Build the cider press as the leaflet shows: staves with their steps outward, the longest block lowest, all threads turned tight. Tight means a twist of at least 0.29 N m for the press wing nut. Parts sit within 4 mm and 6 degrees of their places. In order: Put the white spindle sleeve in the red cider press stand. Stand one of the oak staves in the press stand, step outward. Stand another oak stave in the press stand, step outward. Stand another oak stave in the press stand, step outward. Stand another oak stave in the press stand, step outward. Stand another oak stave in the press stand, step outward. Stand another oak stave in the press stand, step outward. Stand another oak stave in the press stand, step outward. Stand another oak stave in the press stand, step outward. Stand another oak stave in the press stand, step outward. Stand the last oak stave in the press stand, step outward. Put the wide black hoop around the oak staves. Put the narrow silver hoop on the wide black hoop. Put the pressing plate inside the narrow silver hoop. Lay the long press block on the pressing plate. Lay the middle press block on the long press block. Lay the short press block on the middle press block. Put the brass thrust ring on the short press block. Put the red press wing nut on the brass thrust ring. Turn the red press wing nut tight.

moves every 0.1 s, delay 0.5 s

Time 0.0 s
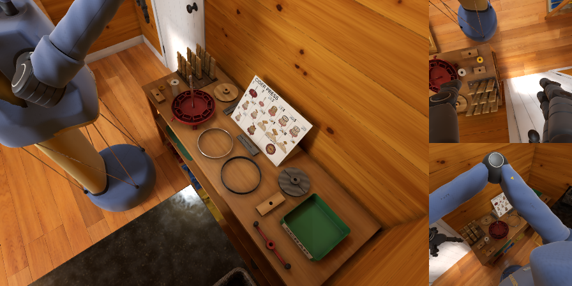C558 R394685581500600500464500593152t500408677i515590678m485590678e432577480

R499499500
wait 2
R499500499e503499501
Re504498502
Re504497502
Re504497503
Re504496503
Re505496503
Re506495504
Re506493504
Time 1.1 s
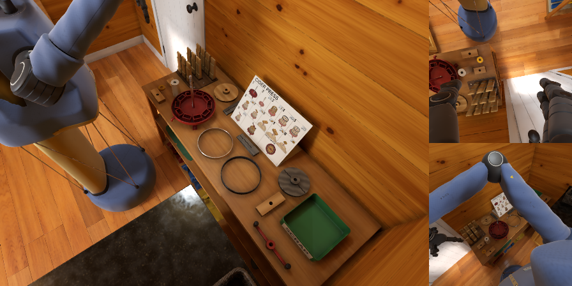C558 R394685581499600500464500593152t500408677i515590678m485590678e432576480

Re505493504
Re505494504
R499499500e506494504
Re506493505
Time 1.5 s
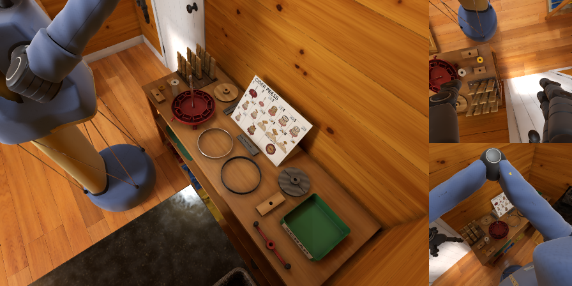C558 R394685581499600499464500593152t500408677i515590678m485590678e434573482

Re505493505
Re505493504
Re505494504
Re505494504
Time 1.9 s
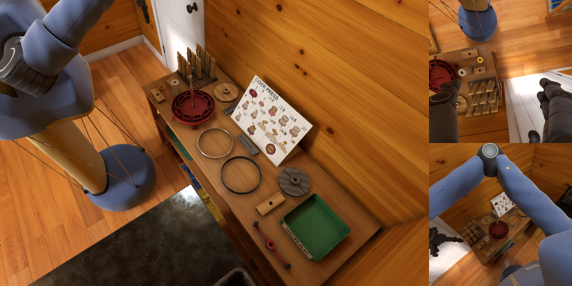C558 R394685581499600499464500593152t500408677i515590678m485590678e436569484

Re504493504
Re504493504
Re504494504
Re504494504
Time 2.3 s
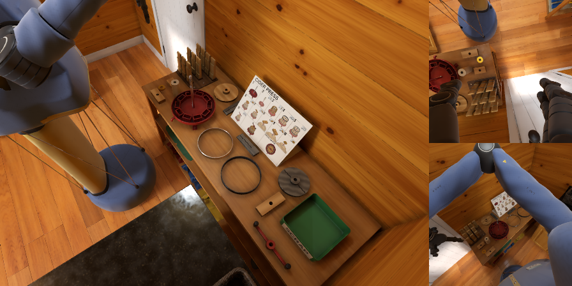C558 R394685581499600499464500593152t500408677i515590678m485590678e438566486

Re504493504
Re503494503
Re503496502
R499498499e502498502
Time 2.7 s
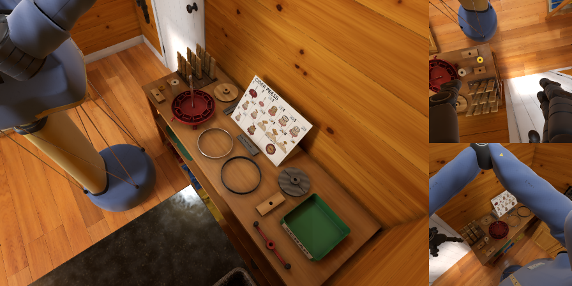C558 R394685581499600499464500593152t500408677i515590678m485590678e439562488

Re502498501
hold
hold
hold
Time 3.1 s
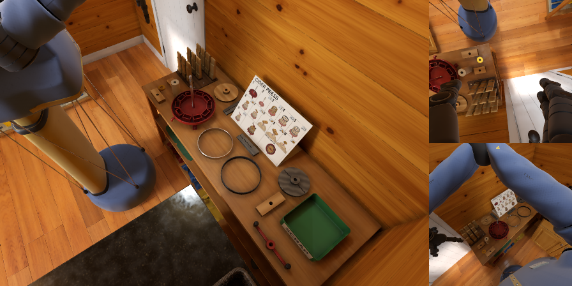C558 R394685581499600499464500593152t500408677i515590678m485590678e440559490

hold
B500499502
B502492513
B504480531
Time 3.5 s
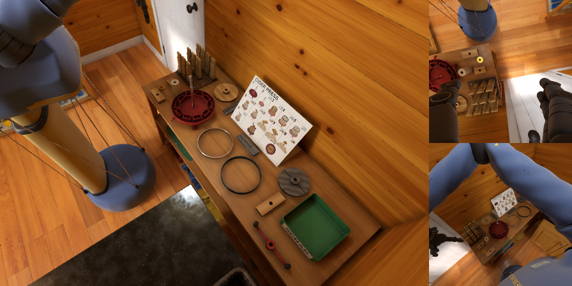C558 R394685581499600500464500593152t500408677i515590678m485590678e440559490

B506471546
B508465555
B508463558
B507467552
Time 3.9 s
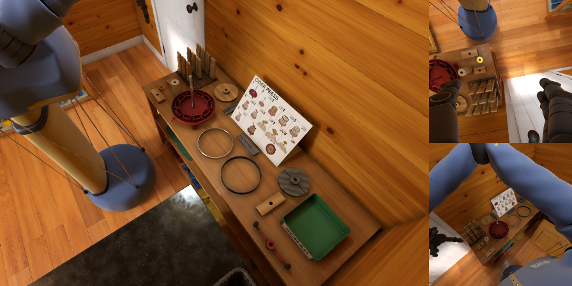C558 R392685582500600499462500593152t500408677i515590678m485590678e440559491

B505475540
B503486522
hold
hold
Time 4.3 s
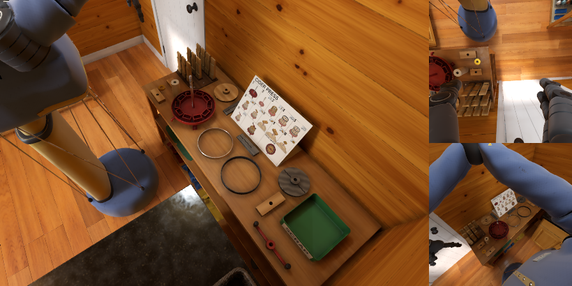C558 R380685581499600500448500586152t500408677i515590678m485590678e441559499

hold
hold
hold
R505504493t500505500i500495500m500495500
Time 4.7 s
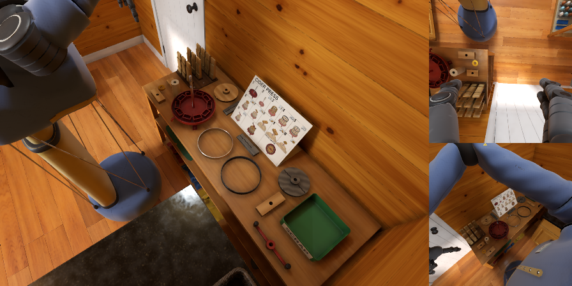C558 R373685581500600500442500581152t500408677i515590678m485590678e440559504

R510510487501499499500t500512500i500488500m500488500
R518518478503492497500
R524525469505485495500t500510499i500490499m500490499e521501484
R529530463506481493500t500508499i500489499m500489499e525500480
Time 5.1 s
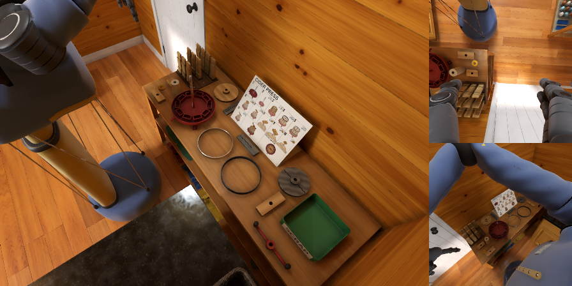C558 R373685581500600499442500581152t500408677i515590678m485590678e440559504

R532532460507480493500t500507500i500489500m500489500e528503477
R534534459508481494500t500506500i500488500m500488500e533508473
R534534460508482495500t500506500i500487500m500487500e535512471
R533534460508482496500t500507500i500488500m500488500e538517467
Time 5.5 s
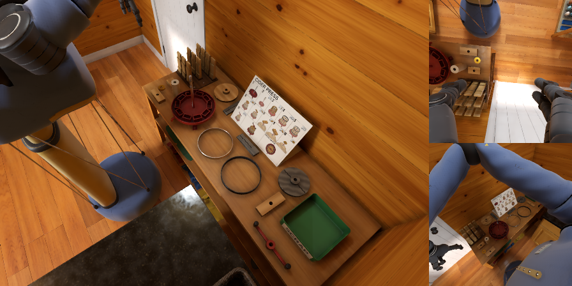C558 R381693572504600504433500574134t500421677i515578678m485578678e447560499

R533535460508482496500t500508500i500488500m500488500e542523462
R533535460508482496500t500508500i500488500m500488500e544526456
R534534460508483497500t500509500i500488500m500488500e547531447
R531532462508484498500t500509500i500495500m500495500e544527443
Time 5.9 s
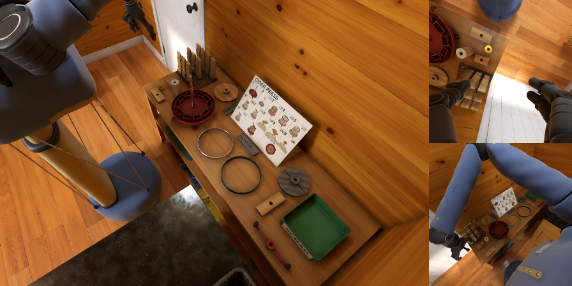C558 R397708556510598518414499551112t500429677i515563678m485563678e461562488

R529530465508484499500t500510500i500495500m500495500e541527438
R526528470508484499500t500510500i500497500m500497500e540533432
R522527474509483500500t500510500e538539424
R520525477509483501500t500503500i500496500m500496500e532541422
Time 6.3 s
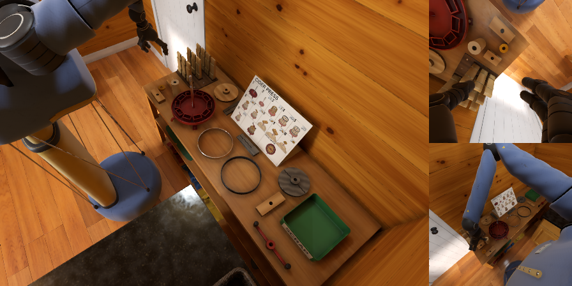C558 R412724539507594532403499526088t500438677i515549678m485549678e480573470

R521529478507487501500t500502500i500499500m500499500e524541431
R520538478504493500500t500506499i500495499m500495499e515539452
R514538484t500515498i500490499m500490499
R507528495t500502500i500499500m500499500e506539473
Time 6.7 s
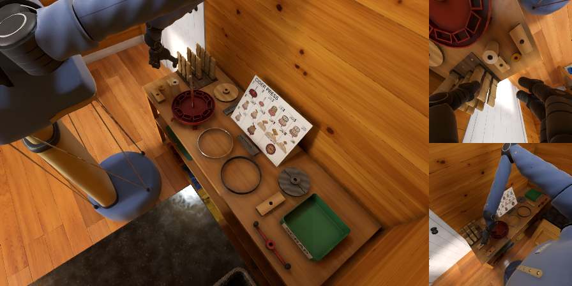C558 R424737526499590544400498501072t500450677i515545678m485545678e496586443

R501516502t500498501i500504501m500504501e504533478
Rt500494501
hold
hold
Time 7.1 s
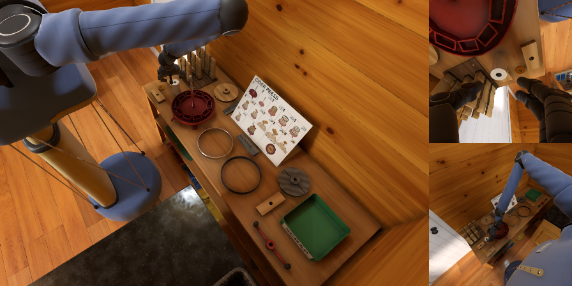C558 R433752517493587549401498488060t500457676i515540677m485540677e504602424

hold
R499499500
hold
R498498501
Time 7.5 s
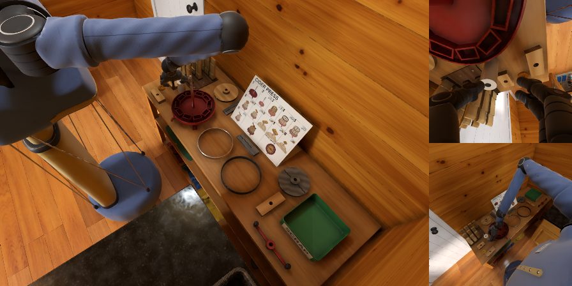C558 R433756517493587549401498488065t500456677i515543678m485543678e505610419

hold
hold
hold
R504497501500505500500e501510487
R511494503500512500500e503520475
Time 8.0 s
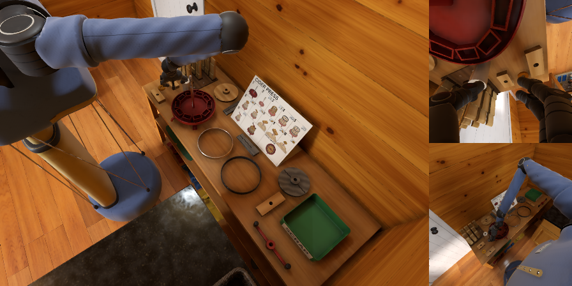C558 R433756517493587550401498488066t500455677i515543678m485543678e505610419

R520491505500522500500e502530471
R526490507500529500500e500536475
R520497507500522500500e499528487
R511505507500511499500e498515501
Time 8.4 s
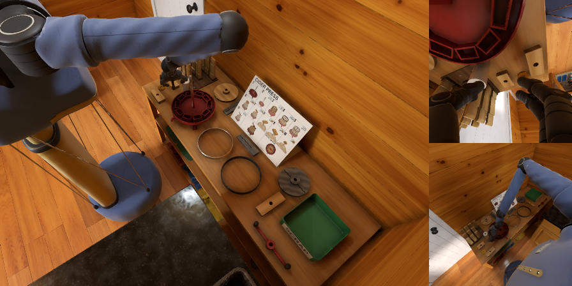C558 R434756517494587550400498492066t500455677i515543678m485543678e505611417

R503505505
R499501502500501499500
hold
hold
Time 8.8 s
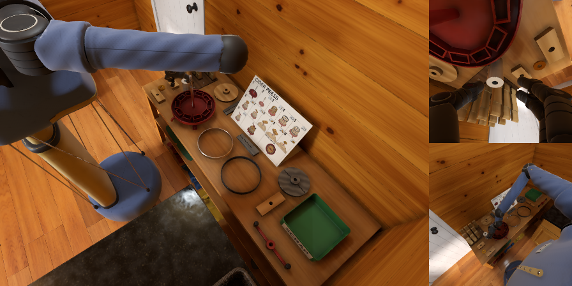C558 R444753520510587549403497525066t500455677i515543678m485543678e505624408

hold
hold
R499504503
R500511506
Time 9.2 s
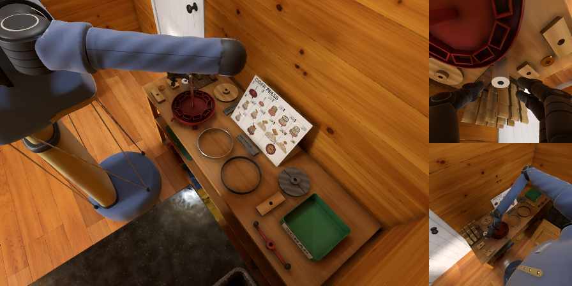C558 R445755521512587549404498528066t500455677i515543678m485543678e505625409

R501517510
R503521513
R503521513e496514510
R502520511i500499500m500499500e496513510
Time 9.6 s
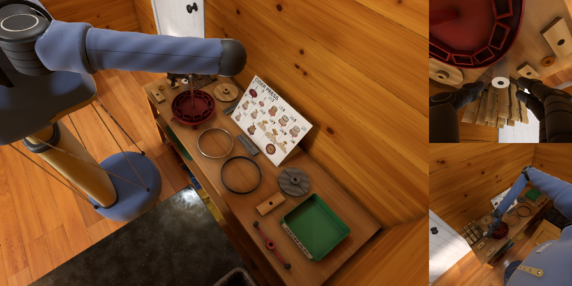C558 R445756521512587549404498528066t500455677i515543678m485543678e504626410

R501516510t500505499i500496499m500496499e497511507
R500512507t500502500i500498500m500498500
R499505504t500507499i500495499m500495499
Rt500500501i500500501m500500501
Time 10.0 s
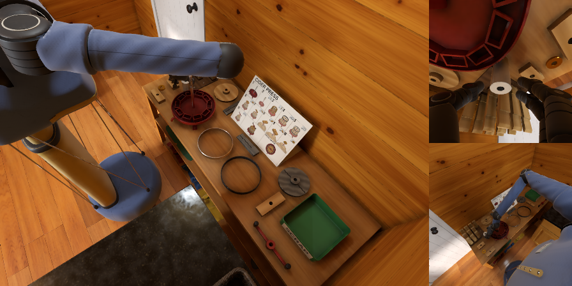C558 R446765526512587548404498528066t500455677i515543678m485543678e503632414

Ri500501500m500501500
Rt500503500i500497500m500497500
Rt500505500i500495500m500495500
R499499501
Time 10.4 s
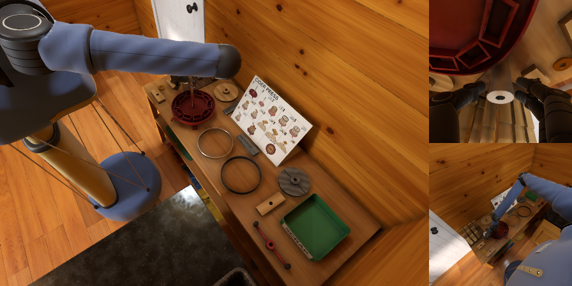C558 R447771529512587548404498528060t500458676i515541678m485541678e502636417

Rt500505500i500495500m500495500
Rt500505500i500495500m500495500
Rt500499500i500495500m500495500
Rt500499500i500495500m500499500
Rt500505499i500497499m500497499
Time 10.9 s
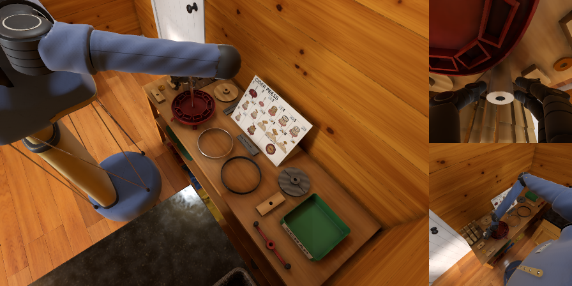C558 R447771530512587549404498528052t500462677i515537678m485537678e502636417

Rt500517495i500491497m500490497
Rt500527491i500484495m500483495
Rt500528490i500481494m500480494
Rt500526491m500479494
R499498500i500480494
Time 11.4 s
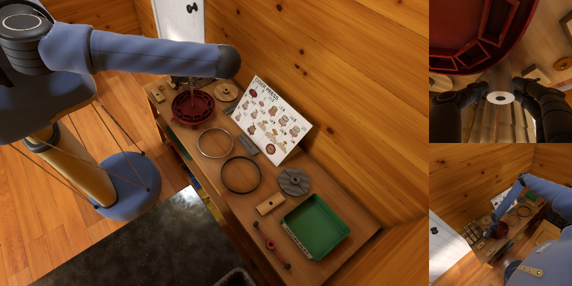C558 R447771530512587549404498528047t500463677i515532678m485533678e502636417

hold
hold
hold
hold
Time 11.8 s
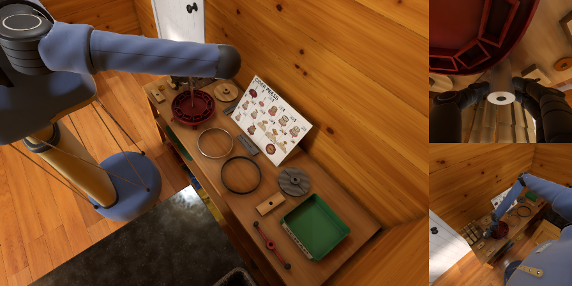C558 R447771530512587549404498528042t500468676i515532678m485533678e502636417

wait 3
R498489500
R498478500
R499462501e505475497
R498448500e507463497
R499438500500497500500e506456493
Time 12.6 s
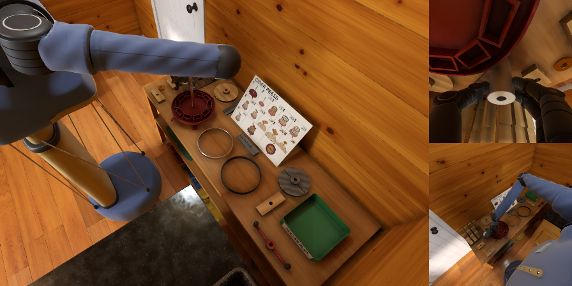C558 R447771530512587549404498528042t500468676i515531678m485533678e502636417

R499436500500493500500e506453487
R500435499499490500500e505450484
R500435498499489500500e503452480
R501434496500488500500e502454474
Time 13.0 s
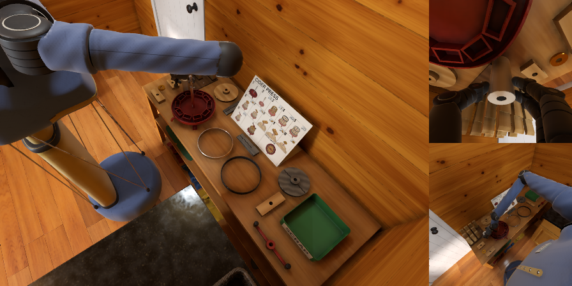C558 R447759530512586549404498528042t500468676i515531678m485533678e504626416

R502436491500488500500e500455467
R505437484500489500500e497456461
R507443475499491500500e496463451
R511452463500491500500e493474436
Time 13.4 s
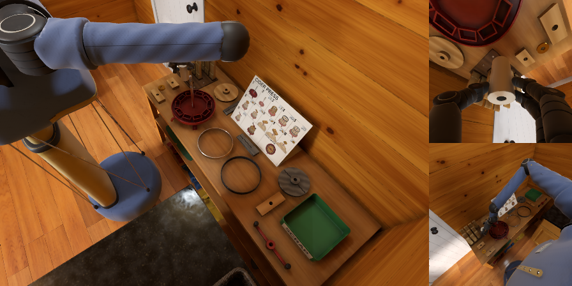C558 R447732529507586550401498517042t500468676i515531678m485533678e506605409

R515461453500490500500e490483423
R517467447500490500500e485490419
R517470448500490500500e481494422
R516483451499491501500e480502431
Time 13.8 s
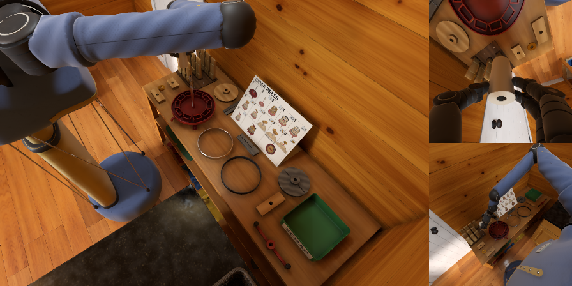C558 R449705523499586551400498500042t500468676i515531678m485533678e505586393

R513498457499492501500e482511441
R508510475500495500500e489514466
R502516492
R499511500
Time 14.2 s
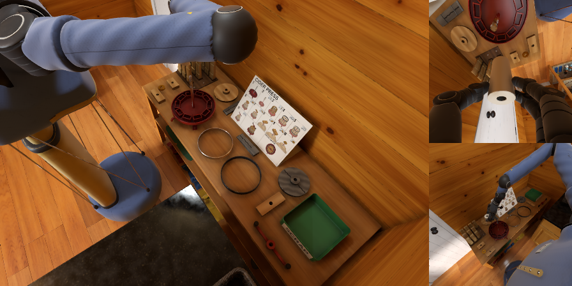C558 R457689503492586551401499486042t500468676i515531678m485533678e500580360

R499502501499500500500
hold
hold
hold
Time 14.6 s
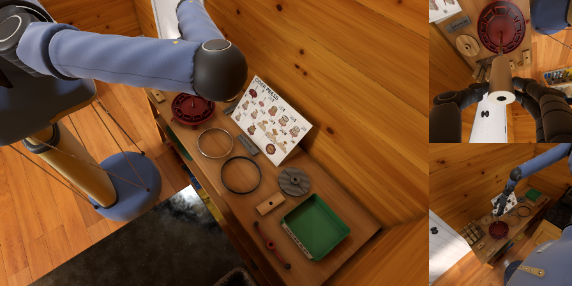C558 R462689488487586550403498477042t500468676i515531678m485533678e496584345

R500503500498500500500
R502509501496500501500
R501512501
R500515501
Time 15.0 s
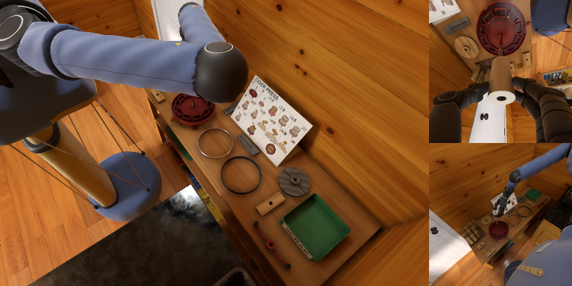C558 R462691488487586549403498477042t500468676i515531678m485533678e496584345

R498521500
R498529499e503516503
R499539499e504519505
R499547500e505525507
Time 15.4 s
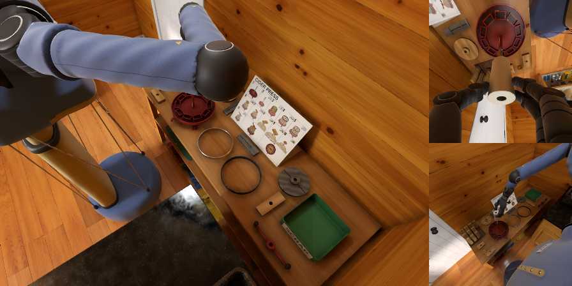C558 R463694488486588546403496477042t500468676i515531678m485533678e498585348

R498551500
R499551500
R499551499e504531507
R499551499
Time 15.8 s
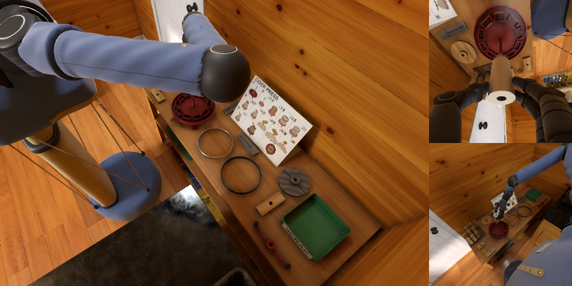C558 R463706488486588546403496477042t500468676i515531678m485533678e499592351

R499550499
R499547499e501528510
R499538499e501521507
R499526499e498522500
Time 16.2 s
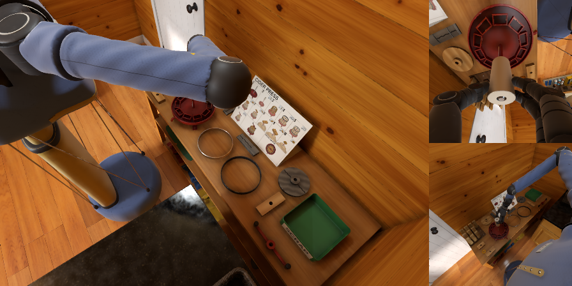C558 R463729488485588546403496477042t500468676i515531678m485533678e502604356

R500516499e496522492
R499511498e496517493
R499505499e497511495
hold
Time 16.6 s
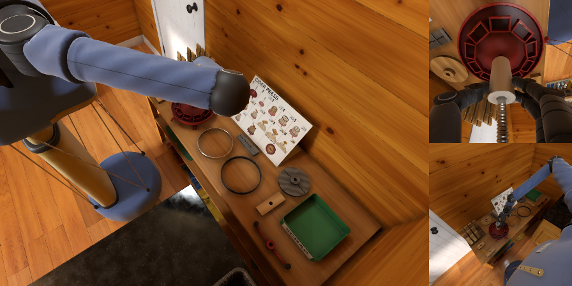C558 R463751488485588546403496477042t500468676i515531678m485533678e503616362

R500499499
hold
Rt500519494i500485496m500483495
Rt500506499i500495499m500494499
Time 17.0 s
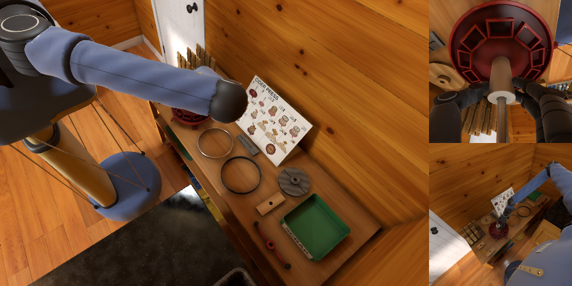C558 R463758488486588546403496477042t500468676i515531678m485533678e502623360

Rt500499500i500501500m500501500
Rt500498500i500502500m500502500
Rt500497500i500503500m500503500
Rt500496500i500504500m500503500
Rt500493500i500507500m500506500
Rm500506499
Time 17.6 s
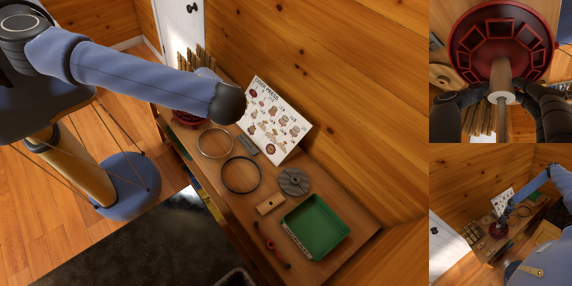C558 R463758488486588546403496477044t500467676i515532678m485534678e501624360

Rm500504500
Rt500498500i500502500m500501500
Rm500499500
hold
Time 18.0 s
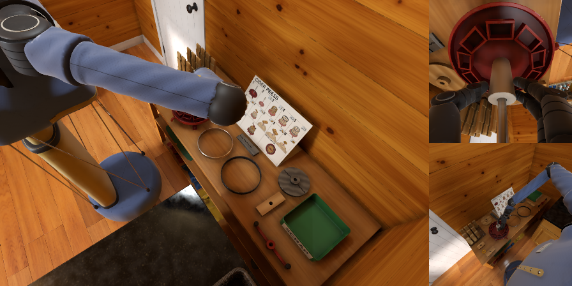C558 R463759488486588546403496477053t500462676i515536678m485538678e501624360

Rm500499500
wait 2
R500492497
R501484493
R502476488
R502472486
R502470486e494482479
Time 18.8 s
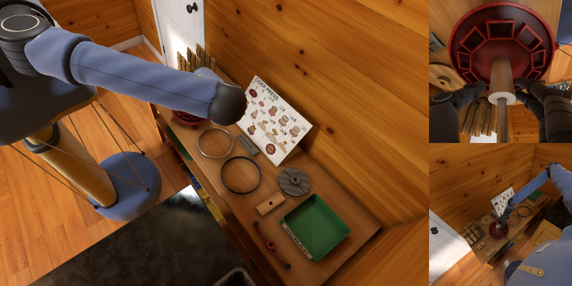C558 R463759488486588546403496477060t500458676i515540678m485541678e501624360

R501467489e495478482
R501458494498499500500
R499449499497498500500
R498442502495496499500
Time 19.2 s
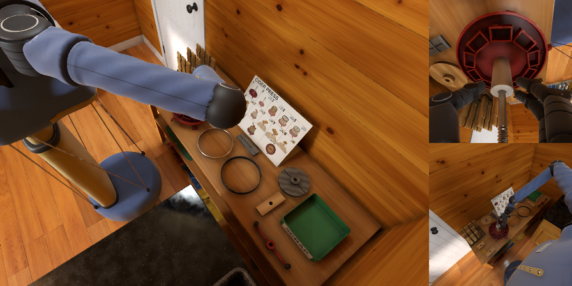C558 R465749483486588546403497477060t500458676i515540678m485541678e500618352

R499438503493494499500e502462508
R498436505492494499500e503457517
R497441510492494498500t500503500i500496500m500496500
R495462526491493498500t500511500i500488500m500488500e513482543
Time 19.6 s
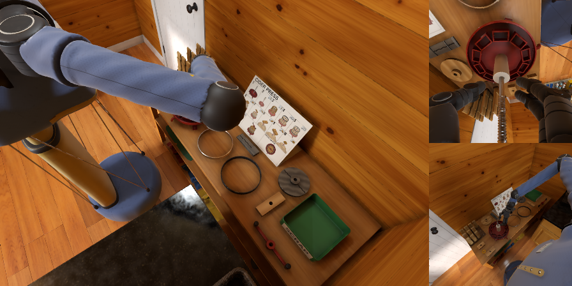C558 R465732480486588545403496476060t500458676i515540678m485541678e498608345

R491486542491493499500m500488500e518501565
R490502552492494499500t500511500i500489500m500488500
R491510553493494498500t500500501i500499500m500499500
R489513552494494497500t500508499i500494499m500494499
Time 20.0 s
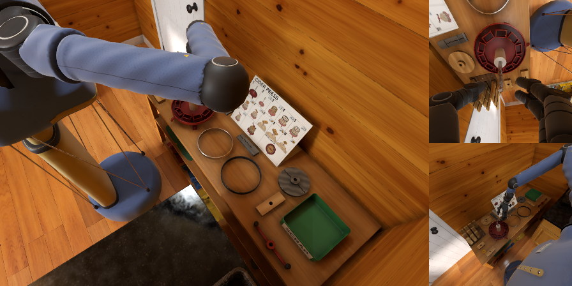C558 R465705481485592535405497469059t500458676i515540678m485541678e499591351

R488513552494495497500t500504500i500496500m500496500e502499579
R489513553494495497500e498498577
R489514554495495497500t500504499i500497499m500497499e492502578
R489516554494495496500t500501500i500499500m500499500
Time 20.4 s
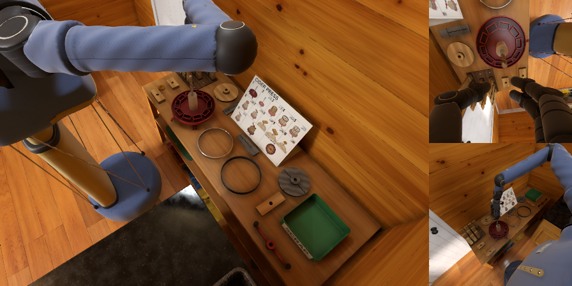C558 R462705501484596523409494460036t500470676i515528678m485528678e505590383

R490515555494495496500t500506499i500496499m500495499
R489515556495495496500t500511497i500491498m500491498
R489522552495494496500t500499500i500501500m500500501e475511572
R490532546494494496500t500495501i500503501m500504501e472516569
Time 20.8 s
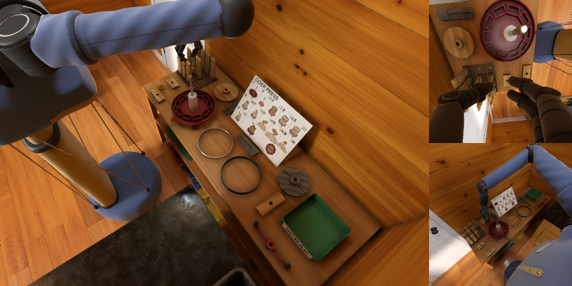C558 R457712524486598512412493453028t500474676i515524677m485524678e504590418

R493542531495495496500t500492503e477523552
R496549514497496496500e485528533
R499541502t500499501i500501501
R500526499
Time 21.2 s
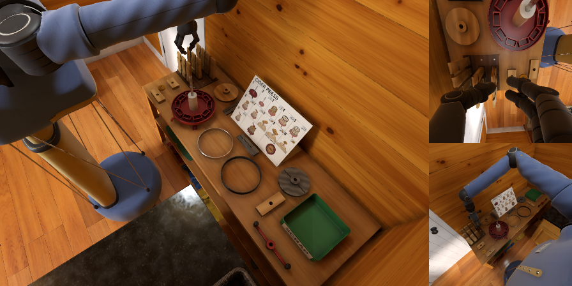C558 R453720548490600502416493446014t500482674i515519676m485518676e494593451

R500513498
hold
hold
hold
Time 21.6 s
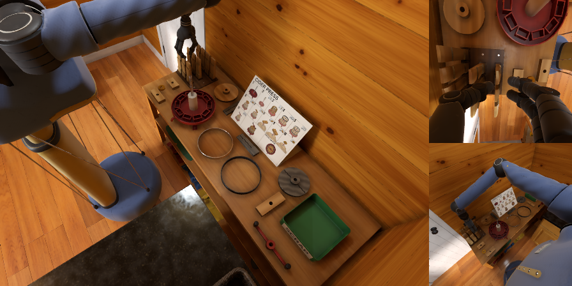C558 R451739556494600495419493442027t500474677i515524678m485524678e486603468

hold
R499505501
R499512501
R499519501
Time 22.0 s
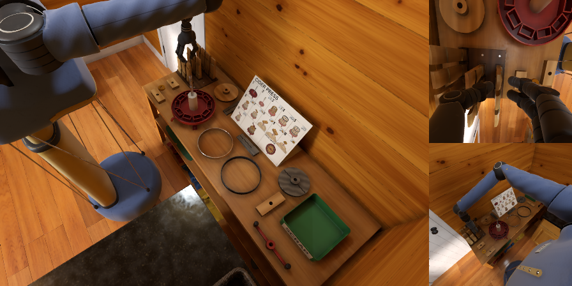C558 R451743556495600496419494442027t500474677i515524678m485524678e486605468

R500522501t500503500i500497500m500497500
R499520500t500505498i500496499m500497499
R499514500t500502500i500498500m500498500
R499507500m500499500
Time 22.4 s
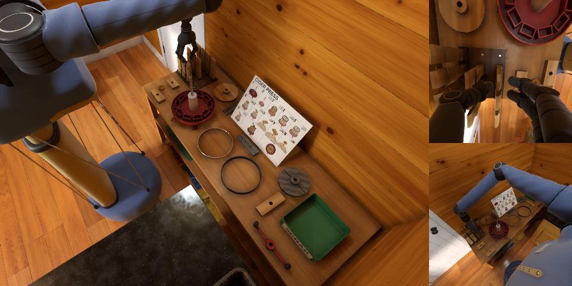C558 R451746556495600496419493442027t500474677i515524678m485524678e485608469

hold
hold
Rt500504500i500496500m500497500
Rt500505500i500495500m500496500
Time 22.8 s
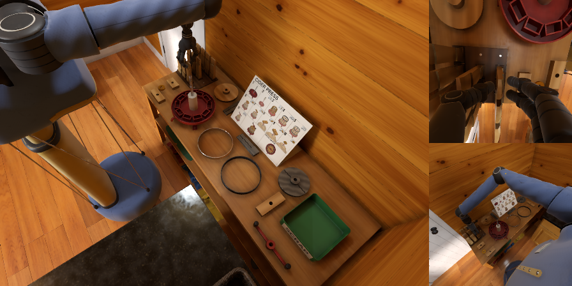C558 R451754557495600496419493442021t500478676i515521678m485522677e484614470

Rt500505500i500495500m500496500
Rt500505500i500495500m500496500
Rt500505500i500495500m500496500
Rt500505500i500495500m500496500
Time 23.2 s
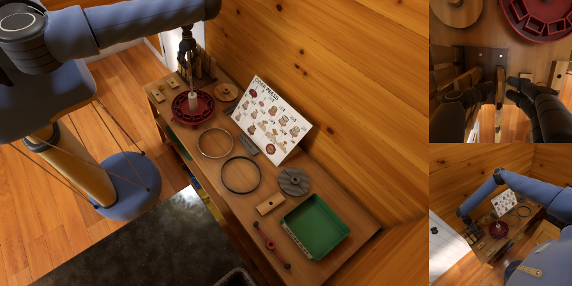C558 R451755556495600496419494442021t500477677i515521678m485521678e484614470

Rt500500499i500499500m500496500
Rt500505498i500496498m500497499
Rt500515493i500488495m500490496
Rt500525488i500482492m500484493
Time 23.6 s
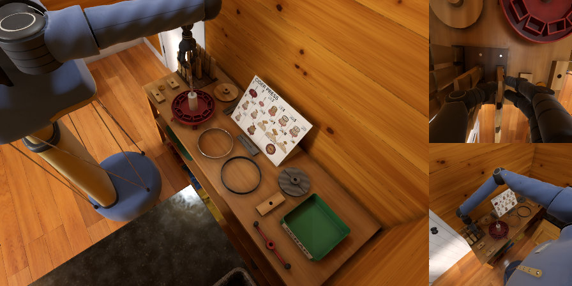C558 R451755556495600496419494442010t500484677i515516678m485517678e484614470

Rt500526487i500480491m500482492
Ri500480491
Rm500481492
hold
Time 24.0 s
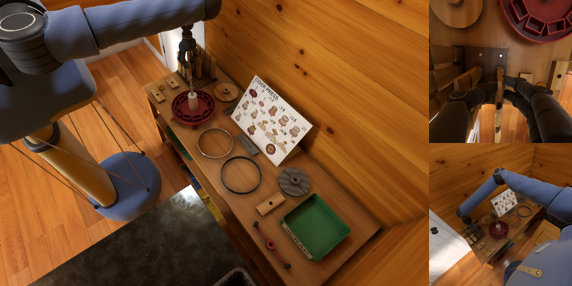C558 R451755556495600496419494442007t500485677i515514678m485515678e484614470

hold
R499490501
R499481500
R500469496e505480495
R502462492500502500500
R504466487500514500500
R505476482499527501500
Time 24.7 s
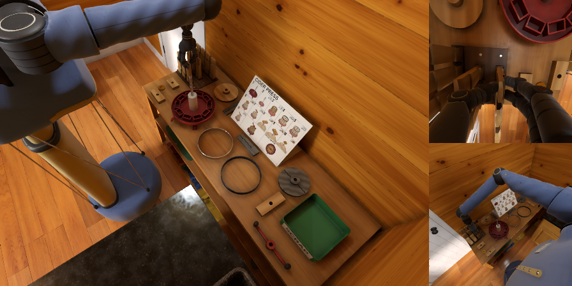C558 R451755556495600496419494442005t500486676i515514678m485515678e485613470

R506485480499537501500
R507488479500542500500
R508489476500544500500
R509489473500545500500e515506464
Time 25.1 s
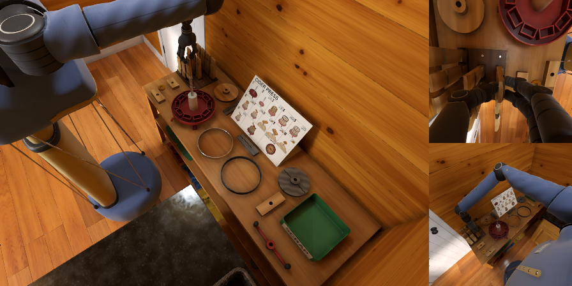C558 R452741554495600497417494445005t500486676i515514678m485515678e489605463

R509489472499545501500e512504464
R508489472499544501500e512507463
R509489472500544500500e510508464
R508491471500544500500e509509463
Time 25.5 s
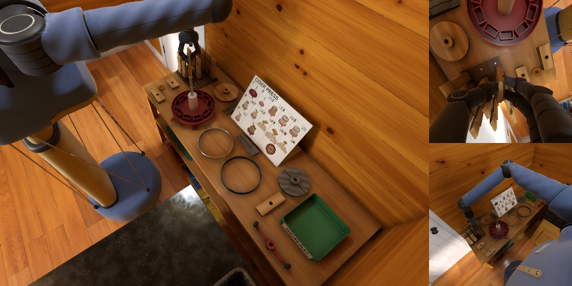C558 R456735545494600500400494499005t500486676i515514678m485515678e496609448

R510487473500544500500e508502464
R508492472499544501500e506507468
R507491476499545500500e504507473
R506495479500544500500e503501478
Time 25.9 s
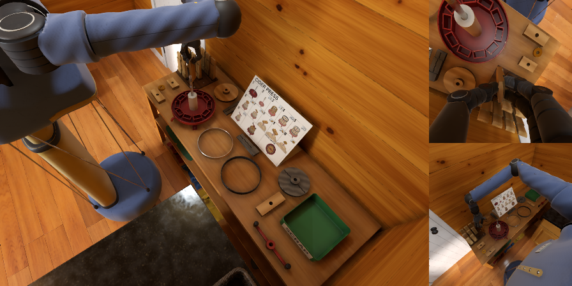C558 R461731533495600504422493562005t500486676i515514678m485515678e502611431

R505504479500537500500e502489486
R506508480499529500500e502476491
R504517487500517500500e501489494
R501525493e500510497
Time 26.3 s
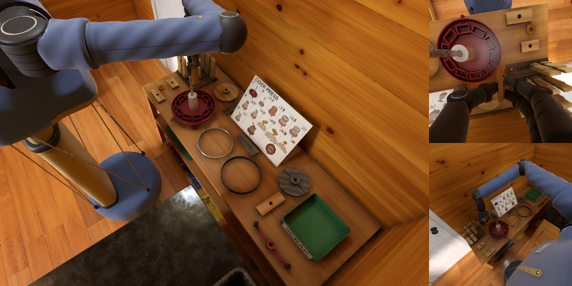C558 R466726521498600507478493597005t500486676i515514678m485515678e505612417

R500518497
R499508499
R499501500
R498501500
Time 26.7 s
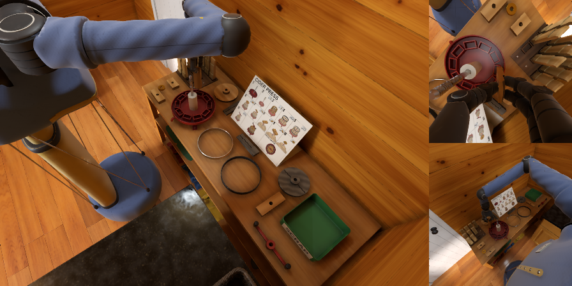C558 R469729512502600506529494595005t500486676i515514678m485515678e506607413

hold
hold
hold
R498499501500501500500
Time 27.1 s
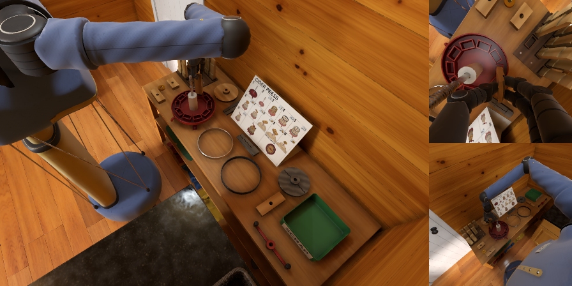C558 R469736511502600506531493595005t500486676i515514678m485515678e506610413

R496499501501502499500
R497500500
R498501500
R499502500
R499502500
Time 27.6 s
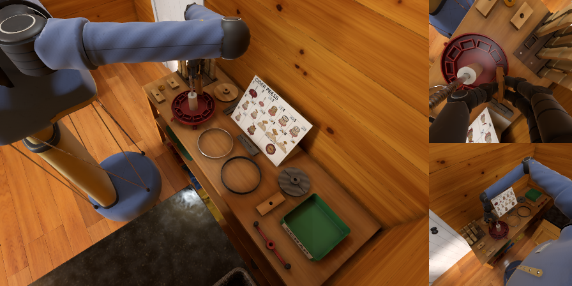C558 R469737511502600506531493595005t500486676i515514678m485515678e505611413

R498502500t500523488m500481491
R498503500
R498505500
R499507500
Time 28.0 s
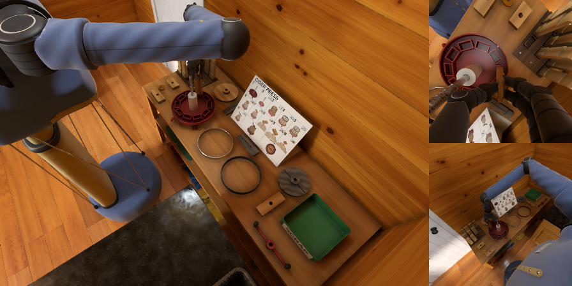C558 R469738511503600507532492594005t500486676i515514678m485515678e505612413

R499508500
R498508500
R498506501
R499504501
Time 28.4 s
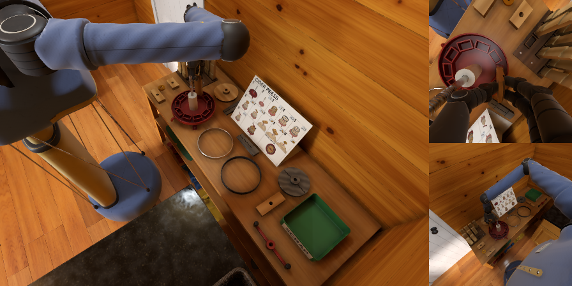C558 R469740511503600507532492594005t500486676i515514678m485514677e505613413

R499502500
hold
hold
hold
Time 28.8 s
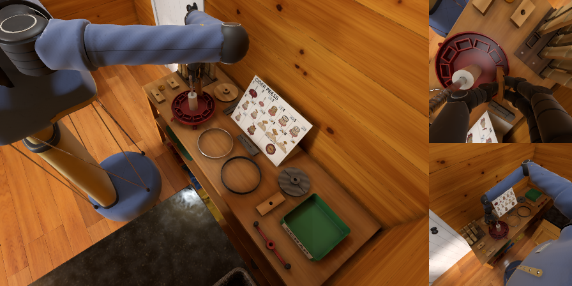C558 R469744511502600507532493594005t500486676i515514678m485514677e505616413

Rt500512495i500489496m500490496
Rt500499500i500499500m500499500
Rt500498500i500501500m500501500
Rt500498500i500503500m500503500
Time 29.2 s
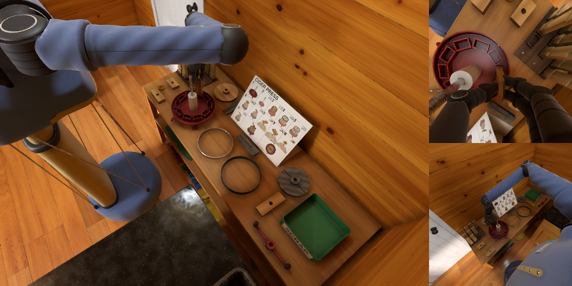C558 R469745511503600507532492594006t500486676i515514678m485515678e505616413

Rt500497500i500504500m500504500
Rt500495500i500506500m500506500
Rt500495500m500504500
Ri500503500m500502500
hold
Rt500499500
hold
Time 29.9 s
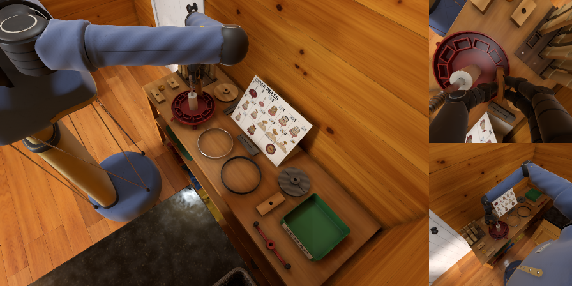C558 R469745511503600507532492594013t500482676i515517678m485518678e505616413

hold
R498491501
R498482501e501488498
R498473501e502482495
R498468502500499500500e501481497
R499469511500494500500
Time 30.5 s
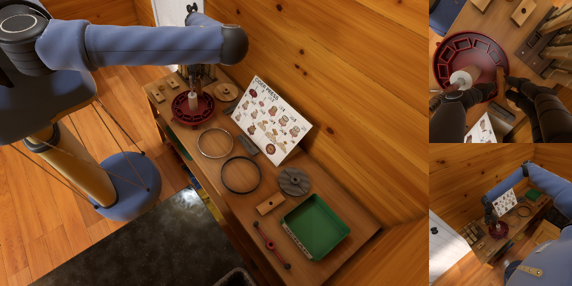C558 R469745511503600507532492594021t500478676i515521678m485521678e505616413

R499473521499486500500t500497500i500503500m500503500
R498483525499473500500
R499492524499462500500e497490519
R499498525500458500500e496489522
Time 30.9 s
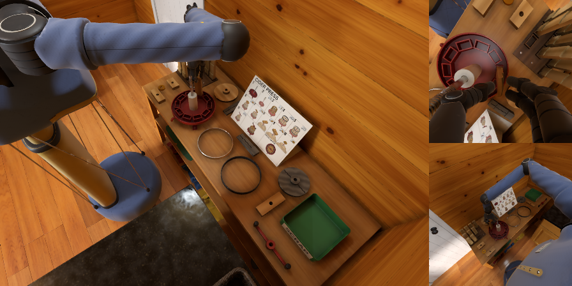C558 R468737511503600508532492594021t500478676i515521678m485521678e506609412

R498499530500457500500e495491527
R498501532500457500500e492491534
R498503533500457499500
R499500535500456499500
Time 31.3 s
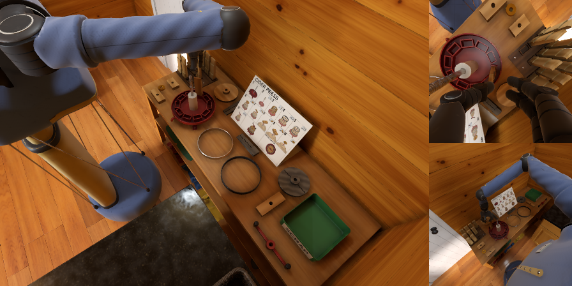C558 R468727520500600508502492600025t500475676i515523678m485523678e504603420

R498501535500456500500
R498501534500457499500e485489540
R498502533501457499500e482488542
R498502532501457499500e480488542
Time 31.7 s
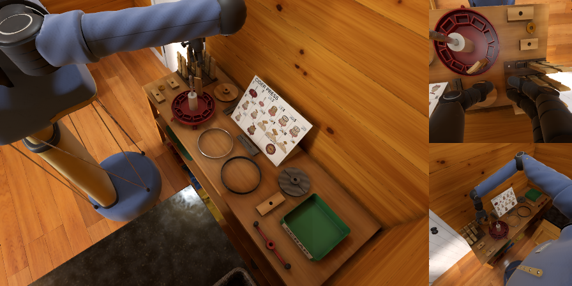C558 R468728532495600506441493580027t500475676i515524678m485524678e501598435

R498502530500457499500e478489542
R498503526500457499500e477489540
R498506523501459499500
R498515523501471499500
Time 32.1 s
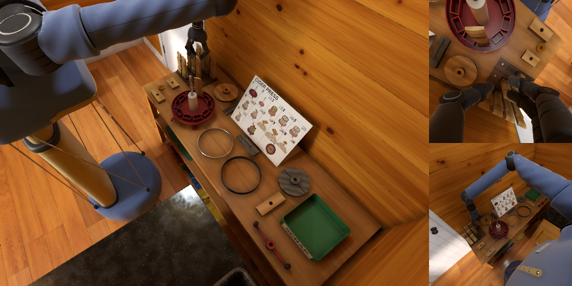C558 R467730548493600502404493526027t500475676i515524678m485524678e493593453

R498524522500484500500
R499524514500493500500
R499518505
R499509500
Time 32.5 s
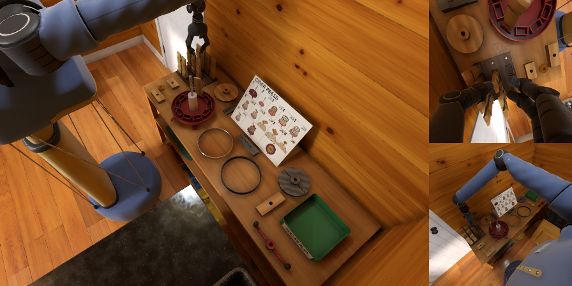C558 R467732560493600497408493462027t500475676i515524678m485524678e483588470

R498502499501500499500
hold
hold
hold
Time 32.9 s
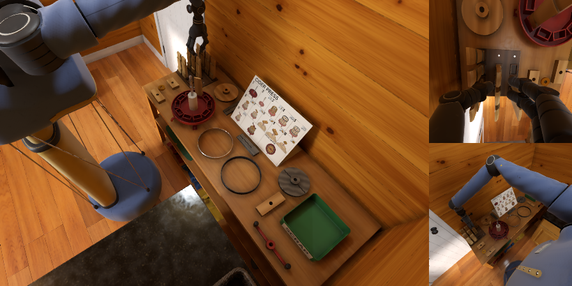C558 R467741568494600495419492442027t500475676i515524678m485524678e478595479

hold
hold
R499499500
hold
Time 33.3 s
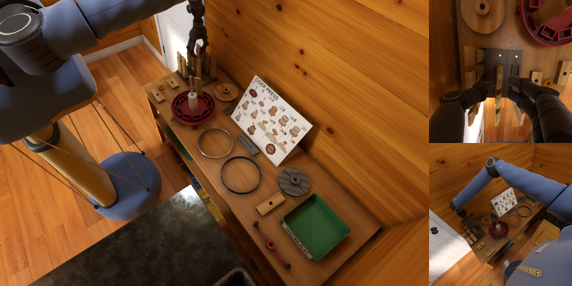C558 R467743567494600496419493442027t500475676i515524678m485524678e478595478

hold
R498505500
R498512500
R499519500
R499522500t500502500i500498500m500498500
R499520500t500504499i500496499m500497499e497523505
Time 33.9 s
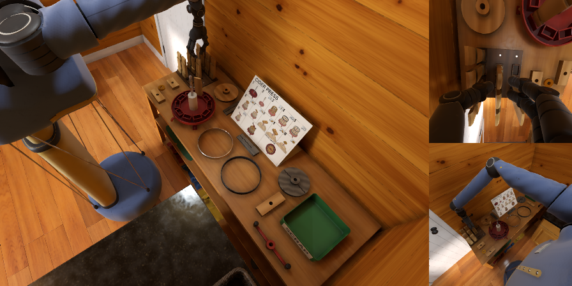C558 R467743568494600496419493442027t500475676i515524678m485524678e478596478

R499514500500500499500t500502500i500498500m500498500e499518504
R499507499500500499500t500505498i500495498m500496499
R497503499t500500501i500500501m500500501
Ri500501501
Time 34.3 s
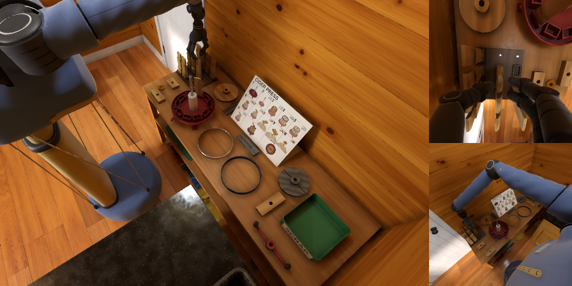C558 R467750568494600496419493442027t500475676i515524678m485524678e478602480

Rt500501501i500498501m500498501
Rt500504500i500495500m500495500
Rt500505500i500494500
Rt500505500i500494500m500494500
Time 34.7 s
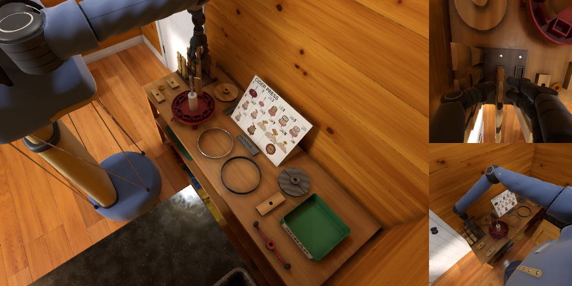C558 R467755567495600496419493442019t500479675i515520677m485521677e477605480

Rt500505500i500494500m500495500
Rt500505500i500494500m500495500
Rt500501499i500498499m500499499
Rt500510496i500492496m500493497
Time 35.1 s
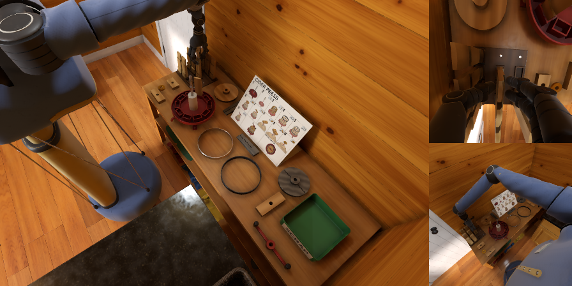C558 R467755568495600496419494442015t500480676i515518678m485518678e477606480

Rt500519490i500485492m500485493
Rt500526486i500480490m500480491
Rt500525487i500481491
hold
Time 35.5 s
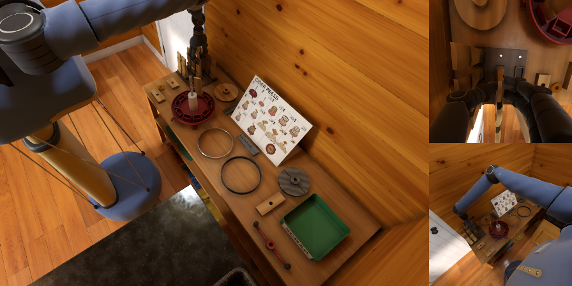C558 R467755568495600496419494442008t500483677i515514679m485515679e477606480

Ri500481491
hold
hold
R499490500
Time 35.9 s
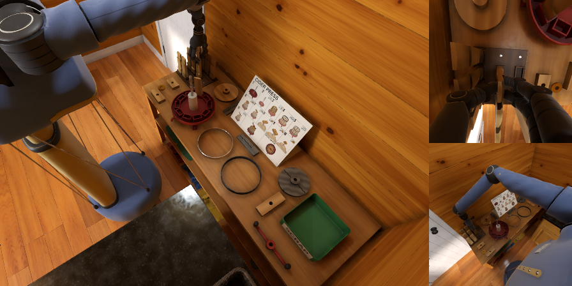C558 R467755568495600496419493442005t500485676i515513678m485514678e477606480

R499480499
R498468495
R495461488500503500500
R494465480499515500500
R493474473499529501500e519494469
R491482466500539501500e524503459
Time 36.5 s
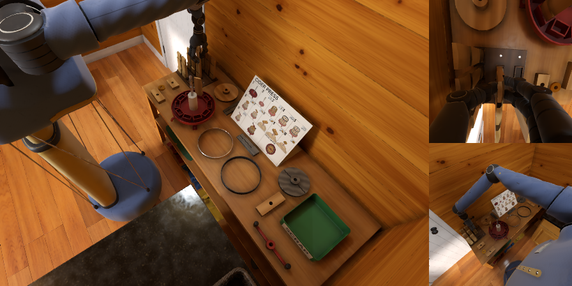C558 R467751567495600496419494442005t500485676i515513678m485514678e478603479

R490485460500544501500e526508452
R489486456499544501500e524510451
R488486455499544501500e522509450
R488486455499543501500e520509449
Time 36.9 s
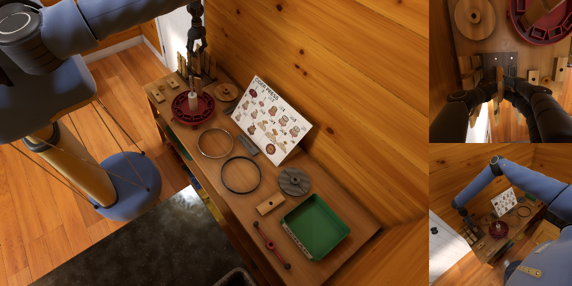C558 R465737559494600497408494461005t500485676i515513678m485514678e485595468

R488487456500543501500e517514449
R489489458500543501500e514519451
R489490461499543501500
R490497464499540501500
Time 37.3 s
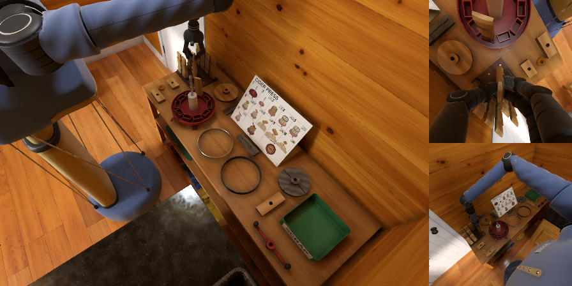C558 R461731541494600502404494527005t500485676i515513678m485514678e497597446

R491505468500533501500e506512469
R492516476500521501500
R495525487
R498522496499501500500
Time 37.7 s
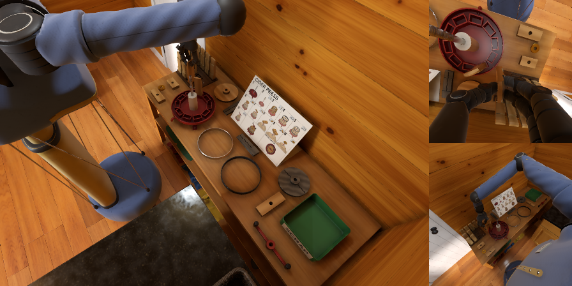C558 R457726522496600506441493580005t500485676i515513678m485514678e503603425

R498511499
R499502500
R499501500
hold
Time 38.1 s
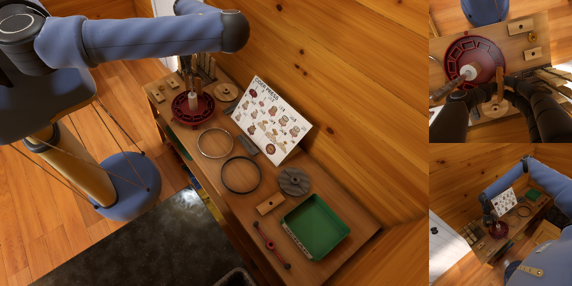C558 R455733511497600508470492595005t500485676i515513678m485513678e505609416

hold
R498500501500501500500
R498502501500502499500
R498504501
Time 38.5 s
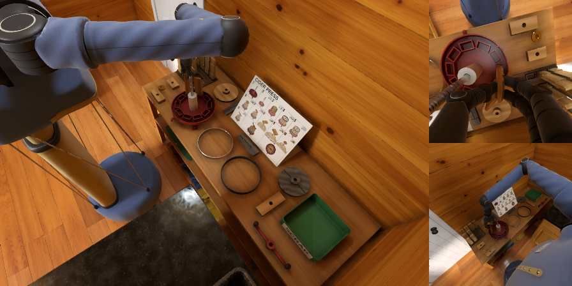C558 R455737511497600507470493595005t500485676i515513678m485514678e505612416

R498504500
R498503500
R499503500
R499505500
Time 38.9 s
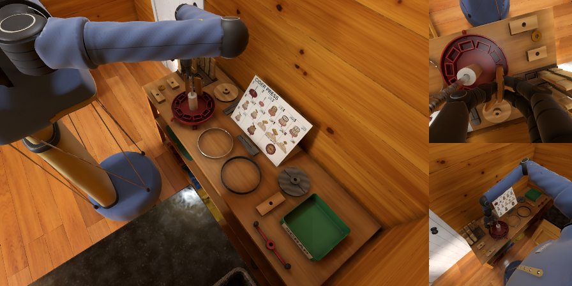C558 R455737511498600507471493596005t500485676i515513678m485514678e505613417

R499507500
R498508501
R498508501e500504500
R498506500
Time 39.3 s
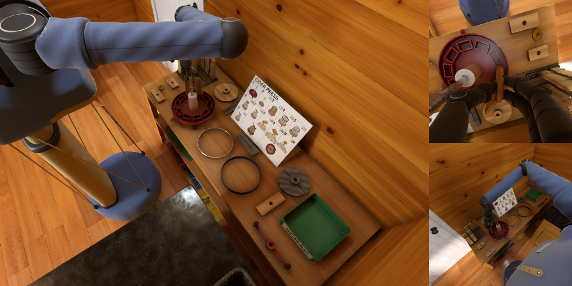C558 R455740511498600507472493596005t500485676i515513678m485514678e505614417

R499504500
R499502500
hold
hold
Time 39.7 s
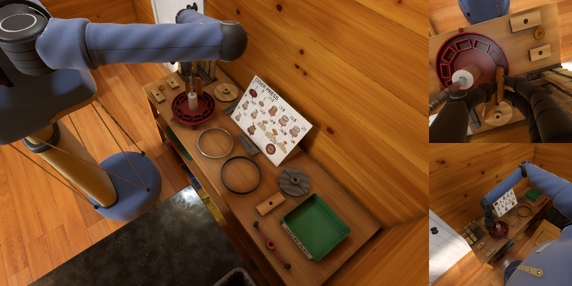C558 R455744511498600507472493596005t500485676i515513678m485514678e504616418

Rt500512495i500490496m500490496
Rt500499500i500499500m500499500
Rt500498500i500501500m500501500
Rt500498500i500503500m500503500
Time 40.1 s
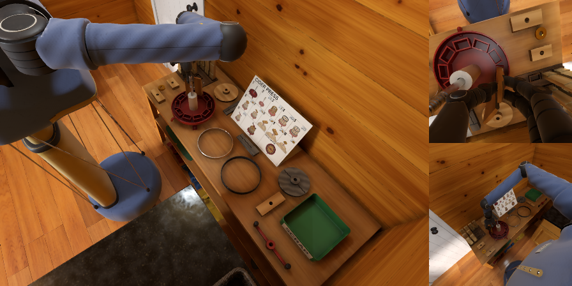C558 R455745511498600507472493596005t500485676i515513678m485514678e504617418

Rt500497500i500504500m500504500
Rt500496500i500506500m500506500
Rt500495500
Rt500497500
Ri500502500
hold
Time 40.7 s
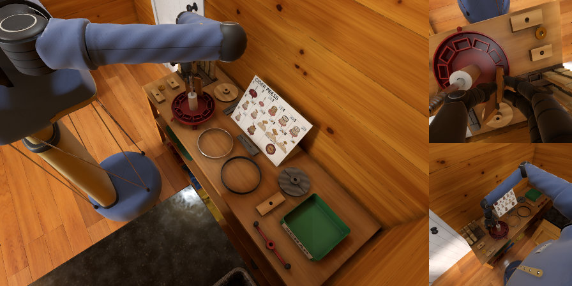C558 R455745511498600507472493596011t500482676i515516678m485516678e504617418

hold
hold
R498491500
R498482500
R498473501
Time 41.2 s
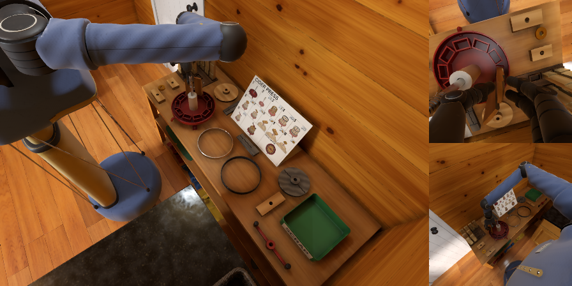C558 R455745511498600507472493596021t500478676i515521678m485521678e504617418

R498467504500499500500
R496468513500493500500e500478507
R494473524500484500500t500497500i500503500m500503500
R493484532499472500500
R493493536499462500500e493488535
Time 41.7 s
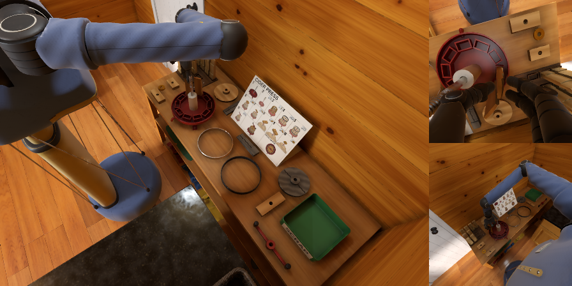C558 R455739511498600507472492596021t500478676i515521678m485521678e505613417

R491500539499457499500e490492542
R490501544500456499500e486492548
R490503545500456500500e483491550
R490502546500456499500
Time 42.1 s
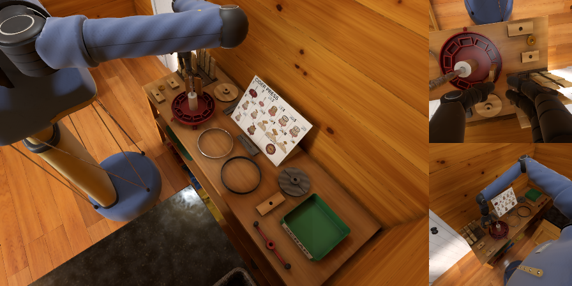C558 R453728520496600507449492586024t500476676i515523678m485523678e503605425

R490502546501456499500
R490503545501456499500
R491504540501456499500e473489548
R492507533500459499500e474489542
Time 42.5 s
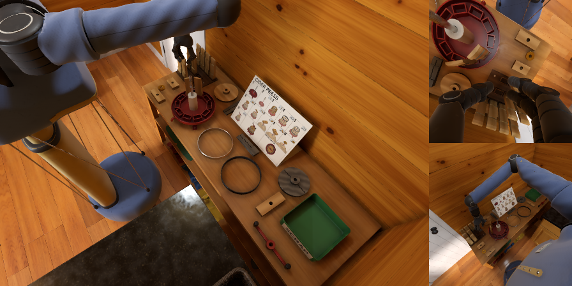C558 R449729538493600502407493536027t500475676i515524678m485524678e497600446

R493515529501470499500e477501535
R494524525501483499500
R496523516501492500500
R498519506
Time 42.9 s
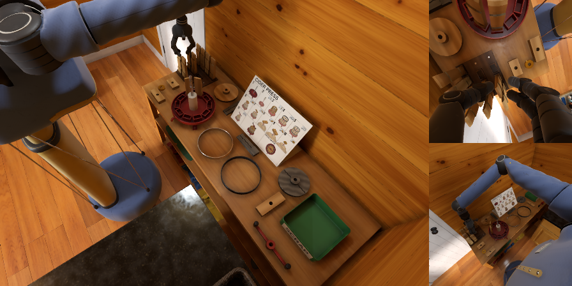C558 R445731558493600498405493470027t500475676i515524678m485524678e485596468

R499510500
R498502499
hold
hold
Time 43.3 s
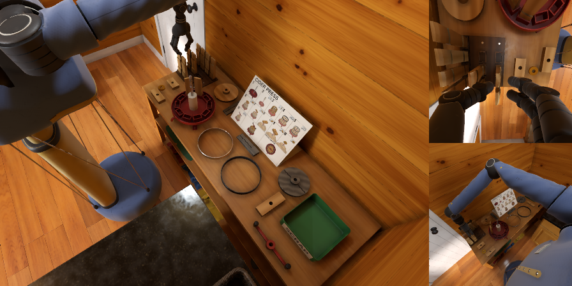C558 R443740568494600496419493442027t500475676i515524678m485524678e477599481

R499506500499500499500
R499513500
R499519501
R500522500t500502500i500498500m500498500
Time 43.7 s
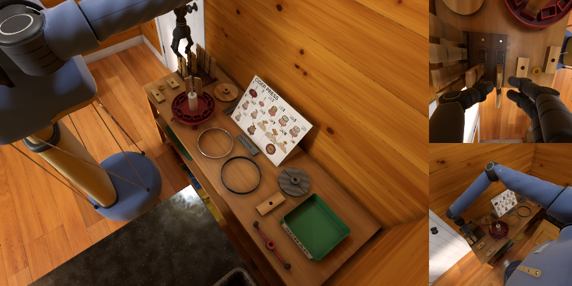C558 R443743568494600497419493441027t500475676i515524678m485524678e477601481

R500520499t500504499i500496499m500496499
R499515500t500502500i500498500m500498500
R498507501t500505499i500495499m500495499
R498501500t500499500i500501500m500501500
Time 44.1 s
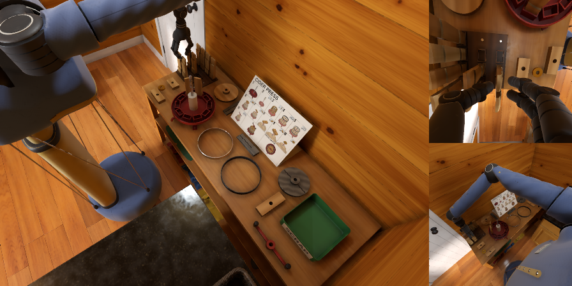C558 R443748568495600496419493441027t500475676i515524678m485524678e475605483

Rt500505499i500496499m500496499
Rt500502501i500497501m500498501
Rm500497501
Rt500502501i500497501m500497501
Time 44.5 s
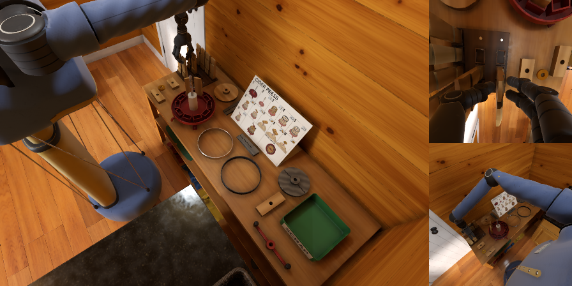C558 R443755568495600496419493442021t500478676i515521678m485521678e475610484

Rt500504501i500495500m500495500
Rt500504500i500494500m500495500
Rt500505500i500494500m500495500
Rt500505498i500496498m500497498
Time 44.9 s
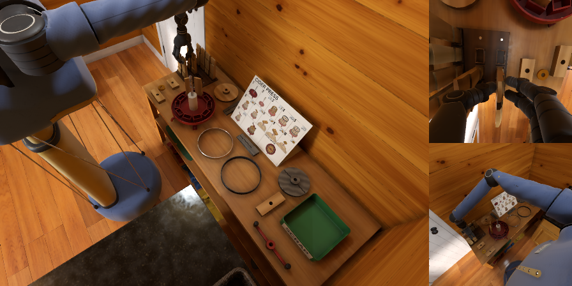C558 R443755568495600496419494442015t500481676i515518678m485518678e475610483

Rt500514493i500490495m500490495
Rt500523488i500483491m500483492
Rt500525487i500480491m500481492
Rm500481492
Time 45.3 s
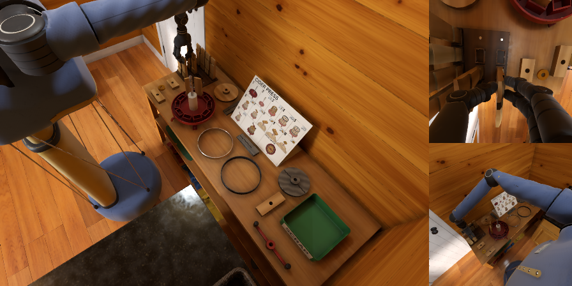C558 R443755568495600496419494442009t500483677i515514679m485515679e475610483

hold
hold
R499490500
R498480499
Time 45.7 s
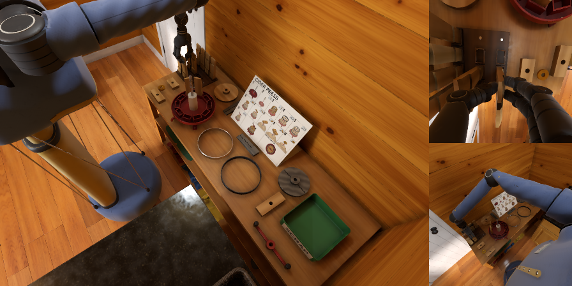C558 R443755568495600496419494442005t500486676i515513678m485514678e475610483

R496468494
R492461486499503500500e508473489
R485464472499515500500e516481477
R479472458500528500500e524493464
R477479447500533501500e528501455
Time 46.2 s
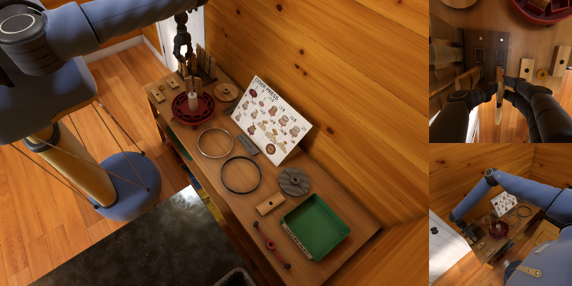C558 R443751568495600496419494441005t500486676i515513678m485514677e476607482

R480482443499534501500e528504452
R487485440499535501500e527506448
R496484439499535501500e526504443
R507485439499535502500e525500436
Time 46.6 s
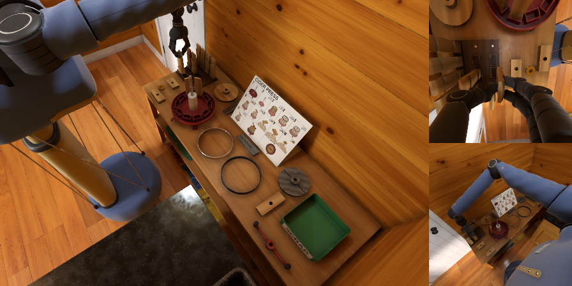C558 R437737556495600498408494461005t500486676i515513678m485514677e483599472

R516488440499535502500
R520496445499532501500
R519506453499527501500
R512519470499516501500e507517464
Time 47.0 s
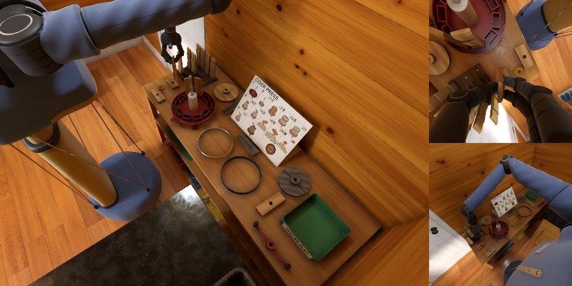C558 R433729530494600502401494512005t500486676i515513678m485514677e496599449

R505527487499506500500e503517488
R500519497
R499507500
R498503500
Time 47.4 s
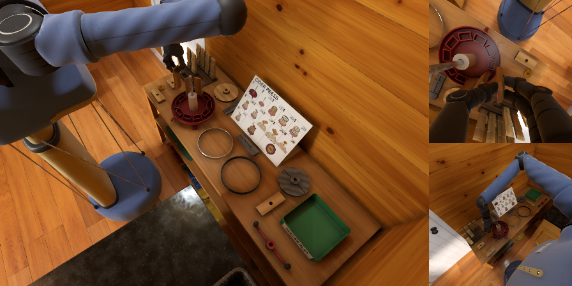C558 R442728507494600505418492556005t500486676i515513678m485514677e504602421

R499501499
hold
hold
hold
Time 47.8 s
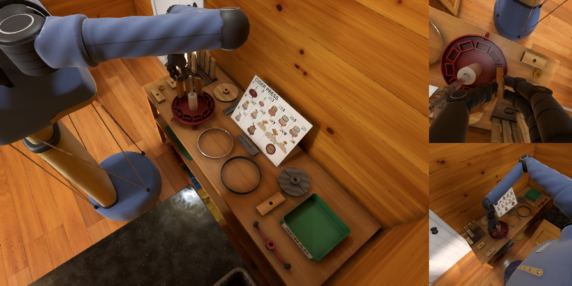C558 R443736503494600504421492561005t500486676i515513678m485514677e505607418

hold
R498498501
R498498501
R498498501
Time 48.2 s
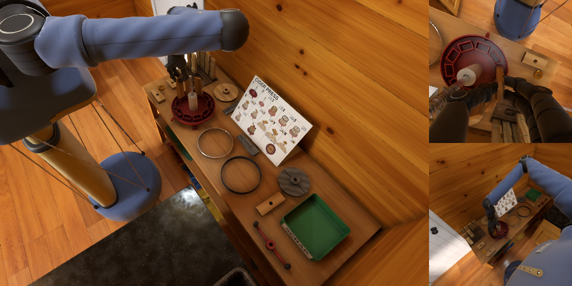C558 R444737503494600504421492560005t500486676i515513678m485514677e505607418

hold
hold
R499500499500499500500
R500502499
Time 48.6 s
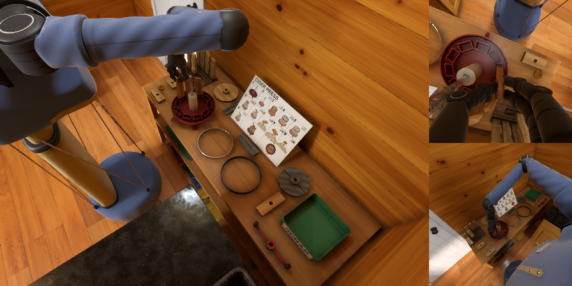C558 R443737503494600504421492560005t500486676i515513678m485514677e505607418

R500503499
R499503500
R498503500
R498504500
R498505500
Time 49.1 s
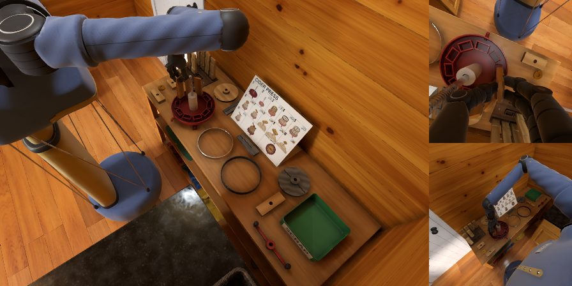C558 R444737503494600504420492560005t500486676i515513678m485514677e505608418

R498507500
R499508500
R499508500
R499506500
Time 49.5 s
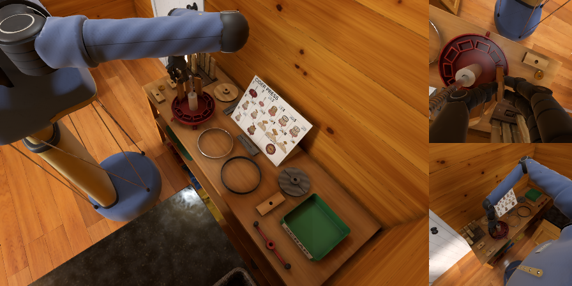C558 R444739503493600504420492560005t500486676i515513678m485514677e505609418

R499505500
hold
R498500501
hold
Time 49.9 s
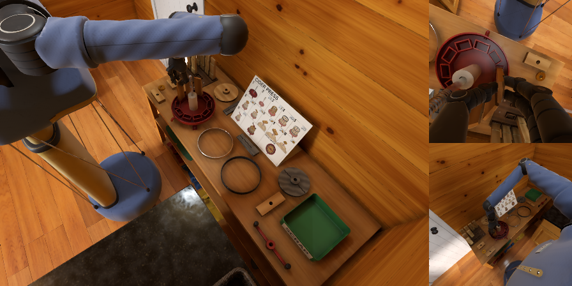C558 R444743503493600504420492560005t500486676i515513678m485514677e505612419

hold
Rt500518492i500485494m500485494
Rt500506498i500495498m500495498
Rt500499500i500501500m500501500
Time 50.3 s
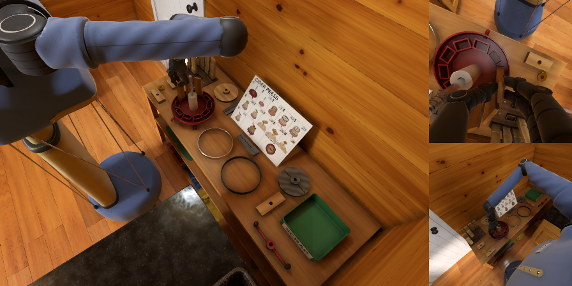C558 R444745503493600504420492560005t500486676i515513678m485514677e504613419

Rt500498500i500502500m500502500
Rt500497500i500503500m500503500
Rt500496500i500504500m500504500
Rt500495500i500506500m500505500
Ri500504500
hold
Ri500501500
hold
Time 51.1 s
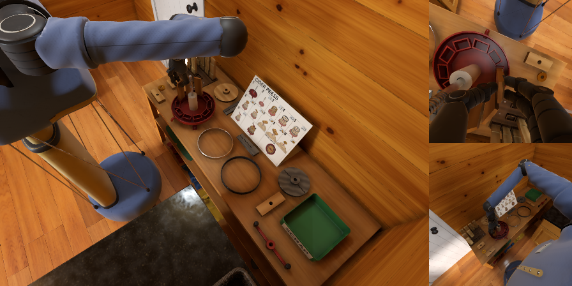C558 R444745503493600504420492560011t500482676i515516678m485517678e504613419

hold
hold
hold
R499499499
hold
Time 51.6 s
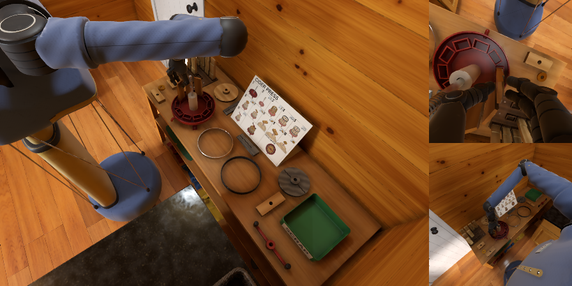C558 R444745503493600504420492560021t500478676i515521678m485521678e504613419

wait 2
R499492500
R499484500e501488497
R499475501
R500469503500499500500
R508468513500496500500
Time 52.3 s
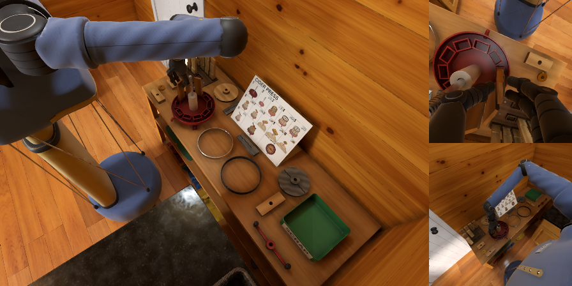C558 R444745503493600504420492560021t500478676i515521678m485521678e505613418

R518471526500492500500t500497500i500503500m500503500
R526482537499481500500e496482521
R530492543499471499500e493483533
R532499546500469499500e492489535
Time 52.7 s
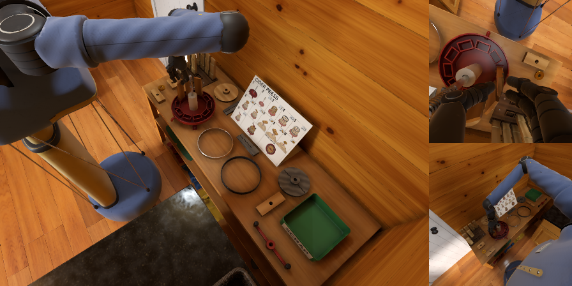C558 R444736503494600505420492559021t500478676i515521678m485521678e505607417

R534501547500471499500e491492536
R534503546500473499500e489496538
R533502546501473499500e486495541
R533502546501473499500e484497543
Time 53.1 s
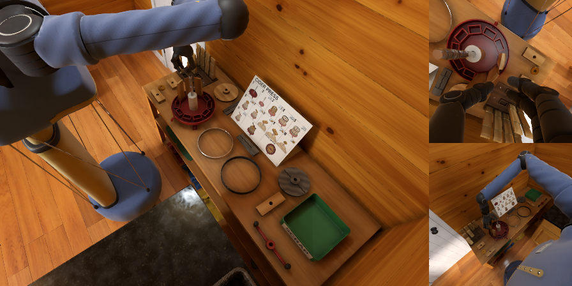C558 R455728518493600502407492535026t500475676i515523678m485523678e503598427

R533502546501473498500e481498546
R532505546501470498500e477496549
R531509544501468498500
R526517537501477498500
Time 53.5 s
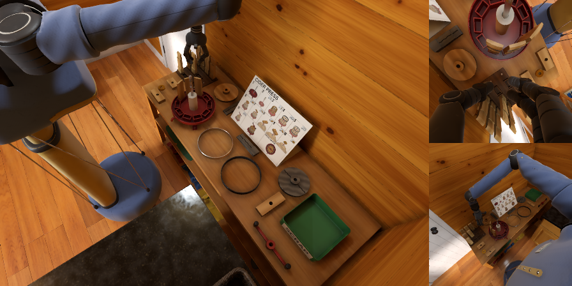C558 R470729539492600499401492493026t500475676i515524678m485524678e497595444

R520525528501489499500
R511525515
R504519504
R499510499501500498500
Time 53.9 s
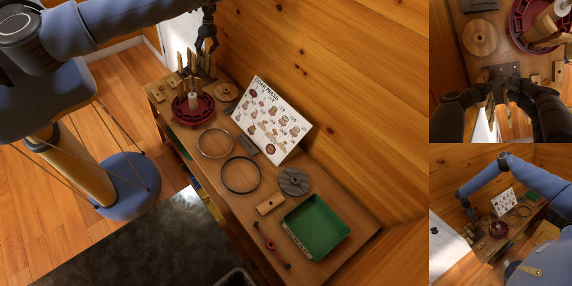C558 R484732559493600496414492450026t500475676i515524678m485524678e487593465

hold
hold
hold
hold
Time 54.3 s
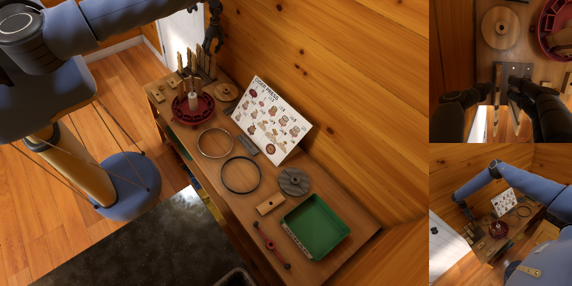C558 R490742567493600496419492441026t500475676i515524678m485524678e482601474

hold
R499505500
R500512500
R500519499
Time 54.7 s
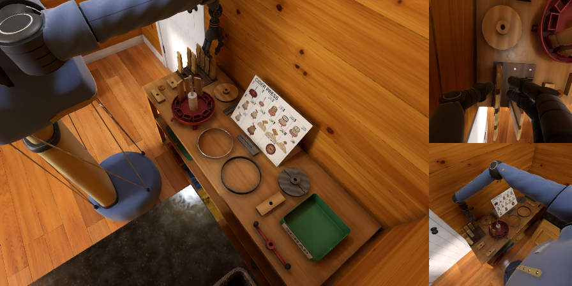C558 R490743567495600496419494441026t500475676i515524678m485524678e482602474

R499522500500501500500t500502500i500498500m500498500
R499520500t500504499i500496499m500497499
R499515499t500502500i500498500m500498500
R500507499500500499500t500505499i500495499m500496499
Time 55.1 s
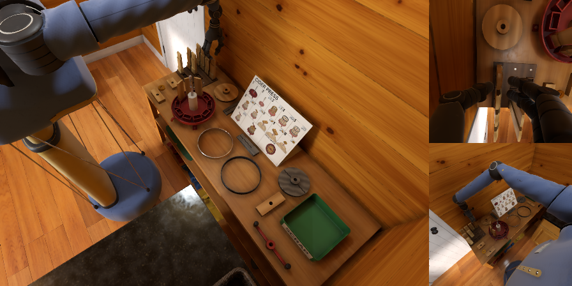C558 R490746567495600496419493441026t500475676i515524678m485524678e481604475

Rt500499501i500500501m500500501
hold
R498498500t500502501i500497501m500498501
Rt500504500i500495500m500495500
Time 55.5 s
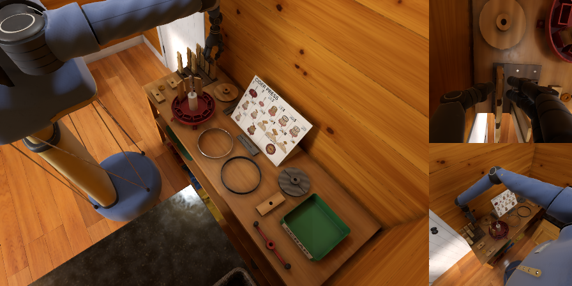C558 R490755567494600496419493442021t500478676i515521678m485522677e480610476

Rt500505500i500494500
Rt500505500i500494500m500494500
Rt500505500i500494500m500495500
Rt500505500i500497499m500495500
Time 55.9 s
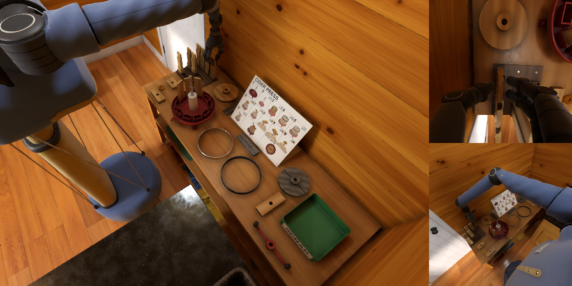C558 R490755567495600496419493442021t500478677i515521679m485521678e480611476

Rt500501500m500499500
Rt500510496i500491496m500492497
Rt500519490i500483493m500485493
Rt500526486i500478490m500480490
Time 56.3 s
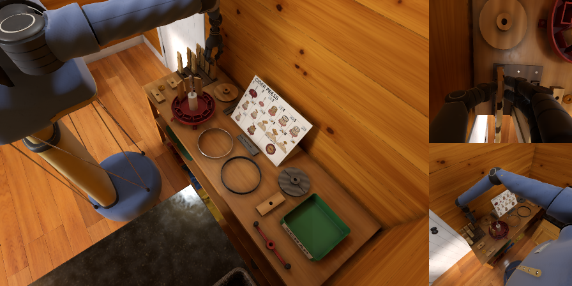C558 R490755567495600496419494442009t500483677i515514679m485515678e480611476

Rm500481491
Rm500481491
hold
hold
R499490500
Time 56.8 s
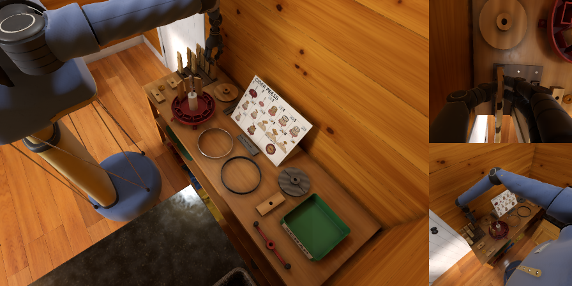C558 R490755567495600496419493442006t500485676i515513678m485514678e480611476

R499480500
R499466500e501478499
R498455500500501500500
R498444500500503500500
R496439499499505501500
R488440492499507501500
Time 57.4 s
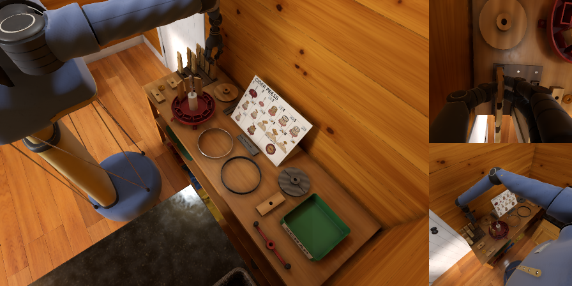C558 R491753567495600496419494442005t500485676i515513678m485513678e481608475

R476447484499508501500e508467478
R464460474499508501500e511474472
R455472466499508501500e512483471
R453479461499507501500
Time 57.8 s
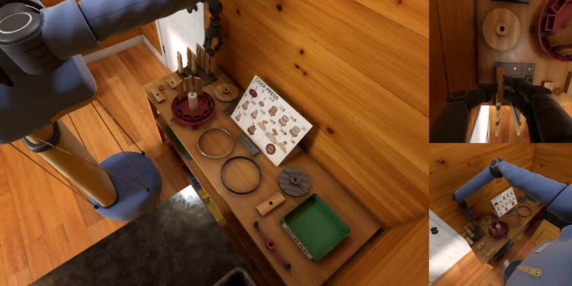C558 R490733567495600497417494444005t500485676i515513678m485513678e483593471

R454480458499507501500
R457481455499508501500
R460481453499508501500e511491465
R463481451499508502500e510489463
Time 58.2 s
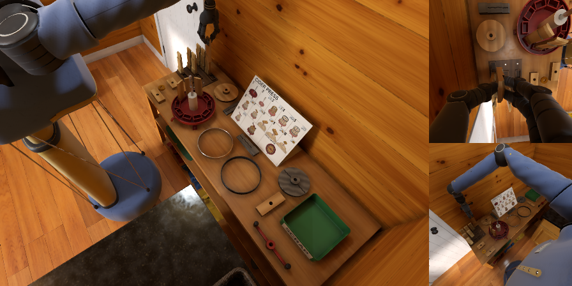C558 R479713558495600497411494455005t500485676i515513678m485513678e489580457

R465481449498508502500
R469480446498507501500
R472481444499507501500
R476482443499508502500e507492452
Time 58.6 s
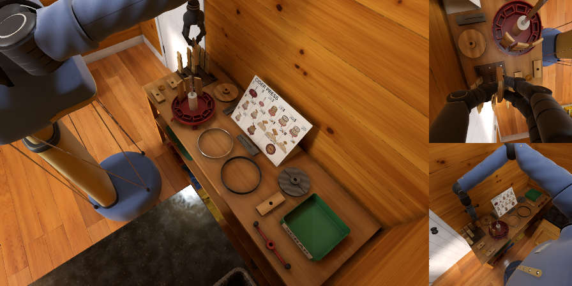C558 R461704538495600499406495465005t500485676i515513678m485513678e495575441

R479487444499508502500e505493453
R483508453498508501500
R487533466498509501500
R493551484499509501500
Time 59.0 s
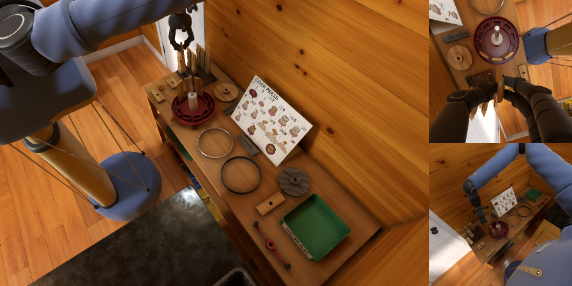C558 R448696515494600499403494476005t500485676i515513678m485513678e499570423

R498560495499508501500e509546502
R499563500499506501500e507545507
R498560500500505500500e505545506
R498548499e503539503
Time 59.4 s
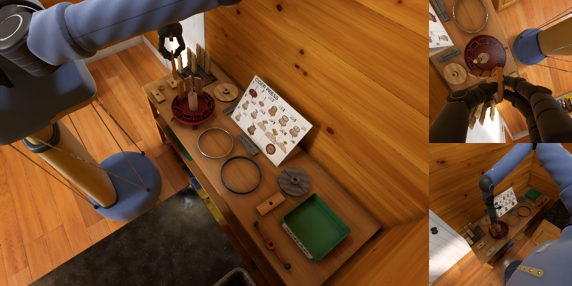C558 R440696493493600500401493488005t500485676i515513678m485513678e502574409

R498535499e502530500
R498519500e501516499
R498508500
R499502501
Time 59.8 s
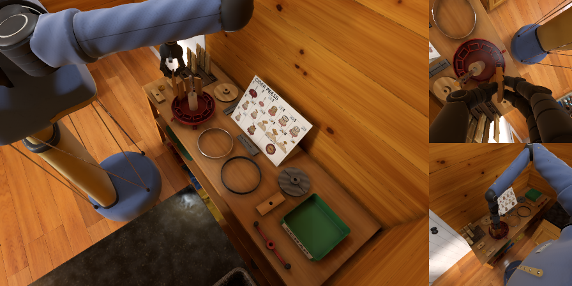C558 R440722490491600499400491500005t500485676i515513678m485513678e505593413

R499501500
R499500500
hold
hold
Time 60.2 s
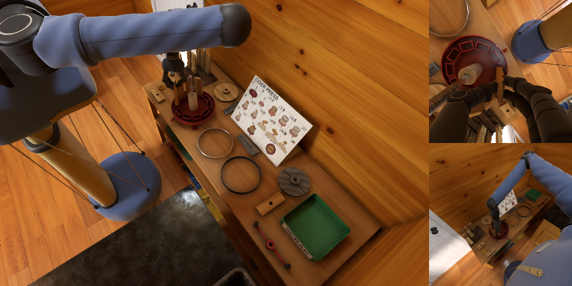C558 R440736490492600499400492501005t500485676i515513678m485513678e505601414

R498500501
R497502501499500500500
R498503500
R499503500
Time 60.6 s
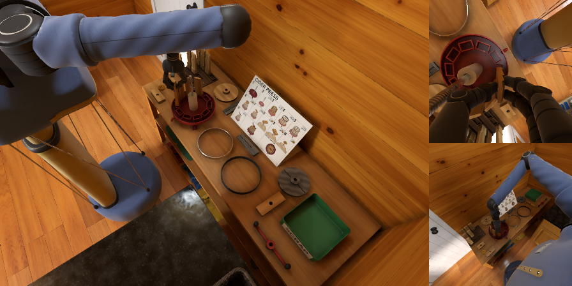C558 R440737490492600500400492501005t500485676i515513678m485513678e505602414

R499503500
R498503500
R498505500
R499507500
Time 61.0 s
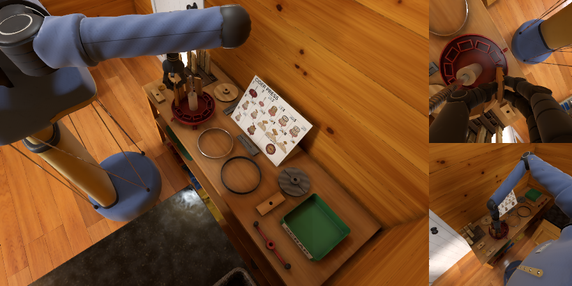C558 R439738490492600499400492501005t500485676i515513678m485513678e505603415

R499508501
R499508501
R499507500
R498504500
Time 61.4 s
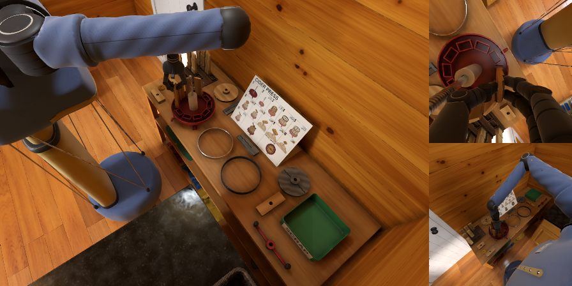C558 R439740490492600499400492501005t500485676i515513678m485513678e505605416

R498501500500500500500
hold
R499500500
hold
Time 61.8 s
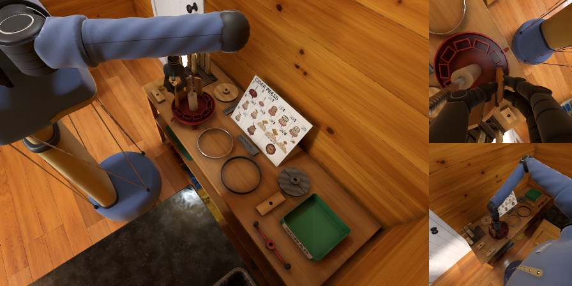C558 R439744490492600499400492501005t500485676i515513678m485513678e505608416

Rt500518492i500484494m500485494
Rt500506497i500494498m500495498
Rt500499500i500501500m500501500
Rt500498500i500502500m500502500
Rt500497500i500503500m500503500
Rt500496500i500504500m500504500
Rt500494500i500506500m500505500
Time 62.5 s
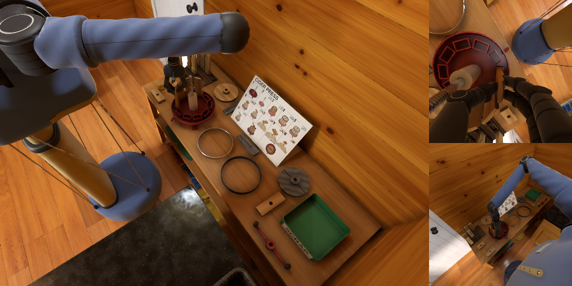C558 R439745490492600499400492501007t500484676i515514678m485514678e505608416

Rt500496500
hold
hold
hold
hold
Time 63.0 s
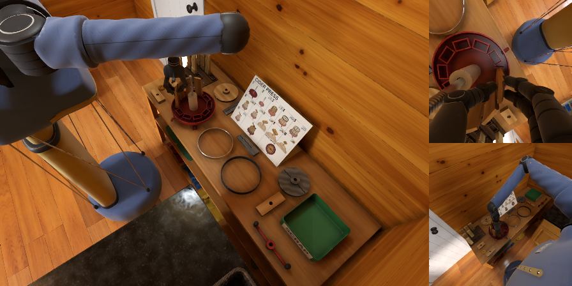C558 R439745490492600499400492501016t500480676i515518678m485518678e505608416

R499491500
R498481501
R498471502e500479497
R497466507e499473502
R496468527500497500500
R494476547499492500500t500497500i500503499m500503500
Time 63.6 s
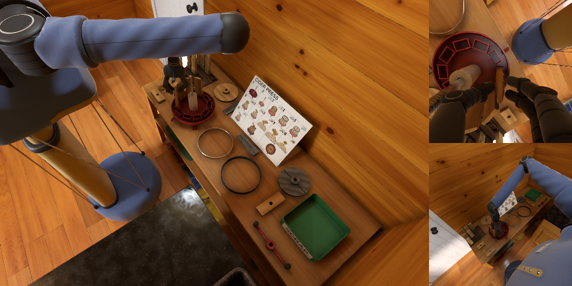C558 R439745490492600499400492501021t500478676i515521678m485521678e505607416

R494486559499488500500
R494495564500487500500m500503500e484495557
R497501564501487499500i500501500
R500502563501487499500
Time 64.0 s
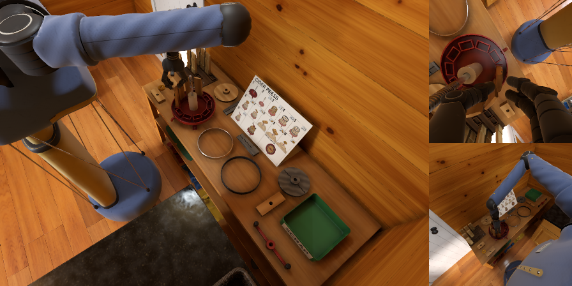C558 R439732492492600499400492501021t500477676i515521678m485521678e504597419

R506502562501487499500
R513502562501487499500e481500543
R520502560501488499500e480499540
R525503558502488499500e479500538
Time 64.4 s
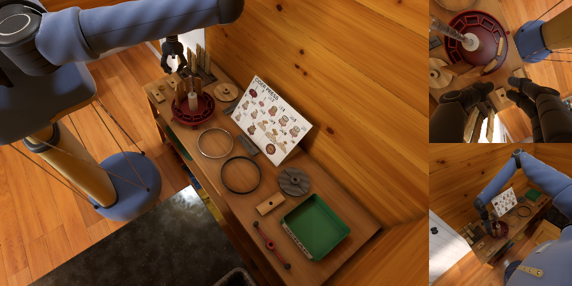C558 R437728518492600497402492483026t500475676i515524678m485523678e497594444

R529505556502486499500e478502537
R530508554502485499500e475506539
R528516548501488499500
R525523540501493499500
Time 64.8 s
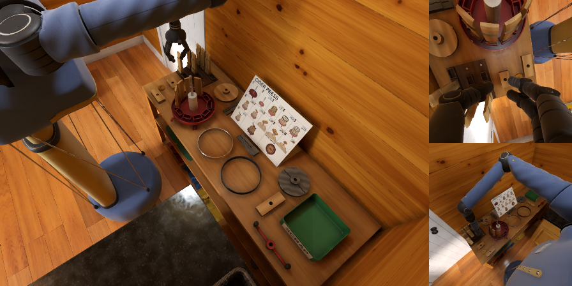C558 R441729546493600496407492464027t500475676i515524678m485524678e488595464

R515526523
R506521508502499498500
R501512500
hold
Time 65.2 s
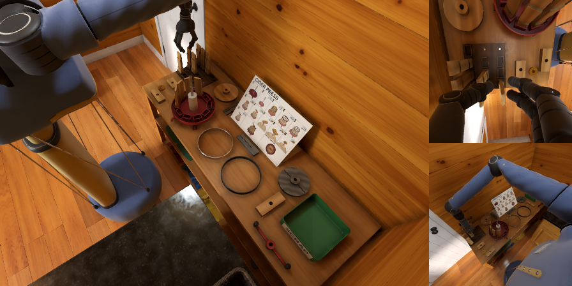C558 R453733570493600495417492445027t500475676i515524678m485524678e476597481

hold
hold
R499506500
R499513500
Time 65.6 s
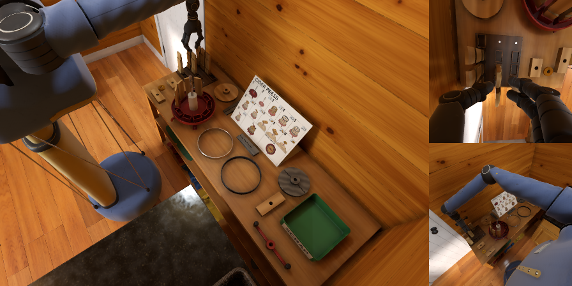C558 R458743580494600495419492442027t500475676i515524678m485524678e472604487

R499519500
R499521500t500502500i500498500m500498500
R498519500t500505499i500497499m500496499
R498514500t500502500i500498500m500498500
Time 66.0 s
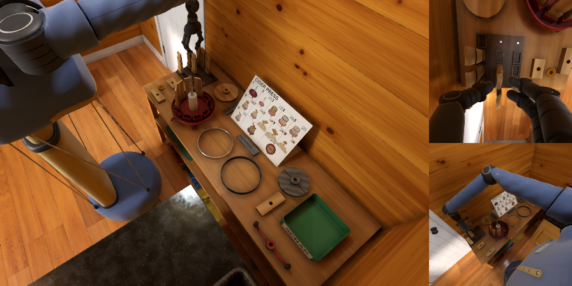C558 R458743579495600496419493442027t500475676i515524678m485524678e472605487

R498508499t500506498i500496499m500495498
Rt500499501i500500501m500500501
R499498500t500505499i500497499m500496499
Rt500500501i500499501m500499501
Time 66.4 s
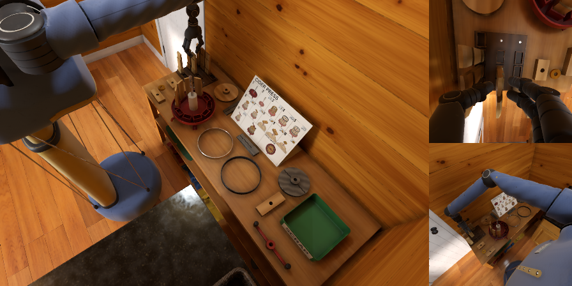C558 R458752579495600496419493442025t500475676i515523678m485523678e471611488

Rt500503501i500496501m500496501
Rt500503501i500497501m500497501
Ri500496500m500495500
Rt500505500i500494500m500494500
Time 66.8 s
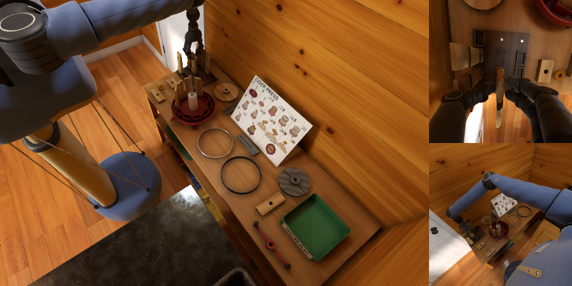C558 R458755579495600496419493442019t500479676i515521677m485520677e471613488

Rt500505500m500494500
Rt500500499i500495500m500500499
Rt500507497i500496498m500494497
Rt500516492i500489494m500487494
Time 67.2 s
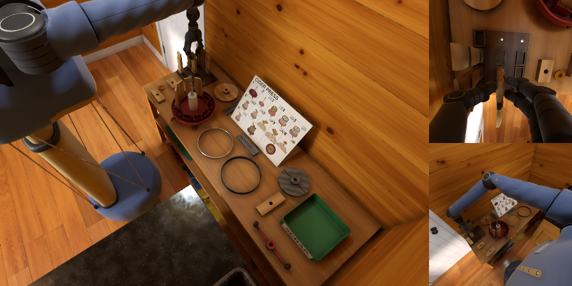C558 R458755579495600496419493442012t500482677i515518678m485517678e471613488

Rt500526488i500483492m500480492
Rt500525487i500482491m500480491
Ri500482492
hold
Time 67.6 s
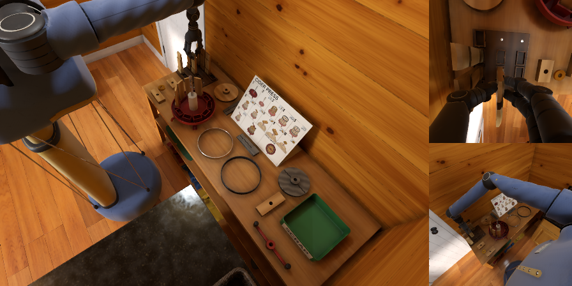C558 R458755579495600496419494442009t500483677i515514679m485515679e471613488

hold
R499491500
R498481500e500488502
R498469498e503479498
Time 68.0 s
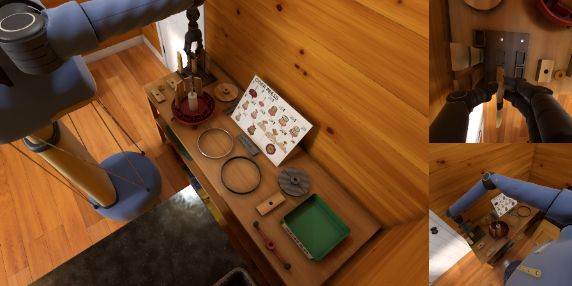C558 R458755579495600496419493442005t500486676i515513678m485513678e471613488

R498460495e506475493
R497451486e511469485
R494447476e516463476
R492451465
R492455458
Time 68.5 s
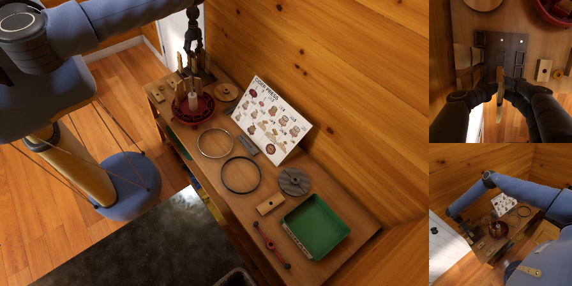C558 R458750579495600496419494442005t500486676i515513678m485513678e472606487

R491462453
R490466450
R490469448
R489470448e515478459
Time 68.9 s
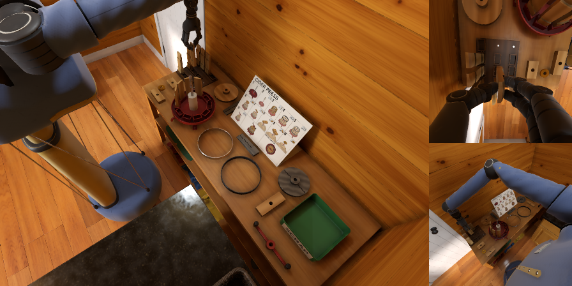C558 R457729571496600497419495442005t500486676i515513678m485513678e480590475

R489471447498501501500e513478458
R489470447e512479456
R489471447e511482454
R490470448e509482453
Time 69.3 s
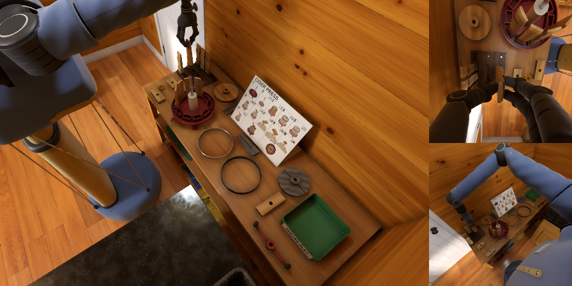C558 R454713550496600497419495442005t500486676i515514678m485513678e489579456

R490470447e506482453
R489471447e505482451
R489474446e503485450
R489479446e503490449
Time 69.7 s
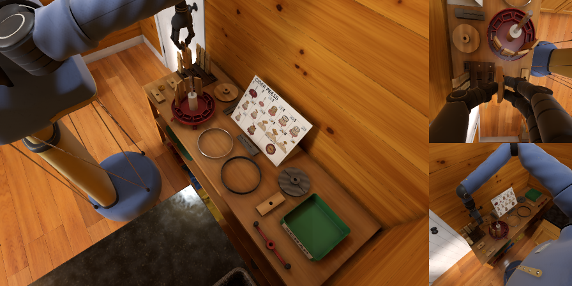C558 R450700527496600497418495442005t500486676i515514678m485513678e495568436

R489497447498500502500e505503454
R490519451e507516463
R493540465e510530480
R495552479e511539495
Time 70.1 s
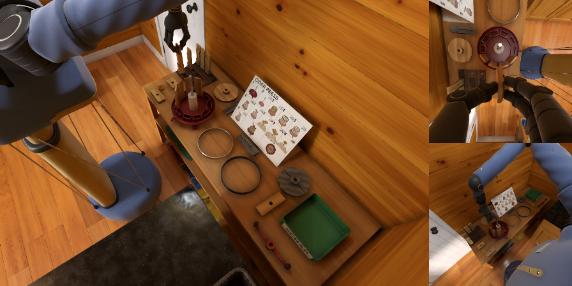C558 R447688503495600497418495442005t500486676i515514678m485513678e498560414

R497558491e511543505
R498559496e509545509
R498558498e508545508
R498556499e506545508
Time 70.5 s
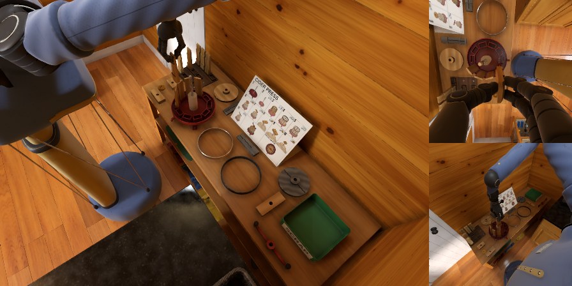C558 R444690481494600496418493442005t500486676i515514678m485514678e501565399

R498546499e504536506
R499533500
R499518500
R498507501
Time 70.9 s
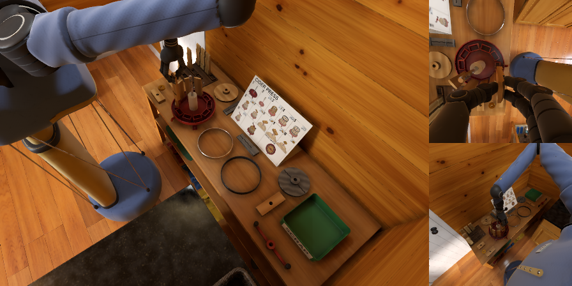C558 R443717477493600495419491443005t500486676i515514678m485513678e505584404

R499501501
R499500501
hold
hold
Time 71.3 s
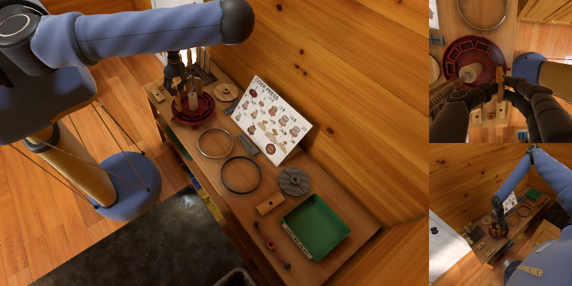C558 R443735476493600495419491443005t500486676i515514678m485513678e506596407

hold
R500500500500499501500
R501502499
R501503499500499501500
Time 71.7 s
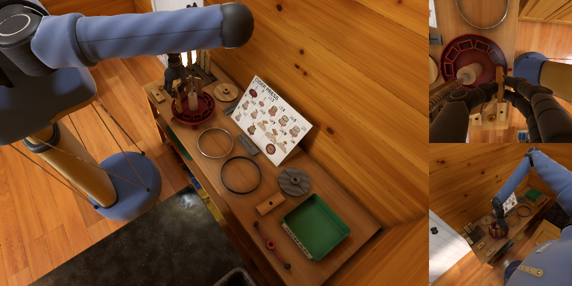C558 R443737477493600495419492443005t500486676i515514678m485514678e506597407

R500503500
R499503501
R498503501
R498505500
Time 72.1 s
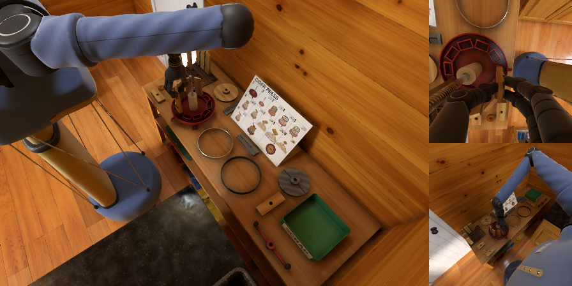C558 R444738477492600495419491442005t500486676i515514678m485513678e506597406

R498507500
R498508500
R499508500
R499507500
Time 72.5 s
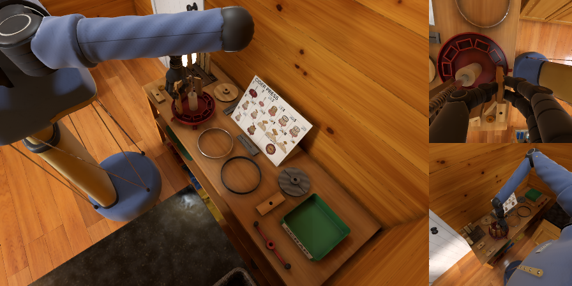C558 R444740477492600495420491441005t500486676i515514678m485513678e506599406

R499505500
hold
hold
Rt500517492i500485494m500485494
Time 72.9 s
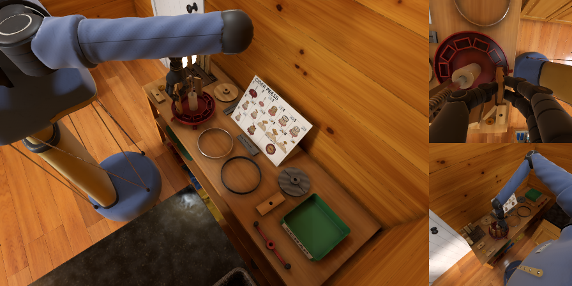C558 R444743477492600495420491441005t500486676i515514678m485514678e506602407

Rt500506498i500495498m500495498
Rt500499500i500501500m500501500
Rt500498500i500502500m500502500
Rt500497500i500503500m500503500
R498500500t500496500i500504500m500504500
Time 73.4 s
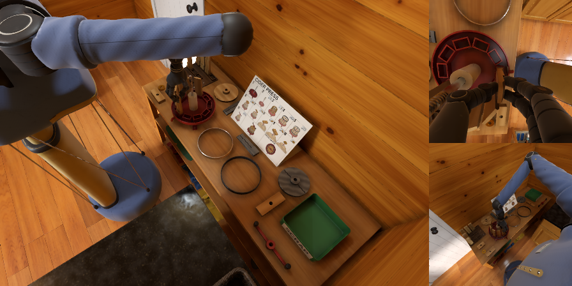C558 R444745477492600495420491441007t500485676i515514678m485514678e506603407

Rt500495500i500505500m500505500
hold
hold
hold
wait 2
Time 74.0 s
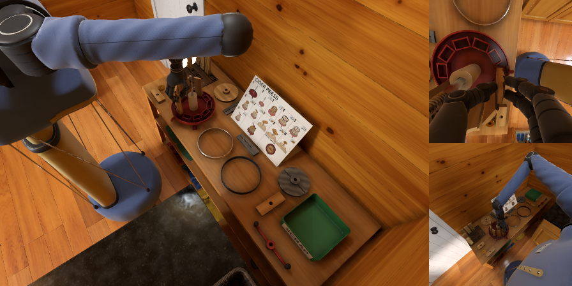C558 R444745476492600495420491441014t500481676i515518678m485518678e506604407

R499491501
R499483500e500487495
R498474500e500480493
R498467501e499476493
R498457502e498471491
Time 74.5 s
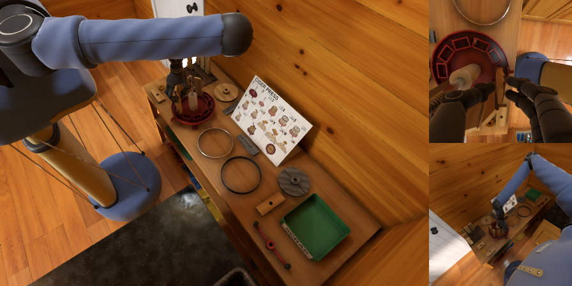C558 R444745476492600495420491441020t500478676i515521678m485521678e506603407

R499450507t500496500i500503500m500503500e497466493
R501460525500500499500e496473511
R503476544e496484530
R504492556e495495543
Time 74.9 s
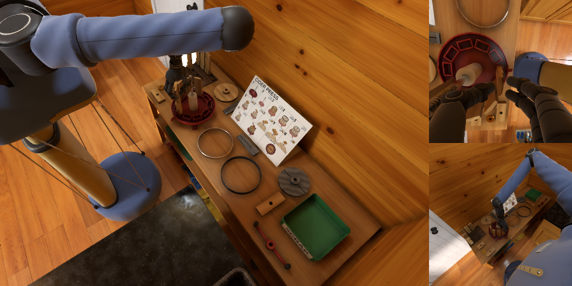C558 R444735476492600496420491441020t500478676i515521678m485521678e506595405

R506502560e494502547
R508507559e493507545
R510506558e492508542
R512506556501500499500e491509540
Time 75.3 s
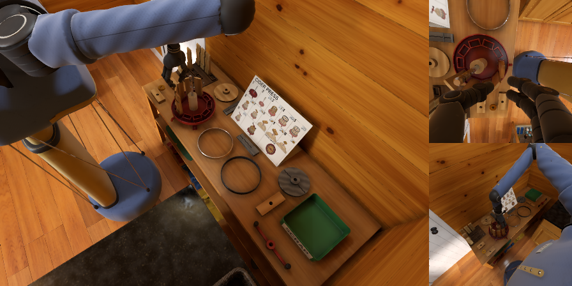C558 R445719486493600496419492441026t500474676i515523678m485523678e504584411

R515506555e489508540
R518507555
R521507555
R524507553502501498500
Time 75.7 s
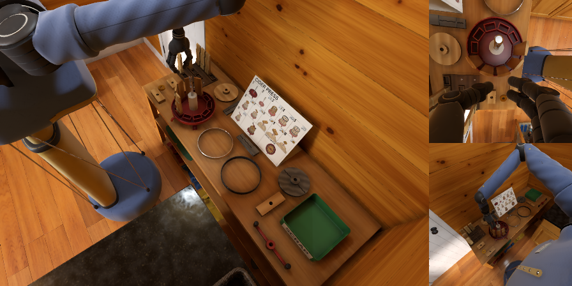C558 R448721513492600495420491441027t500474676i515524678m485524678e500585432

R526507552e484509537
R529507550
R531506549
R534507548501500498500
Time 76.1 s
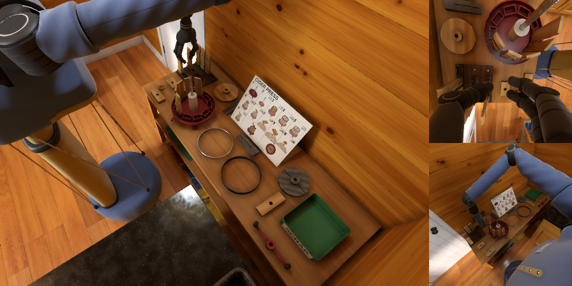C558 R456724537493600495420491441027t500474676i515524678m485524678e494589450

R534510545
R528520538
R521529527
R511528514
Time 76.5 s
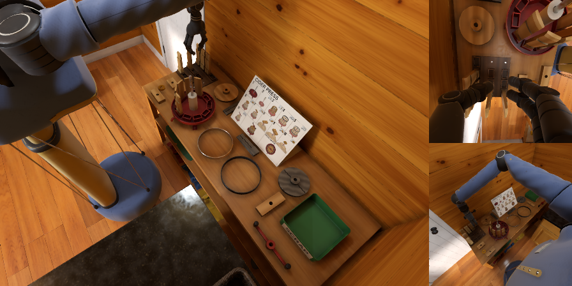C558 R469728560493600496419492442027t500474676i515524678m485524678e486593466

R504520504
R500510499
hold
hold
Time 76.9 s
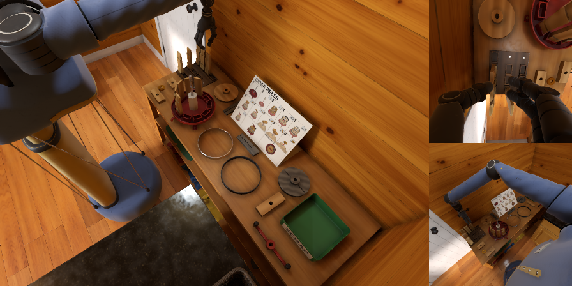C558 R481737577493600496419492442027t500474676i515524678m485524678e476602482

hold
R499506501e495505507
R499514501
R499520500
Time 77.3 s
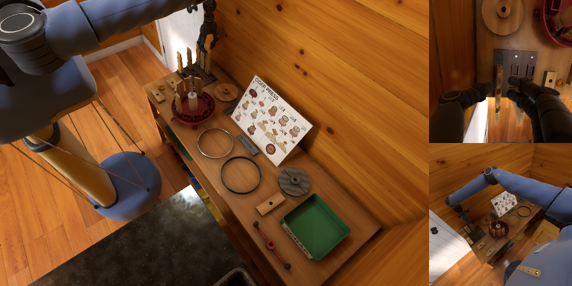C558 R482742578495600496419493442027t500474676i515524678m485524678e475606483

R499523499t500503500i500498500m500498500
R499521500t500504499i500496499m500496499
R499516500t500502500i500498500m500498500
R499507500t500505499i500495499m500495499
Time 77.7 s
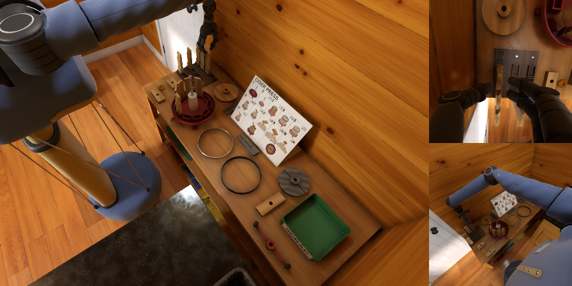C558 R482745579495600496419494442027t500474676i515524678m485524678e474608484

R499501500500500499500t500512496i500491497m500490497
Rt500501500i500499500m500498500
Rt500500502i500499501m500499501
Rt500498502i500501501m500501501
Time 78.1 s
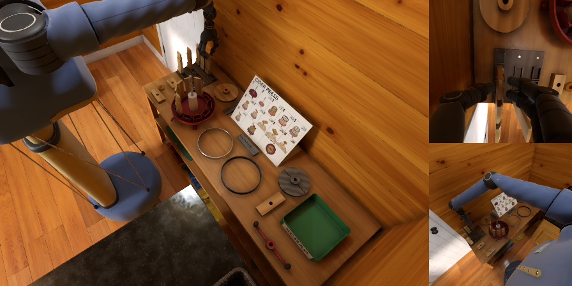C558 R482755579495600496419493442022t500477676i515521677m485521678e473615486

Rt500510496i500492497m500492497
Rt500521490i500484493m500483493
Rt500502501i500498501m500497501
Rt500502500i500499500m500498500
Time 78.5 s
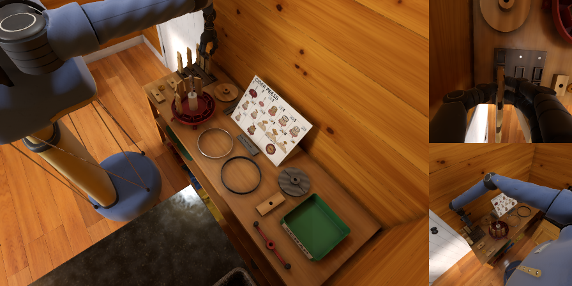C558 R482755579495600496419494442014t500481675i515518677m485517677e472615486

Rt500512495i500492497m500491496
Rt500522489i500483493m500483492
R498499500i500484493
Rt500521490i500483493m500483493
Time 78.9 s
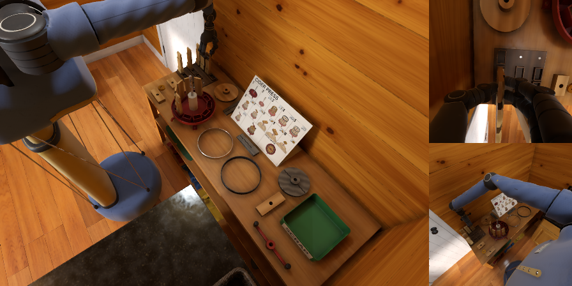C558 R482755579495600496419494442007t500485674i515515676m485514677e472615486

hold
hold
Rt500511496i500491497m500491497
Rt500499500i500499500m500499500
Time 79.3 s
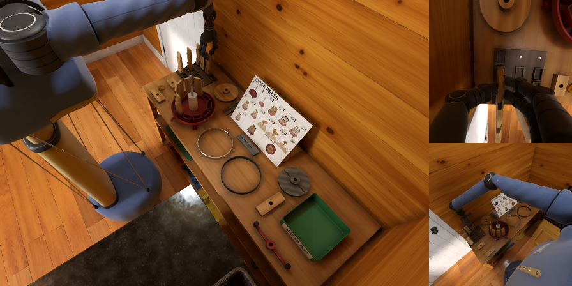C558 R482756579495600496419494442006t500486675i515514676m485514677e472615486

Rt500498500i500501500m500501500
Rt500498500i500502500m500502500
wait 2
Rt500497501i500498501m500497501
hold
Ri500497501m500496500
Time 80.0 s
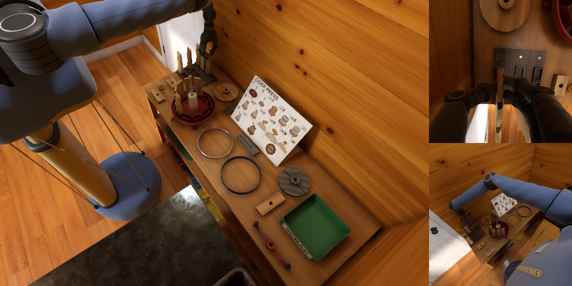C558 R482755579495600496419494442011t500483675i515517677m485516677e472615486

Ri500496501m500495500
Ri500495500m500494500
Ri500495500m500498500
Ri500494499m500501499
Rt500509497i500493497m500493497
Rt500519492i500487493m500485493
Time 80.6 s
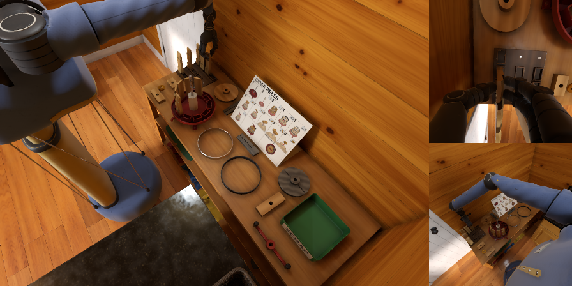C558 R482755579495600496419494442011t500480676i515515678m485514678e472615486

Rt500526488i500482491m500479491
Rm500481491
hold
hold
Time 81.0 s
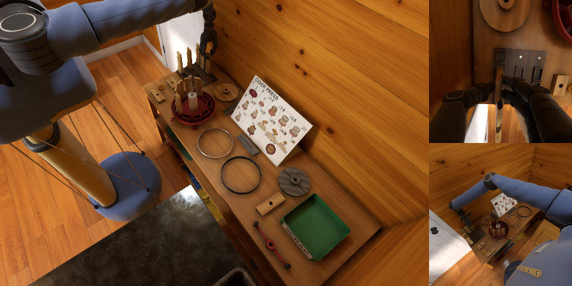C558 R482755579495600496419494442009t500479677i515510679m485512678e472615486

R499490500
R499480500
R499466500
R498455500
R498444500500498500500
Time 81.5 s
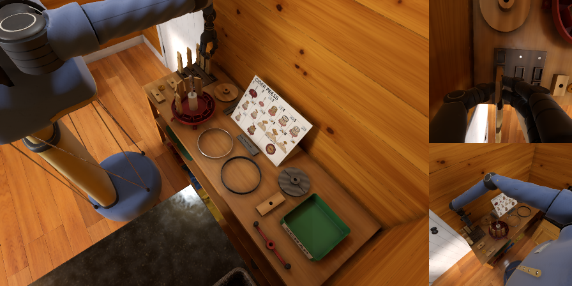C558 R482755579495600496419494442005t500482676i515510678m485510677e472615486

R498438500499497500500
R498434501499496501500e497458499
R498435501499495501500e496459498
R498434498499495501500e496460496
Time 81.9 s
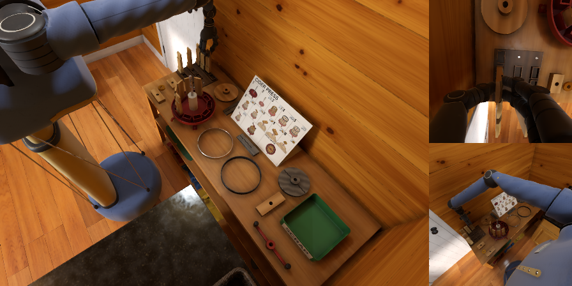C558 R482745579496600497419495442005t500482676i515510678m485510677e475606483

R497435495499494501500e496460493
R495436489499493501500e497459489
R493440481499493500500e500460483
R490446469499493500500e505461472
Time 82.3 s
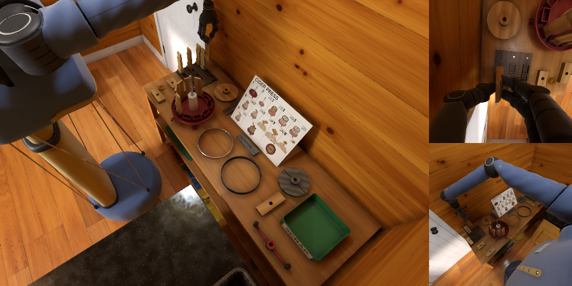C558 R482719579496600497422495438005t500482676i515510678m485510677e476587479

R487455458499493501500
R485470448499494501500
R483483442499494501500
R482492439498494501500
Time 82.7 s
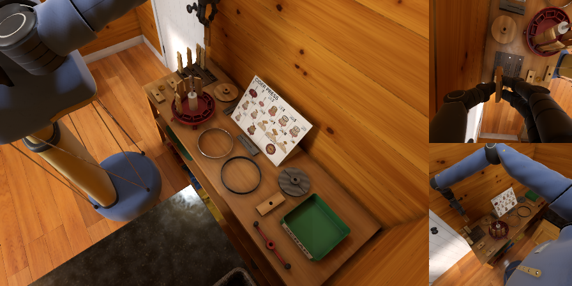C558 R481691575496600496428494431005t500482676i515510678m485510677e477567471

R482497439498495501500
R482499439498495501500e514494452
R481498439499495502500e512494450
R481498438499495502500e511497449
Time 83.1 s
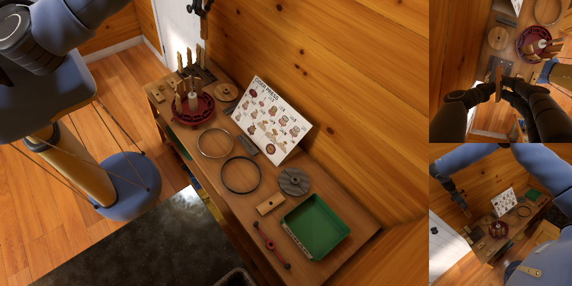C558 R476675555497600496435495424005t500482676i515510678m485510677e484554450

R482499437498495501500e510500449
R482499438498495501500e507499449
R482500439499495501500e505500449
R482505440499495501500e505505450
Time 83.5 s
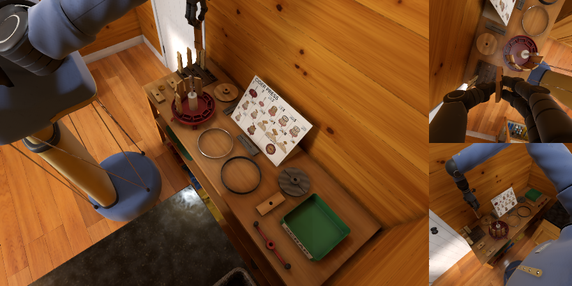C558 R470674528497600495442494419005t500482676i515510678m485510677e491551428

R482513441498494501500e506511453
R484528448498493501500e507520464
R487541458498493501500e510527475
R490552470499493501500e511534490
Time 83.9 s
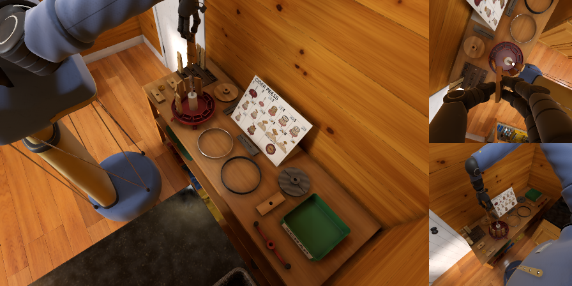C558 R463673501497600495448494415005t500482676i515510678m485510677e494549404

R493557481499494500500
R496560489499494500500
R497561495500495500500e512544510
R498561498500496499500e511543512
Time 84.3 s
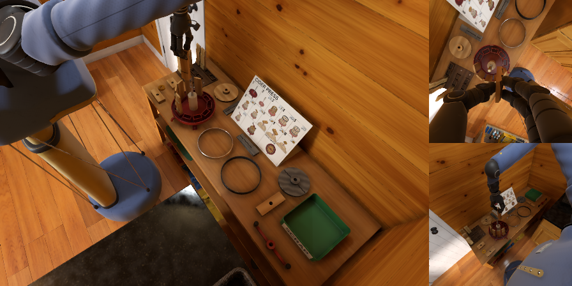C558 R457682476497600494456493410005t500482676i515510678m485510677e498557389

R498559499500497499500e509545512
R498549500e508551500
R499535500e505545494
R499519499
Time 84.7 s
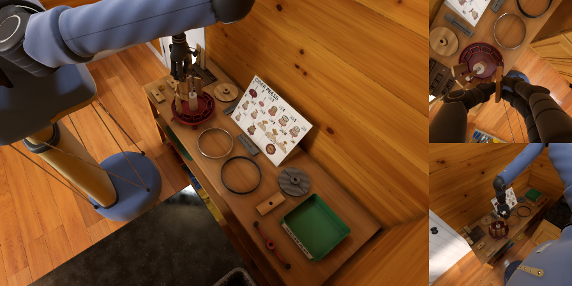C558 R455708469496600492465491407005t500482676i515510678m485510677e503574393

R499507500
R498501501
R498500501
hold
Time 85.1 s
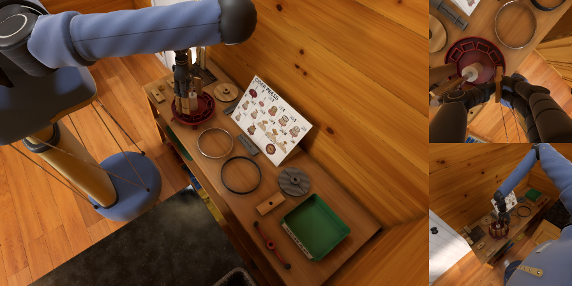C558 R455733468497600491468490406005t500482676i515510678m485510677e506594397

hold
R499499500
hold
R498499500501500500500
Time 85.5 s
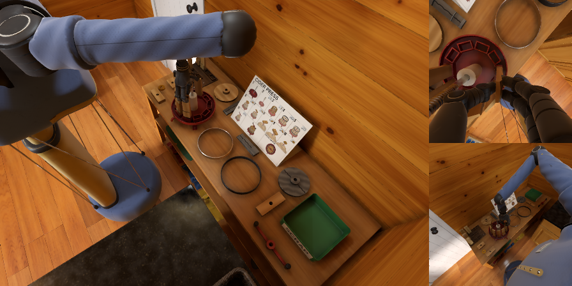C558 R455737468497600492468491406005t500482676i515510678m485510677e506596397

R497499499502500500500
R496499498503499500500
R496500498503499500500
R498501499
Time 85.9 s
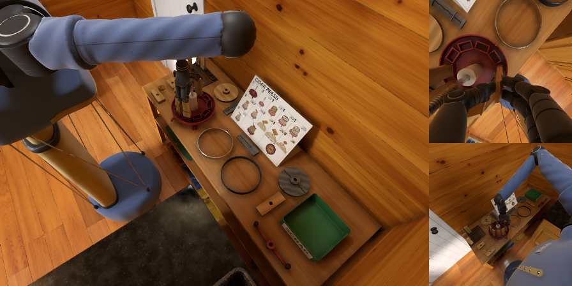C558 R455737468497600492468491406005t500482676i515510678m485510677e506596397

R499503500
R499503501
R498503501
R498503500
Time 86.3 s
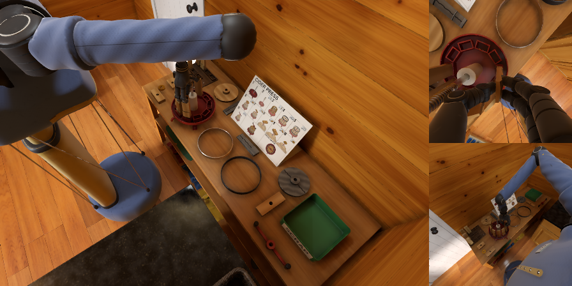C558 R454737468497600495469494405005t500482676i515510678m485510677e507597393

R499505500
R499507500
R499508500
R498508500
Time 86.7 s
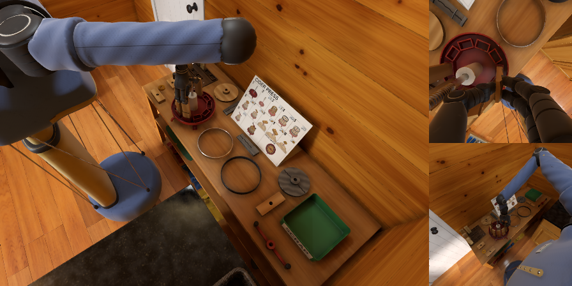C558 R454739468497600496469495405005t500482676i515510678m485510677e507599393

R498506501
R499504501
R499502500
hold
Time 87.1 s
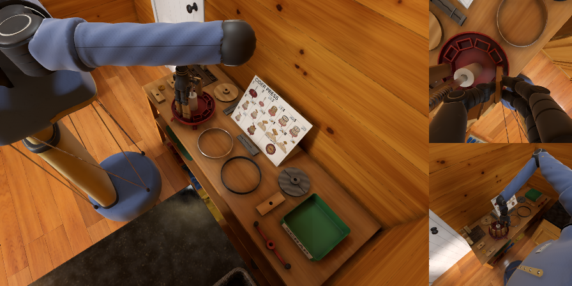C558 R454742468497600496469495405005t500482676i515510678m485510677e507602393

hold
Rt500512495i500491496m500490496
Rt500501500i500499500m500499500
Rt500499500i500501500m500501500
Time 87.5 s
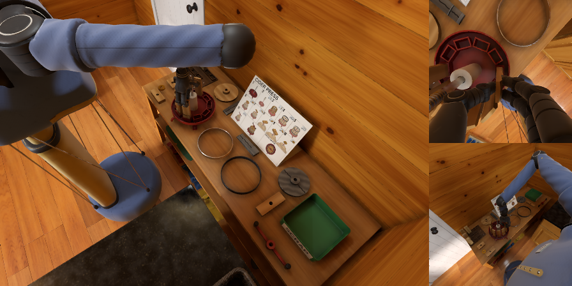C558 R455745468497600496469495405005t500482676i515510678m485510677e507603394

Rt500497500i500503500m500503500
Rt500497500i500504500m500504500
Rt500495500i500509500m500509500
hold
Rt500498500
Rt500502500i500503500
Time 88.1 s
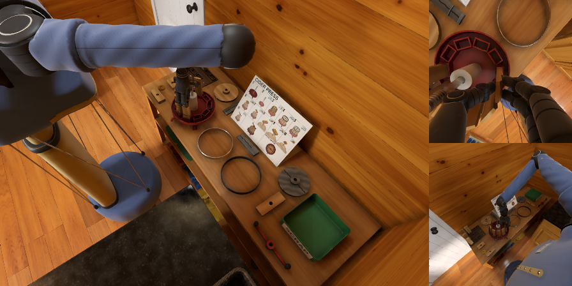C558 R455745468497600496469495405009t500480676i515511678m485511678e507604393

hold
hold
hold
R498491501
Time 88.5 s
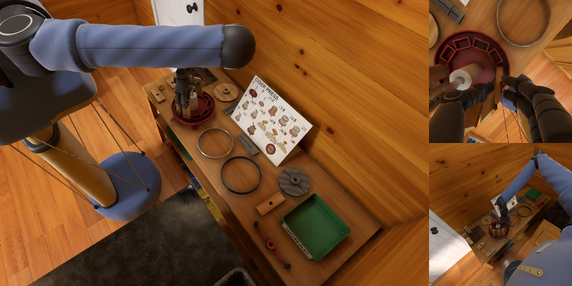C558 R455745468497600496469495405021t500475676i515519678m485519678e507604393

R498482501e499487497
R498472500e499480493
R498464500e498477492
R498454503500502500500e497469492
R494451509499505500500t500497500i500503500m500503500
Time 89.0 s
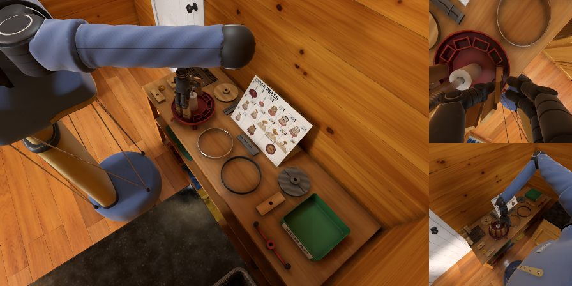C558 R454744468497600496469495405021t500477676i515521678m485521678e507603393

R487461527499508500500
R479480545499509500500m500503500
R476495555499509500500e497499562
R476503558499509500500e495504563
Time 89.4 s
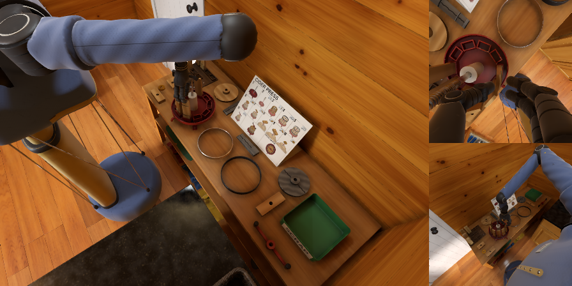C558 R454729468497600496468496405021t500478676i515521678m485521678e506592391

R477506558500509500500e492510560
R478507557500509500500e490512557
R481506557501509500500e488512553
R484507558501509500500e487513549
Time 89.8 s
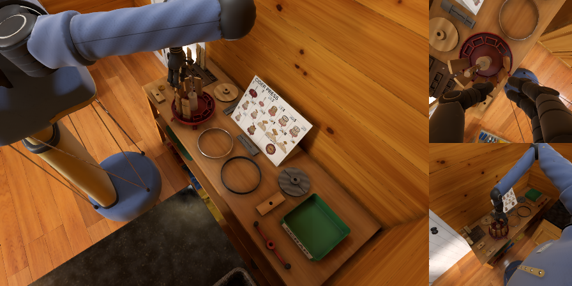C558 R447719484497600496456495410026t500475676i515524678m485524678e504585410

R487508559501508500500e485513547
R490507561501508500500
R494506561500509500500
R496507560500509499500
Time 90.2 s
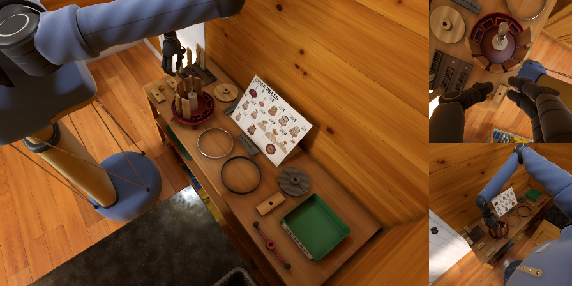C558 R437722510496600495444494418027t500475676i515524678m485524678e499589437

R499507561501509499500
R502507560501509499500e477512540
R504507559501509499500e476510539
R505509559501509499500
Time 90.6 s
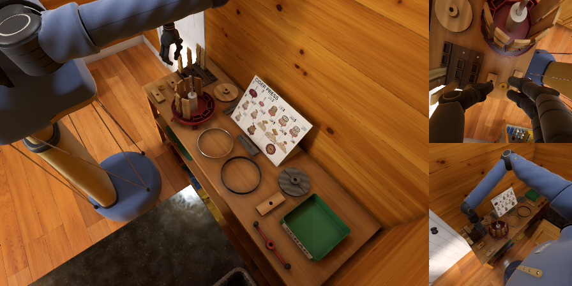C558 R433726536495600495433493426027t500475676i515524678m485524678e491595459

R505520550501507499500
R504530537502505499500
R502528520
R501520506
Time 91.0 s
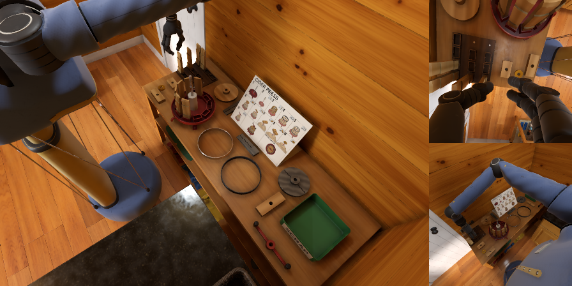C558 R433729563495600495424492436027t500475676i515524678m485524678e479600477

R500510499501500499500
hold
R500499499
hold
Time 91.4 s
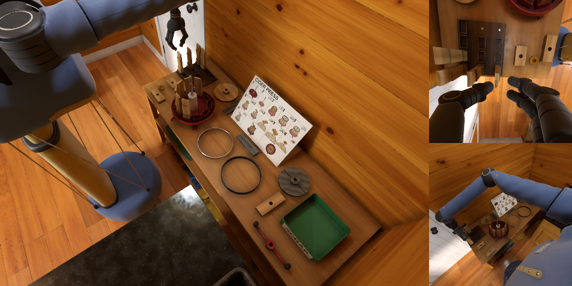C558 R434740580494600495419492442027t500475676i515524678m485524678e470609489

R499500500
hold
hold
hold
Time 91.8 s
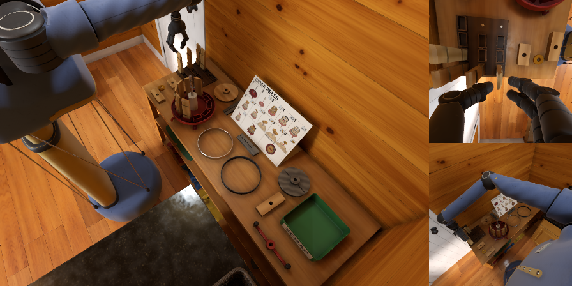C558 R435743580495600496419493442027t500475676i515524678m485524678e469611489

hold
R498506500
R498513500
R498519500
R498522500500499500500t500502500i500498500m500498500
R498519500t500504499i500496499m500496499
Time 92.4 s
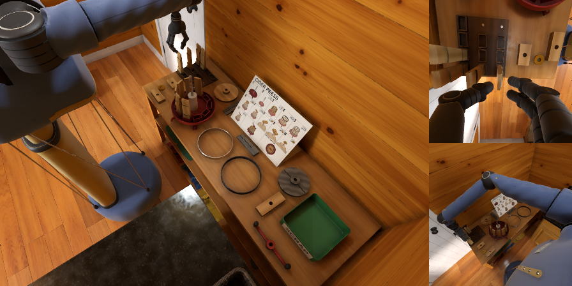C558 R435743580495600496419494442027t500475676i515524678m485524678e470611489

R499514500t500502500i500498500m500498500
R499507499t500506499i500495499m500495499
Rt500500501i500500501m500500501
Rt500504499i500496499m500496499
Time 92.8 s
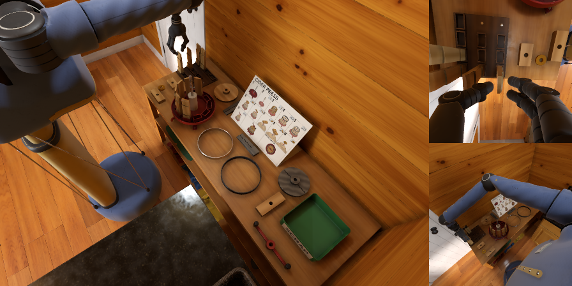C558 R434750580495600496419493442027t500475676i515524678m485524678e468617490

Rt500501501i500497501m500497501
Rt500503501i500495500m500495500
Rt500503501
Rt500504500i500495500m500495500
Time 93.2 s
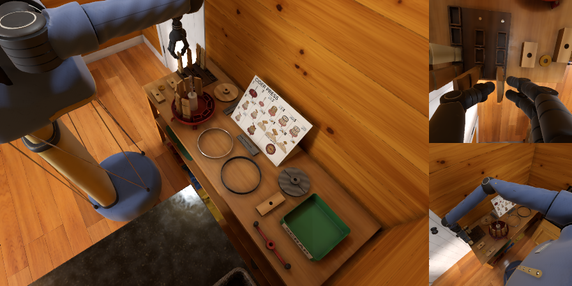C558 R434755580495600496419493441019t500479676i515520678m485520678e467619491

Rt500505500i500495500m500495500
Rt500501500i500495500m500495500
R499499500t500505498i500497498m500497498
Rt500515493i500490495m500490495
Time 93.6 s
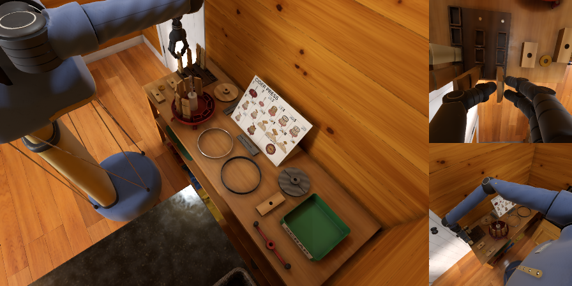C558 R434755580495600496419493441013t500481676i515517678m485517678e467619491

Rt500524488i500484492m500484492
Rt500525487i500482492m500482492
Ri500481492m500481492
hold
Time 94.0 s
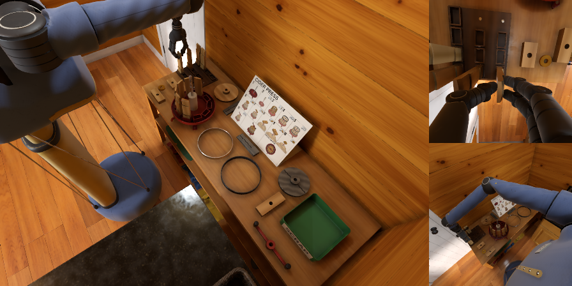C558 R434755580495600496419493441008t500482677i515513679m485513679e467619491

hold
hold
hold
R499498500
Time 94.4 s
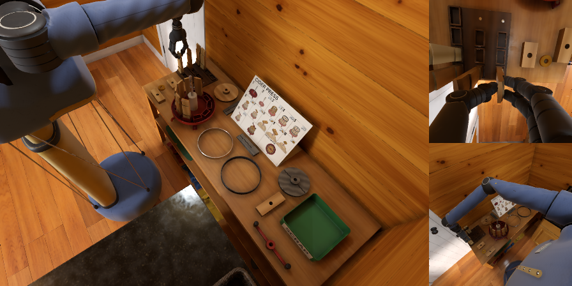C558 R434755580495600496419493441005t500485676i515513678m485513677e467619491

hold
R499498500
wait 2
R499490500
R499481500
R499470500
R498460500
R498448500500498500500e505467498
R498441500500496500500
R498437501499493500500
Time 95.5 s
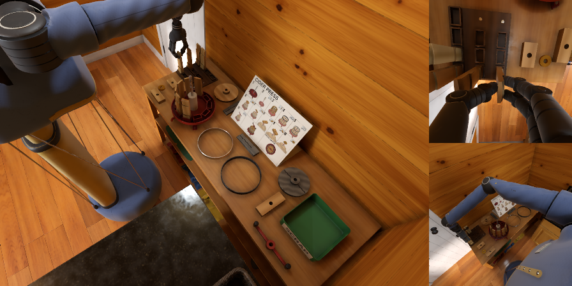C558 R434753580495600496419493441005t500485676i515513678m485513677e468617490

R498438500499491501500
R498438499499490501500e497457498
R500438497499489500500
R500439492499488500500
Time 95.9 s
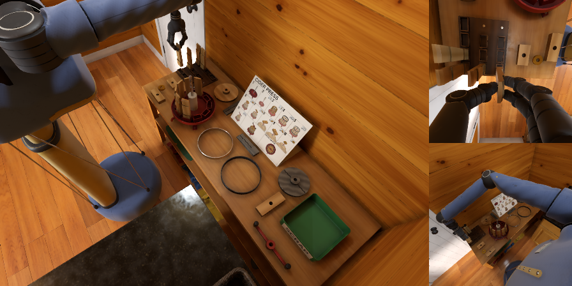C558 R434734580495600497420494440005t500485676i515513678m485513678e471603487

R502440485499487501500
R505445475499487501500
R509452465499487500500e509460470
R511465457499487500500e508455464
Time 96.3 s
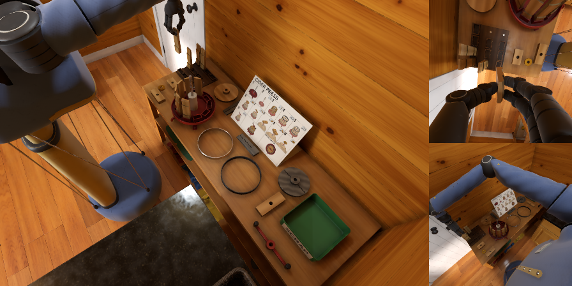C558 R435707580496600496429494429005t500485676i515513678m485513678e472583485

R512476450499488501500e510460459
R514487445499490501500e510463456
R515495443499491501500e513473454
R516498442499490500500e517486452
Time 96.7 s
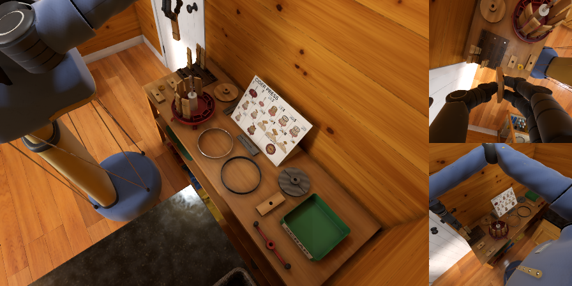C558 R437682571496600495444494417005t500485676i515513678m485513678e475565474

R516499441499490500500e518493450
R515499441499491501500e516495449
R515498442498491501500
R515498442498490500500
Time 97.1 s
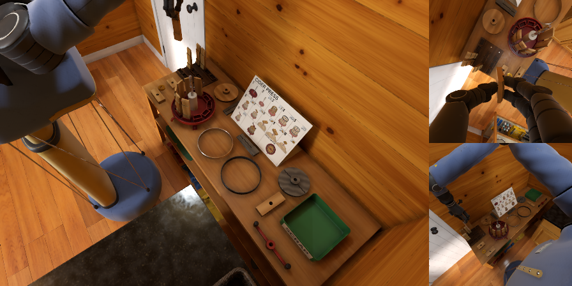C558 R444674549498600495459494409005t500485676i515513678m485513678e481548453

R515498442499490500500
R514500441499491500500e509499443
R514501442499491500500e505499446
R514507446499490500500e505505449
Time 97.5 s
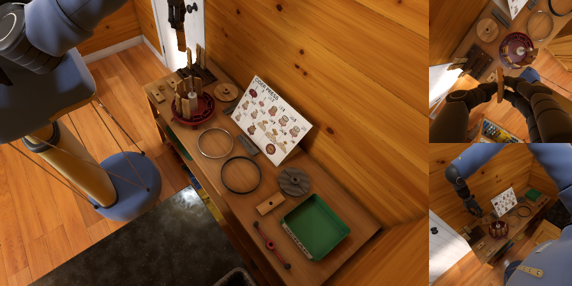C558 R452674523498600494473494404005t500485676i515513678m485513678e488545430

R513515450499489500500e509518451
R511526456499488500500e511529461
R509539463498488500500e512532472
R507550472499488500500e511534486
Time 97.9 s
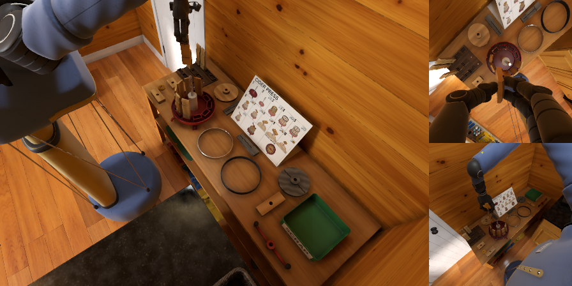C558 R460674497499600494487494401005t500485676i515513678m485513678e492544405

R504555482499488499500
R501557490500488499500
R499558496500489499500e512539510
R499558498500492499500e510538515
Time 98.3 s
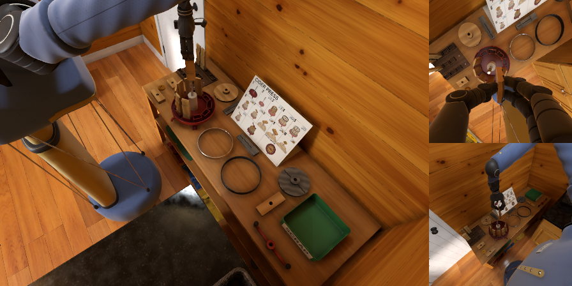C558 R466683476500600493505493400005t500485676i515513678m485513678e497554387

R499557501500495499500e510540513
R498550501501497499500e509547503
R498537501e507550493
R499522500e504539489
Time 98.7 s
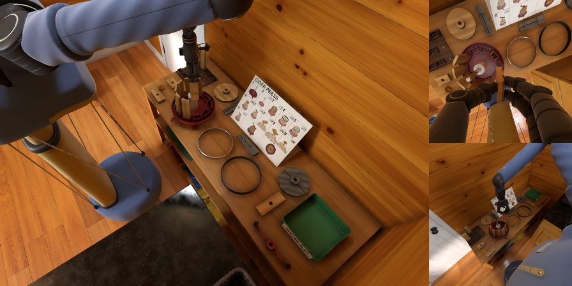C558 R468708468501600492523492403005t500485676i515513678m485513678e502570390

R499510500
R498503501
R498500502
hold
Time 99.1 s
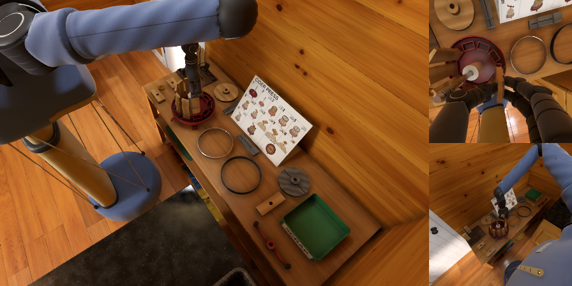C558 R468732468502600492530492405005t500485676i515513678m485513678e506589393

R499499501
R499499500
hold
hold
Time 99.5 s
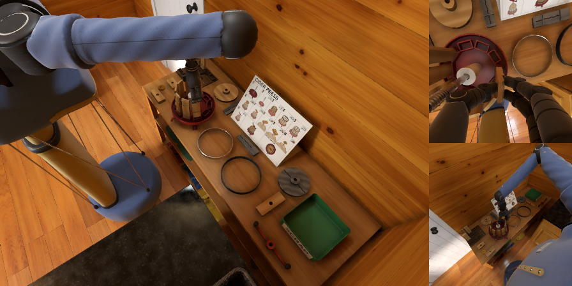C558 R468737468502600493530492405005t500485676i515513678m485513678e506594393

R498499501499500500500
R499501501498499500500
R499503501
R499503501
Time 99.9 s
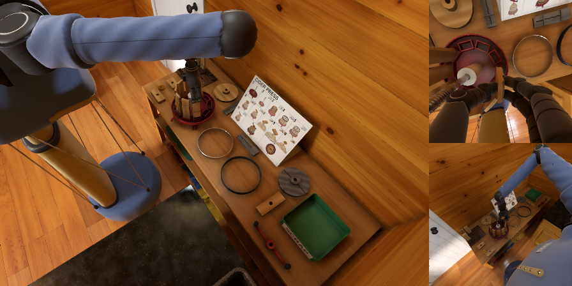C558 R469737468502600493529492405005t500485676i515513678m485513678e506594392

R499502500
R499503500
R498505500
R498506500
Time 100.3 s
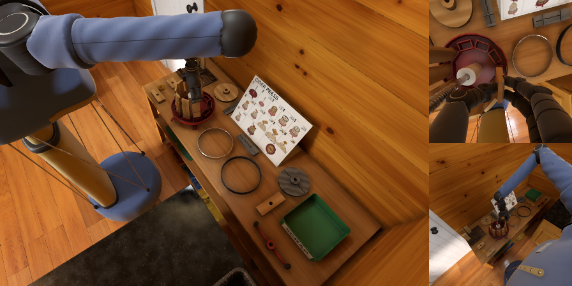C558 R469738468502600491530491405005t500485676i515513678m485513678e506594394

R498507500
R498508501
R498507501
R499505500
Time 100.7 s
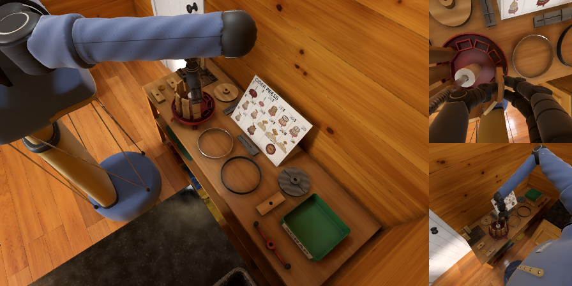C558 R469740468502600491530491405005t500485676i515513678m485513678e507596395

R499503500
hold
Rt500523489i500481491m500481491
hold
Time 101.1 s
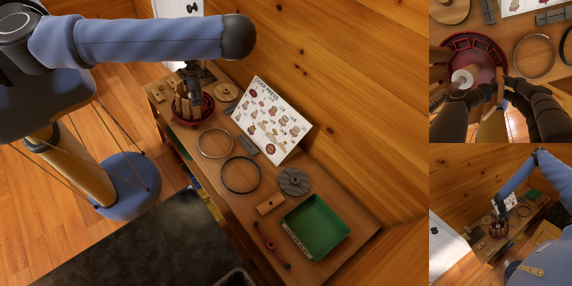C558 R469744469502600491530491405005t500485676i515513678m485513678e507599396

Rt500521490i500482492m500482492
Rt500510496i500492497m500492497
Rt500499500i500501500m500501500
Rt500498500i500502500m500502500
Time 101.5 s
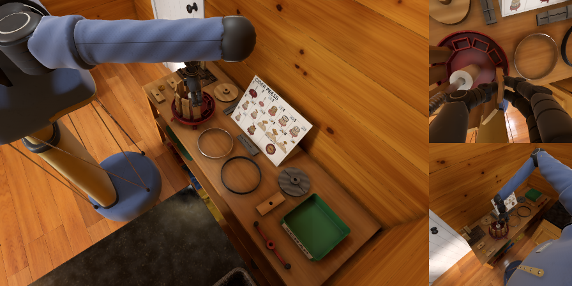C558 R469745469502600491530491405007t500484676i515514678m485514678e507599396

Rt500497500i500503500m500503500
Rt500497500i500503500m500503500
Rt500495500i500506500m500505500
Rt500496500i500505500
hold
Rm500502500
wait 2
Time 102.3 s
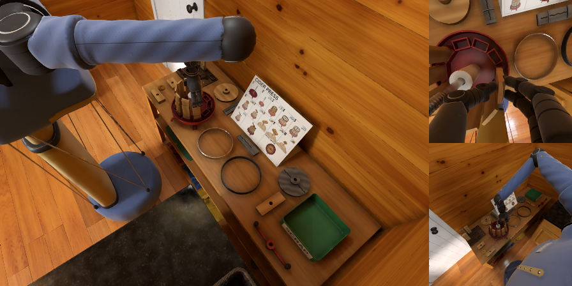C558 R469745469502600491530491405015t500480676i515517678m485517678e507600396

R498491500
R498481500
R498472500
R498464501e498477492
R501453504500503500500e497469490
R504448509500508500500t500497500i500503500m500503500e496468491
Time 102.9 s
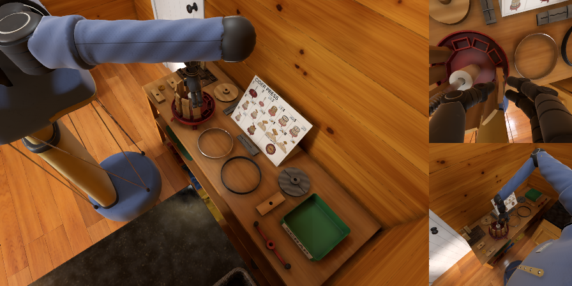C558 R469745468502600491530491405021t500478676i515521678m485521678e507599395

R514462525499513500500e498478506
R524480542499516501500e499492525
R530495552500517501500e500503534
R531502555500516500500e500507538
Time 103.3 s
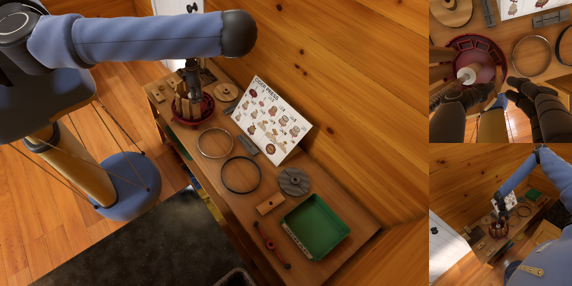C558 R469732469503600492530491405021t500478676i515521678m485521678e506588392

R530506553500515499500e499510541
R528506554501515499500e498513540
R524505556501516499500e496515544
R519506557501516499500e494516546
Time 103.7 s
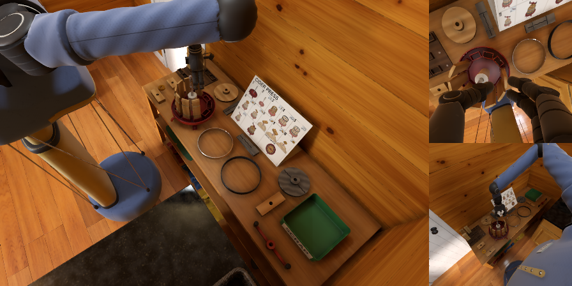C558 R476718482500600491510491401026t500475676i515524678m485524678e505583401

R513506560502517498500e491518550
R507507562501517498500e489518550
R500507562501517498500e485519554
R493507562501517498500e483520553
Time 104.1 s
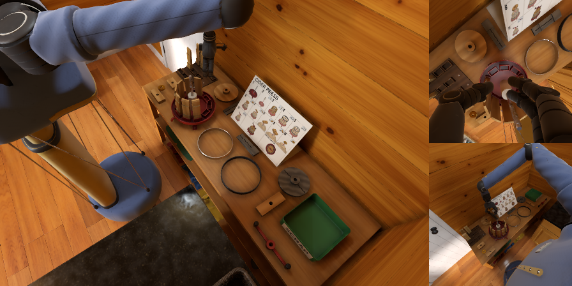C558 R489721506497600491486491401027t500475676i515524678m485524678e503587420

R487507561501517499500e480519553
R481507559501516499500e477521552
R476506558501515498500e475522551
R474506556501515498500e472521550
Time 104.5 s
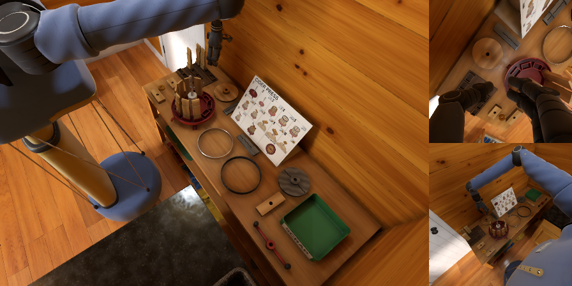C558 R494724533496600492462491408027t500475676i515524678m485524678e498594443

R473506556501516498500e466510553
R472510554501516499500e463510553
R476518547501512499500e464520546
R482528535501508499500e468530535
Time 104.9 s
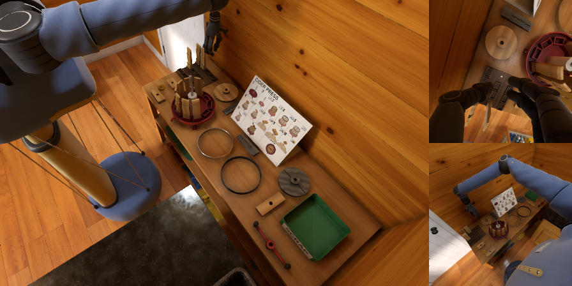C558 R488728559495600493440491421027t500475676i515524678m485524678e487602466

R490529519501505499500e478528521
R498521506
R499512499
hold
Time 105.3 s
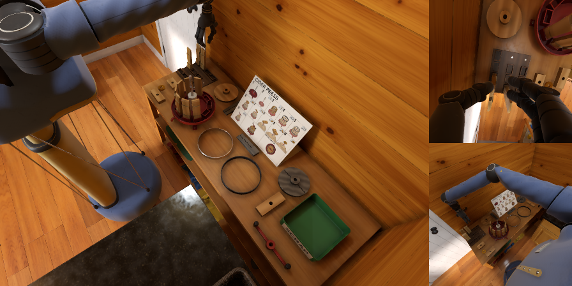C558 R476732583494600495423492437027t500475676i515524678m485524678e471607487

hold
hold
R499506499
R500513500
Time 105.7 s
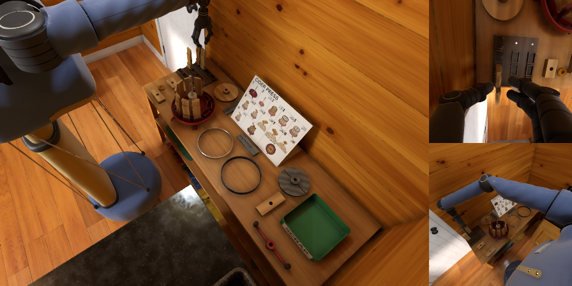C558 R473743590494600495419492442027t500475676i515524678m485524678e466615493

R500519500501500499500
R500522500t500502500i500498500m500498500
R499520499t500505499i500496499m500496499
R499514500t500502500i500498500m500498500
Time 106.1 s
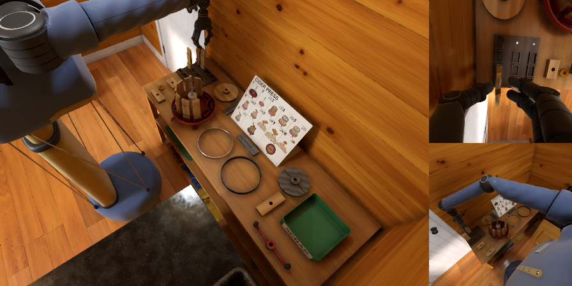C558 R473743590495600496419493442027t500475676i515524678m485524678e466615493

R499507499t500506499i500495499m500495499
Rt500498501i500501501m500501501
R499498500t500505499i500496499m500496499
Rt500501501i500498501m500498501
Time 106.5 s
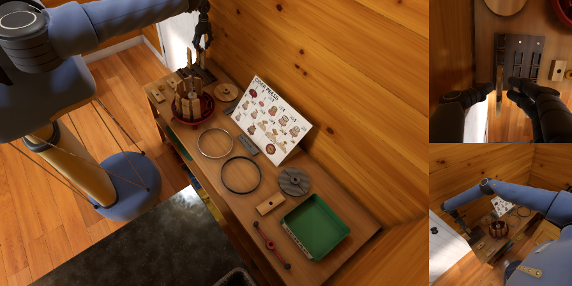C558 R473752590495600497419494441025t500476676i515523678m485523678e464622494

Rt500503501i500496501m500496501
Rt500502501i500497501m500497501
Rt500504500i500495500m500495500
Rt500505500i500494500m500494500
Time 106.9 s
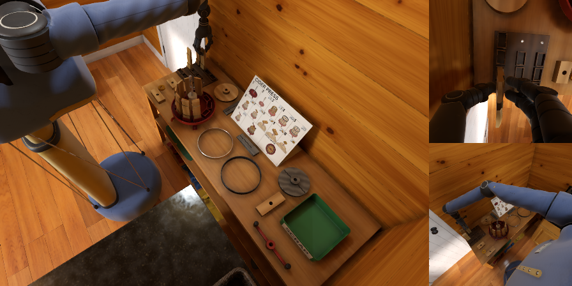C558 R474755590495600497419494441019t500479676i515520678m485520678e464623494

Rt500505500i500494500m500494500
Rt500504498i500496498m500496498
Rt500514494i500490495m500490495
Rt500523488i500483491m500483491
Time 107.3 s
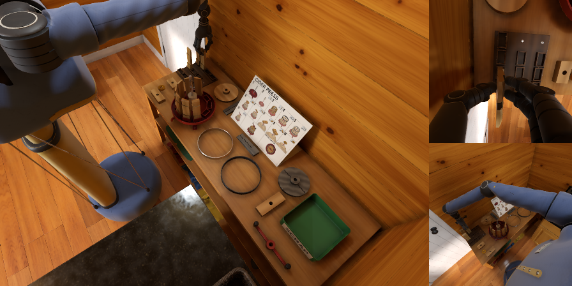C558 R474755590495600497419494441012t500482677i515517678m485517678e464623494

Rt500525487i500481491m500481491
Rt500525487i500480491m500480491
hold
hold
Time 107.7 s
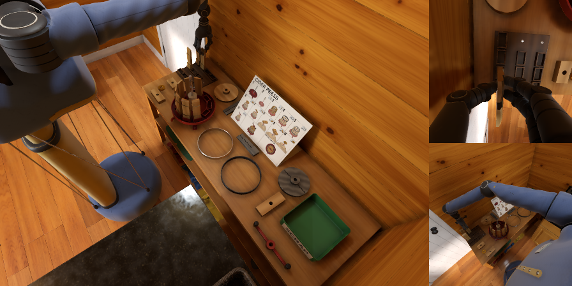C558 R474755590495600497419494441007t500484677i515514678m485514678e464623494

R498491500
R499482499
R502472494
R506466487499499500500
R515466474500494500500
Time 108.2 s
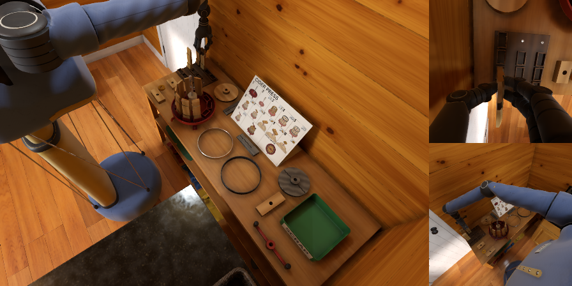C558 R474755590495600497419494441005t500485676i515513678m485513678e464623494

R523471462500488501500
R528476454499479501500e526471468
R529480452499471501500
R528484451499471501500
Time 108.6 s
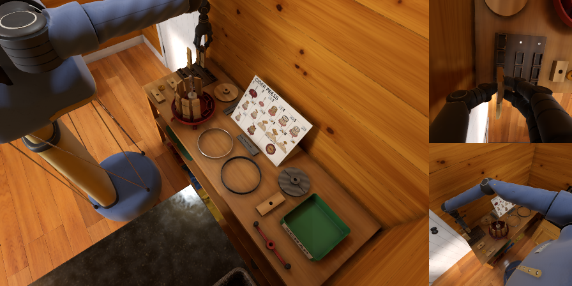C558 R475747589496600497419495441005t500485676i515513678m485513678e469615490

R527486449499474500500
R524486448499476500500
R520485446499476501500
R513485444499475501500e515473460
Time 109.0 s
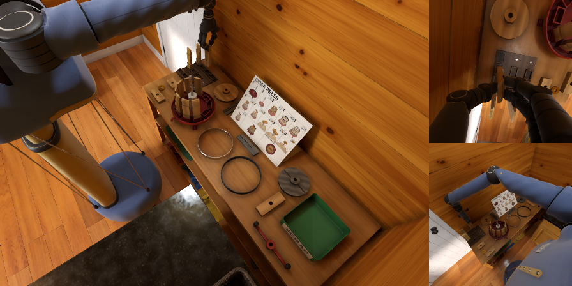C558 R485735572497600496436495423005t500485676i515513678m485513678e482602473

R506485443499474500500
R497485443499474500500
R491485443498475500500
R485486445498476500500
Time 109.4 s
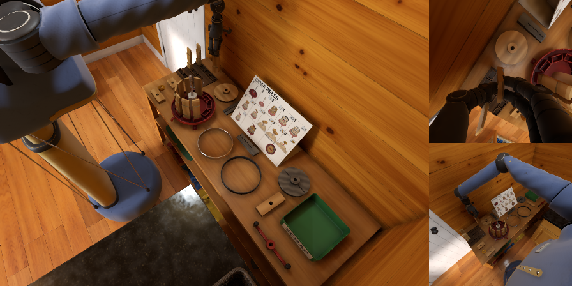C558 R498730550498600494471494405005t500485676i515513678m485513678e492590454

R479486446499476501500
R474488446499475501500e509496450
R472491448498474500500e512514445
R472498449498471500500e509516450
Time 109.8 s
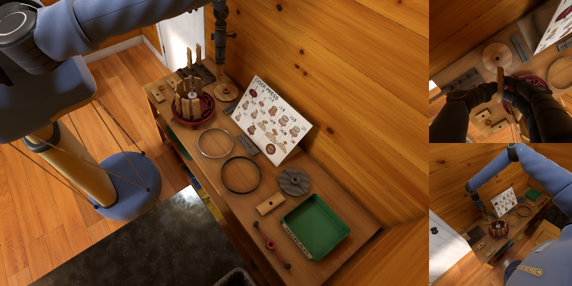C558 R500724524501600494510494401005t500485676i515513678m485513678e498577434

R474506452498469501500e507520454
R477521459498475500500e507528463
R481534468499483500500e506532475
R488536482499491500500e506539483
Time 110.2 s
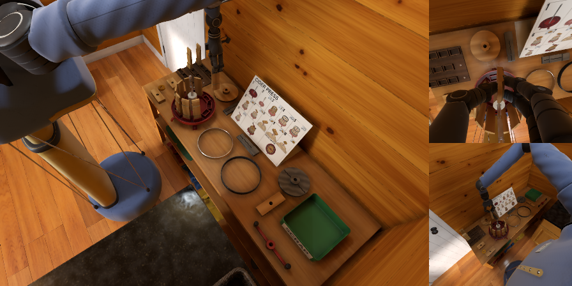C558 R492718500504600494546493412005t500485676i515513678m485513678e502574411

R495529494e504537491
R498518499
R498507500
R498500500
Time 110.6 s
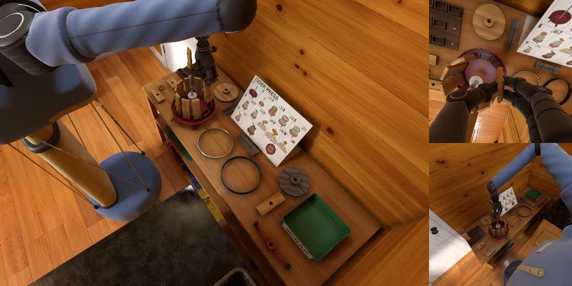C558 R482725480507600495577492437005t500485676i515513678m485513678e505584396

R498500500
hold
hold
hold
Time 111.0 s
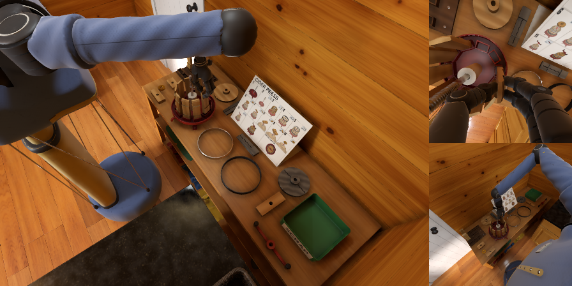C558 R480736477506600495580492441005t500485676i515513678m485513678e506594395

hold
R498499500501500501500
R498499501501500502500
R498500500
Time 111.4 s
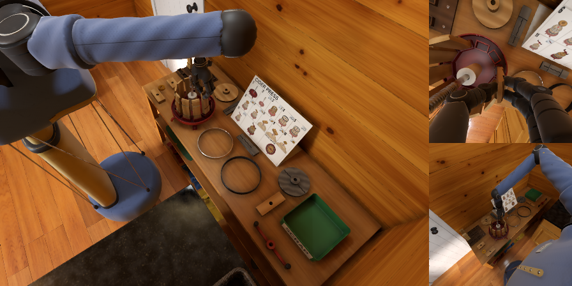C558 R480737476507600495580492441005t500485676i515513678m485513678e506594395

R498502500
R498503501
R499503501
R499503500
R498503500501500500500
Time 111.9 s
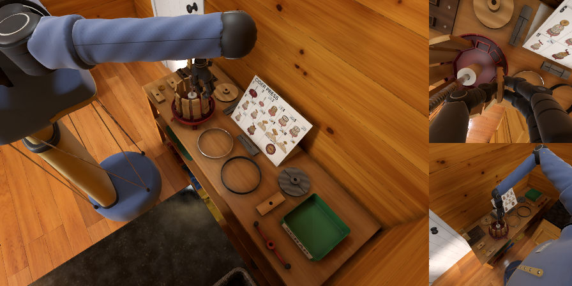C558 R480737477505600496581494441005t500485676i515513678m485513678e506595393

R498505500
R499507500
R499508500
R499507501
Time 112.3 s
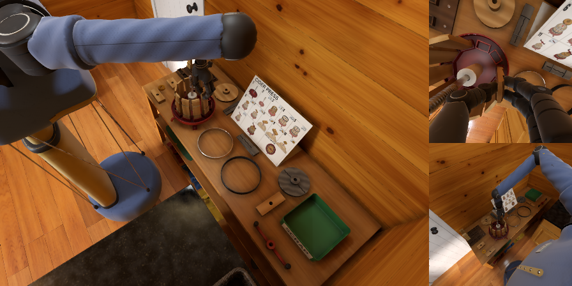C558 R480739477505600495580494441005t500485676i515513678m485513678e507596394

R498506500
R498505500
hold
hold
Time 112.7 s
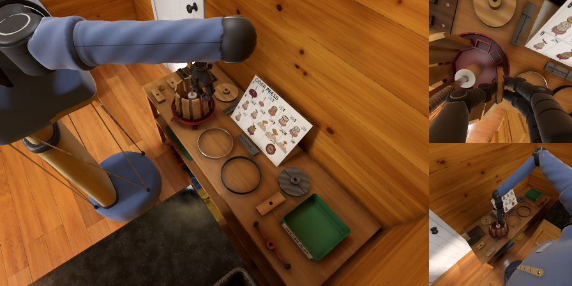C558 R480742477504600496580494441005t500485676i515513678m485513678e507599394

hold
Rt500513494i500490496m500490496
Rt500499500i500499500m500499500
Rt500498500i500501500m500501500
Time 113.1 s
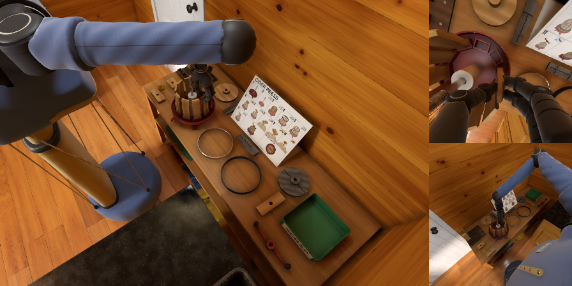C558 R480745477504600496581494441005t500486676i515513678m485513678e507601394

Rt500498500i500503500m500503500
Rt500497500i500504500m500504500
Rt500495500i500506500m500506500
Rt500495500
Rt500497500
hold
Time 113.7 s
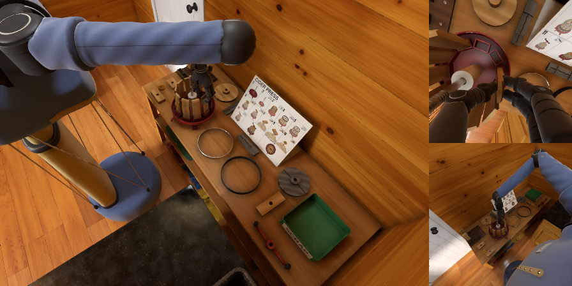C558 R480745477505600496581494441009t500483676i515514678m485515678e507601394

hold
hold
hold
R499490500
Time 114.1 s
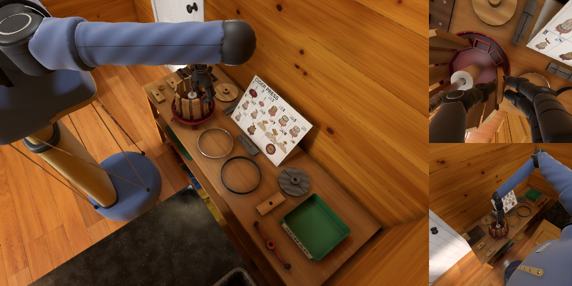C558 R480745477504600496580494441019t500478676i515520678m485520678e507601394

R499481500
R498471500
R498463501e498476496
R499453506499506500500
R498449513499514500500t500497500i500503500m500503500
R498463531499522500500
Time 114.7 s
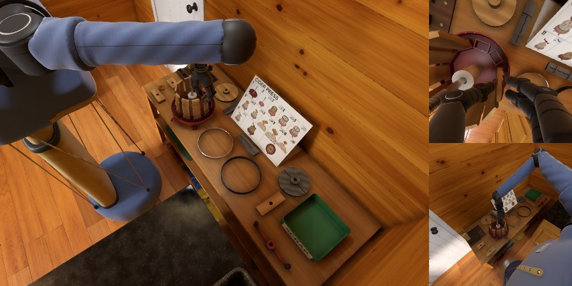C558 R480741477505600497580494441021t500478676i515521678m485521678e507598393

R499482550499528500500i500503500
R500498562499529500500e499507557
R499505565500527500500e496512560
R496507563500526500500e494516557
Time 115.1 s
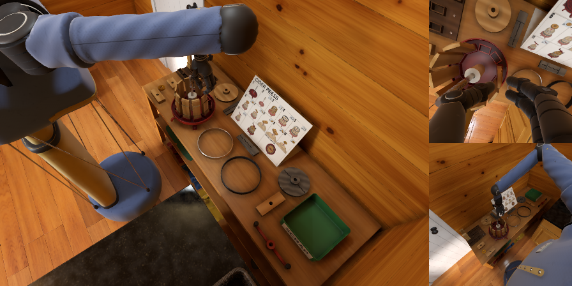C558 R480723479505600496574494433021t500477676i515521678m485521678e506587392

R494506562501526499500e492518554
R491507561501526499500e489517554
R488507562501526499500e484510559
R485507562501527499500e480504560
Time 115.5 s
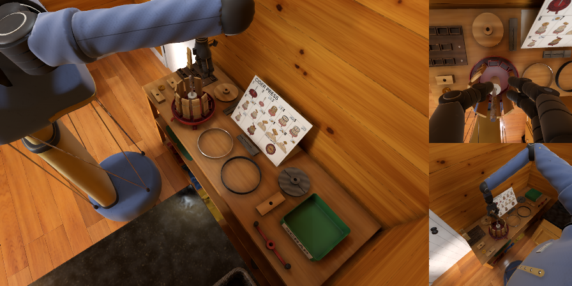C558 R480720504502600493541493409026t500475676i515524678m485524678e504588415

R483506561501527499500e480510554
R479507560501526499500e478514552
R477507558501526499500e473508554
R474508557501526499500e471513552
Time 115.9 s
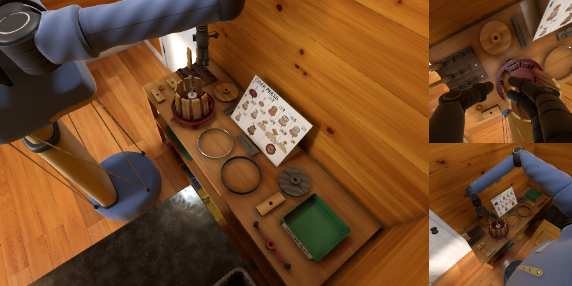C558 R476724531499600493501493400027t500475676i515524678m485524678e498593441

R472506557501526499500e471519548
R470507556501527500500
R470510553501527499500e466521545
R475520543501521499500e466516542
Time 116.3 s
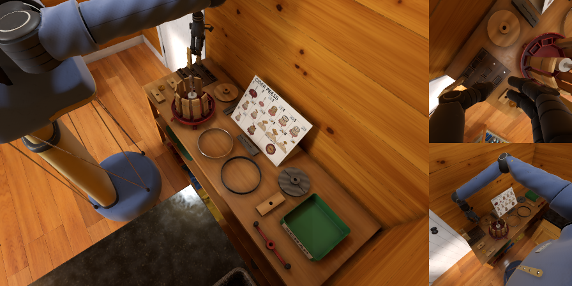C558 R467727557497600493461492408027t500475676i515524678m485524678e487596465

R481529533501514499500e470522533
R489529518501507499500
R496522505
R501509500
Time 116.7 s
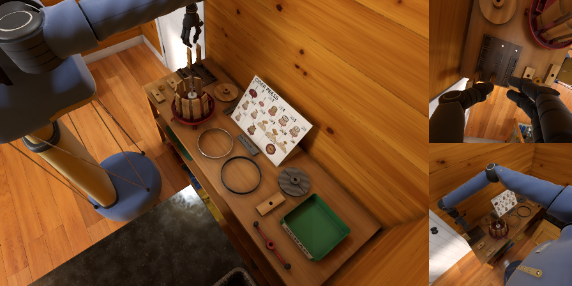C558 R454731582495600494428492431027t500475676i515524678m485524678e473604486

hold
R499499498
hold
hold
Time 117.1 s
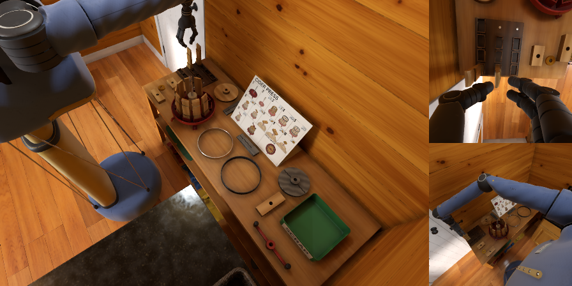C558 R449742591495600495419493442027t500475676i515524678m485524678e464612495

hold
R500505501
R500511501
R500518500
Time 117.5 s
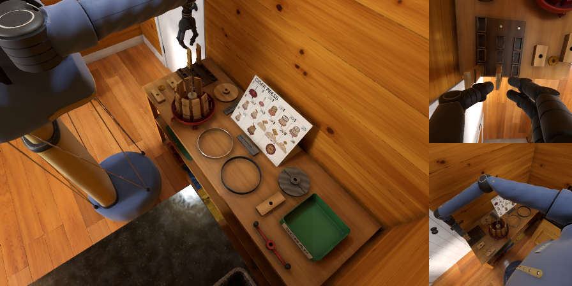C558 R449743591495600496419493441027t500475676i515524678m485524678e464613495

R500521500t500502500i500498500m500498500
R499520500t500504499i500496499m500496499
R499514500t500502500i500498500m500498500
R499506500t500505499i500495499m500495499
R499501499t500499500i500501500m500501500
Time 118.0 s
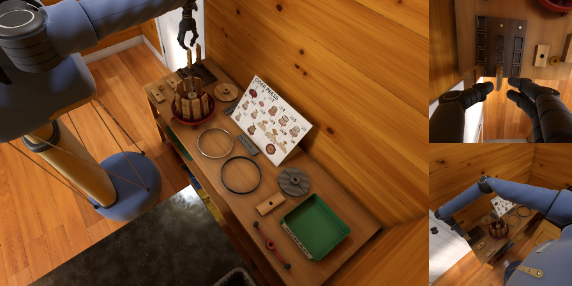C558 R449747591495600496419493441027t500475676i515524678m485524678e463616496

Rt500499501i500501500m500501500
Rt500502501i500497501m500497501
hold
Rt500505500
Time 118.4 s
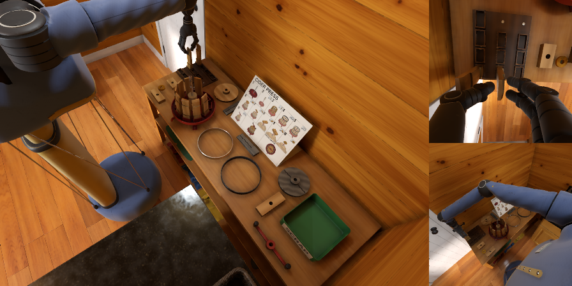C558 R450755591495600496419493441021t500477676i515521678m485521678e461621496

Rt500505500i500494500m500494500
Rt500505500i500494499m500494499
Rt500505500i500494499m500494499
Rt500501499i500499499m500498499
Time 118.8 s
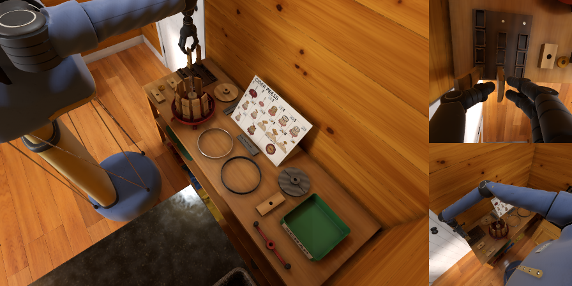C558 R450755591495600496419493441019t500479677i515520678m485520678e461621496

Rt500510496i500492497m500492497
Rt500519490i500485493m500485493
Rt500526487i500480491m500480491
Rt500524487
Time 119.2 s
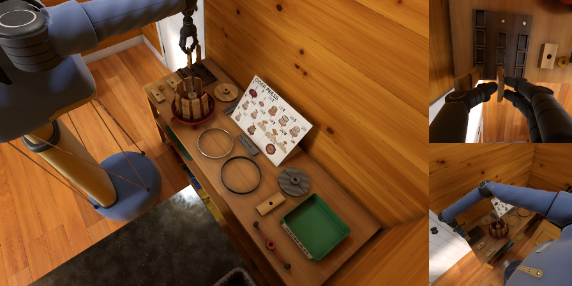C558 R450755591495600496419493441009t500483677i515515678m485514679e461621496

Rt500524488
hold
hold
R499490500
R500480499
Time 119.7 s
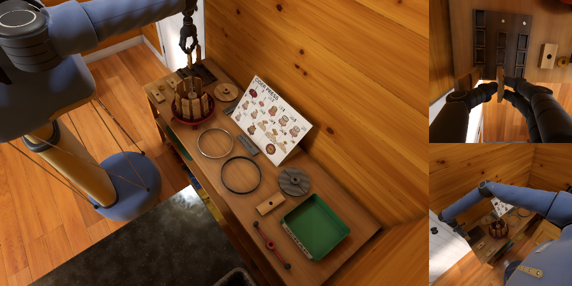C558 R450755591495600496419493441005t500486676i515513678m485513678e461621496

R505470494
R513465487500499500500
R523469479500491500500
R531476472500480501500e520472481
R536483467499468501500
R538486465499460500500
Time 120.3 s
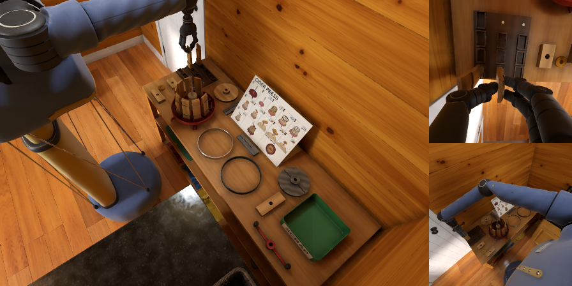C558 R450750591495600496419494441005t500486676i515514678m485513678e464616494

R540488462499459500500
R542489458500460500500
R538490453500461500500
R533490448499460500500
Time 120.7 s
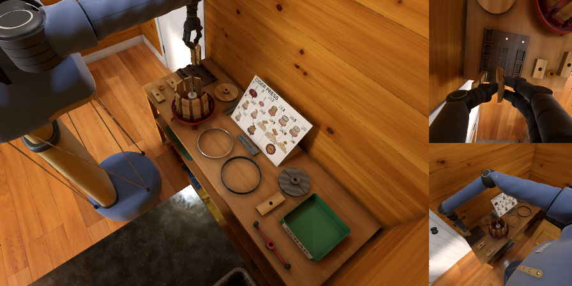C558 R462738581496600496434494425005t500486676i515514678m485513678e474603485

R525489445499459500500e523484456
R517489442499459500500e527493446
R508490439499459500500e522487448
R500490438499460500500e515475452
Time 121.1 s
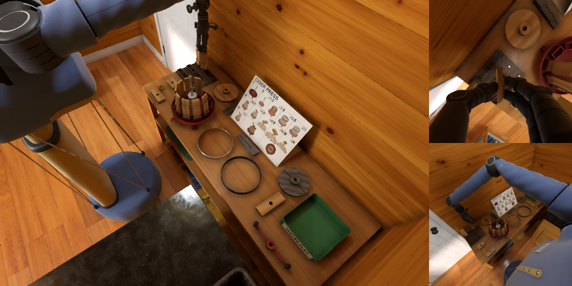C558 R481734564499600494489494401005t500486676i515513678m485513678e482589472

R492490439499461500500
R486491441499460500500
R485493446499458500500
R486497450499459500500
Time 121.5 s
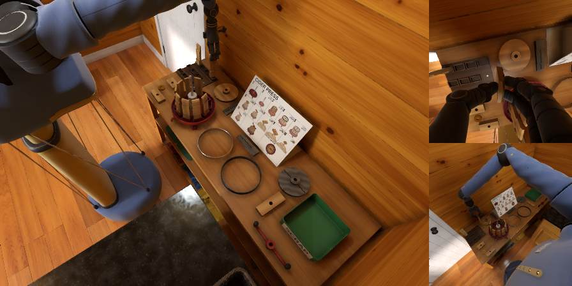C558 R492730539503600495549494413005t500486676i515514678m485513678e493581449

R487504452499469500500e511507454
R488511455499481501500e518534443
R492520468499491501500e517549454
R496525484e512550473
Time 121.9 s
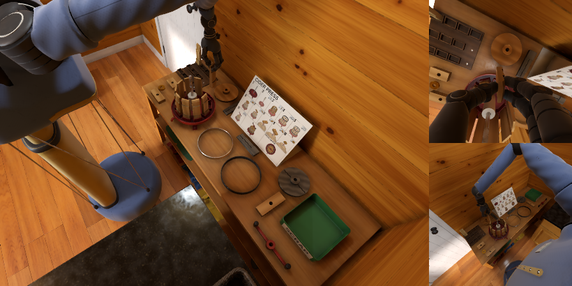C558 R489727512507600498591493458005t500486676i515514678m485513678e497568430

R497519496e507539487
R497507501e503523493
R497501501e502512494
R498501499e501506497
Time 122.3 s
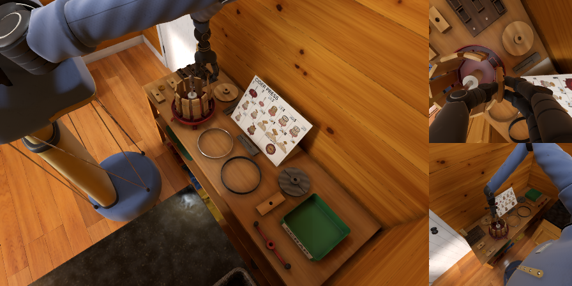C558 R485730492507600500600493498005t500486676i515514678m485513678e504578409

hold
hold
hold
hold
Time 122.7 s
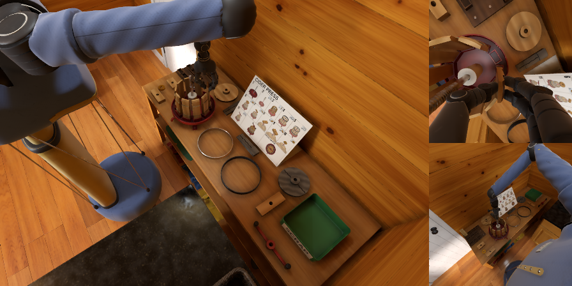C558 R484737490507600500600493499005t500486676i515514678m485513678e506589405

hold
hold
R498498501
hold
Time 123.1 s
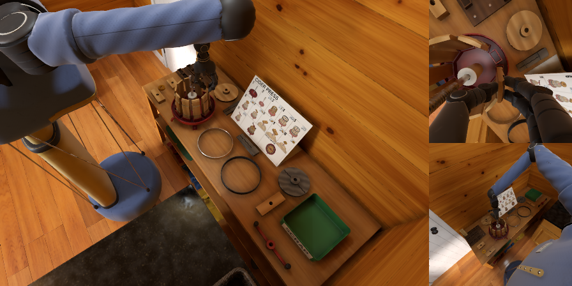C558 R484737489507600500600493499005t500486676i515514678m485513678e506589405

hold
hold
R499498500500499499500
R500499500500498499500
R499500500
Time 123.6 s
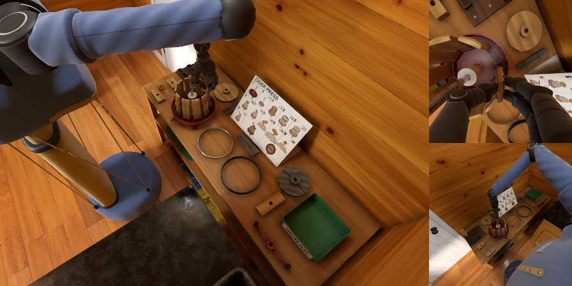C558 R484737490507600500600493499005t500486676i515514678m485513678e506589405

R499501500
R499501500500500499500
R498501500
R498502500
R498503500
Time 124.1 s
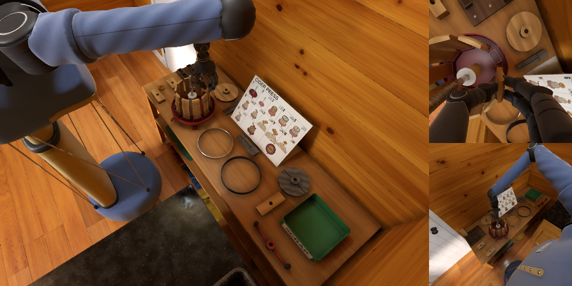C558 R484738490508600500600492500005t500486676i515514678m485513678e506589405

R499505500
R499507500
R498508500
R498508500
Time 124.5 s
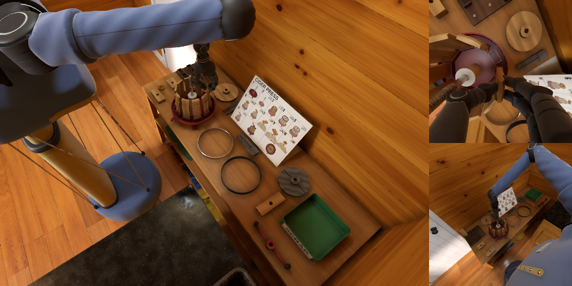C558 R484739490508600500600492500005t500486676i515514678m485513678e506590406

R499507501
R499504501
R498501500
hold
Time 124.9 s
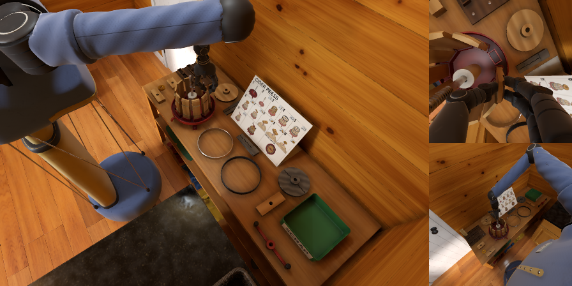C558 R484743489508600500600492500005t500486676i515514678m485513678e506592407

hold
hold
R499500500t500512495i500490496m500490496
Rt500499500i500499500m500499500
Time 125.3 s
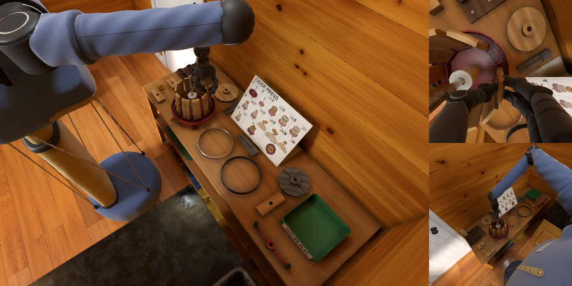C558 R484745490508600500600492500005t500486676i515514678m485513678e506594407

Rt500498500i500501500m500501500
Rt500497500i500503500m500503500
Rt500497500i500504500m500504500
Rt500496500i500506500m500506500
Rt500496500
Ri500503500
hold
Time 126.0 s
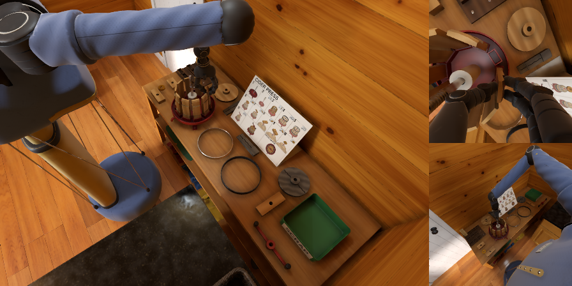C558 R484745490508600500600492500009t500483676i515515678m485515678e506594407

hold
hold
hold
R498490501
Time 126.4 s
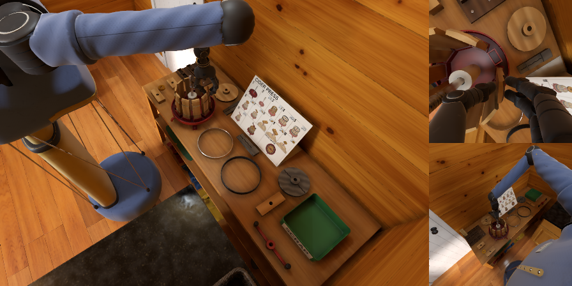C558 R484745489508600500600492500020t500478676i515521678m485521678e506594407

R498480501
R499471502
R499466506
R501469521500504500500e497482512
R502476535500510500500t500496501i500503500m500503500
R502486533499524501500
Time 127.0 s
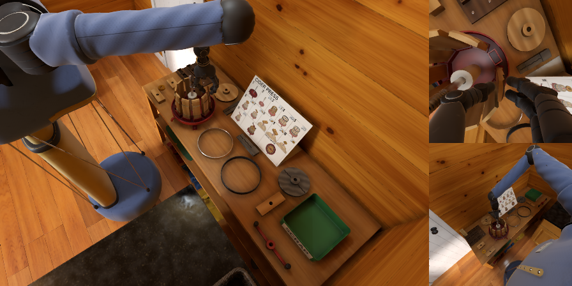C558 R484741490508600500600492500020t500478676i515521678m485521678e506592406

R501494523500538501500i500503500
R501497518500544500500t500499500
R501497517500545500500e498512520
R501497521500546500500
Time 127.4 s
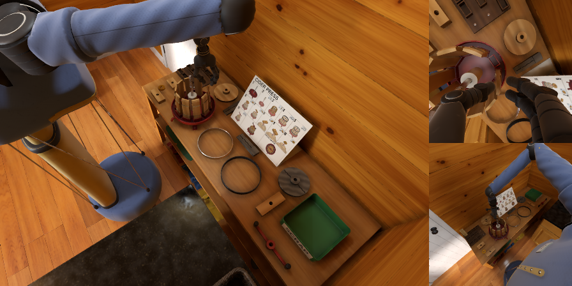C558 R485729498509600500599492493021t500477676i515521678m485521678e504584411

R501498524500545499500
R501499528500545499500
R502499530500545500500
R501500531500546500500e494505527
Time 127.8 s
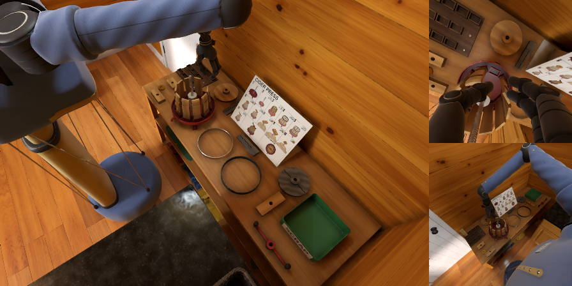C558 R486727507506600495576493436027t500475677i515524678m485524678e504589420

R501500532500546499500e493500528
R500499533501545499500e494512523
R499501531501545500500e495522518
R499500531501545500500e496522516
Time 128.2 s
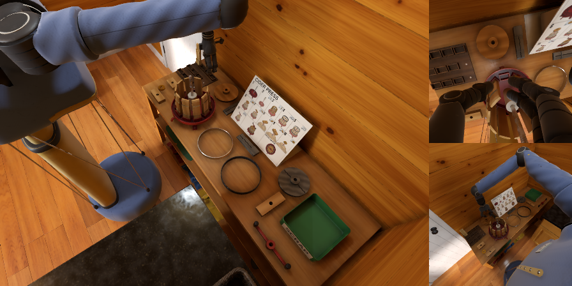C558 R487727519501600492518492402027t500475677i515524678m485524678e502596429

R498500531500545499500
R496500531500545499500
R494501531501545499500
R493500531501546499500
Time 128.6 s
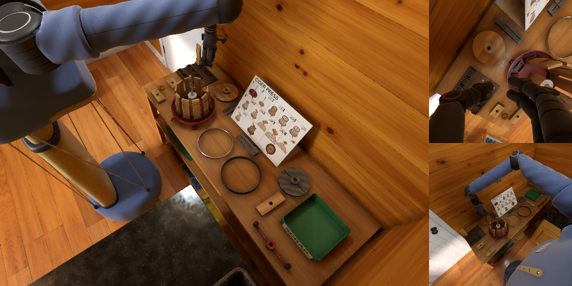C558 R487728533496600493450492414027t500475677i515524678m485524678e499599439

R493500530500546500500
R492500531500545500500e491518519
R491500531500545499500e490516519
R489500530500546499500e489518520
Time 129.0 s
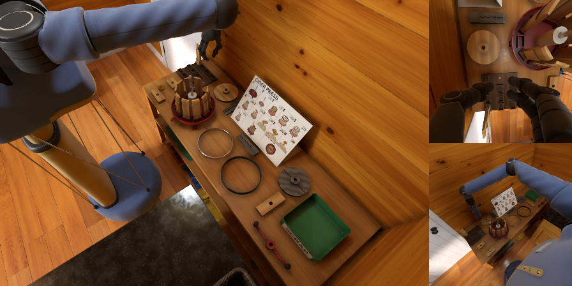C558 R486729547493600497407492465027t500475677i515524678m485524678e497609446

R488500530501546499500e489518519
R487501530501545499500e488518520
R486501529500545499500e485517524
R486500529500545500500e484515524
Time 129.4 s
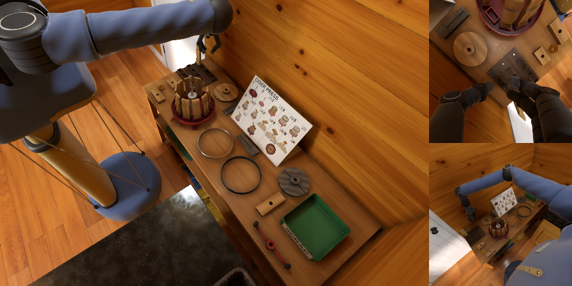C558 R482729561493600502406492534027t500475677i515524678m485524678e493616454

R486501527500546500500
R488501525500546499500
R488501522500545499500
R489502519500545499500
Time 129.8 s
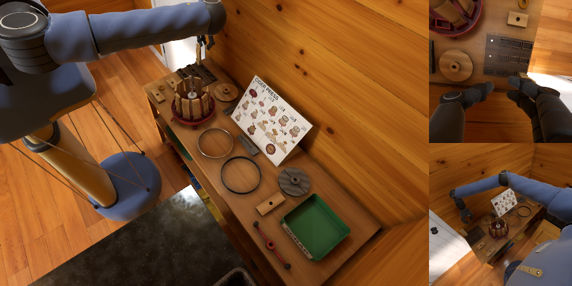C558 R477730574496600506450493586027t500475677i515524678m485524678e487623463

R490501518501545499500
R491502516501545499500e483505523
R492504515500542500500e483494525
R488511524500527500500e476488533
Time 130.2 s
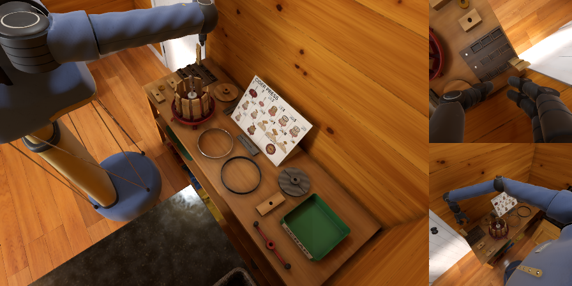C558 R472731585500600506517494598027t500475677i515524678m485524678e480629473

R484519533500511499500e466496540
R487521526500503499500e470506531
R493519511e484510513
R499511501
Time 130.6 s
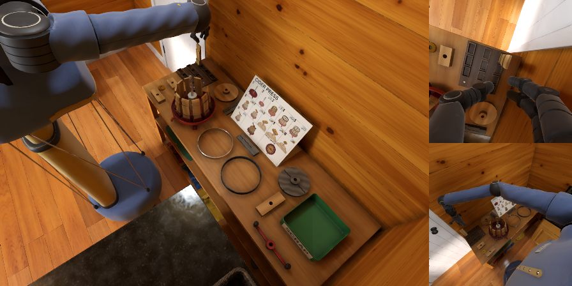C558 R469733592504600504575494566027t500475677i515524678m485524678e473631482

hold
hold
hold
R498499500
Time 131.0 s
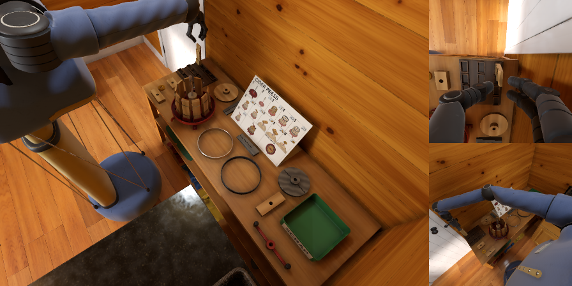C558 R464741602505600503581494558027t500475677i515524678m485524678e462631494

hold
hold
R498500499
hold
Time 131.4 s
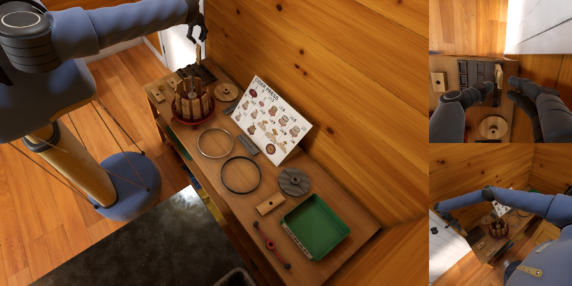C558 R465743602505600504581494558027t500475677i515524678m485524678e462632493

hold
hold
R499504500
R500511500
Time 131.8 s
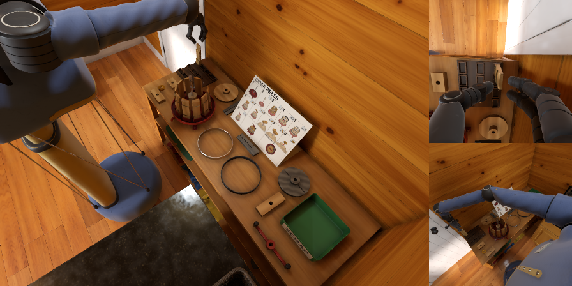C558 R464743602505600504581494558027t500475677i515524678m485524678e462632493

R499519501
R499522501t500501500
R498519500t500505499i500497499m500496499
R499514500501500499500t500502500i500498500m500498500
R499506500t500506498i500495499m500495499
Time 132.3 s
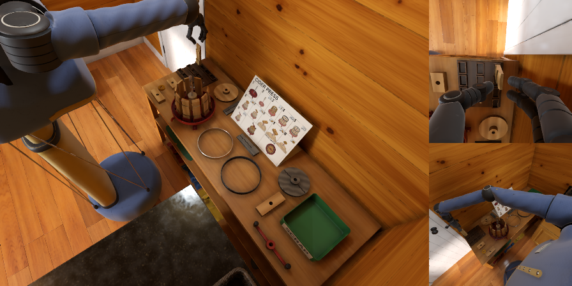C558 R464745602505600503581494558027t500475677i515524678m485524678e461633494

R499501498t500499500i500499500m500500501
hold
Rt500502501i500498501m500497500
Ri500497501m500494500
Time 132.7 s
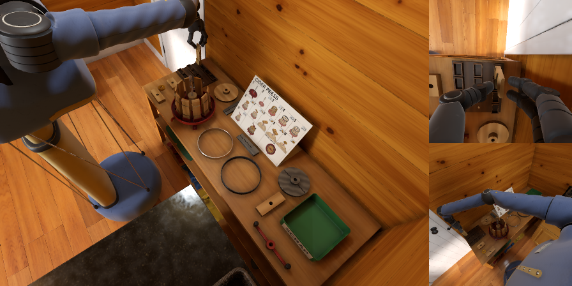C558 R464754602505600503581494559023t500477676i515523678m485523678e459638495

Ri500496500
Rt500505500i500495500m500495500
Rt500505500i500495500m500494500
Rt500505500i500495500m500494500
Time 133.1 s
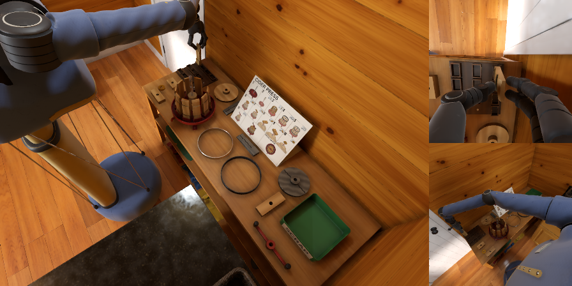C558 R465755602505600504581493558021t500477676i515521677m485521679e459639494

R499499500t500501499i500499499m500498499
Rt500510495i500493496m500492496
Rt500519491i500486494m500485493
Rt500526487i500481492m500480491
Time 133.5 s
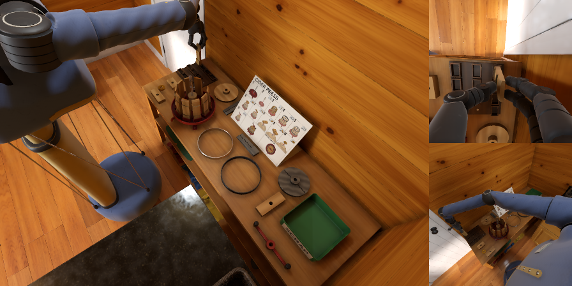C558 R464755602505600504581493558011t500482677i515517678m485516678e459639494

Rm500481491
hold
Rm500480491
hold
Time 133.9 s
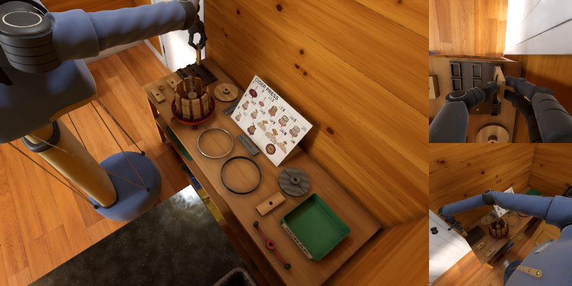C558 R465755602505600504581493558008t500483676i515515677m485514678e459639494

hold
hold
hold
R499497499
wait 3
R498490500
R499480499
R502468496
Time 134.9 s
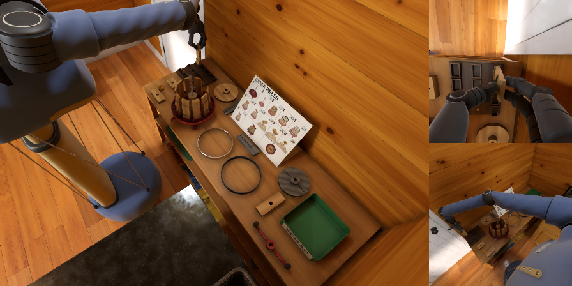C558 R465755602506600504581493558006t500485676i515514677m485513678e459639494

R506461492500498500500e513479494
R513466483500487500500e521476486
R520475476500474500500e527469478
R529482465499465501500e531468470
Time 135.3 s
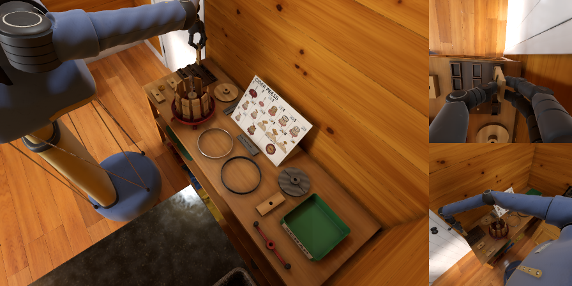C558 R465752602506600504581493558006t500485676i515514677m485513678e461637493

R535484457499460501500e534476460
R536486453500458501500e534485455
R533486453500458501500
R528485452499458500500
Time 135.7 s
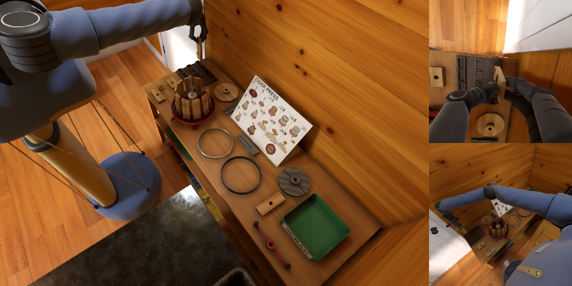C558 R469739597506600505572492569006t500485676i515514677m485513678e471625485

R523485450499456500500
R516485448500455501500
R510485447500455501500
R503485446499455500500e514470461
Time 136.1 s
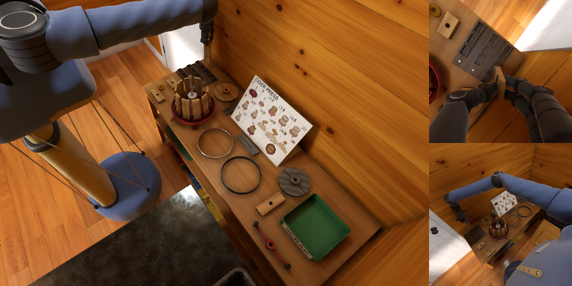C558 R484732579502600508520492598006t500485676i515514677m485513678e487616465

R497485446499455500500
R489484446499455501500
R483485444499455501500
R478485445499455501500e505474464
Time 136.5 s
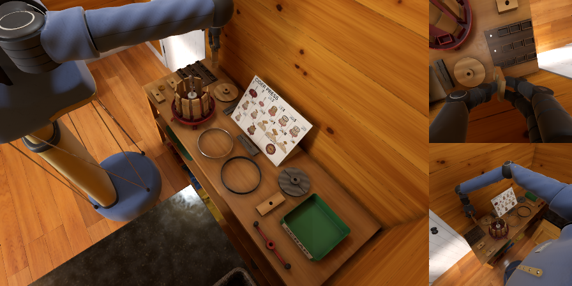C558 R494726557497600507455492589006t500485676i515514677m485513678e498605444

R475486445499456501500e503475466
R476491452499458500500e501479474
R479499460499459500500e500486483
R484520472498464501500e501502496
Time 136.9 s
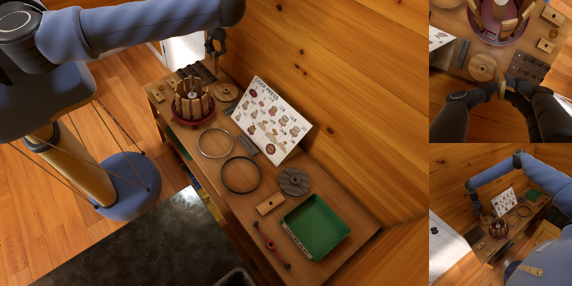C558 R492720533493600504409492540006t500485676i515514677m485513678e503593425

R490541483498470501500e502517507
R495546492499481501500e502524510
R498537497e501523509
R499521499500499500500e501516504
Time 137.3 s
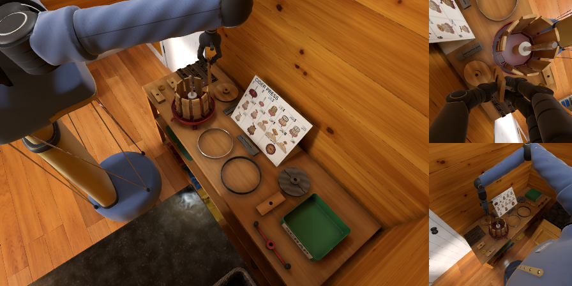C558 R483716510493600500403493476006t500485676i515514677m485513678e504583412

R497508499
R497501500
R498501500500500499500
hold
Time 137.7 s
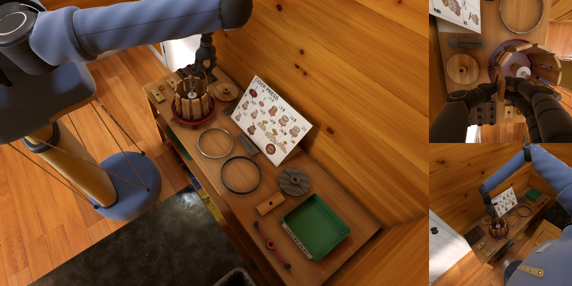C558 R480732503492600495419491443006t500485676i515514677m485513678e504591416

hold
hold
hold
R499498501500498499500
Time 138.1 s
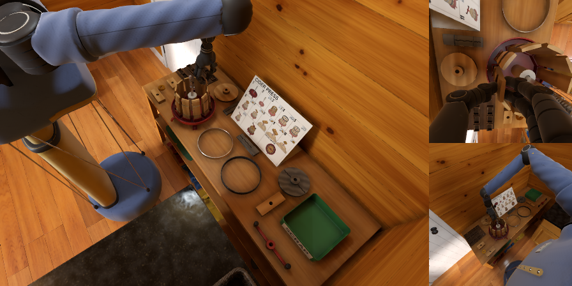C558 R480737502492600495419491442006t500485676i515514677m485513678e505593416

R500499502501496499500
R499500502
R498501501
R498501501
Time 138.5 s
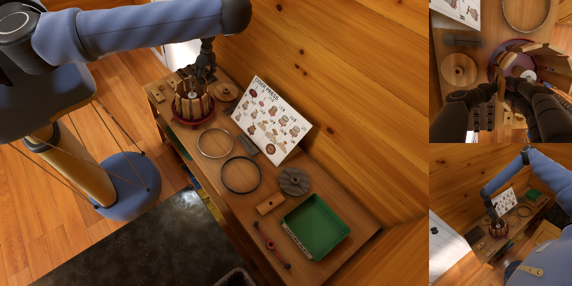C558 R480737503493600495419491442006t500485676i515514677m485513678e504593417

R499502500
R499502500
R498503500
R498505500
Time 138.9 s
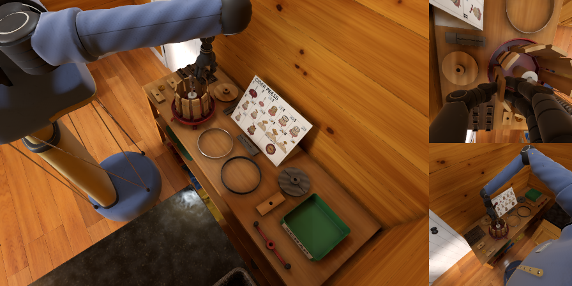C558 R480738503494600496421492439006t500485676i515514677m485513678e504593417

R499507500
R499508501
R499508501
R499506500
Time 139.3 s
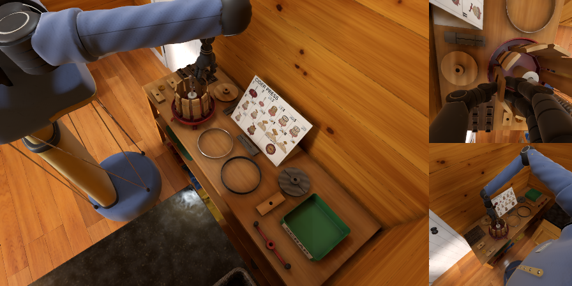C558 R480739503494600496421492439006t500485676i515514677m485513678e504594417

R499504500
R498502500
hold
hold
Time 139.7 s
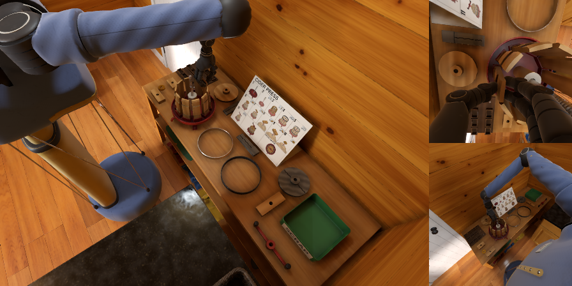C558 R480743503494600496421492439006t500485676i515514677m485513678e504597418

hold
Rt500512495i500491497m500490496
Rt500499500i500499500m500499500
Rt500498500i500501500m500501500
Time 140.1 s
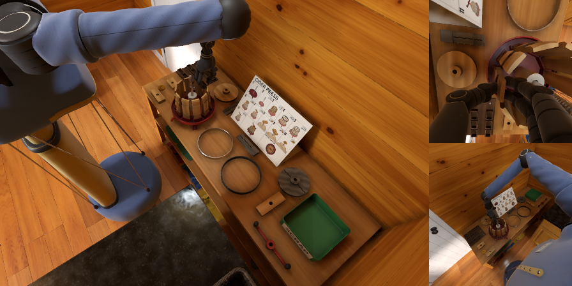C558 R480745503494600496421492439006t500485676i515514677m485513678e505598419

Rt500497500i500503500m500503500
Rt500497500i500504500m500504500
Rt500497500i500504500m500504500
Rt500498500m500504500
Rt500498500m500503500
Ri500501500
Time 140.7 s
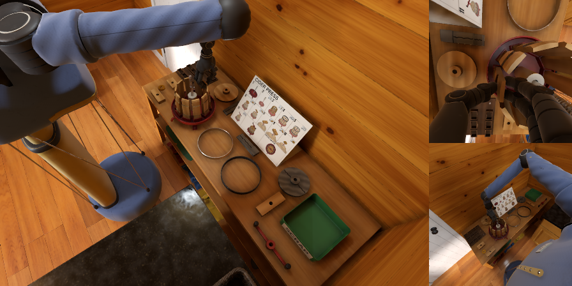C558 R480745503494600496421492439010t500482676i515516678m485515678e505598419

hold
Rm500501500
Rt500499500i500501500
hold
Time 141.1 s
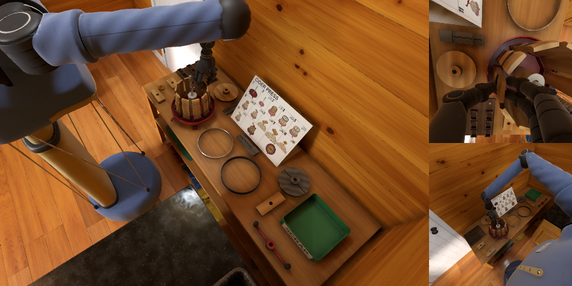C558 R480745503494600496421492439017t500479676i515520678m485519678e505598418

hold
R499490500
R499481500
R498471500e499481497
R500465497
R506460486500503499500
R512463471500506499500t500503501i500496501m500497500
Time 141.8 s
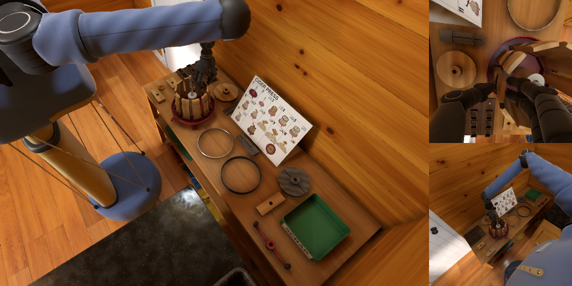C558 R480744503494600496421492439021t500478676i515521678m485521678e505597418

R519479456500511499500t500502499i500498499m500497499
R523499447500515499500t500510496i500492497m500491497e501501444
R525513444500515499500t500503499i500497499m500497499e500509443
R524518446500513499500t500509497i500493498m500493498e498514446
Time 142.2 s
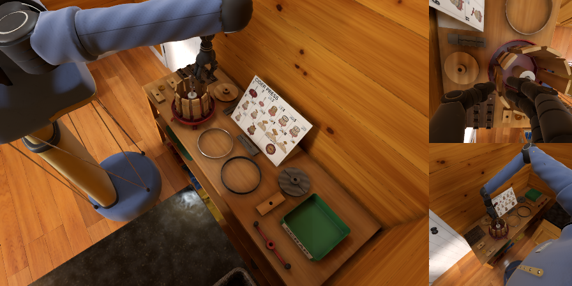C558 R482730501494600496420493441021t500478676i515521678m485521678e505588412

R521521447500511499500t500497503i500502502m500503502e496516448
R518522446500510498500t500501500i500499500m500498500e493516449
R515522445500511498500t500495503i500504502m500504502e491515449
R512523444500511498500t500497501e489517448
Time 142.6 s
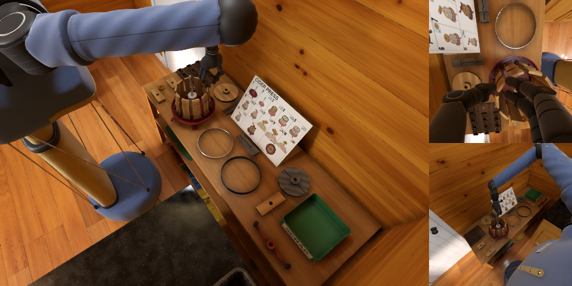C558 R492727479496600498410495457008t500484674i515515676m485515676e505586387

R510522443500510498500e487514449
R506523443500510498500e485516452
R503522442500511498500e482516451
R500522442500511498500e480516452
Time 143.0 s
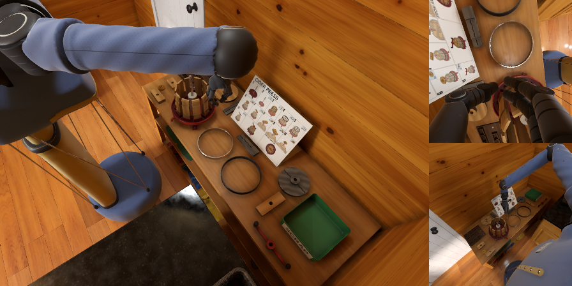C558 R502738455497600499404497473008t500484675i515515677m485515677e503593364

R498522442500511498500e478514453
R497523443500511498500
R496525444500513498500
R495528446499514498500
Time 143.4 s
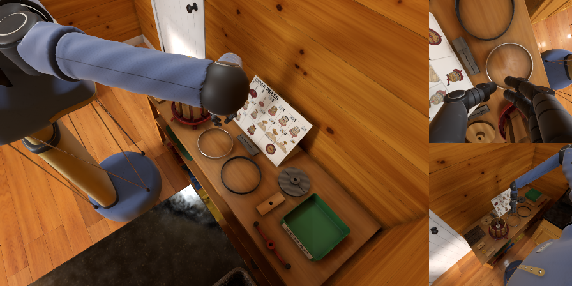C558 R506748430499600500401499489013t500481676i515517678m485517678e497599342

R496533453499509498500e483514474
R497535462500503499500e489511484
R498529477e494513492
R498520491e497514496
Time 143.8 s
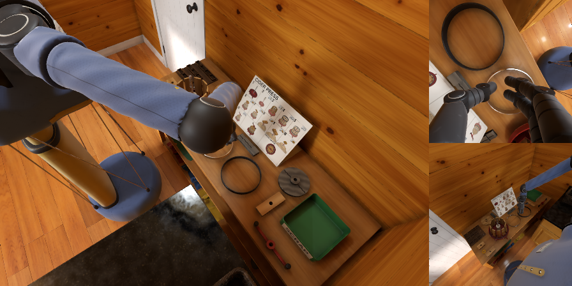C558 R506759405501600500400501507013t500481676i515517678m485517678e486605321

R498509498e498512499
Re499504499
hold
R499499501
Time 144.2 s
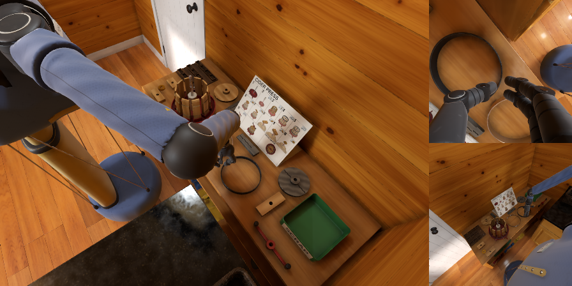C558 R505774388502600499401502515013t500481676i515517678m485517678e482611314

hold
R499505501e500508501
R498511501e500514502
R498518500e500517502
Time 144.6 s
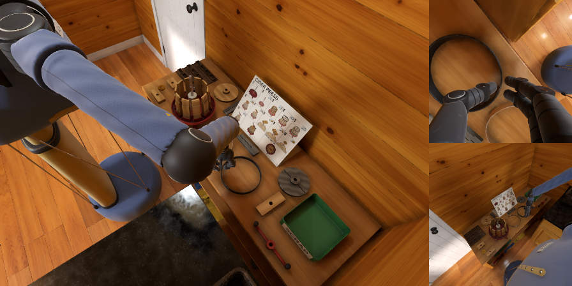C558 R505776387502600499401503515013t500481676i515517678m485517678e481613313

R498521501e501518504
R498520501e500518503
R499514501e498516500
R499506500
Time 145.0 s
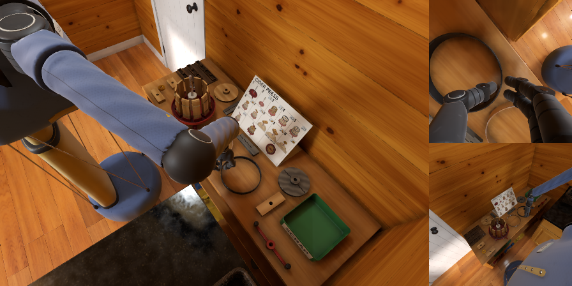C558 R505779388502600499401503515013t500481676i515517678m485517678e481616314

R499500500
hold
Rt500504500i500496500m500495500
Rt500505500i500495500
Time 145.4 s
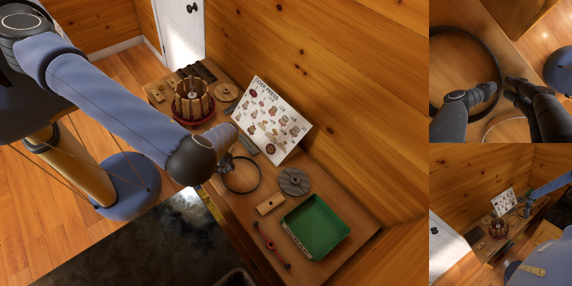C558 R505788388502600499401502515013t500481676i515517678m485517678e481623315

Ri500495500m500494500
Rt500505500i500495500m500494500
Rt500505500i500495500m500494500
Ri500495500
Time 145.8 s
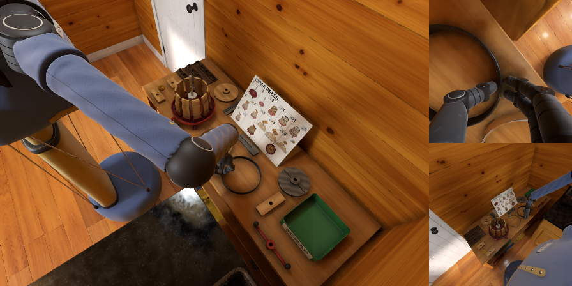C558 R505789388503600499401503515013t500482676i515517678m485517678e481624315

Rt500503498i500496498m500496498
Rt500512494i500490495m500489495
Rt500521488i500483491m500482491
Rt500524487i500481491m500480490
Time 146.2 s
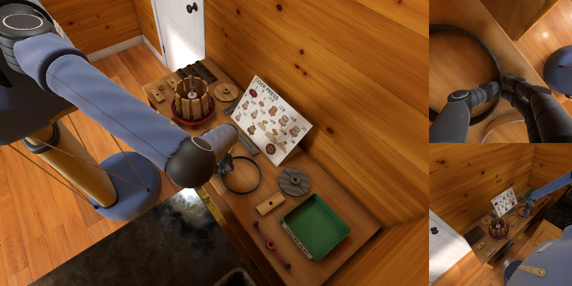C558 R505789388503600499401503515001t500488677i515511678m485511679e481624315

hold
hold
hold
R499497501
hold
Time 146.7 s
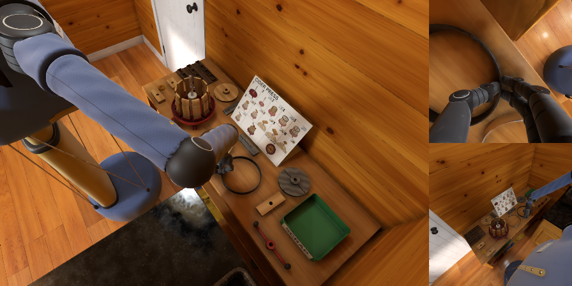C558 R505789388502600499401502515000t500490676i515509677m485508678e481624315

R499497501
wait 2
R500489500
R502479500
R504469499
R507461499
R510456498
R512455498
R509453499
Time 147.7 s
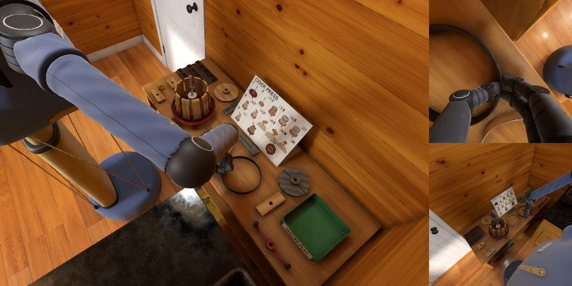C558 R505786388502600499401502515000t500490676i515509677m485508678e480622313

R504451500e490486487
R498447504t500527485i500483492m500482491e491485489
R494444509
R490444515
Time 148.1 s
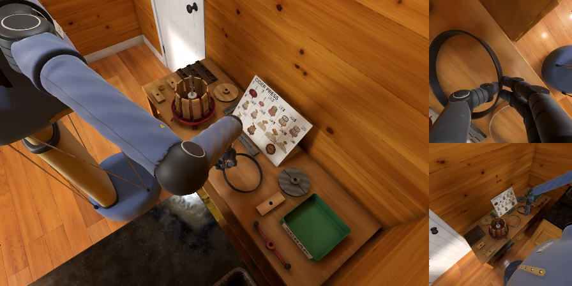C558 R509770387502600500401502515000t500488677i515509677m485508678e475616306

R487448519i500484493m500483492
R483457518499493497500
R479467515499485494500
R477474510499477491500
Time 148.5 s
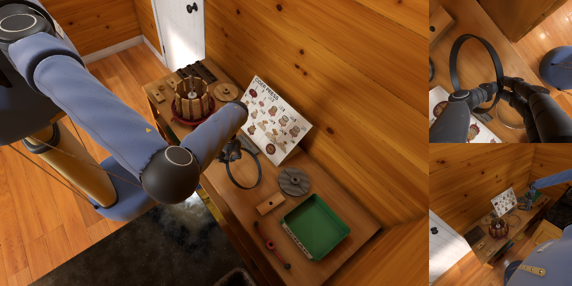C558 R511748388502600500401502515000t500486677i515509677m485508677e471610300

R476479508500472490500
R475482510502470490500
R475484514503470490500
R476485518503471490500
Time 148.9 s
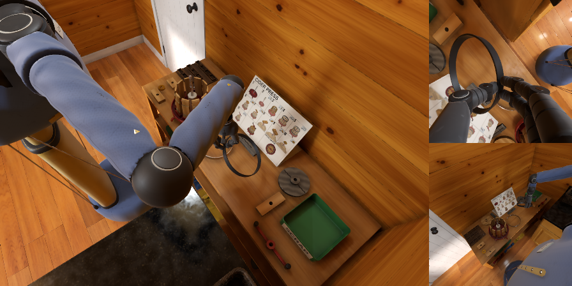C558 R505729395504600500400504508000t500486677i515509677m485508677e469607298

R478486521505471491500
R481486523506471492500
R484486523507472492500
R487487524508472493500
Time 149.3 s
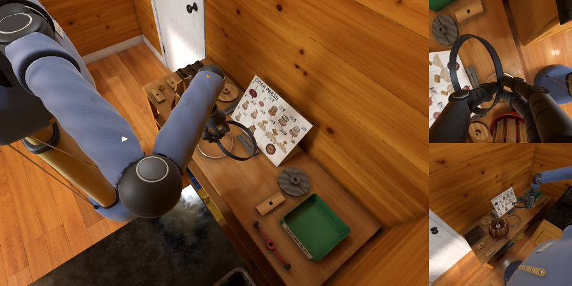C558 R495721399517598506407518467000t500486677i515509677m485508677e462607291

R490487526509471494500t500529484m500483493
R492486529510471495500
R495486531511471496500
R497487534511472497500
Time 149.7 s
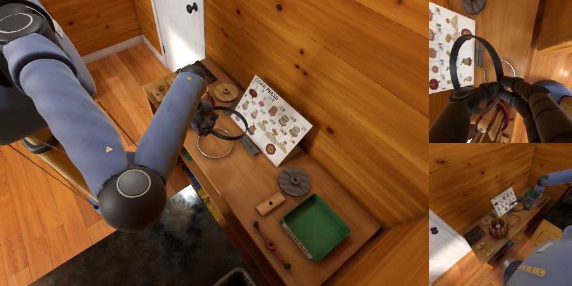C558 R486716408522595521433530433000t500486678i515509677m485508677e455607285

R498487537511472498500
R500488540512471500500
R503490541512470501500
R507496541512470502500t500529483i500485494m500484493
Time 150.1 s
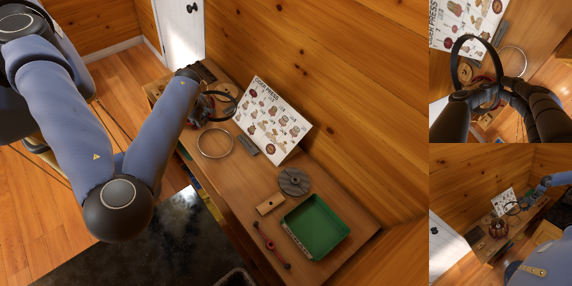C558 R482711420515590540469543415000t500486677i515509677m485508678e452607283

R509501540511470503500e538495536
R509507538510472504500e543493545
R508511541510472504500e547495554
R499524538507483503500e536504546
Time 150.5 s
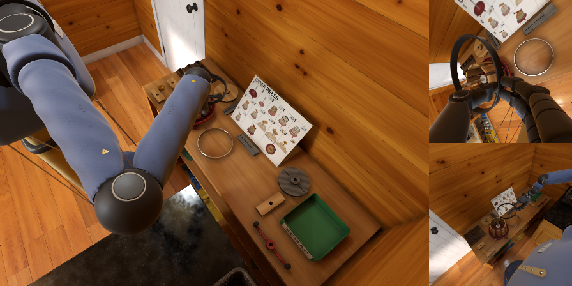C558 R481707437495584554507555417000t500486677i515509677m485508678e461608290

R488536529
R486543518
R491544509
R496536503
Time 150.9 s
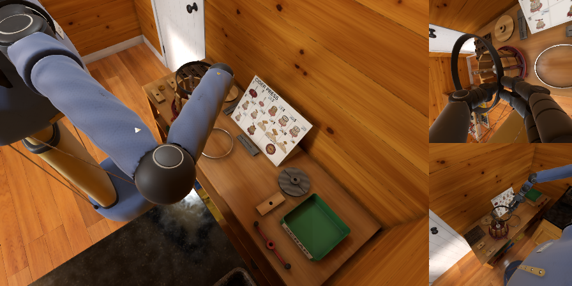C558 R484709454466575557537566435000t500486677i515509677m485508678e480606311

R499524501
R499511500
hold
hold
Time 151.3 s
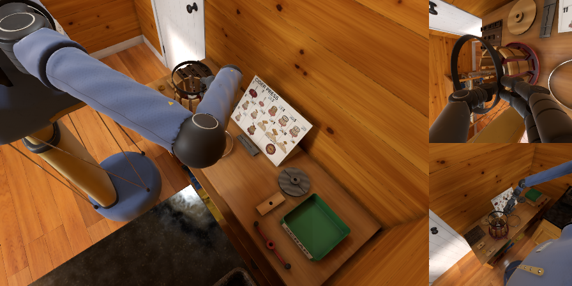C558 R480726465460573555542569441000t500486677i515509677m485508677e487613323

hold
R499498500502500501500
R499498500
R499500499
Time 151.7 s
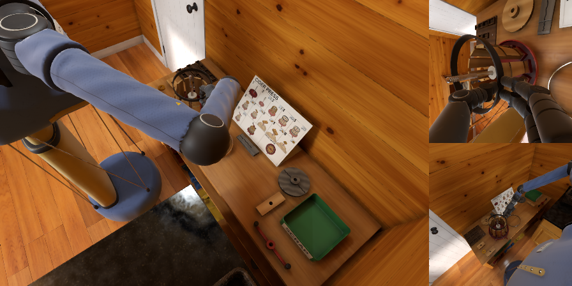C558 R480736466460573556542569441000t500486677i515509677m485509677e488616325

R499505498503499502500t500530482
R499510497e503504505
R500513497503499502500e502504504
R500513499e501507503
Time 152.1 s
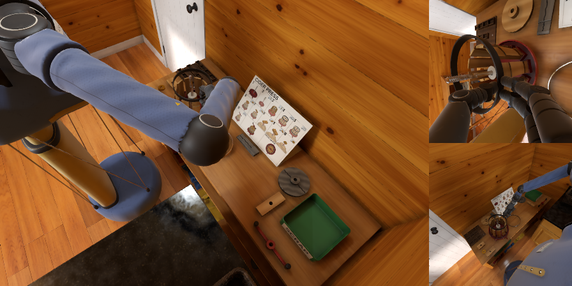C558 R480735466460572556542569441000t500486677i515509677m485509677e488616325

R499512499e501508503
R498507501e501506503
R497503502e502505504
R496501503e502504504
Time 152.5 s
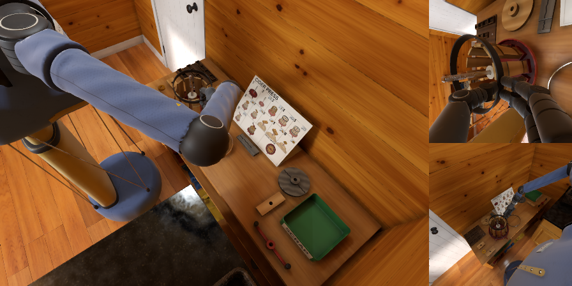C558 R480739465458571557542571443000t500486677i515509677m485509677e489617326

R496499504e500504501
R496498503e500505501
R497498503i500486495m500485494
R497497503
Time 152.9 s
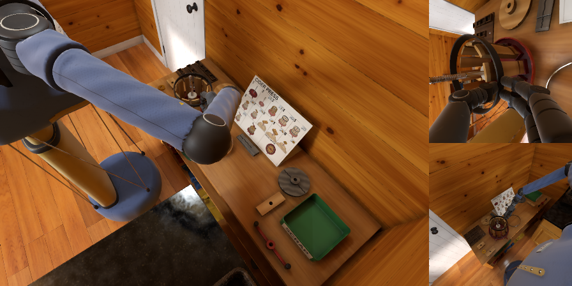C558 R480745465458570557541571443000t500487677i515509677m485509677e490619328

R497498503
R497498503
hold
hold
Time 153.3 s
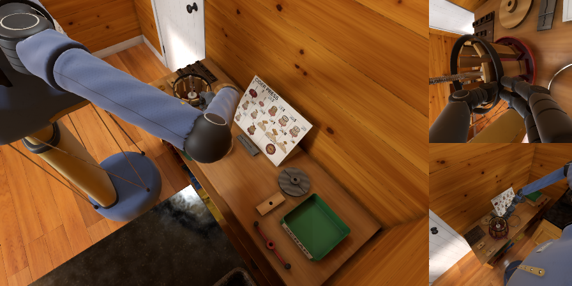C558 R479745466458570557542571443000t500487677i515509677m485509677e490620329

hold
hold
hold
R498498500
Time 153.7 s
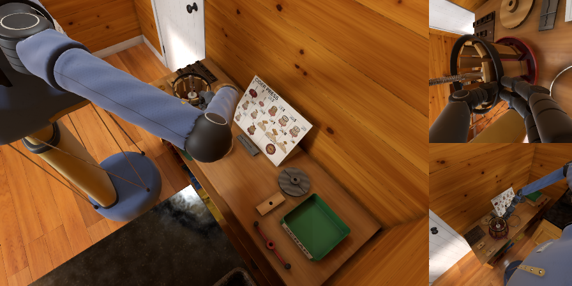C558 R478746468458570557542571443000t500487677i515509677m485509678e490620330

Rt500531481
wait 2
R499497500498500499500
R499497500495500497500
R499496501493500495500
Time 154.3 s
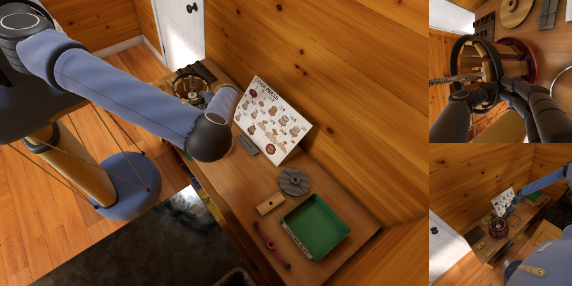C558 R478746467458570557542571443000t500487677i515509677m485509678e490620330

R498496501493500495500
R498499501495500496500
R499503501497500498500
R499507500498500499500
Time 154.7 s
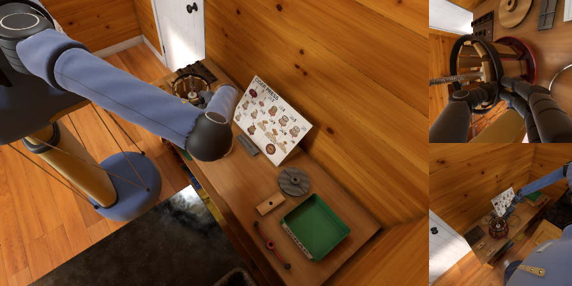C558 R478746467460574554543567440000t500487677i515509677m485509678e491619331

R499507500
R498503500
hold
hold
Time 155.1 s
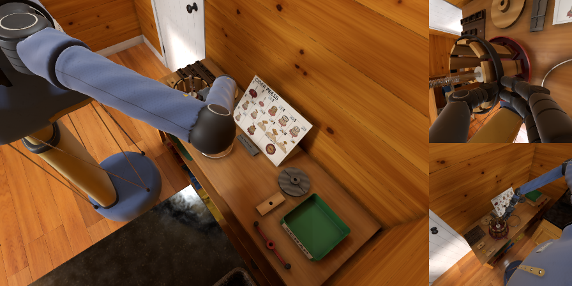C558 R478747467466581547548558434000t500487677i515509677m485509678e493617335

hold
R499505501t500531480i500486495m500486495
R499513501
R499519500501500500500
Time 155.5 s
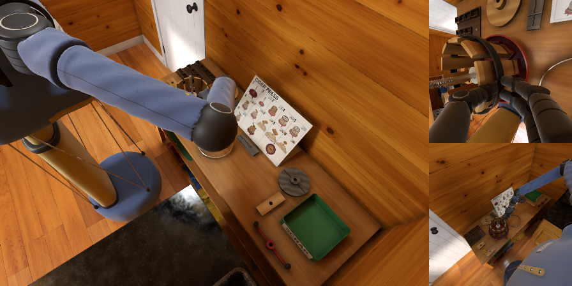C558 R478749467466582546548557433000t500487677i515509677m485509678e494618336

R499522499
R499519500
R499515500e503507509
R498511501e503504508
R499508501e501505504
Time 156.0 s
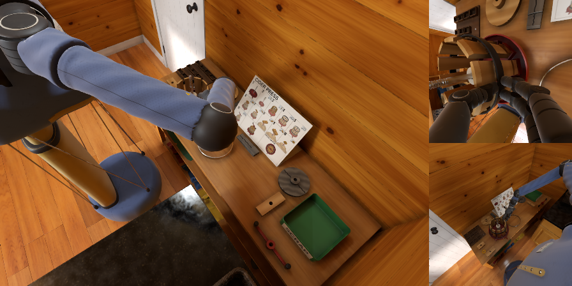C558 R478754467466582546548557433000t500487677i515509677m485509678e494621338

R499504500e500505502
Re499505500
hold
hold
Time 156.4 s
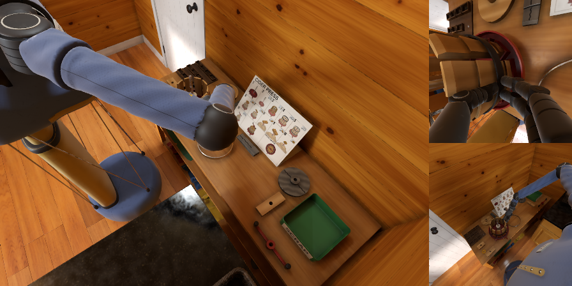C558 R478763467466582546549557433000t500487677i515510677m485509678e495624342

R499498501500500500500t500517492i500493498m500493498
Rt500499500i500499500m500499500
R500498500500500500500t500498500i500501500m500501500
Rt500498500i500503500m500503500
R500495500t500497499i500504500m500504500
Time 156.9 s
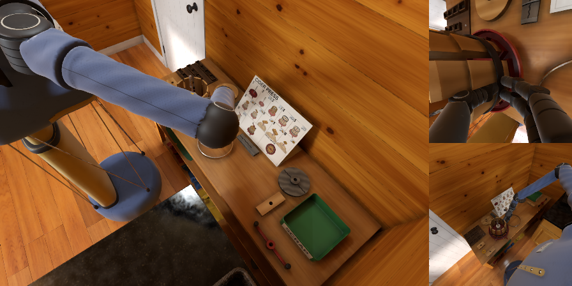C558 R478765467467582546549557433000t500487677i515510677m485509678e495625342

R500493500t500496499i500506500m500507500
R500491500t500496499
R500490499
R500493499t500496500
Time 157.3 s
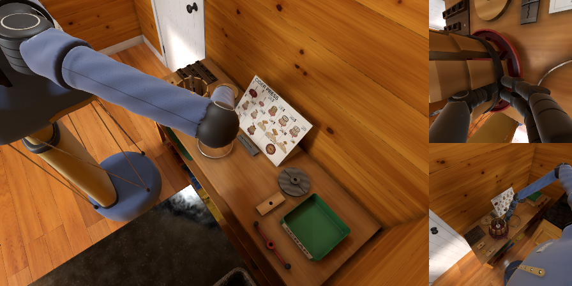C558 R478765467467583545549556433003t500484678i515510678m485510678e496624343

hold
hold
hold
R502493495t500498501
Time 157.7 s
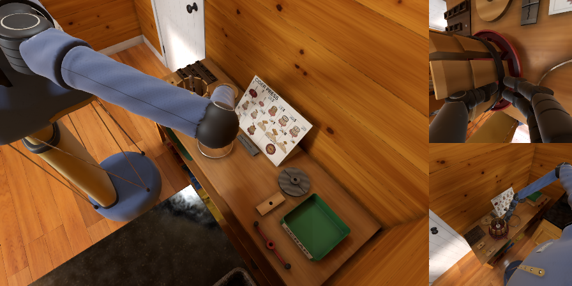C558 R479762467467583545549556433011t500482676i515516678m485516678e495623341

R506487490
R507478487
R508473483499501499500m500499500
R512479469494503496500t500504498i500498499m500497499
R516490457488506493500t500507497i500495498m500495498
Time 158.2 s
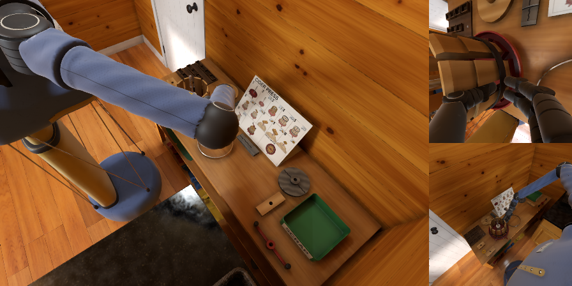C558 R479761466467583545549556433014t500480676i515517678m485517678e495622340

R518503450486508492500t500502500i500501500m500501500
R519513448485508492500i500502501
R519518447484507492500e495496491
R519518448484507493500i500502501e498495496
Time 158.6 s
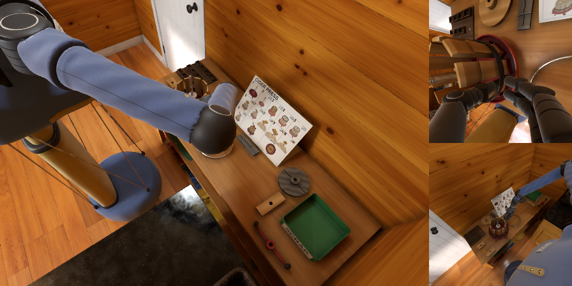C558 R484752459469584545549554432016t500479677i515517678m485517678e491616330

R520518449483508493500
R519521450482508492500
R515529458486506494500
R511535468491504496500
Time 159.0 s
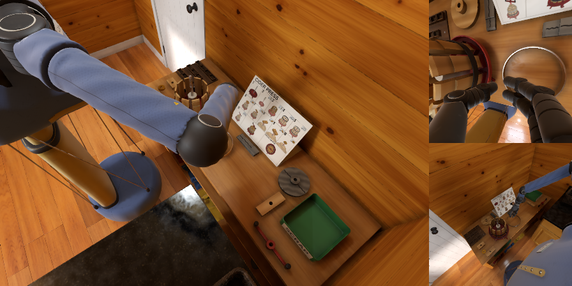C558 R493755437484594530546534418012t500482676i515516677m485516677e487613322

R506530482495502498500
R501520494e502516507
R499509499e499514502
R498502499
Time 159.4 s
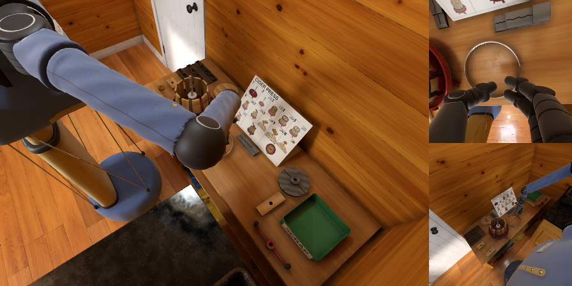C558 R502765415496600509538509408014t500481676i515517678m485517678e487614322

hold
hold
R498505501
R498512502499500499500
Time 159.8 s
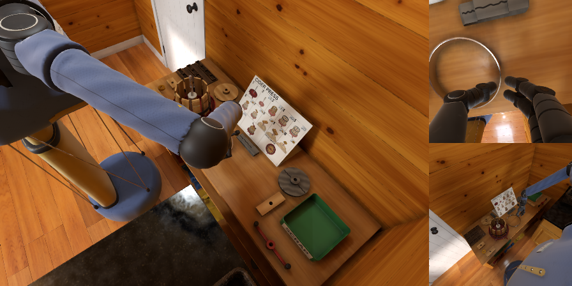C558 R505777408498600503536503407014t500481676i515517678m485517678e487620324

R498518502
R499521501
R499519501
R499513500
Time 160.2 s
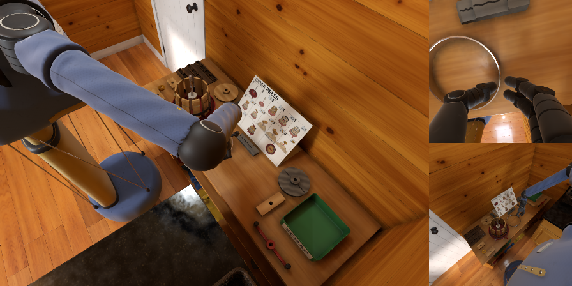C558 R505777408499600503536503407014t500481676i515517678m485517678e487621325

R498506500
hold
hold
Rt500504500i500496500m500497500
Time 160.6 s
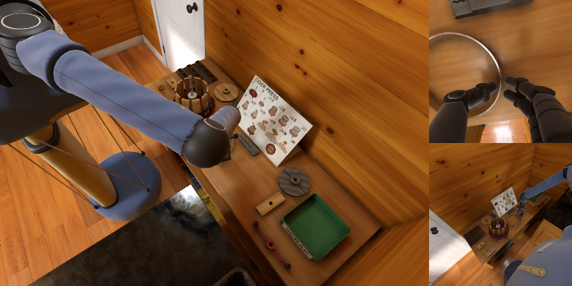C558 R505786409499600502536502407014t500481676i515517678m485517678e489625329

Rt500505500i500495500m500496500
Rm500496500
Rt500505500i500495500m500496500
Rt500505500i500495500m500496500
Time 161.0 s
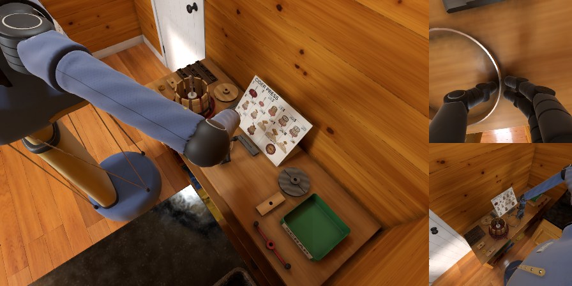C558 R505789409499600502536502407014t500481676i515517678m485517678e489626330

Ri500495500m500496500
Rt500499500i500495500m500496500
Ri500500499m500495500
Rt500510495i500492496m500494497
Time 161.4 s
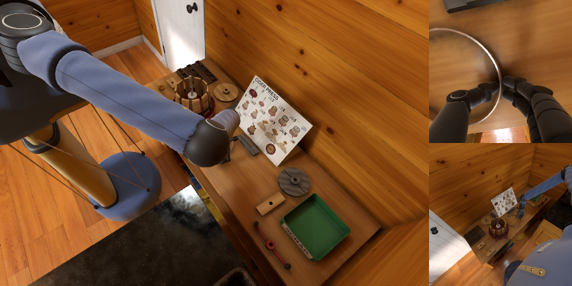C558 R505789409499600502536502407005t500486676i515513678m485514678e489626330

Rt500521490i500486493m500489494
Rt500528486i500481491m500484491
Rt500525487i500481491m500483492
Rm500483492
R499497500
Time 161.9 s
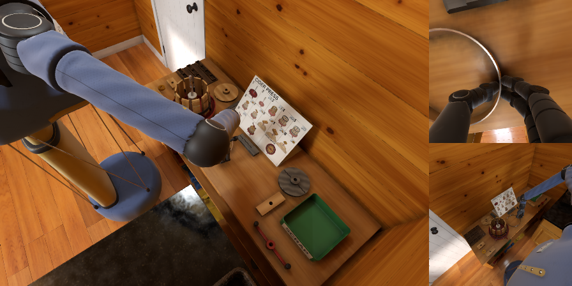C558 R505789408500600502536502407001t500486677i515510678m485509678e489626330

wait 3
R499489501
R498479503
R497469506e499486494
R495461508e499483494
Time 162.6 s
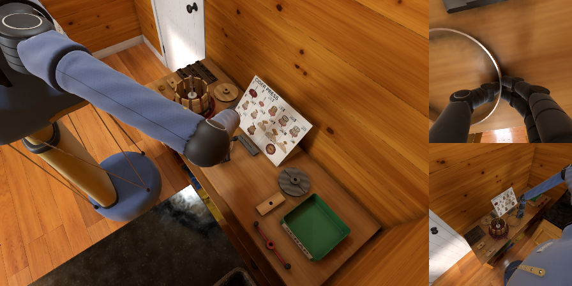C558 R505789409500600502536502407000t500490676i515509678m485509677e489626330

R495456512
R494455513
R496452510
R498449505
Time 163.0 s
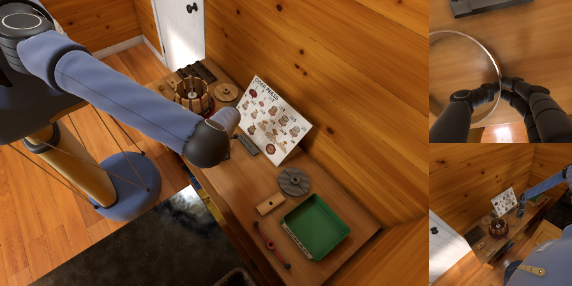C558 R504782410500600502536502407000t500490676i515509678m485509677e489623328

R499446501501500501500e490481482
R499444499503500502500e486482478
R501444498506498503500t500528484i500483492m500484492e480484470
R503447496509497504500e475487465
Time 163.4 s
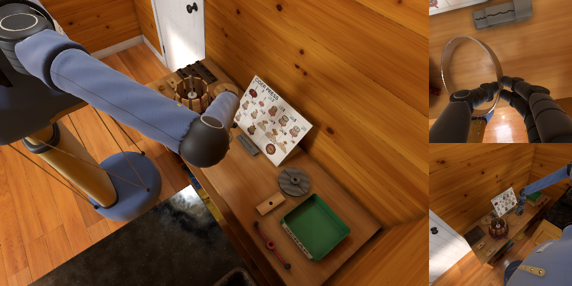C558 R503763414500600502536501407000t500487678i515509677m485509677e487615324

R504448495511497505500e472492464
R504449496511497505500e472494467
R504450497512496505500e474495471
R503452500512496506500
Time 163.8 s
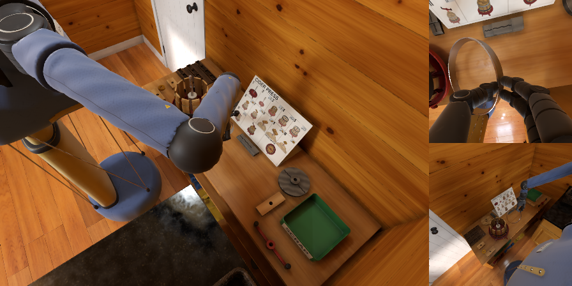C558 R503740414499600505537505407000t500487678i515509677m485509677e482607314

R500455504513496507500
R498457511515495507500
R492465522514495507500
R485476533512496507500
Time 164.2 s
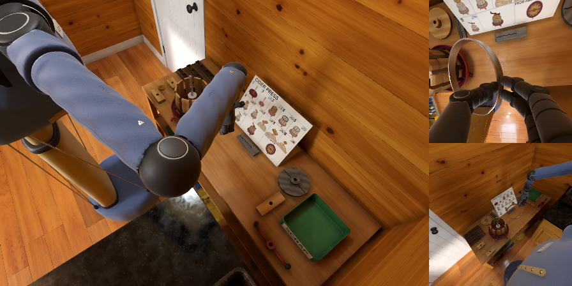C558 R505718412492598520541521411000t500487678i515509677m485509677e471604300

R479493543510497506500
R476507547510497505500
R475512549510497506500e515502516
R476513548510497506500e517502519
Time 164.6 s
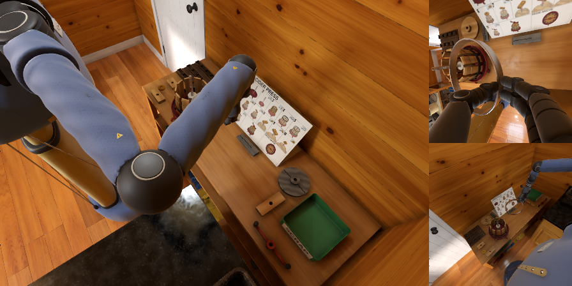C558 R504701417481591536544541420000t500487678i515509677m485509677e465603294

R475513552511497506500i500483493m500484493
R474516551511497506500
R477528545512497506500
R482540538512497506500
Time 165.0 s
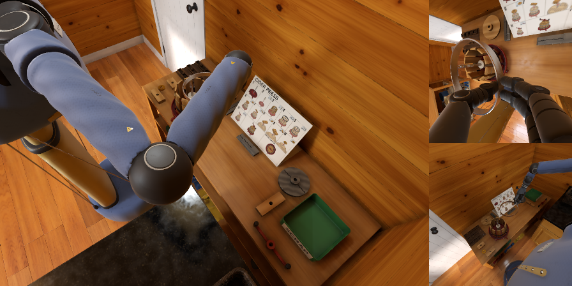C558 R494703436472585545543553427000t500487678i515509677m485509677e472604301

R488549526510498505500e516521524
R493551515507499504500
R496540506
R497525501503501501500
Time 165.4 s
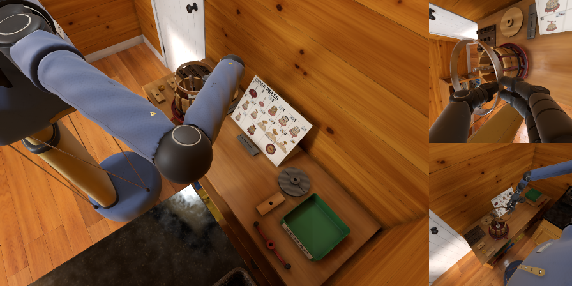C558 R483712458462575554542566438000t500487678i515509677m485509677e481607313

R498510499
hold
Rt500529483i500484493
hold
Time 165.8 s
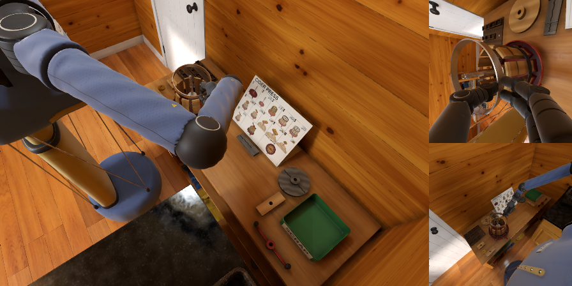C558 R480732466456568559539573445000t500487678i515509677m485509677e487616323

hold
hold
R498498501502500501500
R498499501
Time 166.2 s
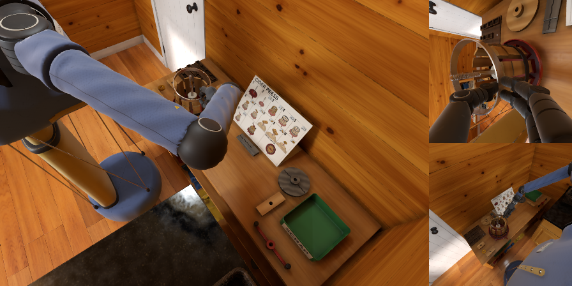C558 R479735466457567560539574445000t500487678i515509677m485510677e487617323

hold
hold
hold
R499502498501501502500
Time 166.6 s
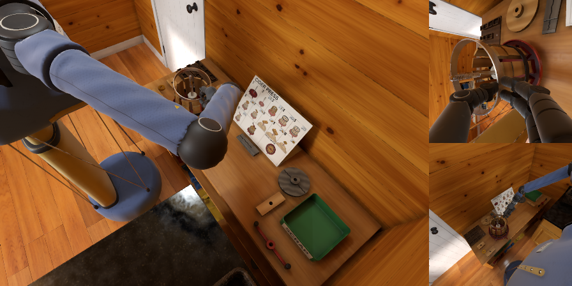C558 R479735466457567560539574445000t500487678i515509677m485510677e487617324

R500508496501502502500
R500512496500502502500
R499513498500502501500
R499512500
R499510500
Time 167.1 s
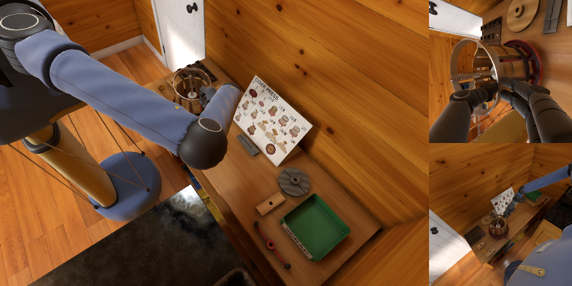C558 R479736466457567561539574446000t500487678i515509677m485510677e487618324

R498506501t500530482i500484494m500485494
R497502502
R496499503
R496498503
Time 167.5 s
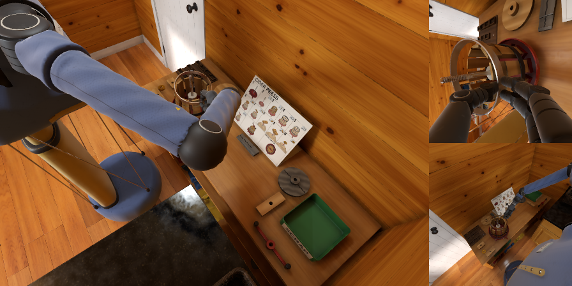C558 R480742465457567561536574444000t500487678i515509677m485509677e487621325

R496498503
R496498504
R497498504
R497498503
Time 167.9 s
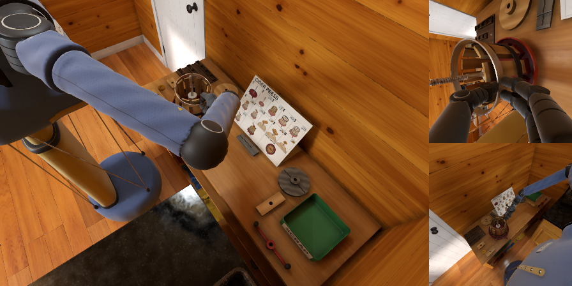C558 R479745465458567561536574443000t500488677i515509677m485510677e488622326

R497498502
hold
hold
hold
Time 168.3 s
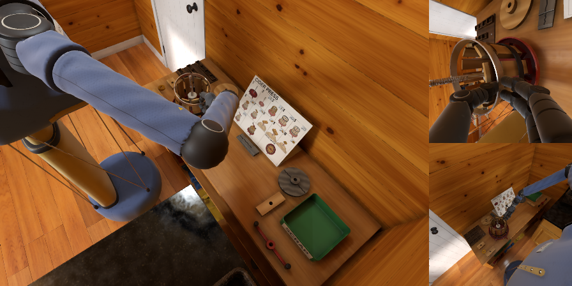C558 R478745467458567561536574443000t500488677i515509677m485510677e488622327

R498498501499500499500
R498497502496500497500
R498497502494500496500
R498497502494500495500e507493511
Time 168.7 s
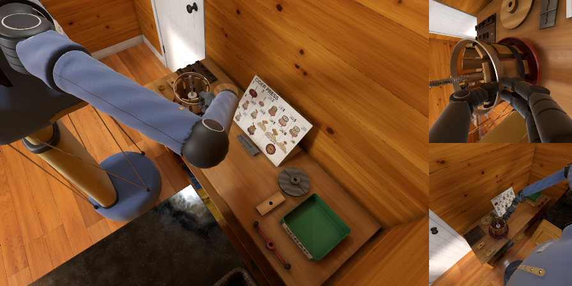C558 R478745467458567561536574443000t500488677i515509677m485510677e488622327

R498497502494500495500
R498497502493500495500
R497500502494500496500
R498501502495500497500
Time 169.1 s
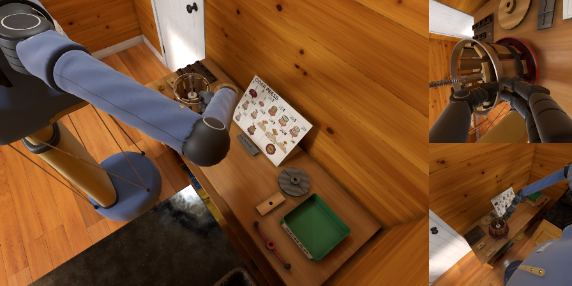C558 R478745468461572557539569439000t500488677i515509677m485510677e490621329

R499500501497500498500
hold
Rt500530481i500485494
hold
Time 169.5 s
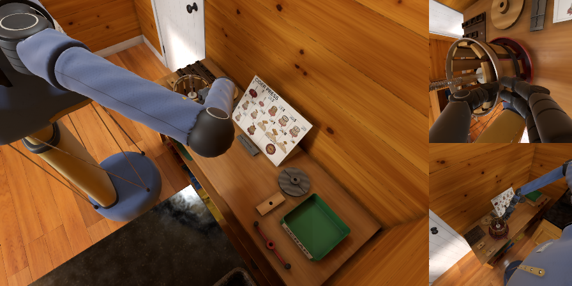C558 R477746468467581549544559433000t500488677i515509677m485510677e492618333

hold
R497497502499500499500
R497496502497501498500
R497497502498501498500
hold
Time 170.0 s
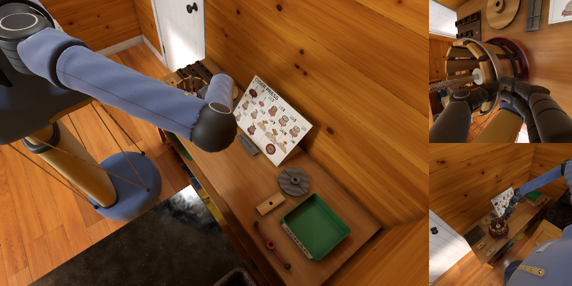C558 R477747468469583546546555431000t500488677i515509677m485510677e493618335

R499497500
hold
hold
R499498500
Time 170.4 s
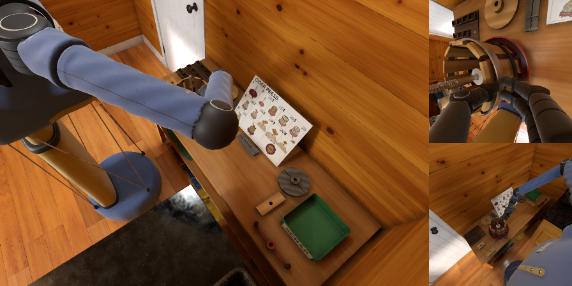C558 R477746469472586543547551428000t500488677i515509677m485510677e494617337

R499499500500500500500t500523487i500489496m500489496
R500498500t500508496i500496499m500496499
R499497500t500499500i500501500m500501500
R500497499t500498500i500502500m500502500
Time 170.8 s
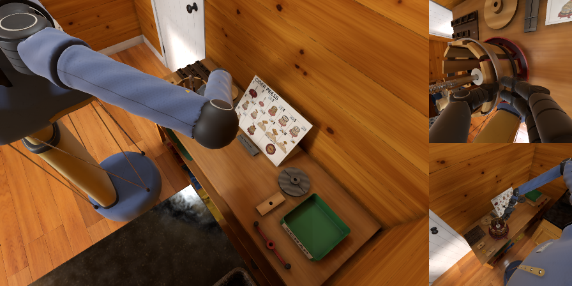C558 R477746469472586543547551428000t500488677i515509677m485510677e494617337

R500497498t500498499i500504500m500504500
R500496498t500497499i500504500m500504500
R499494499t500496499i500505500m500506500
R499492500t500496499m500503500
R499491499m500502501
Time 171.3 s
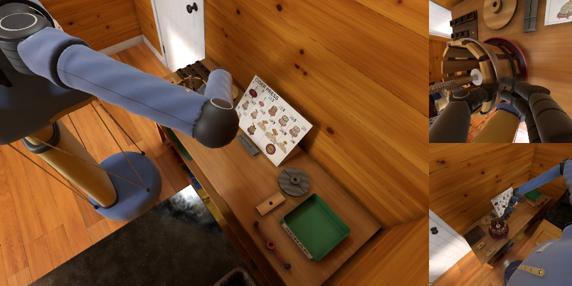C558 R477746468473586542547551428002t500486678i515510678m485511677e494617337

R499493499t500497500
hold
hold
hold
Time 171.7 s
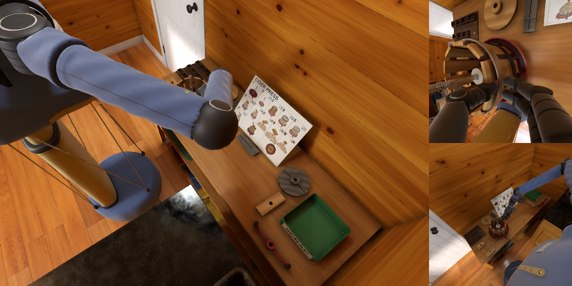C558 R478745468472586543547551428010t500483677i515515678m485516677e494616336

R499491499t500500501
R500480498
R502467500499500500500
R506459504497499499500t500501500e500480499
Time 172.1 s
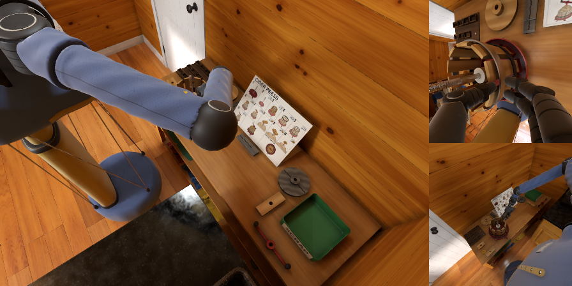C558 R478743467472586543547551428014t500480676i515517678m485517678e493615335

R518463517494499496500t500501500e513477523
R532473530490499494500t500497499i500505500m500505500
R540494538489499494500t500488500i500513500m500513500
R543512542489499494500t500480500i500521500m500521500
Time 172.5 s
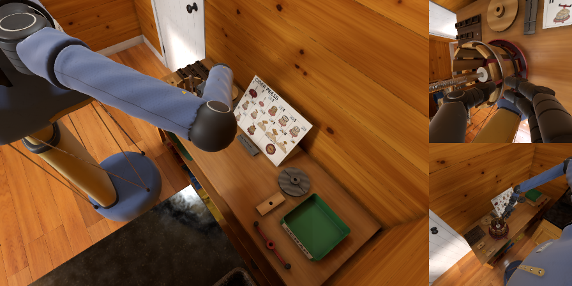C558 R479735467472586543547551428014t500480677i515517678m485517678e492612332

R539522544490499494500t500480500i500521500m500520500e522499576
R534524546491499493500m500514500
R526524548491499493500i500507500
R518523550491499493500e507517578
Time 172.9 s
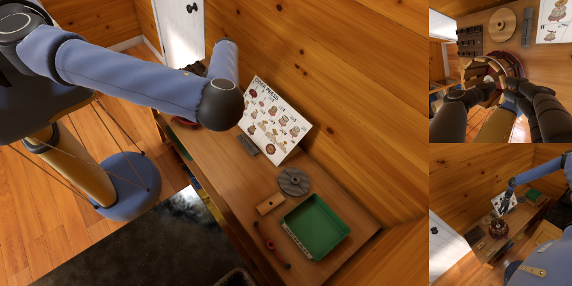C558 R491725478478592533551539424021t500477676i515521678m485521678e500604349

R513524554492499492500e502534575
R508527557491499492500e495548574
R504534553491499493500e490544578
R502540547491500493500e484543575
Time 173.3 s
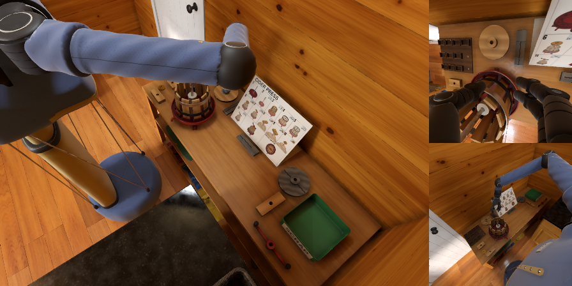C558 R507736497485597519555524420060t500458677i515541678m485540678e506605383

R501546536493500493500e481545561
R499551523495499494500
R499544511497499496500
R499531504499500497500
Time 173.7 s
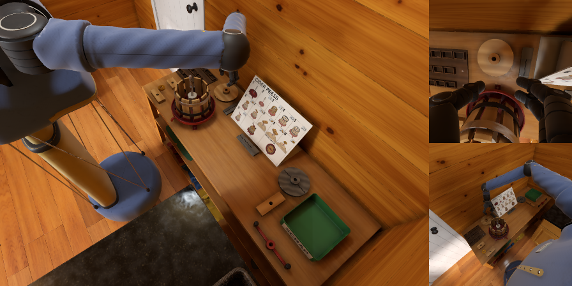C558 R511749520493600506558509419061t500457677i515541678m485541678e504620415

R499515501
R498505500
hold
hold
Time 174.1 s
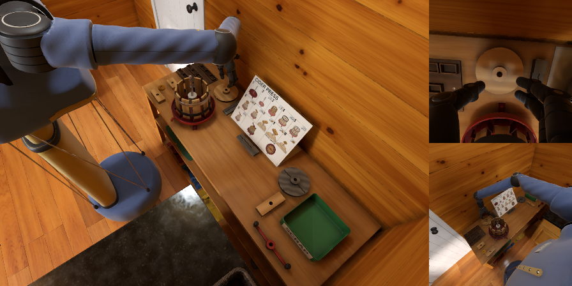C558 R512769531500600497559498420061t500457677i515541678m485541678e497636436

R499505501
R500512501
R500518501
R499521501
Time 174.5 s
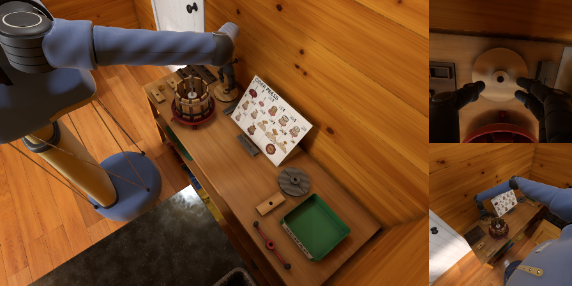C558 R512773532501600498559497419061t500457677i515541678m485541678e496638437

R499519500t500505499i500496499m500496499
R499513500t500503500i500498500m500498500
R499506500t500507499i500495499m500494499
Rt500500501i500501501m500500501
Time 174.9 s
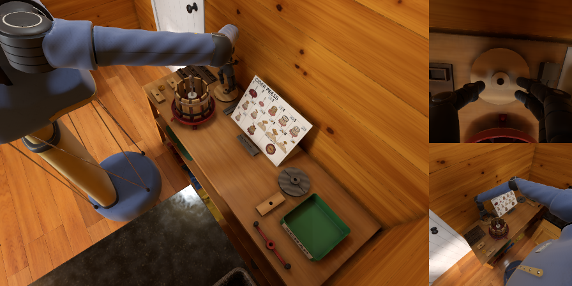C558 R512778532501600498559497419061t500457677i515541678m485541678e494641439

Ri500500501
Rt500503501i500497501m500497501
Rt500504500i500495500m500495500
Rt500505500i500495500m500494500
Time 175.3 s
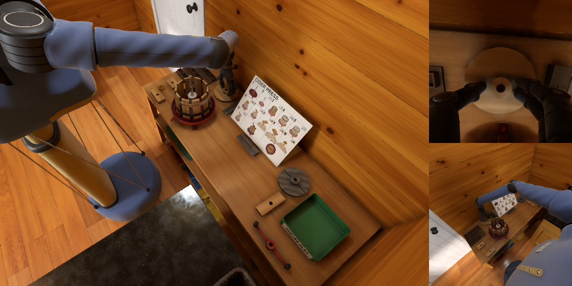C558 R512785532501600498559497419055t500461676i515539677m485538678e492645441

Rt500505500i500495500m500494500
Rt500505500i500495500m500494500
Rt500505500i500495500m500494500
Rt500501500i500495500m500499500
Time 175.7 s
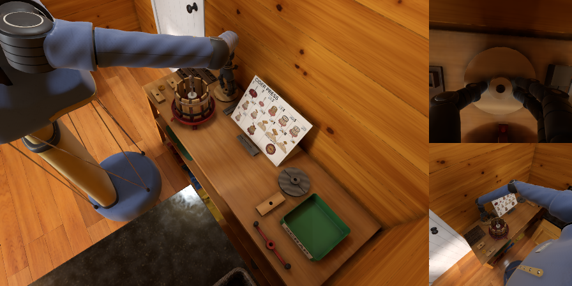C558 R512785532501600498559498419050t500463677i515536678m485536678e493645440

Rt500505499i500497499m500496499
Rt500515495i500490497m500488496
Rt500525491i500483494m500481493
Rt500528490i500481494m500479493
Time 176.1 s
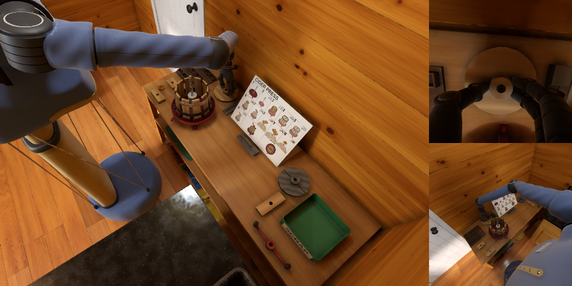C558 R512785532501600498559498419041t500466677i515530678m485531679e493645440

Ri500481494
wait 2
R499490500
R499479500
R499461501
R498447500
R498437500500498500500
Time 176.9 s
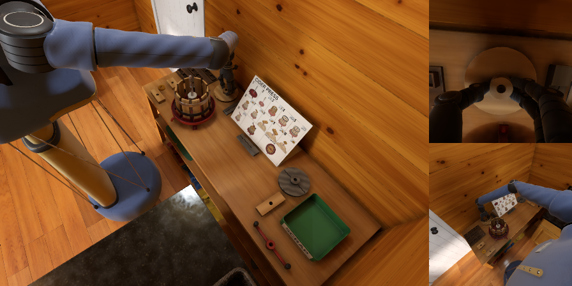C558 R512785532501600498559498419038t500469676i515529678m485529678e493645440

R498434501500496500500
R499433501499494501500
R499434501499493501500
R498434500499492501500
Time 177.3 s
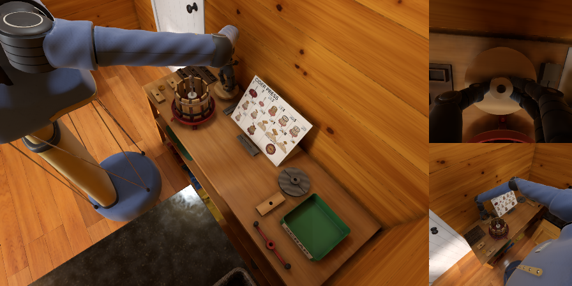C558 R512771532502600498559497419038t500469676i515529678m485529678e496637436

R495434498499491501500
R492434495499490500500
R487436491499490500500
R478442485499491501500
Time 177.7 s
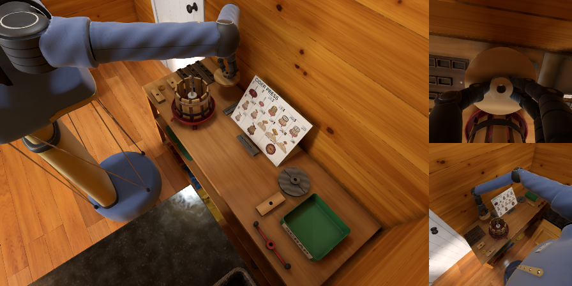C558 R512743532502600499566498425038t500469676i515529678m485529678e501620431

R469450478499492501500e503471479
R460466471499493501500e501458477
R452480465499493501500e498445476
R449487463499493501500e494442481
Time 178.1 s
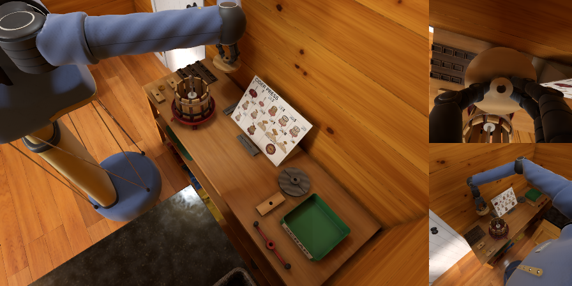C558 R509715530503600499576497435038t500469676i515529678m485529678e503604425

R450489462499493501500e494456481
R450490461499493501500e498478475
R450493461499493502500e500493475
R454503465499493502500e502503481
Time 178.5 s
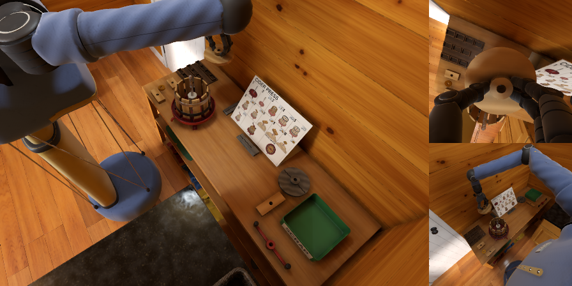C558 R493701517503600499583497444038t500469676i515529678m485529678e504585415

R460515470499494501500e503511489
R474520482e504514494
R488519494e503515500
R496511499
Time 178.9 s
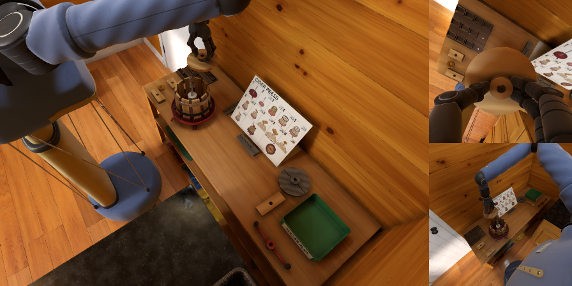C558 R472697499503600499588497453038t500469676i515529678m485529678e503572405

hold
hold
hold
hold
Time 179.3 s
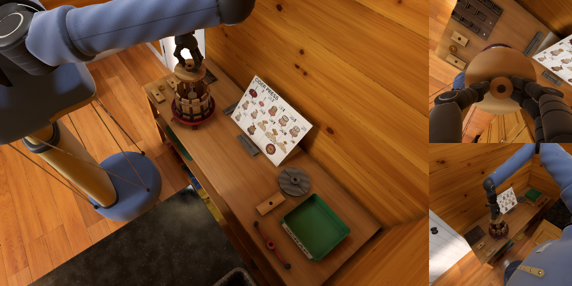C558 R462705490503600499591497458038t500469676i515529678m485529678e504577403

R499498501
R499501501
R499505500
R498509500
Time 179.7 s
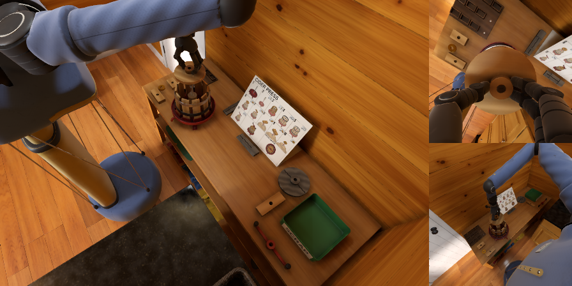C558 R461706490502600498591497458038t500469676i515529678m485529678e504578403

R498511500501500500500
R498515501
R499522500
R499530501e502521506
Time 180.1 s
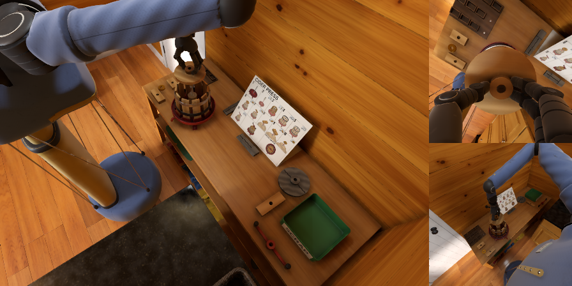C558 R462707490502600498591497458038t500469676i515529678m485529678e504579404

R499538501500500500500e503526505
R498543501e503530505
R498543500
R498536500
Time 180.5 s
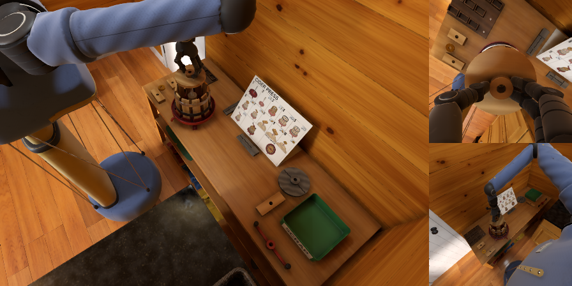C558 R462716490502600499591498458038t500469676i515529678m485529678e505585404

R499526500
R498516500
R498511500
R498506500
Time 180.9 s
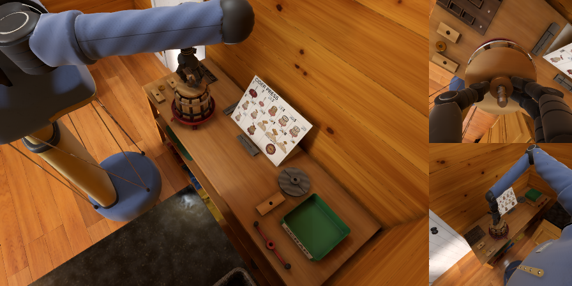C558 R461734490501600498591498458038t500469676i515529678m485529678e506597409

R499501500
R499499500
hold
hold
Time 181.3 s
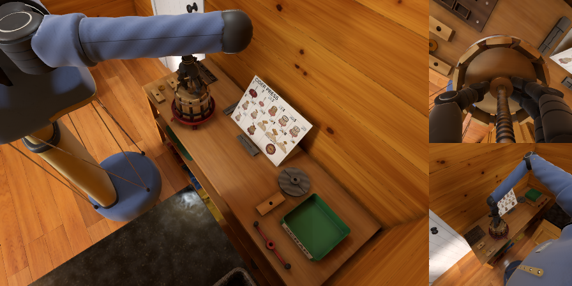C558 R461744490501600499591498458038t500469676i515529678m485529678e506604410

R498499500t500515496i500489497m500488497
Rt500501500i500499500m500499500
Rt500499500i500501500m500501500
Rt500497500i500502500m500502500
Rt500497500i500503500m500503500
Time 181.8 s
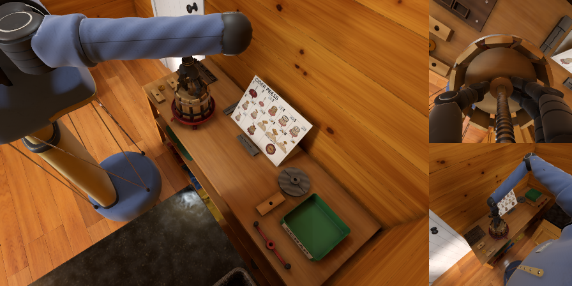C558 R461745490502600499591498458039t500468676i515530678m485530678e506605410

Rt500493500i500507500m500507500
Rt500492500i500507500m500507500
Rt500492500i500505500
Rt500494500m500502500
Rt500496500
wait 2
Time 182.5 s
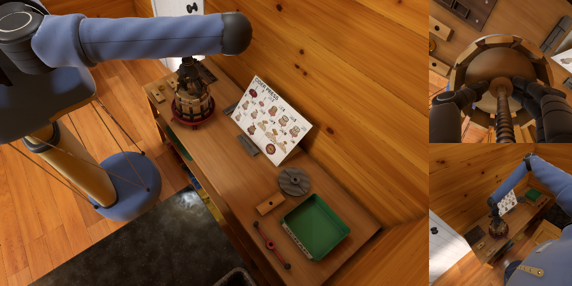C558 R461745490502600499591498458052t500462676i515536678m485537678e506605410

R499491501t500500501
R499481501
R498467500t500503500e500479493
R498456500500502500500t500503500e499471492
R498446501500512500500e498467490
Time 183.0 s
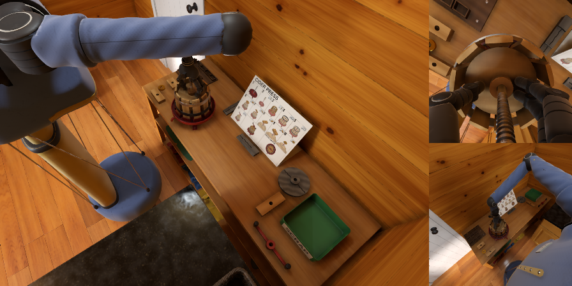C558 R461745490502600499591498458059t500457676i515538678m485539678e506605410

R499441501499523500500e498466488
R499438501499528500500t500501500e497465487
R500440498499529501500e496467483
R507453487499532501500e497477471
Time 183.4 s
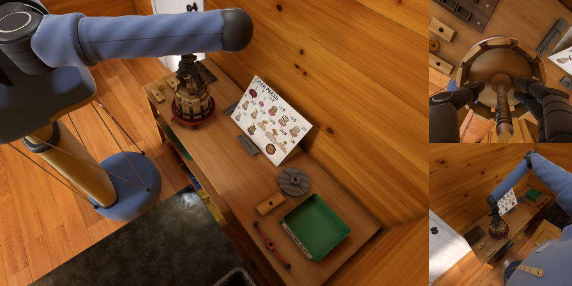C558 R461735490502600499590498457058t500458677i515538678m485539678e506596407

R517471473499535500500t500498500i500502500m500502500e497485460
R525494462500535500500e495487454
R530512456500532500500e496499449
R531520454500529500500e496514446
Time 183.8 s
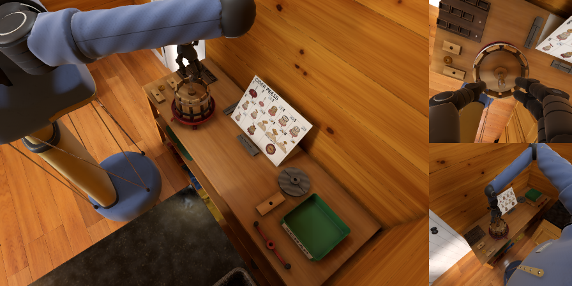C558 R461710490502600499571498430056t500460677i515538678m485539678e504580401

R531521453499529500500e495520445
R531521454499529500500e493520446
R530520455500528500500
R528519456500527499500e489525448
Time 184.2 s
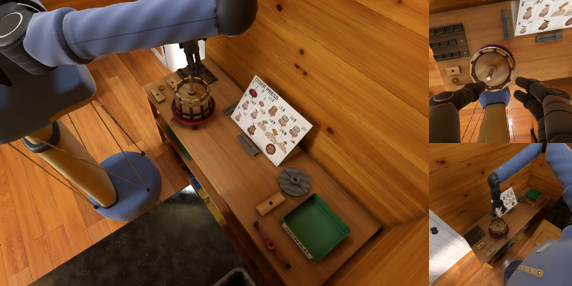C558 R471701477501600499528498404059t500458677i515540678m485540678e503575382

R527519458499526499500e488525452
R528519458499526499500e486521456
R530520455499527499500e484518457
R531519454500528499500e482515458
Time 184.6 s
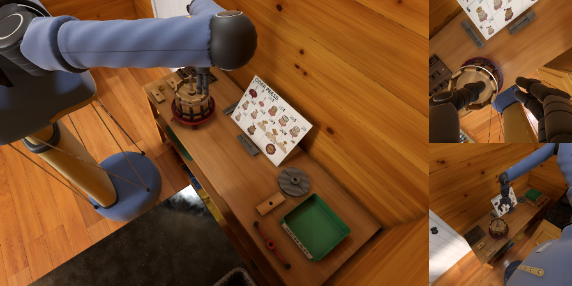C558 R485711457499600498484498401060t500458677i515540678m485540678e501584358

R531520454500529499500e482515461
R530521454500529499500e483514467
R530521453500529499500
R531520454500529499500
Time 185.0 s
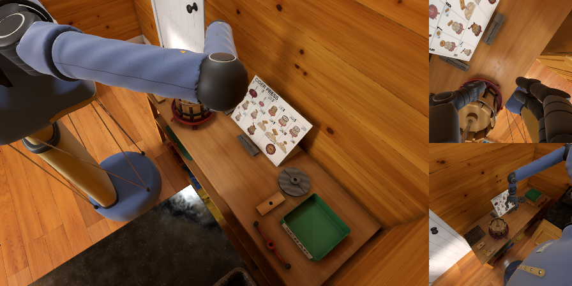C558 R499720438498600498446498416060t500458677i515540678m485540678e495593338

R531520454500528499500
R531520454499528499500
R530520453499529499500e489510484
R531520454500529499500e492508487
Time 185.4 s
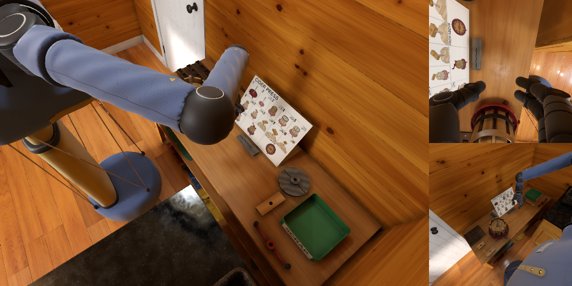C558 R514730418498600499415498448060t500458677i515540678m485540678e487599323

R531520454500528499500e494508491
R531520454500528499500e495508494
R530520454500529499500e496509496
R530520453500529499500e499510499
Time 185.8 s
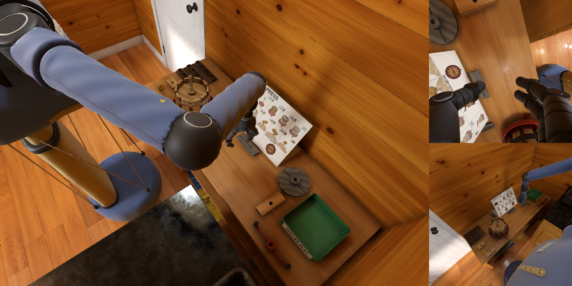C558 R529740397497600499401497489060t500458677i515540678m485540678e482604314

R530520454500528499500e502510503
R529519456499530499500
R527518460499533499500
R522525467500525498500
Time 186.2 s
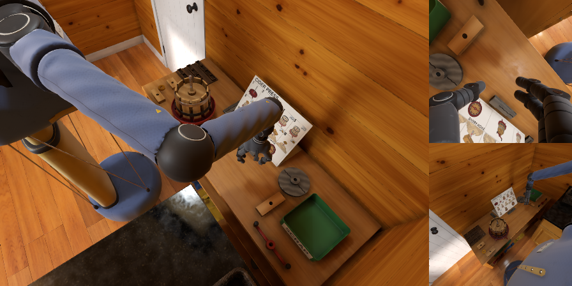C558 R543750377497600501406497533060t500458677i515540678m485540678e479607310

R517533474500512498500
R510531485
R503523496
R499512501
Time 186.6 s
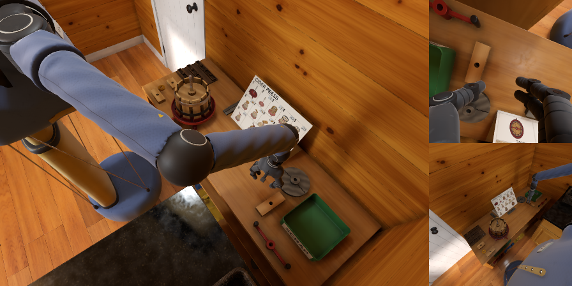C558 R557759357497600502430497572060t500458677i515540678m485540678e480612312

hold
R498498501
hold
hold
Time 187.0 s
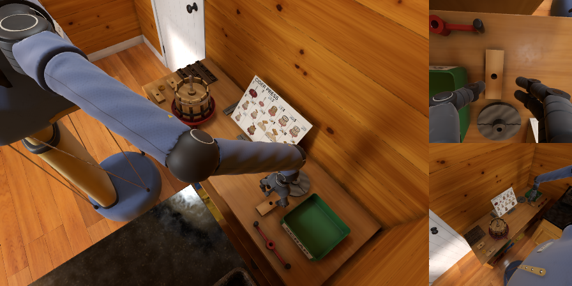C558 R565773347498600502444497583060t500458677i515540678m485540678e483618317

hold
R499505498
R500512495e509509514
R500516495
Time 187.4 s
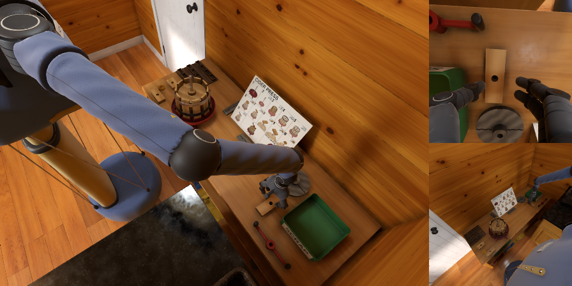C558 R564775348499600502444498583060t500458677i515540678m485540678e483619317

R500515497500500500500
R498513499
R498509502
R496506504
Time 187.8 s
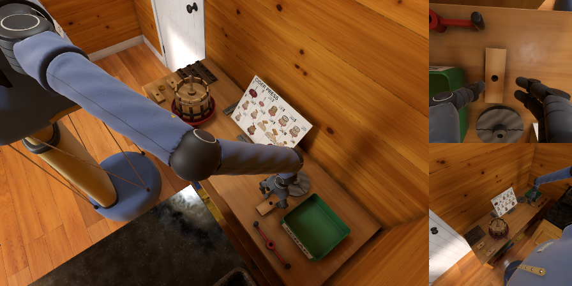C558 R565777347499600502443498582060t500458677i515540678m485540678e484620319

R495503506t500501500m500499500
R495505505t500506499i500496499m500496499
R497508503t500508498i500495499m500494499
R498505501t500508498i500494499m500494499
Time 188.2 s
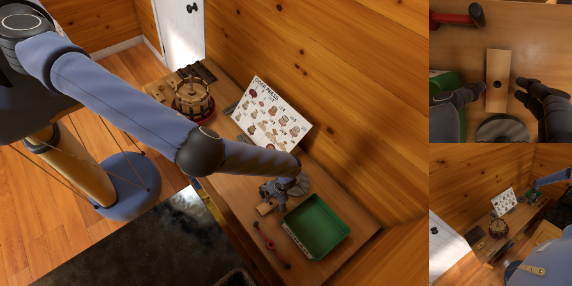C558 R565784346498600502444497582060t500458677i515540678m485540678e486623322

Rt500499501i500501501m500501501
Ri500502501
Rt500497502i500497501m500501501
Rt500500501
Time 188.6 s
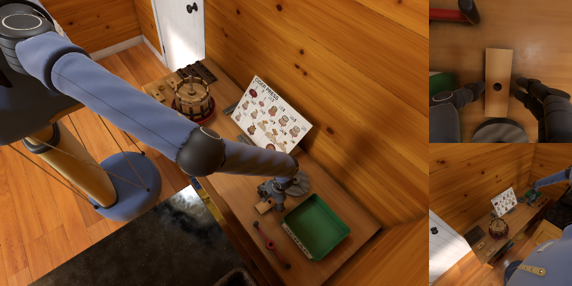C558 R564788348498600502443498582056t500460676i515539678m485538678e486625324

Rt500501500i500495500
Rt500502500i500499500m500499500
Rt500511497i500493498m500492498
Rt500521494i500486496m500484496
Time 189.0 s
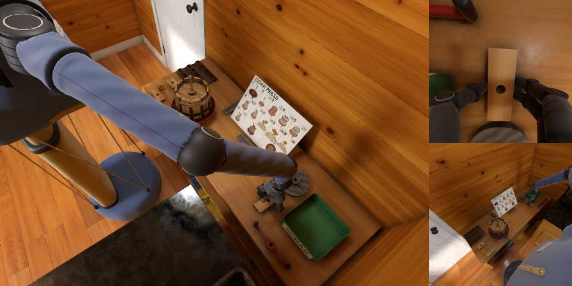C558 R563789348498600502443498582054t500461677i515537678m485537678e486626323

Rt500527491i500480494m500479494
Rm500482495
Rt500526492i500478494m500480495
hold
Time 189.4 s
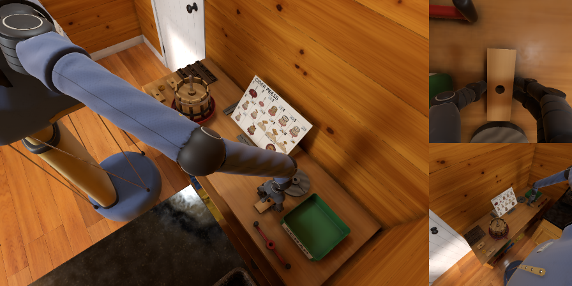C558 R563789348498600502443498582051t500462677i515534678m485536678e486626324

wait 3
R499497501
hold
R499497500
hold
hold
R498489500
R498478502
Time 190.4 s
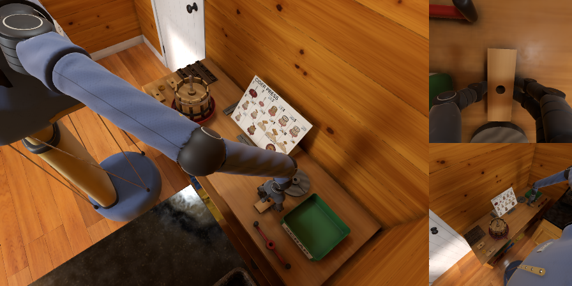C558 R564789348498600502443498582044t500466676i515532678m485533678e486626324

R493465509
R487456518
R479455528500497500500e493479486
R473459538500492501500
R470465544500485501500
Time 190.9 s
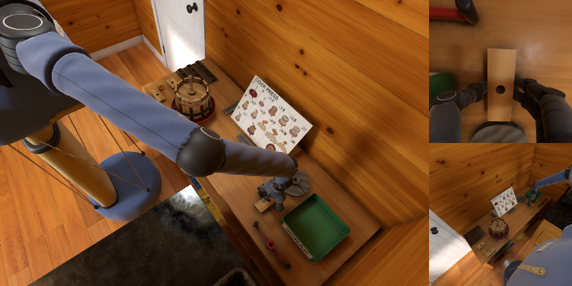C558 R564785348499600502443498582044t500466676i515532678m485533678e485623321

R468468547500480501500
R468470547500481501500
R467471548500484501500e506492506
R466472548500485501500e508490509
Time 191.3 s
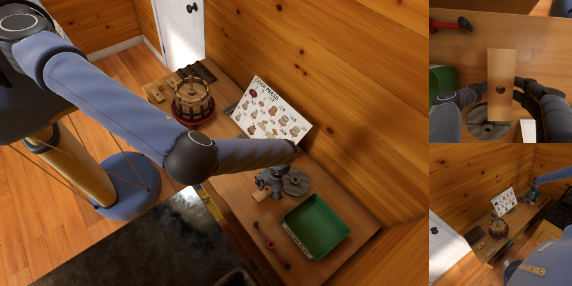C558 R555767359499600502439498579044t500466676i515532678m485533678e480613312

R467471548500485501500
R466471548500486501500
R467472548500486501500
R467472548500486502500
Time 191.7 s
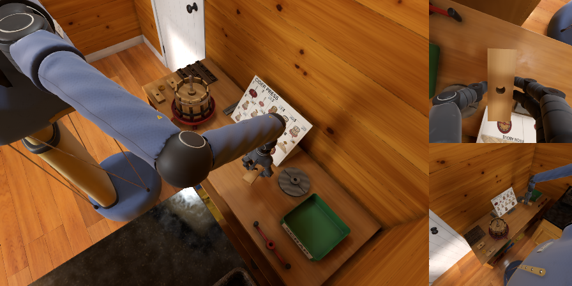C558 R541754379499600501420499560044t500466676i515532678m485533678e479609310

R467471549500485501500
R467472548500485501500
R466472548500486501500e517486529
R466472548500486501500
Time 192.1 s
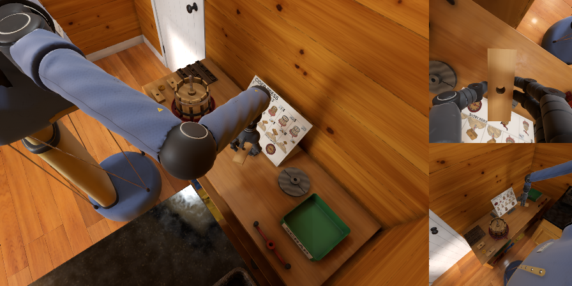C558 R527742399499600501409499541044t500466676i515532678m485533678e482606314

R467471548500486501500
R467471548500486501500
R467471547500486501500e517485537
R467471547500486501500e517482543
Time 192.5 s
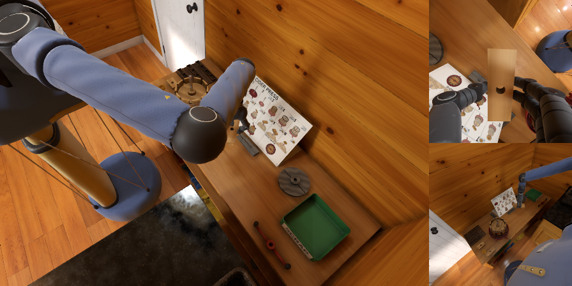C558 R512730420498600500402498520044t500466676i515532678m485533678e488601324

R467471548500486501500e516484544
R467472548500486501500e514486544
R467472547500485501500e512486546
R466472548500484500500e511484549
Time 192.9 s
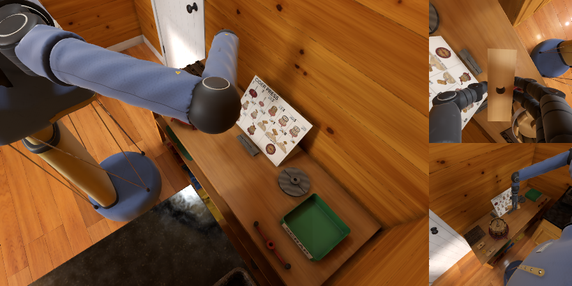C558 R498718440498600500400498499044t500466676i515532678m485533678e495595340

R466475548500482500500e509484552
R465481550500480501500e507486556
R465490549500479501500e504488559
R470508542500484501500e501487556
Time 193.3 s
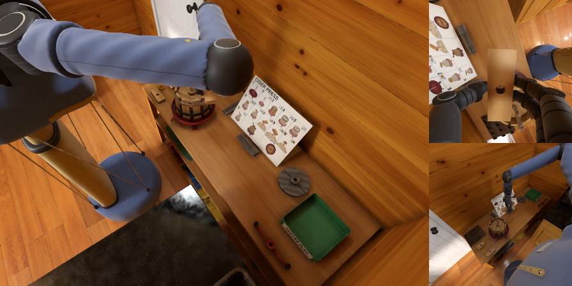C558 R483706461498600499403498477044t500466676i515532678m485533678e502587361

R477525532500490501500e501499546
R488527517501495500500e502512524
R496521504e502515506
R499511498
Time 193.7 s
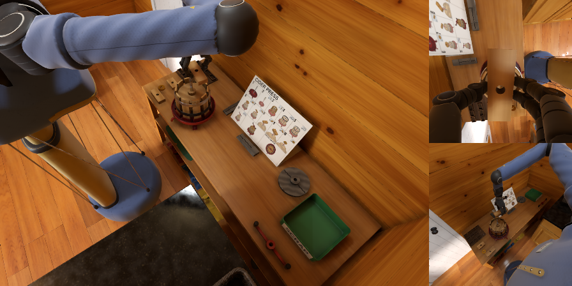C558 R468699482498600498414498449044t500466676i515532678m485533678e504580388

hold
hold
hold
hold
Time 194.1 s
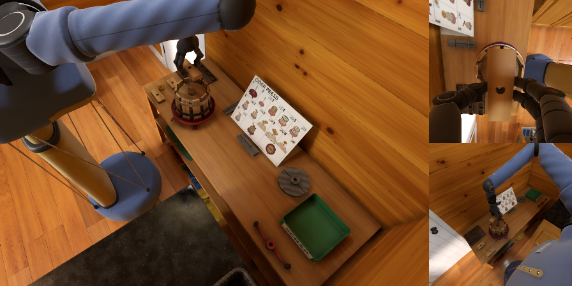C558 R462709491498600497419497441044t500466676i515532678m485533678e505581402

hold
hold
R498500499
hold
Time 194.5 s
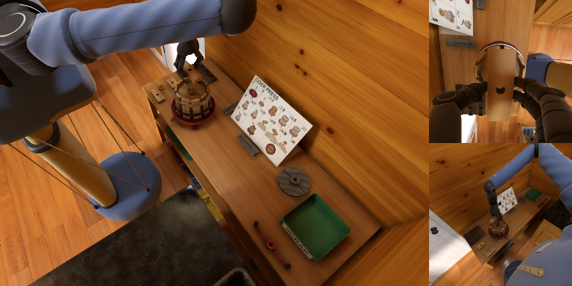C558 R462710491498600498419497441044t500466676i515532678m485533678e505582402

hold
hold
R499502499500501501500
R499507498500502501500
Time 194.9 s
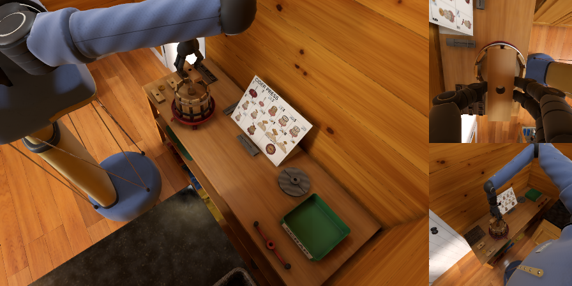C558 R462710491498600498419497441044t500466676i515532678m485533678e505582402

R499511498
R499513500
R499521501
R498530500e502522504
R498537500e502525505
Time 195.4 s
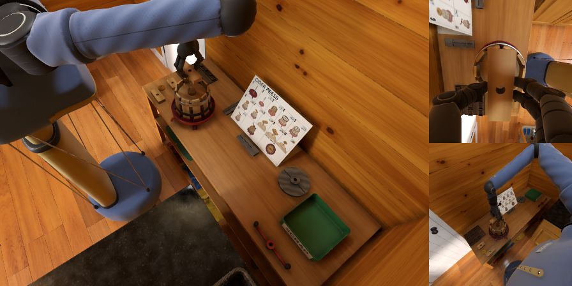C558 R462712490497600498418496442044t500466676i515532678m485533678e505584401

R498539500e502526505
R499531500
R499521500
R498514500
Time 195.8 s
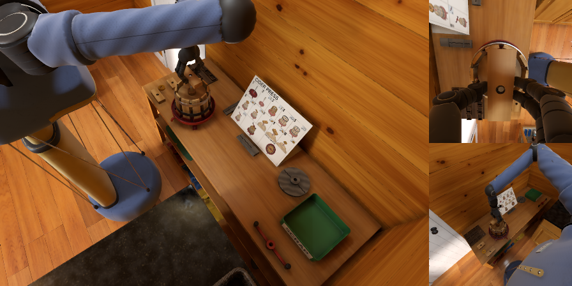C558 R462723490497600498418496443044t500466676i515532678m485533678e506591403

R498508500
R498504500
hold
hold
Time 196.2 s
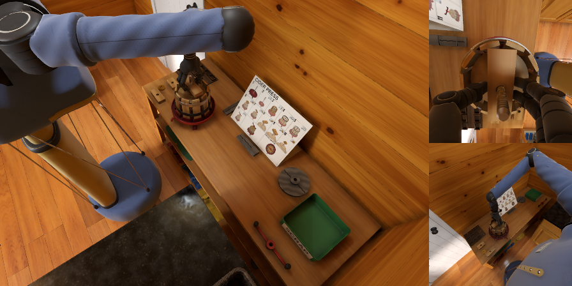C558 R462737490497600498418496443044t500466676i515532678m485533678e506600406

hold
Rt500513497i500489498m500489498
Rt500499500i500499500m500499500
Rt500499500i500501500m500501500
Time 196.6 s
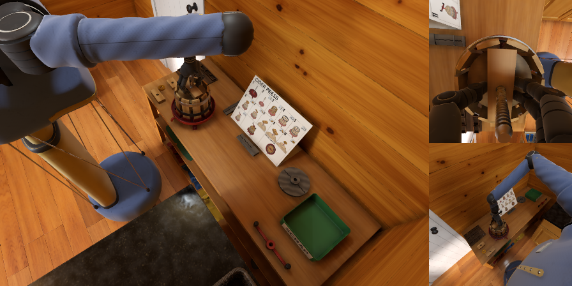C558 R462740490497600498418497443046t500465677i515533678m485534678e506602406

Rt500498500i500503500m500503500
Rt500497500i500504500m500504500
Rt500493500i500508500m500507500
Rt500493500
Rt500496500i500505500
Ri500502500
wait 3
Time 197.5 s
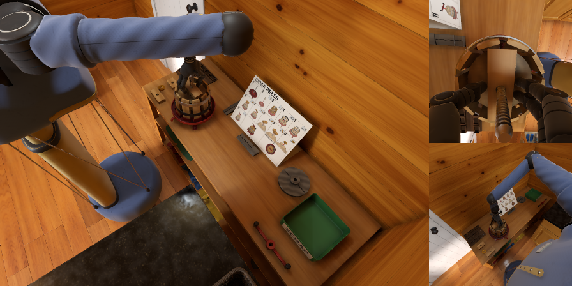C558 R462740490497600498418497443059t500459676i515540678m485540678e506602406

R499490500
R497481501
R488471506
R477466512t500499500i500501500m500501500e498479514
R463474521e496485532
R450489528e494498547
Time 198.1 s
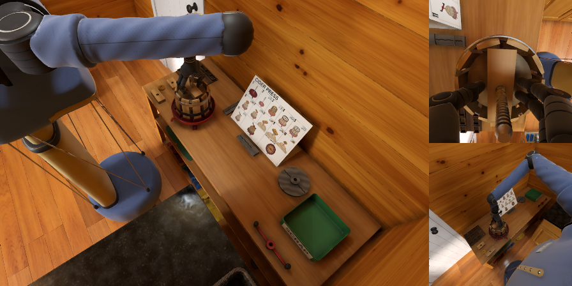C558 R462738490497600498418497443062t500457676i515541678m485541678e506601405

R443499531
R443501531
R443503530
R443504530e482511558
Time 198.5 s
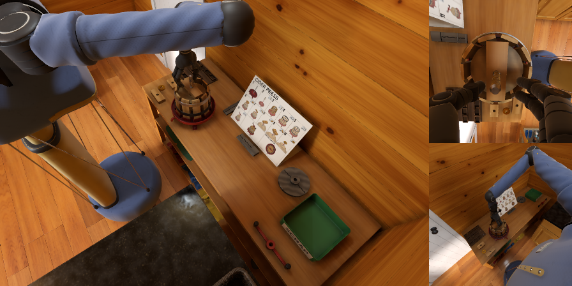C558 R453726494497600499418497443062t500457676i515542678m485542678e505594413

R444510529e478513559
R448518527
R459534521
R472549515501500499500
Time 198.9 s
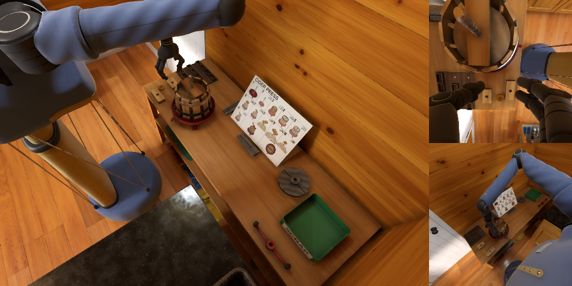C558 R428727507497600498418497443063t500457676i515542678m485542678e499598439

R483558509e487547518
R489561505e490546509
R495559502e492545502
R498555500e493542498
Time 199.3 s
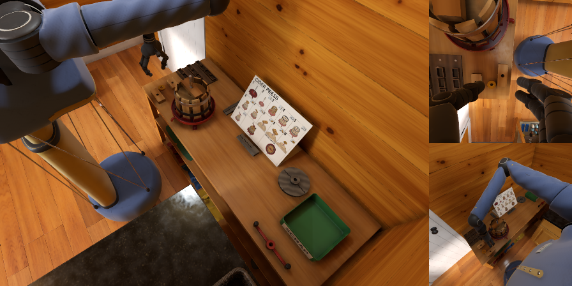C558 R407736518497600498418497443063t500457676i515542678m485542678e489607463

R499541499e495532496
R500525499e498519495
R501511500
hold
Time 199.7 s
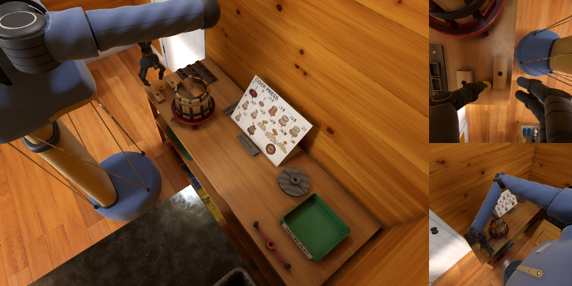C558 R401762521498600498418497443063t500456676i515542678m485542678e483627470

hold
R499499500
R499501500
R498506500500499500500
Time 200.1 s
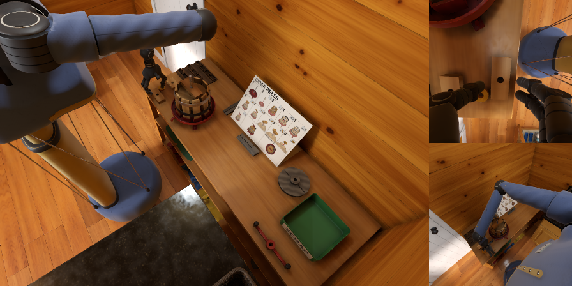C558 R401775521498600498418497443063t500456676i515542678m485542678e481636469

R498513501
R498520501
R498524501
R498521500t500505500i500496500m500496500
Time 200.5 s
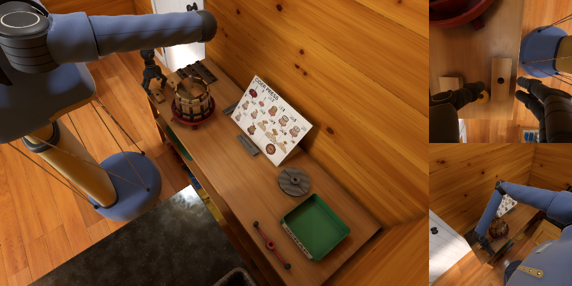C558 R401776521498600499418498443063t500456676i515542678m485542678e481637469

R499515499t500502500i500498500m500498500
R499508499t500506499i500495499m500495499
R499502500t500499500i500499500m500499500
Ri500501500m500501500
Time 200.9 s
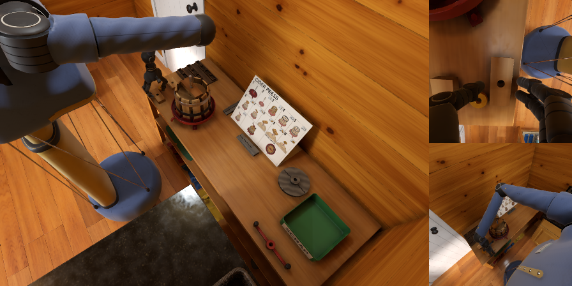C558 R401784521498600499419497442063t500456676i515542678m485542678e479643469

Rt500503501i500497501m500497501
Ri500495500m500495500
Rt500505500i500495500m500495500
Rt500505500i500495500m500495500
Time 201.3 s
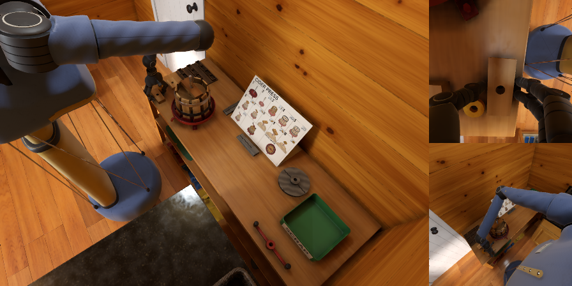C558 R401789521498600499419497442056t500460676i515539678m485539678e478646468

Rt500506500i500495500m500495500
Rt500501500i500499500m500499500
Rt500510497i500493498m500493498
Rt500519494i500486496m500486496
Rt500527490i500479494m500479494
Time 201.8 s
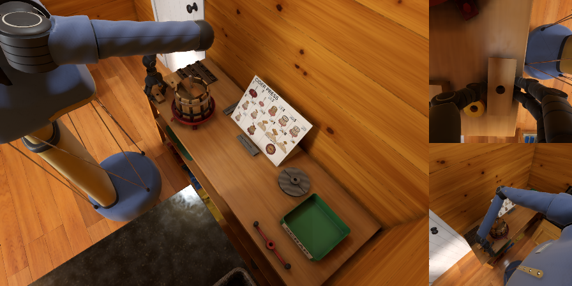C558 R401789521498600499419498442048t500464677i515535678m485534678e478646468

hold
Rt500526491i500479494m500479494
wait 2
R499491501
R499481501e503486503
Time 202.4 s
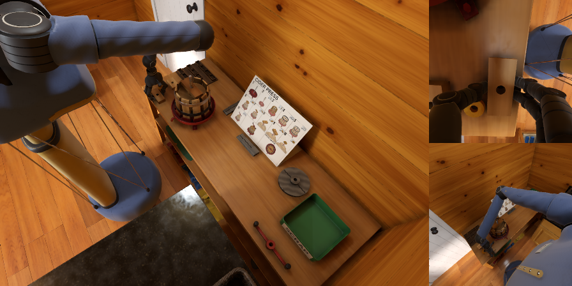C558 R401789521498600499419498442044t500467676i515533678m485533678e478646468

R499467500e506476503
R498455500500501500500e508470501
R500445500499509500500e511466497
R501442500499518500500e511468494
R505441500499522500500e513466490
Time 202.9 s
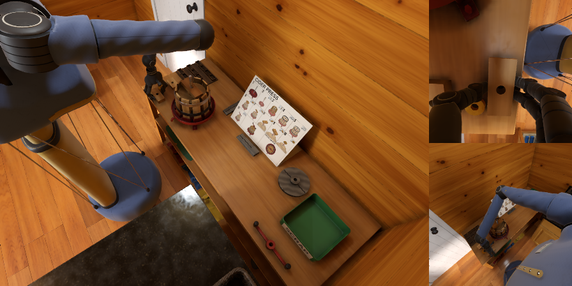C558 R401785522498600499419498442044t500467676i515533678m485533678e479643469

R510441499499524500500e514465486
R516443499499525500500e515463482
R523446498499525500500
R532451497499525500500
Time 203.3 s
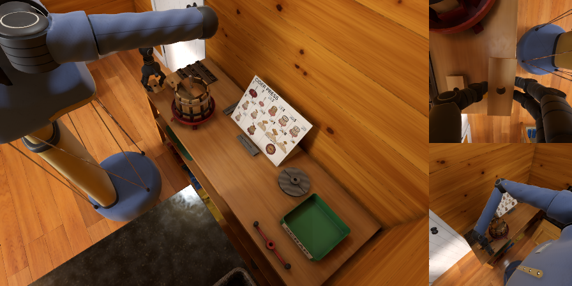C558 R401763521498600499411498454044t500467676i515533678m485533678e483629468

R540458497500525500500
R546464494499524500500
R548469490499523500500
R547470485499523500500e516479452
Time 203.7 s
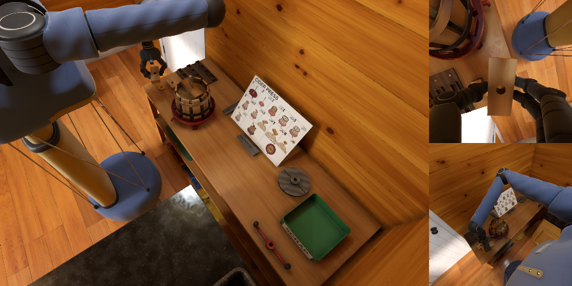C558 R409738521498600500401498489044t500467676i515533678m485533678e490613460

R544470479500523500500e513480450
R540470472500523499500e513481445
R537471466499523499500e510480445
R534473463499525500500e504465449
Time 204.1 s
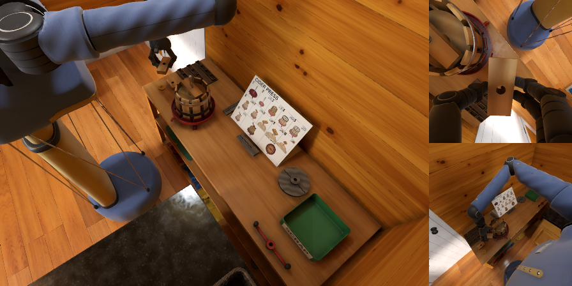C558 R429722518498600501403498525044t500467676i515533678m485533678e498602442

R530478462499526500500e500453451
R526489465500521500500e499471454
R522502471500513500500e501497460
R514512482499506500500e502508478
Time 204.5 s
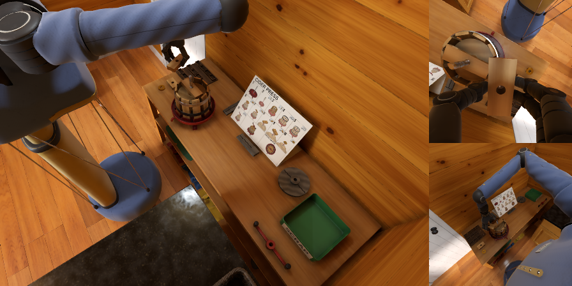C558 R448710507498600501418498557044t500467676i515533678m485533678e504593419

R505514495
R499509501
hold
hold
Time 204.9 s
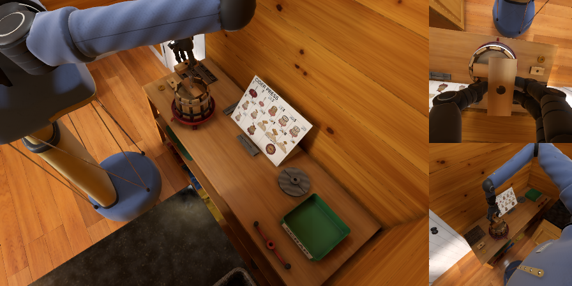C558 R460705492498600502440497580044t500467676i515533678m485533678e505581399

R498498499
hold
hold
R499504499501500500500
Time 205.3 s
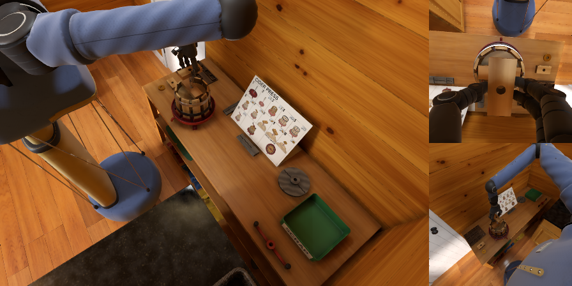C558 R462710490498600501441498581044t500467676i515533678m485533678e505583399

R499509498
R499513498
R498516500
R498525501
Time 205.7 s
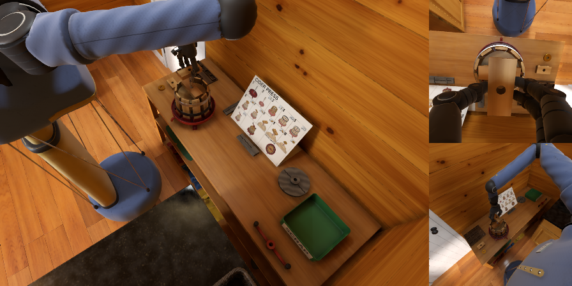C558 R462710490498600501441498581044t500467676i515533678m485533678e505583398

R499533501e502523504
R498534500e502522503
R498528499e501520502
R498520500e501514500
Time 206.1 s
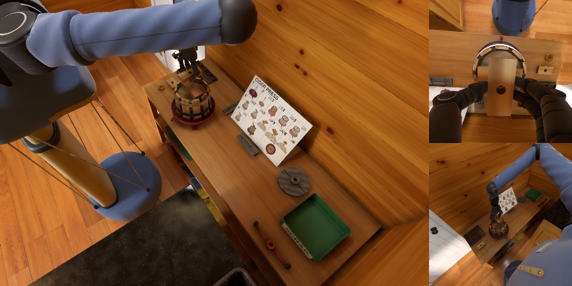C558 R462716489498600502441497581044t500467676i515533678m485533678e506588398

R498512500
R499505500
hold
hold
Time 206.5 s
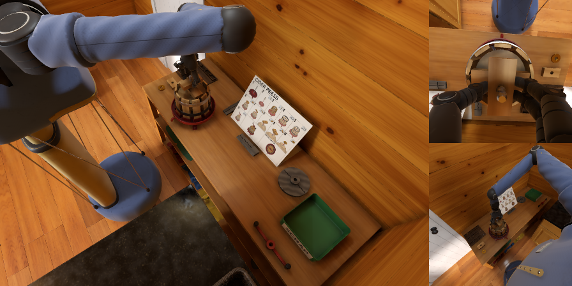C558 R462730489498600502441497581044t500467676i515533678m485533678e506597401

Rt500519495i500484496m500484496
Rt500507499i500494499m500494499
Rt500499500i500501500m500501500
Rt500498500i500502500m500502500
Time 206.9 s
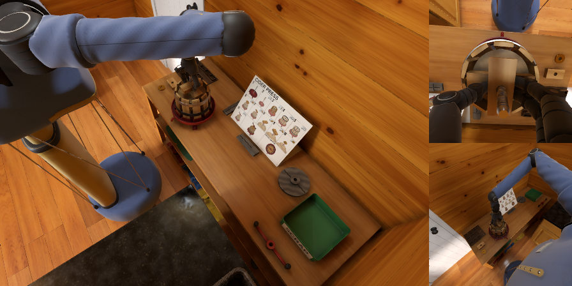C558 R462734489498600502441497581044t500467676i515533678m485533678e507599401

Rt500497500i500503500m500503500
Rt500496500i500504500m500504500
Rt500491500i500507500m500507500
Rt500490500i500505500m500505500
Rt500490500
hold
Rt500496501
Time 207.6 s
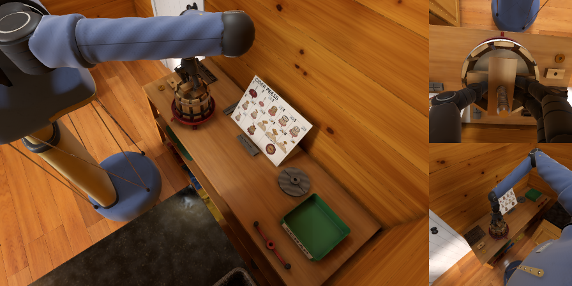C558 R462734489498600502441497581050t500464676i515537678m485537678e507599401

hold
Rt500499501
hold
Rt500501500
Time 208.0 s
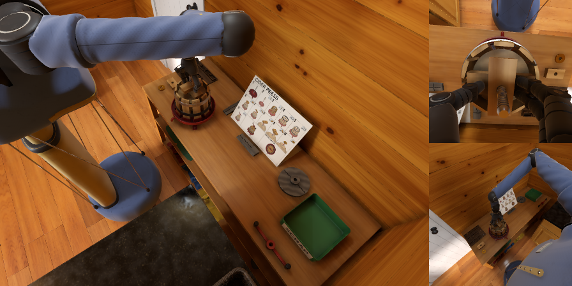C558 R462734489498600502441497581065t500454676i515541678m485541678e507599401

R498498500t500502500
R498491500
R498480501t500503500
R497465501
R495454502e498472493
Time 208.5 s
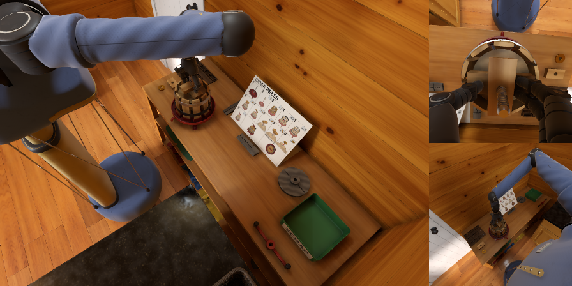C558 R462734489498600502441497581066t500453677i515541678m485541678e507599402

R489445507e497466498
R480445513t500496500i500505500m500505500e495467511
R466464523t500488500i500513500m500513500e495478531
R455487532t500480500i500520500m500520500e495493550
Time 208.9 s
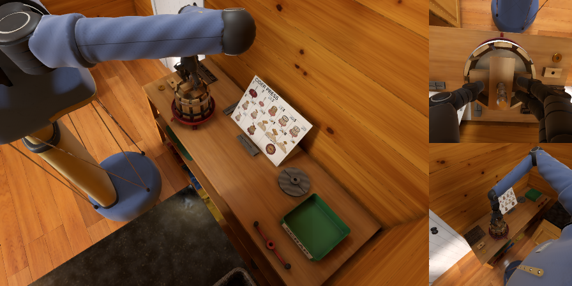C558 R462726489498600502441497581063t500456677i515541678m485541678e506594400

R452507538i500517500m500517500e494507560
R454520540e492516562
R460525543e489522561
R466525547e487524558
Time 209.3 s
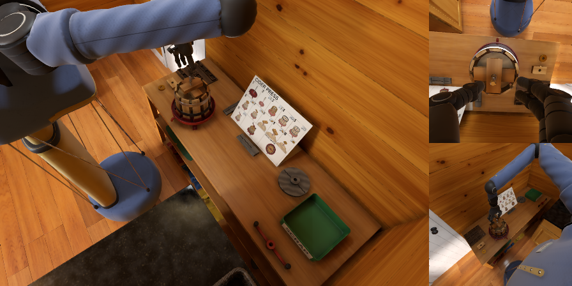C558 R454705495499600503441497581071t500453677i515546678m485546678e504581406

R474524552e483524557
R480525554e481524553
R486531551e482529544
R490540546501501500500e483534538
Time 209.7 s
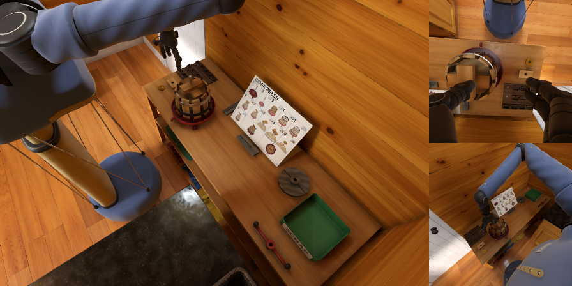C558 R434712512499600501441498581103t500436677i515562678m485562678e500586435

R493549536e485538531
R496555527e487540523
R497560517e488545517
R498561510e489545512
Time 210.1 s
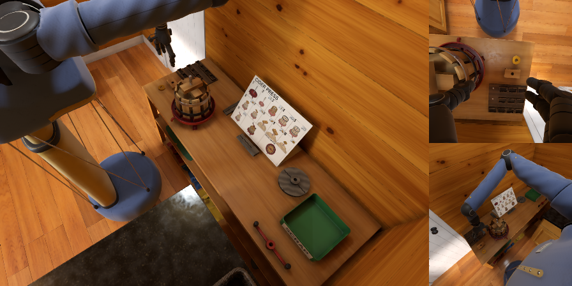C558 R425725534498600501441498581104t500436677i515562678m485562678e491596459

R499560505
R500556501501500499500
R500542499
R500526500e496518500
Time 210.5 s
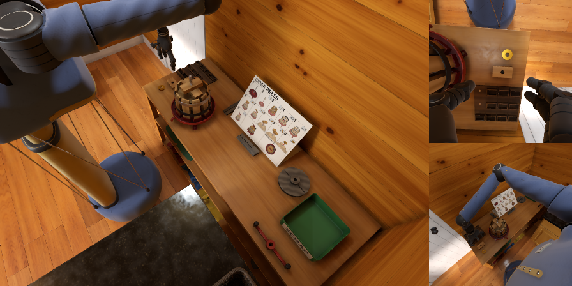C558 R422749547498600500442499581104t500436677i515562678m485562678e483613471

R500511500
R500503499501500499500
hold
hold
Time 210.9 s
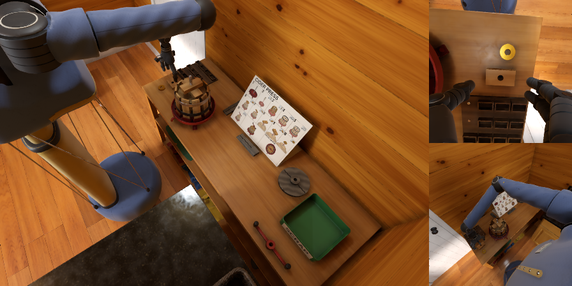C558 R422772549498600500442499581104t500436677i515562678m485562678e479630474

R499506501
R500514502
R500521501
R500524501t500503500
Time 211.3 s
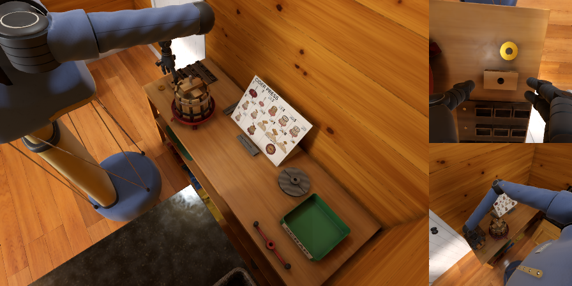C558 R422775549499600501442498581104t500436677i515562678m485562678e479632474

R499522500t500502500i500498500m500498500e493515504
R499515501t500502500
R498507500
R498502500
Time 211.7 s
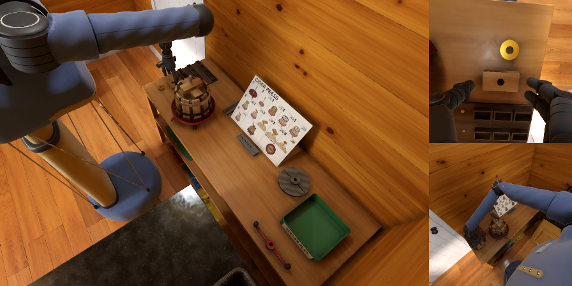C558 R422781549499600501442498581104t500436677i515562678m485562678e477636474

hold
Rt500503500i500496500m500496500
Ri500495500m500495500
Rt500503500i500495500m500495500
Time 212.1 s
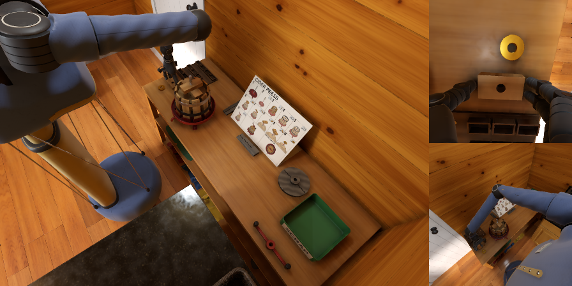C558 R422789549499600501442498581100t500438677i515561678m485561678e475640475

Rt500503500i500495500m500495500
Ri500495500m500495500
Rt500502500i500495500m500495500
Rt500503500i500495500m500495500
Rt500499500i500499500m500499500
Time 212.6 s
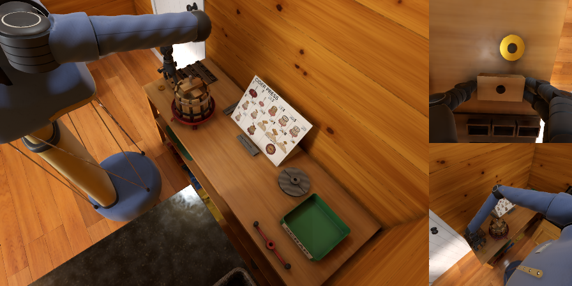C558 R422789549499600502442498581093t500441677i515557678m485557678e475641475

Rt500510500i500493500m500493500
Rt500521498i500485499m500485499
Rt500529496i500479497m500479497
R499499500
Rt500529496i500476497m500476497
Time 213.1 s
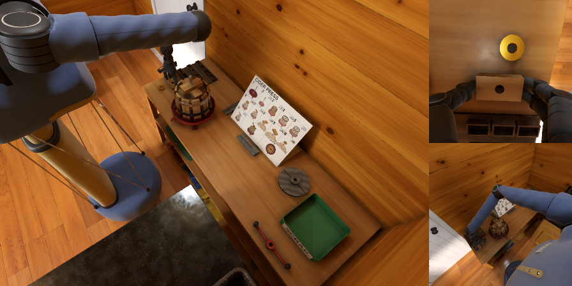C558 R422789549499600502442498581088t500442677i515552678m485552678e475641475

hold
Ri500477497m500477497
R499497500
R499490500
R499481500
R498466500
R499452500e509468499
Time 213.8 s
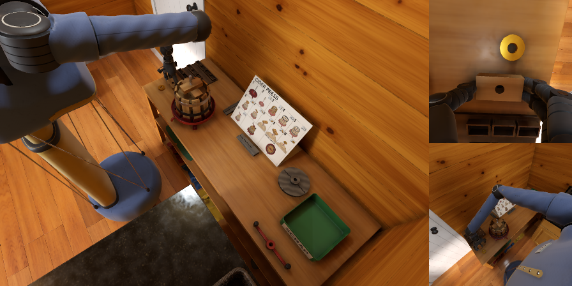C558 R422789549499600502442498581084t500445677i515551678m485551678e475641475

R499442501e510460499
R498438501e509459498
R499437499e509460495
R501438497e508460494
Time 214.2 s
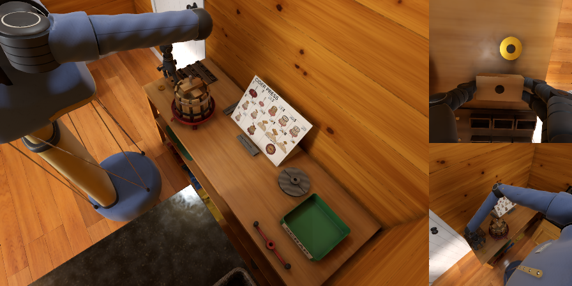C558 R422781549499600502442498581084t500445677i515551678m485551678e478636474

R503439494e509460490
R505439490e511459484
R510441483499499500500e513460477
R514446475e514464471
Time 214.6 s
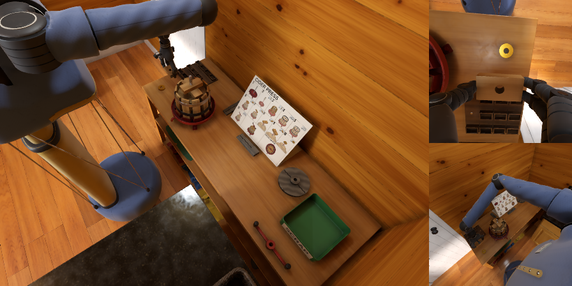C558 R422755549499600502441498581084t500445677i515551678m485551678e482617473

R521456466e518469460
R525468458e519477453
R529475452e521482444
R530477451e519482441
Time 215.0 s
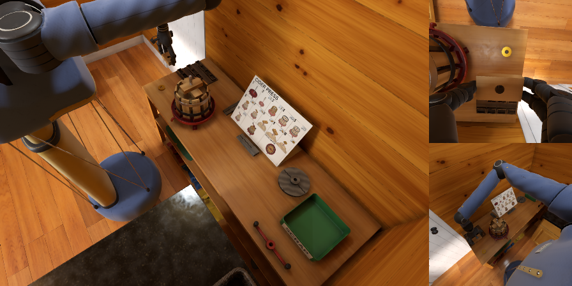C558 R425729545499600502441498581084t500445677i515551678m485551678e487599465

R530479450e516486440
R529480451e513486439
R530480451e510487437
R529483451e507489437
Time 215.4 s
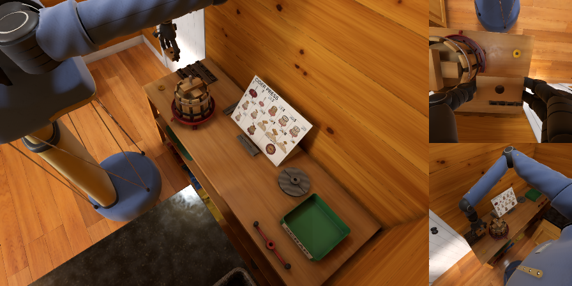C558 R437713527499600502441498581084t500445677i515551678m485551678e496587445

R528495454498499500500
R524508461
R514515477499500500500
R504516492
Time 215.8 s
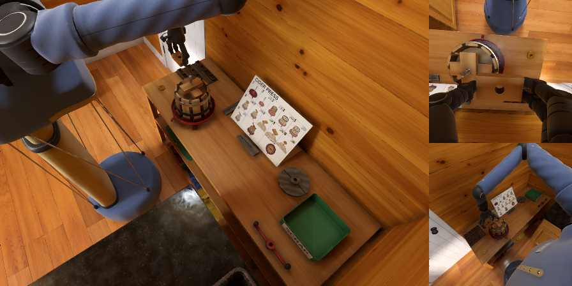C558 R451705506499600502441498581084t500445677i515551678m485551678e503581417

R499510500
hold
R498498500
hold
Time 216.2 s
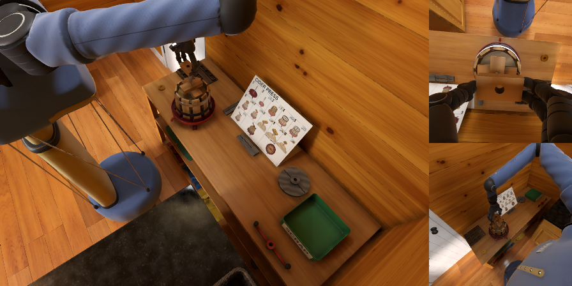C558 R462707490499600502440498580084t500445677i515551678m485551678e505582398

hold
hold
R499503502
R498508503501500500500
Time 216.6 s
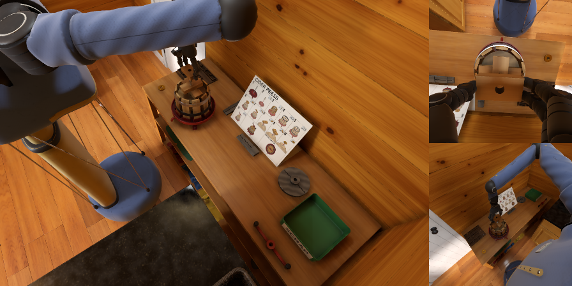C558 R462710490499600501440499580084t500445677i515551678m485551678e505584398

R498511502e501508499
R498513500e501508500
R499518500e501514502
R499523500e502518500
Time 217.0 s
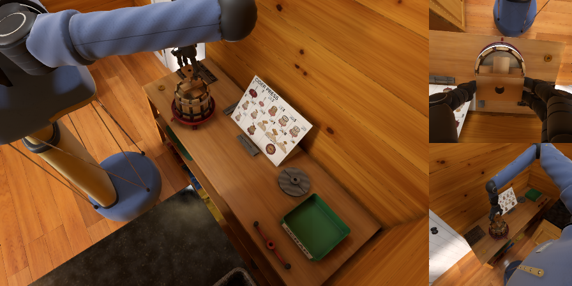C558 R462710490499600501440499580084t500445677i515551678m485551678e505585398

R498522500e501517502
R498519500
R498514500
R498509500
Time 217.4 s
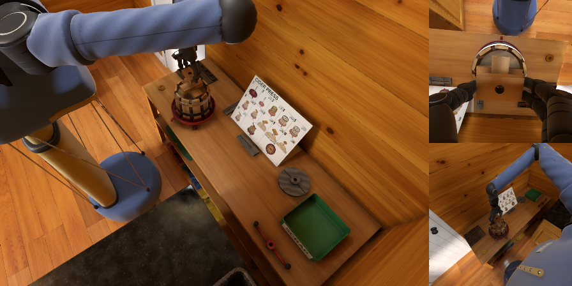C558 R462717490499600502440498580084t500445677i515551678m485551678e506589400

R498504501
hold
hold
hold
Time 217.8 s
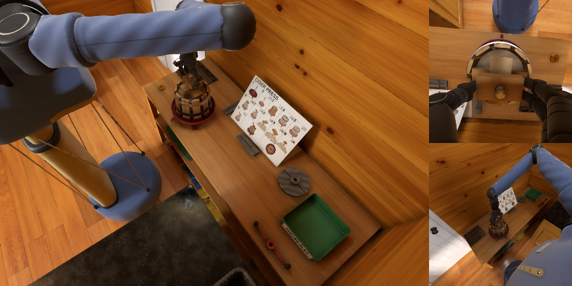C558 R462727490499600502440498580084t500445677i515551678m485551678e506595401

R499499500t500515499i500488499m500488499
Rt500501500i500499500m500499500
Rt500498500i500501500m500501500
Rt500497500i500503500m500503500
Rt500497500i500504500m500504500
Rt500494500i500508500m500508500
Rt500495500
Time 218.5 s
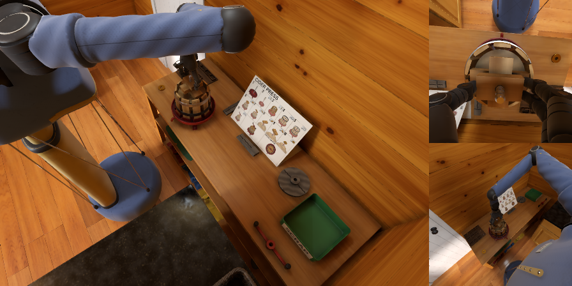C558 R462728490499600502440498580087t500443676i515552678m485552678e506596401

Rt500498500
hold
hold
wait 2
R498491500
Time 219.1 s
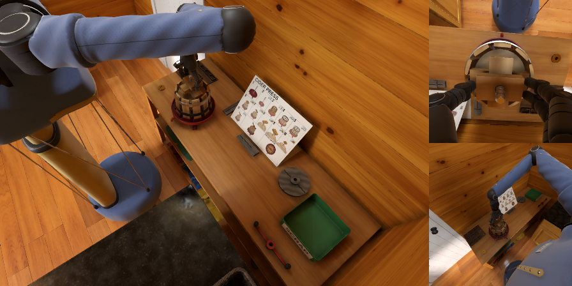C558 R462728490499600502440498580100t500437677i515560678m485560678e506596401

R498483500
R498480501
R499482501
R499489500
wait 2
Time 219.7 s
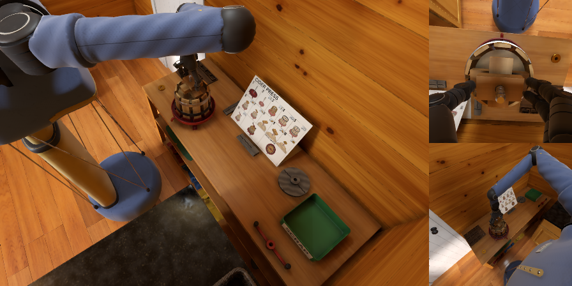C558 R462726490499600502440498580100t500438676i515561678m485560678e506594400

hold
R498498500
Rt500496501i500505501m500505501
Rt500490503i500513502m500513502
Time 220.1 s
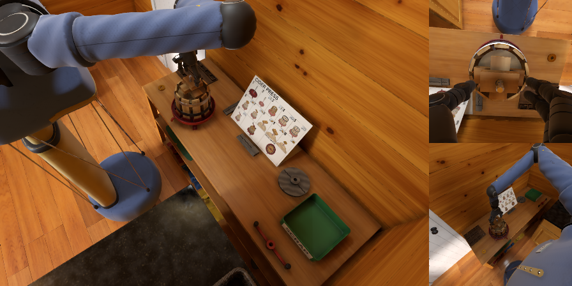C558 R462720490499600502440498580100t500438676i515561678m485560678e506591399

Rt500475501i500519502m500519502
Rt500477500i500518500m500518500
Rt500483498i500518498m500518498
Rt500492498
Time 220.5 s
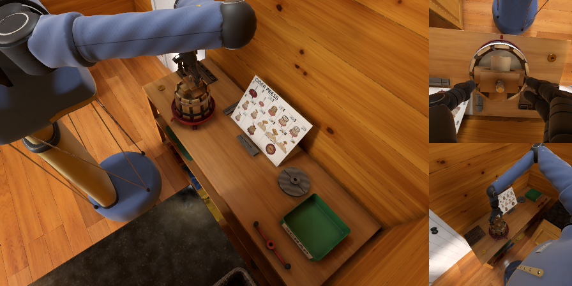C558 R462720490499600502440498580101t500438677i515561678m485561678e506591399

Rt500496499
hold
R498498501t500504500i500495500m500495500
R498492501t500512500i500487500m500488500e499494500
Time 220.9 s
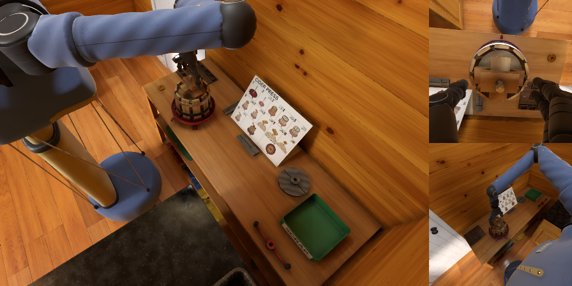C558 R462720490499600502440498580145t500413678i515581680m485581680e506591399

R496483502m500488500e499488498
R487471505t500510500i500489500m500489500e498483502
R476465509t500508500i500489500m500489500e497480510
R462477515t500507500i500488500m500489500e497487526
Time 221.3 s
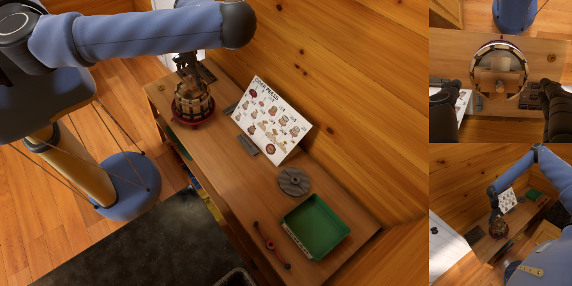C558 R462720490499600502440498580152t500408677i515591678m485590678e506591400

R450497519t500506500i500489500m500489500e497502542
R446513523t500506500i500489500m500489500e497513551
R449521525t500507500i500488500m500489500e495519553
R452524528500500501500t500508499i500488500m500489500e491523555
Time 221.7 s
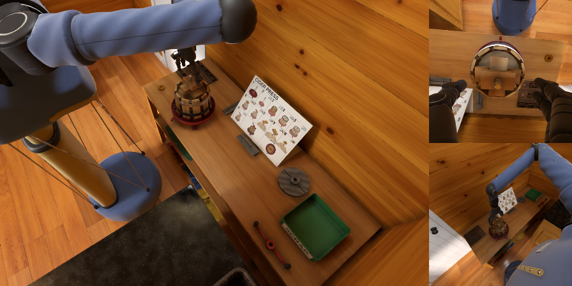C558 R458711491499600502440497580132t500421677i515576678m485576678e505583402

R456524531t500509499i500488500m500488500e489524553
R460524536t500509500i500488497m500488499e486525553
R465524541t500509500i500488492m500488494e482525553
R469525545t500509500i500488486m500488488e481525549
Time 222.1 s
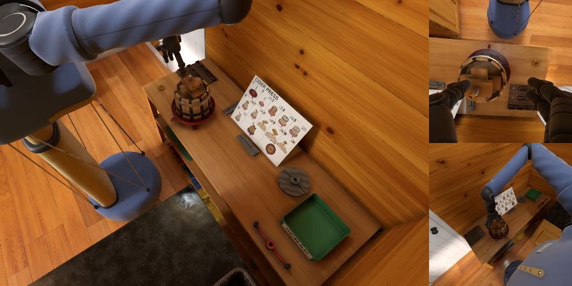C558 R438711500499600502440498580110t500429677i515562678m485562678e502586426

R474528545t500509500i500495493m500494493e480526544
R479535540t500509498i500496493m500496493
R483542534t500512491i500498496m500497494
R487550526t500512487m500497494e485539522
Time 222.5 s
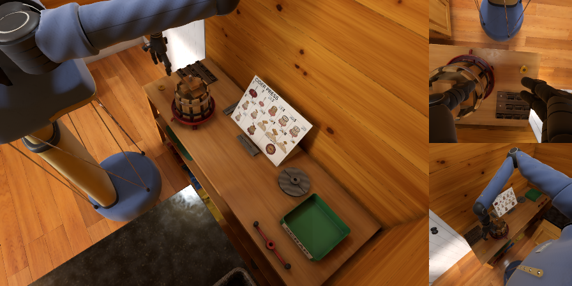C558 R419722514498600501440498580085t500440677i515547677m485548678e494596452

R490554518501501500500t500510492i500499500m500499500e486541516
R493557512t500508499i500494497m500494497e488543510
R496558507t500499501i500500499m500500499e490544504
R498556504t500500495i500501500m500501500e492540500
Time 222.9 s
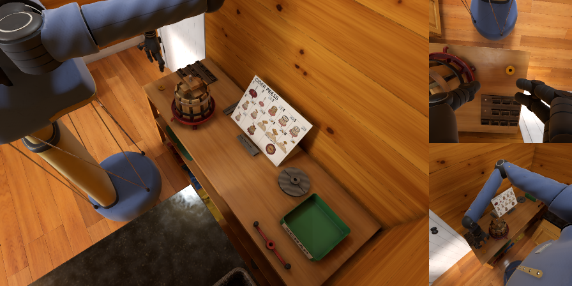C558 R408737532498600501440498580065t500451676i515537666m485538668e484610470

R500551500t500503497i500498499m500498499e493535498
R500537499t500499497i500502500m500501499
R500522499t500500499i500499499m500499499
R500510500t500498498i500503501m500503500
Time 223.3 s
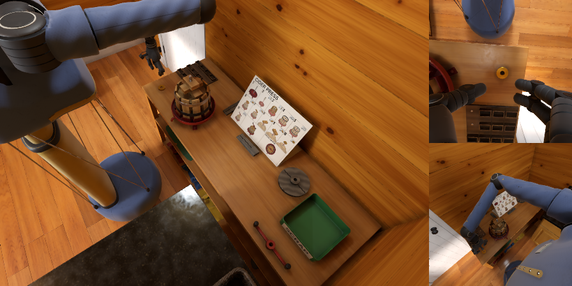C558 R404761540498600500441498581047t500464667i515533662m485534663e478628477

Rt500499498
R500499500501500500500
hold
R499500500
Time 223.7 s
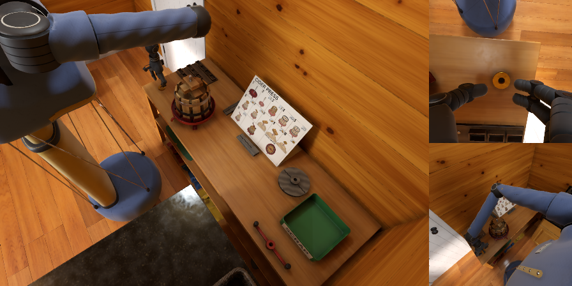C558 R404781540498600501441498581047t500464663i515534662m485534662e474639477

R498505501
R499511502
R499517502
R499521502t500503498i500498498m500497498
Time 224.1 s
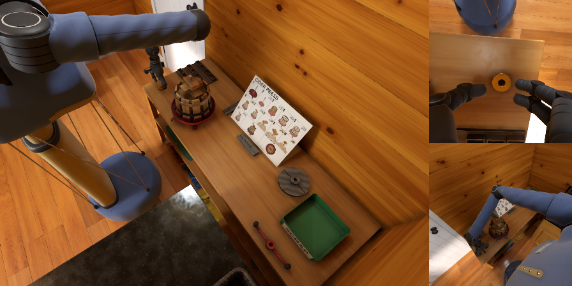C558 R404782540498600502441497581051t500463661i515536663m485536662e475640476

R499519501501500499500t500504498i500498499m500497499e495512501
R499514501t500502498i500498498m500498498e496508501
R499506500t500503499i500498500m500498500e498506499
Rt500506498i500495499m500495499e500502499
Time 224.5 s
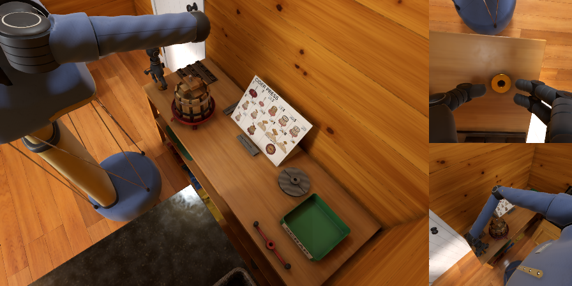C558 R404786541498600502441497581051t500462661i515536663m485536662e473644476

Rt500512495i500490496m500490496
Rt500517493i500485494m500485494
R499500500
Rt500515494i500486495m500487495
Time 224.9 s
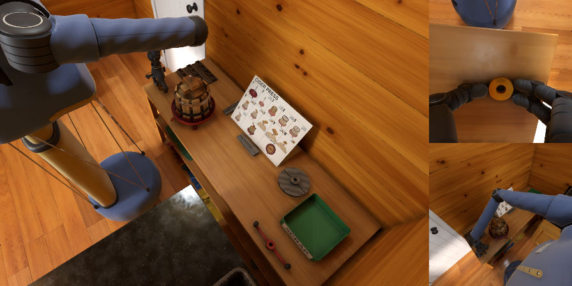C558 R404794541499600503441497581046t500466658i515534661m485534661e471648477

hold
hold
R499492500
R499482500
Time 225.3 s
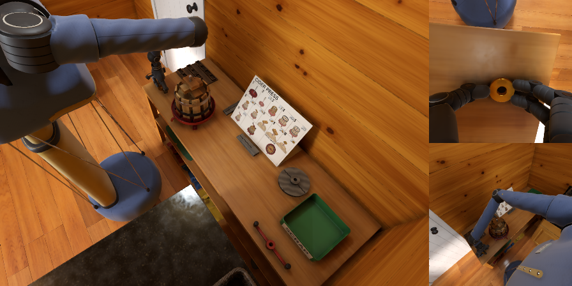C558 R404794541499600503441497581038t500470657i515531660m485530659e472648477

R499466501e509477499
R499451500e511469499
R499442499500502500500e513464497
R500440496499504500500e514461495
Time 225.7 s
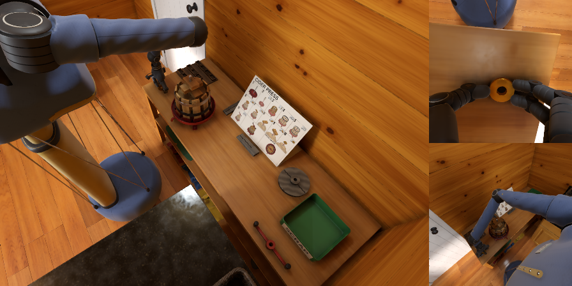C558 R404793541499600503441497581037t500470658i515530660m485530659e472647477

R503439493499504500500e514461492
R505440489499504501500e516461486
R508443482499504501500e518462480
R512446474499504500500e519461475
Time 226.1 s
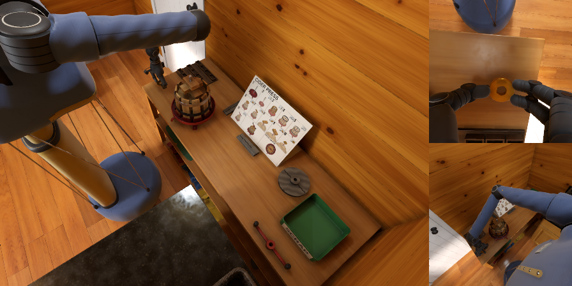C558 R404777541499600503441496581037t500470658i515530660m485529659e477635476

R515453465499504500500
R519461459498504500500
R524467456498504500500
R528471455499504500500
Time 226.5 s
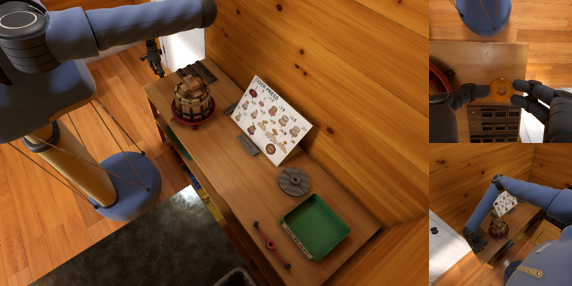C558 R406751537498600504447496584037t500470658i515530660m485529659e484617470

R533473457499504500500e522475440
R537473461499504501500e517474439
R541472467498504500500e515475439
R544472471498504500500e512479438
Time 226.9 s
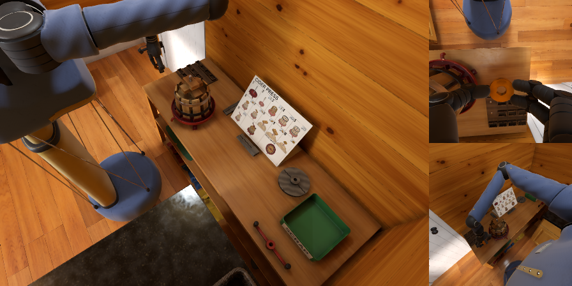C558 R415732521499600503452496588037t500470658i515530660m485529659e494604453

R549473475499505500500e508480438
R549479477499505500500e505484442
R548489480499504500500e502493452
R542501483499503500500e501502462
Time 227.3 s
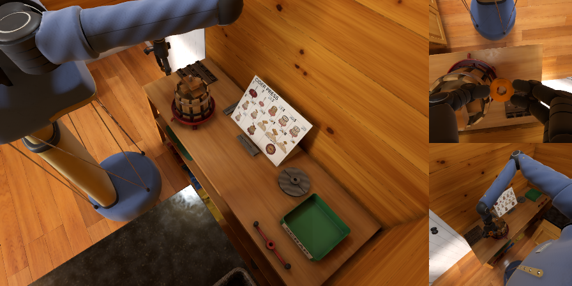C558 R431721503498600504457496590037t500470658i515530660m485529659e503594427

R525510490
R508513497
R499509501
hold
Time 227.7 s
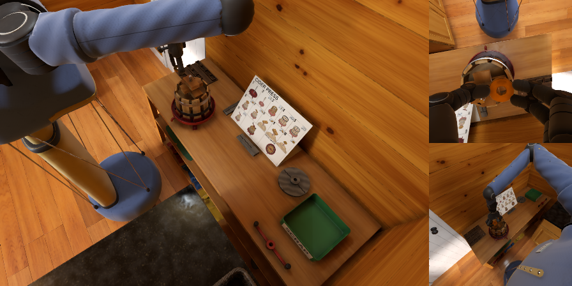C558 R452711493498600503463497593037t500470658i515530660m485529659e505587402

hold
Rt500516492i500487495m500488496
hold
hold
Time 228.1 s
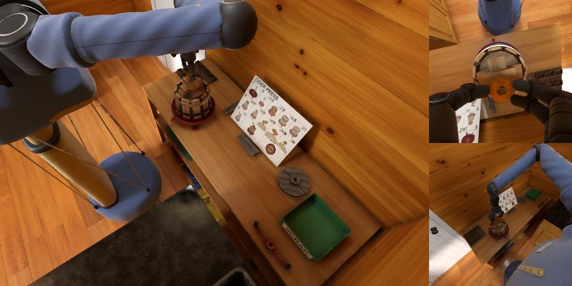C558 R462716489498600502465497594037t500470658i515530660m485529659e506590397

R500503500
R500507500500500501500
R499511500
R499512500
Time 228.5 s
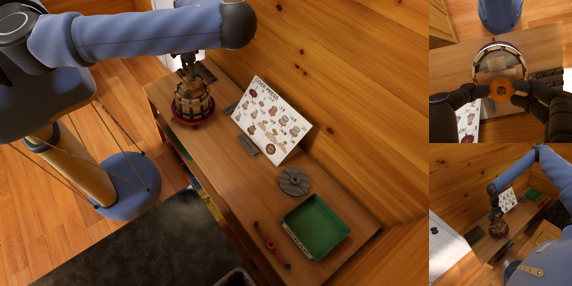C558 R462716489498600502465497594037t500470658i515530660m485529660e506590397

R498513501
R499515500e501508500
R499513500e500508501
R499508500
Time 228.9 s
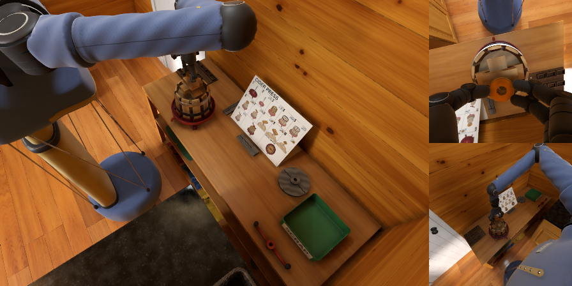C558 R463719489497600502465497594037t500470658i515530660m485530660e506593397

R499503500
hold
hold
R499501500t500512495i500490497m500490497
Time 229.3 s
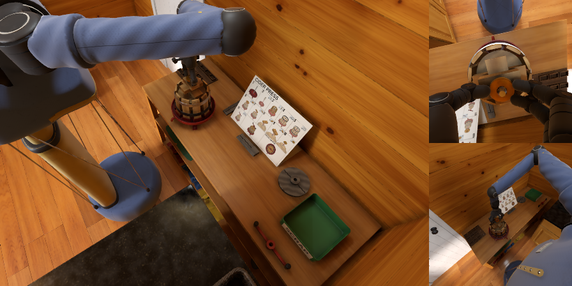C558 R462725489497600502465497594037t500471658i515531660m485530660e506596398

Rt500504498i500496499m500497499
Rt500499500i500501500m500501500
Rt500498500i500502500m500502500
Rt500496500i500504500m500503500
Rt500496501i500504502m500504501
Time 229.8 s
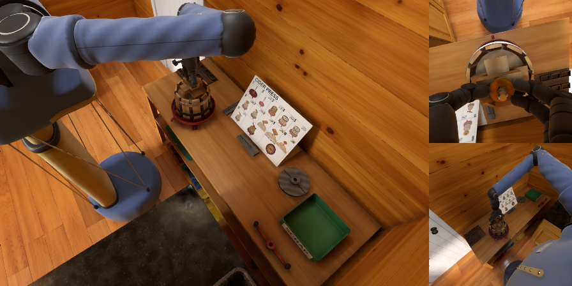C558 R462727489497600502465497594038t500470657i515531660m485530660e507597398

R498500500t500496501m500504501
Rt500496501i500503502m500504501
Ri500504502m500503501
hold
Ri500504502m500502501
Ri500504502
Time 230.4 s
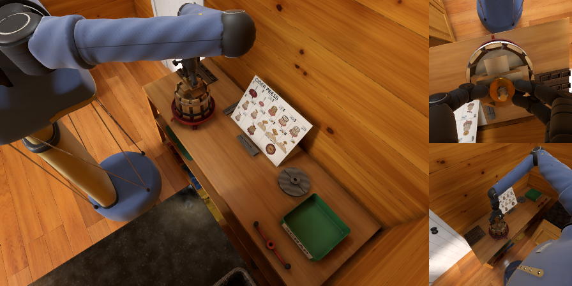C558 R463727489497600502465497594045t500466658i515534661m485534660e507597398

Ri500505502
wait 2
R498492501i500504502
R499482500i500504503m500501501
R501468494500502499500i500499500m500499500
R504458485500503500500i500497498e497475474
R512465469500505500500t500500501i500496497m500498499e495479457
R521479453499508500500i500498500m500499500e494490438
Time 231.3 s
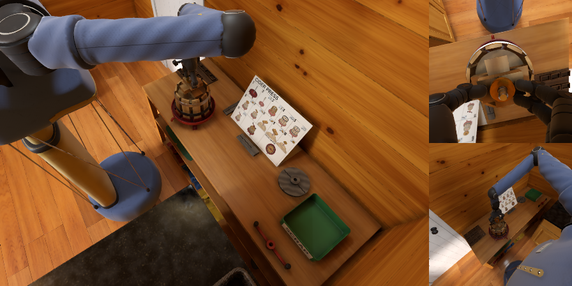C558 R463726489497600503465497594050t500464658i515538662m485536661e507596398

R525495444499513500500t500502500i500498500m500498499e491503431
R526504443500516500500t500501500i500499500m500499500e487509431
R526512445500515500500t500502500i500497498m500498499e484513435
R525515446499512500500t500504500i500495498m500496499e482514437
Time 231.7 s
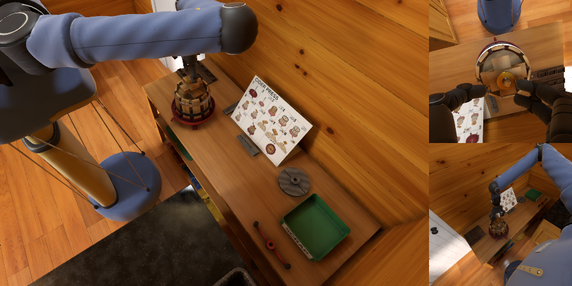C558 R466711482498600503470496595050t500464658i515536662m485536661e506587386

R524516446499510499500t500506499i500494498m500495498e480515441
R524516445499510499500t500499500i500501500m500501500e477515442
R525517445499511499500e474516442
R525517445500511499500e471516445
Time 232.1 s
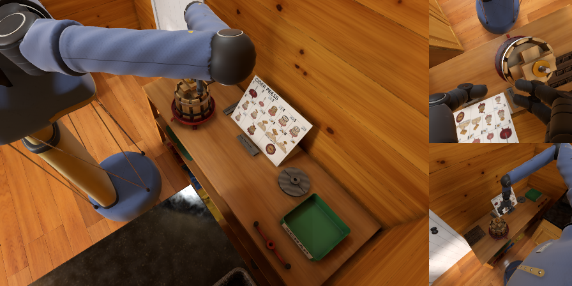C558 R479713458498600504490496599047t500465659i515535661m485534661e501590356

R525515445500510499500t500498500e470512449
R525516445499510499500e471511455
R525517445499510499500e471514460
R524516446499510499500e471512462
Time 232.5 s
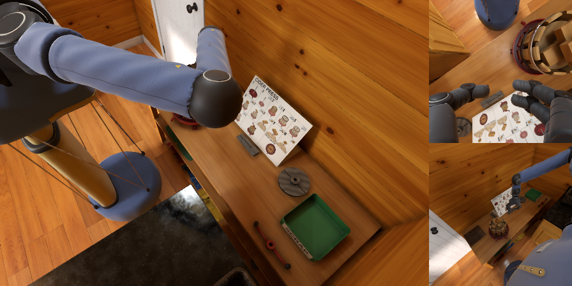C558 R490721434499600504506497600043t500467659i515532660m485532660e491596330

R524516445500510499500e471511467
R525516445500510499500e473509470
R525516445500511499500e475508474
R525515446499511499500
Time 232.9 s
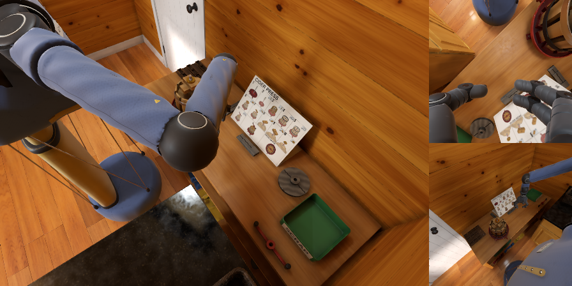C558 R503728409500600504522497598046t500465659i515534660m485534660e479601310

R525516445499510499500
R524516445499510499500
R525516445500510499500
R525515446500510499500
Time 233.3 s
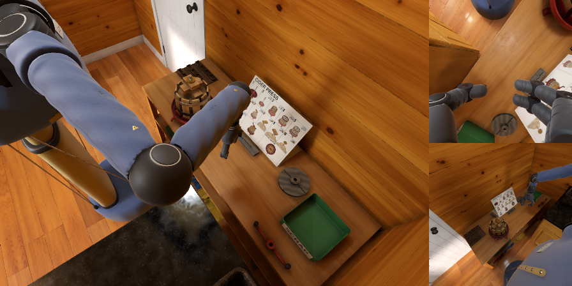C558 R515736385500600504537496593046t500465659i515534660m485534660e467605296

R525515446499510499500
R525516446499511499500
R525516446499511499500
R525515446499510499500
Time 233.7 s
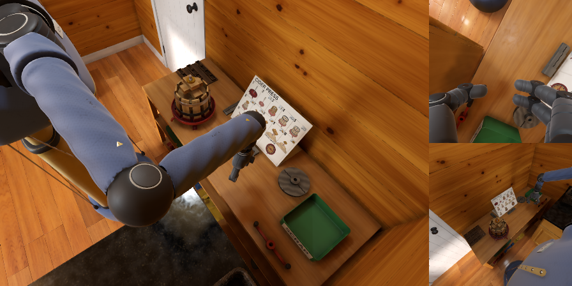C558 R527744361501600503551497586047t500465659i515534660m485534660e459608288

R525516447499511498500
R525517446499513498500e513503510
R524519447500514499500e519503516
R524521449500513499500e524505522
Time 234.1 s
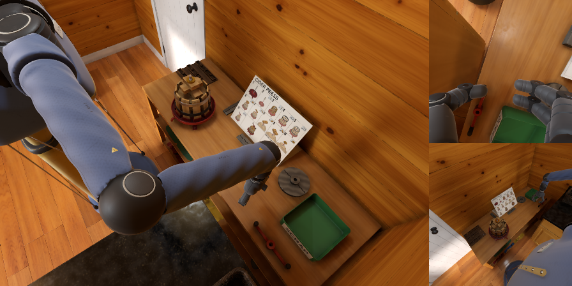C558 R539752337501600503564497577047t500465659i515534660m485534660e457609287

R522526454499508499500
R518529462
R510526478
R503519492499500498500e512518515
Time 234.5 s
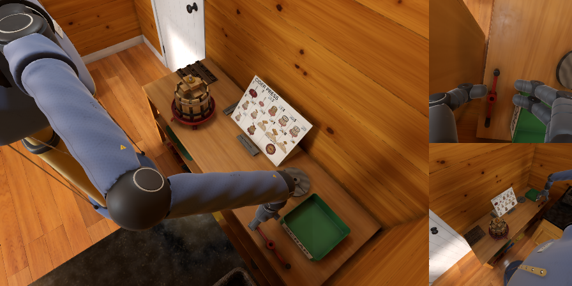C558 R551761313502600503577497563047t500465659i515534660m485534660e461610291

R499510500e505514508
hold
hold
hold
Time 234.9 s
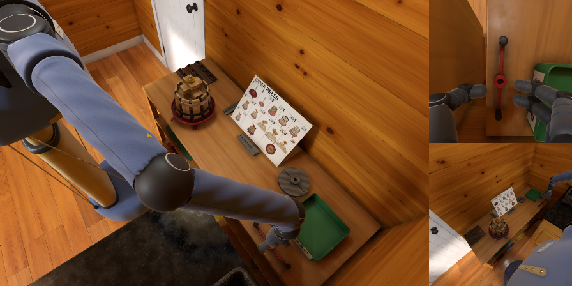C558 R560774296501600502582498558047t500465659i515534660m485534660e471615301

hold
hold
R499497501
hold
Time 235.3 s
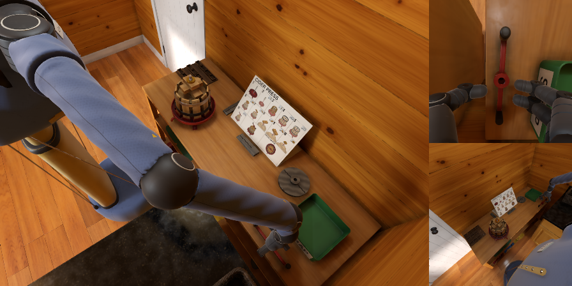C558 R560777296503600502582497557047t500465659i515534660m485534660e471617301

R499497501
hold
hold
hold
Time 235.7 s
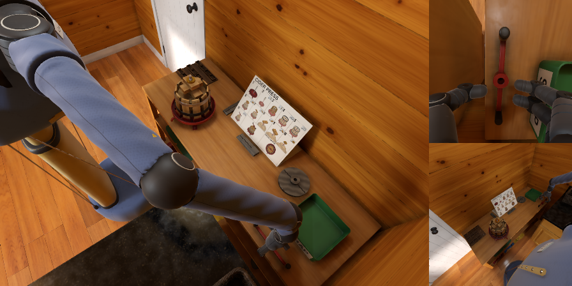C558 R560777296503600502582497558047t500465659i515534660m485534660e471617301

R498506500
R498515500e510519513
R498523501
R498526500t500502500i500497500m500497500
R500522501500500500500i500497499m500497499
R499516500i500498500m500498500
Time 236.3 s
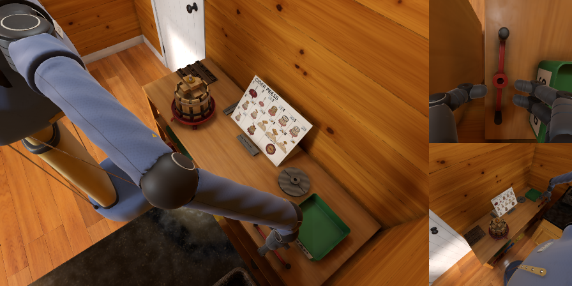C558 R560777296503600502582497557047t500465659i515534660m485534660e472618302

R498508501i500499500
hold
hold
Rt500505500i500496500m500496500
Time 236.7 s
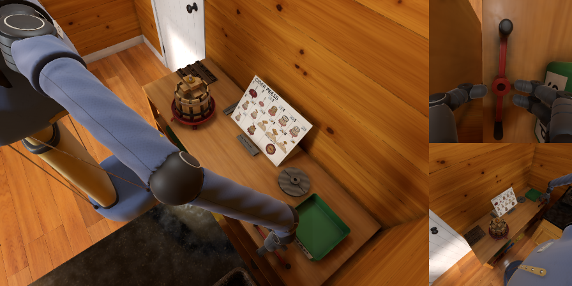C558 R560788296502600502582497558045t500466659i515533660m485533660e475626307

Rt500506500i500495500m500495500
Ri500495500m500495500
Rt500499500i500495500m500495500
Ri500495500m500495500
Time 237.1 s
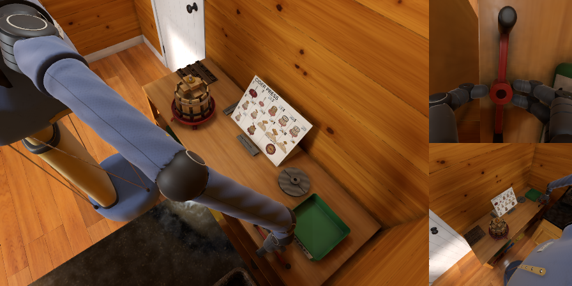C558 R560792297502600502582497557042t500467659i515532660m485532660e476628309

Ri500499500m500500499
Rt500506497i500496498m500497498
Rt500513494i500492496m500492496
Rt500517492i500488494m500488495
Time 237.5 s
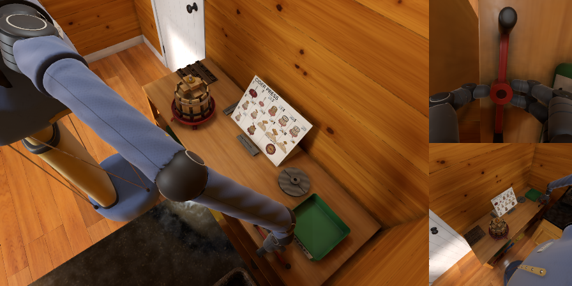C558 R560792297502600502582497557034t500471659i515527660m485527660e476628309

hold
Rt500515493i500487494m500487495
hold
Rt500515494
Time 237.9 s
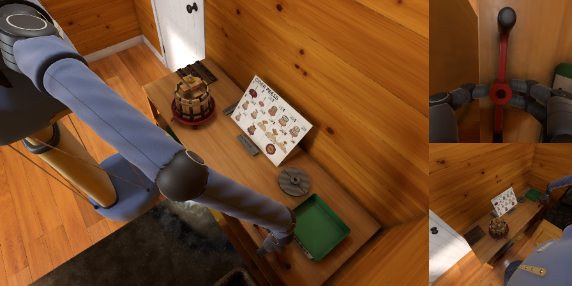C558 R560792297502600502582497557031t500471658i515525660m485525659e476628309

hold
hold
hold
R498496499
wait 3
R499488500
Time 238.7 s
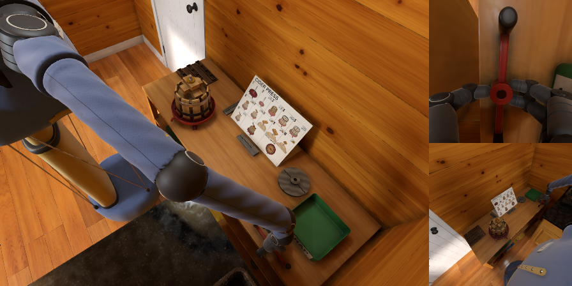C558 R560792297502600502582497557030t500473658i515525660m485525659e475628308

R498478502
R493465509
R486455518
R480457527500497500500
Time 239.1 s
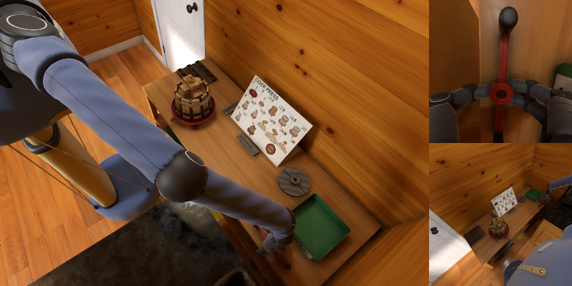C558 R560792296502600502582497557030t500473658i515525660m485525660e475627308

R476466535500493501500
R477476535500481501500
R480481533500470501500
R477482536501465501500
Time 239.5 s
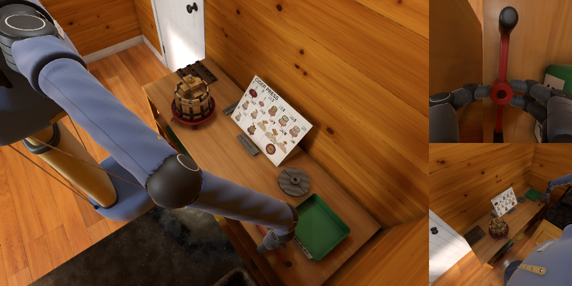C558 R557779300503600501582497557030t500473658i515525660m485525660e469618299

R472479541501465501500
R468478545500467501500
R467477549500469500500
R467478550500471501500
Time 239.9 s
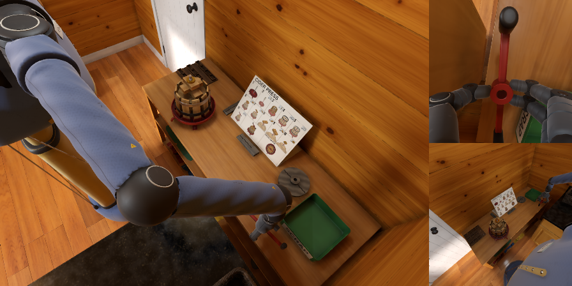C558 R548768314503600501563497577030t500473658i515525660m485525660e461613291

R466478551501471501500
R467478551501470501500
R467478550500470501500
R467478551500471501500
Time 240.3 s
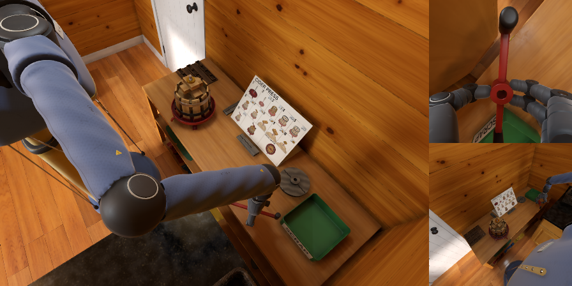C558 R535760333501600502518498598030t500473658i515525660m485525660e455610285

R467478551500471501500
R468478552500470501500e515498511
R469478552501470501500
R471477554501471501500
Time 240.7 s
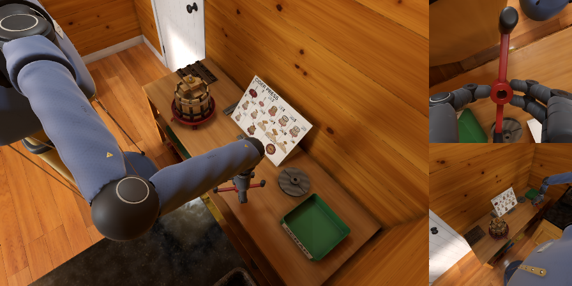C558 R520751354500600502473498596030t500473658i515525660m485525660e455609285

R472478553500471501500
R475478555500470501500
R475478556500470501500e535490534
R476478556500471501500e537484540
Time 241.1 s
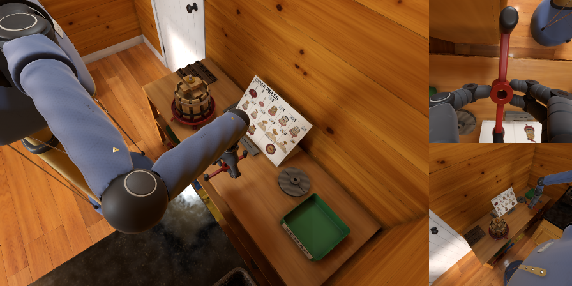C558 R506742376499600502433498575030t500473658i515525660m485525660e460609289

R475473563500466501500
R474470568500464500500
R478475563499469500500
R480478557500471501500t500514494i500485493m500486493
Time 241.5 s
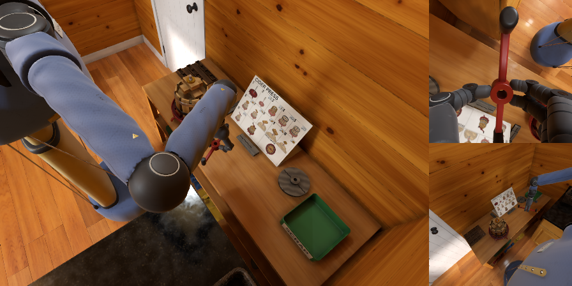C558 R495735398498600501409497541030t500473658i515525660m485525660e471609300

R481478556500471501500
R481478555500471501500e527483557
R480477557500470501500e524482561
R480477557500470500500e520486562
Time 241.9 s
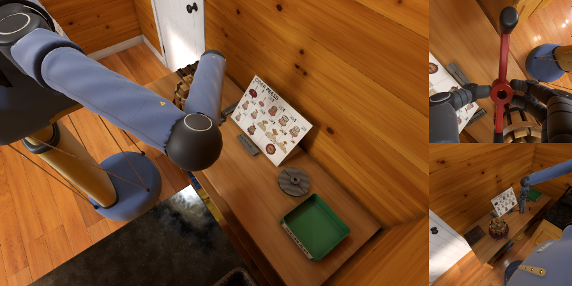C558 R485725424498600499400498494030t500473658i515525660m485525660e488604323

R480479556500469500500e517484560
R483480551501467500500e510467561
R484485543500467500500e505456557
R486487537500469501500e501465548
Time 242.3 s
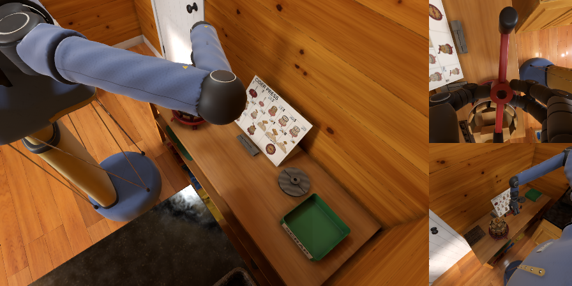C558 R477716448497600498413497450030t500473658i515525660m485525660e500597350

R488489535501472501500e500483539
R487497538501484500500e501498541
R486503541501495500500e501504544
R489509530
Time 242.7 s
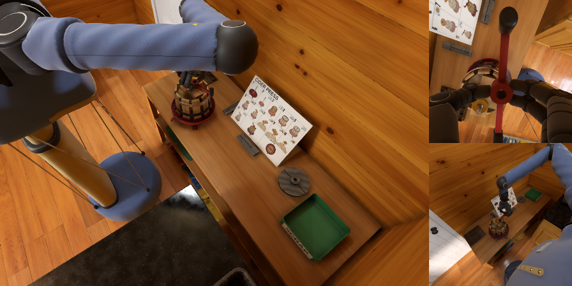C558 R469710470499600496448496415030t500473658i515525660m485525660e505584379

R495512513
R498508502
hold
hold
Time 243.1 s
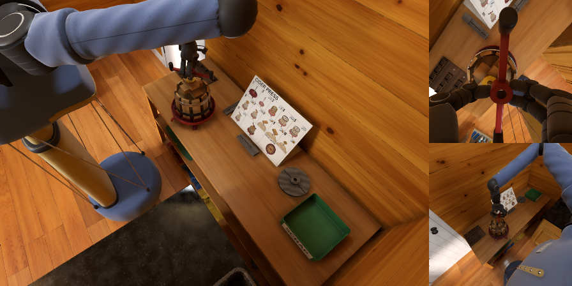C558 R463709487499600496472496404030t500473658i515525660m485525660e504580400

hold
hold
hold
R498498500
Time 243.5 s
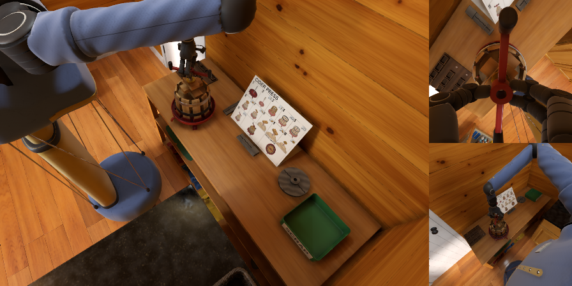C558 R462713490498600497472496404030t500473658i515525660m485525660e505583404

R498499500
R498498500
hold
hold
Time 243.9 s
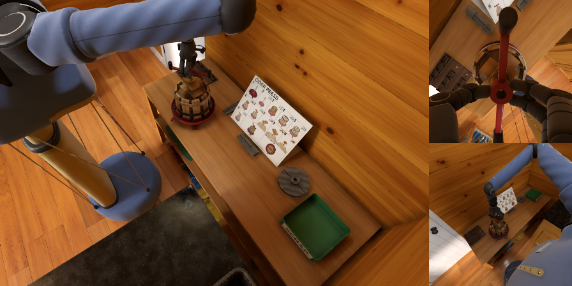C558 R462713490499600497472497404030t500473658i515525660m485525660e505583404

hold
R499501501499500500500
R499504501498500500500
R499506501
R499506500
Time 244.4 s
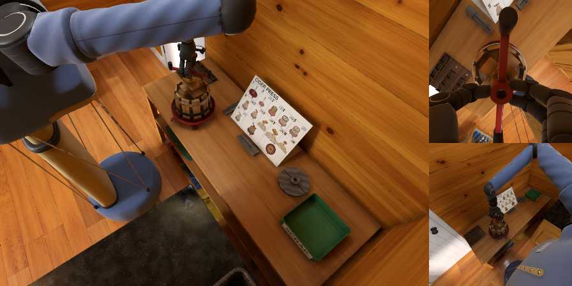C558 R462714490498600497472497404030t500473658i515525660m485525660e505583404

R498505499
R498504499
hold
R499499500
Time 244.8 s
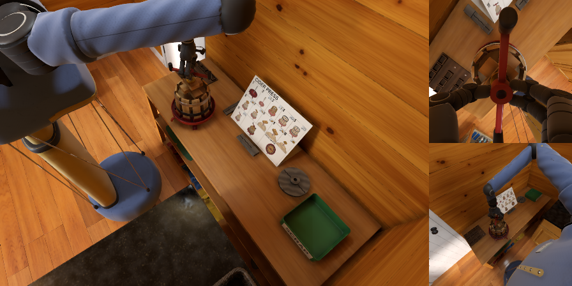C558 R462716490498600495472495404030t500473658i515525660m485525660e505585406

hold
hold
R499499500500514499500
R499499500500528499500e501506494
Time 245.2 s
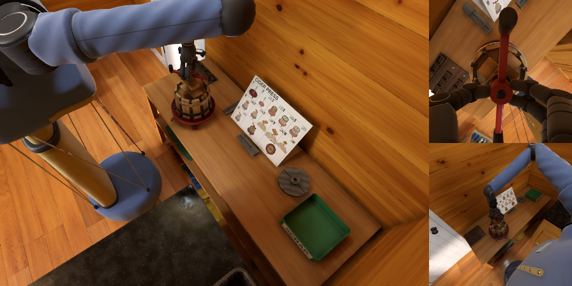C558 R462718490498600495472495404030t500473658i515525660m485525660e505586406

R499499500501538500500
R499499500501545500500e502510486
R499499499500548500500
R499500499500548500500
R498499499501548499500e501510487
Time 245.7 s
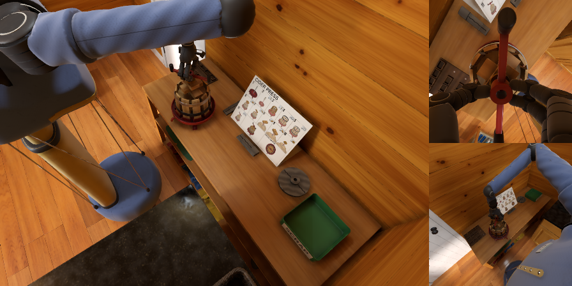C558 R462718490498600495453495412030t500473658i515525660m485525660e505587405

R498499499501548499500
R498500499500547500500
R498500499500547500500e500510492
R497500499500545500500
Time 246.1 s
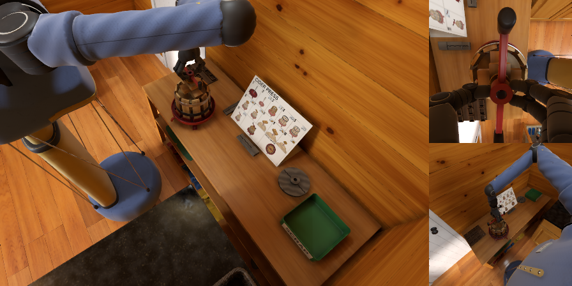C558 R462719490496600498407495464030t500473658i515525660m485525660e506592400

R497499500500539500500
R497499500500531499500e501506495
R497499500500517499500
hold
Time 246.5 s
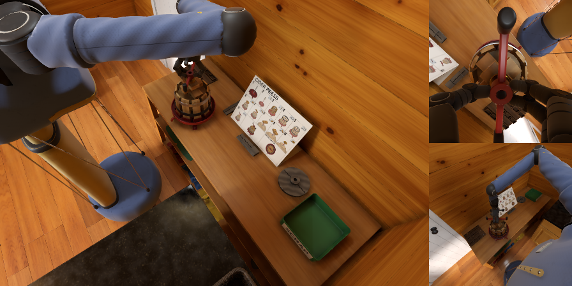C558 R462719490496600502406496534030t500473658i515525660m485525660e507596396

R498499500500500500500
hold
R498501500t500513496i500487495m500487495
Rt500503506i500496504m500497504
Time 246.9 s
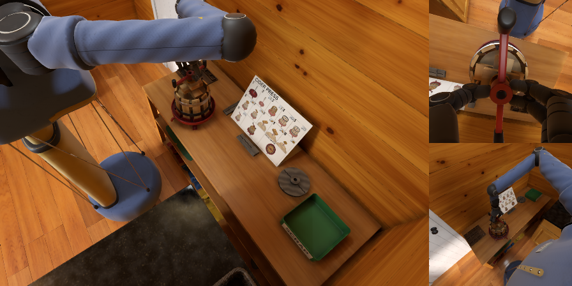C558 R462719490498600503431496572030t500472658i515525660m485525660e507598395

Rt500481519i500521518m500521518
Rt500451521i500551521m500551521
Rt500441512i500557514m500556514
Rt500455501i500547501m500546501
hold
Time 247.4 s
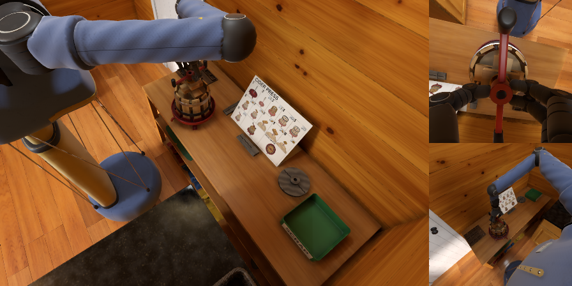C558 R462719490497600503431496573030t500472659i515525660m485525660e507598395

Rt500492497
R498498500m500504499
R497497500t500498499
R494490500501500501500
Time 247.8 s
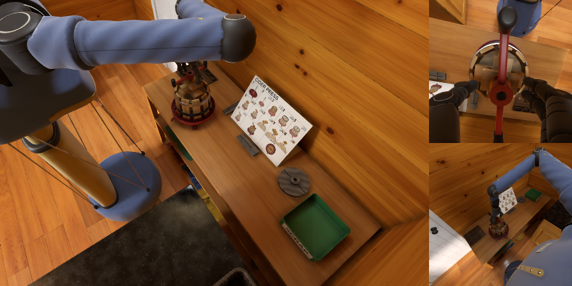C558 R462720490498600503431496572130t500422680i515575682m485575682e507598395

R490484500503500503500
R485483500507500507500
R479486499510500510500e497506458
R474488498511500510500
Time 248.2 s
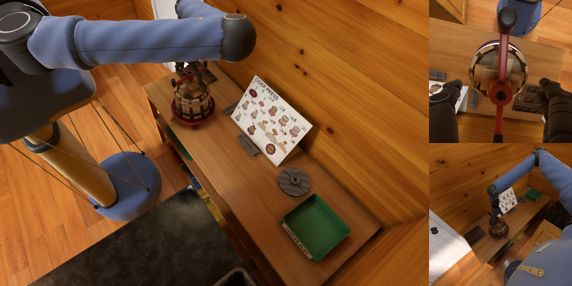C558 R462719490498600503431496572152t500409677i515590678m485590678e507598395

R469489501510500509500
R466492506508500508500
R465494514506500506500
R465497526e504509522
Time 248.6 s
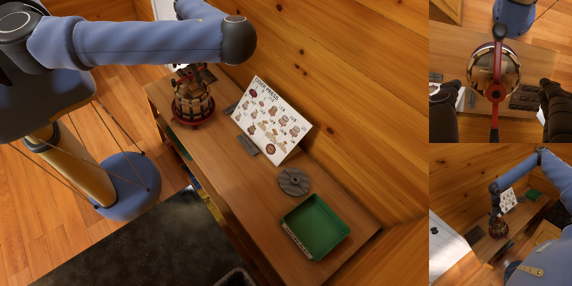C558 R457713489490599510432486572152t500408676i515590678m485591678e506598384

R470499538e505504543
R483500547
R500500548t500504502
R519499542501500501500e500499523
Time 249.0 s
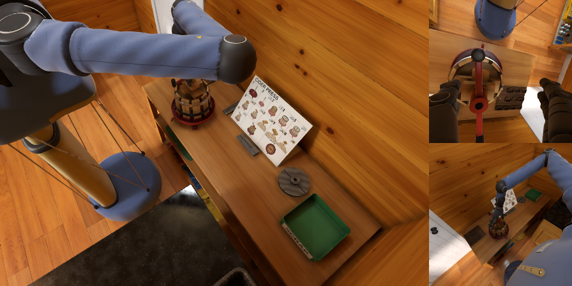C558 R443709491479595523435469569152t500408676i515590678m485591678e506603378

R534500531t500503501
R544499514
R546500497t500501500
R542499480t500498499e500497464
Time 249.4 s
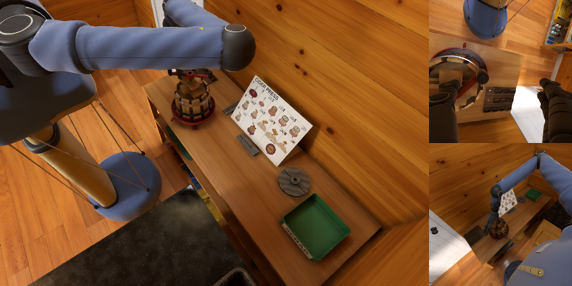C558 R434709508477594524435467569152t500407676i515590678m485591678e507604399

R532499466t500497499e498497456
R516499457t500496499e497500450
R499499453t500497499e495499451
R480499457t500497499
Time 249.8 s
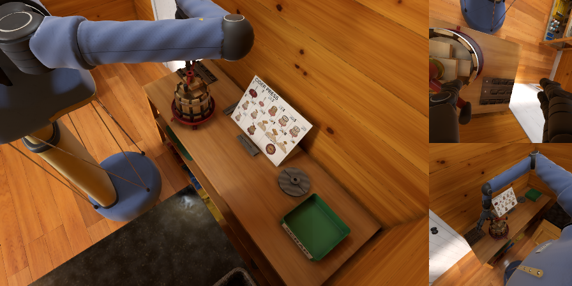C558 R450710519476594524436466569152t500411678i515590678m485591678e507603397

R466499467
R455501482t500499500
R451499498t500501500
R454500517
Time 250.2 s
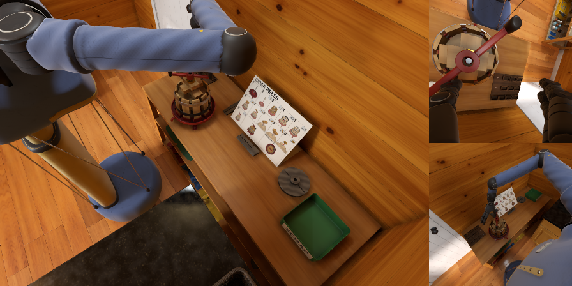C558 R462710503476594525436465568152t500409677i515590678m485591678e506602377

R462500532t500503501e506500547
R478499543t500503501e505497550
R494499548e502500545
R512499545t500503501e501502531
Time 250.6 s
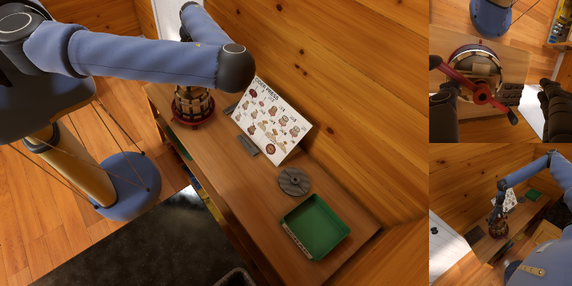C558 R447710491477594525435466568152t500405676i515590678m485591678e505604374

R528499536e500500516
R540498521t500500501
R545500506t500499500
R544500487
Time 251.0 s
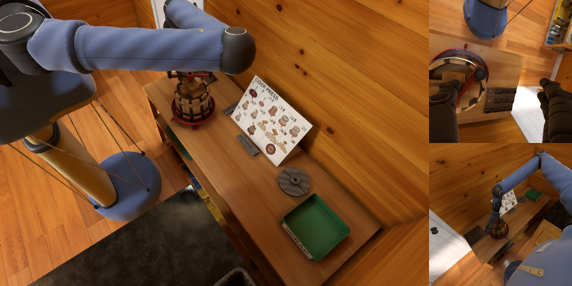C558 R434710505477594524435466569152t500407676i515590678m485591678e507603397

R537499472e499497459
R523499460t500498499e498496452
R507499454t500498499e496499450
R488499454e494500456
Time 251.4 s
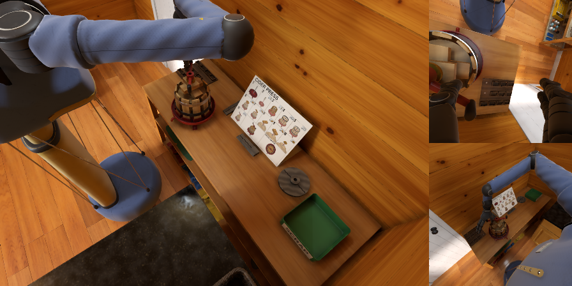C558 R447711519476594524436466569152t500409677i515590678m485591678e507603399

R471499461
R458499475
R453499492
R452500511e505503527
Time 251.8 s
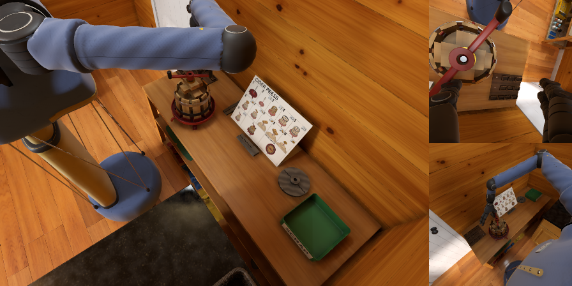C558 R462711506476594525436465568152t500409677i515590678m485591678e506602379

R458500526t500501500
R471500539t500502501
R486500546
R505499546e501500537
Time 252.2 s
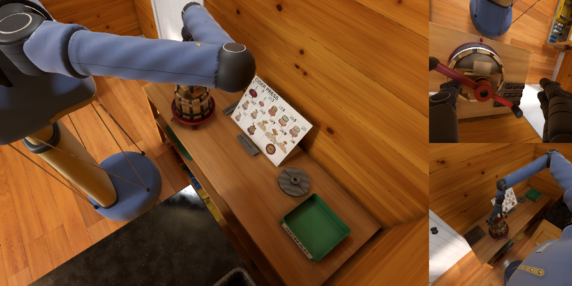C558 R449711491477594525435466568152t500407676i515590678m485591678e505604373

R522499541t500502501e500497524
R536499528t500502501e501498505
R544499513e500500490
R546499494e501499474
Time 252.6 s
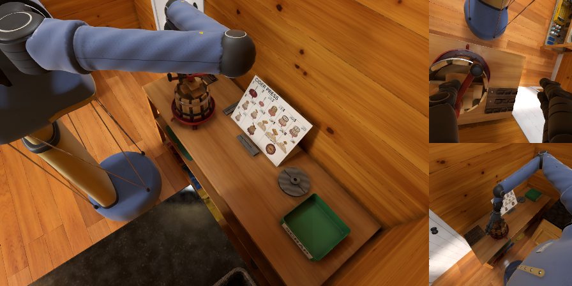C558 R434711503477594524435466569152t500407676i515590678m485591678e507605395

R541499478t500499499e500497463
R529499464
R514499455t500498499
R495500453t500497499
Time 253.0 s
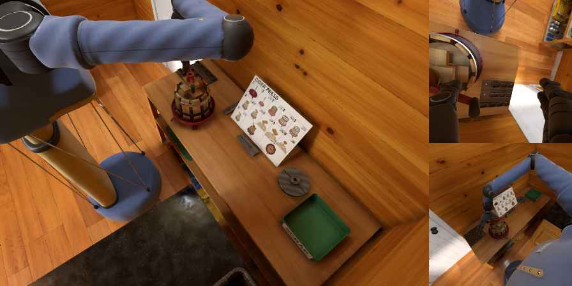C558 R445712519476594524436466569152t500409677i515590678m485591678e507603400

R478500457t500497499
R463500470
R454499484
R451499503e504498519
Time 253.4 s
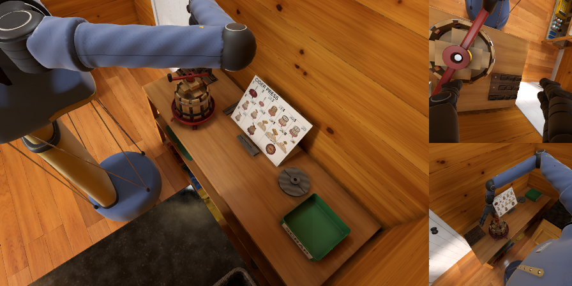C558 R461712508476594525436465568152t500410677i515590678m485591678e506602382

R455500520
R465500535t500502501
R479499544
R498499547t500503501e502500542
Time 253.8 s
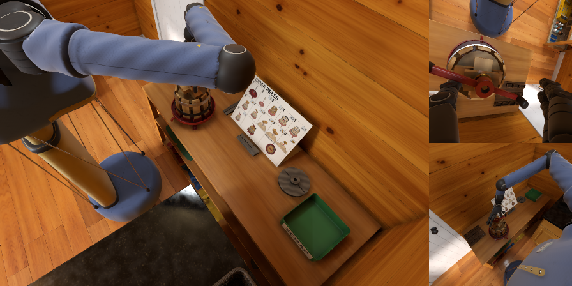C558 R451712491477594525435466568152t500407676i515590678m485591678e505605372

R515499544t500503501e501498530
R531499533e501498512
R542499520
R546499502
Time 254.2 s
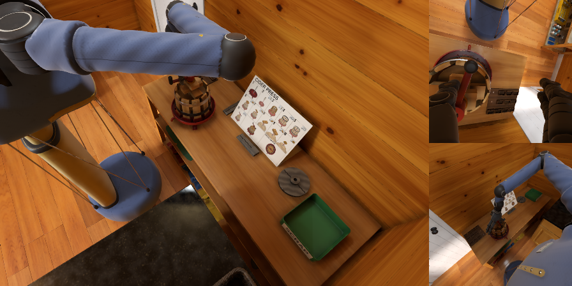C558 R434712501477594524435466568152t500405675i515590678m485591678e507605393

R543499486
R534499473t500498500e500497461
R521499468t500498499e499496461
R509499468
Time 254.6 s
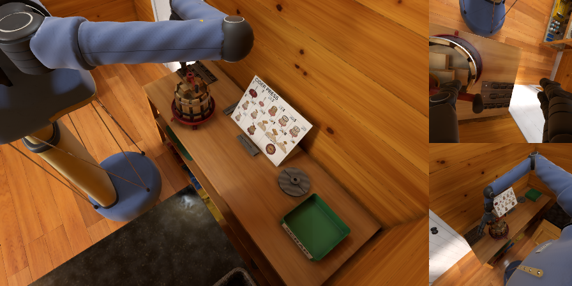C558 R443713518476594524436466569152t500409677i515590678m485591678e507604401

R501500472
R495499478
R493499482
R491499485t500499500
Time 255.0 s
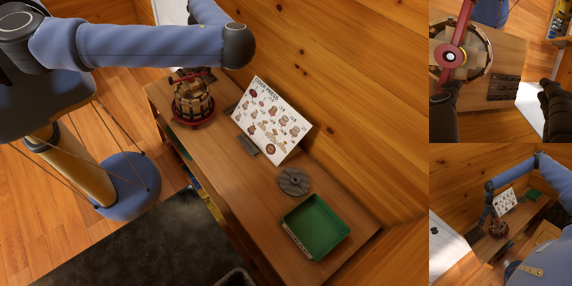C558 R461713511476594525436465568152t500409677i515590678m485591678e507602387

R491499487
R490499490
R491500492t500497499
R493500494t500496499
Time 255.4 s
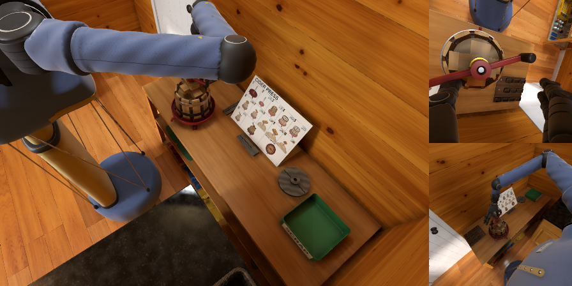C558 R461713500476594525435465568152t500409677i515590678m485591678e506603376

Rt500495498
hold
hold
R500500502t500495497
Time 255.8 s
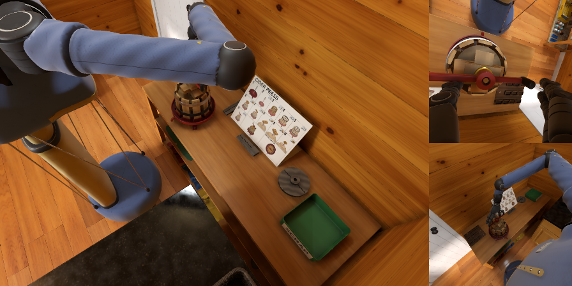C558 R459713496477594525434465567152t500410678i515590678m485591678e505603372

R504498507e501497507
R505491511t500496498
R506482511t500501500
R504470506t500503501
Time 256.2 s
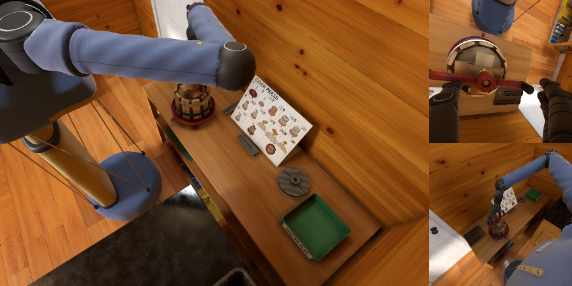C558 R459713495477594525433466566152t500410678i515590678m485591678e505603372

R501462500499500499500
R500463492494500494500t500502501e499471508
R500468487489500490500e500464522
R500471484486500488500e499461530
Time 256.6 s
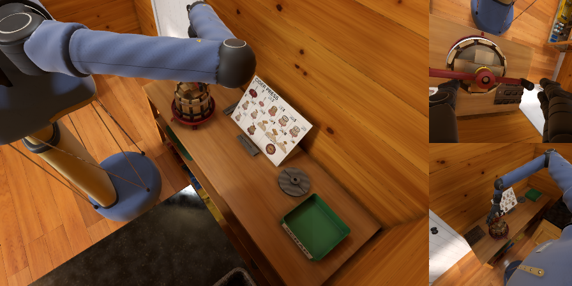C558 R461711498476594525435466568152t500405675i515590678m485591678e505600375

R501473481485500488500e497460531
R501478483488500490500e494460527
R500484488491500492500e493461522
R499491493e495477513
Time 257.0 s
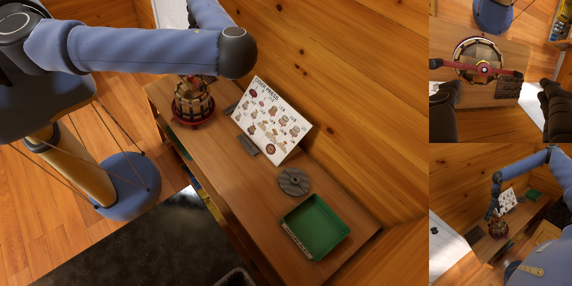C558 R462696496482596520433473570152t500408676i515590678m485591678e505588379

hold
hold
R499500500499500500500
hold
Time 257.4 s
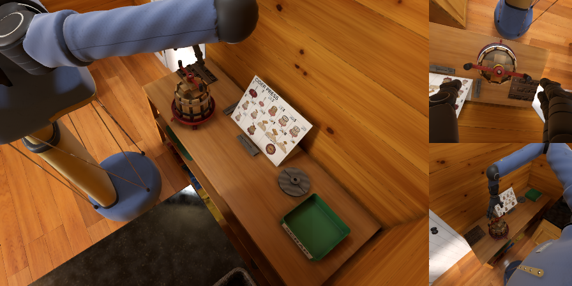C558 R464686488498600503431496573152t500408676i515590678m485591678e503571389

hold
hold
hold
hold
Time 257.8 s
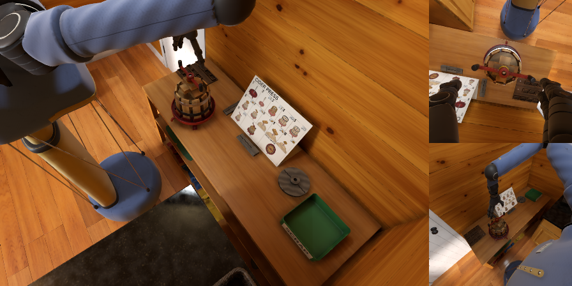C558 R464685487500600500431500573152t500408676i515590678m485591678e502569391

hold
hold
hold
hold
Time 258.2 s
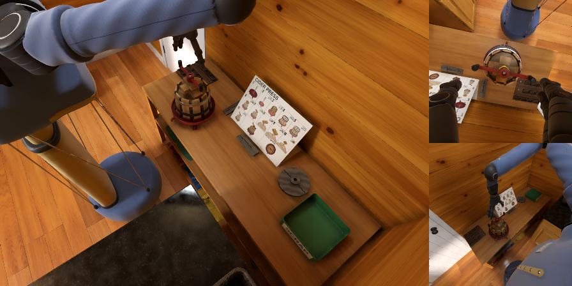C558 R464685487500600500431500573152t500408676i515590678m485591678e502569391

hold
hold
hold
hold
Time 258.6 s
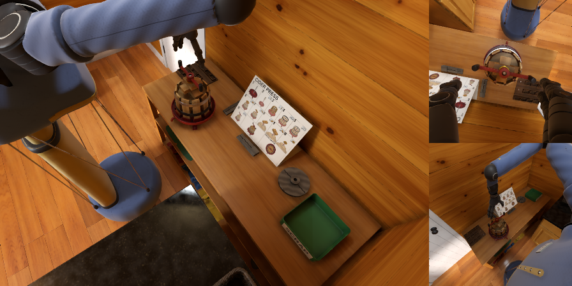C558 R464685487500600500431500573152t500408676i515590678m485591678e502569391

hold
hold
hold
hold
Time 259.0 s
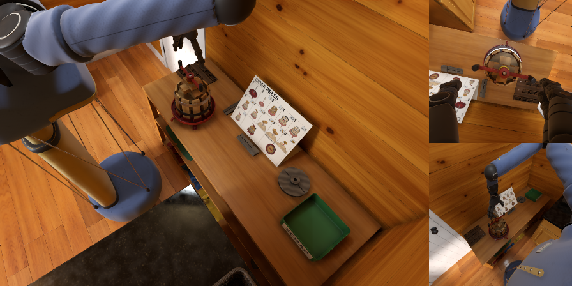C558 R464685487500600500431500573152t500408676i515590678m485591678e502569391

done
